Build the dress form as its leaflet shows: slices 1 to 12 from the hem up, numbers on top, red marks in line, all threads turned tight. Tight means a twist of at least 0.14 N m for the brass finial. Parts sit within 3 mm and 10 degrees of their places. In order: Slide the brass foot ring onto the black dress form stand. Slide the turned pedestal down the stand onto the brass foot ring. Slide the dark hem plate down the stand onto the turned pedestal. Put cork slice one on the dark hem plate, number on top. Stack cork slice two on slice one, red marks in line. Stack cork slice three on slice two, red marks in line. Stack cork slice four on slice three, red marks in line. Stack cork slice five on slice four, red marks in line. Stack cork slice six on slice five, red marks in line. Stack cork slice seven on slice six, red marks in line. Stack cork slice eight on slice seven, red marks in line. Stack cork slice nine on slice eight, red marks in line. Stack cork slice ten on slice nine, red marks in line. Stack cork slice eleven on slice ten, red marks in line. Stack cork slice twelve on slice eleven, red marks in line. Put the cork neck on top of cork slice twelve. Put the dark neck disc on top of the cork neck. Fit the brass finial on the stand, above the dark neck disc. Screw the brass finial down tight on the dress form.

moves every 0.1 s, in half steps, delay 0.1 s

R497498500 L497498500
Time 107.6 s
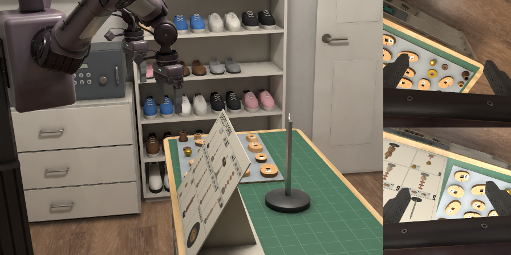C519 R478606609500600500455500589110e455513541 L448599674500600500454500589110e384491704

R497494500 L497494500
R497482500e502482504 L497482500e503484500
R497466500e503466505 L496468502e504468501
R496454502e502456504 L496456502e503458500
R496446502e499454502 L496448502e498458499
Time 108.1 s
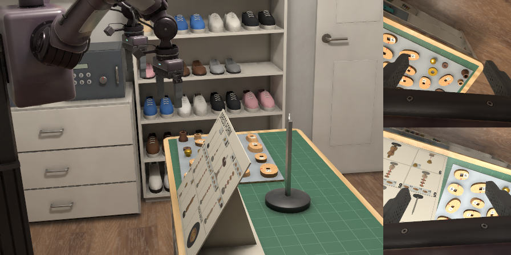C519 R478600609500600500455500589110e455507541 L448592674500600500454500589110e384484704

R497452500e500456503 L497450500e500458500
R497456500e502458504 L497456500e503460500
R497460500e503460505 L497462500e506462499
R499460502e502460504 L497462500e504462498
R496462502e502460504 L497462500e504462498
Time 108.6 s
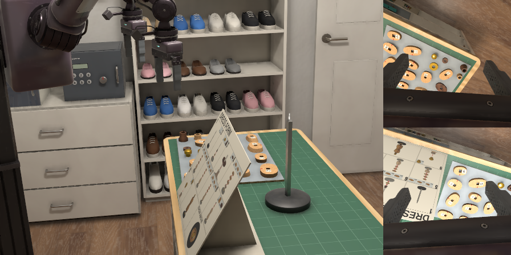C519 R479588609500600500455500589110e454496541 L448580673500600500454500589110e383473704

R494460501e503460503 L496460502e504462501
R496464502e505462504 L496464502e507462501
R497474500e508466506 L496476502e511468499
hold
R497498500 L497498500
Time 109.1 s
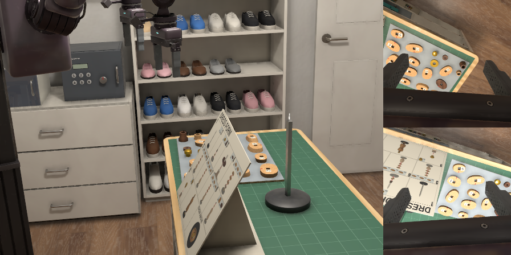C519 R478580609500600500455500589110e455487541 L448573674500600500454500589110e384464704

hold
hold
hold
B500500499
B501500494
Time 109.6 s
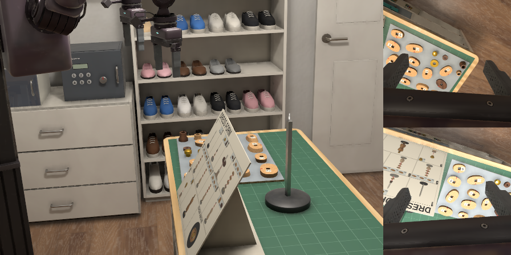C519 R478580609500600500455500589110e455487541 L448573673500600500455500589110e384464704

L499498502 B502499485
B504499474
B506498464
B507498456
B508498448
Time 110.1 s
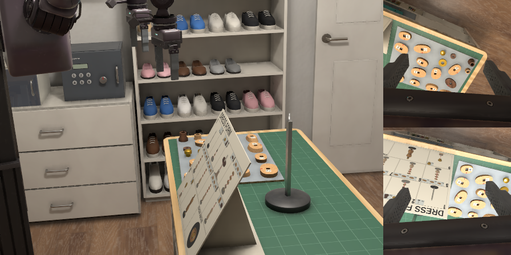C519 R479580597500600500465500594110e448487533 L456572665500600500465500594110e395464702

B509497440
B510496434
B511496429
B511497425
B512496422
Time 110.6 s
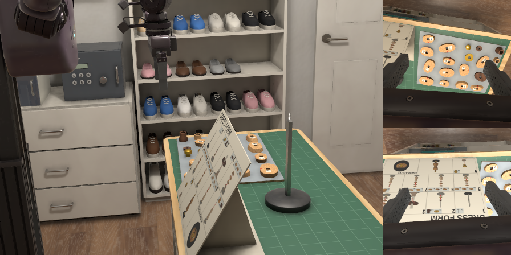C519 R474580570500600500490500600110e427487516 L469572641500600500490500599110e420464693

B512496422
B512496423
B511496424
B511496427
B510497431
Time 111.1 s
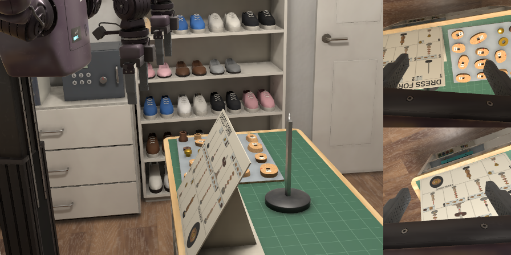C519 R462580544500600500517500599110e405487505 L476572614500600500517500599110e441464679

B510497437
B509497444
B507498452
B506498461
B505499470
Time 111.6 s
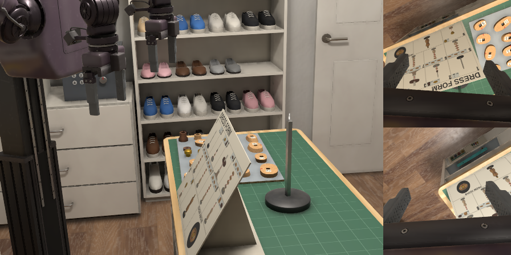C519 R446580525500600500539500592110e379487500 L477572590500600501539500592110e459464659

B503499480
B501499490
hold
hold
hold
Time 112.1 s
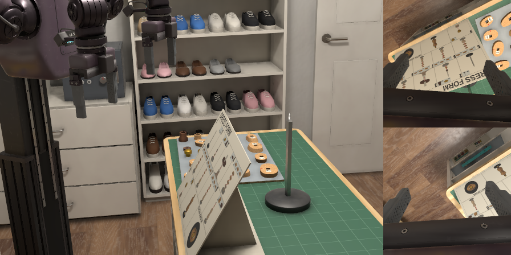C519 R443580523500600500543500590110e375487500 L476572586500600500543500590110e461464656

hold
hold
L499502504500498500460
L506512518500492503460e523512506
L513526534502482507460e543522517
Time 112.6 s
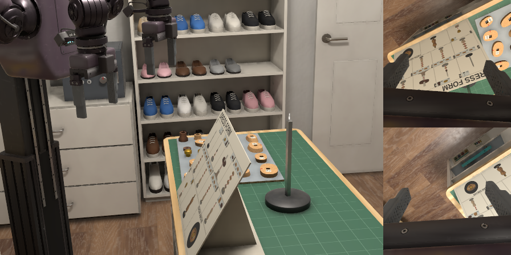C519 R443580522500600500543500590110e375487500 L477574587499600501540500592110e463465656

L522540552502472510500e555530524
L529552565504466511500e566542536
L533564576503458515460e573558553
L535572583502452517466e581580572
L533572586502452517500e580600592
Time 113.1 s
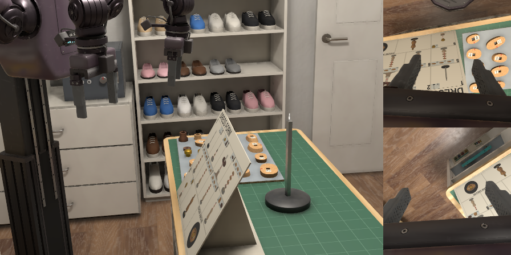C519 R443580523500600500543500590110e375487500 L485589605486599500505500600060e481480670

L531574588499452517500e564616605
L531574588497450516500e539624613
L528574588497450516500e512626614
L527572587494452516500e488626609
L523572586493452515500e466614601
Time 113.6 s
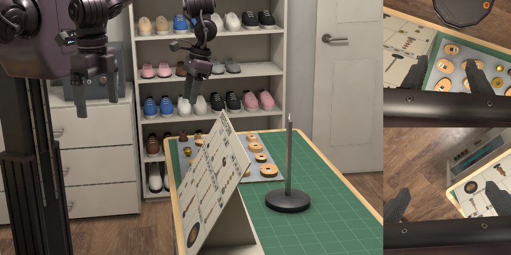C519 R443580523500600500543500590110e375487500 L494610629471595487459500591055e489514702

L521572587491450514500e446596590
L518572588490450512500e435572579
L516572588490452512500e438550563
L515570585488452511500e439536549
L514570587487452510500
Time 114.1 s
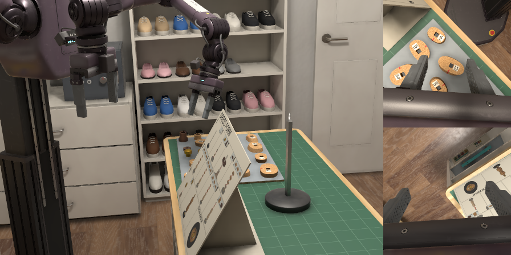C519 R443580523500600500543500590110e375487500 L499631653471588464422499562055e472532723

L510570589485452509500
L507570589485452506500
L507566589485452506500
L506562580486456504500
L505558569489462501500
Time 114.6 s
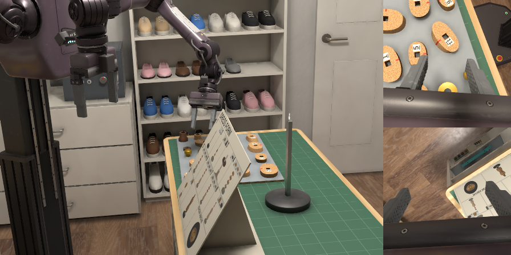C519 R443580523500600500543500590110e375487500 L502648676484581443403499526055e462535729

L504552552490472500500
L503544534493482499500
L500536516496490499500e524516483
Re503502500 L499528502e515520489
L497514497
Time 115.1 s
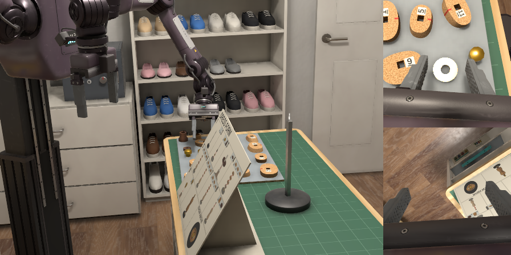C519 R444580523500600500543500590110e375488500 L503662687495576436400499507055e466538727

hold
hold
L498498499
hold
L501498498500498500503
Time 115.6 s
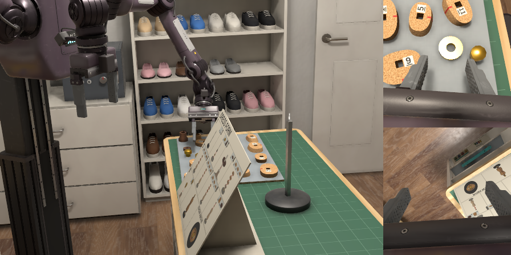C519 R443580523500600500543500590110e375488500 L503663687496576436400500507055e466539727

L516496500500490500500
L532494503500478500500
L547494503500464500500
L559492504501454498500
L564490504501446498500
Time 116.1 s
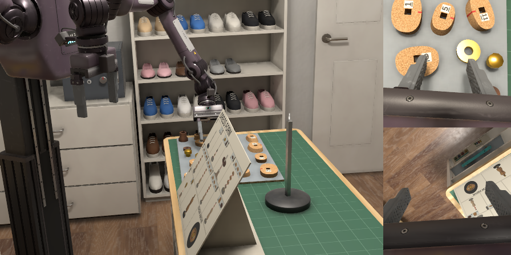C519 R443580523500600500543500590110e375488500 L512662687509576436401499486058e466539727

L560490503500438500500
L548488498500436500500
L532488495501436498500
L512488492501434498500
L489490485500434500500
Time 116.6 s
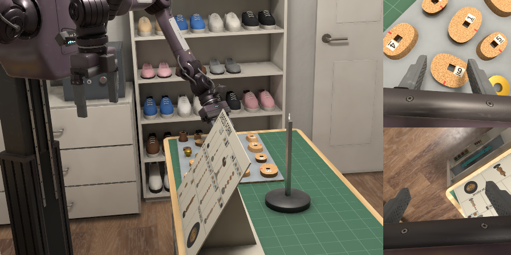C519 R443580523500600500543500590110e375488500 L525660687543577453426500433058e463538728

L459490477500436500500
L435490472501438498500
L423492471501444498500
L420496471501450498500
L432508475500460500500
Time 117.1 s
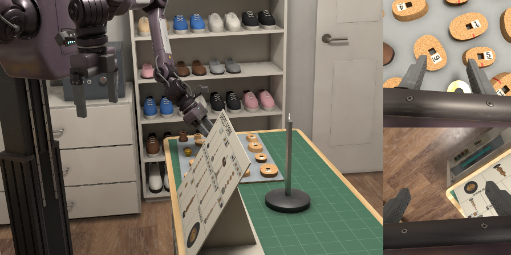C519 R443580523500600500543500590110e375488500 L509657679563577487480500402058e462538729

L450518485500472500500
L472524493501486498500
L490524497
L497514500500500500500
hold
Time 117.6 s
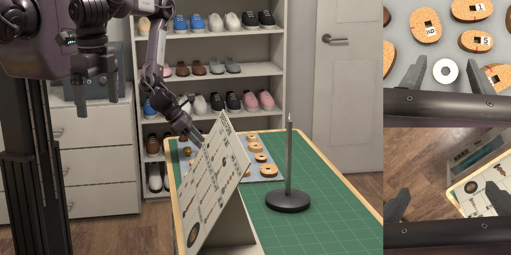C519 R443580523500600500543500590110e375488500 L502663677564577495493500400058e467546725

hold
L498498499
hold
hold
L497498500
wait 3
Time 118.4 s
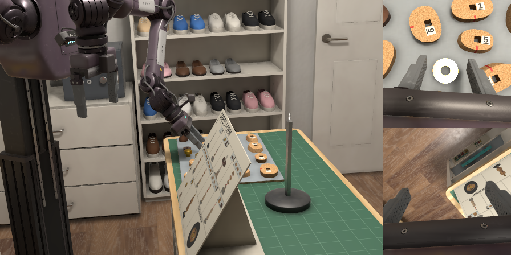C519 R443580523500600500543500590110e375488500 L502663677564577495493500400058e467546725

L497512500500498500492
L497528500
L498534499
L498532499
L497526500
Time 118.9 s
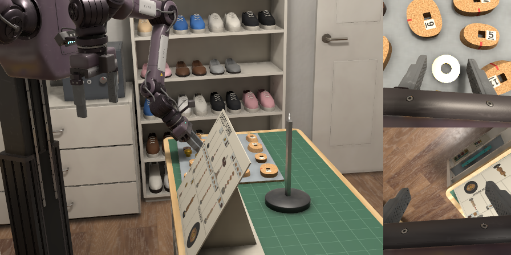C519 R443580523500600500543500590110e375488500 L502670677564577496494500400050e470551721

L497518500500500500487
L498508499
L497504500
hold
L497506500500502500492
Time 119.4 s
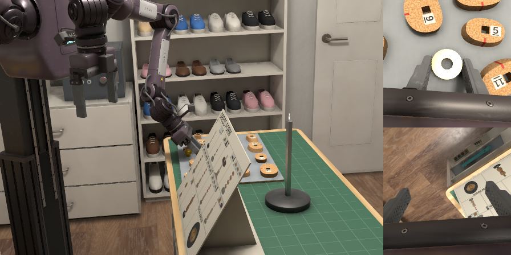C519 R443580523500600500543500590110e375488500 L502672677564576496494500400044e471553720

hold
L497504500
L497500500
L497484500500500503490
L498460499
L506434492500502500500
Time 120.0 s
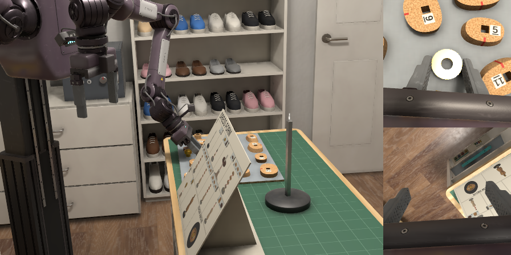C519 R444580523500600500543500590110e375488500 L502670677564577496493500400044e469550722

L515420481501508498500
L532420461500516497500
L551426441498522499500
L563432427500526500500
L566436423500530500500
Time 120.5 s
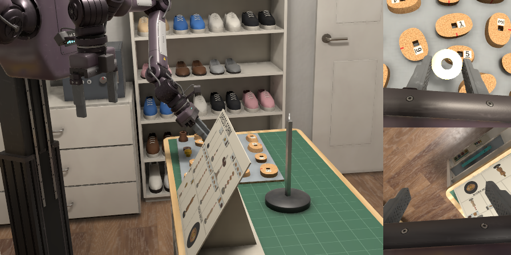C519 R443580523500600500543500590110e375488500 L509651669563576489482500402044e463539728

L563434420499532502500
L559432422500532500500
L555430421500532500500
L552430418500532500500
L547430417500534500500
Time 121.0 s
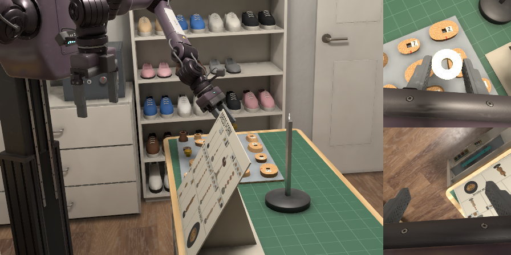C519 R443580523500600500543500590110e375488500 L529631645556577469451500413044e466536727

L543428416500536500500
L537424414500536500500e547500468
L528420412500536500500e551496459
L527422411500536500500
L526432412500536500500
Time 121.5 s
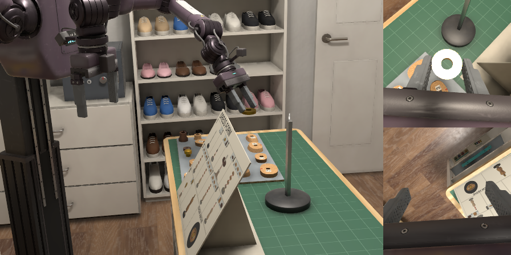C519 R444580523500600500543500590110e375487500 L540611621542577452425500434044e479537718

L530446416498530499500
L534464424498522499500
L531482437500516500500
L528490450500510500500
L521496465498506499500
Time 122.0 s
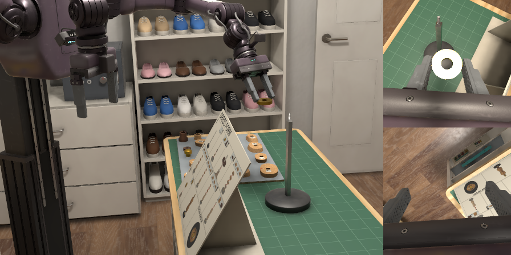C519 R443580523500600500543500590110e375487500 L548601601530577444412500453044e489537705

L513496477500504497500
L506498489
hold
hold
hold
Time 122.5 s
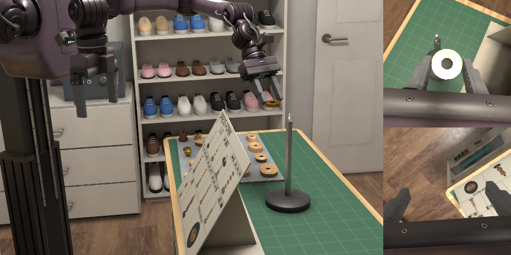C519 R443580523500600500543500590110e375487500 L552601595529577443410500456044e493537699

hold
L497498503
hold
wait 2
L513498487
L529498472
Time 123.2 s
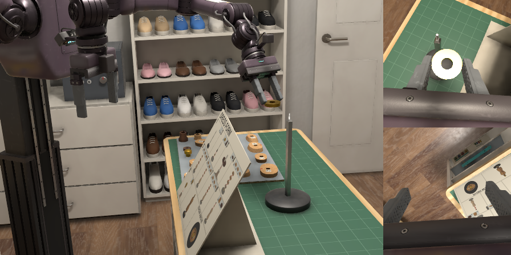C519 R443580523500600500543500590110e375487500 L552601595529577443410500456044e493537699

L539498459
L541502456e527494439
L528514469e518500453
L513524487
L500532500
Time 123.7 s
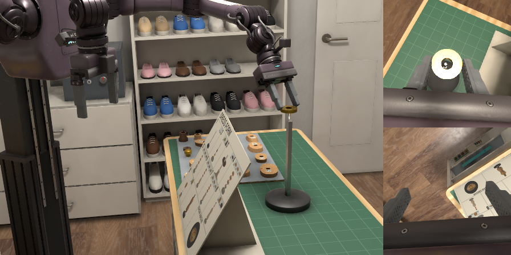C519 R444580523500600500543500590110e375488500 L562604586528577443410500456044e499537687

L497534503
L497534503
L499538502
L497548500
L497556500
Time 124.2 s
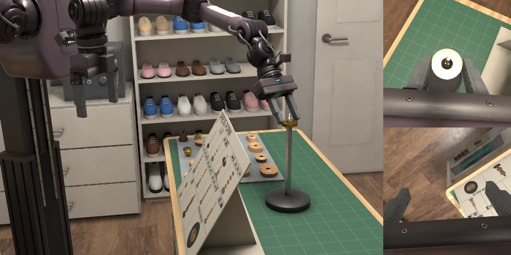C519 R443580523500600500543500590110e375488500 L562616586529577443410500456044e499543684

L496568502
L496578502
L497582503
L497584503
L499582502
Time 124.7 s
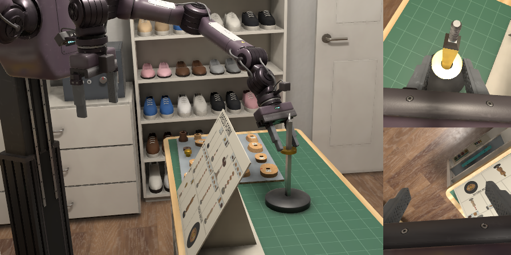C519 R443580523500600500543500590110e375488500 L562638586528577443410500456044e498553679

L497582500
L496580502
L496578502
L497566503
L496554502
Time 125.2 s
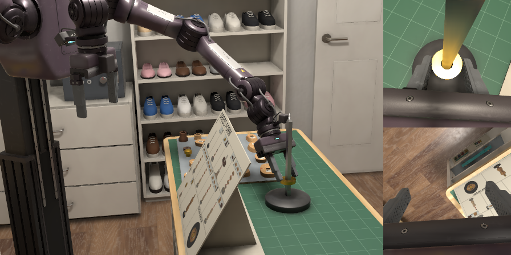C519 R443580523500600500543500590110e375488500 L562659586528577443410500456044e496562671

L496540502
L497526503500500500515
L497514503
hold
L497498500
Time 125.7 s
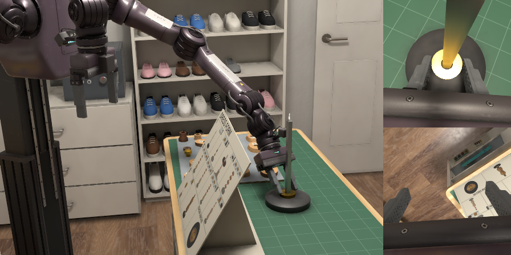C519 R443580523500600500543500590110e375488500 L562667586528577442410500456052e493568664

hold
hold
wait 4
L497498503
L497496503
hold
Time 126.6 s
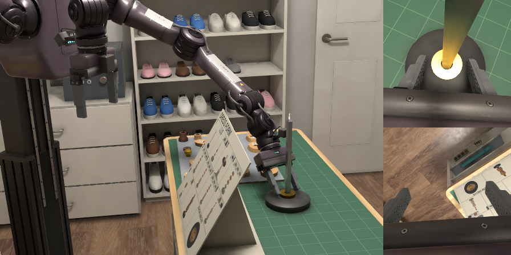C519 R443580523500600500543500590110e375488500 L562667586528577442410500456059e493568663

hold
L496498502
hold
L496496505
L490486515
L483472530
L479458548500498500500
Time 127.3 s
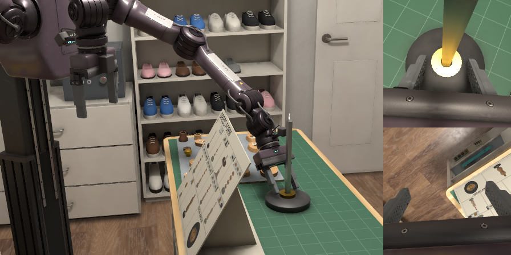C519 R443580523500600500543500590110e375488500 L561665588529577443410500456059e494566671

L479452560500494500481
L492460582500478500500
L510472599499460502500
L522484609499448502500
L528492614500440500500
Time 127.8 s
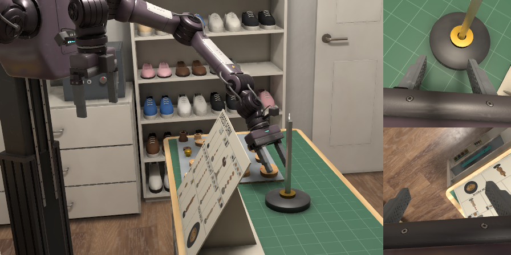C519 R443580523500600500543500590110e375488500 L560656609540577450422500437057e490559694

L523496617501436498500
L514494618501436498500e478488542
L502494621500436500500e478486539
L490494619500436500500e478488536
L475494619500436500500
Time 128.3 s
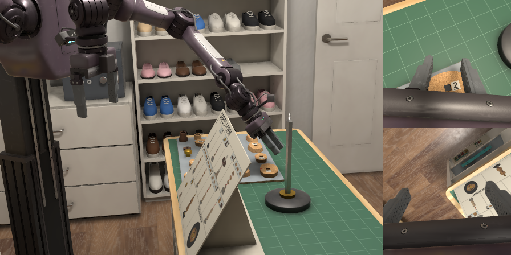C519 R443580523500600500543500590110e375487500 L564654642561577483473500404040e483556707

L462494619500436500500
L447496615501438498500
L435496607501442498500
L423496600502448501500
L415496593502450501500
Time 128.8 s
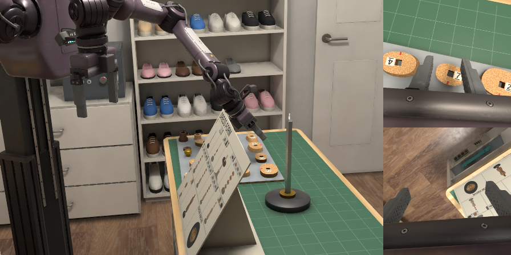C519 R443580523500600500543500590110e375487500 L553653671562577516526500403040e477552716

L407496584500454500500
L401498576500458500500
L398498574502460501500
L395498571502462501500
L393498570502462501500
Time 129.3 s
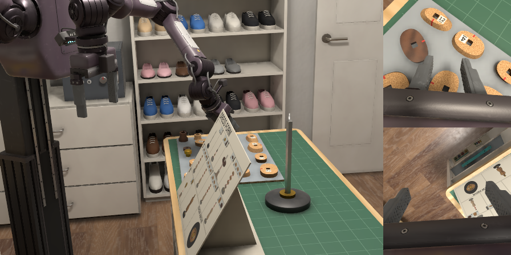C519 R443580523500600500543500590110e375487500 L525652696548576543566499425040e468545724

L393500570500462503500
L394500569500462503500
L396500567500464503500
L404500563502466501500
L416504555500470500500
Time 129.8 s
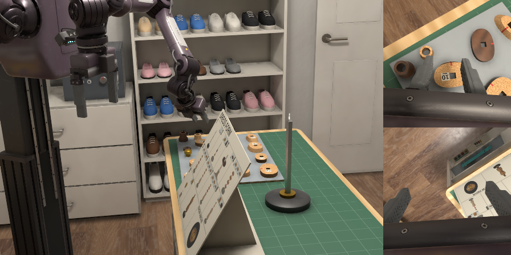C519 R443580523500600500543500590110e375487500 L497652715531577556588500452040e464539728

L433512541499476502500
L450520529500482503500
L472526516
L491524505500498500500
L496514502
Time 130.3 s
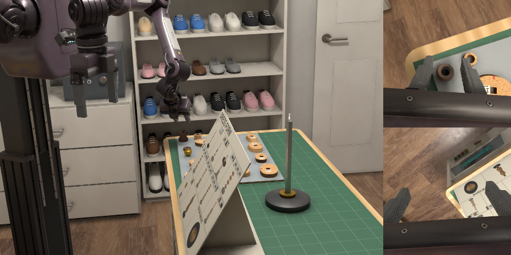C519 R443580523500600500543500590110e376487500 L484656724521577561595500467040e463539728

hold
L498498499
hold
L498500499
L500514500
L500526500
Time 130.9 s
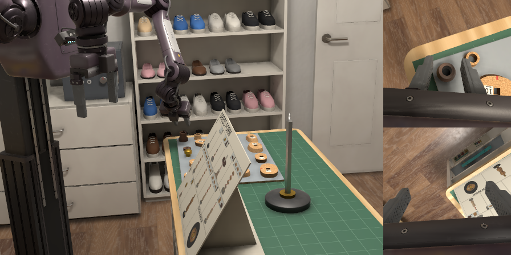C519 R443580523500600500543500590110e375487500 L484658724521577561595500468040e463541728

L498532499
L498532499
L497526500
L497518500500500500479e509514492
L498510499
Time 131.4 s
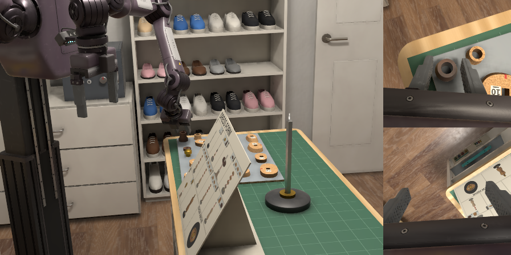C519 R443580523500600500543500590110e375487500 L484667724520577561595500468040e465547726

hold
L497500500
hold
hold
hold
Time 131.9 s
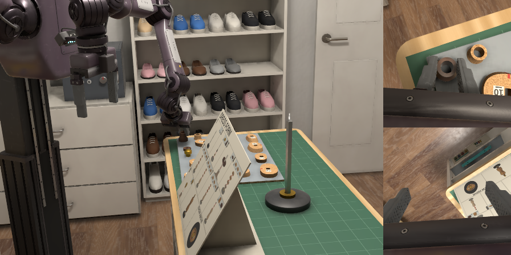C519 R443580523500600500543500590110e375488500 L484668724520577561595500468026e465548726

hold
L497498500500500500492
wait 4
L498500499
L500500497
hold
L498500499
hold
L498496499500500500490
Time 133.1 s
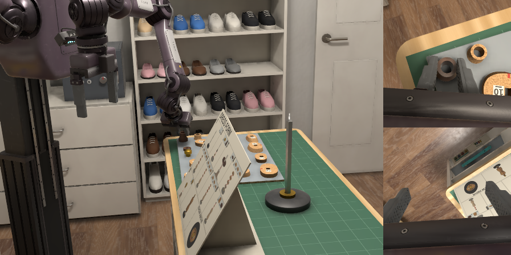C519 R443580523500600500543500590110e375488500 L484668724520577561595500468026e465548725

L498478499
L500456500
L506438492501506498500
L518426478501512498500
L538428454500526500500
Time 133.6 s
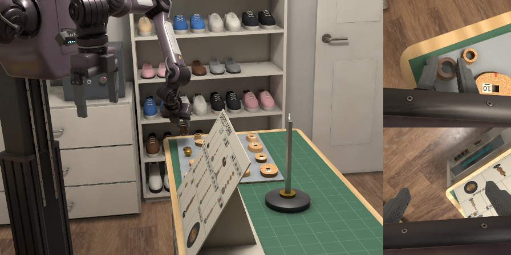C519 R443580523500600500543500590110e375488500 L486655721524577560593500463026e463540728

L559438432500538500500
L572448419500546500500
L577454413500550500500
L577454410501552498500
L573452408501552498500
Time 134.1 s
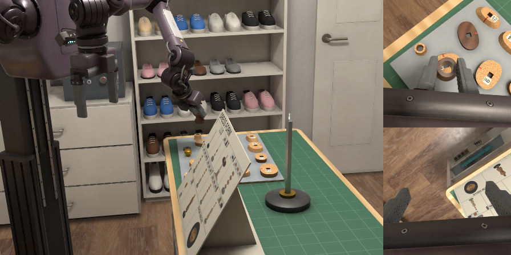C519 R444580523500600500543500590110e375488500 L506641699546577545569501428026e463536729

L570450405498552499500
L566450404498552499500
L566450401498554499500
L563452399500554500500
L560450399500554500500
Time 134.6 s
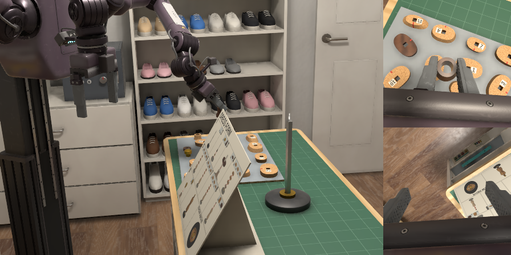C519 R443580523500600500543500590110e375488500 L523629675561577520530501405026e463534729

L555450398497556500500
L551448397497556500500
L547448396500556500500
L542448395500558500500
L539446392498558499500e534524474
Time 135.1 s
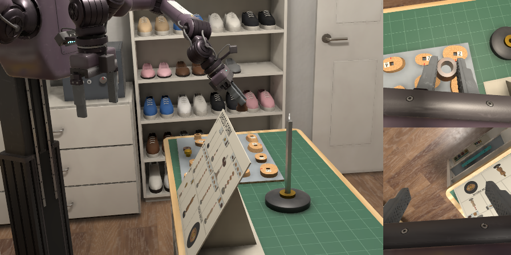C519 R443580523500600500543500590110e375488500 L539614644561577482472500404026e469539725

L535446391498558499500e542522467
L531446390500558500500
L531450393500556500500
L531454396500554500500
L532466405500548500500
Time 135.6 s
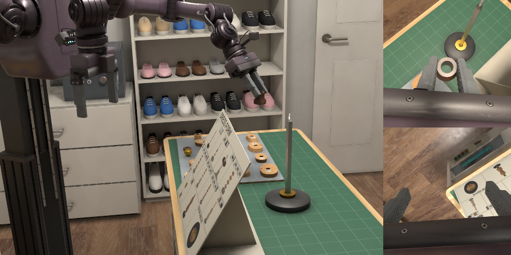C519 R443580523500600500543500590110e375487500 L549600614543577453426500433026e482546712

L530476416500538500500
L526488431498528499500
L523494447498520499500
L518496463500514500500
L510496475500510500500
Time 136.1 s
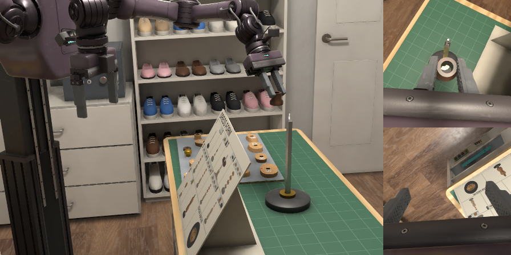C519 R443580523500600500543500590110e375487500 L557597596529577443411500454026e493549696

L503498490
hold
L497498500
hold
L500500497
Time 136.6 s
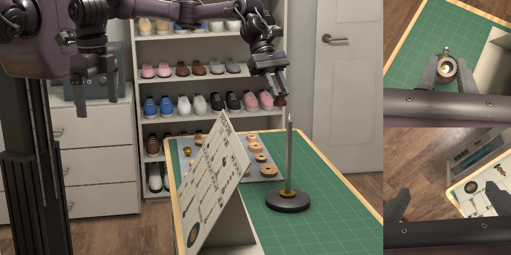C519 R443580523500600500543500590110e375488500 L558597594528577442410500456026e494549694

L510500482
L516502464498500499500
L520508457
L519514458500500497500
L510522475
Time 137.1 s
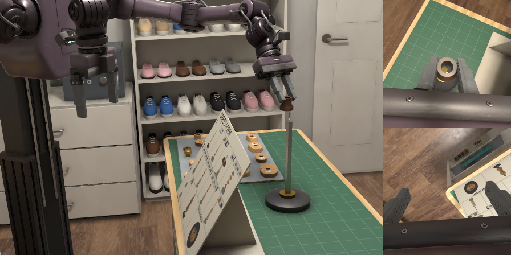C519 R443580523500600500543500590110e375487500 L563599585528576442410500456026e497550684

L502530494
L497534503
L496536505
L497542503
L497548500
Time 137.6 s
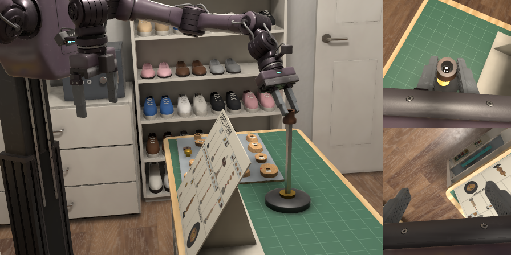C519 R443580523500600500543500590110e375488500 L563608584529576442410501456026e497553683

L497562500
L497574500498500499500
L497582500
L499586502
L499586502
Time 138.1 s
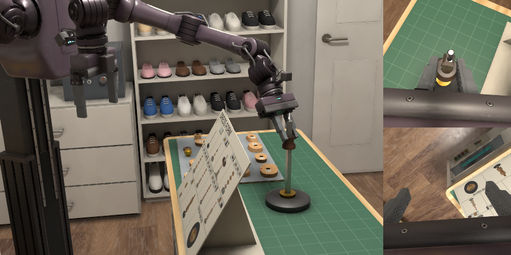C519 R443580523500600500543500590110e375487500 L563630584529576441410500456025e494562680

L496586502
L496584502
L496582502
L499572502
L497560503
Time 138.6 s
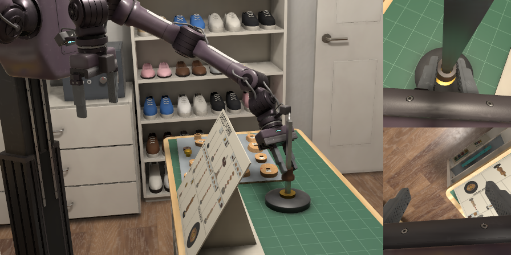C519 R443580523500600500543500590110e375487500 L563652584529576441410500456025e492568674

L497542500
L496528502500498500516
L496514502
L499504502
hold
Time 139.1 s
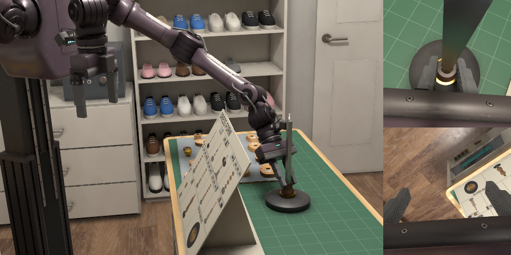C519 R443580523500600500543500590110e375487500 L563661584529576441410500456026e491572667

hold
L499498502
hold
hold
hold
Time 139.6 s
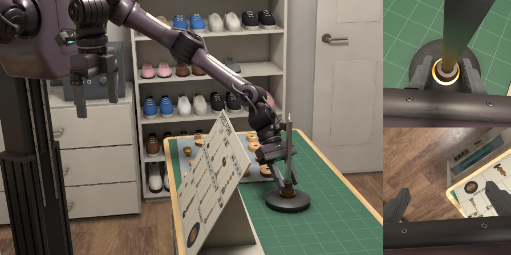C519 R443580523500600500543500590110e375487500 L563662584529576442410500456041e491573667

hold
hold
hold
L497496503
hold
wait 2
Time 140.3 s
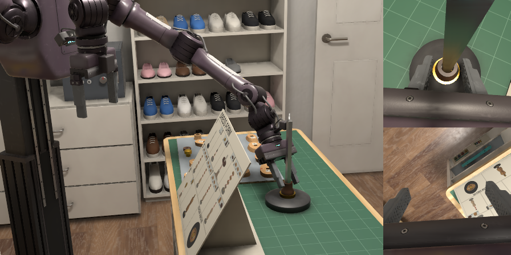C519 R443580523500600500543500590110e375488500 L563661584529576442410500456041e491572667

L490484515
L482468534
L478456555
L481452567500498500540
L508466584500494500540
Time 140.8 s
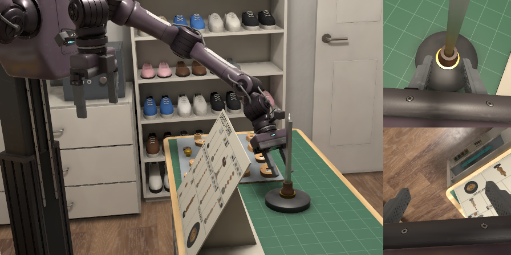C519 R443580523500600500543500590110e375488500 L559653595530576442411501455041e489569684

L538482596500488500540
L558496602499484502540
L566504606499482502540
L562504610500480500540
L550502616500480500500
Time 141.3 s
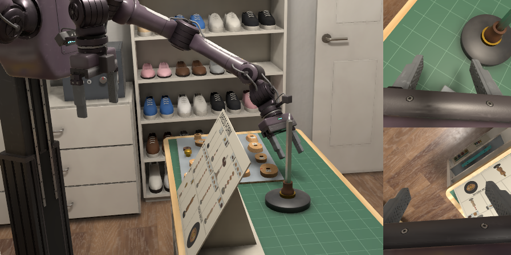C519 R444580523500600500543500590110e375487500 L573652620537576446418500443075e488565692

L535504622500478500500
L520504623501478498500
L501506625501478498500
L484506624500478500500
L465504619500480500500
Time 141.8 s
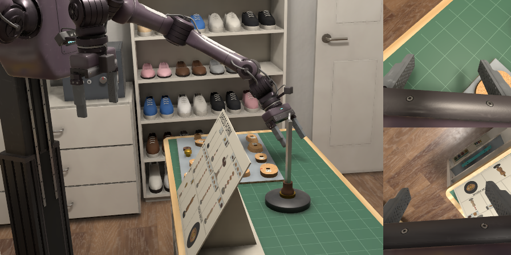C519 R443580523500600500543500590110e375488500 L579653654547576456431500427094e483563702

L450502611500480500500
L434504606500482500500
L423502597500484500500
L415502591500484500500
L410504587500486500500
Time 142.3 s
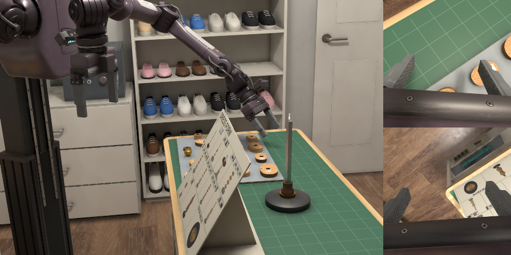C519 R443580523500600500543500590110e375487500 L560655687555576466447500415094e467550724

L409504583500486500500
L408504580500486500500
L415504575500488500500
L424506567500490500500
L440514551500492500500
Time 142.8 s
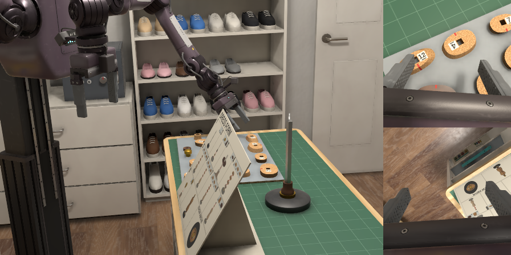C519 R443580523500600500543500590110e375487500 L537656709558577473457500410094e462535729

L457522537500494500500
L475526521500496500500
L489526507
L497514500
L498502499
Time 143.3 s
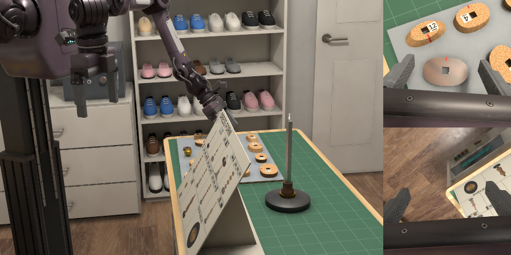C519 R444580523500600500543500590110e375487500 L531663714559577474460500408094e461538729

hold
hold
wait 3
L500498497
hold
hold
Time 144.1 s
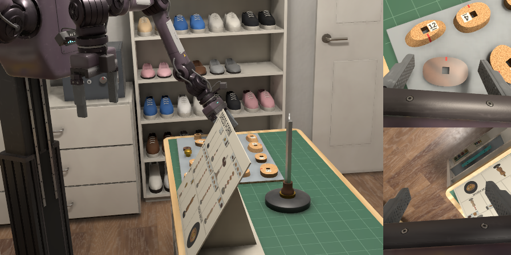C519 R443580523500600500543500590110e375487500 L531663714559577474460500408094e461539729

hold
L497512500500498500500
L497526500500496500500
L497532500500496500500
L497530500
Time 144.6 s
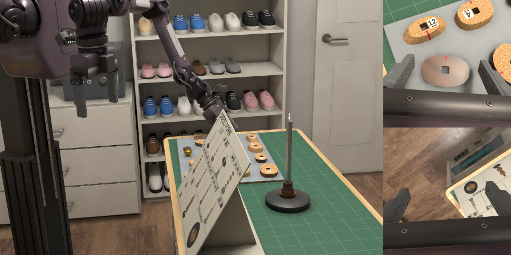C519 R443580523500600500543500590110e375487500 L531668714559577475462500407094e461544729

L497526500501498498500
L498518499501498498479
L497508500
L497502500
hold
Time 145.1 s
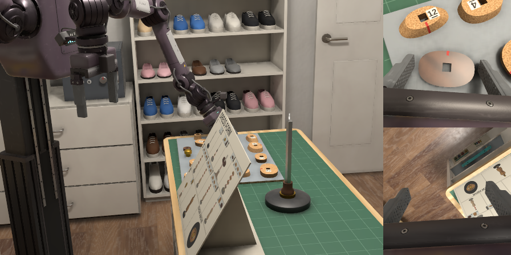C519 R443580523500600500543500590110e375487500 L531672714560577476463500407094e461549728

hold
hold
hold
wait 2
L498476499
L500454497
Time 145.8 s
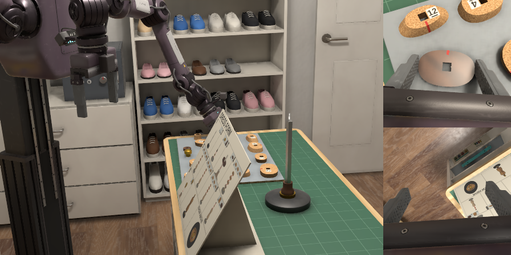C519 R443580523500600500543500590110e375487500 L531672714560577476463500407081e461549728

L509434492500502500500
L521424481500506500500
L546430463500510500500
L570444443499512502500
L585452435499514502500
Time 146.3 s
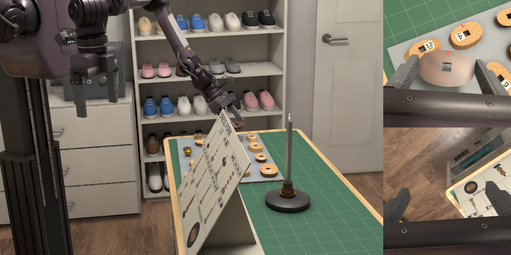C519 R443580523500600500543500590110e375487500 L541653706558577473457500410081e462535729

L587456435500516500500
L587458432500516500500
L586456431500516500500
L581452427501516498500
L575452422501516498500
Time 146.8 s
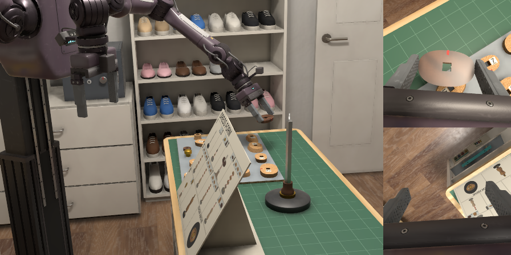C519 R444580523500600500543500590110e375487500 L566642687553577464444500417081e467545725

L567450415500518500500
L555446408500520500500
L539442402500522500500
L521440398500522500500
L501438398500522500500
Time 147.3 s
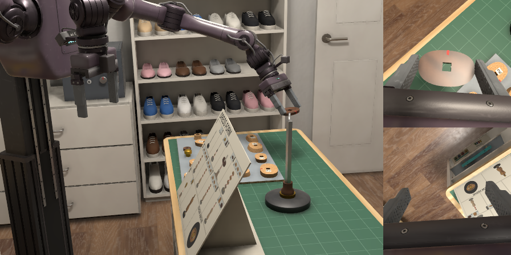C519 R444580523500600500543500590110e375487500 L580629664546577455430500429081e477553715

L481438397500524500500
L462442399500522500500
L448444403500520500500e511486493
L437446407500520500500
L432450410500520500500
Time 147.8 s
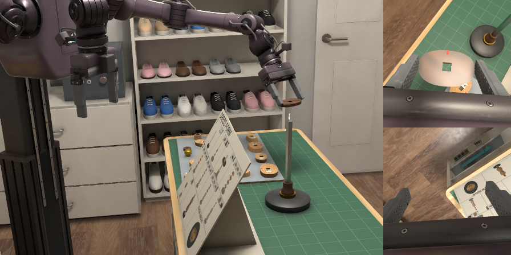C519 R443580523500600500543500590110e375487500 L572613636536577447417500445081e482551711

L433454408499520502500
L440456406499518502500
L460466407500516500500
L477476411500516500500
L494488425500512500500
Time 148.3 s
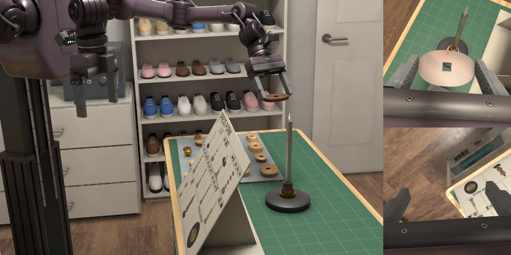C519 R443580523500600500543500590110e375487500 L557602608525577441408500461081e488551703

L506494440498508499500
L507496457498504499500
L504498473500502500500
L500498487
hold
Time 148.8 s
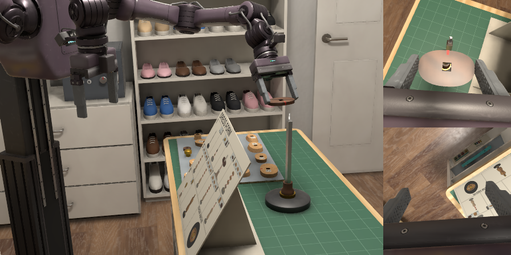C519 R443580523500600500543500590110e375488500 L559601597522577440406500465081e493552694

hold
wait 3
L497500503
hold
hold
hold
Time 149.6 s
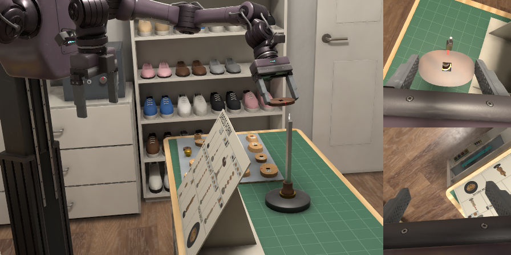C519 R443580523500600500543500590110e375488500 L559602598522577440406500465081e493552694

L502498481
L509500461
L513500446
L513504443500502500500
L507514459
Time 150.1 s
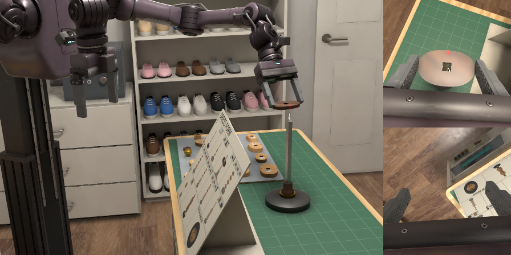C519 R443580523500600500543500590110e375487500 L562602589522577440406499466081e496553687

L501526483
L500532497
L497532503
L497534503
L497536500
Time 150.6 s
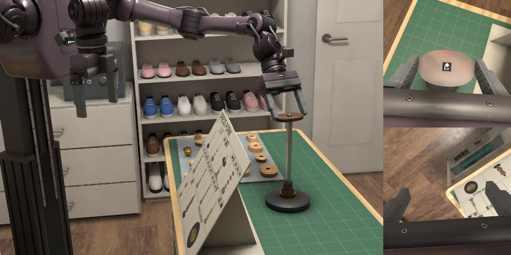C519 R443580523500600500543500590110e375488500 L563610585522577440406500466081e497555681

L497548500
L499556502
L499566502
L496576502
L496582502
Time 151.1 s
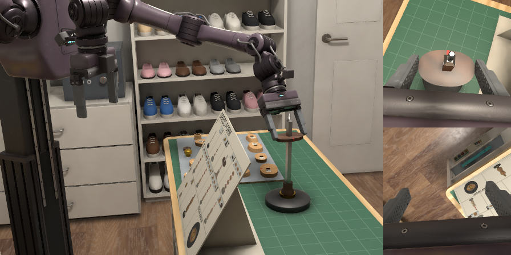C519 R443580523500600500543500590110e375488500 L563629584521577440406499466081e495562678

L499582502
L499580502
L497574500
L496566502
L497554503
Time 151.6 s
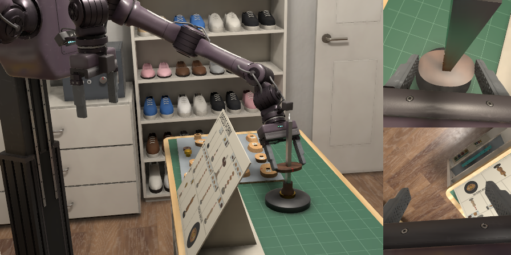C519 R443580523500600500543500590110e375488500 L563650584521577439406499466081e493569670

L497538503
L496524502501500498515
L497512500
L499504502
L499500502
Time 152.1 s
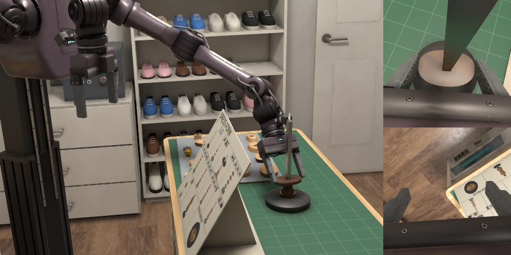C519 R443580523500600500543500590110e375488500 L563657584522577440406500466092e492571666

hold
hold
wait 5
L496496502
hold
hold
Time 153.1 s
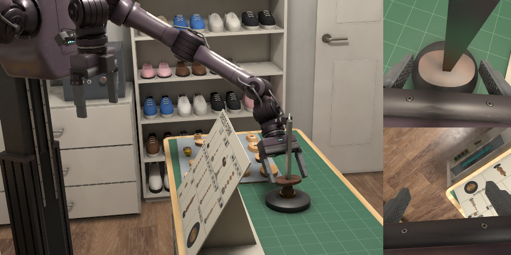C519 R443580523500600500543500590110e375488500 L563657584522577440406500466096e492571666

hold
L490484518
L484468536
L480456556
L473454568499500502467
L467468587499502502500
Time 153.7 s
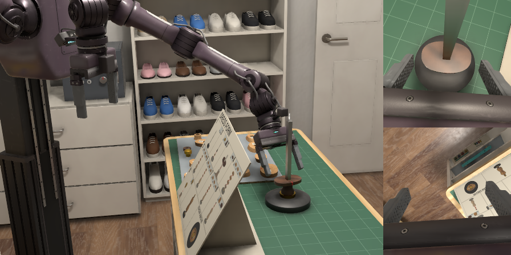C519 R443580523500600500543500590110e375488500 L560650593522577440406500466096e490568684

L460490602500506500500
L457506609498508499500
L456514614499508502500
L454518615499508502500
L454518612500508500500
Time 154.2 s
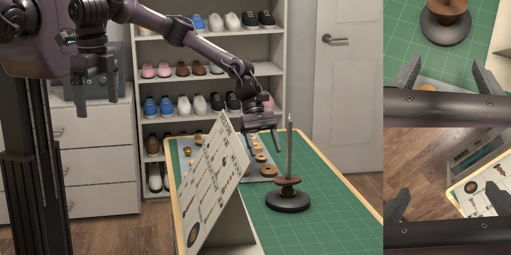C519 R443580523500600500543500590110e375488500 L549650622518577439404500471063e480561708

L453518614500508500500
L455516611500508500500
L459516603500508500500
L463518592500508500500
L472524572500506500500
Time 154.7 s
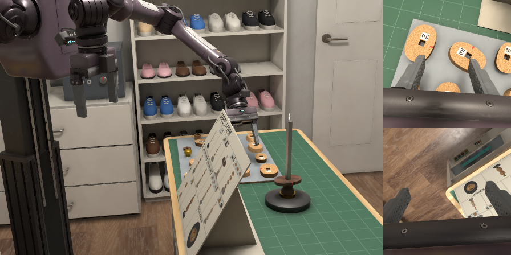C519 R443580523500600500543500590110e375487500 L538654650514577438403500478063e472554719

L479528550
L487528525500502500500
L494524508
L497514500
L497504500
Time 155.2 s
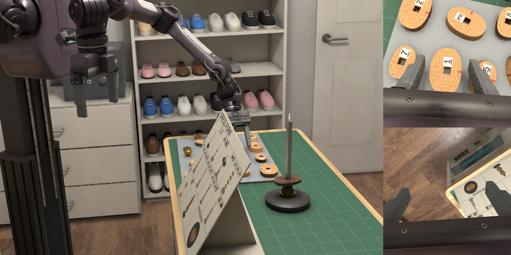C519 R443580523500600500543500590110e375487500 L533662662512577437402500481063e470554720

hold
hold
hold
L498498499
L500498497
L499498494
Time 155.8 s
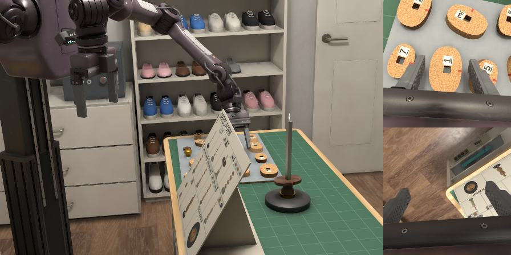C519 R443580523500600500543500590110e375487500 L533663662512577437402500481063e470555720

hold
hold
L497498500
hold
L497506500500502500500
L497520500500504500500
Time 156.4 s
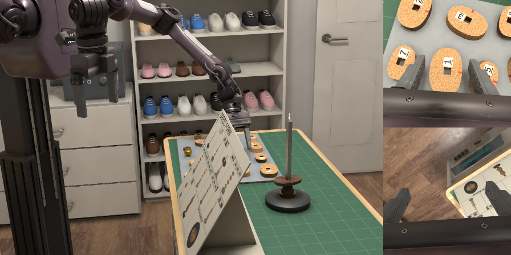C519 R443580523500600500543500590110e375487500 L534663662512577437402500481063e470555720

L496530499500506500500
L498532499
L498528499
L497520500
L497514500500500500485
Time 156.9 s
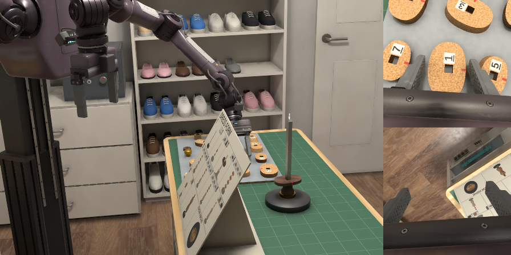C519 R444580523500600500543500590110e375487500 L534671662510577436401499484063e473561715

L497506500
hold
hold
L498498499
hold
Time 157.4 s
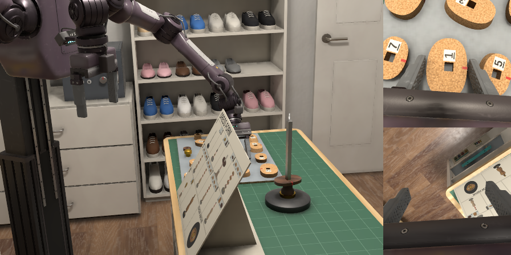C519 R443580523500600500543500590110e375487500 L533672662510577436401499484056e473562714

hold
hold
L498498499501500498490
hold
hold
L497478500
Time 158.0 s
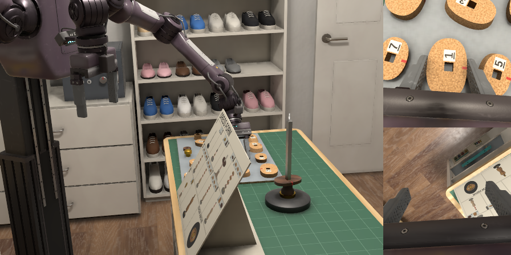C519 R443580523500600500543500590110e375487500 L534672662510577437401500484056e473562714

L497458500
L497452500500490500500
L500458497500478500500
L503474497498462499500
L505490497498448499500
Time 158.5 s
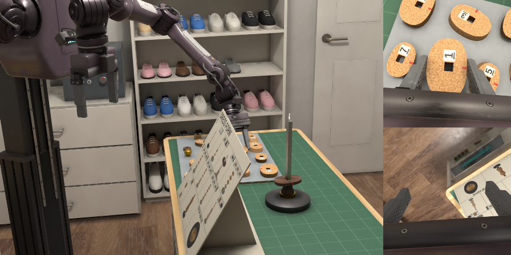C519 R443580523500600500543500590110e375487500 L534663662521577440405500468056e468554722

L505496497498438499500
L505496497500436500500
L504498498500436500500
L503498500500434500500
L502498501500434500500
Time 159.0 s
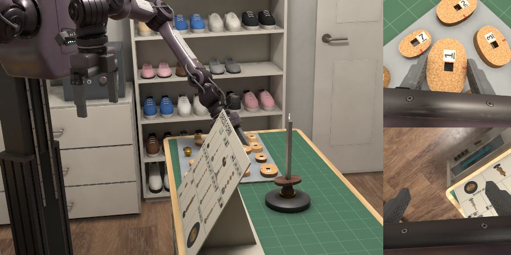C519 R443580523500600500543500590110e375487500 L536662661549577459436500423056e465552724

L500500503501436498500
L500500503501436498500
L500498503501434498500
L497498503500434500500
L495498503500436500500
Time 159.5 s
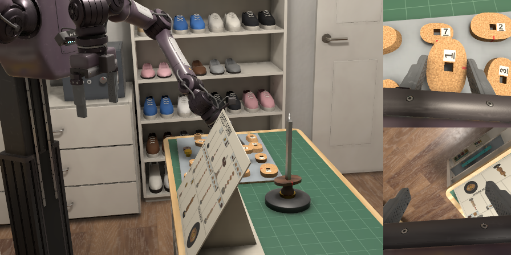C519 R443580523500600500543500590110e375487500 L536662662564577499500499400056e464562721

L495500503502436501500
L495500503503436500500e487572459
L493498502501442498500
L490500502500448500500
L493506502502458501500
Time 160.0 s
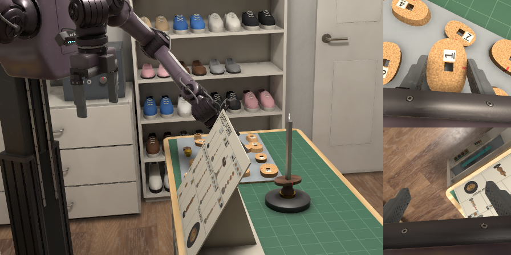C519 R443580523500600500543500590110e375487500 L535662662554577534554499416056e460579711

L493516502502470501500
L497526500500484500500
L500534500
L497534500
L497526500500500500510
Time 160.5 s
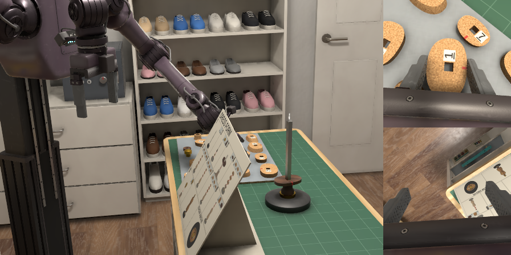C519 R443580523500600500543500590110e375488500 L535670662548577542566500425056e461585704

L499514502500500500507
hold
L498500499
hold
hold
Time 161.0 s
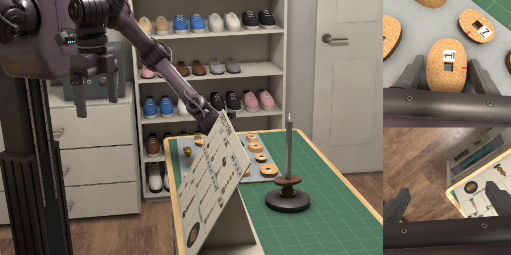C519 R443580523500600500543500590110e375488500 L535672662548577542566500425063e461585703

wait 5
L497498503
hold
hold
hold
L497476500
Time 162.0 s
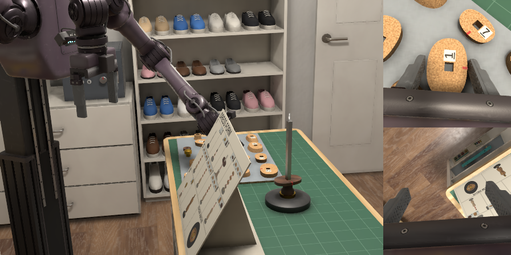C519 R443580523500600500543500590110e375488500 L535672663548577542566500425063e461585703

L499456502500502500500
L500454503500514500500
L503460500500530500532
L504476498501548498500
L505492497498560499500
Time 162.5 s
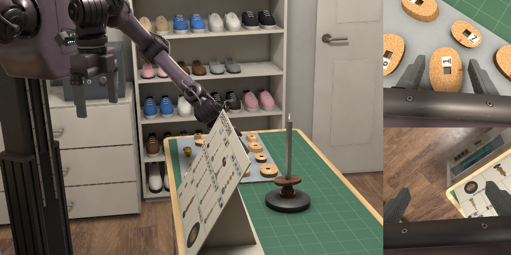C519 R443580523500600500543500590110e375488500 L535662662557576531547500412063e462576712

L503500497500566500500
L501500496500568500500
L501498496500568500500
L499498494498568499500
L497498495498568499500
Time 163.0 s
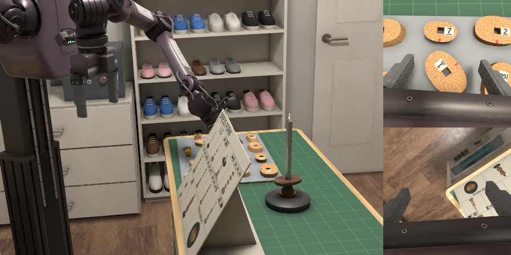C519 R443580523500600500543500590110e375488500 L536662661564577495492500400095e464562721

L495498496500566500500
L495498496500562500500
L494500498499556502500
L495498496499546502500
L495498496500536500500
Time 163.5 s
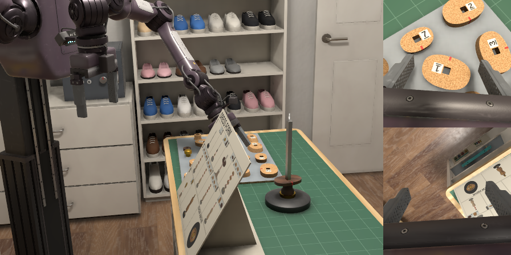C519 R443580523500600500543500590110e375487500 L535663660550577460438500421095e465553724

L496498499500526500500
L497498500498518499500
hold
L496498499500502500500
hold
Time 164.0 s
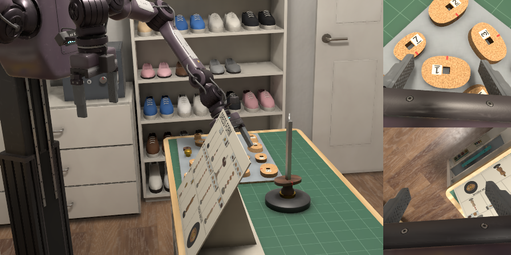C519 R443580523500600500543500590110e375487500 L535663660542576451425500434095e465552724

hold
L498514499500500500503
L498528499
L497534500
L497532500
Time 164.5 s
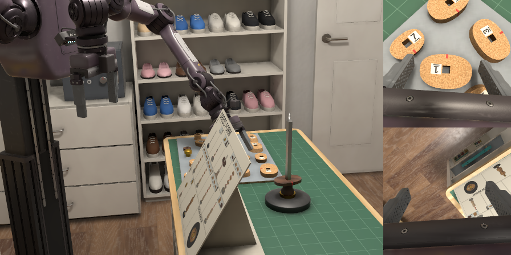C519 R443580523500600500543500590110e375487500 L535668660542576451425500434095e466556723

L496526499
L497518500500500500479
L497508500
L498502499
hold
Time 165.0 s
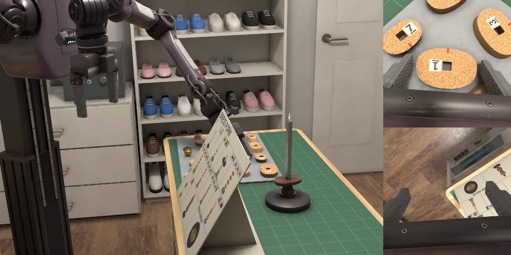C519 R443580523500600500543500590110e375487500 L535672660542576451425499434093e466560721

hold
hold
L498498499501500498492
hold
hold
hold
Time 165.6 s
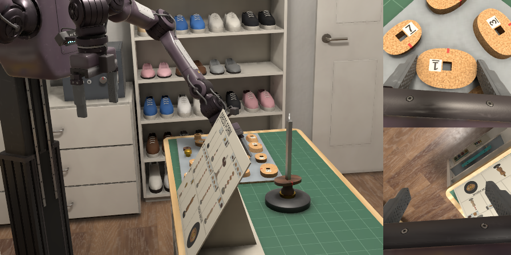C519 R443580523500600500543500590110e375487500 L535672660542577452425500434084e466560721

L497478500500500500490
L498452499
L501428493
L502414481500504500500
L512408460500510500500
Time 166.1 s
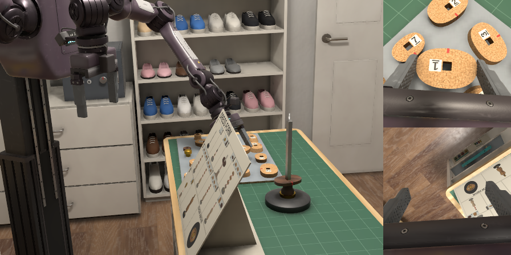C519 R443580523500600500543500590110e375487500 L535661659542577452424500435084e465553724

L518404440499512502500
L523404428499514502500
L524406424500516500500
L524406421500518500500
L522406423500518500500
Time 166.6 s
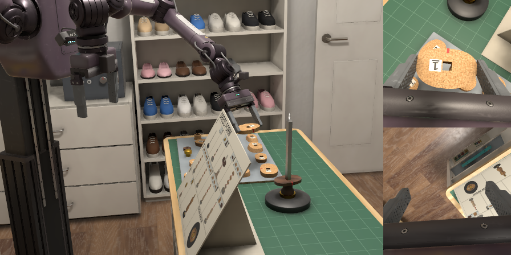C519 R444580523500600500543500590110e375487500 L541635641535576446417500445084e468545725

L522404423500516500500
L522406423500516500500
L525410419500516500500
L526416418500516500500
L527434416500512500500
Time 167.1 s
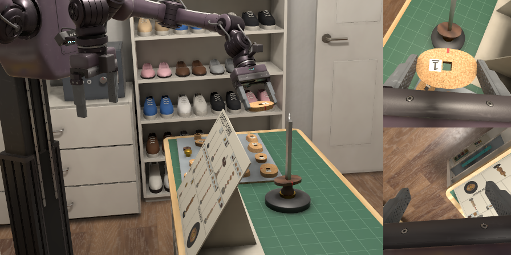C519 R443580523500600500543500590110e375487500 L549608617526576441408500460084e480552712

L526454418500510500500
L523476428500508500500
L520490441
L513496456501502498500
L507496472
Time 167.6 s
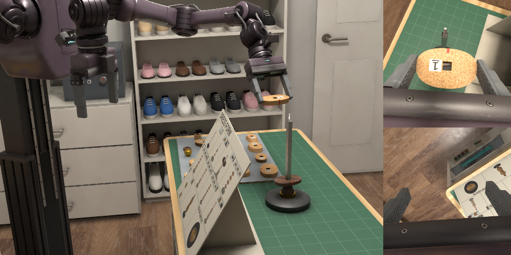C519 R443580523500600500543500590110e375488500 L556601598522577440406500466084e491555696

L502498488
hold
L499498502
hold
L500498497
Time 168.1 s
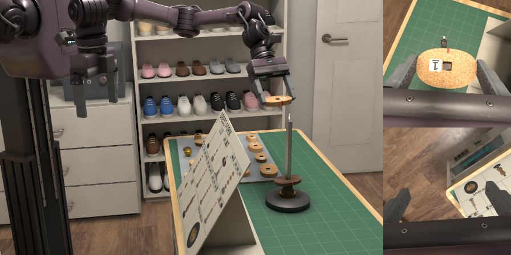C519 R443580523500600500543500590110e375488500 L557601597522577440406500466084e492555694

L507500482
L515500466
L521500452
L524502449
L516514464
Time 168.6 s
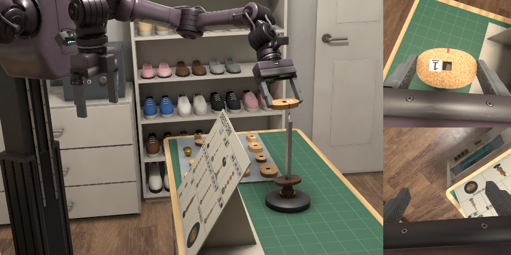C519 R443580523500600500543500590110e375488500 L562602587522577440406500466084e496555683

L507524482
L500532497
L497534503
L497532503
L497534500
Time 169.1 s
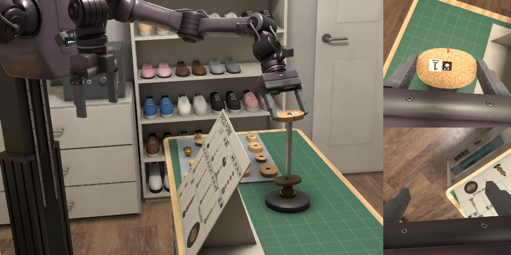C519 R443580523500600500543500590110e375488500 L563611585522577440406500466084e496558681

L497542500
L497550500
L497564500
L499574502
L499578502
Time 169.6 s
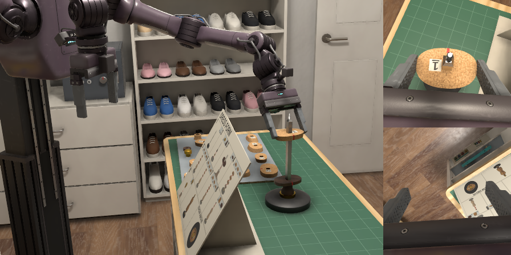C519 R443580523500600500543500590110e375488500 L563625584522577440406500466084e494562679

L497578500
L497578500
L497574500
L499564502
L499552502
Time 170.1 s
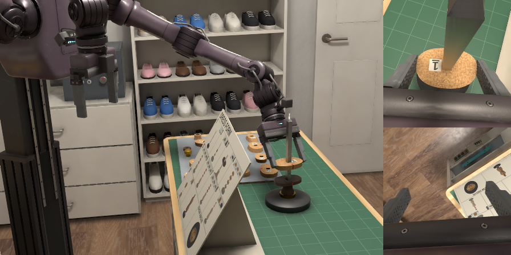C519 R443580523500600500543500590110e375488500 L563647584522577440406500466084e492569673

L496538502
L496526502500500500515
L499512502
L499502502
hold
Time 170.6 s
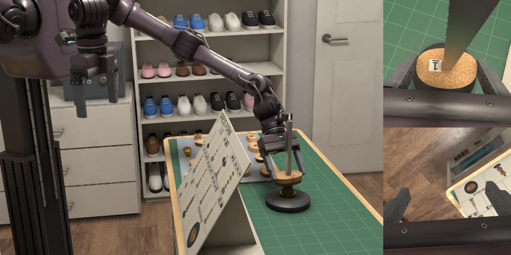C519 R443580523500600500543500590110e375488500 L563655584522577440406500466099e491571667

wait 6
L496498502
hold
hold
hold
L492484516
L485470534
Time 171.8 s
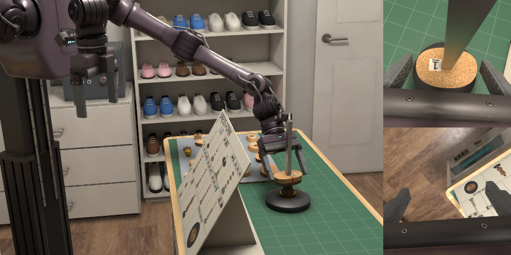C519 R443580523500600500543500590110e375488500 L562655585522577440406500466099e491571670

L481458552500502500500
L478456565503504500471
L481476586510512503500
L484502601518522507500
L488522612525528508500
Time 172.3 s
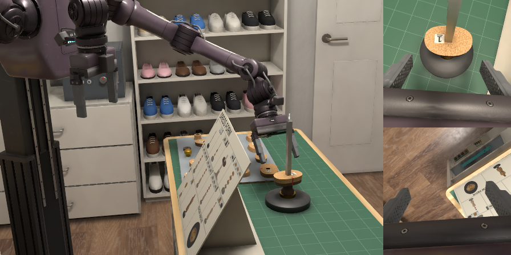C519 R443580523500600500543500590110e375488500 L558647603517580443404501473099e490565687

L490536613529532506500
L492536605527530504500
L492534592523526503500
L493534572520522501500
L495536550516516500500
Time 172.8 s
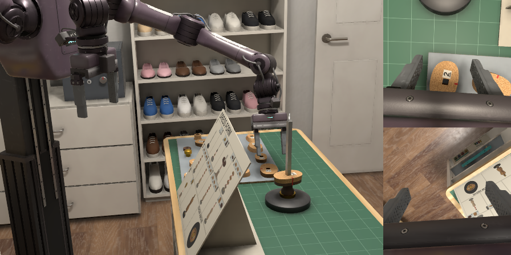C519 R443580523500600500543500590110e375488500 L556656631500592461400500499070e493560685

L497532526
L496524507
L496514502
L497502500
hold
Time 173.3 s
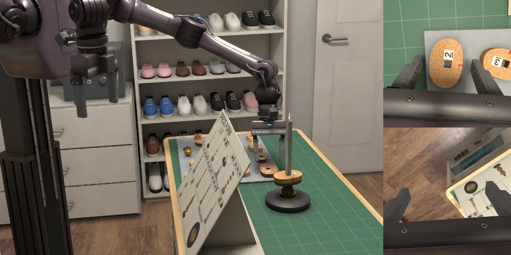C519 R443580523500600500543500590110e375488500 L556663636498594466400500504070e494562680

hold
hold
hold
L497498497
hold
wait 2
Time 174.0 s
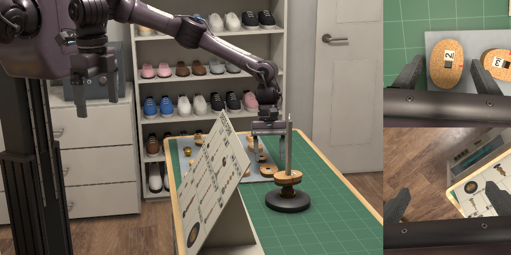C519 R443580523500600500543500590110e375488500 L556663636498594466400500504070e494562680

L494512501500504500500
L494526501500506500500e506504461
L497532500e507504457
L497530500e503510456
L497524500e501512462
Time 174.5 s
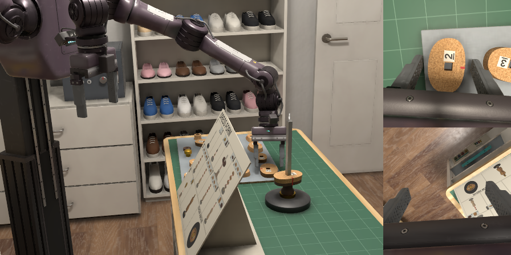C519 R443580523500600500543500590110e375487500 L556670636497594466400499507070e495563673

L496518502501500498479
L496508502
L494502501
hold
hold
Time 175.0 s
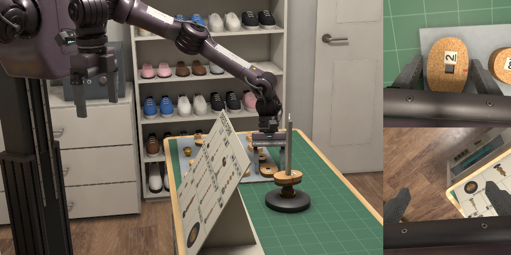C519 R443580523500600500543500590110e375487500 L556673636498594466400500507063e495565670

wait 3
L494498501500500500490
L494496501
L496478502e506482518
L497458500e509466539
L496452499500490500500
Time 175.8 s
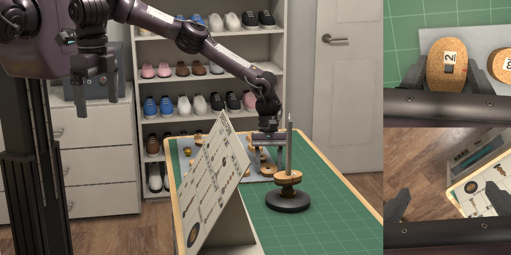C519 R443580523500600500543500590110e375487500 L556670636498594466400500507057e496561676

L496458499499478502500
L497472497497462500500
L497490495500448500500
L498498493500440500500
L499498494498436499500
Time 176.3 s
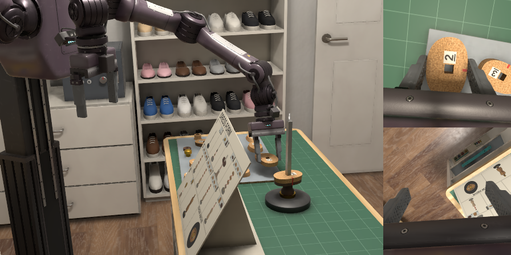C519 R443580523500600500543500590110e375488500 L556663635509594467404499473057e492559689

L499498494498436499500
L498498496500436500500
L498498496500436500500
L498498496500436500500
L497498497500436500500
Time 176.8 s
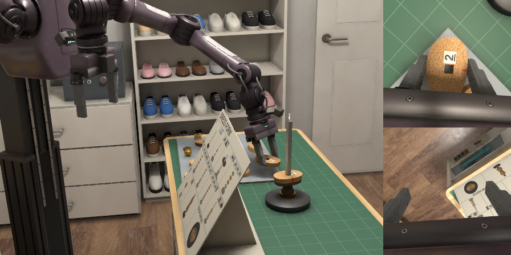C519 R443580523500600500543500590110e375487500 L556663633526594478437500422057e488563694

L494498498500436500500
L494498498500434500500
L494498498500434500500
L494498498502436501500
L494500498502438501500
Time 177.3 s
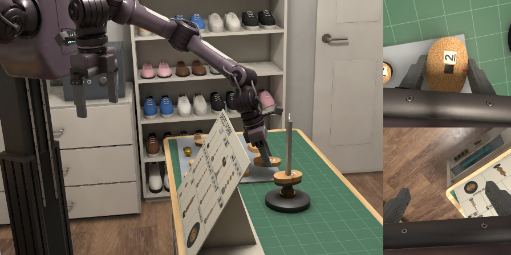C519 R443580523500600500543500590110e375487500 L555663633534594498495499400057e488568688

L494498498501442498500
L493500499501448498500
L493506499500458500500
L494516501500470500500
L496528502500484500500
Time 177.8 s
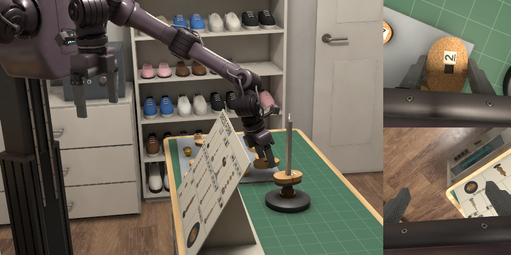C519 R443580523500600500543500590110e375487500 L554664632532594513540500408057e488572681

L497534500
L497532500
L499524502500500500513
L499514502
hold
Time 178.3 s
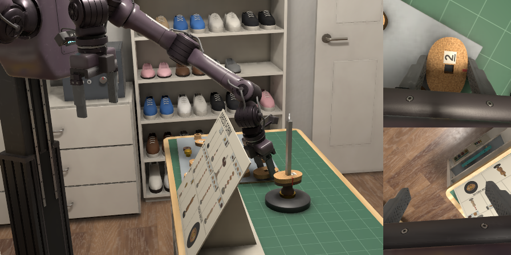C519 R443580523500600500543500590110e375488500 L554673632530594516547500411057e487575675

hold
L497498500
hold
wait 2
L499478502
L499458502500502500500
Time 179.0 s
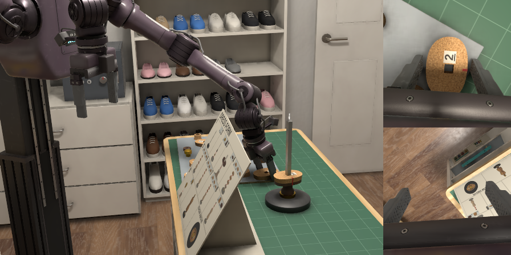C519 R443580523500600500543500590110e375488500 L554673632530594516546500411070e487575675

L500452500500510497500
L500458500501522496530
L502474501504538493500
L502490501505550488500
L500498500503558487500
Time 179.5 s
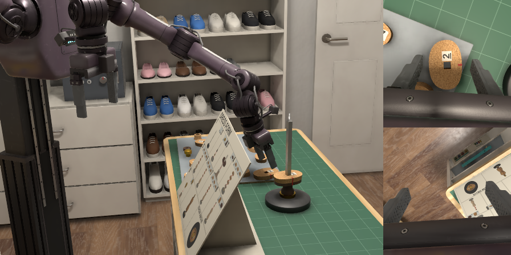C519 R443580523500600500543500590110e375488500 L555663632537592510526500403075e488570686

L501498498500560487500
L500498497499560486500
L498498496496560486500
L498496496495560488500
L498496496495562488500
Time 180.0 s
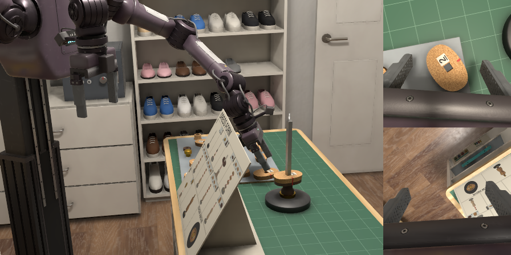C519 R443580523500600500543500590110e375488500 L555663631547587484469500405100e485563699

L497498495493560486500
L497498495492558488500
L494496495492552491500
L494496498491546492500
L493498496493538496500
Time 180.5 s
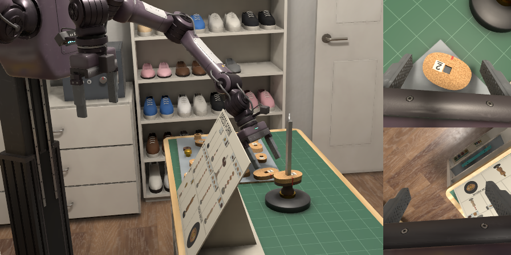C519 R443580523500600500543500590110e375487500 L554663629539580455424500435100e484560703

L494496498495530496500
L494498498495522496500
L496498499497514497500
L497498497498508499500
hold
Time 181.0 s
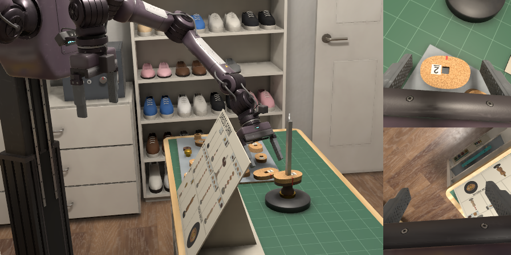C519 R443580523500600500543500590110e375487500 L553662629530577443411500454100e484560703

hold
hold
L497512500
L499526502
L497534503
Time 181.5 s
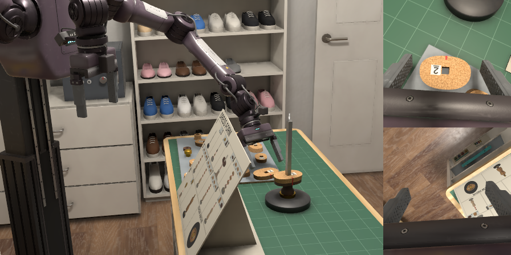C519 R443580523500600500543500590110e375487500 L553665629530577443411500454100e485561702

L497532500
L497526500
L497518500500498500479
L496510502
L497504500500500500500
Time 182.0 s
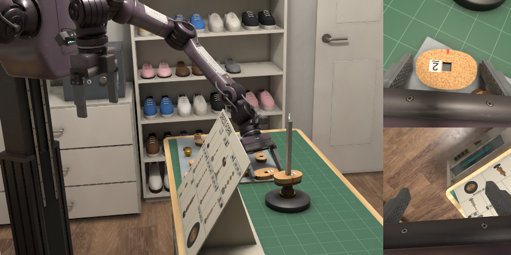C519 R443580523500600500543500590110e375487500 L553672629530577443411500453100e485565698

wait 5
L497498500500500500490
hold
hold
L498476499
L498452499
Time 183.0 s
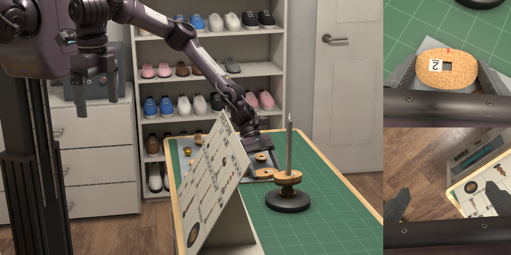C519 R443580523500600500543500590110e375487500 L553673629530577443411500454087e485566697

L498432499
L498416496500502500500
L500402487500504500500
L501392477499506502500
L502386473499506502500
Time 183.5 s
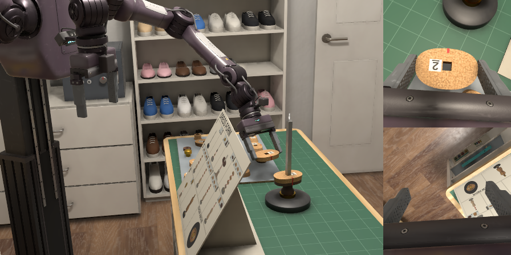C519 R443580523500600500543500590110e375487500 L554650627529577443411500455087e484553708

L503384471500508500500
L501384470500508500500
L503382468500508500500
L504386464500508500500
L504394457500508500500
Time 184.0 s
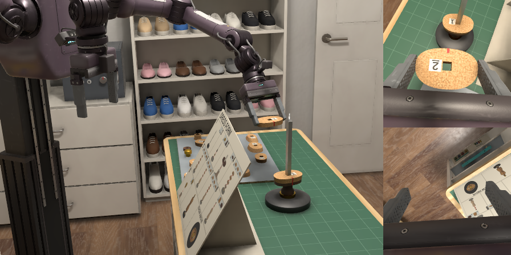C519 R443580523500600500543500590110e375487500 L555621620525576441408500461087e484545710

L507416444500506500500
L511440434500504500500
L511468436
L510486444500502500500
L507496457
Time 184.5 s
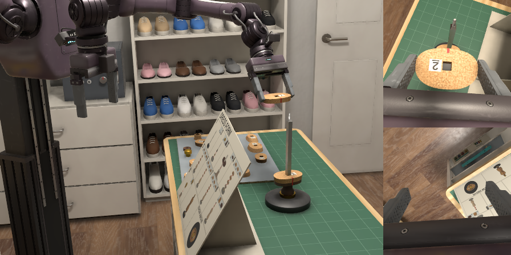C519 R443580523500600500543500590110e375487500 L558602603522577440406500465087e492542699

L503496471
L499498486
hold
hold
hold
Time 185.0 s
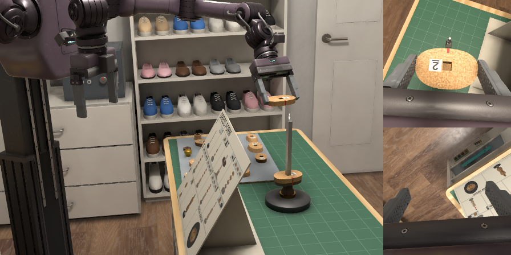C519 R443580523500600500543500590110e375488500 L559601598522577439406500466087e494542696

L499498502
hold
L499498502
hold
L499498502
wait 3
L502498481e511496478
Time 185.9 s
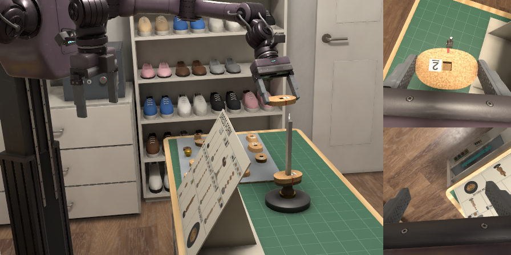C519 R443580523500600500543500590110e375488500 L559602598522577439406500466087e494542696

L509500458e521498455
L513502443e524502442
L514504442
L509516461
L501530486
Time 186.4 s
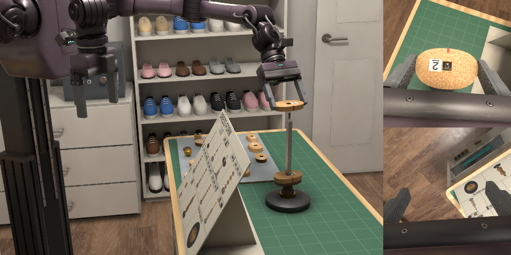C519 R444580523500600500543500590110e375487500 L563604585522577440406500466087e499542684

L497536500500500500500
L496534502
L497536503
L499538502
L497552500
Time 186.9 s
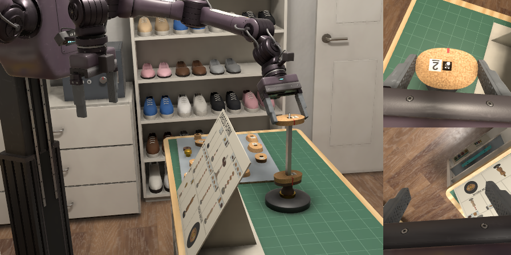C519 R443580523500600500543500590110e375487500 L563614585521577440406500466087e499547682

L497566500
L499576502
L499580502
L497584503
L497582503
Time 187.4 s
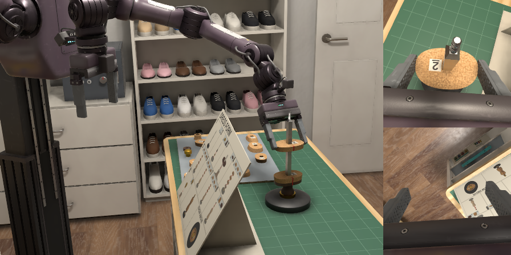C519 R443580523500600500543500590110e375487500 L563636585521577439406499466087e497556677

L497570500
L499556502
L497542503
L497528503501500498515
L499514502
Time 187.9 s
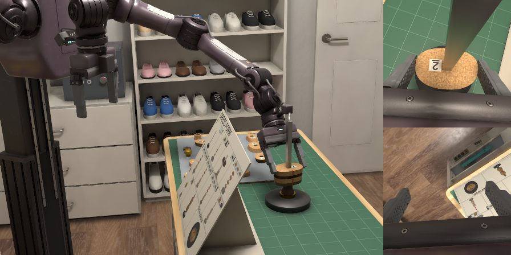C519 R443580523500600500543500590110e375487500 L563650585522577440406500466087e496562671

hold
hold
hold
L497498500
hold
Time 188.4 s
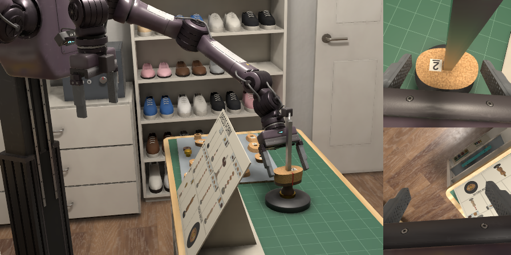C519 R443580523500600500543500590110e375487500 L563652584522577440406500466102e496562670

hold
L496498502
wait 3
L492486516
L486470533
L482458550
L478458562499506502500
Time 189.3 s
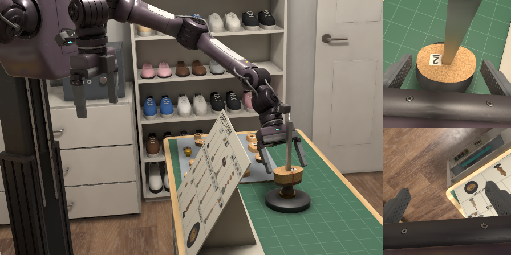C519 R443580523500600500543500590110e375487500 L561648589522577440406500466102e495559680

L475480578499524502500
L470506590500544500500
L458528595500552500500
L442536592499552502500
L428534588499548502500
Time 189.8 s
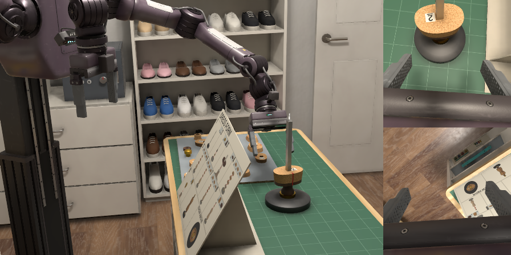C519 R443580523500600500543500590110e375487500 L554647610505577436400500493102e494555690

L420528582498542499500
L420526572500534500500
L429524561500526500500
L445528545500520500500
L461532532502516501500
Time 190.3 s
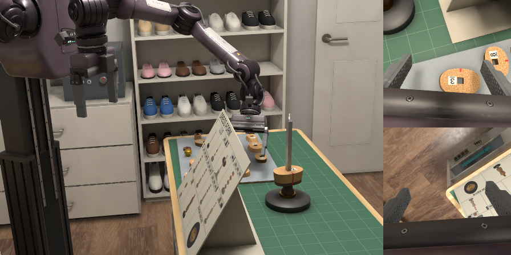C519 R443580523500600500543500590110e375487500 L532656632481577439405501531102e490552699

L480530515
L492524504
L496514502500500500500
hold
hold
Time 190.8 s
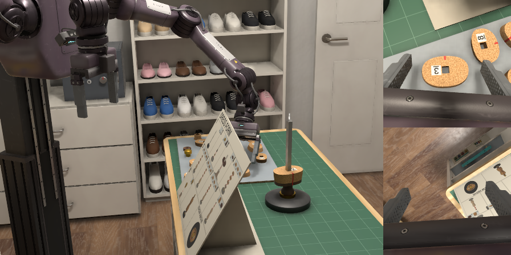C519 R444580523500600500543500590110e375487500 L529662635477577440407500536102e490555697

hold
L498512499
L498528499
L498534499
L500532500
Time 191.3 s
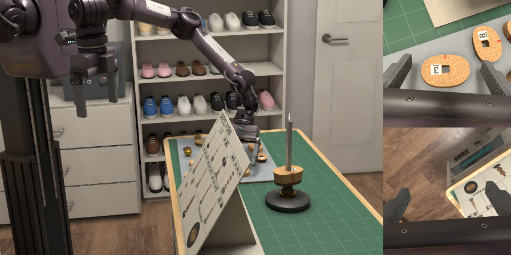C519 R443580523500600500543500590110e375487500 L529666635477577440407500536102e490557695

L497526500
L497516500500500500497
L497508500
L497504500
hold
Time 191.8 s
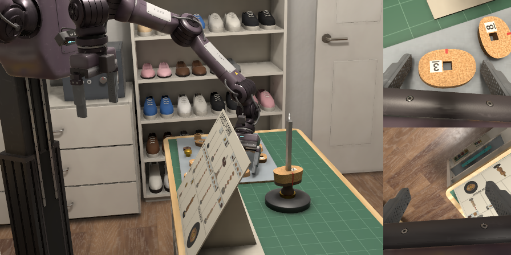C519 R443580523500600500543500590110e375487500 L529672635476576440407500536102e490562691

L497498500500500500497
L497498500500500500497
L497498500500500500497
L497498500501500498497
L497498500501500498497
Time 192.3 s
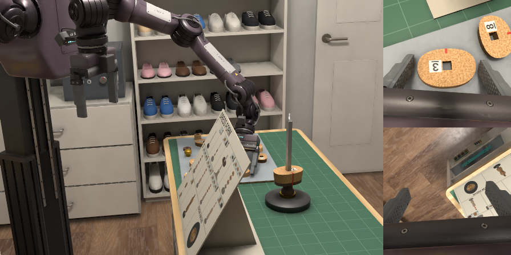C519 R443580523500600500543500590110e375487500 L529673635476576440407499536093e490561691

L500496500500500500497
L498498499500500500497
L497498500500500500497
L497498500498500499497
hold
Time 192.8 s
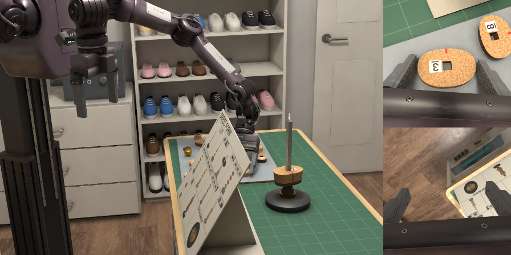C519 R443580523500600500543500590110e375487500 L529672635477577440407500536087e491561691

L497486500500500500497
L497466500
L500440497500498500500
L502420494500494500500
L510404482500490500500
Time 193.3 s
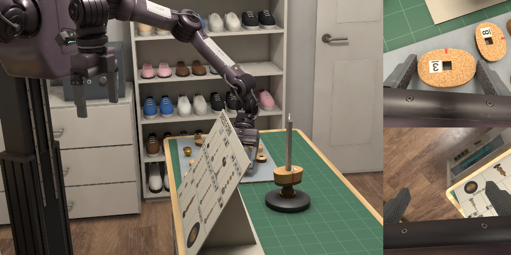C519 R444580523500600500543500590110e375487500 L529663635478577440406500535087e490554699

L515394469500482500500
L524388458499476502500
L528388453499472502500
L531388450500470500500
L529388452500470500500e497466513
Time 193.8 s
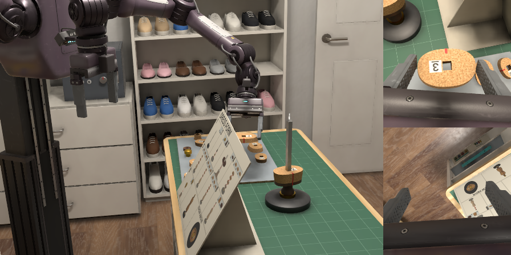C519 R443580523500600500543500590110e375487500 L536634625491577436401500514087e486543709

L531388450500472500500
L532390446500472500500
L537406440500474500500
L541428435500478500500
L539454434500484500500
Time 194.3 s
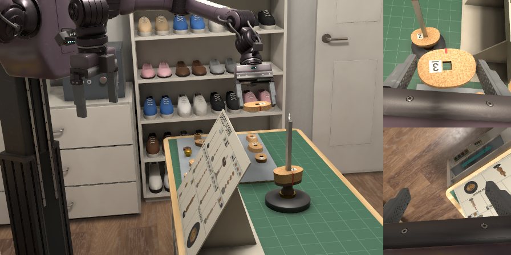C519 R443580523500600500543500590110e375487500 L546606610508577436401500487087e489537706

L535478441498490499500
L527492452498494499500
L520496467500496500500
L511496480
hold
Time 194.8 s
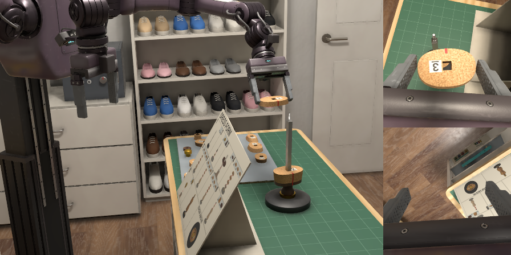C519 R443580523500600500543500590110e375487500 L554601596512577437402499480087e495537695

hold
hold
hold
hold
hold
L496500499
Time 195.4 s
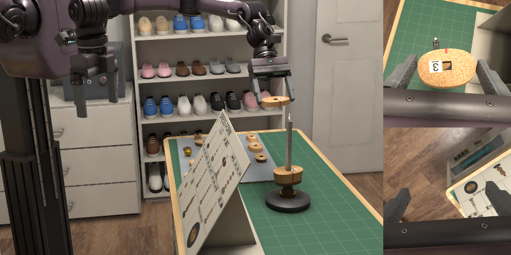C519 R443580523500600500543500590110e375487500 L555601596513577437402500480087e495537695

hold
hold
hold
L510498485
L522500467
L530500454
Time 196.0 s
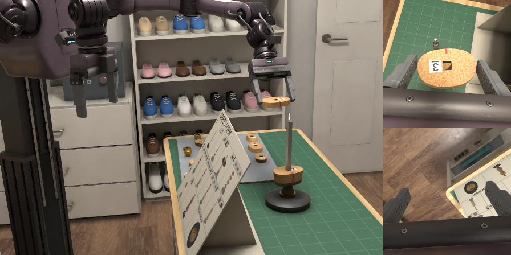C519 R443580523500600500543500590110e375487500 L556601593513577437402500480087e497538691

L532504454
L522516467
L507528485
L501532498
L497532503
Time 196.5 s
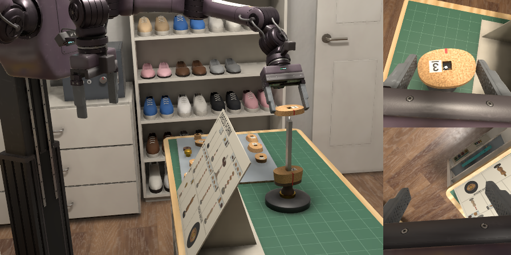C519 R443580523500600500543500590110e375487500 L563606584512577437402499480087e500540681

L496534502
L499536502
L497546500
L497556500
L497568500
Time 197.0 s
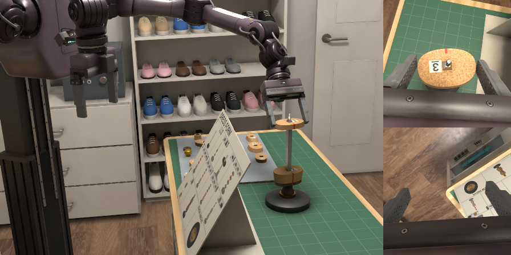C519 R443580523500600500543500590110e375487500 L563618584512577437402499480087e500545678

L499576502
L497580503
L497576503
L496566502
L497554500
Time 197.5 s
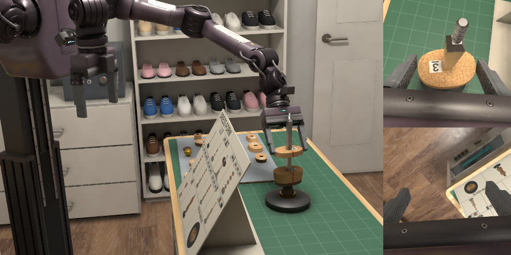C519 R443580523500600500543500590110e375487500 L563639585512577437402499480087e499555671

L497538500
L496526502500498500515
L497514503
L497506503
hold
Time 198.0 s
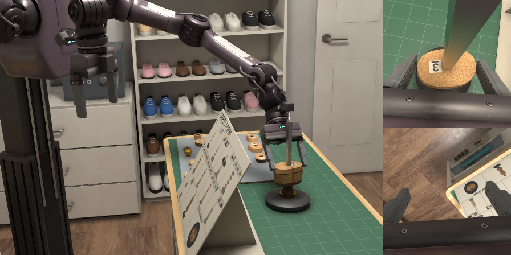C519 R443580523500600500543500590110e375487500 L563648585513577437402499479092e498558668

L497498500
hold
hold
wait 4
L497496503
hold
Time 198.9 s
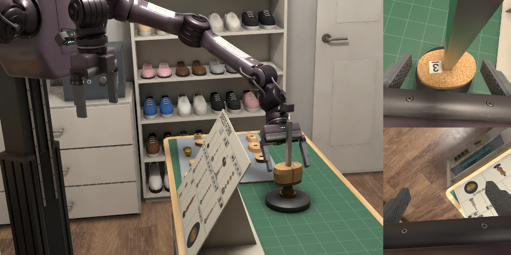C519 R443580523500600500543500590110e375487500 L563648584513577437402499479102e498558667

hold
hold
L493484518
L489470535
L487458554
L484456567500496500497
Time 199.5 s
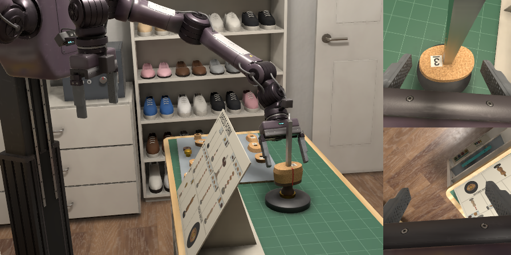C519 R443580523500600500543500590110e375487500 L561644589513577437402499479102e497555678

L487470588500482500500
L489490602500468500500
L490510613500456500500
L493520619498450499497
L492524620498448499500
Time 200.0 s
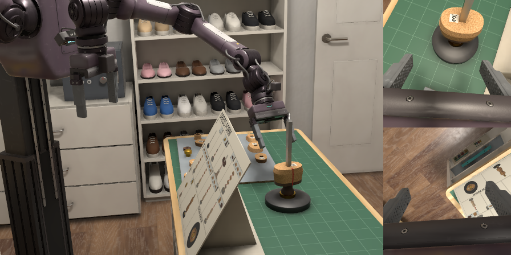C519 R443580523500600500543500590110e375487500 L559641617530577444412500453095e487552704

L492524620500448500497
L491524622500448500500
L491524622500448500497
L489526623500446500500
L489524623500446500500
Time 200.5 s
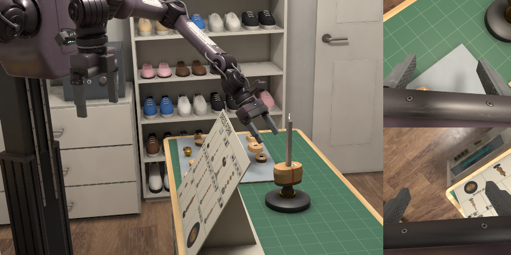C519 R443580523500600500543500590110e375487500 L557647651554577465446500416089e475548719

L488524622500448500500
L487524619501450498500
L486524608501454498500
L488522596500458500500
L490526575500468500500
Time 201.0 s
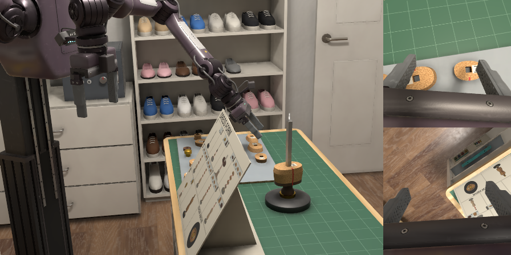C519 R443580523500600500543500590110e375487500 L554654680564577491487500401089e470546723

L491530552501478498500e509510492
L494530526500488500500
L499522507
L496514499
hold
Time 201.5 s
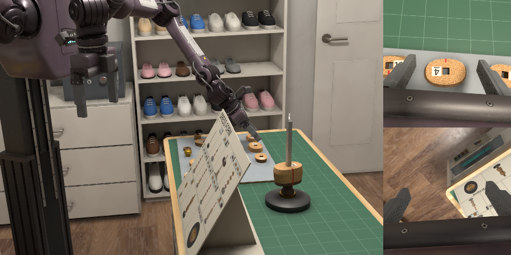C519 R444580523500600500543500590110e375488500 L553662693564577503505499400089e471548721

hold
hold
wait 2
L500498497
hold
hold
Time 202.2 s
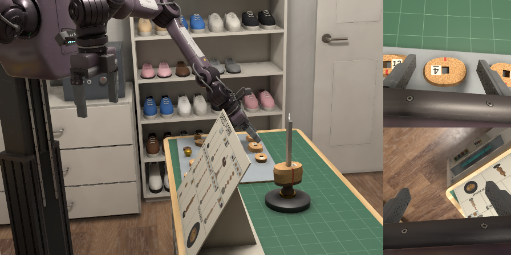C519 R443580523500600500543500590110e375488500 L553663692564577503505499400089e471549721

hold
L497512500501504498500
L497526500501508498500
L496532499
L497532500500504500500
L498526499500502500500
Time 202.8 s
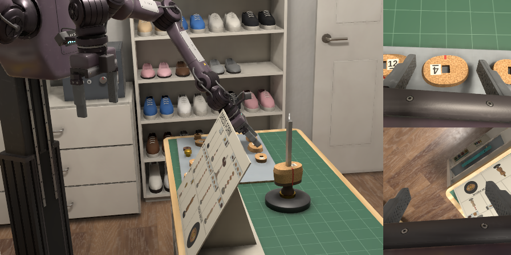C519 R443580523500600500543500590110e375488500 L553669692564577501501500400089e473553719

L497516500500500500497
L496508499
L497504500
hold
L498498499500500500497
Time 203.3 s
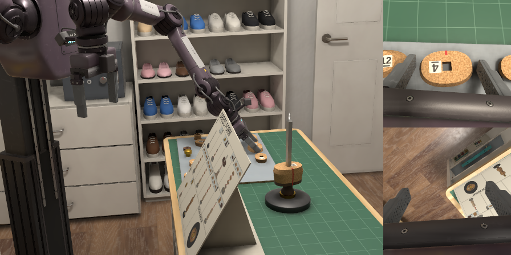C519 R443580523500600500543500590110e375488500 L553673692564577500501500400086e473555717

L498496499500500500497
hold
L498498499500500500497
hold
L498498499500500500497
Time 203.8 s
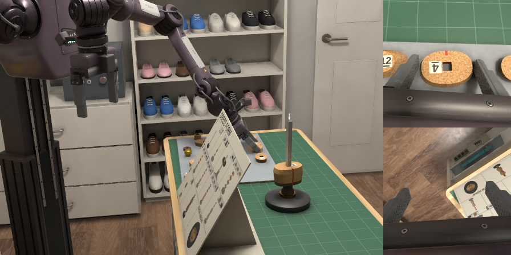C519 R443580523500600500543500590110e375488500 L553673692564577500501500400081e473555717

hold
L497498500501500498497
hold
L496498499500500500500
L496494499
L498478499
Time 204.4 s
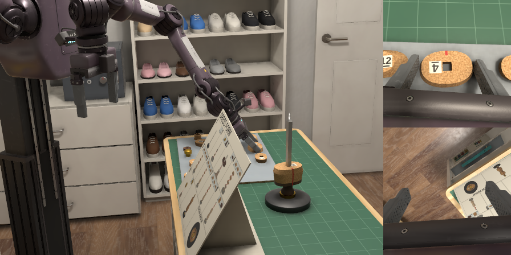C519 R443580523500600500543500590110e375488500 L553672692564577500501500400080e473555718

L501456498
L499436492500504500500
L499422479500510500500
L503418453500522500500
L504420426500532500500
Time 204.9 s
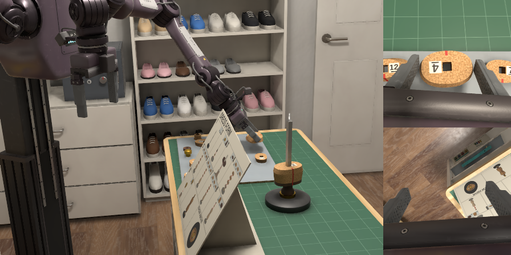C519 R443580523500600500543500590110e375488500 L553660690564577498497500400080e470547723

L504424410500540500500
L506426401500544500500
L507428400500546500500
L506428401500546500500
L503428402500544500500
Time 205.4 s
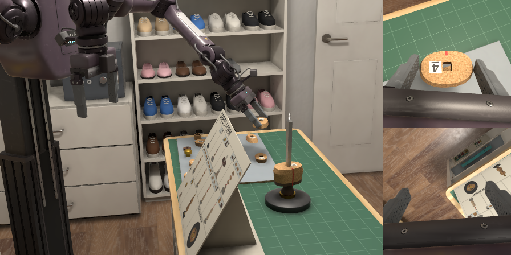C519 R443580523500600500543500590110e375488500 L555639666559577475460500408080e469540725

L503428399500544500500
L503428399500546500500
L503428402499546502500
L502428403499546502500e543504463
L502430403500544500500e552500452
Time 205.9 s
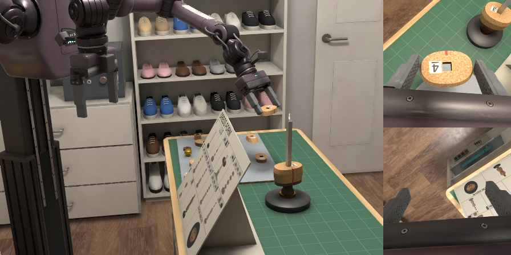C519 R443580523500600500543500590110e375487500 L557617636540577450422500437080e477541718

L502434400500542500500
L502442400500540500500
L502456406500534500500
L503470414500526500500
L502484429500518500500
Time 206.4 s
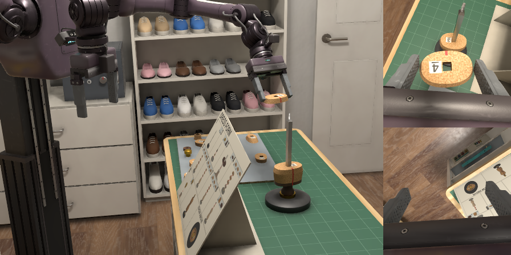C519 R443580523500600500543500590110e375487500 L558603609519577439405500470080e491541701

L501492442500512500500
L502496460500508500500
L500498474
L499498486498502499500
hold
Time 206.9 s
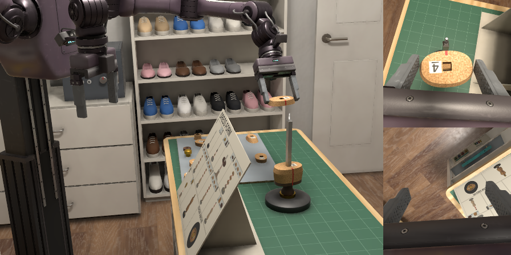C519 R443580523500600500543500590110e375487500 L559601596514577437402500478080e496542692

hold
hold
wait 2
L497500503
hold
hold
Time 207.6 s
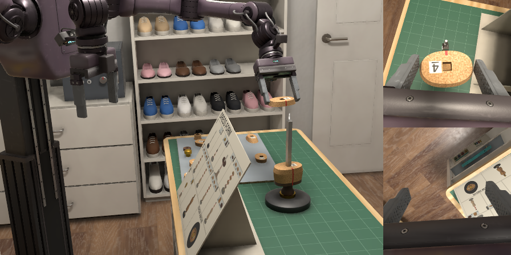C519 R443580523500600500543500590110e375487500 L559602596514577437402500479080e496542693

hold
L504498480
L509500458
L513504446
L514510449
L507520467
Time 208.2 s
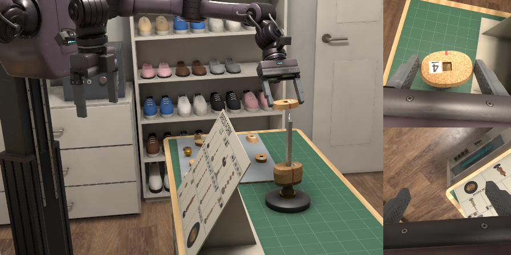C519 R443580523500600500543500590110e375487500 L561602589513576437402500479080e499542685

L500530490
L496536502
L496536505
L497538503
L499544502
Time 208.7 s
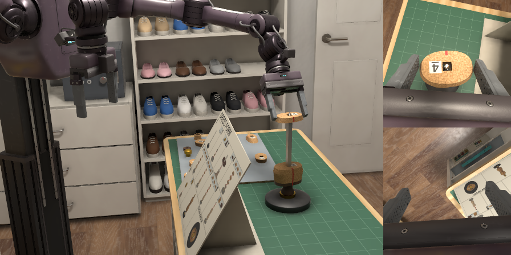C519 R443580523500600500543500590110e375487500 L563612584514576437402500479080e499546680

L497558500
L497570500
L499578502
L499582502
L496574502
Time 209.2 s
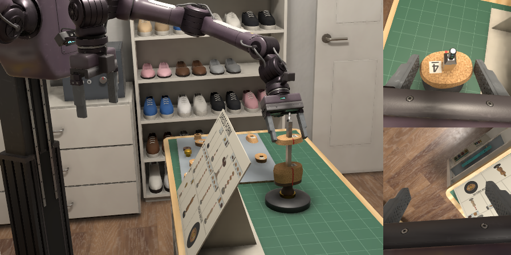C519 R443580523500600500543500590110e375487500 L563628584513577437402500479080e499553676

L496558502501500498497
L497542503
L499528502500500500515
L497514500
L496504502
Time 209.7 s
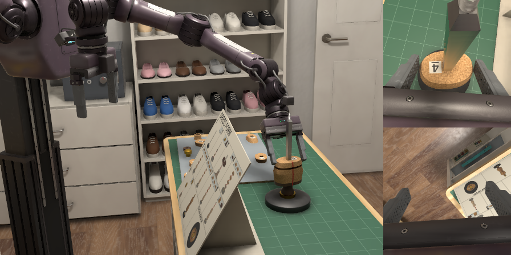C519 R443580523500600500543500590110e375487500 L563644584513577437402500479080e497559669

L497500503
hold
hold
hold
hold
hold
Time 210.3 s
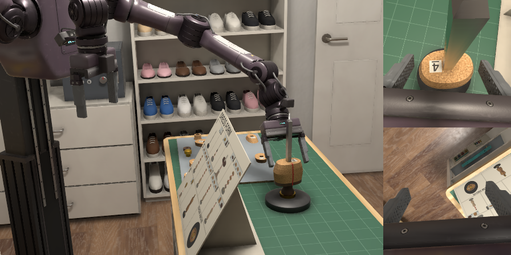C519 R443580523500600500543500590110e375487500 L563645584513577437402500479095e497559669

hold
L494484516
L490470534
L485458553
L478456565500502500497
L464474582502504501500
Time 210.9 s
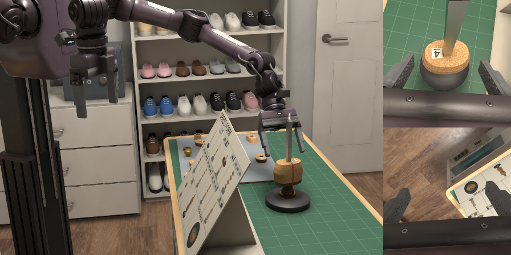C519 R443580523500600500543500590110e375487500 L560637595513577438402500479095e496555684

L449498590504508501500
L438518594506512502497
L431530593506516502500
L431536593507516501497
L431534593507514501500
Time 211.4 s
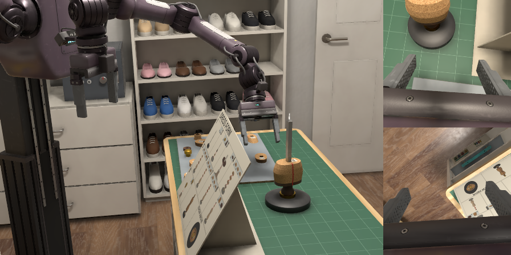C519 R443580523500600500543500590110e375487500 L545641618507580440401500489086e489552701

L430534595506514502497
L428536596507514501500
L431534593506514499497
L433532590506514499500
L440532583507514501497
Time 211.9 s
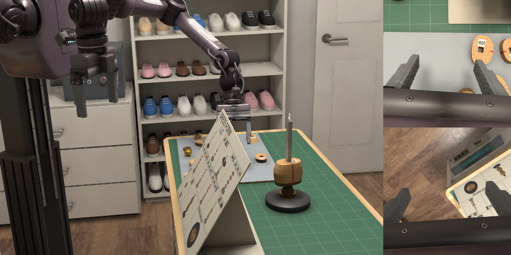C519 R443580523500600500543500590110e375487500 L527651644499584445400500502080e478547716

L446530572504512501500
L459534557504508501497
L471534538503506500500
L483532520503502500497
L493524505
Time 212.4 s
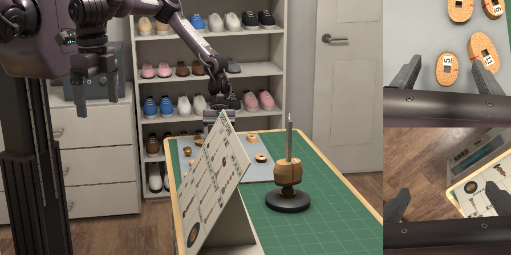C519 R443580523500600500543500590110e375487500 L515661660494586449401500511071e472545721

L498514499500500500497
hold
L497498500500500500497
hold
L497498500500500500497
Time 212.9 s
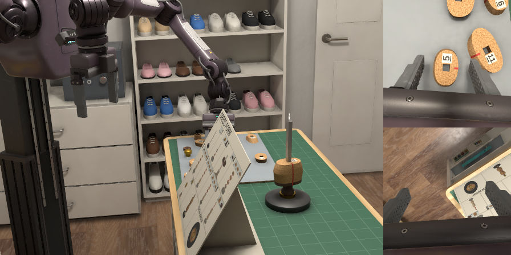C519 R443580523500600500543500590110e375487500 L515663660494586449401500511065e473546720

L498498499
L498498499500500500497
L498510499
L498524499
L497532500
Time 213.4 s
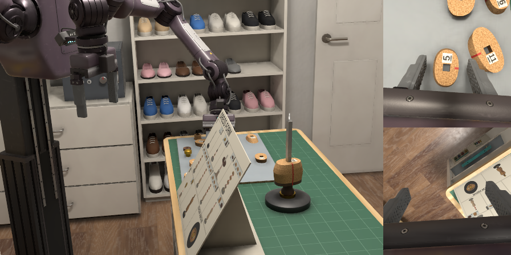C519 R443580523500600500543500590110e375487500 L515666660494586449401500511059e474548719

L497532500
L497526500
L497520500501500498497
L497512500
L498504499
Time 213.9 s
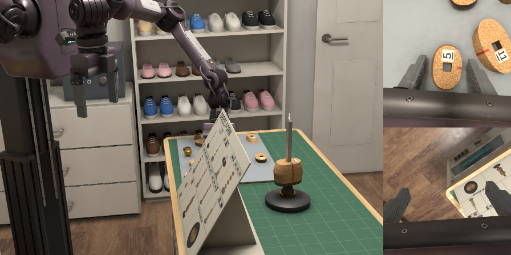C519 R443580523500600500543500590110e375487500 L515673660494586449401500511059e475552717

hold
L498498499500500500497
L497498500500500500497
L497498500500500500497
L497498500500500500497
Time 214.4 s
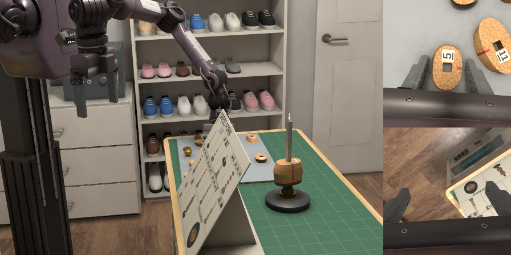C519 R443580523500600500543500590110e375487500 L515673660494586449401500511051e475553716

L498498499500500500497
L498498499500500500497
L498498499500500500497
L497498500500500500497
L497496500500500500497
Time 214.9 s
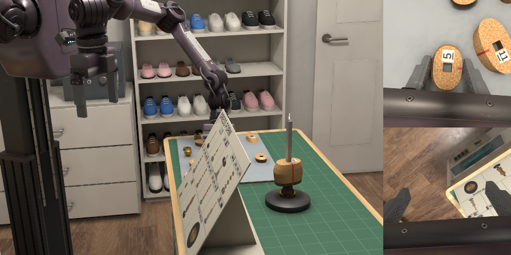C519 R443580523500600500543500590110e375487500 L515673660494586449401499511046e476553716

L497482500
L498462499500500497497
L502438494500496497500
L506422487500488500500
L517416470499470502500
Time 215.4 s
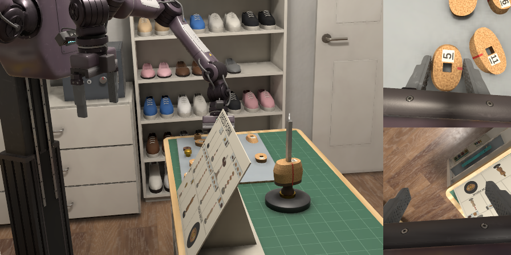C519 R443580523500600500543500590110e375487500 L516663660496586449400501508045e473548720

L528418453499452502500
L536424444500442500500
L538428441500438500500
L538430438500436500500
L538432441500434500500
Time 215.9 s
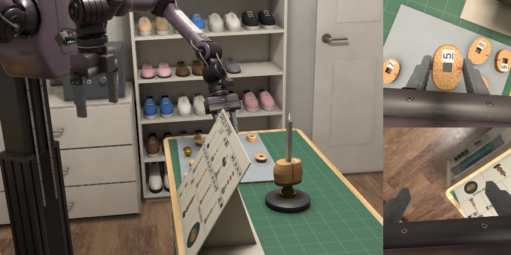C519 R443580523500600500543500590110e375487500 L526640644524586455411500454045e469539725

L537432442500434500500
L536432444500436500500e542512467
L536432444500436500500
L536430444500434500500
L532434446500434500500
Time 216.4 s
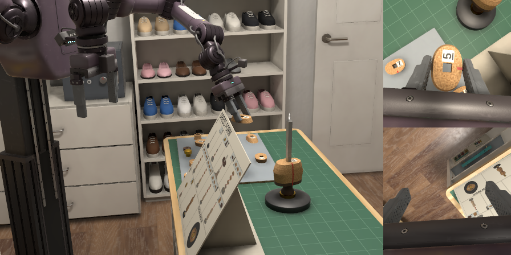C519 R443580523500600500543500590110e375488500 L537621629546586477455500411045e481543715

L533434447500436500500
L529442452502444501500e575500383
L523454457502454501500e562478390
L519460458502458501500e554440397
L523466454502458501500e545412382
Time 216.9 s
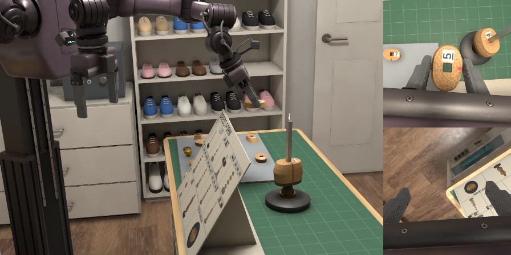C519 R443580523500600500543500590110e375487500 L545607615551586501503499400045e499539686

L533466444501458498500e531406368
L533476441501464498500e515430372
L529486446500474500500e501454395
L523496459500484500500e495474421
L516498474500492500500e495486444
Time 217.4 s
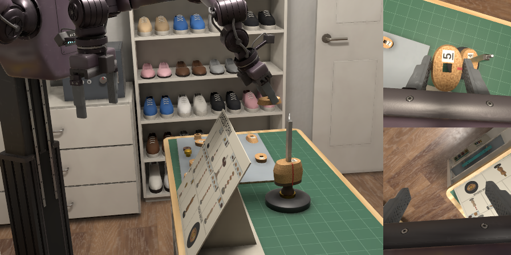C519 R443580522500600500543500590110e375487500 L554602600549586517532500405045e502522657

L507498488500496500500
hold
hold
hold
L499500502
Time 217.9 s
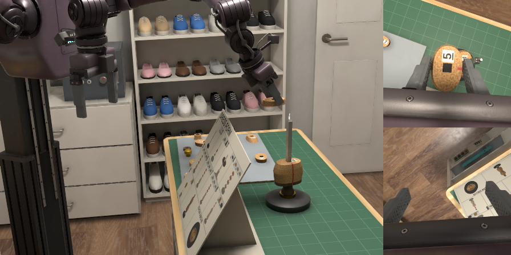C519 R443580523500600500543500590110e375488500 L555601599549586518534501406045e502521653

hold
L500500497
L511500483e494498472
L524500468e491498448
L535498454
L535504451498500499500
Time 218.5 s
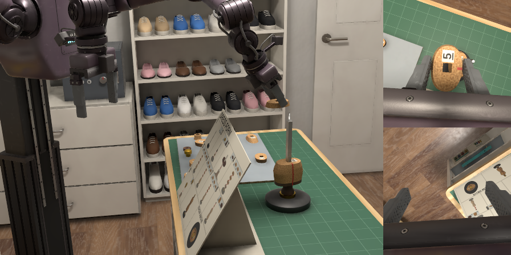C519 R443580523500600500543500590110e375487500 L559602593548586518534501406045e500521644

L522516467
L511528486
L503534500
L499536504
L497536503
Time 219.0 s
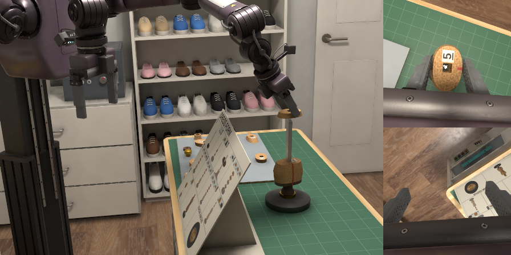C519 R443580523500600500543500590110e375487500 L564609586549586518534500406045e498527637

L497538503
L497550500
L499564502
L499576502
L497578503
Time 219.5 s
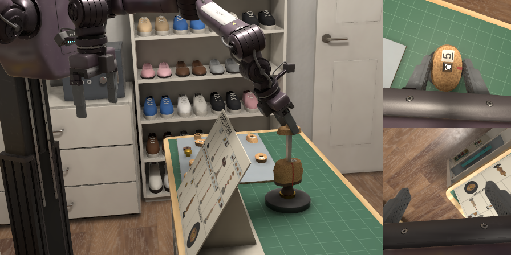C519 R443580523500600500543500590110e375487500 L564623587549586518534500406045e497536634

L496570502
L499558502
L499542502
L496526502500500500515
L496514502
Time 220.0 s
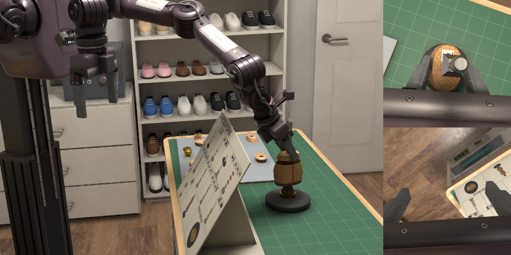C519 R443580523500600500543500590110e375487500 L564640586549586518534501406045e493546629

L499504502
hold
hold
hold
L498498506
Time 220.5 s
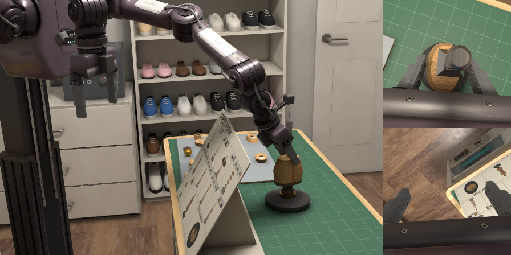C519 R443580523500600500543500590110e375487500 L564641586549586518534501406060e493547628

hold
hold
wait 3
L496498505
L496498507
hold
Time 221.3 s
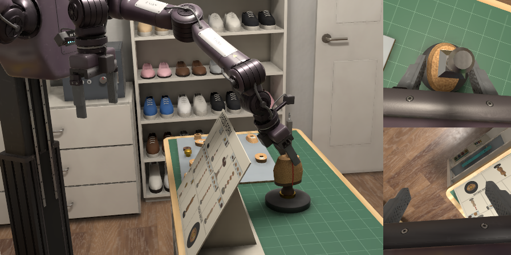C519 R443580523500600500543500590110e375487500 L564641586549586518534501406060e493547629

hold
hold
L495494503
L486478501
L477460497
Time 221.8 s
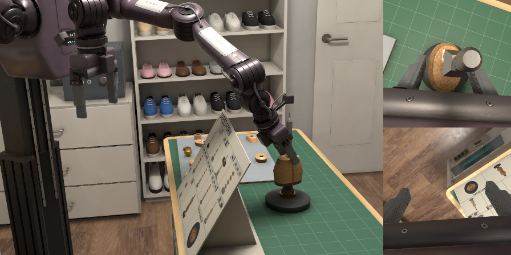C519 R443580523500600500543500590110e375487500 L563640586549586518534501406060e494545630

L467442493
L458430491500500500514
L454424496e513446519
L456426510500502500500
L466448555500508500500
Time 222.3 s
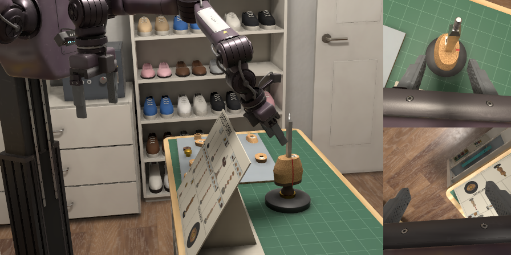C519 R443580523500600500543500590110e375487500 L552621585549585517533500406060e499532638

L476474599500512500500
L482490625500512500500
L484494629501514498500
L482496625501514498500
L478498622501514498500e477484629
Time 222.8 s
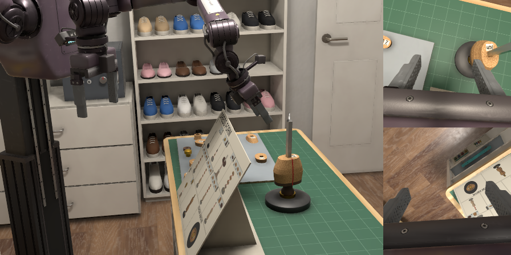C519 R443580523500600500543500590110e375487500 L547617616552584511520500402074e502525674

L466506617501514498500
L454516610501512496500
L440534595501510493500e451534610
L425550578501508493500e448544592
L415562559501504493500e453548567
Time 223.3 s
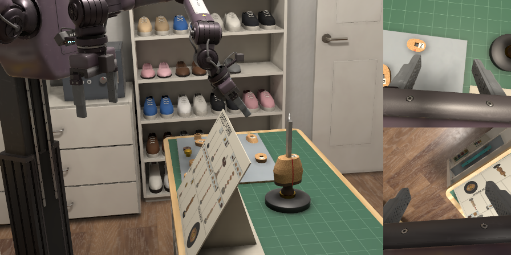C519 R443580523500600500543500590110e375488500 L535623641557582506510500401074e492527701

L409568539502502491500e466550545
L408572517502500491500e486546514
L408574499499498492500e503546490
L408574479499496494500e523560459
L414570463501494496500e527586439
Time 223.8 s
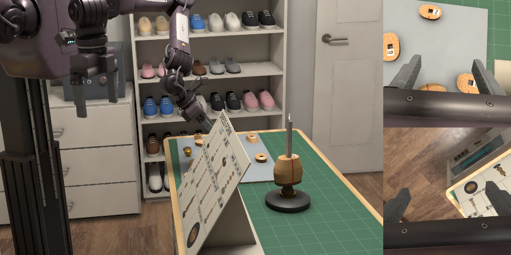C519 R443580523500600500543500590110e375488500 L508645647563577507510500401074e486544708

L427562447500494497500e509602445
L439554445
L453546451500496500500
L466538456
L480530468499498502500
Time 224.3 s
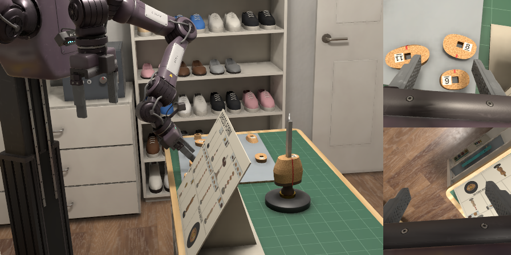C519 R443580523500600500543500590110e375487500 L493659633564576510515501401074e485568695

L494522479
L498514490
hold
hold
hold
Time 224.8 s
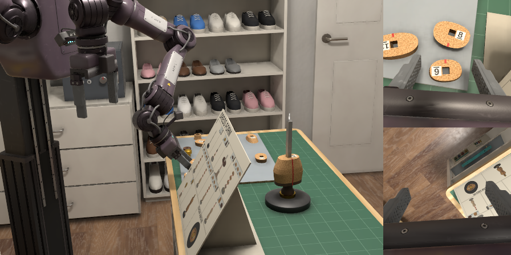C519 R443580523500600500543500590110e375487500 L492662630563577510515500401074e485571692

hold
hold
L501500498
hold
hold
hold
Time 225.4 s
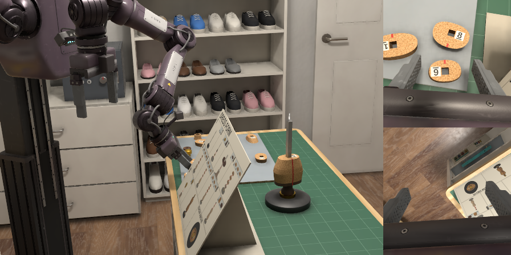C519 R443580523500600500543500590110e375487500 L493663630563577510515500401074e485571692

L497514503
L497528503501502498500
L497532500
L498532499
L499528502
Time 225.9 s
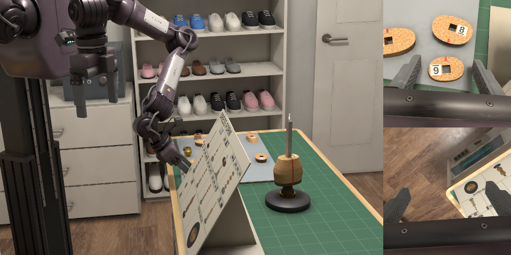C519 R443580523500600500543500590110e375487500 L492669630564576510515501401074e487571686

L497520503499500502497
L497510503
L499504502
hold
hold
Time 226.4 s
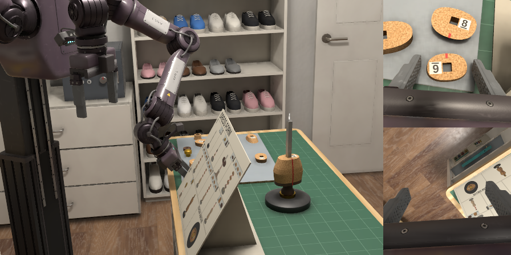C519 R443580523500600500543500590110e375487500 L492673630563577509515500401074e488571683

L497498500500500500497
hold
L499500502500500500497
hold
L499498502498500499497
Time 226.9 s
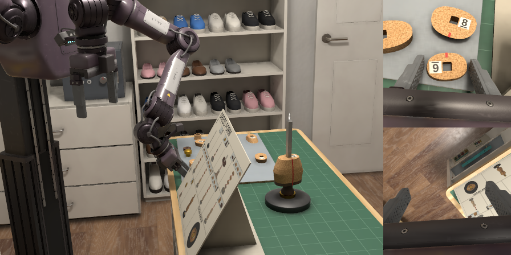C519 R443580523500600500543500590110e375487500 L492673630563577510515500401065e488572683

hold
L499500502500500500497
hold
L499496502500500500497
L499480507
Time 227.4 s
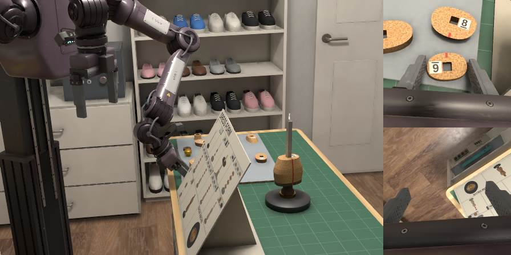C519 R443580523500600500543500590110e375487500 L492672630564577509515500401061e488571683

L499458514
L505436522500506500500
L512428526500512500500
L515446520501512498500
L514468511501510498500
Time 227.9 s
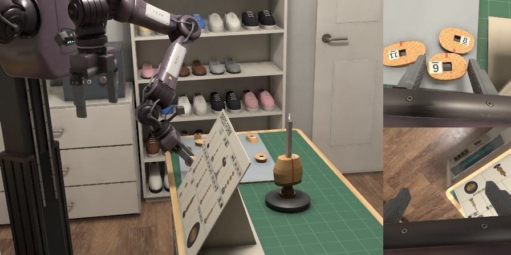C519 R443580523500600500543500590110e375487500 L494658634564577505509500400061e489563692

L514480509500510500500
L512482507500510500500e521454494
L512480507500510500500e514454499
L512480510500510500500e513454497
L512480510500510500500e515452491
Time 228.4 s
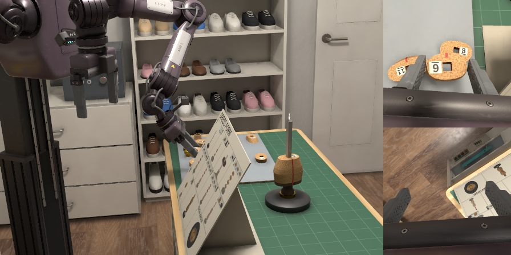C519 R443580523500600500543500590110e375487500 L498652636564577499499500400061e494550692

L508484509500510500500e501464508
L508484506500510500500e479484550
L514478511500512500500e454498587
L523468516500516500500e443496591
L527462517500520497500e449484575
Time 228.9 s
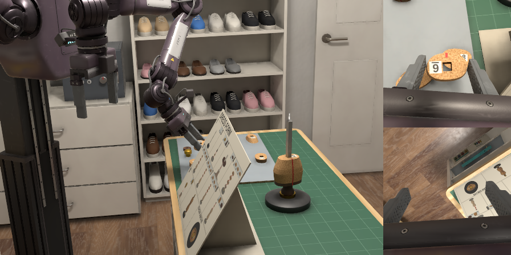C519 R443580523500600500543500590110e375487500 L503646639563577492487500401061e488542706

L528462513500520497500e452472562
L526464509498520499500e449476559
L529458509498524499500e434478565
L543442507500538500500e401482579
L559424504500548500500
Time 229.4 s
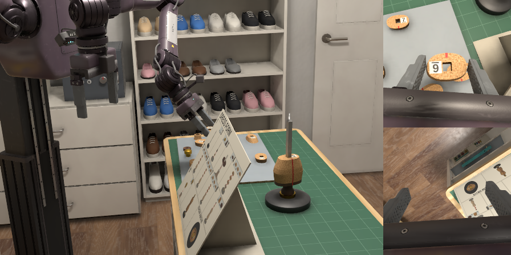C519 R444580523500600500543500590110e375487500 L513634641560577476462500408061e469535725

L566414495500554500500
L570414478500556500500
L572422456500556500500
L571430436502554501500
Re503502500 L565438418502548501500e586480449
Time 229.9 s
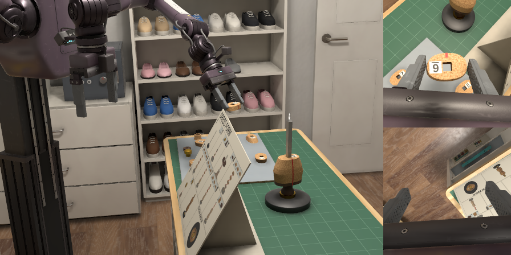C519 R443580523500600500543500590110e376487500 L532612633539577449421501439061e466533727

L558448411500544500497e590480434
L552460405499540502500
L552462403498534499500
L543478406500526500500
L539488415500518500500
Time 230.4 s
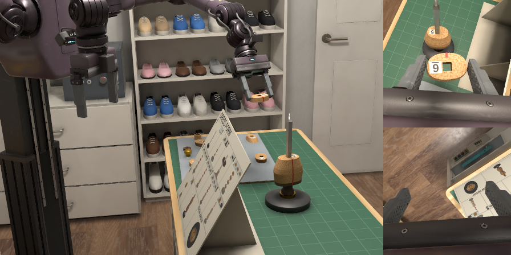C519 R443580523500600500543500590110e375488500 L548602607519577439404500470061e488528706

L532496430498512499500
L523496444500508497500
L513498462501506498500
L509498474500504500500
L505498488
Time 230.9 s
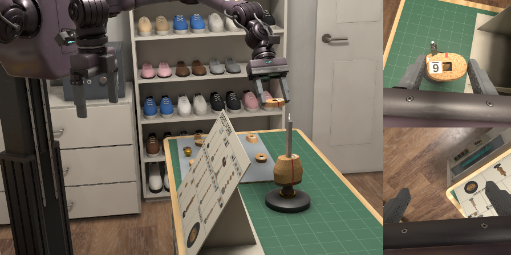C519 R443580523500600500543500590110e375488500 L554602592513577437402500479061e497527692

hold
hold
hold
hold
L512500489
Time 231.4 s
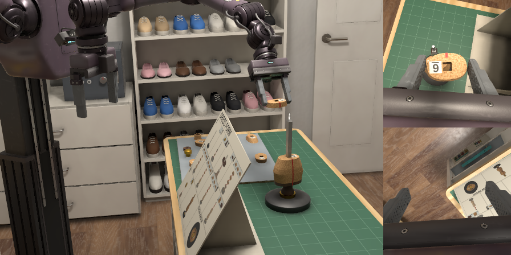C519 R443580523500600500543500590110e375488500 L555601592513577437402500479061e497527692

L526500475
L534504465
L532508464
L519518480
L505526494500500500500
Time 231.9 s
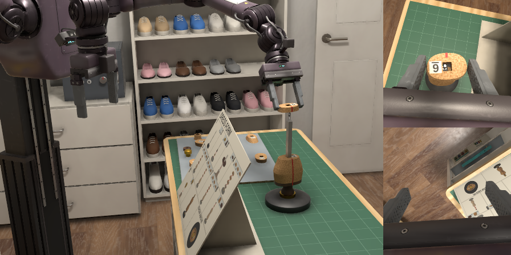C519 R444580523500600500543500590110e375488500 L563604584513577437402500479061e501529680

L497532503
L497532503
L499532502
L497536500
L499544502
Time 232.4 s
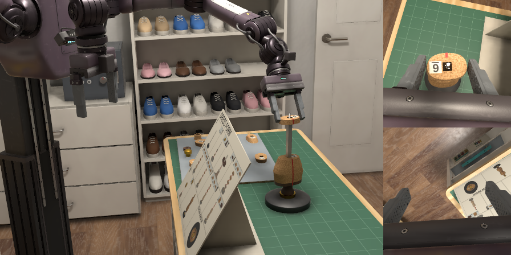C519 R443580523500600500543500590110e375488500 L563613584513577437402499479061e501532679

L499554502e502524478
L497564503e502530476
L499568502e499538473
L499562502e500536472
L499550502
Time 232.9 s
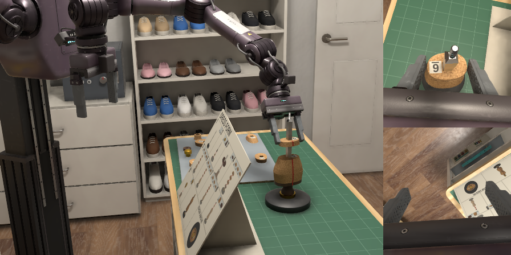C519 R443580523500600500543500590110e375488500 L563631584513577437402499479061e501542673

L497536503
L497524503500500500515
L499512502
L499504502
hold
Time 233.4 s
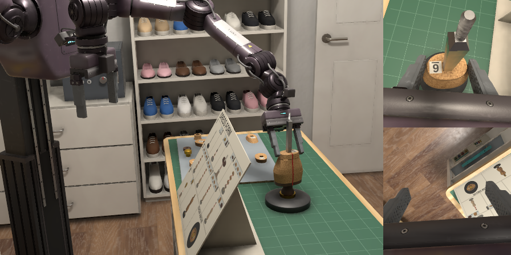C519 R443580523500600500543500590110e375488500 L563637584513577437402499479060e501545671

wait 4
L497498500
hold
L496498499
hold
hold
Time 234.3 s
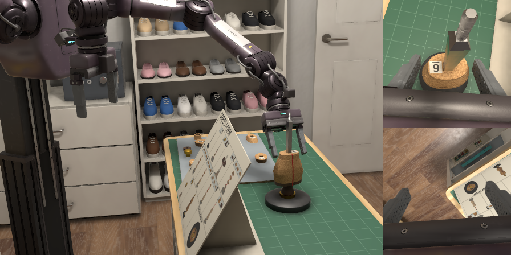C519 R443580523500600500543500590110e375488500 L563638584513577438402499479076e501545670

hold
L493484518
L489468538
L487456559
L483458574500502500497
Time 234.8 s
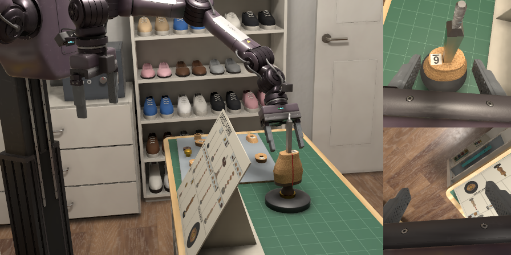C519 R443580523500600500543500590110e375488500 L562633589513577438402499479076e501543676

L483484593503506500500
L485516607507510501500
L484540614509512502500
L487548614509512502500
L487552616510512500497
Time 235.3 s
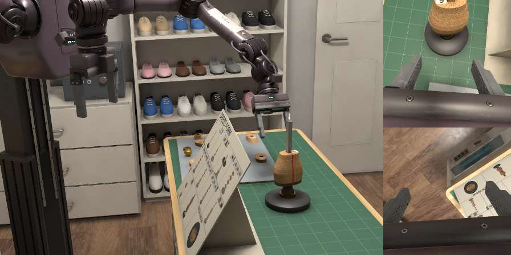C519 R443580523500600500543500590110e375488500 L557637620507581441401500487073e495538695

L484552617510512500500
L483552615510514500497
L485550612510514500500
L487548604510510500497
L490544590508508499500
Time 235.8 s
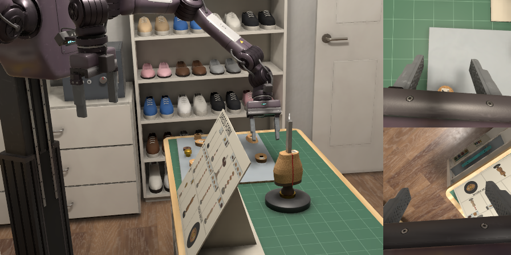C519 R443580523500600500543500590110e375488500 L554651651501586448400500499064e492541699

L490544569506508499497
L492542548504506501500
L495536525503502500497
L496526507
L497512500501500498496
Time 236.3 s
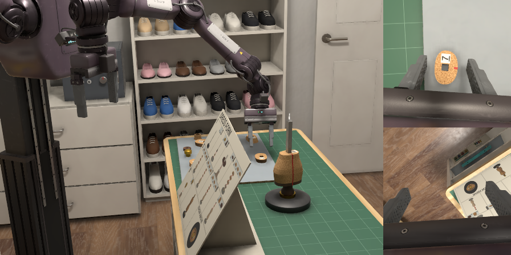C519 R444580523500600500543500590110e375488500 L553662663498587451400500503058e492547697

L498502499
L496498499500500500500
L496498499
hold
L498500499
L498512499
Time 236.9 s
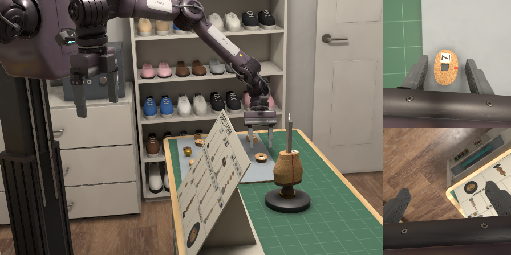C519 R443580523500600500543500590110e375488500 L553663663498587451400500503054e493549696

L496524499
L497530500
L498532499
L497526500
L497516500500500500479
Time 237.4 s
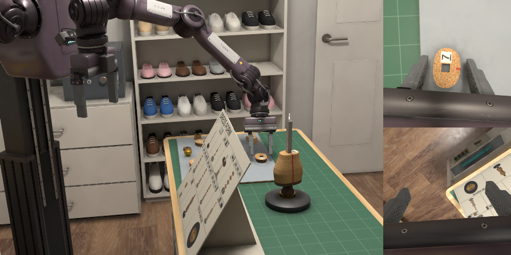C519 R443580523500600500543500590110e375488500 L553670663498587451400500504054e493555692

L497508500
hold
L497500500
hold
hold
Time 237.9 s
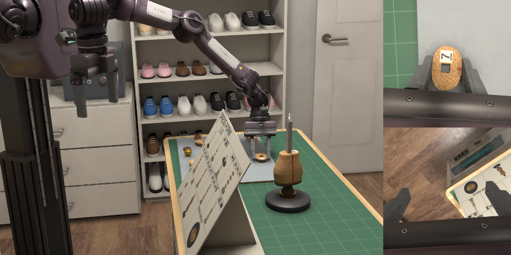C519 R443580523500600500543500590110e375488500 L553673663498587451400500504041e492558690

hold
L497498500501500498490
hold
hold
L498476499
L498450499500498500500
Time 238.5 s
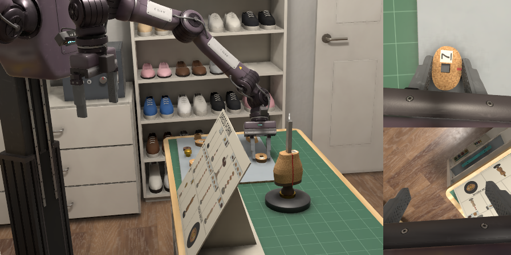C519 R443580523500600500543500590110e375488500 L553673663498588452400500504041e492556692

L498426493500492500500
L498412483500480500500
L502408463499460502500
L505414447499444502500
L507418441500436500500
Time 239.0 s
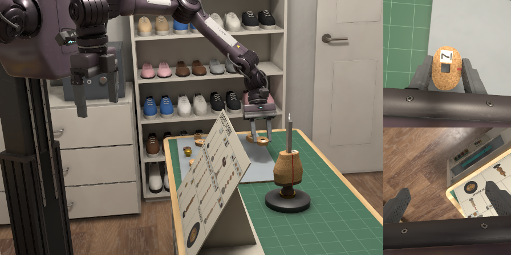C519 R443580523500600500543500590110e375488500 L554654659507587452401500486041e489541704

L507420441500432500500
L507424441500432500500
L507424441500432500500
L505424444500432500500
L505424444500432500500
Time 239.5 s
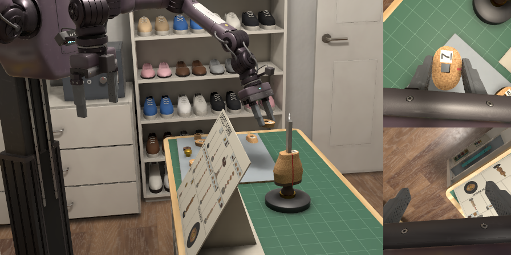C519 R443580523500600500543500590110e375488500 L556630641536587468434500425041e484534712

L503424443500430500500
L502426444500430500500
L503426443500432500500
L501430439502432501500
L500442430502438501500e553466363
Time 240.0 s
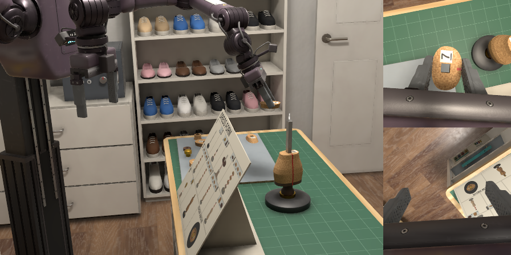C519 R443580523500600500543500590110e375488500 L558609626549587496493499400041e497530692

L501458423502448501500e540450351
L501474426502462501500e521456367
L501488436500476500500e508468390
L500496456500486500500e499476419
L502498473500490500500e496484442
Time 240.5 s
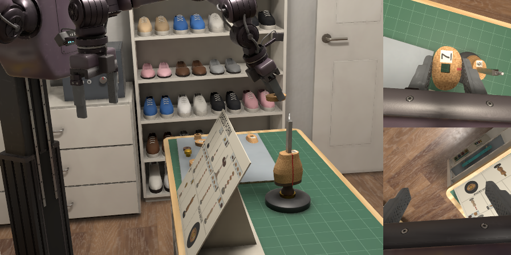C519 R443580522500600500543500590110e375488500 L558602608546588514529500404041e502521665

L500498490e498492465
L498498499
hold
hold
hold
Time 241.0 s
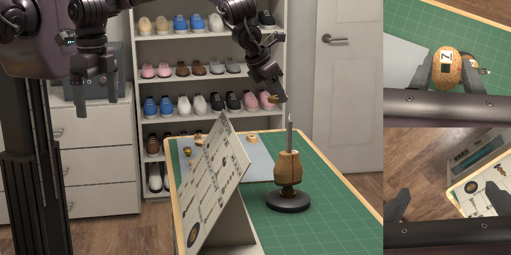C519 R443580523500600500543500590110e375488500 L559601604546587516534500406041e501518657

L499500502
L502500491
L506500474e496496455
L513500453e489494434
L517498439
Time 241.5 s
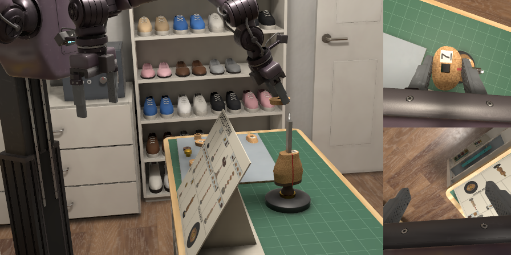C519 R443580523500600500543500590110e375488500 L560602600545588517534500406041e501518654

L515504437
L512510448
L508518468
L503526490
L500532503
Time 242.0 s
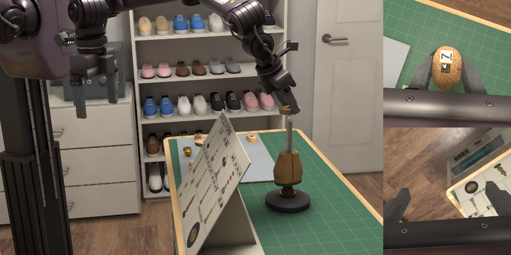C519 R443580522500600500543500590110e375488500 L564606585545588517534501406041e497523635

L498534506
L498536506
L497540503
L497550500
L499562502
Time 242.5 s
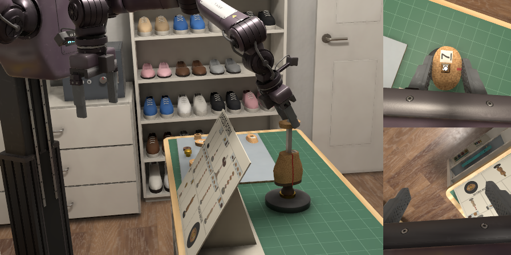C519 R443580523500600500543500590110e375488500 L564618586545588517534501406041e497530633

L497566500
L497560500
L497548500
L497534500
L499520502498500499515
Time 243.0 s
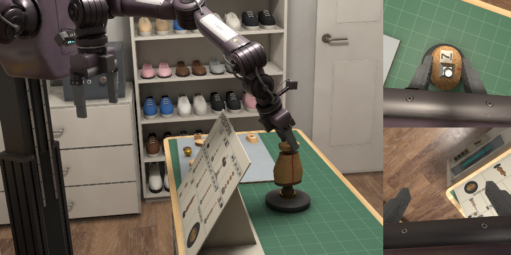C519 R443580523500600500543500590110e375488500 L564632586545588516534500406041e495538631

L499510502
hold
L497500503500500500500
hold
hold
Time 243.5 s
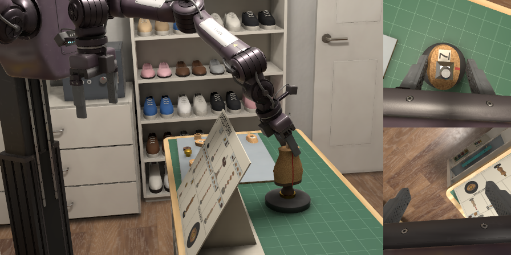C519 R443580522500600500543500590110e375488500 L564635585546587516533500406056e495541630

hold
hold
hold
hold
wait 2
L496498507
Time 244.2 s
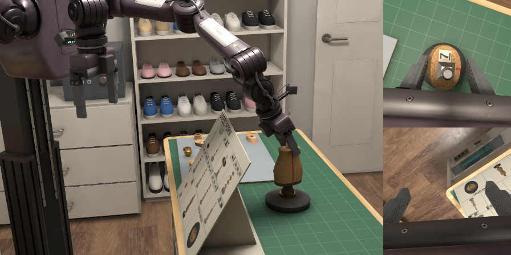C519 R443580523500600500543500590110e375488500 L564635586546587516533500406056e495541630

hold
hold
hold
L486482499
L471464494
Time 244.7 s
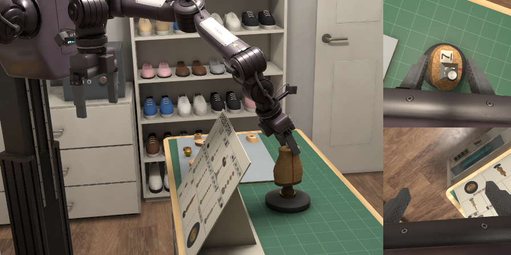C519 R443580523500600500543500590110e375488500 L563633586546587516533500406056e496539631

L461448491
L452438489500500500507
L452424489
L456412490
L462398492e494432501
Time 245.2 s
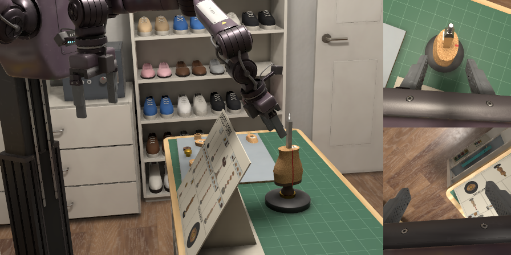C519 R443580523500600500543500590110e375488500 L552614582546587516533500406056e498527636

L466392500502502501500e487412503
L465408533502510501500e491404539
L463438570500520500500e499416582
L467482597500526500500
L471518611500528503500
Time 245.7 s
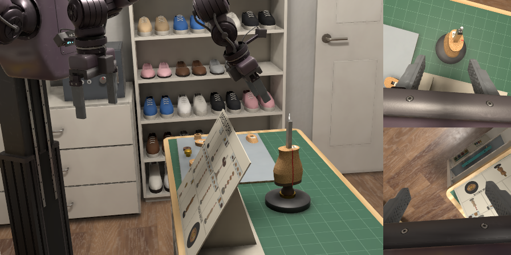C519 R443580522500600500543500590110e375488500 L542595593549587510520500402063e497505653

L474534613500530503500e506514634
L476536607500532500500
L472540604500536500500e481542645
L467544600500540500500e464556654
L464554594500546500500
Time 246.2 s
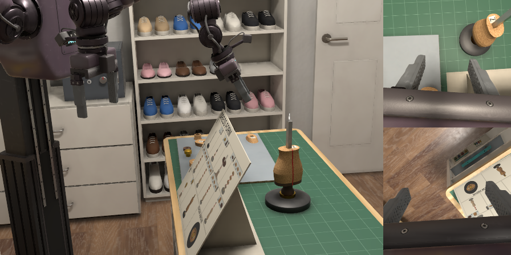C519 R443580523500600500543500590110e375488500 L535606623548587494487500401063e493513694

L460564581500554500500
L457570558500562500500e416578618
L458572538500564500500e423574587
Re507500501 L461572519500566500500e447552549
Re507498501 L462572502500566500500e475534521
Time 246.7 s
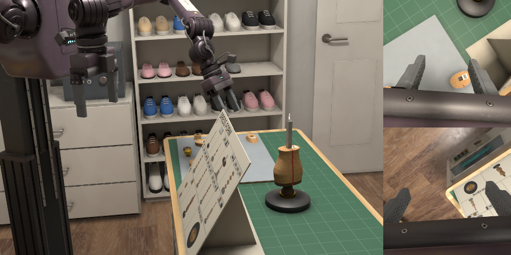C519 R443580523500600500543500590110e375488500 L524626637537587468435500424063e474531722

L459572493500566500500e497524500
L459574487500566500500e514520486
L460572483498564499500e530522473
L460570480498562499500e536526465
L462564479500558500500
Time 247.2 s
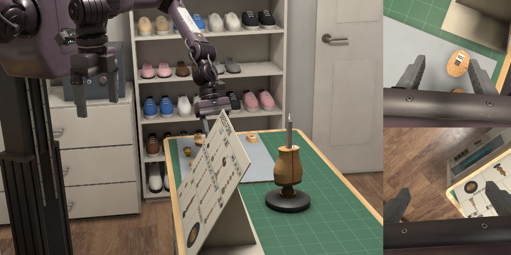C519 R443580523500600500543500590110e375487500 L514644634515587454405500470063e476536720

L467560480500552500500
L476556482500540500500
L482550488500526500500
L489538494501512498500
L494526501500504500500
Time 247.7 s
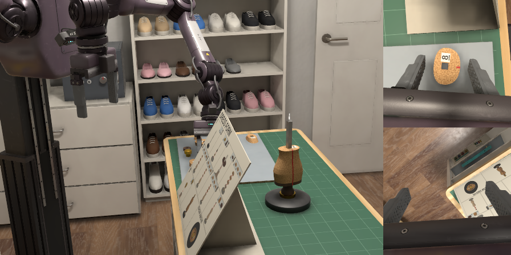C519 R443580523500600500543500590110e375487500 L508661629496587452400500508063e486544708

L499514502
hold
L499498502
hold
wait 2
L500498497
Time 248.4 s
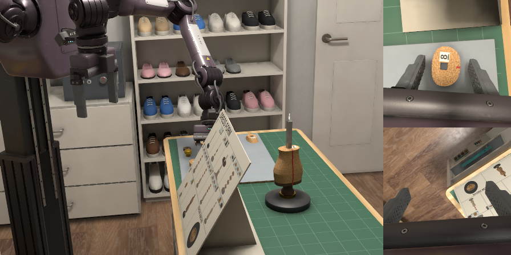C519 R443580523500600500543500590110e375487500 L508663629496587451400500508063e486545707

hold
hold
hold
L498512499
L497528500
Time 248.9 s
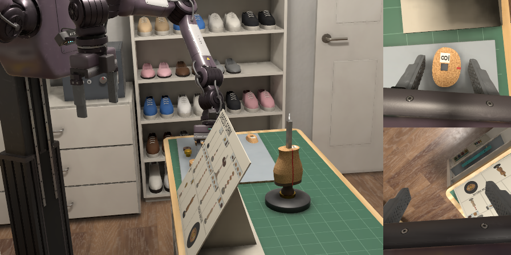C519 R443580523500600500543500590110e375487500 L508664629496587451400500508063e487546706

L497534500
L497532500
L497526500
L497518500501500498479
L497510500
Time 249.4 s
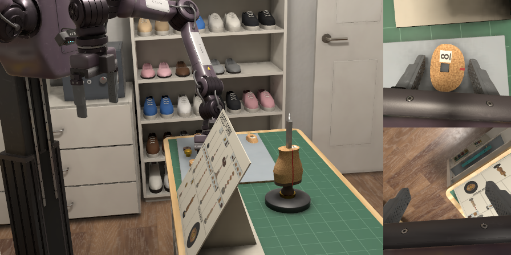C519 R443580523500600500543500590110e375487500 L508672629496587452400500508063e488550702

hold
L499500502
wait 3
L499500502500500500490
hold
hold
L497480500
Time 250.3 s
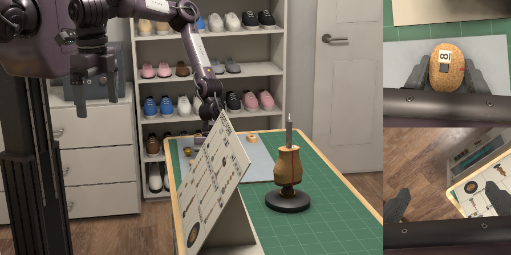C519 R443580523500600500543500590110e375487500 L508673629496587452400500508049e488551702

L499456502
L503434500498494499500e491460529
L506420505500484500500
L515416513500466500500
L528418520499450502500
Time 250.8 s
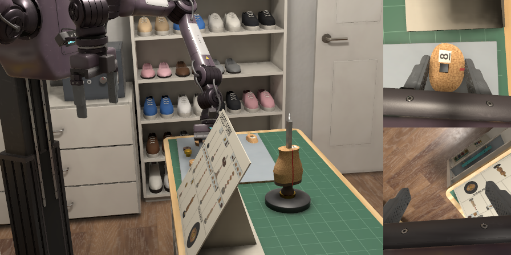C519 R443580523500600500543500590110e375488500 L509657630501588452400501499049e483541713

L535424521499442502500
L536430519500438500500
L536432516500436500500
L535432514500436500500
L535432511500438500500
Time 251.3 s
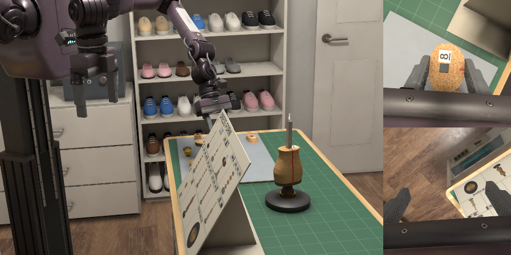C519 R443580523500600500543500590110e375488500 L518639635525587458414500449049e474537722

L534432510500438500500
L534432502501436498500
L535434490502436501500e555484455
L536436462502438501500
L538436438502440501500
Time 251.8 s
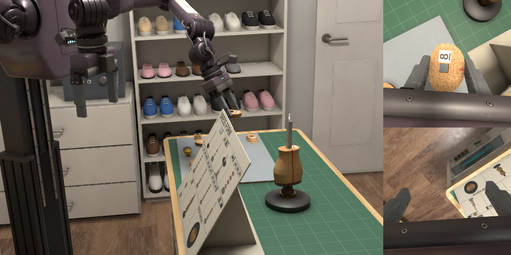C519 R443580523500600500543500590110e375488500 L529619635545587482464499407049e482533714

L533442416502446501500
L529450402503452500500e585456337
L529458399503458500500e561430328
L533462403500462500500e532424335
L537472417500466500500e509436354
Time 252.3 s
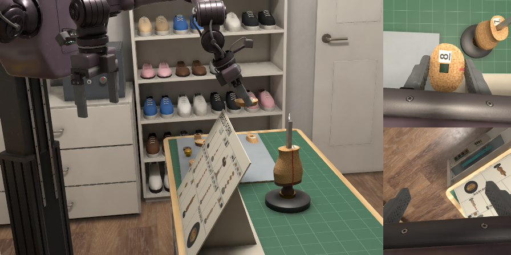C519 R444580523500600500543500590110e375488500 L540605611548588505510500400049e501519673

L543480432500472500500e496460375
L543490447498480499500e494492407
L539496462498484499500
L529500477498488499500
L520498485498494499500
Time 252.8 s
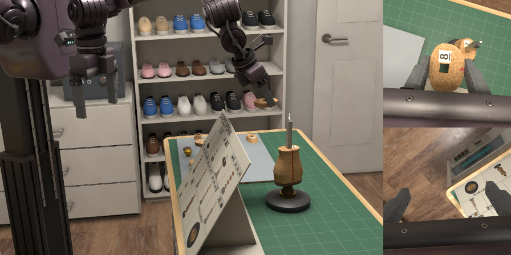C519 R443580523500600500543500590110e375488500 L550602595546588515531500405049e500514651

L508498494500498500500
hold
hold
hold
hold
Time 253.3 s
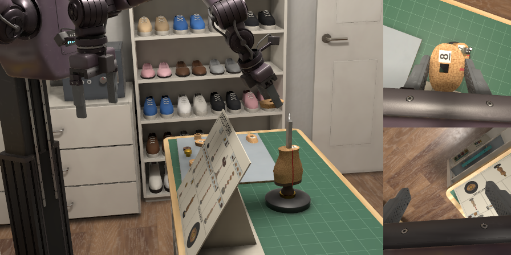C519 R443580523500600500543500590110e375488500 L553602593546587516534500406049e500515647

hold
L499500504
L501500506
hold
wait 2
L515500491
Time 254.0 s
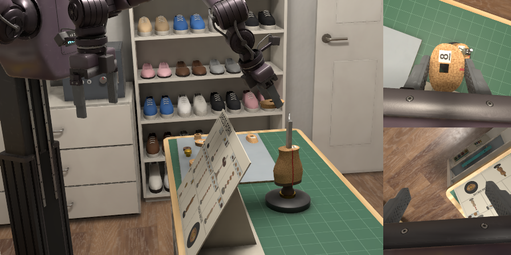C519 R443580523500600500543500590110e375488500 L553602593546587516533500406049e500516647

L534500481
L544500472
L547504468
L532516480
L514528493
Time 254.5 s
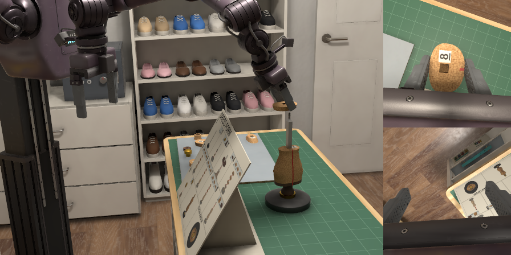C519 R443580523500600500543500590110e375488500 L564603586545588517534500406049e497521636

L503532503
L499534504
L499534504
L497538503
L497548503
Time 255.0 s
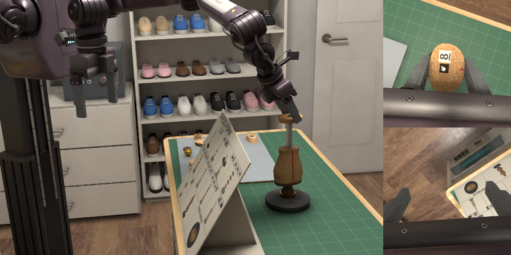C519 R443580523500600500543500590110e375488500 L565612586545588516533500406049e497526634

L497558503
L497558503
L497552503498500499500
L497540503
L499528504498500499515
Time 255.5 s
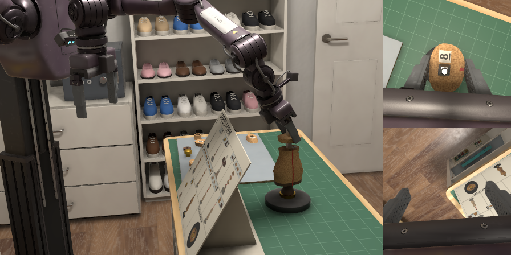C519 R443580523500600500543500590110e375488500 L565628586546587517534500406049e496536631

L497514503500500500500
L497504503
L497500503
hold
hold
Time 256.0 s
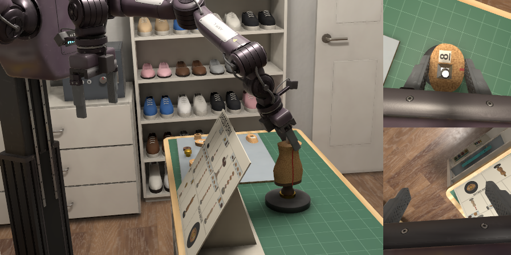C519 R443580523500600500543500590110e375488500 L565631586546587517534500406049e495538630

hold
hold
hold
hold
hold
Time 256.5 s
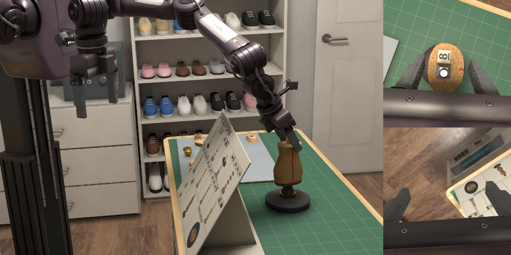C519 R443580523500600500543500590110e375488500 L565631585546587517534500406064e495538630

hold
L498496506
hold
L496498505
hold
hold
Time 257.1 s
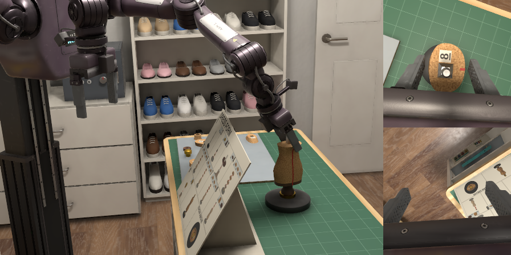C519 R443580523500600500543500590110e375488500 L564631586546587517534500406064e495538630

hold
L483484499
L467470493
L451456491
L437452498500498500525
L437462536500490500500
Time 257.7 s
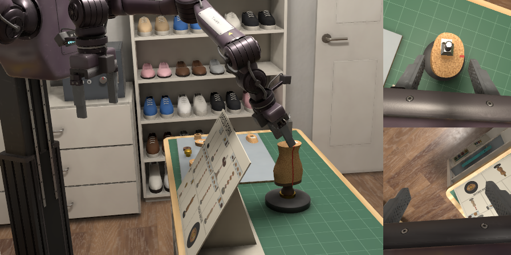C519 R443580523500600500543500590110e375488500 L556624584546587516534500406064e498530635

L445480576500482500500
L464500607499474502500e519482565
L483518621500466503500e513494560
L503532622502458501500e509514549
L518542616502454501500e505530541
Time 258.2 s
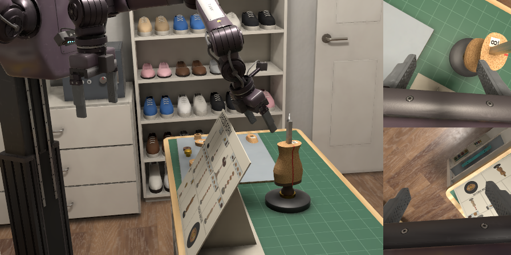C519 R443580523500600500543500590110e375488500 L546622604542587524551499414089e502526650

L522546612500452500500e506534534
L517550612500450500500e502536533
L502548613500450500500e500532534
L488548615500452500500
L475546612500454500500
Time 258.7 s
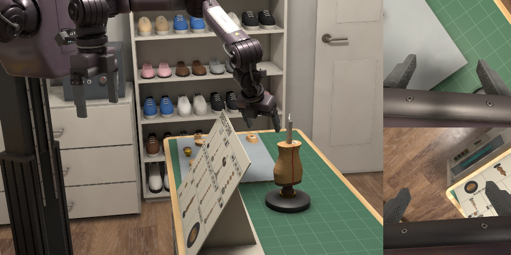C519 R443580523500600500543500590110e375488500 L550636638524587542587500450089e503536664

L464542607500456500500
L450542604500458500500
L442540602500460500500
L436538597500462500500
L432534592500464500500e484512554
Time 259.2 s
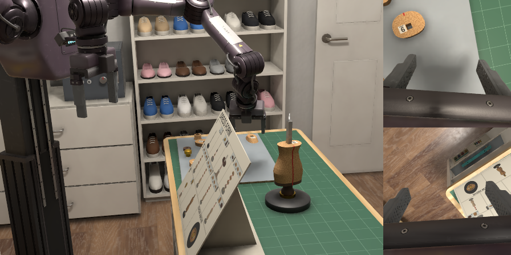C519 R443580523500600500543500590110e375488500 L540647665507588548599500486089e501541678

L435532582500468500500
L444532571500474500500
L458534554500480500500
L470534537500484500500
L483530517
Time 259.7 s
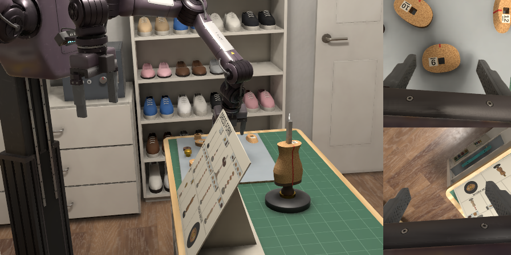C519 R443580523500600500543500590110e375488500 L524658687493587548599499515089e495546693

L493524505
L497514500
hold
hold
hold
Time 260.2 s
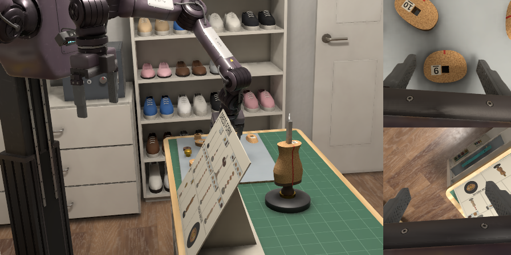C519 R443580523500600500543500590110e375488500 L523663688492587548599500517089e495548692

hold
hold
L500498497
L499498494
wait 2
L497514500
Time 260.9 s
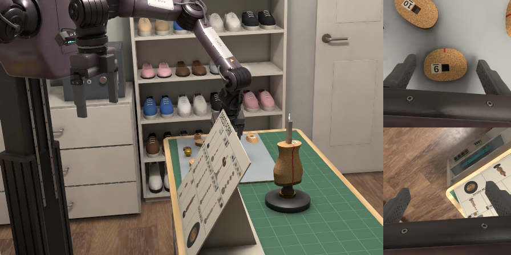C519 R443580523500600500543500590110e375488500 L523663688492587548599500517089e495548692

L497528500
L499532502
L500532500
L497526500500500500500
L497518500500500500479
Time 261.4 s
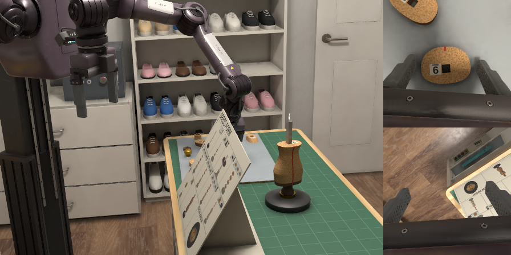C519 R443580523500600500543500590110e375488500 L523670688492587548599500517089e495552688

L497508500
L497504500
hold
hold
hold
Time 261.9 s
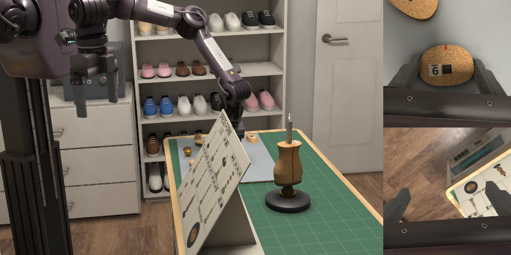C519 R443580523500600500543500590110e375488500 L523673688492587548599500517075e495554686

hold
L498498499500500500492
hold
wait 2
L499478502500500500490
L499454502
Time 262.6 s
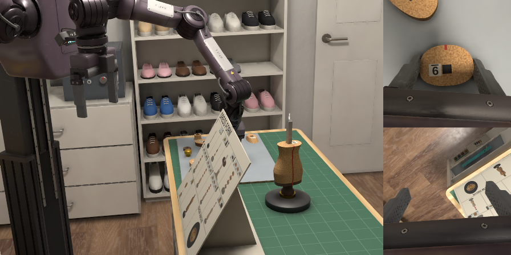C519 R443580523500600500543500590110e375488500 L523673688492587548599500517074e495553687

L503434497500506500500
L509422486500518500500
L524426468500536500500
L538438454500552500500
L546448444502562501500
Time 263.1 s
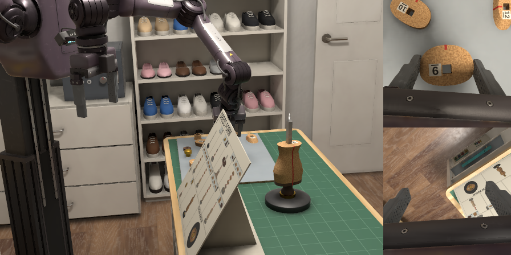C519 R443580523500600500543500590110e375488500 L527654683502588548600500497074e495542693

L545454442502564501500
L543456442500564500500e506470492
L541454443498564499500e503464500
L539454444500564497500
L535454441500564497500
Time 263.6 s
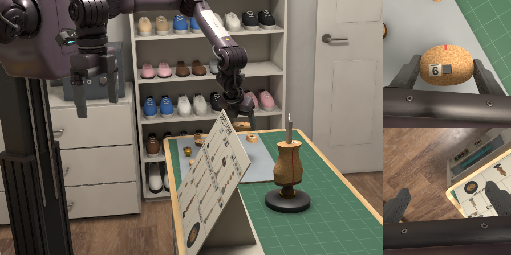C519 R443580523500600500543500590110e375488500 L539643668526588540583500444074e496535693

L531456440500564500500
L530456439500564500500e488492527
L527456439500564500500e486492527
L521456443500564500500e487480523
L518454440498564499500e487480523
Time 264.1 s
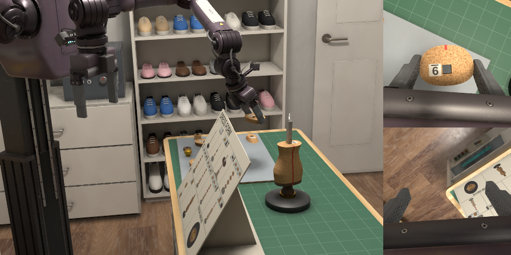C519 R443580523500600500543500590110e375488500 L549630650546587515530501405074e493528700

L514454439498564499500
L511454439500564500500
L507454441500566500500
L503454440499566502500
L500454443500564500500
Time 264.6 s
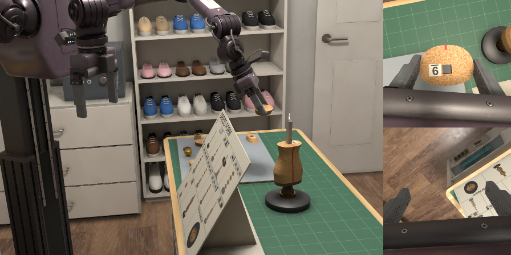C519 R443580523500600500543500590110e375488500 L552617633546587485468500405074e489525705

L497456443500564500500
L494456441500564500500e508480484
L496456439500564500500e513476475
L499460435500562500500e522476458
L505470431500556500500
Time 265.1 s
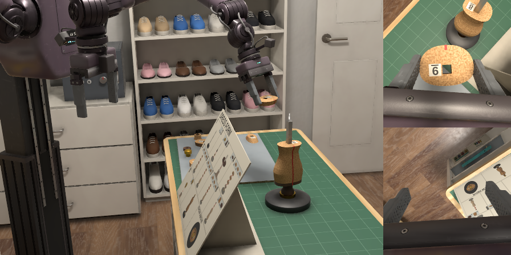C519 R443580523500600500543500590110e375488500 L552606616529588461419500441074e492519700

L512478429500548500500
L513488433500538500500
L515496445498528499500
L509498461498518499500
L505498475500510500500
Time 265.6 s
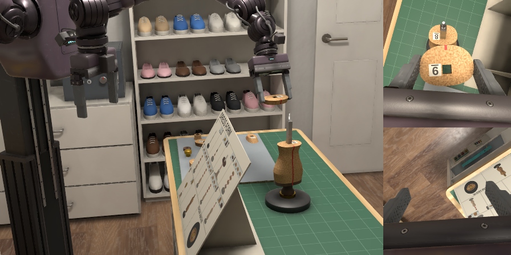C519 R444580523500600500543500590110e375488500 L556602599513588453404500474074e498517686

L502496488500506500500
hold
hold
hold
hold
L499500502
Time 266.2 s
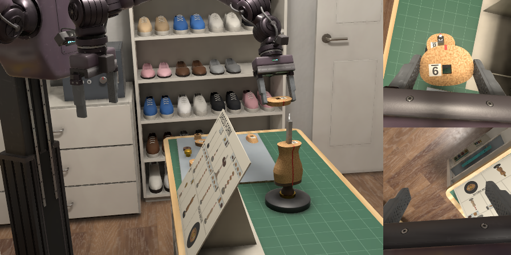C519 R443580523500600500543500590110e375488500 L557602596510588453402500479074e499517682

L497500503
L497500503
hold
hold
hold
L506498484
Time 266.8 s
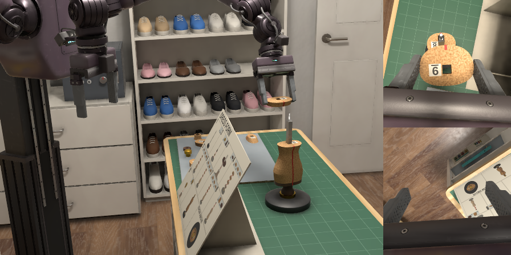C519 R443580523500600500543500590110e375488500 L557602596510588453402500479074e499517682

L515500466
L521500452
L523502447
L516512461
L505522481
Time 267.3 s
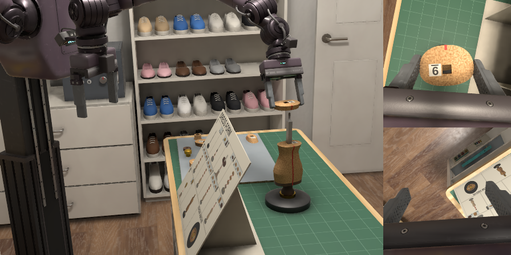C519 R443580523500600500543500590110e375488500 L562603587510588453402500479074e501519671

L501530496
L499532502
L497532503
L497534503
L499540502
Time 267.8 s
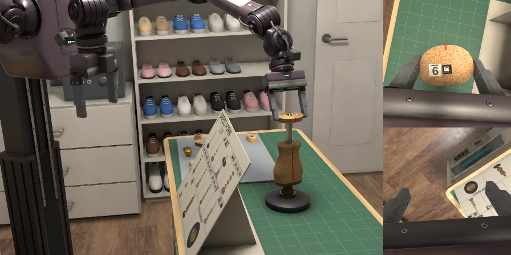C519 R443580523500600500543500590110e375488500 L563612584510588453402500479074e502525666

L499546502
L497548503
L497546503
L497536503
L499524502500500500515
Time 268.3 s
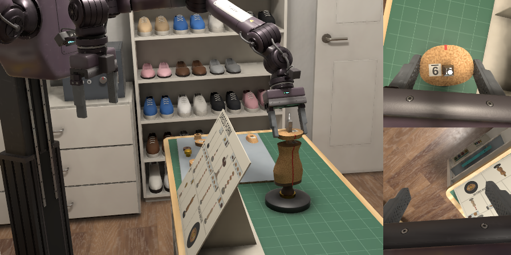C519 R443580523500600500543500590110e375488500 L563625584510588453402500479074e503532663

L496512502
L497504500
hold
hold
L497498503
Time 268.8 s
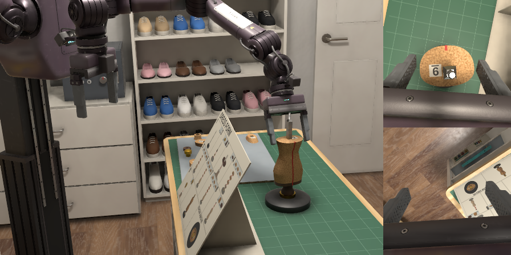C519 R443580523500600500543500590110e375488500 L563628584510588453402500479089e503533663

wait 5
L496498502
hold
hold
hold
L493484518
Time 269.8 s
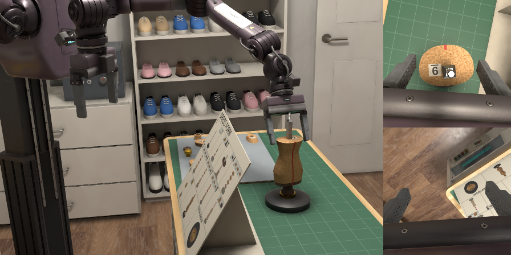C519 R443580523500600500543500590110e375488500 L563628584510588453402500479089e503533663

L489470535
L487458554498498499500
L481456570500492500503
L474474585500474500500
L464502594500456500500e472492596
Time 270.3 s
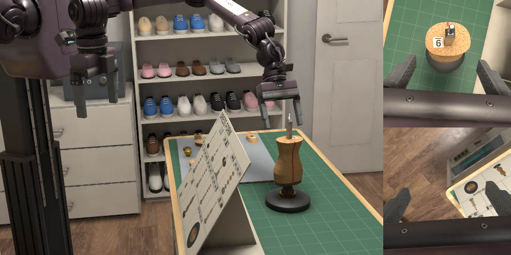C519 R443580523500600500543500590110e375488500 L560619597513587453404500474089e501527677

L457522599499444502500
L456530598499436502500
L454536600500434500500
L456534598500434500500
L453536598502434501500
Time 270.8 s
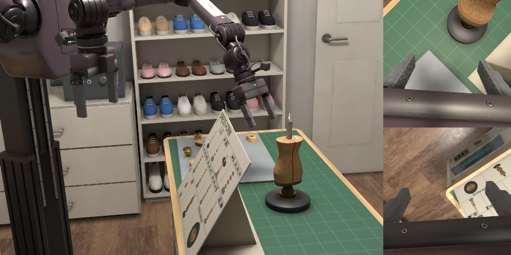C519 R443580523500600500543500590110e375488500 L548626624536587467434500425092e491529703

L453536598502434501500
L451536600500434500500
L452534603500436500500
L450534604500436500500
L449536603500434500500
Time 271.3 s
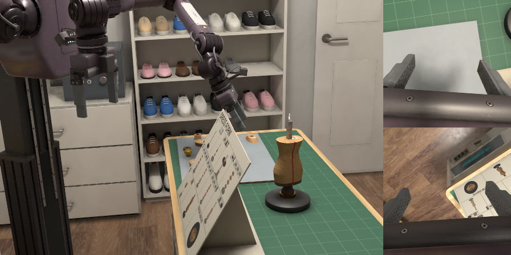C519 R443580523500600500543500590110e375488500 L534637655548587498497499400092e478534718

L449536600502434501500
L447534599502434501500
L446534600500434500500
L445536602500434500500
L443536601502434501500
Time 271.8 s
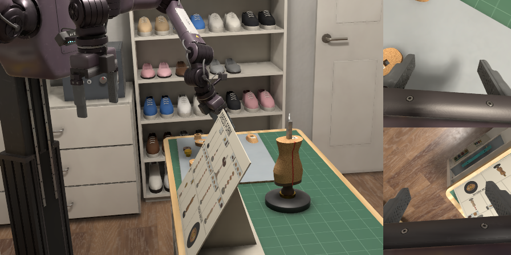C519 R443580523500600500543500590110e375488500 L521646681541588524552499415092e474536721

L444534596502434501500
L449532587500440500500
L455530577500448500500
L463532560502460501500
L471536541502470501500
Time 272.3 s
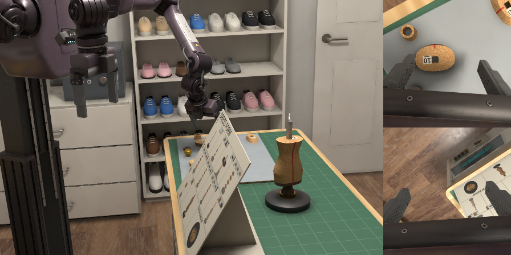C519 R443580523500600500543500590110e375488500 L508656705522588543589500455092e472538723

L483532520500484500500
L495524506
L498514499
hold
hold
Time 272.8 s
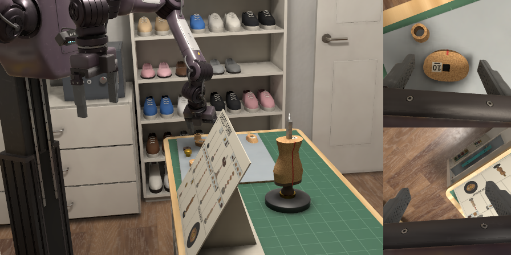C519 R443580523500600500543500590110e375488500 L505663709517588545593500464092e475541720

hold
L497498500
hold
L498498499
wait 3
L498512499
L498528499
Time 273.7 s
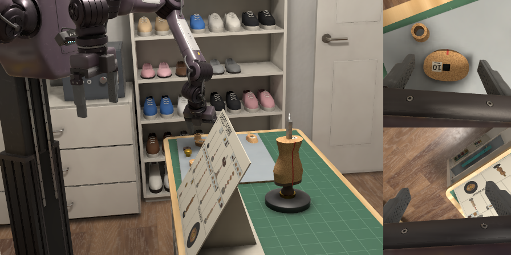C519 R443580523500600500543500590110e375488500 L505664709517588545593500464092e475542720

L498534499
L498532499
L497524500
L497516500501500498479
L498510499
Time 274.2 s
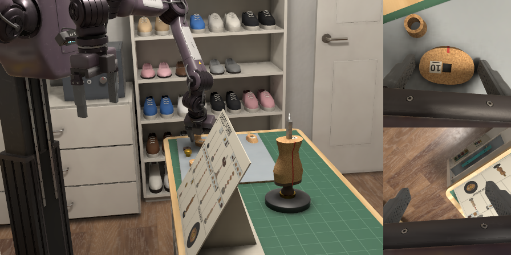C519 R443580523500600500543500590110e375488500 L505672709517587545593500464092e479546715

L498504499500500500500
hold
hold
hold
hold
hold
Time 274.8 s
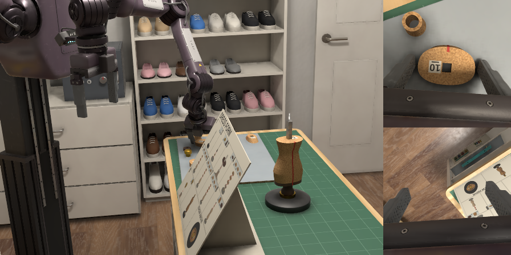C519 R443580523500600500543500590110e375488500 L505673709517587545593500464092e479547715

hold
hold
hold
L497476500500500500490
L498452499500502500500
L505430488500508500500
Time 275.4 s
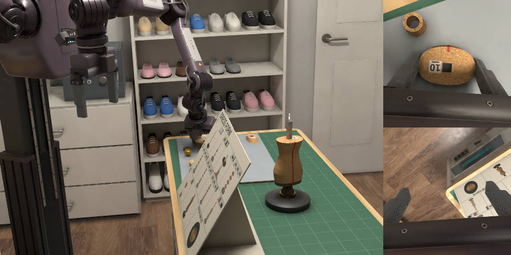C519 R444580523500600500543500590110e375488500 L505670708517588545593500464078e477544718

L513418475500518500500
L529420446500536500500
L542430421501554498500
L550436404501564498500
L553438398500568500500
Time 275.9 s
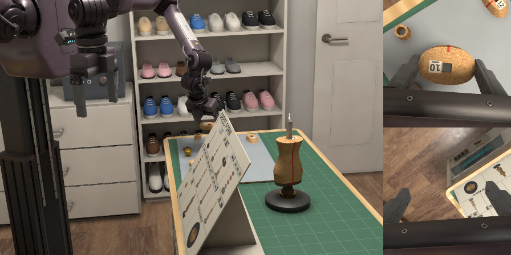C519 R443580523500600500543500590110e376488500 L513650695531588537576500435078e472537723

L550440399500568500500
L547440399501568498500
L547440399498568499500
L545440398498568499500
L545440398500568500500
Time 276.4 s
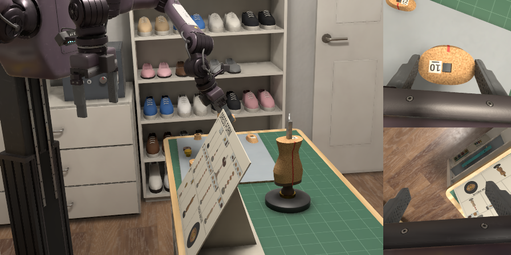C519 R443580523500600500543500590110e375488500 L526635669546588514527500404078e472536723

L544440396500568500500e528484479
L544440396500568500500e532486477
L543438398498568499500e532488474
L539440400499568502500
L541438399500566500500
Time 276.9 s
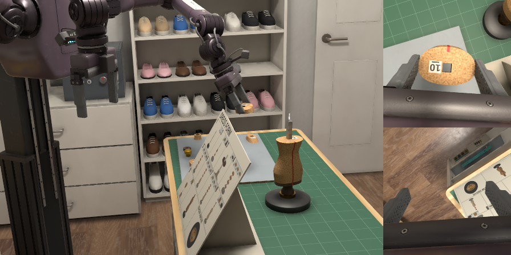C519 R443580523500600500543500590110e375488500 L540617638544588479457500410078e481532716

L540442398500566500500
L538446397498564499500
L536456403498556499500
L534470411500548500500
L530484426500536500500e539482424
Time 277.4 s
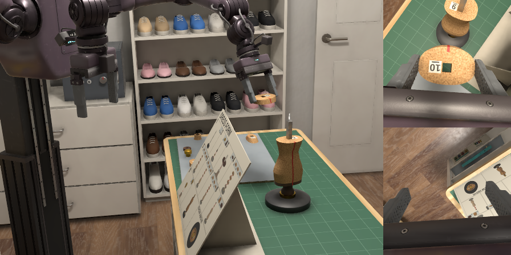C519 R443580523500600500543500590110e375488500 L551603610524588459414500449078e494527697

L523492441498524499500e529486433
L516496459498514499500e520498447
L509498474500510500500
L505498488
hold
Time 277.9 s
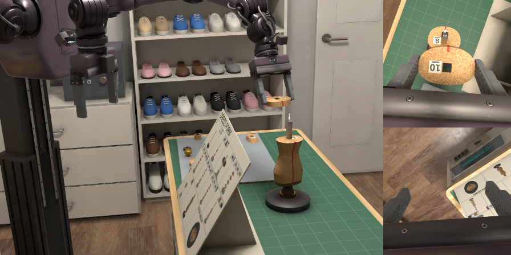C519 R443580523500600500543500590110e375488500 L557602596516588454406500466078e499525686

hold
hold
hold
hold
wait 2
L507500482
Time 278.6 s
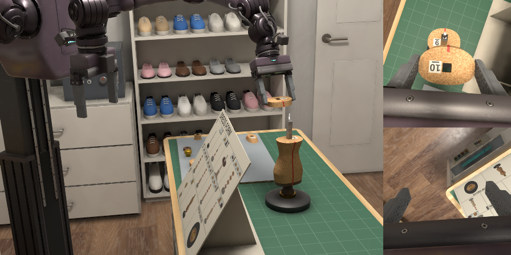C519 R443580523500600500543500590110e375488500 L557602596516588454406500466078e499525686

L518500463
L524502449
L523504447
L515516463
L504528485
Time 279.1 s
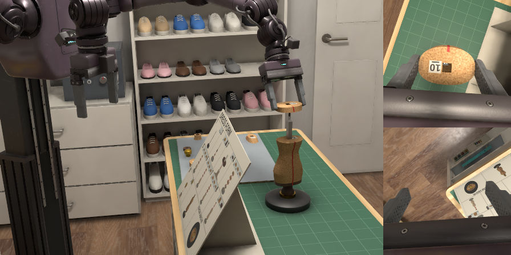C519 R444580523500600500543500590110e375488500 L562603585516588455406499466078e502526674

L499534502
L499534504
L497536503
L499536502
L499544502
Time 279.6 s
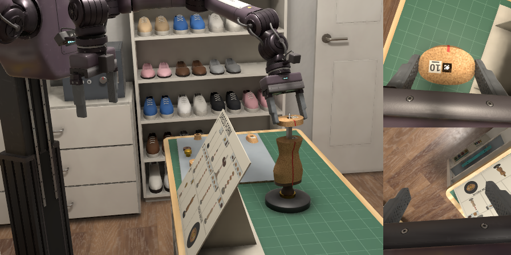C519 R443580523500600500543500590110e375488500 L563614584516588454406499466078e502531670

L497546500
L496538502
L497526503500500500515
L497516503
hold
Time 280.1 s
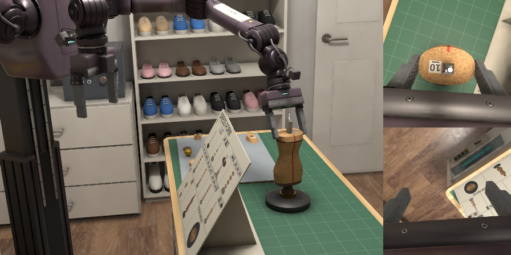C519 R443580523500600500543500590110e375488500 L563624584516588455406499466078e503537668

hold
hold
L499500502
hold
hold
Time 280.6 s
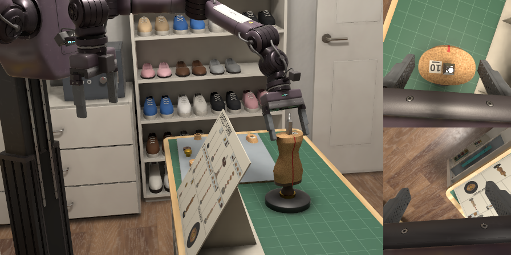C519 R443580523500600500543500590110e375488500 L563624584516588455406499466093e503537668

L496498502
hold
hold
hold
L492484516
L486470533
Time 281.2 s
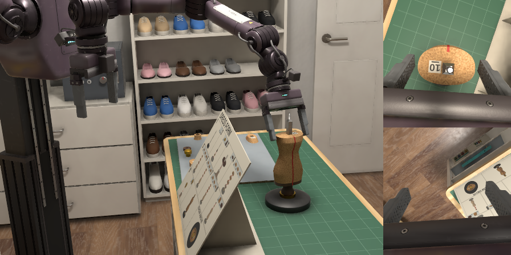C519 R443580523500600500543500590110e375488500 L563624585516588455406499466093e503537668

L482460550
L476456563498498499505
L465472580498488499500
L458494592498478499500
L453516598496470499500
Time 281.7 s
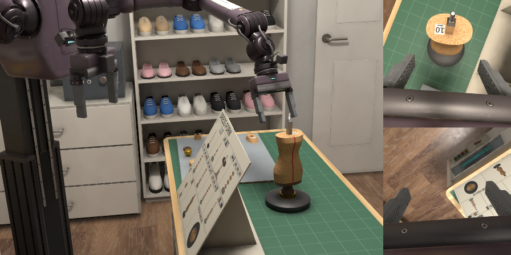C519 R443580523500600500543500590110e375488500 L555616604521587456410500457098e496532693

L450528599496466499500
L444538596497460497500
L441540591495456496500
L431546583495450496500
L427552572495444496500
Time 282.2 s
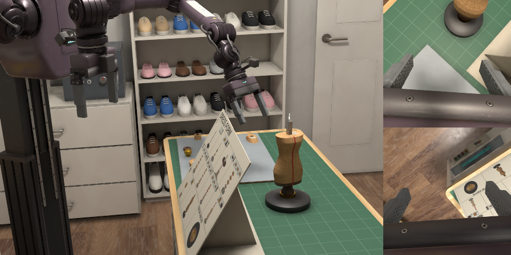C519 R443580523500600500543500590110e375488500 L539626630540584465434500425098e480536717

L426556553497440495500e479510519
L424558536498436493500e505518494
L424556526498436493500e522528477
L421558523499436492500e536540462
L422556532499438492500
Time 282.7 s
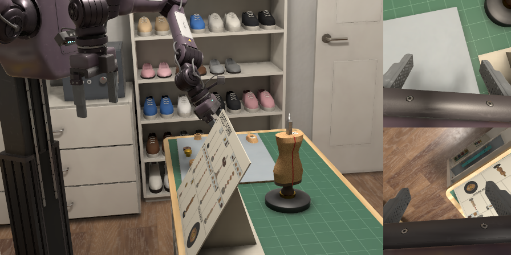C519 R443580523500600500543500590110e375488500 L521641640557581489482500402098e478540717

L420556543501438493500
L428550552502444491500
L436546553502454494500
L452544546501466496500
L466544535503476497500
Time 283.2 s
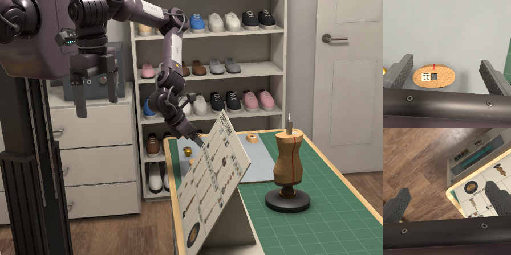C519 R443580523500600500543500590110e375488500 L500656654560577522535500406098e478560710

L484536516501488498500
L493528505
L500514500
L499504502
hold
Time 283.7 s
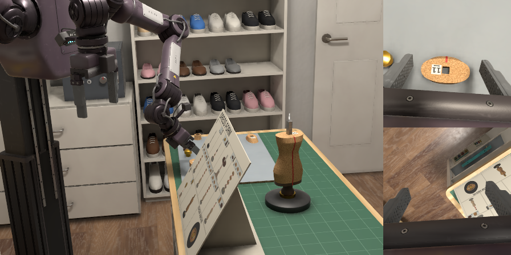C519 R444580523500600500543500590110e375488500 L498663655559577526540500408098e479563707

hold
L499514502
L499528502
L500534500
L499534502
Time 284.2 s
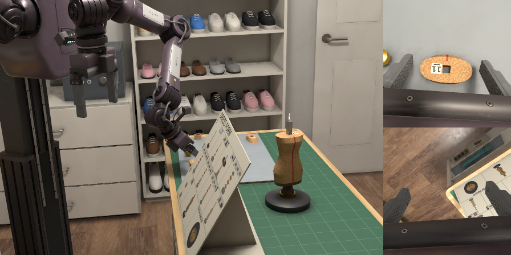C519 R443580523500600500543500590110e375488500 L498668656559577526540500408098e481565704

L497526500
L497518500500500500479
L497510500
L497504500
hold
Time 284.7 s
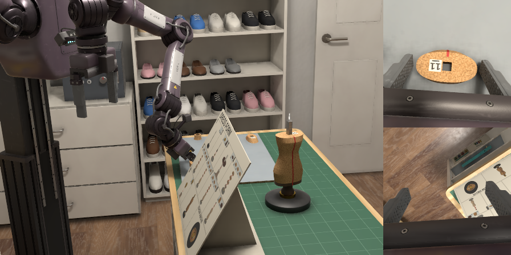C519 R443580523500600500543500590110e375488500 L498673655559576526540500408090e482566700

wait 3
L499500502500500500492
hold
hold
L499478502500500500490
L500456500500502500500
L505436497500506500500
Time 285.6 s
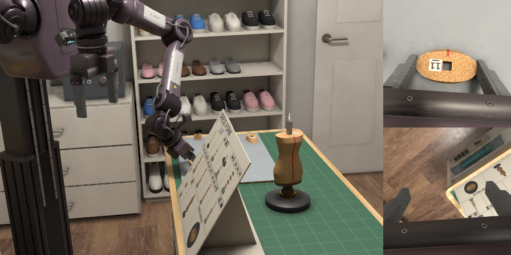C519 R443580523500600500543500590110e375488500 L498669655559577526540500408084e481564703

L512422489500512500500
L526422478500526500500
L538428466501538498500e532420505
L543434463501540498500e526416509
L537444474500538500500e509422515
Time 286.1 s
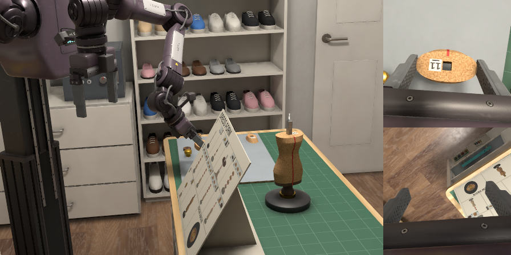C519 R443580523500600500543500590110e375488500 L504651650563577514522500402084e483552709

L535450480497536500500e491434524
L535448480498538499500e469454544
L544436482500550500500e432468571
L554422482500560500500e405480580
L558414480498564499500
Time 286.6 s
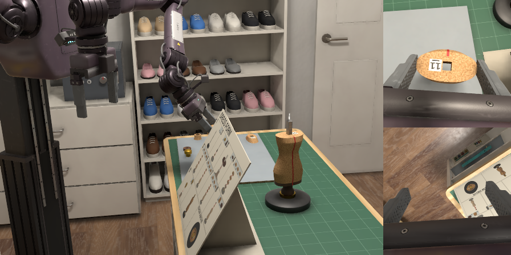C519 R443580523500600500543500590110e375488500 L517634643562577485476500403084e471535724

L556416479498564499500
L554420459500560500500
L550428433500556500500
L545438410500548500500
L539448400500540500500
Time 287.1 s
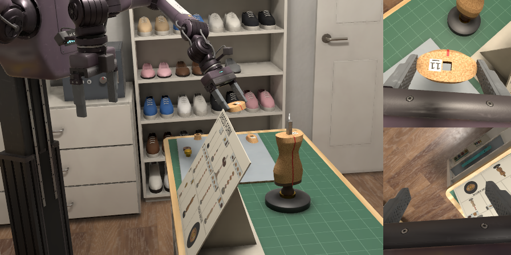C519 R443580523500600500543500590110e375488500 L531614633547576455431500428084e466533727

L537456396500534500500
L539462400500532500500
L541470412501528498500
L543480426501522498500
L540490442498518499500
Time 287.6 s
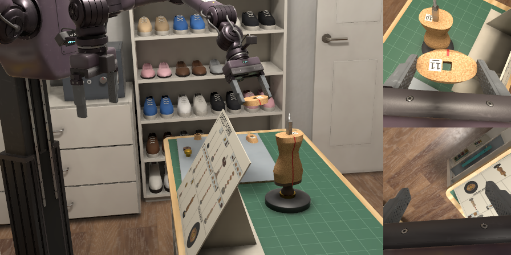C519 R443580523500600500543500590110e375488500 L544602604528577443410500457084e490527705

L537494455498514499500
L527496470500508500500
L518498481500506500500
L506498492
hold
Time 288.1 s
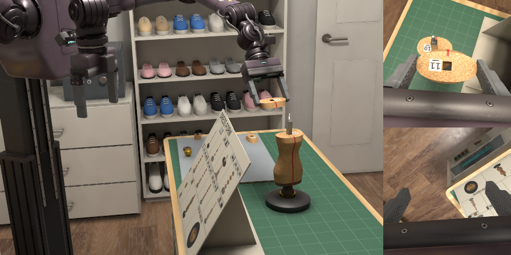C519 R443580523500600500543500590110e375488500 L552602594522577440406500466084e495526696

hold
L499498502
L501498498
L513500487
L526500475
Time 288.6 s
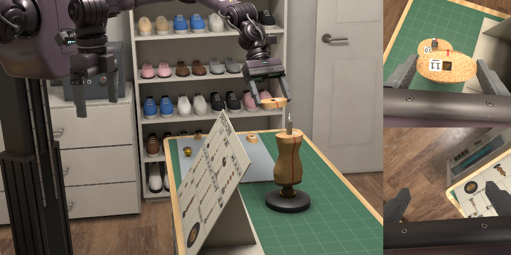C519 R443580523500600500543500590110e375488500 L553602594522577440406500466084e495526695

L535500464
L537502461
L527512470
L514522486
L504530498
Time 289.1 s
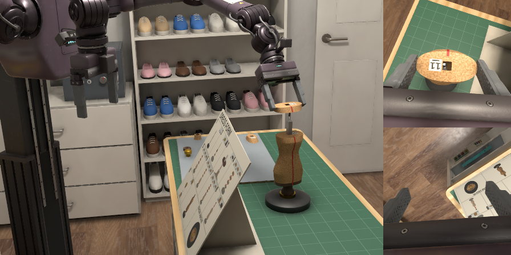C519 R444580523500600500543500590110e375488500 L562604585521577440406500466084e500528683

L499532502
L499532502
L497534503
L497534500
L497536500
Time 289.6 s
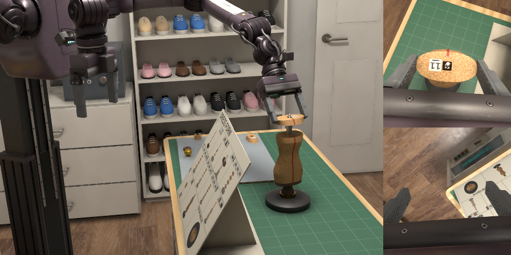C519 R443580523500600500543500590110e375488500 L563613585522577440406500466084e501532681

L499530502
L497524503500500500515
L497512503
L497504500
L497500500
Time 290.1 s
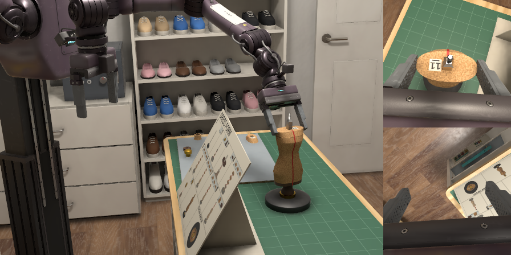C519 R443580523500600500543500590110e375488500 L563620585521577440406500466084e501536679

hold
hold
hold
hold
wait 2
L490484518
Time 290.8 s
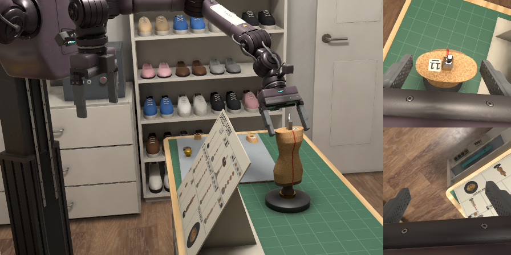C519 R443580523500600500543500590110e375488500 L563621585522577440406500466099e501536679

L485468537
L483456556
L478458570500500500460
L480482590504502501460
L484512608509504505460
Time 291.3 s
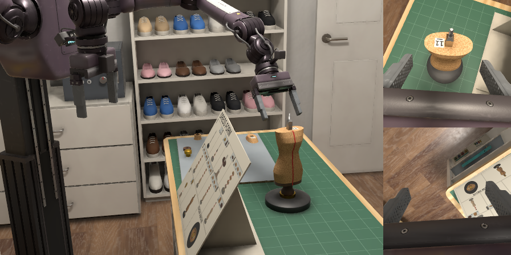C519 R443580523500600500543500590110e375488500 L558612601522578441406501466099e495531695

L488532615512506505500
L490544616512506505460
L490548616512504505473e479498532
L490548619512504505500
L492546617512506502500
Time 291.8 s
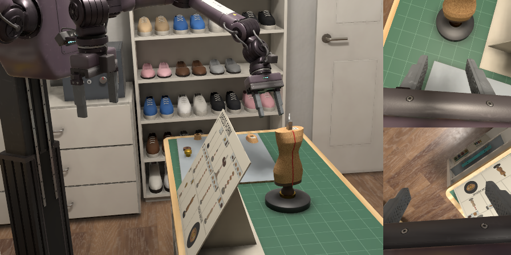C519 R444580523500600500543500590110e375488500 L556624634516584449404500471055e488531708

L489548618513506503500
L490546616512504505500
L492546617513504503500
L492546617513506503500
L490546616513506503500
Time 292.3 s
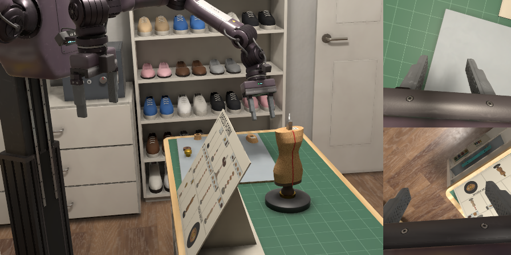C519 R443580523500600500543500590110e375488500 L554637666510590458403500476055e483533713

L490544616513504503500e497522500
L490544616513504503500e503530497
L490546616513504503500e506524487
L493544613512506502500
L492540605512506502500
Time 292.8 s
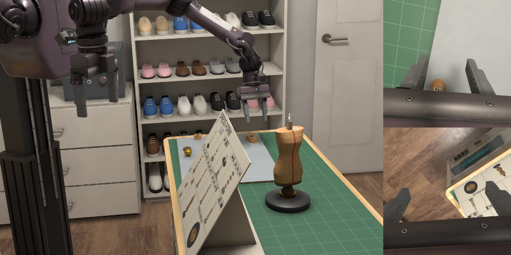C519 R443580523500600500543500590110e375488500 L552651699506595468402500481055e484539712

L492538592510504500500
L494538570508502499500
L493538549507502501500
L495534525
L496526507
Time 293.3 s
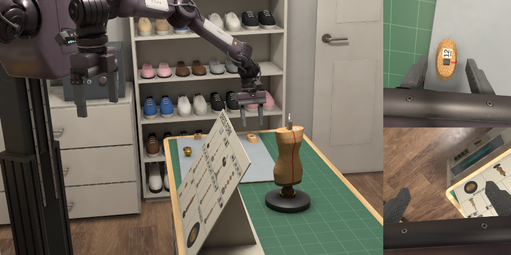C519 R443580523500600500543500590110e375488500 L551662716504597474401499484055e487550705

L497514500
hold
hold
L497496497
L497498497
L497510497
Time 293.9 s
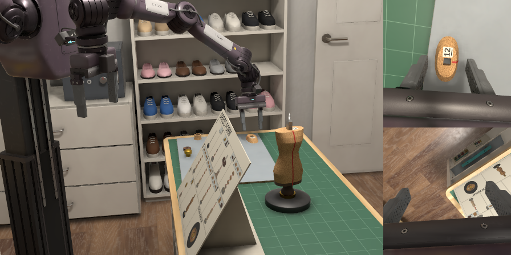C519 R443580523500600500543500590110e375488500 L551664716504597474401500483055e487552704

L496524499
L496532499
L497532500
L497524497
L497516497501500498497
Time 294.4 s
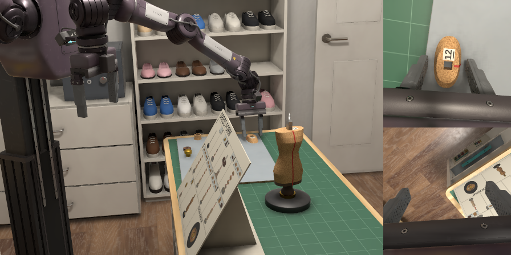C519 R444580523500600500543500590110e375488500 L551672716504597474401499484055e486561699

L496508499
L496502499
hold
L495498496500500500497
L496498499500500500497
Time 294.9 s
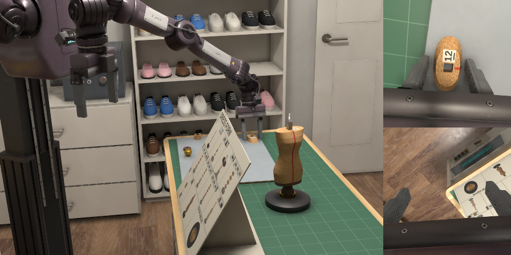C519 R443580523500600500543500590110e375488500 L551674716504597475401500484052e485566696

hold
L496498499500500500497
hold
L496498499500500500497
hold
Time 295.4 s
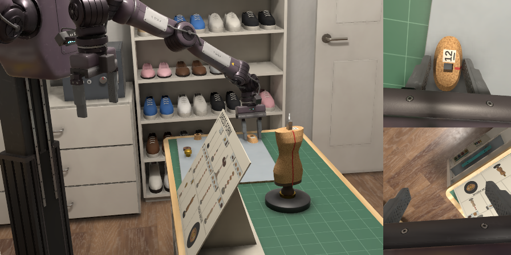C519 R443580523500600500543500590110e375488500 L551674717504597474401500484043e485568695

L494498498500500500497
hold
L495498496500500500497
L497494497
L497476497500500500497
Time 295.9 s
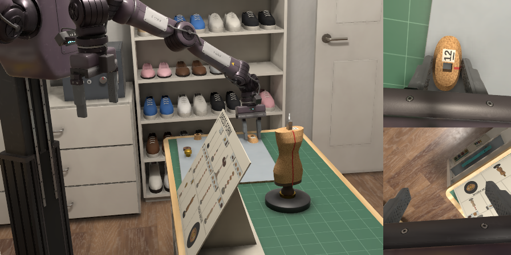C519 R443580523500600500543500590110e375488500 L551674717504597474401500484042e485567695

L497452497
L497426487500494500500
L497414469500486500500
L497418438500472500500
L500428409500460500500
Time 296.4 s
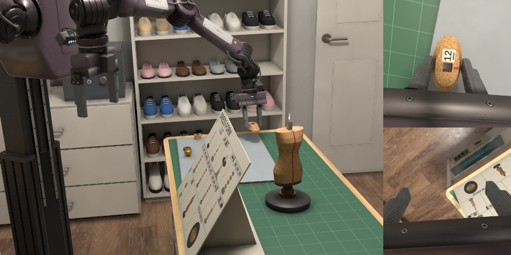C519 R443580523500600500543500590110e375488500 L552656709508597475404500472042e484542711

L504432394499454502500
L505436390499452502500
L505440390500452500500
L505440390500452500500
L504440392499450502500
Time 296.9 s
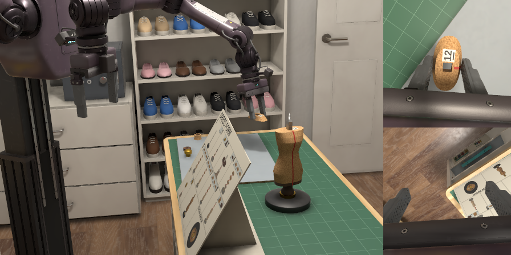C519 R444580523500600500543500590110e375488500 L553640683517597481423501436042e479536717

L502438390499450502500
L502440393500450500500e539486462
L504440392500450500500
L504438392500450500500
L501440392500452500500
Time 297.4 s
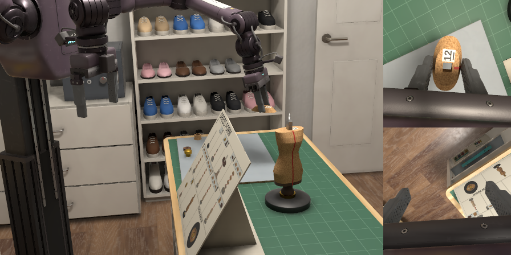C519 R443580523500600500543500590110e375488500 L555622650524597492466500406042e488532707

L501440392500452500500
L501440395500450500500e553478398
L502442393500450500500e546470385
Re505498504 L502448390500452500500e536460374
L499460398500458500500e522454376
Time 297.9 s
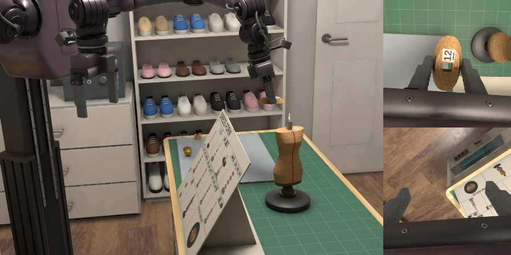C519 R443581523500600500543500590110e375488500 L556608623526597502507500400042e499527686

L502468406498466499500e509454378
L504484423500476500500e499466388
L502492437500484500500e494478404
L502498457500488500500e492490428
L500498472498492499500e492492450
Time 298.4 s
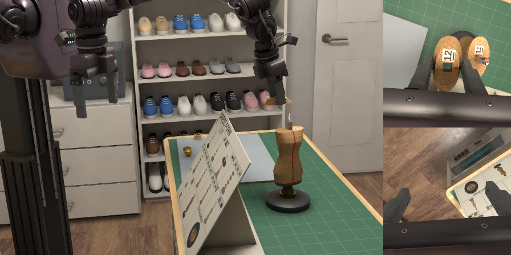C519 R443580523500600500543500590110e375487500 L557603599524597509534501406042e501516653

L500498487e494492469
Le499502486
hold
hold
hold
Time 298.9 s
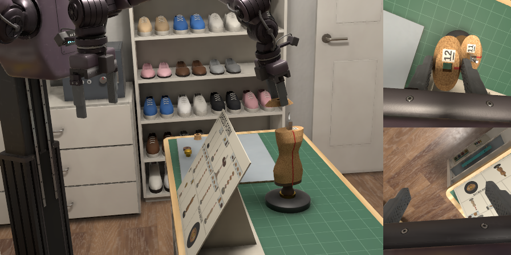C519 R443580523500600500543500590110e375487500 L558603597525597509535500406042e500515650

hold
L506500484
L516500464
L523504454
L523508454
L511516470
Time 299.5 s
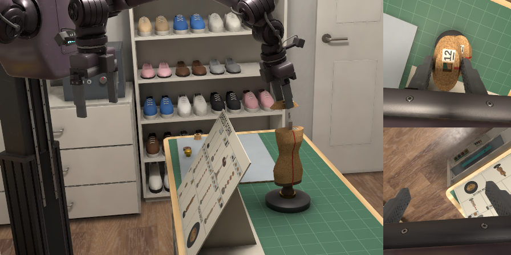C519 R443580523500600500543500590110e375487500 L561603591524597509535500406042e498518640

L502526491
L499530504
L498532506
L499530504
L496532505
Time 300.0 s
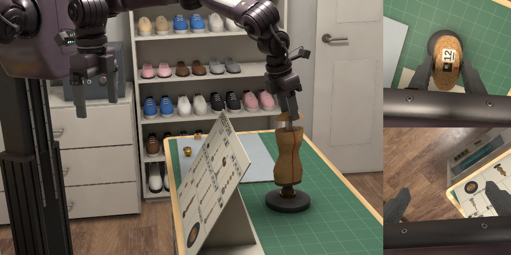C519 R443580523500600500543500590110e375487500 L563611586525597509535500406042e496526632

L496528502
L497524503500500500515
L497514503
L496506502
hold
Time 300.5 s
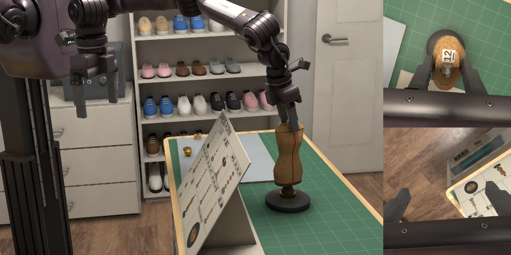C519 R443580523500600500543500590110e375487500 L563618586524597509535500406041e496529631

hold
hold
hold
L498498506
hold
hold
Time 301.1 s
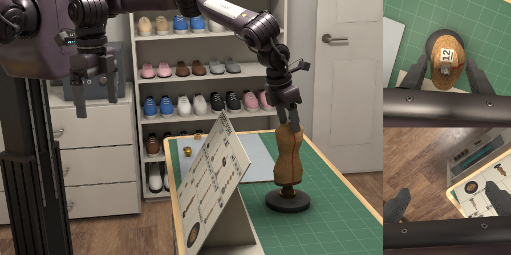C519 R443580523500600500543500590110e375487500 L563618586524597509535500406057e496529631

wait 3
L495498506
L495498509
L496498507
hold
hold
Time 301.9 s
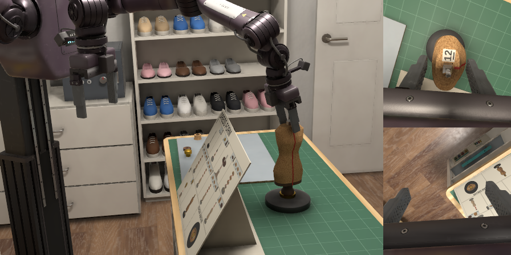C519 R443580523500600500543500590110e375487500 L563618586525597509535500406057e496529632

L496476505
L496452505
L498430506
L497424510500498500497
L499440538501492496500
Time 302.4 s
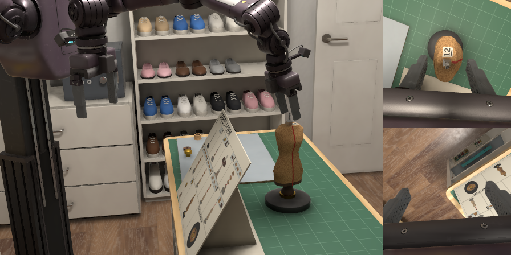C519 R443580523500600500543500590110e375487500 L563604587525596509535500407057e497521634

L503472572502486494500
L510512599504482493500e518490569
L512542614505478491497e515502570
L506554619505478491500e515516570
L499552618505478491497
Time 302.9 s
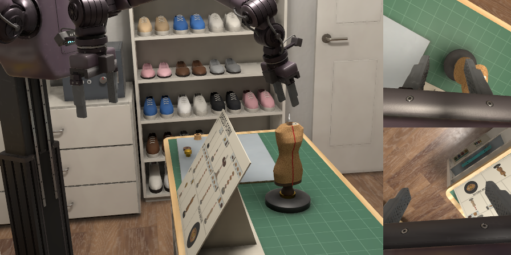C519 R443580523500600500543500590110e375487500 L566607610530594517550500413051e501517651

L493550616506478492500
L486550618508476491497
L477550616508478491500
L470550615506478492497
L461548613506478492500
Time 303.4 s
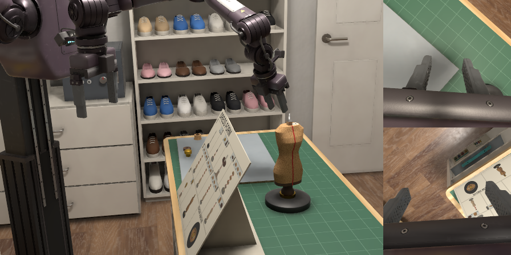C519 R443580523500600500543500590110e375487500 L562621641532590529567500426042e502522672

L454548610508480494497
L446544606508480494500
L439542605508480494500
Re507498501 L430540601507482495500e474536566
L426540597508484496500e471536567
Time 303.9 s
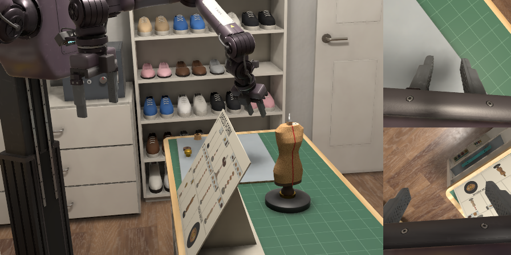C519 R443580523500600500543500590110e375487500 L548634671531586541580499440039e497528691

L422538594508484496500
L416536589507484495500e461528556
L412534588507484495500e457526558
L412534588507484498500e456524554
L416534586507484498500e455522548
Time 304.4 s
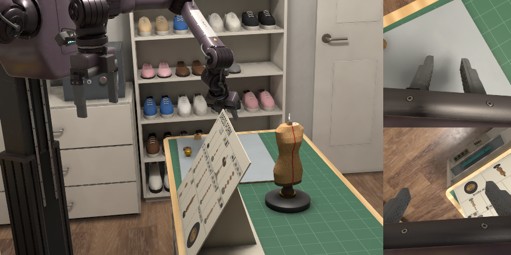C519 R443580523500600500543500590110e375487500 L526645697527581551588500453039e486536709

L416534586507484498500e454518543
L422532579505486497500
L430530569505488497500
L446532554504490498500
L461536538504494498500
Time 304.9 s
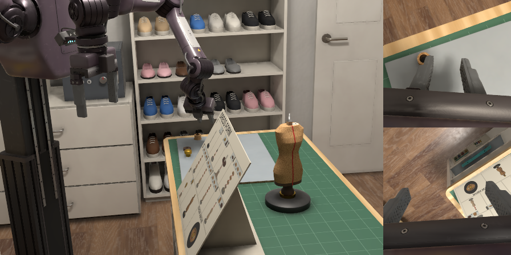C519 R443580523500600500543500590110e375487500 L505655719522578559594500466039e474540721

L478532521503496500500
L491526505
L496514499
hold
L498498499
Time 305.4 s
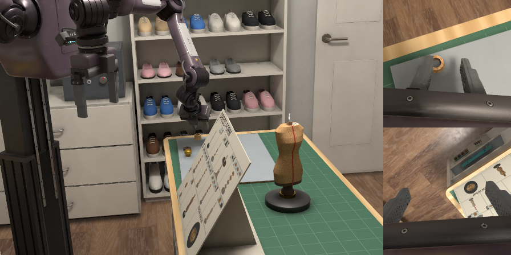C519 R444580523500600500543500590110e375487500 L502662722520577561595500468039e476543719

hold
hold
hold
L500498497
L499498494
hold
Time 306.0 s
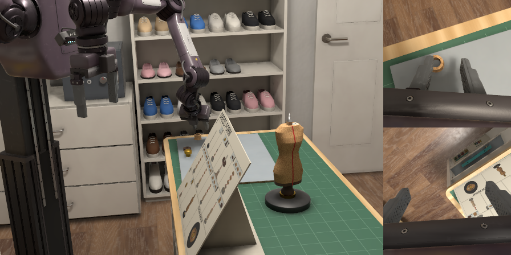C519 R443580523500600500543500590110e375487500 L502662722520577561595500468039e476543719

hold
hold
L490498512
L481498523e476498519
L481498523e473500520
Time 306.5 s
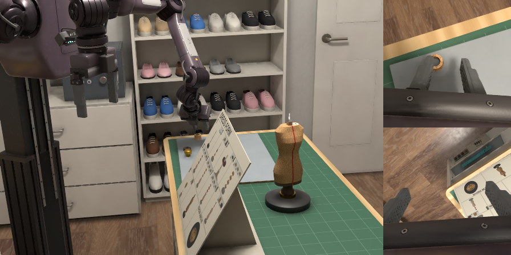C519 R444580523500600500543500590110e375487500 L501662723520577561595500468039e474542721

L485498519
L492498509
hold
hold
L497512500
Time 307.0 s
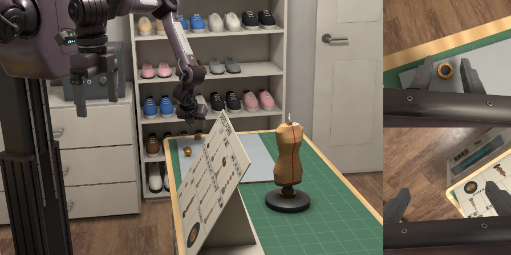C519 R443580523500600500543500590110e375487500 L498662727520577561595500468039e471542723

L497528500
L497534500
L498532499
L498526499
L498518499500502500497
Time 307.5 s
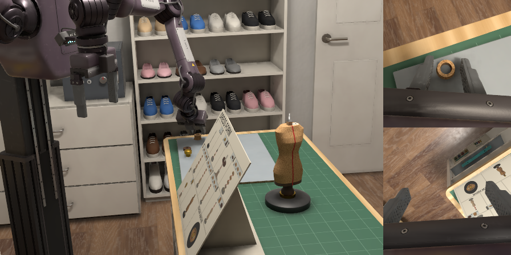C519 R443580523500600500543500590110e375487500 L498669727520577561595500468039e475546719

L496508499
L497502500
L497500500
L497500500500500500497
hold
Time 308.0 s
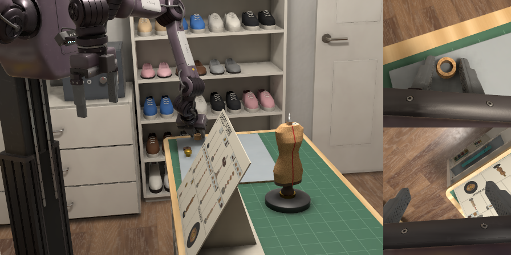C519 R443580523500600500543500590110e375487500 L498672727521577561595500467036e476548718

L498498499500500500497
hold
L498498499500500500497
hold
L499498502501500498497
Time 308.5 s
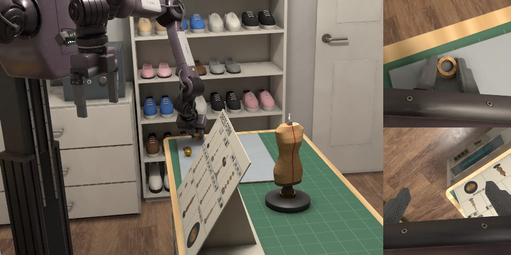C519 R443580523500600500543500590110e375487500 L498672727521577561595500467027e476548718

hold
L497498500500500500497
L497494500
L498478499
L500456497
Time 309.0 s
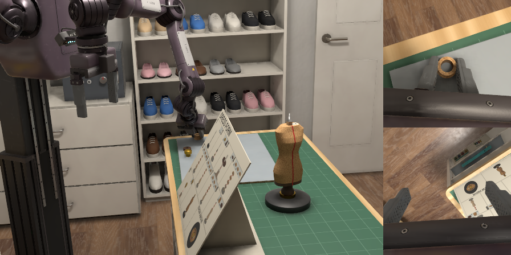C519 R443580523500600500543500590110e375487500 L498671727521576561595500467025e476548718

L509434489498502499500
L523422478500506500500
L548430457500514500500
L573444436500520500500
L587454426503524500500
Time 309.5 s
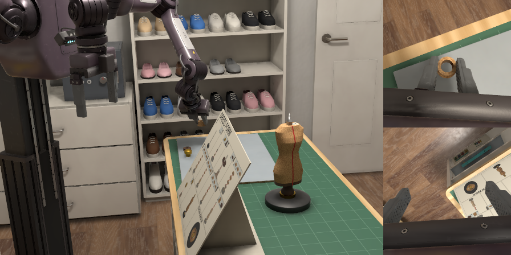C519 R443580523500600500543500590110e375487500 L506653720526577558592500460025e471540723

L590458422501524498500e541504466
L589458420500524500500e542500465
L586456421500526500500e538500464
L580456418500526500500e537500461
L578454414501526498500
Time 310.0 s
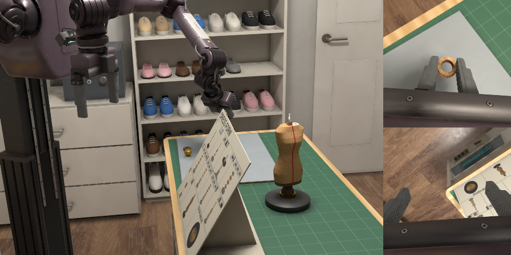C519 R444580523500600500543500590110e375487500 L532642698538577551580500440025e481540715

L573454408501528498500
L566452404498530499500
L557448399498530499500
L547446396500530500500
L535446391500532500500e532484454
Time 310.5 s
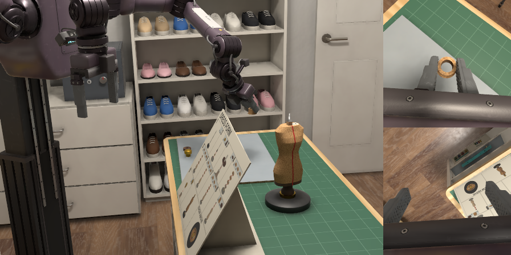C519 R443580523500600500543500590110e375487500 L550629671551577539560500420025e490539704

L525446388498534499500
L513444386501534498500
L499444388500534500500
L488444386498534499500
L478446388500532500500
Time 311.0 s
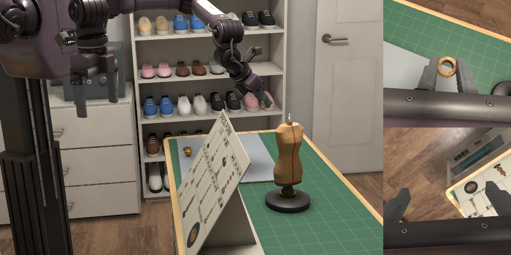C519 R443580523500600500543500590110e375487500 L555614640561577520531500405025e496534693

L479448387500532500500e523472444
L483454388500532500500e522460438
L494464394500528500500e518470437
L505474406500522500497e511486442
L515484422498518499500
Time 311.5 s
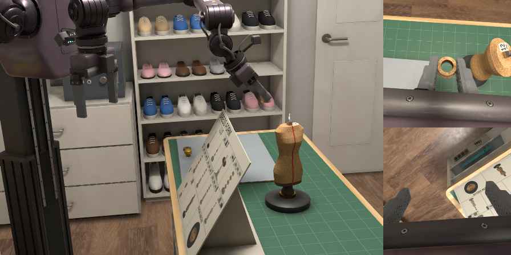C519 R443580523500600500543500590110e375487500 L551603612564577504505501400025e501528680

L520494438498514499500
L516498459500508500500
L510498475500504500500
L505498488
L500498497498502499500
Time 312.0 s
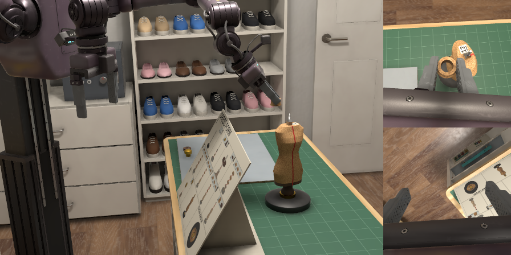C519 R443580523500600500543500590110e375487500 L556601596564577497494501400025e502527669

L497498503
hold
L497498503499500502500
L499498502
hold
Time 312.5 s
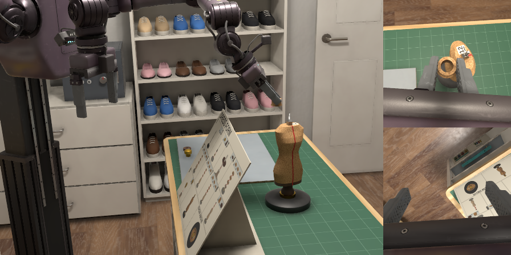C519 R443580523500600500543500590110e375487500 L556601595564577495493500400025e502527670

hold
hold
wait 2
L496500505
hold
hold
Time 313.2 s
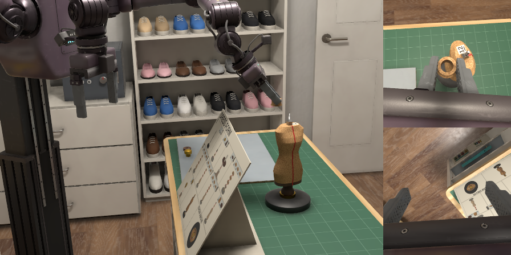C519 R443580523500600500543500590110e375487500 L556601596564577495493500400025e502527670

hold
L511500486
L525500466501500498500
L531504456
L530508457501500498500
L519518474500500497500
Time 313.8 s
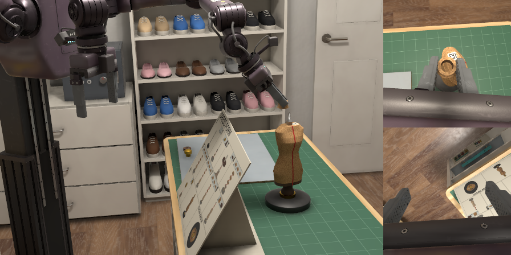C519 R443580523500600500543500590110e375487500 L562602588564576496493501400025e503529660

L504526493
L497530503
L498530506
L499528504
L499524502500500500515
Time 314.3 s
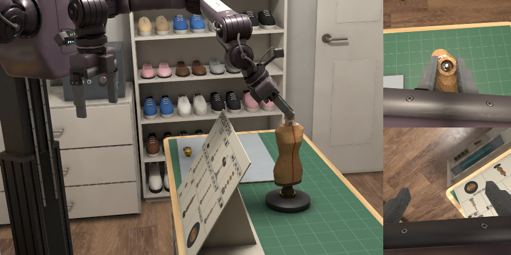C519 R443580523500600500543500590110e375487500 L564610586565576496493501400025e503533659

L499514502
L497506500
hold
hold
hold
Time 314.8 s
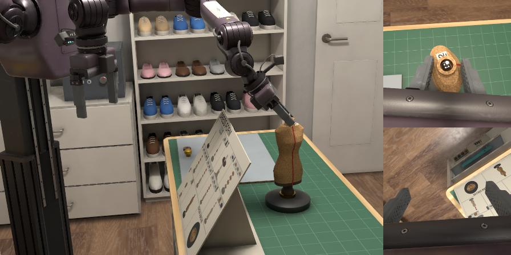C519 R443580523500600500543500590110e375487500 L564613586565576496493501400040e503534658

hold
hold
L481484505
L461468507
L446456510e502478510
L434452518500498500503e500474513
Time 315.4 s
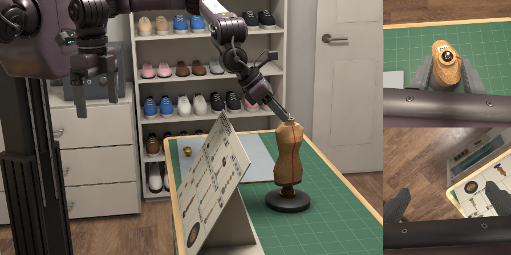C519 R443580523500600500543500590110e375487500 L558608586565576496493501400040e503533660

L426462546500496500500e497470532
L429480576500494500500e497460544
L450508604502490501500e494476560
L482528617500486503500e492502576
L515550614500484503500e486518577
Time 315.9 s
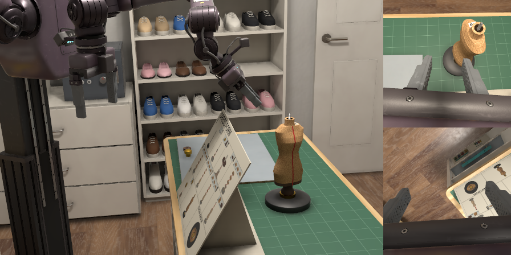C519 R443580523500600500543500590110e375487500 L542605608565576501500501400043e501525676

L541560604500482500500e485522563
L542564600500482500500
L531566601500484500500
L509566603500484500500
L486564605500482500500
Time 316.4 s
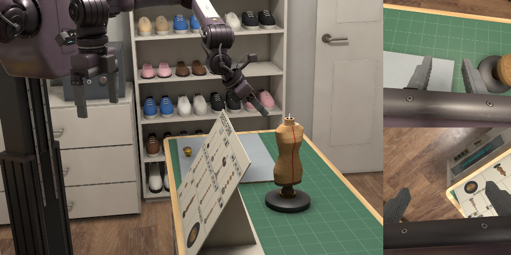C519 R444580523500600500543500590110e375487500 L551623636564576511517501401043e496532694

L465560603500484500500
L447556599500486500500
L431552591500488500500
L419548583500488500500e452520562
L410542578498490499500e440518567
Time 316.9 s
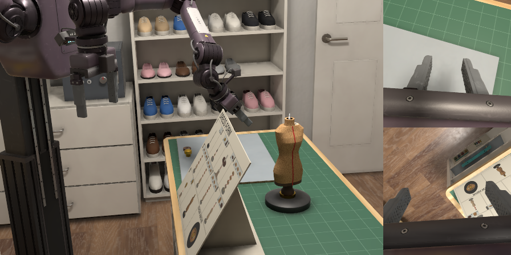C519 R443580523500600500543500590110e375487500 L538638660562576519529501404043e488536707

L405536575498490499500e432514563
L404534569499492502500e429508561
L406532567500492500500e435500548
L407532563500492500500e449498533
L411532561500492500500e464500519
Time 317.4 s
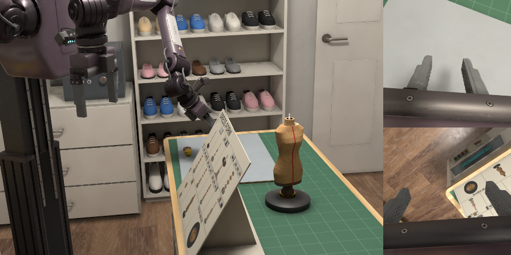C519 R443580523500600500543500590110e375487500 L512648680559577525538501407043e469538725

L416530558498494499500e481508510
L420528556500494497500e492516501
L436530546500494497500e504524495
L451536535e505534491
L471534520500498500500
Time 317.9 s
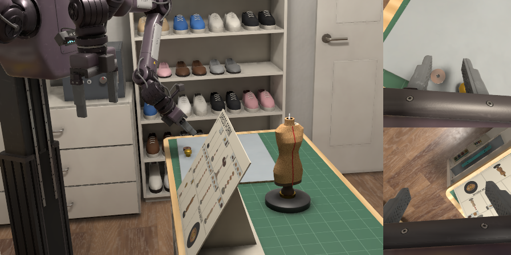C519 R443580523500600500543500590110e375487500 L491657695558577528543500410043e464541727

L485530509500498500500
L497518500
hold
hold
hold
hold
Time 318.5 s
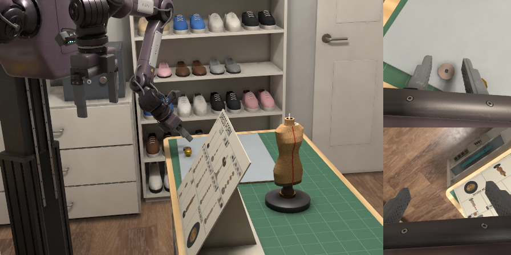C519 R443580523500600500543500590110e376487500 L489662697558577528544500410043e466547725

L498498499
L498498496
hold
hold
L497514500500500500496
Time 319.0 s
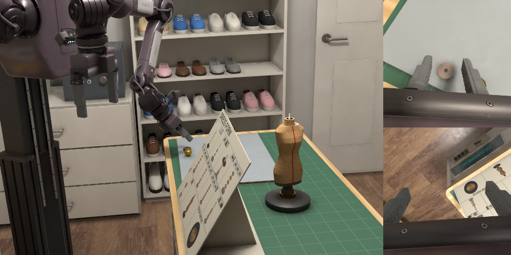C519 R443580523500600500543500590110e376487500 L489662696558577528544500410043e466547725

L498528499
L498534499
L497534500
L497526500
L497518500500500500482
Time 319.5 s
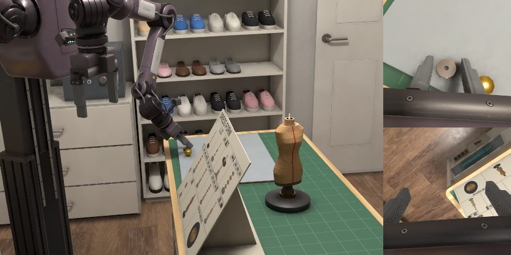C519 R443580523500600500543500590110e376487500 L489670696558577528544500410039e468552722

L497510500
hold
hold
L498504499500500500493
L498504499500500500504
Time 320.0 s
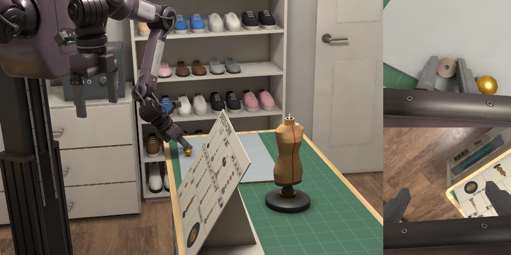C519 R443580523500600500543500590110e376487500 L489672696558576529544500410027e468554721

hold
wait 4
L497482500499500502490
L500458497
L510434490500502500500
L522422479
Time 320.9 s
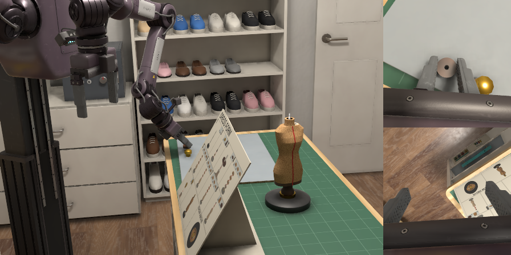C519 R444580523500600500543500590110e376487500 L490666696557577528544500410027e466548725

L547430458500506500500
L574444439498508499500
L582456432500508500500
L582462432500510500500
L582462432500510500500
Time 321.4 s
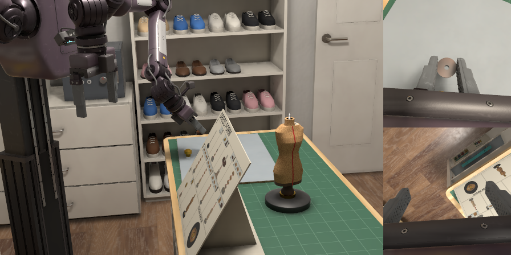C519 R443580523500600500543500590110e376487500 L507650681560576525538500408027e466540727

L582462432500508500500
L581458430502508501500e551528459
L579456425502510501500e555528452
L578454421502512501500e553526448
L573454418502512501500
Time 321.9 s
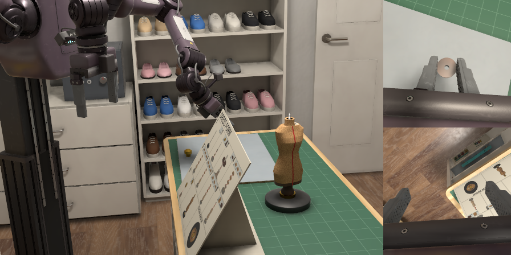C519 R443580523500600500543500590110e375487500 L531638661562576519529500404027e478547716

L567448413500512500500
L558444408500514500500
L548440404500514500500
L534436401500514500500
L519432399501516498500
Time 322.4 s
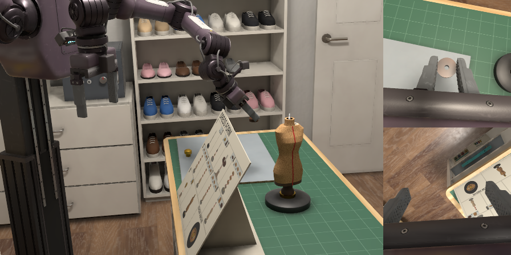C519 R443580523500600500543500590110e375487500 L548624636563577511517500401027e490551699

L501430398501518498500e539492424
L491430397500518500500e540468419
L487432396500516500500e541444415
L496444401500514500500e534432414
L510460410500512500500e525434422
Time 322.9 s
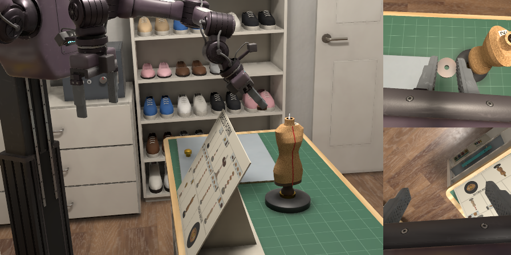C519 R443580523500600500543500590110e375487500 L548605607564576501501500400027e501540677

L521476424500510500500e515446432
L528488440500508500500e505470444
L526494459
L519498474
L509498486498502499500
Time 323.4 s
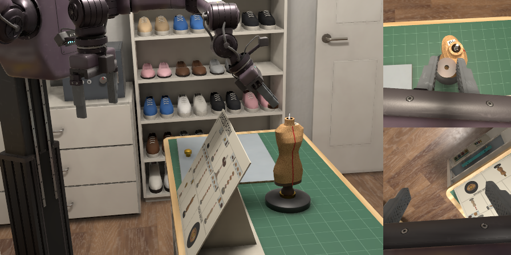C519 R443580523500600500543500590110e375487500 L554601590564577497494501400027e503533665

L501498496
hold
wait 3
L499500504
hold
L499500504
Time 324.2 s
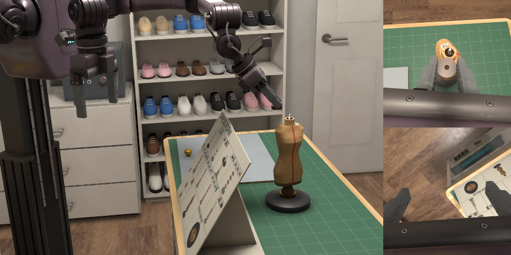C519 R443580523500600500543500590110e375487500 L555601588564576496493501400027e503533663

hold
hold
L514498499
L529500496
L536504494
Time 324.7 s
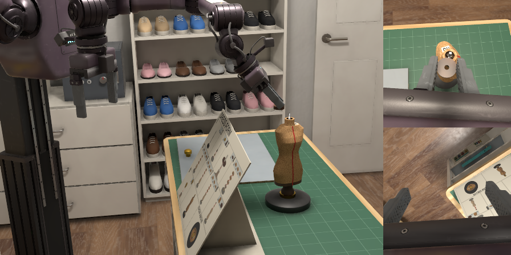C519 R443580523500600500543500590110e375487500 L558601587564576496494501400027e503533663

L534510494
L520516498
L504522501
L499522502
L497518503500500500515
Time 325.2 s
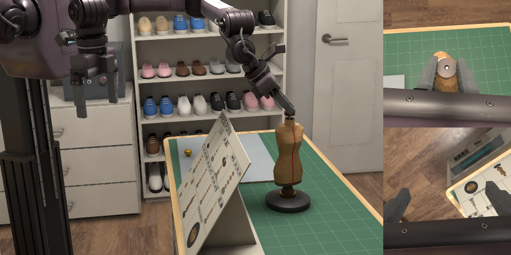C519 R443580523500600500543500590110e375487500 L564606586564576496494501400027e503535660

L496510502
L497504500
hold
L497500503
hold
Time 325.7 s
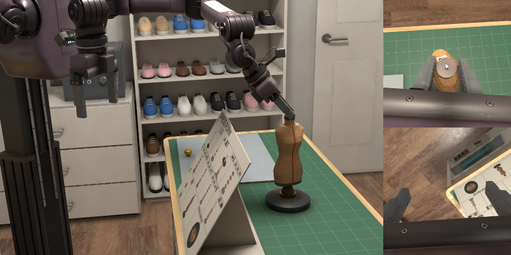C519 R443580523500600500543500590110e375487500 L564608586564577496494501400042e503536660

hold
hold
hold
L482484503
L462468505
L444454508
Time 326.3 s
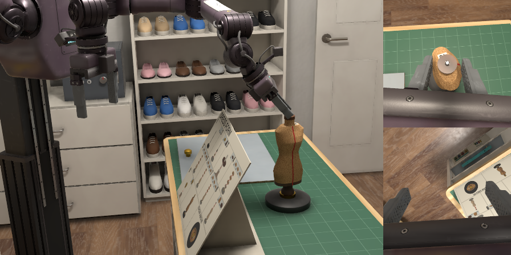C519 R443580523500600500543500590110e375487500 L560605586564577496493501400042e503535661

L431450518500496500497e502472507
L422464547499484504500e501444506
L422484579500472510500e497430510
L439512603500458516500e492430509
L458536613499444520500e492446506
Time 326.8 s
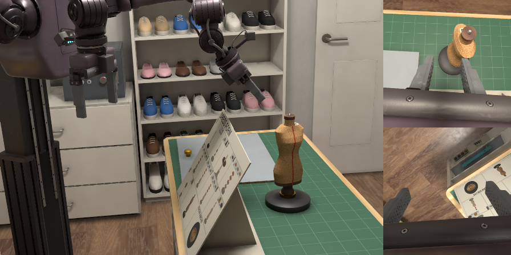C519 R443580523500600500543500590110e375487500 L541599601559580507513500401039e502520666

L486554605495436522500e494466501
L506566593492432522500e497482495
L508570584491432521500e498496499
L498568581488434518500e503520515
L483566584484436516500e503532541
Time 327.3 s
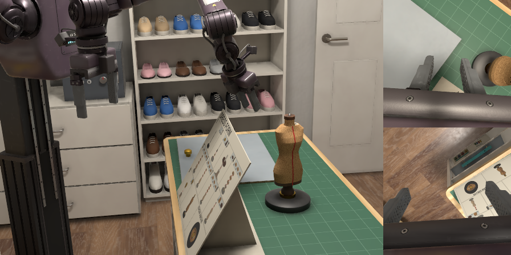C519 R444580523500600500543500590110e375487500 L540617626530591529569500427039e501517668

L467568587481436513500
L453568588481436510500
L439566587481438510500
L429562584481442508500
L421556580482446503500
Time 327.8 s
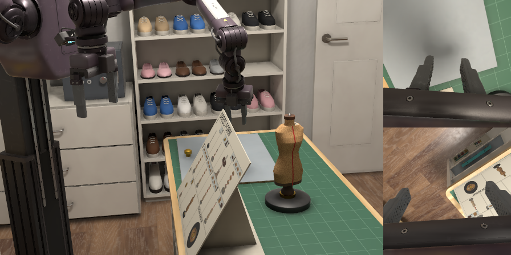C519 R443580523500600500543500590110e375487500 L527635650504597522598500479039e497528691

L414552577483452502500
L407548572484456500500
L406546570486456499500e422532594
L410544568486458499500e415524588
L417540564487462497500e417508572
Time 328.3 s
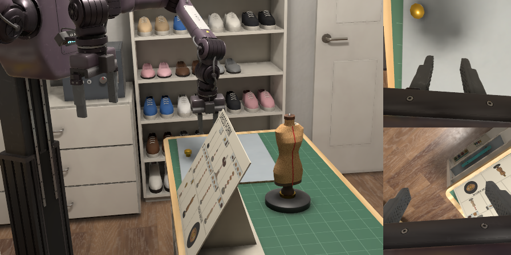C519 R443580523500600500543500590110e375487500 L502649670498600508597500523039e477536719

L427538554488466495500
L442538543493474496500
L459538531494482498500
L477534515496490499500
L493528505
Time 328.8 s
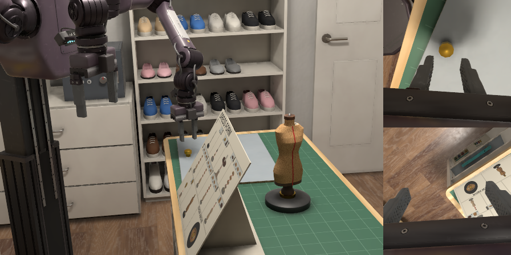C519 R443580523500600500543500590110e375487500 L488660681500600500590500544039e465536727

L497516500
L497504500
hold
hold
hold
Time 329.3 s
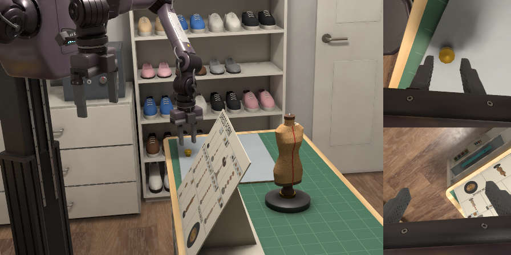C519 R443580523500600500543500590110e375487500 L488662681500600500590500544039e467537727

L498498499
L498498496
hold
L498498499
hold
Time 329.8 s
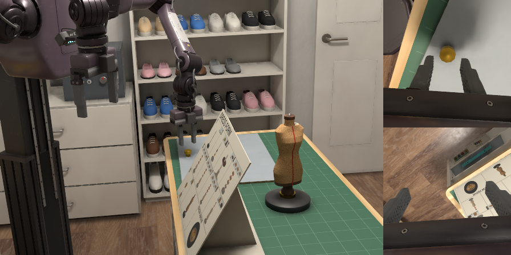C519 R443580523500600500543500590110e375487500 L488662680500600500590500544039e467537726

hold
L498512499
L500528500
L499534502
L497532500e517518486
L497526500e509516492
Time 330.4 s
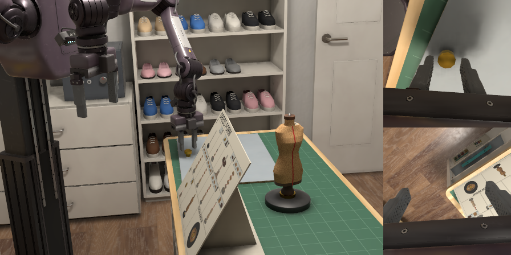C519 R444580523500600500543500590110e375487500 L489669680500600500590500544039e471540723

L497518500500500500479
L497508500
L498502499
hold
L498500499
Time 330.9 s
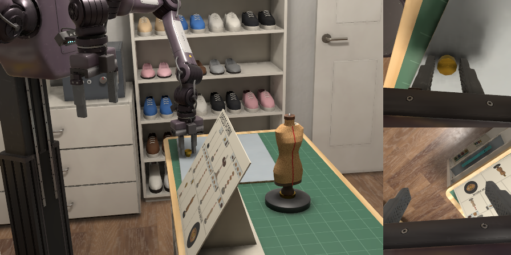C519 R443580523500600500543500590110e375487500 L489672680499600500590501544028e472541722

hold
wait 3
L497478500
L498454499
L507434495501496498500
L516420487500490500500
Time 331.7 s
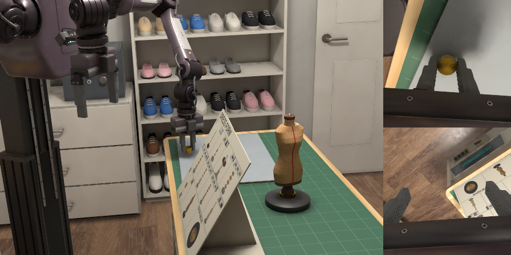C519 R444580523500600500543500590110e375487500 L489667680500600500590500544027e469539724

L537416471500478500500
L557420456500468500500
L570426446502462501500
L575428443502458501500
L575428443500458500500
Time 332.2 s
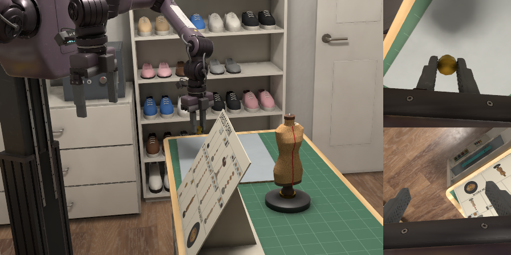C519 R443580523500600500543500590110e376487500 L503644670500600500574500567027e472536723

L575426443500458500500
L574426442500458500500e558492449
L574428442500458500500e560484443
L575428443500458500500e556482438
Re504496501 L575428443500458500500e554466431
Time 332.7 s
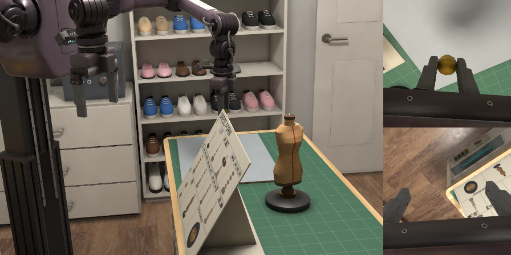C519 R443580523500600500543500590110e375487500 L525624654500600500541500591027e486533710

L574428442500458500500e552442421
L575428443501458498500e547432412
L577430441501462498500e538432407
L577436441500466497500e533442397
L574452444500474497500e527468398
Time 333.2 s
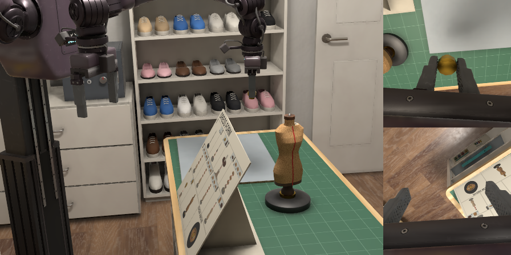C519 R443580523500600500543500590110e375487500 L545607639499600500507500600027e496519691

L570468449500482497500e524492395
L558484457500490500500e519506399
L546494466e512514406
L533498475e505514424
L521498484
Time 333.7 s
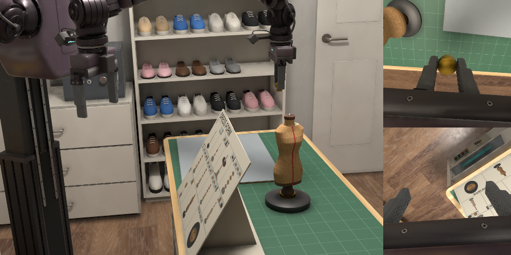C519 R444580523500600500543500590110e375487500 L564599625499600500491500600027e501516662

L508498494
hold
hold
hold
hold
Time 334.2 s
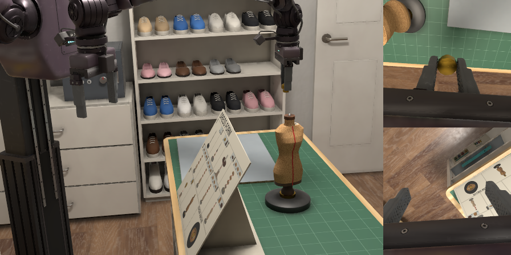C519 R443580523500600500543500590110e375487500 L566599623500600500492500600027e501517659

hold
L495498503
L493498505
hold
hold
hold
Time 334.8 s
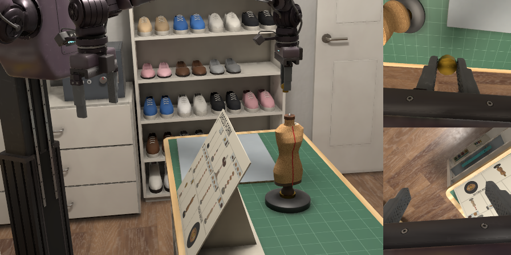C519 R443580523500600500543500590110e375487500 L566599624500600500492500600027e501517660

hold
B501498495
B505493481
B509487465
B510484456
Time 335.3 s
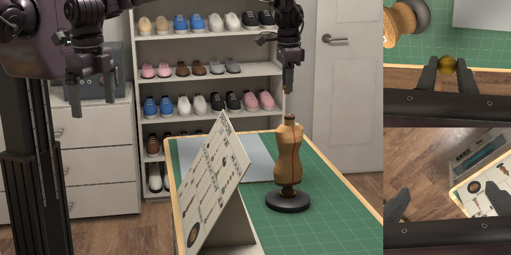C519 R439580518500600499548501588110e369487498 L567599612500600499497501600027e504517650

B509485460
B506490474
hold
hold
hold
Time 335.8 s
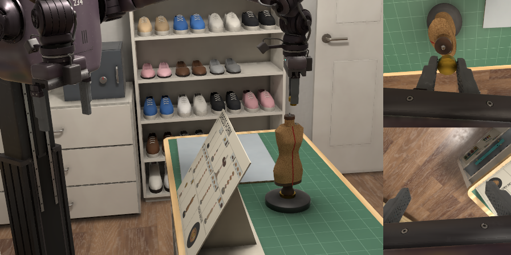C519 R430581506500600501555499583110e359487494 L565599588500600501506499600027e507517635

hold
hold
hold
hold
hold
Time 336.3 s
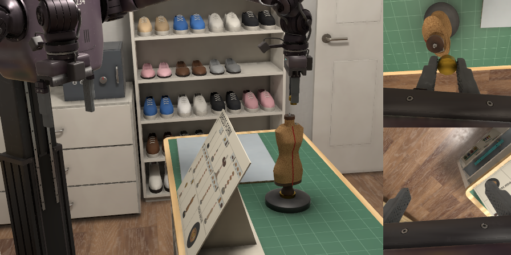C519 R431580507500600500555500584110e360487495 L566600590500600501505499600027e507517635

hold
hold
L489506494
L484512482
L481516479
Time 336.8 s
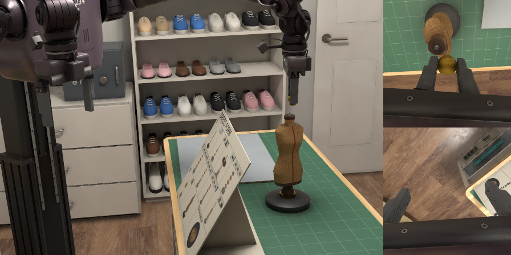C519 R431580508500600500555500584110e360487495 L564601589500600500505500600027e507518635

L481516485
L488516495
L496514502497500500500
L497508503
L497506503500508500500
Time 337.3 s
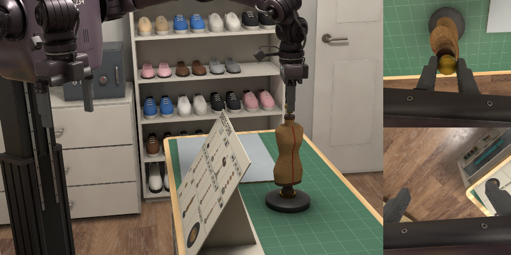C519 R430580508500600500555500584110e359487495 L563604587500600499505501600027e507519635

L497506503500548500500
L497506503500592500500
L496506502501612498500e494484485
L495506503501614498500
L495506506501616498500
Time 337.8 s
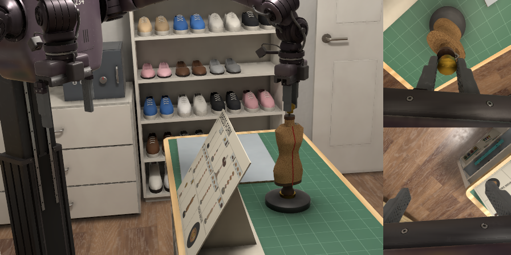C519 R430580508500600500555500584110e360487495 L562605586500600499575501566027e506516634

L498502506501614498500e498498490
L496500507501614498500e500508490
L496500507501614498500e500510490
L496500507501614498500e500510490
L496500507501614498500e499504492
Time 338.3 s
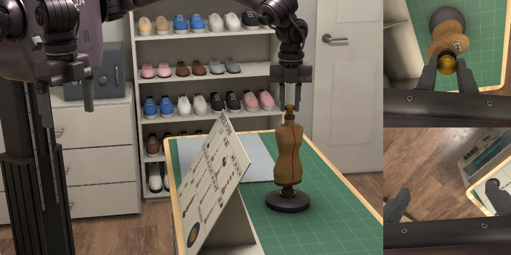C519 R430580508500600500555500584110e359487495 L562605586500600500593500463027e506515634

L496500507498612499500e499502492
L496500507498612499500e499502492
L496500507500614497500e500504490
L498500506500614497500e501508493
L498500506500614500500
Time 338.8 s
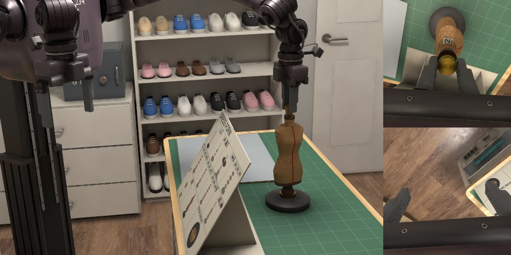C519 R430580508500600500555500584110e359487495 L562605586500600500521500402027e506515634

L498500509500614500500e499504492
L498500509498614499500e502510494
L498500509500612500500e501510493
L498500509500612500500e499506489
L498500509500612500500e499508492
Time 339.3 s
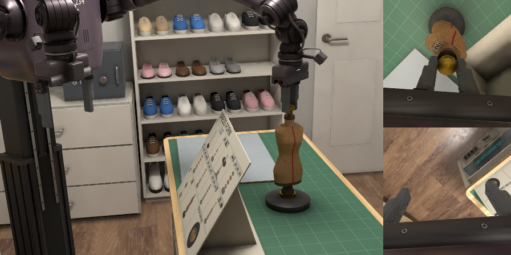C519 R430580508500600500555500584110e359487495 L562605586500600500417499445027e506515634

L499500507500614500500e499510492
L499500507500614500500
L499500507501614498500e499504489
L498500509500604497500
L498500509500564500500
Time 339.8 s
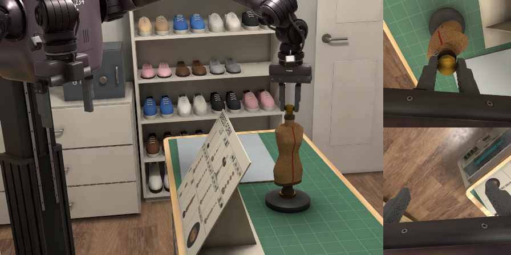C519 R430580507500600500555500584110e359487495 L562605586500600499411500546027e506514634

L498500509500522500500
hold
hold
L499500507500500500510
L499500507500500500509
hold
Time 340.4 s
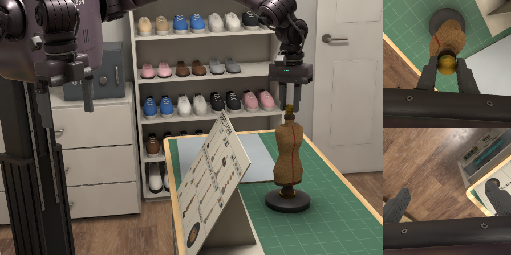C519 R430580508500600500555500584110e359487495 L562605586500600499417500555027e506514634

hold
L498498506500498500500
L497498503
L497498500500492500500
L497498500500452500500
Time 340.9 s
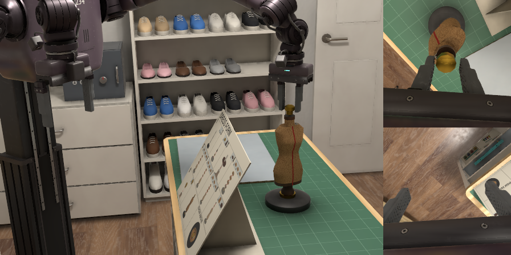C519 R430580508500600500555500584110e360487495 L563605587499600500416500554036e506514634

L496498502500408500500
L496500505500390500500
L497500503500388500500
L496500502500388500500
L496498502500388500500e500514490
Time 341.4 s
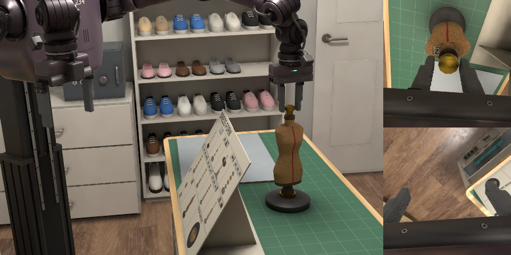C519 R430580508500600500555500584110e359487495 L563605587500600499405500468036e507518635

L496498502500386500500e499506489
L496498502500388500500
L496498502500388500500e499504489
L496500502500388500500e497498485
L496498502500388500500
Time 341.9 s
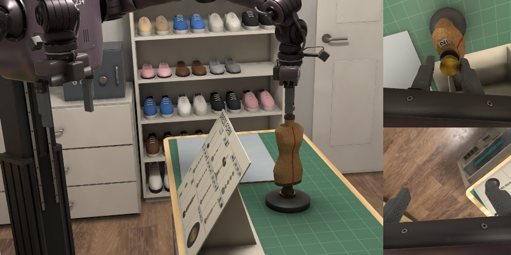C519 R430580508500600500555500584110e359487495 L562605587500600500494500400036e507520635

L497498503499386502500e499506489
L497498503499386502500e497498487
L496500502500388500500
L496500502500388500500e499504486
L497500503500388500500
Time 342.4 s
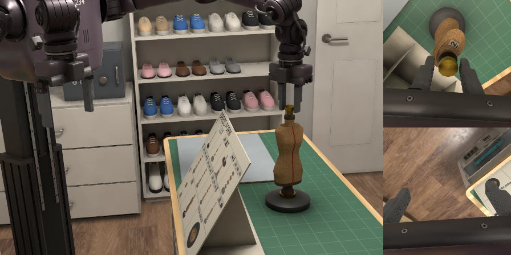C519 R430580508500600500555500584110e359487495 L562606587500600500586500449036e507520635

L497496500500388500500e497500487
L497500503500386503500
L497498503500386500500e499504486
L496500505500388500500e499500489
L497498503500388500500e498500490
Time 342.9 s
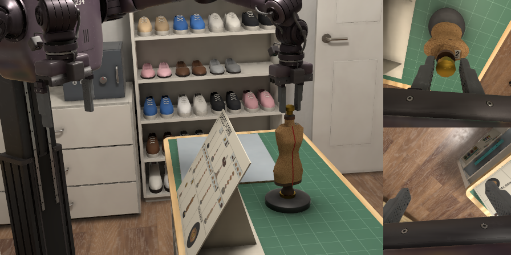C519 R431580508500600500555500584110e359487495 L563605587500600500591500542036e507520635

L496500502500386500500
L496498502500388500500e499506489
L496498505499394502464
L497498503499432502500
L496500505500472500500
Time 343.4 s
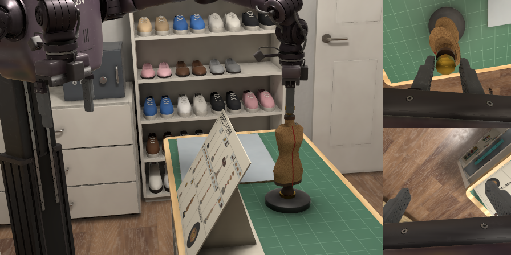C519 R430580508500600500555500584110e360487495 L563605587499600500509500600033e507522635

L497498503500492500500
L498498506500498500500
hold
hold
hold
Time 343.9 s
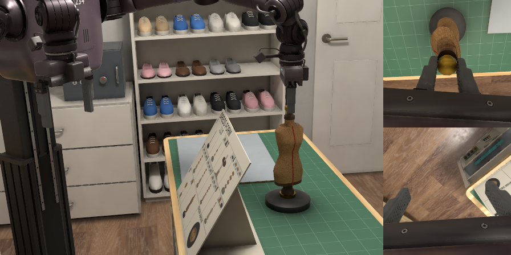C519 R430580508500600500555500584110e359487495 L563605586500600500505501600027e507522635

hold
L496498507500548500500e496490489
L496498507501596498500e495480488
L496498507500614497500e496484489
L498498506500616500500e493482486
L498498506501614498500
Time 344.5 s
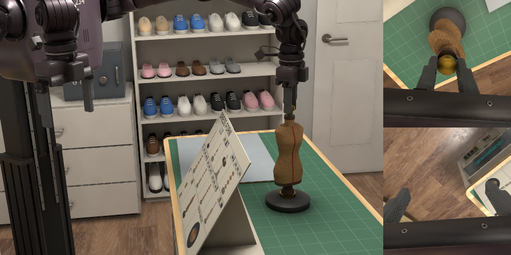C519 R430580508500600500555500584110e359487495 L562605586500600499558501581027e507518635

L498498506501614498500e495490491
L496498507500616500500e498500490
L496498507500616500500e499506492
L496498507501614498500e499506492
L498498509501614498500e499506492
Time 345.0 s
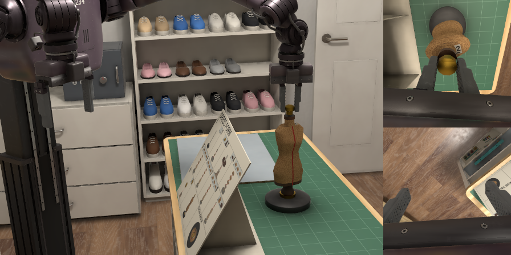C519 R430580508500600500555500584110e359487495 L562605586499600499597500476027e506515634

L498498509500616500500e498502493
L498498509498614499500e500506490
L499498507500614497500e501508493
L499498507500616497500
L499498507498616499500e499502492
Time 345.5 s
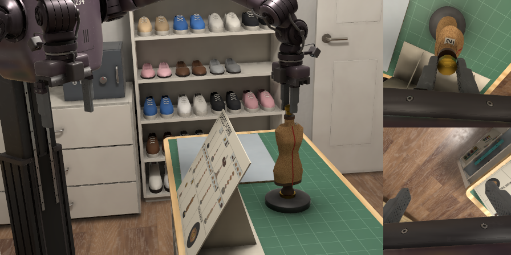C519 R430580508500600500555500584110e359487495 L562605586500600500524500403027e506515634

L499498507500614500500e499508494
L499498507500614500500e499508494
L499498507498616499500e501508493
L499498507498614499500e501508493
L498498509500614500500
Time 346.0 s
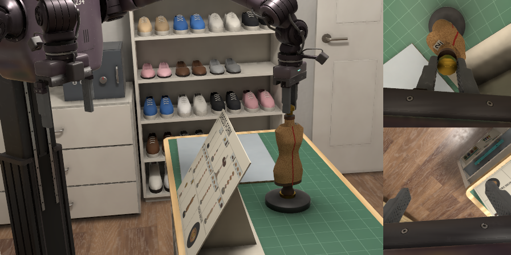C519 R430580507500600500555500584110e359487495 L562605586500600500426500433027e506515634

L498498509500616500500e499506492
L499498507500616500500e499508492
L499498507500614500500e498502490
L499498507501606498510
L499498507501572498509
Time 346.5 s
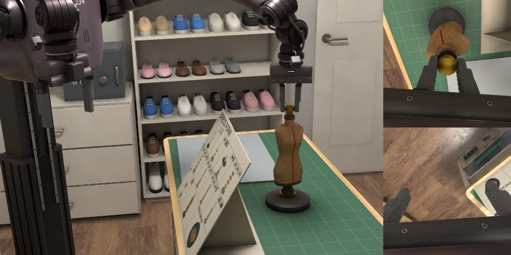C519 R430580508500600500555500584110e359487495 L562606586500600499403500524027e506515634

L496498507500532500500
hold
L498498506
hold
hold
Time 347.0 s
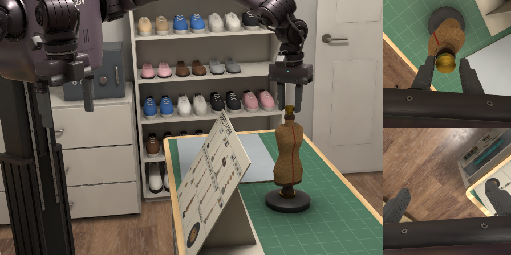C519 R430580508500600500555500584110e360487495 L562605587500600500416500554036e505513634

hold
hold
hold
hold
L497498503500452500500
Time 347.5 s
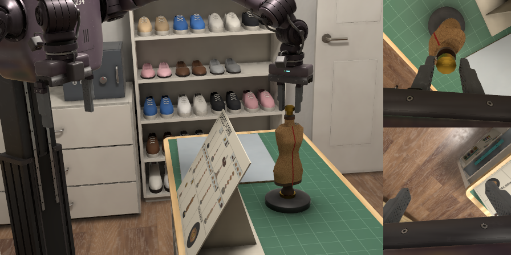C519 R430580508500600500555500584110e359487495 L562606587500600500416500554036e505513634

L497498503500404500500
L497500503500390500500
L497500503500388500500
L496500502500386500500
L495498503500386500500
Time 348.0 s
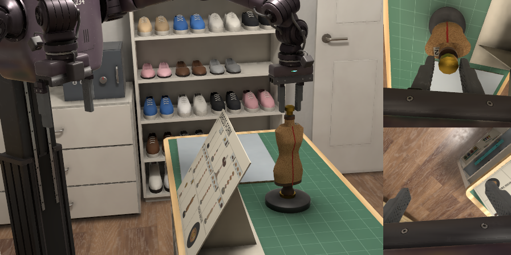C519 R430580508500600500555500584110e359487495 L563606587500600500409500458036e507519635

L495498503500388500500e500512490
L497498503500388500500e499506486
L497498500500388500500e497500487
L496500502500388500500
L496498502500388500500e499506489
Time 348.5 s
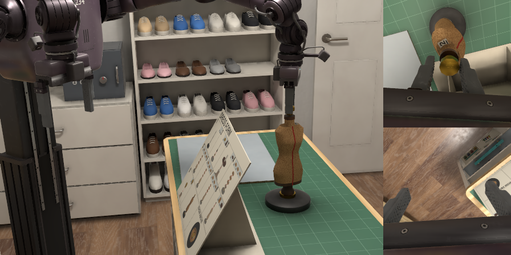C519 R430580508500600500555500584110e359487495 L562605587500600500495500400036e507520635

L497500503500386500500e497500487
L496498502500386500500e497498487
L496498502500388500500
L496498502499388502500e499506489
L497500503499388502500e497500487
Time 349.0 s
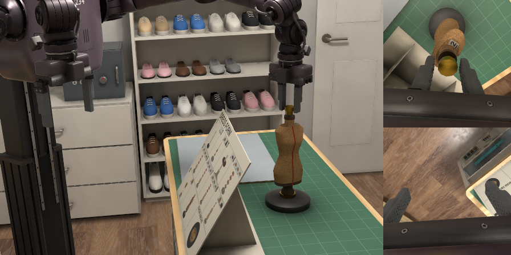C519 R430580508500600500555500584110e359487495 L562606587500600500586500449036e507520635

L499498502500388500500
L496498502500386500500e499504486
L496500505500386500500e499502486
L497498503500388500500e499506486
L496500505499388502500e499506489
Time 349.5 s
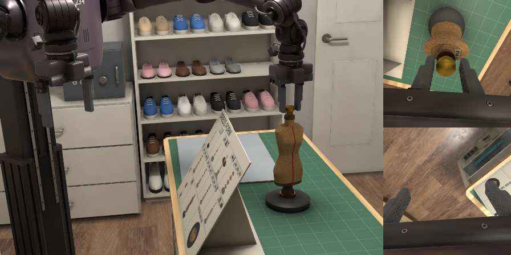C519 R430580508500600500555500584110e359487495 L563605586500600500591500542036e507520635

L496498502499388502500e498500490
L497498503500386500500
L496498502500394500464e499506489
L496500505500432500500
L497498503500472500500
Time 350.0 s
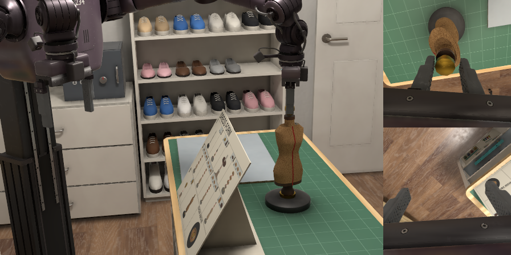C519 R430580508500600500555500584110e359487495 L563605587500600500509500600036e507520635

hold
L496498502500498500500
hold
hold
hold
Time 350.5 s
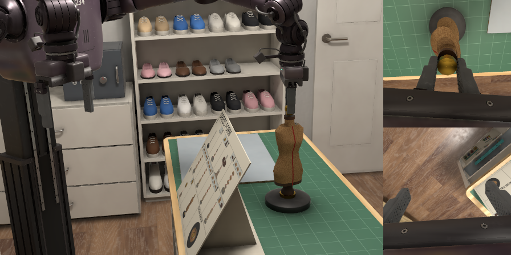C519 R430580508500600500555500584110e359487495 L563606586500600500505500600027e507521635

hold
hold
L496498507500548500500
L496498507500598500500
L498498506500614500500e494484485
L498498506501614498500
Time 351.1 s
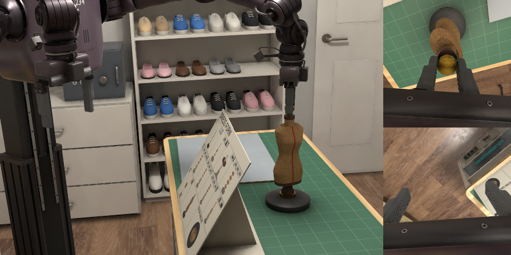C519 R430580508500600500555500584110e359487495 L562605586500600499549501587027e507518634

L498498506501614498500
L496498507500614500500
L496498507500616500500e498502493
L496498507498616499500e501508493
L496498507500614500500e499506492
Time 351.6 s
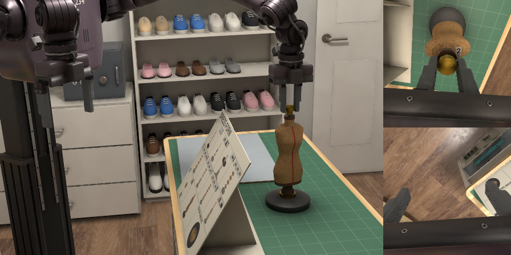C519 R430580508500600500555500584110e359487495 L562606586500600499600500497027e506515634

L498498509501614498500e499506492
L498498509501614498500e499506492
L498498509501614498500e499506492
L498498509500614497500e499500492
L498498509498616499500e499502492
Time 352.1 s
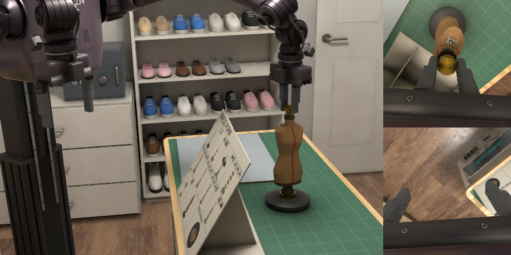C519 R430580508500600500555500584110e359487495 L562606586500600500554500416027e506516634

L499500507498616499500e501508493
L499500507498614499500e501508493
L499498507500614500500e499506492
L499498507500616500500
L499498507498614499500e499502492
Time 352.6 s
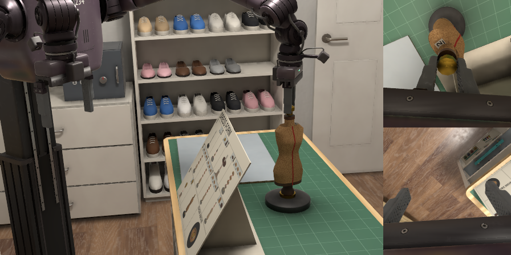C519 R430580508500600500555500584110e359487495 L562606586500600500442500419027e506515634

L498498509498614499500e502512494
L499498507500616500500e499508492
L499498507500614500500e499508489
L499498507500614500500
L499498507500608500510e496496489
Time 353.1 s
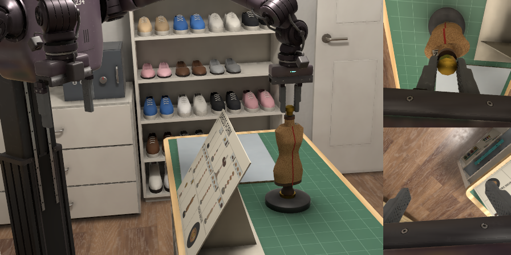C519 R430580508500600500555500584110e359487495 L562606586499600499401499513027e506515634

L498498506501570498509
L498498506501530498500
L496498507500510500500
hold
hold
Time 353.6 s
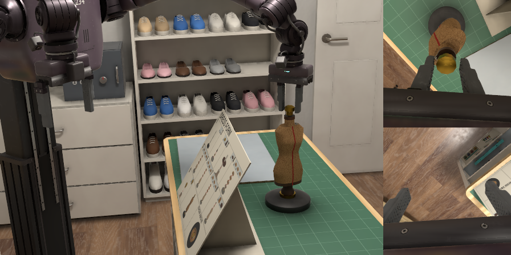C519 R430580508500600500555500584110e359487495 L562606587499600500416500554036e506514634

hold
hold
hold
hold
L497498503500452500500
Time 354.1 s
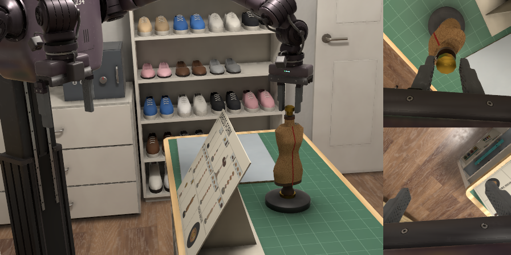C519 R430580508500600500555500584110e360487495 L562606587499600500416500554036e506514634

L497498503500404500500
L497500503500390500500
L497500503500388500500
L495500503500386500500
L495500503500386500500
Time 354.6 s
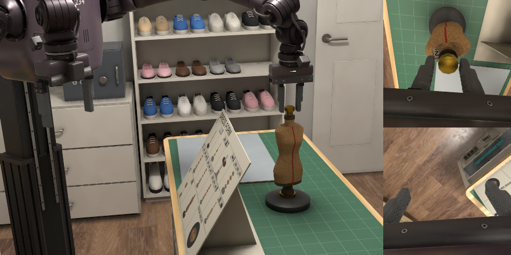C519 R430580508500600500555500584110e359487495 L563606587500600500402500479036e507518635

L496498502500388500500e499506489
L496498502500388500500
L497498500500388500500e498502490
L497500503500388500500
L496498502500388500500e499504486
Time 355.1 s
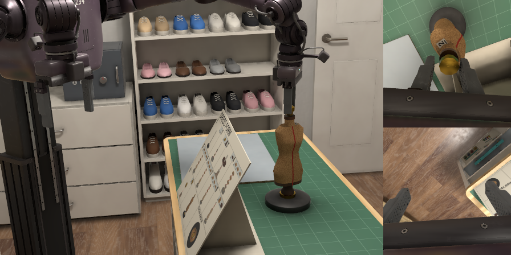C519 R430580508500600500555500584110e359487495 L562606587500600500474500404036e507520635

L495500503500386500500e499502489
L496498502500388500500e497498487
L497498503499388502500
L499498502500388500500e499508486
L497500503500386500500e499504486
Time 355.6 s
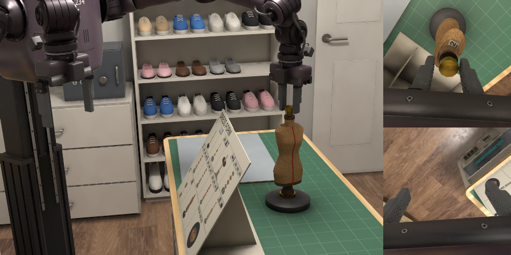C519 R430580508500600500555500584110e359487495 L562606587500600499580500439036e507521635

L496498502500386500500e497500487
L496498502500388500500
L496498502500388500500e499504486
L496500505499388502500e499502486
L497498503499388502500e499506489
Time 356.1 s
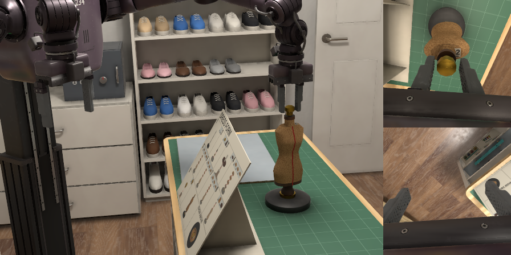C519 R430580508500600500555500584110e359487495 L562606587500600500595500532036e507521635

L497500503500386500500e499508489
L497498503500386500500e497498487
L497498503500394500464
L497498503500432500500
L495500503500472500500
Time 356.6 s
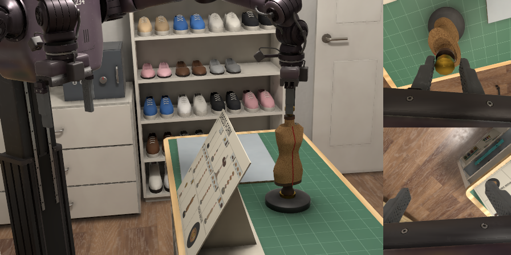C519 R430580508500600500555500584110e359487495 L563606587500600500512500599036e507521635

L495498503500492500500
L497498503
hold
hold
hold
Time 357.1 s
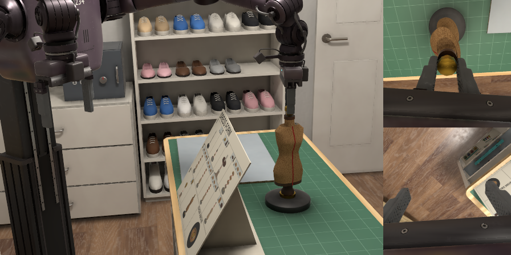C519 R430580507500600500555500584110e359487495 L562606586500600500505500600027e507522634

hold
L498498506500548500500
L498498506498596499500e496484489
L498498506498612499500
L498498506500614500500
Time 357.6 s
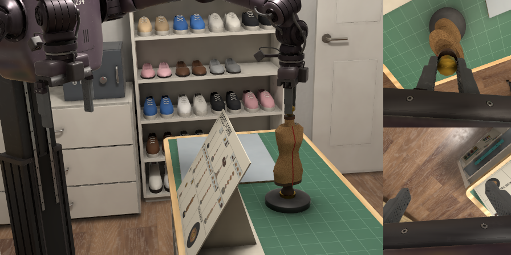C519 R430580507500600500555500584110e359487495 L562606586500600500549500587027e507520634

L498498506500616500500
L496498507498616499500
L496498507500614497500e498494493
L496498507501614498500e499506492
L496498507501616498500e499504489
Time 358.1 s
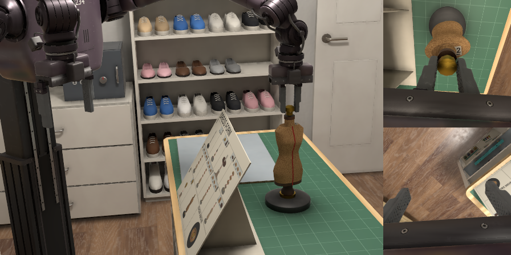C519 R430580508500600500555500584110e359487495 L562606586500600499599500487027e506516634

L496498507501614498500e499504489
L496498507501614498500e499506492
L496498507500616500500e499506492
L496498507500614500500e499506492
L496498507498614499500e500506490
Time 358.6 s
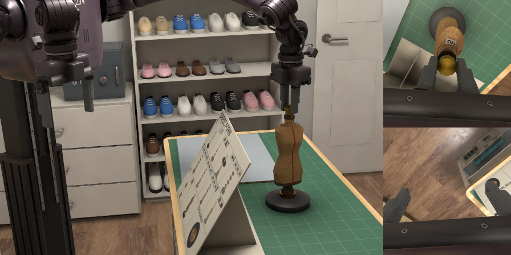C519 R430580508500600500555500584110e359487495 L562606586500600500535500406027e506515634

L498498506498614499500e499504492
L498498506498614499500e499504492
L498498506500614500500e499506492
L498498506500616500500e499506492
L498498506498614499500e500506490
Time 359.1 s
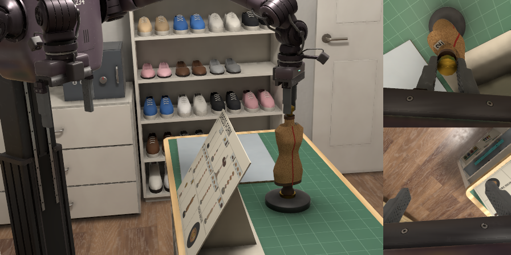C519 R430580508500600500555500584110e359487495 L562606586500600500433500426027e506515634

L498498509498614499500e501506493
L498498509500616500500e499506492
L498498509500614500500e499506489
L499498507500614500500e499504486
L498498506500608500510
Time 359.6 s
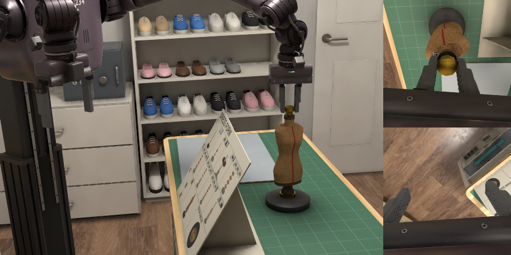C519 R430580508500600500555500584110e359487495 L562606586500600499403500524027e506515634

L498498506500570500509
L498498509500530500500
hold
hold
L499498502500502500500
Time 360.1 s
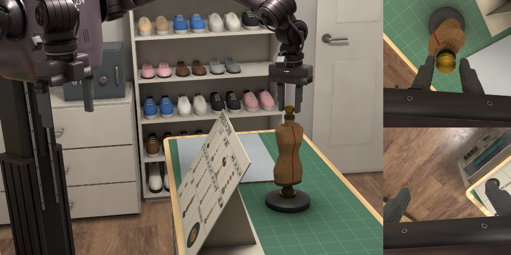C519 R430580508500600500555500584110e360487495 L562606587500600499416500554036e506514634

hold
L497500500
hold
hold
hold
L496498502500454500500
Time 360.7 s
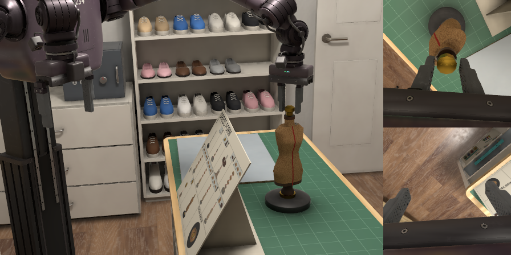C519 R430580508500600500555500584110e360487495 L563606587499600500416500555036e506514634

L496498502500406500500
L496500505500390500500
L496500505500390500500
L496500502500392500500
L497498503500392500500
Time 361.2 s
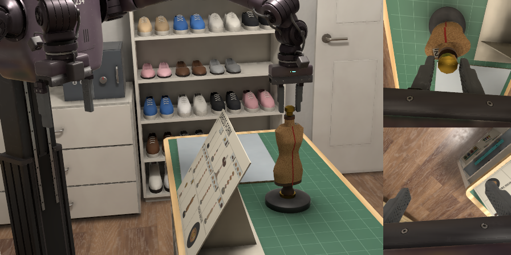C519 R430580508500600500555500584110e360487495 L562606587500600500405500470036e507519635

L495498503502390501500e499512489
L496498502500390500500e497500487
L497498500500390500500
L497498503500390500500e499506489
L496500502500392500500e497498487
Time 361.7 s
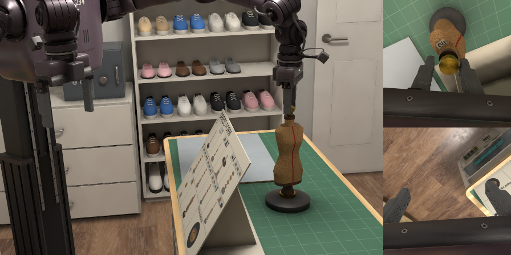C519 R430580508500600500555500584110e359487495 L562606587500600500479500402036e507521635

L496498502500390500500
L496498502500390500500e499508489
L497500503499390502500e499504489
L496498502499390502500e499504486
L497500503500390500500e499506486
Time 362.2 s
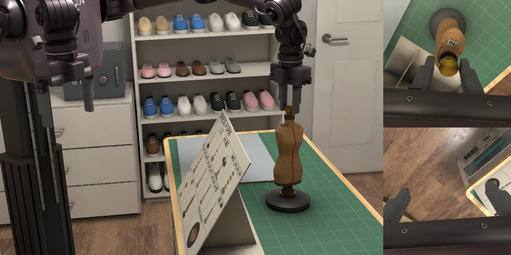C519 R430580508500600500555500584110e360487495 L562606587500600499574500433036e507521635

L497500503500390500500e497500487
L496498502500390500500
L496498502500392500500e499506489
L497500503500392500500e499504486
L497498503500390500500e497498487
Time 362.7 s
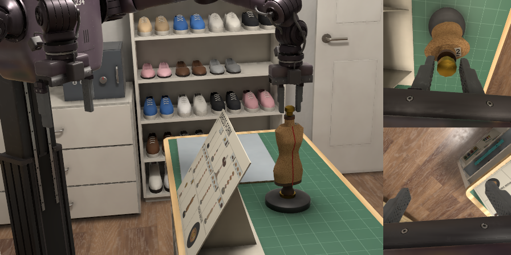C519 R430580508500600500555500584110e359487495 L562606586500600500595500531036e507521635

L496498505499396502464
L497498503499434502500
L497500503500472500500
hold
hold
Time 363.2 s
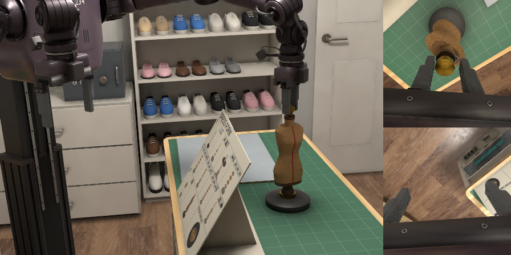C519 R430580508500600500555500584110e359487495 L563606586500600500558500581034e507522635

hold
hold
hold
hold
L498498506500546500500
L498498506500592500500
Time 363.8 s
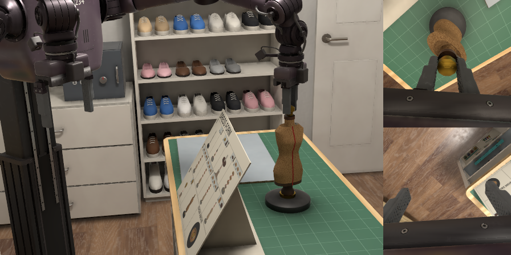C519 R430580508500600500555500584110e359487495 L562606586500600499569501572027e507521635

L498498506501606498500e494482485
L498498506501608498500
L498498506501610498500
L496498507501610498500
L496498507500610500500e496494492
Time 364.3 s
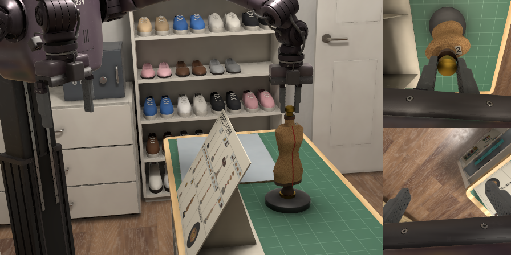C519 R430580508500600500555500584110e359487495 L562606586500600500598500479027e506516634

L496498507498610499500e501506493
L496498507500610497500e501506493
L496498507501610498500e499506492
L496498507501608498500e499504489
L498498506500608500500e498502493
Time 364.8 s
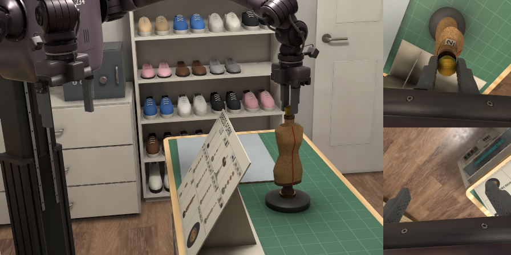C519 R430580508500600500555500584110e359487495 L562606586500600500541500409027e506516634

L496498507500610500500e498500490
L496498507500610500500e499506492
L498498506500610500500e499508492
L498498506500610500500e499508492
L496498507500610500500e499506492
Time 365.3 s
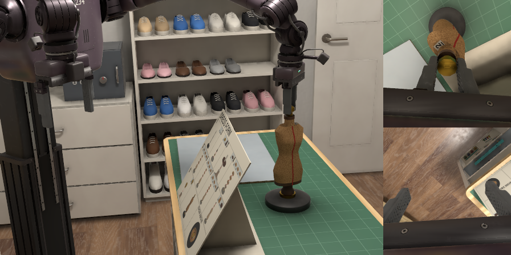C519 R430580508500600500555500584110e359487495 L562606586500600500442500418027e506515634

L496498507500606500500e499504492
L496498507500588500500e499504492
L498498506500570500500e499506489
L499498507500562500500
L499498507500560500500e499506489
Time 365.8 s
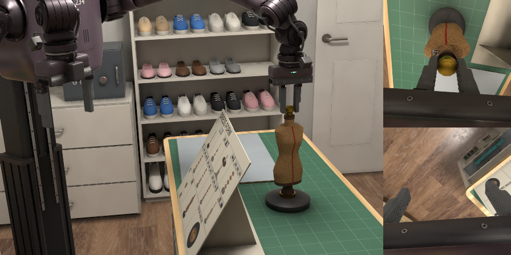C519 R430580508500600500555500584110e359487495 L562606586500600500400500493027e506515634

L498498509500560500500
L498498509500560500500e500510490
L499498507500560500500e499506489
L499498507500556500515
L498498509501540498500
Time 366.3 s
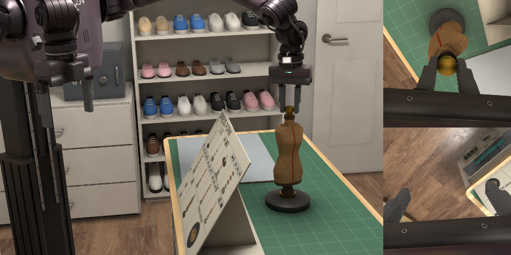C519 R430580508500600500555500584110e359487495 L562606586500600499412500547027e506515634

L498498509501520498500
hold
hold
hold
hold
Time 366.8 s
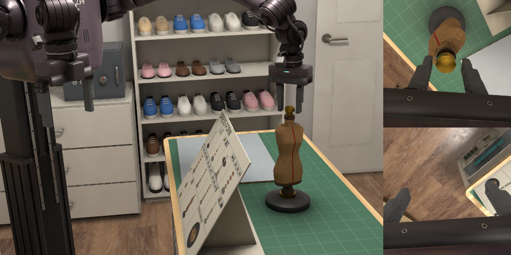C519 R431580508500600500555500584110e360487495 L562606587500600500416500554042e506514634

hold
hold
hold
L497498503500458500500
L497498503499422502460
L497500503499440502460
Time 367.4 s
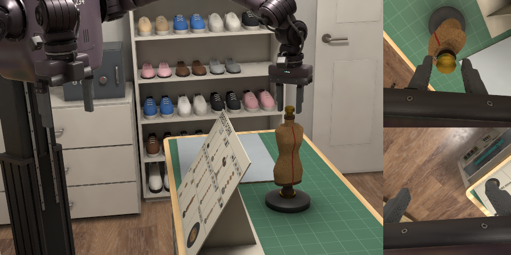C519 R430580508500600500555500584110e359487495 L562606587500600500410500543042e506515634

L497500503500474500460
L496498502500492500500
L496498502500498500465
hold
hold
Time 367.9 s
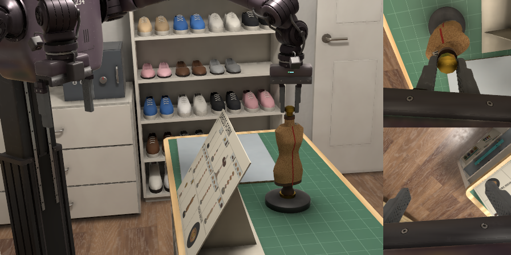C519 R430580508500600500555500584110e359487495 L562606587500600500401500515027e506517635

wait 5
L497496500
hold
hold
L497496500500522500500
L497496500500544500500
L497496500500550500500
L497496500500546500515
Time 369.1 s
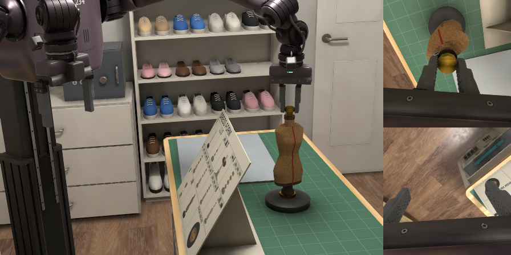C519 R431580508500600500555500584110e360487495 L563606587499600500407500536027e506515634

L496496502500532500500
L496496502500518500500
hold
hold
hold
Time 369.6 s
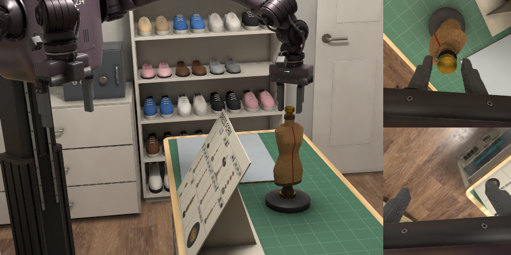C519 R430580508500600500555500584110e359487495 L563606586499600500416500555042e506514633

hold
L497500503
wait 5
L496500505
hold
hold
hold
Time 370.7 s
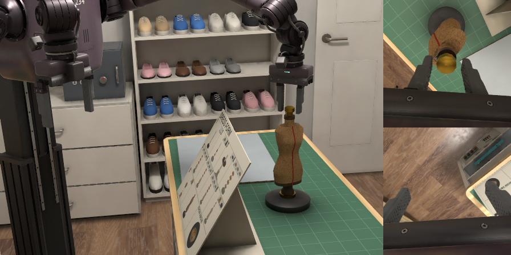C519 R430580508500600500555500584110e359487495 L563606587499600500416500554042e506514633

L497498503500454500500
L496498502500408500500
L496500502500392500500
L497500503500392500500
L496498505500392500500
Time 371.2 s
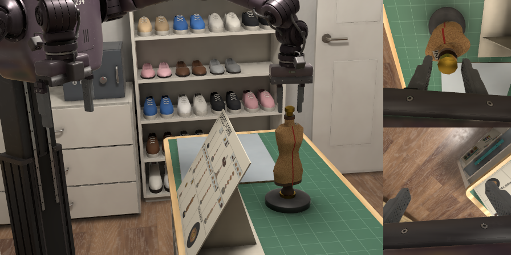C519 R430580508500600500555500584110e359487495 L563606587500600500400500492042e507518634

L495498503500392500500
L496498502500392500500e499508492
L496500502500392500500e497498487
L497498500500392500500
L496498502500392500500e499506489
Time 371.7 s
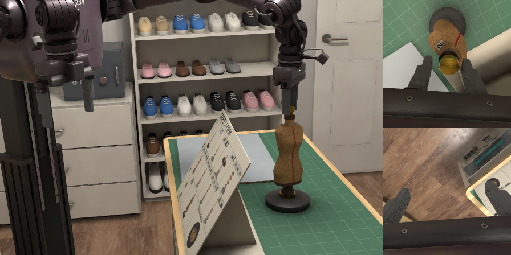C519 R430580508500600500555500584110e359487495 L562606587500600500466500406042e507521635

L496500505500392500500e499502489
L496498502500394500500
L496500502500392500500e499506486
L497500503500392500500e497500485
L499496502500392500500e497500487
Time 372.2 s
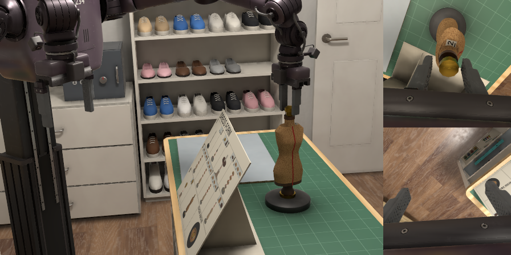C519 R430580508500600500555500584110e360487495 L563606587500600500564500423042e507521635

L496498502499392502500
L496498502499392502500e499506486
L497500503500392500500e497498487
L497498503500392500500
L496498502500400500460e497502487
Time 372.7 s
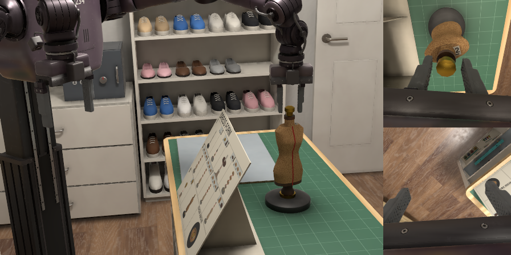C519 R430580508500600500555500584110e360487495 L563606586500600500599500516042e507521635

L497498503500434500460
L496496502500472500460
L495500503
L497500503500500500462
L499500504500500500500
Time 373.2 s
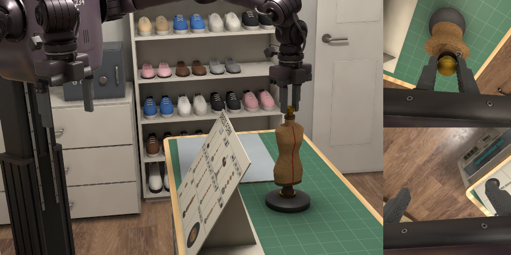C519 R430580508500600500555500584110e359487495 L562606586500600500589500545027e507521635

hold
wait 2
L499500504500546500500
L499500504500590500500
L499500504500606500500
L497500503498608499500e495480488
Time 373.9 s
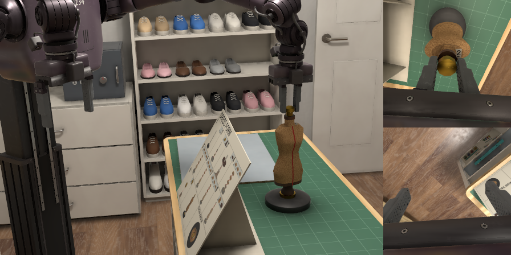C519 R430580508500600500555500584110e359487495 L562606586499600500599501515028e507520634

L497500503498608499500
L496498505498608499500e498492490
L496498505500608500500e499506494
L495498503500608500500
L492498504500606500500e499506492
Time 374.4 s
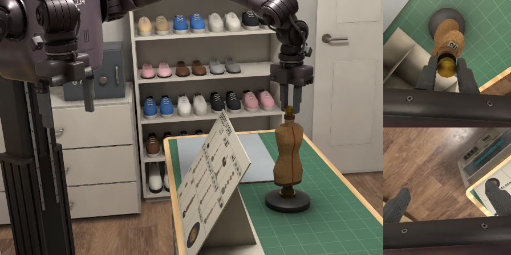C519 R431580508500600500555500584110e359487495 L563606586500600500556500417028e506515634

L492498504500606497500e501508496
L494500508500608500500e499506492
L495500509500608500500e499504489
L496500507500608500500e500510490
L499500507500606500500e499508492
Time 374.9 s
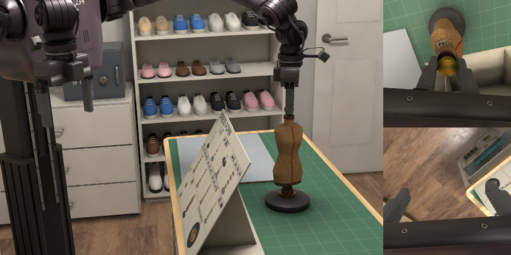C519 R430580508500600500555500584110e359487495 L562606586500600500468499405028e506515634

L501500508500606500500e499506492
L501500508501604498500e499506492
L501500508498586499500
L504500508498568499500e501510493
L505500507501560498500
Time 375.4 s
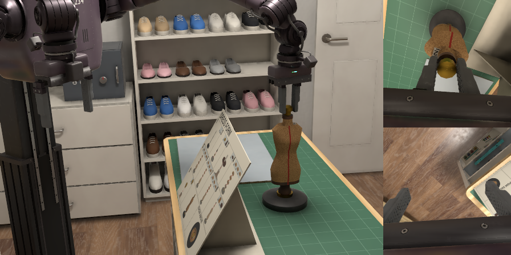C519 R430580508500600500555500584110e360487495 L562606586499600499403499476028e506516634

L502500507501560498500e499506489
L502500507500560497500
L503500505498560499500e499504494
L503500505500560497500
L502500504500556497514
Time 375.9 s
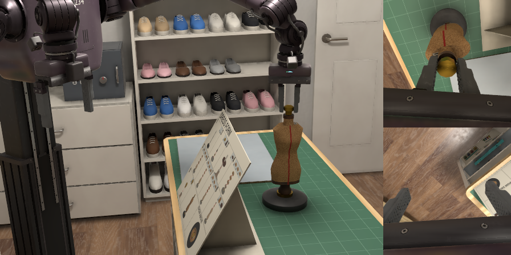C519 R430580508500600500555500584110e360487495 L562606587499600499404499527028e506515634

L503500503501538498500
L502498501501520498500
L503498500498508499500
L503498503498502499500
hold
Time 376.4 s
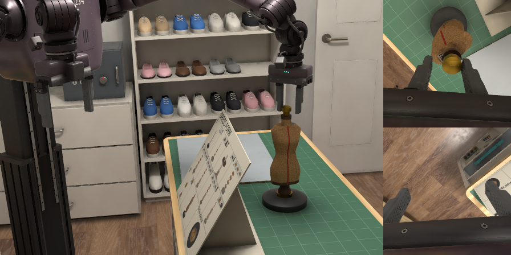C519 R430580508500600500555500584110e360487495 L562606587499600500416499555043e506514633

hold
hold
hold
L491498505
L482498509498492499500
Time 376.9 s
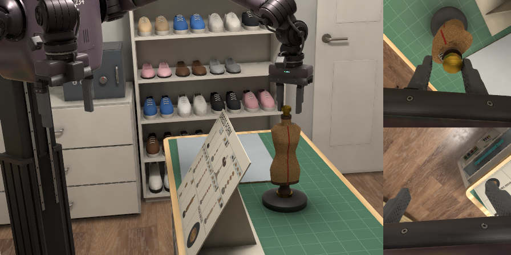C519 R430580508500600500555500584110e360487495 L562606587500600500416500555042e506514634

L485498509500460500500
L493498505500426500500
L496500502500412500500
L496500502500412500500
L497500503500420500500
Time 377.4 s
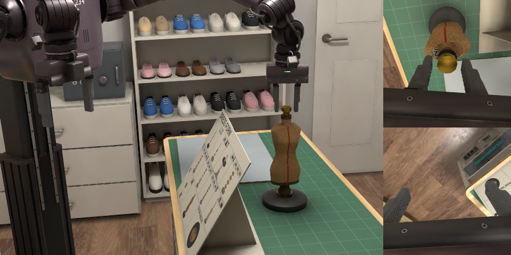C519 R430580508500600500555500584110e359487495 L560606588500600500400500495042e507517638

L497498503500430500460
L496498502500456500460
L497498500500482500460
hold
L497500503500500500471
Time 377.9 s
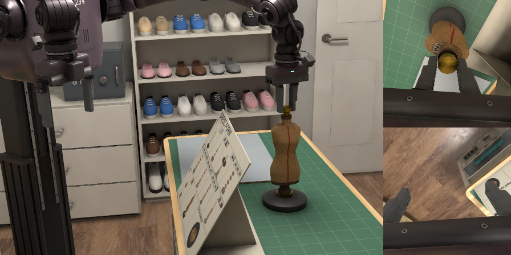C519 R430580508500600500555500584110e359487495 L560606588500600500408500460027e507519638

hold
hold
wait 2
L499500504500510500500
L499500504500520500500
L499498504500524500500
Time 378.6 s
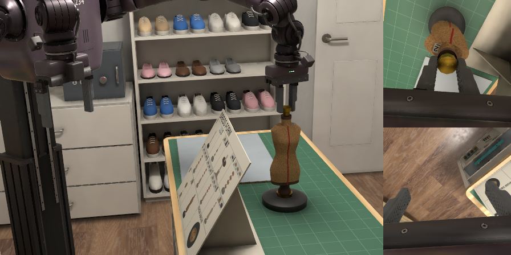C519 R430580508500600500555500584110e360487495 L560606588500600500407500464027e507519638

L499498504500524500500
L499498504498522499500
L499498504498520499500
hold
hold
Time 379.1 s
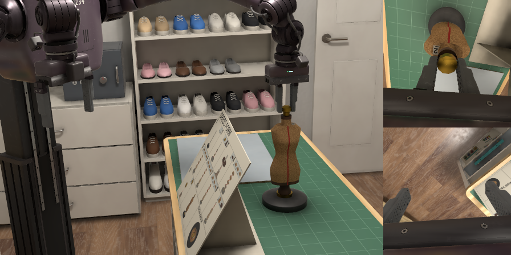C519 R430580508500600500555500584110e359487495 L560606588500600499402500482027e507518639

L499498502500502500519
hold
hold
hold
hold
hold
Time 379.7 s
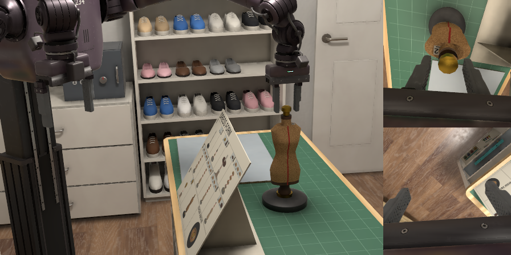C519 R431580508500600500555500584110e360487495 L560606588500600499402499483046e507517638

L495496503500502500524
L496478505
L497458503
L492440501
L485426503
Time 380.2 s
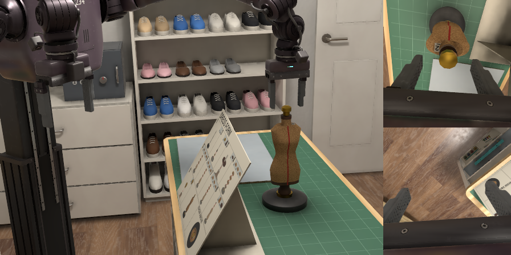C519 R430580508500600500555500584110e359487495 L560600588500600499401500484070e506513639

L472422506e486450507
L462428508e481442513
L462438508e481450510
L469448506e482458503
L478460505
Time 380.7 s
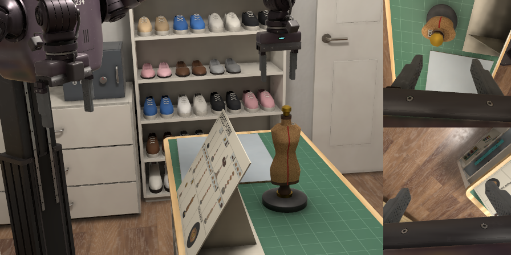C519 R430580508500600500555500584110e359487495 L553582589500600499401500484070e503501644

L485474503
L492488504
hold
hold
hold
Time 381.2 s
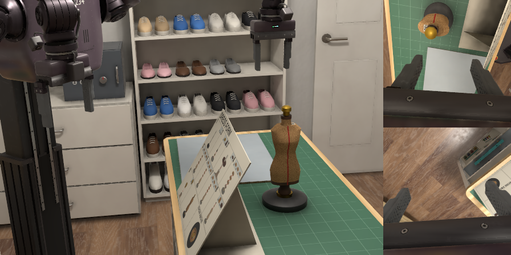C519 R431580508500600500555500584110e360487495 L550576589500600499401499483070e501497646

hold
hold
hold
hold
hold
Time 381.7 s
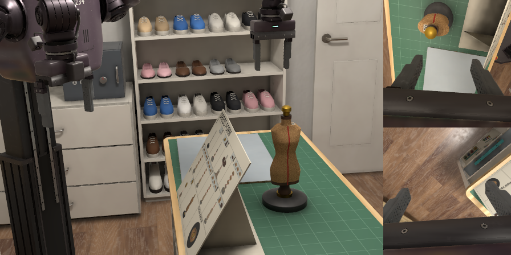C519 R430580508500600500555500584110e360487495 L550576589499600499401499483070e501497646

hold
hold
hold
hold
hold
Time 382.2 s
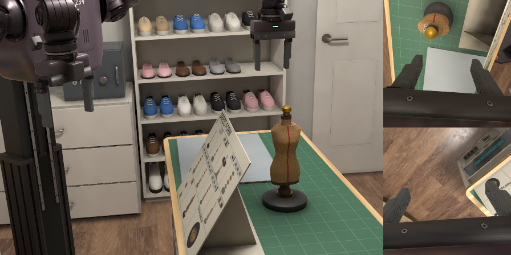C519 R430580508500600500555500584110e360487495 L550576589499600499401499483070e501497646

done
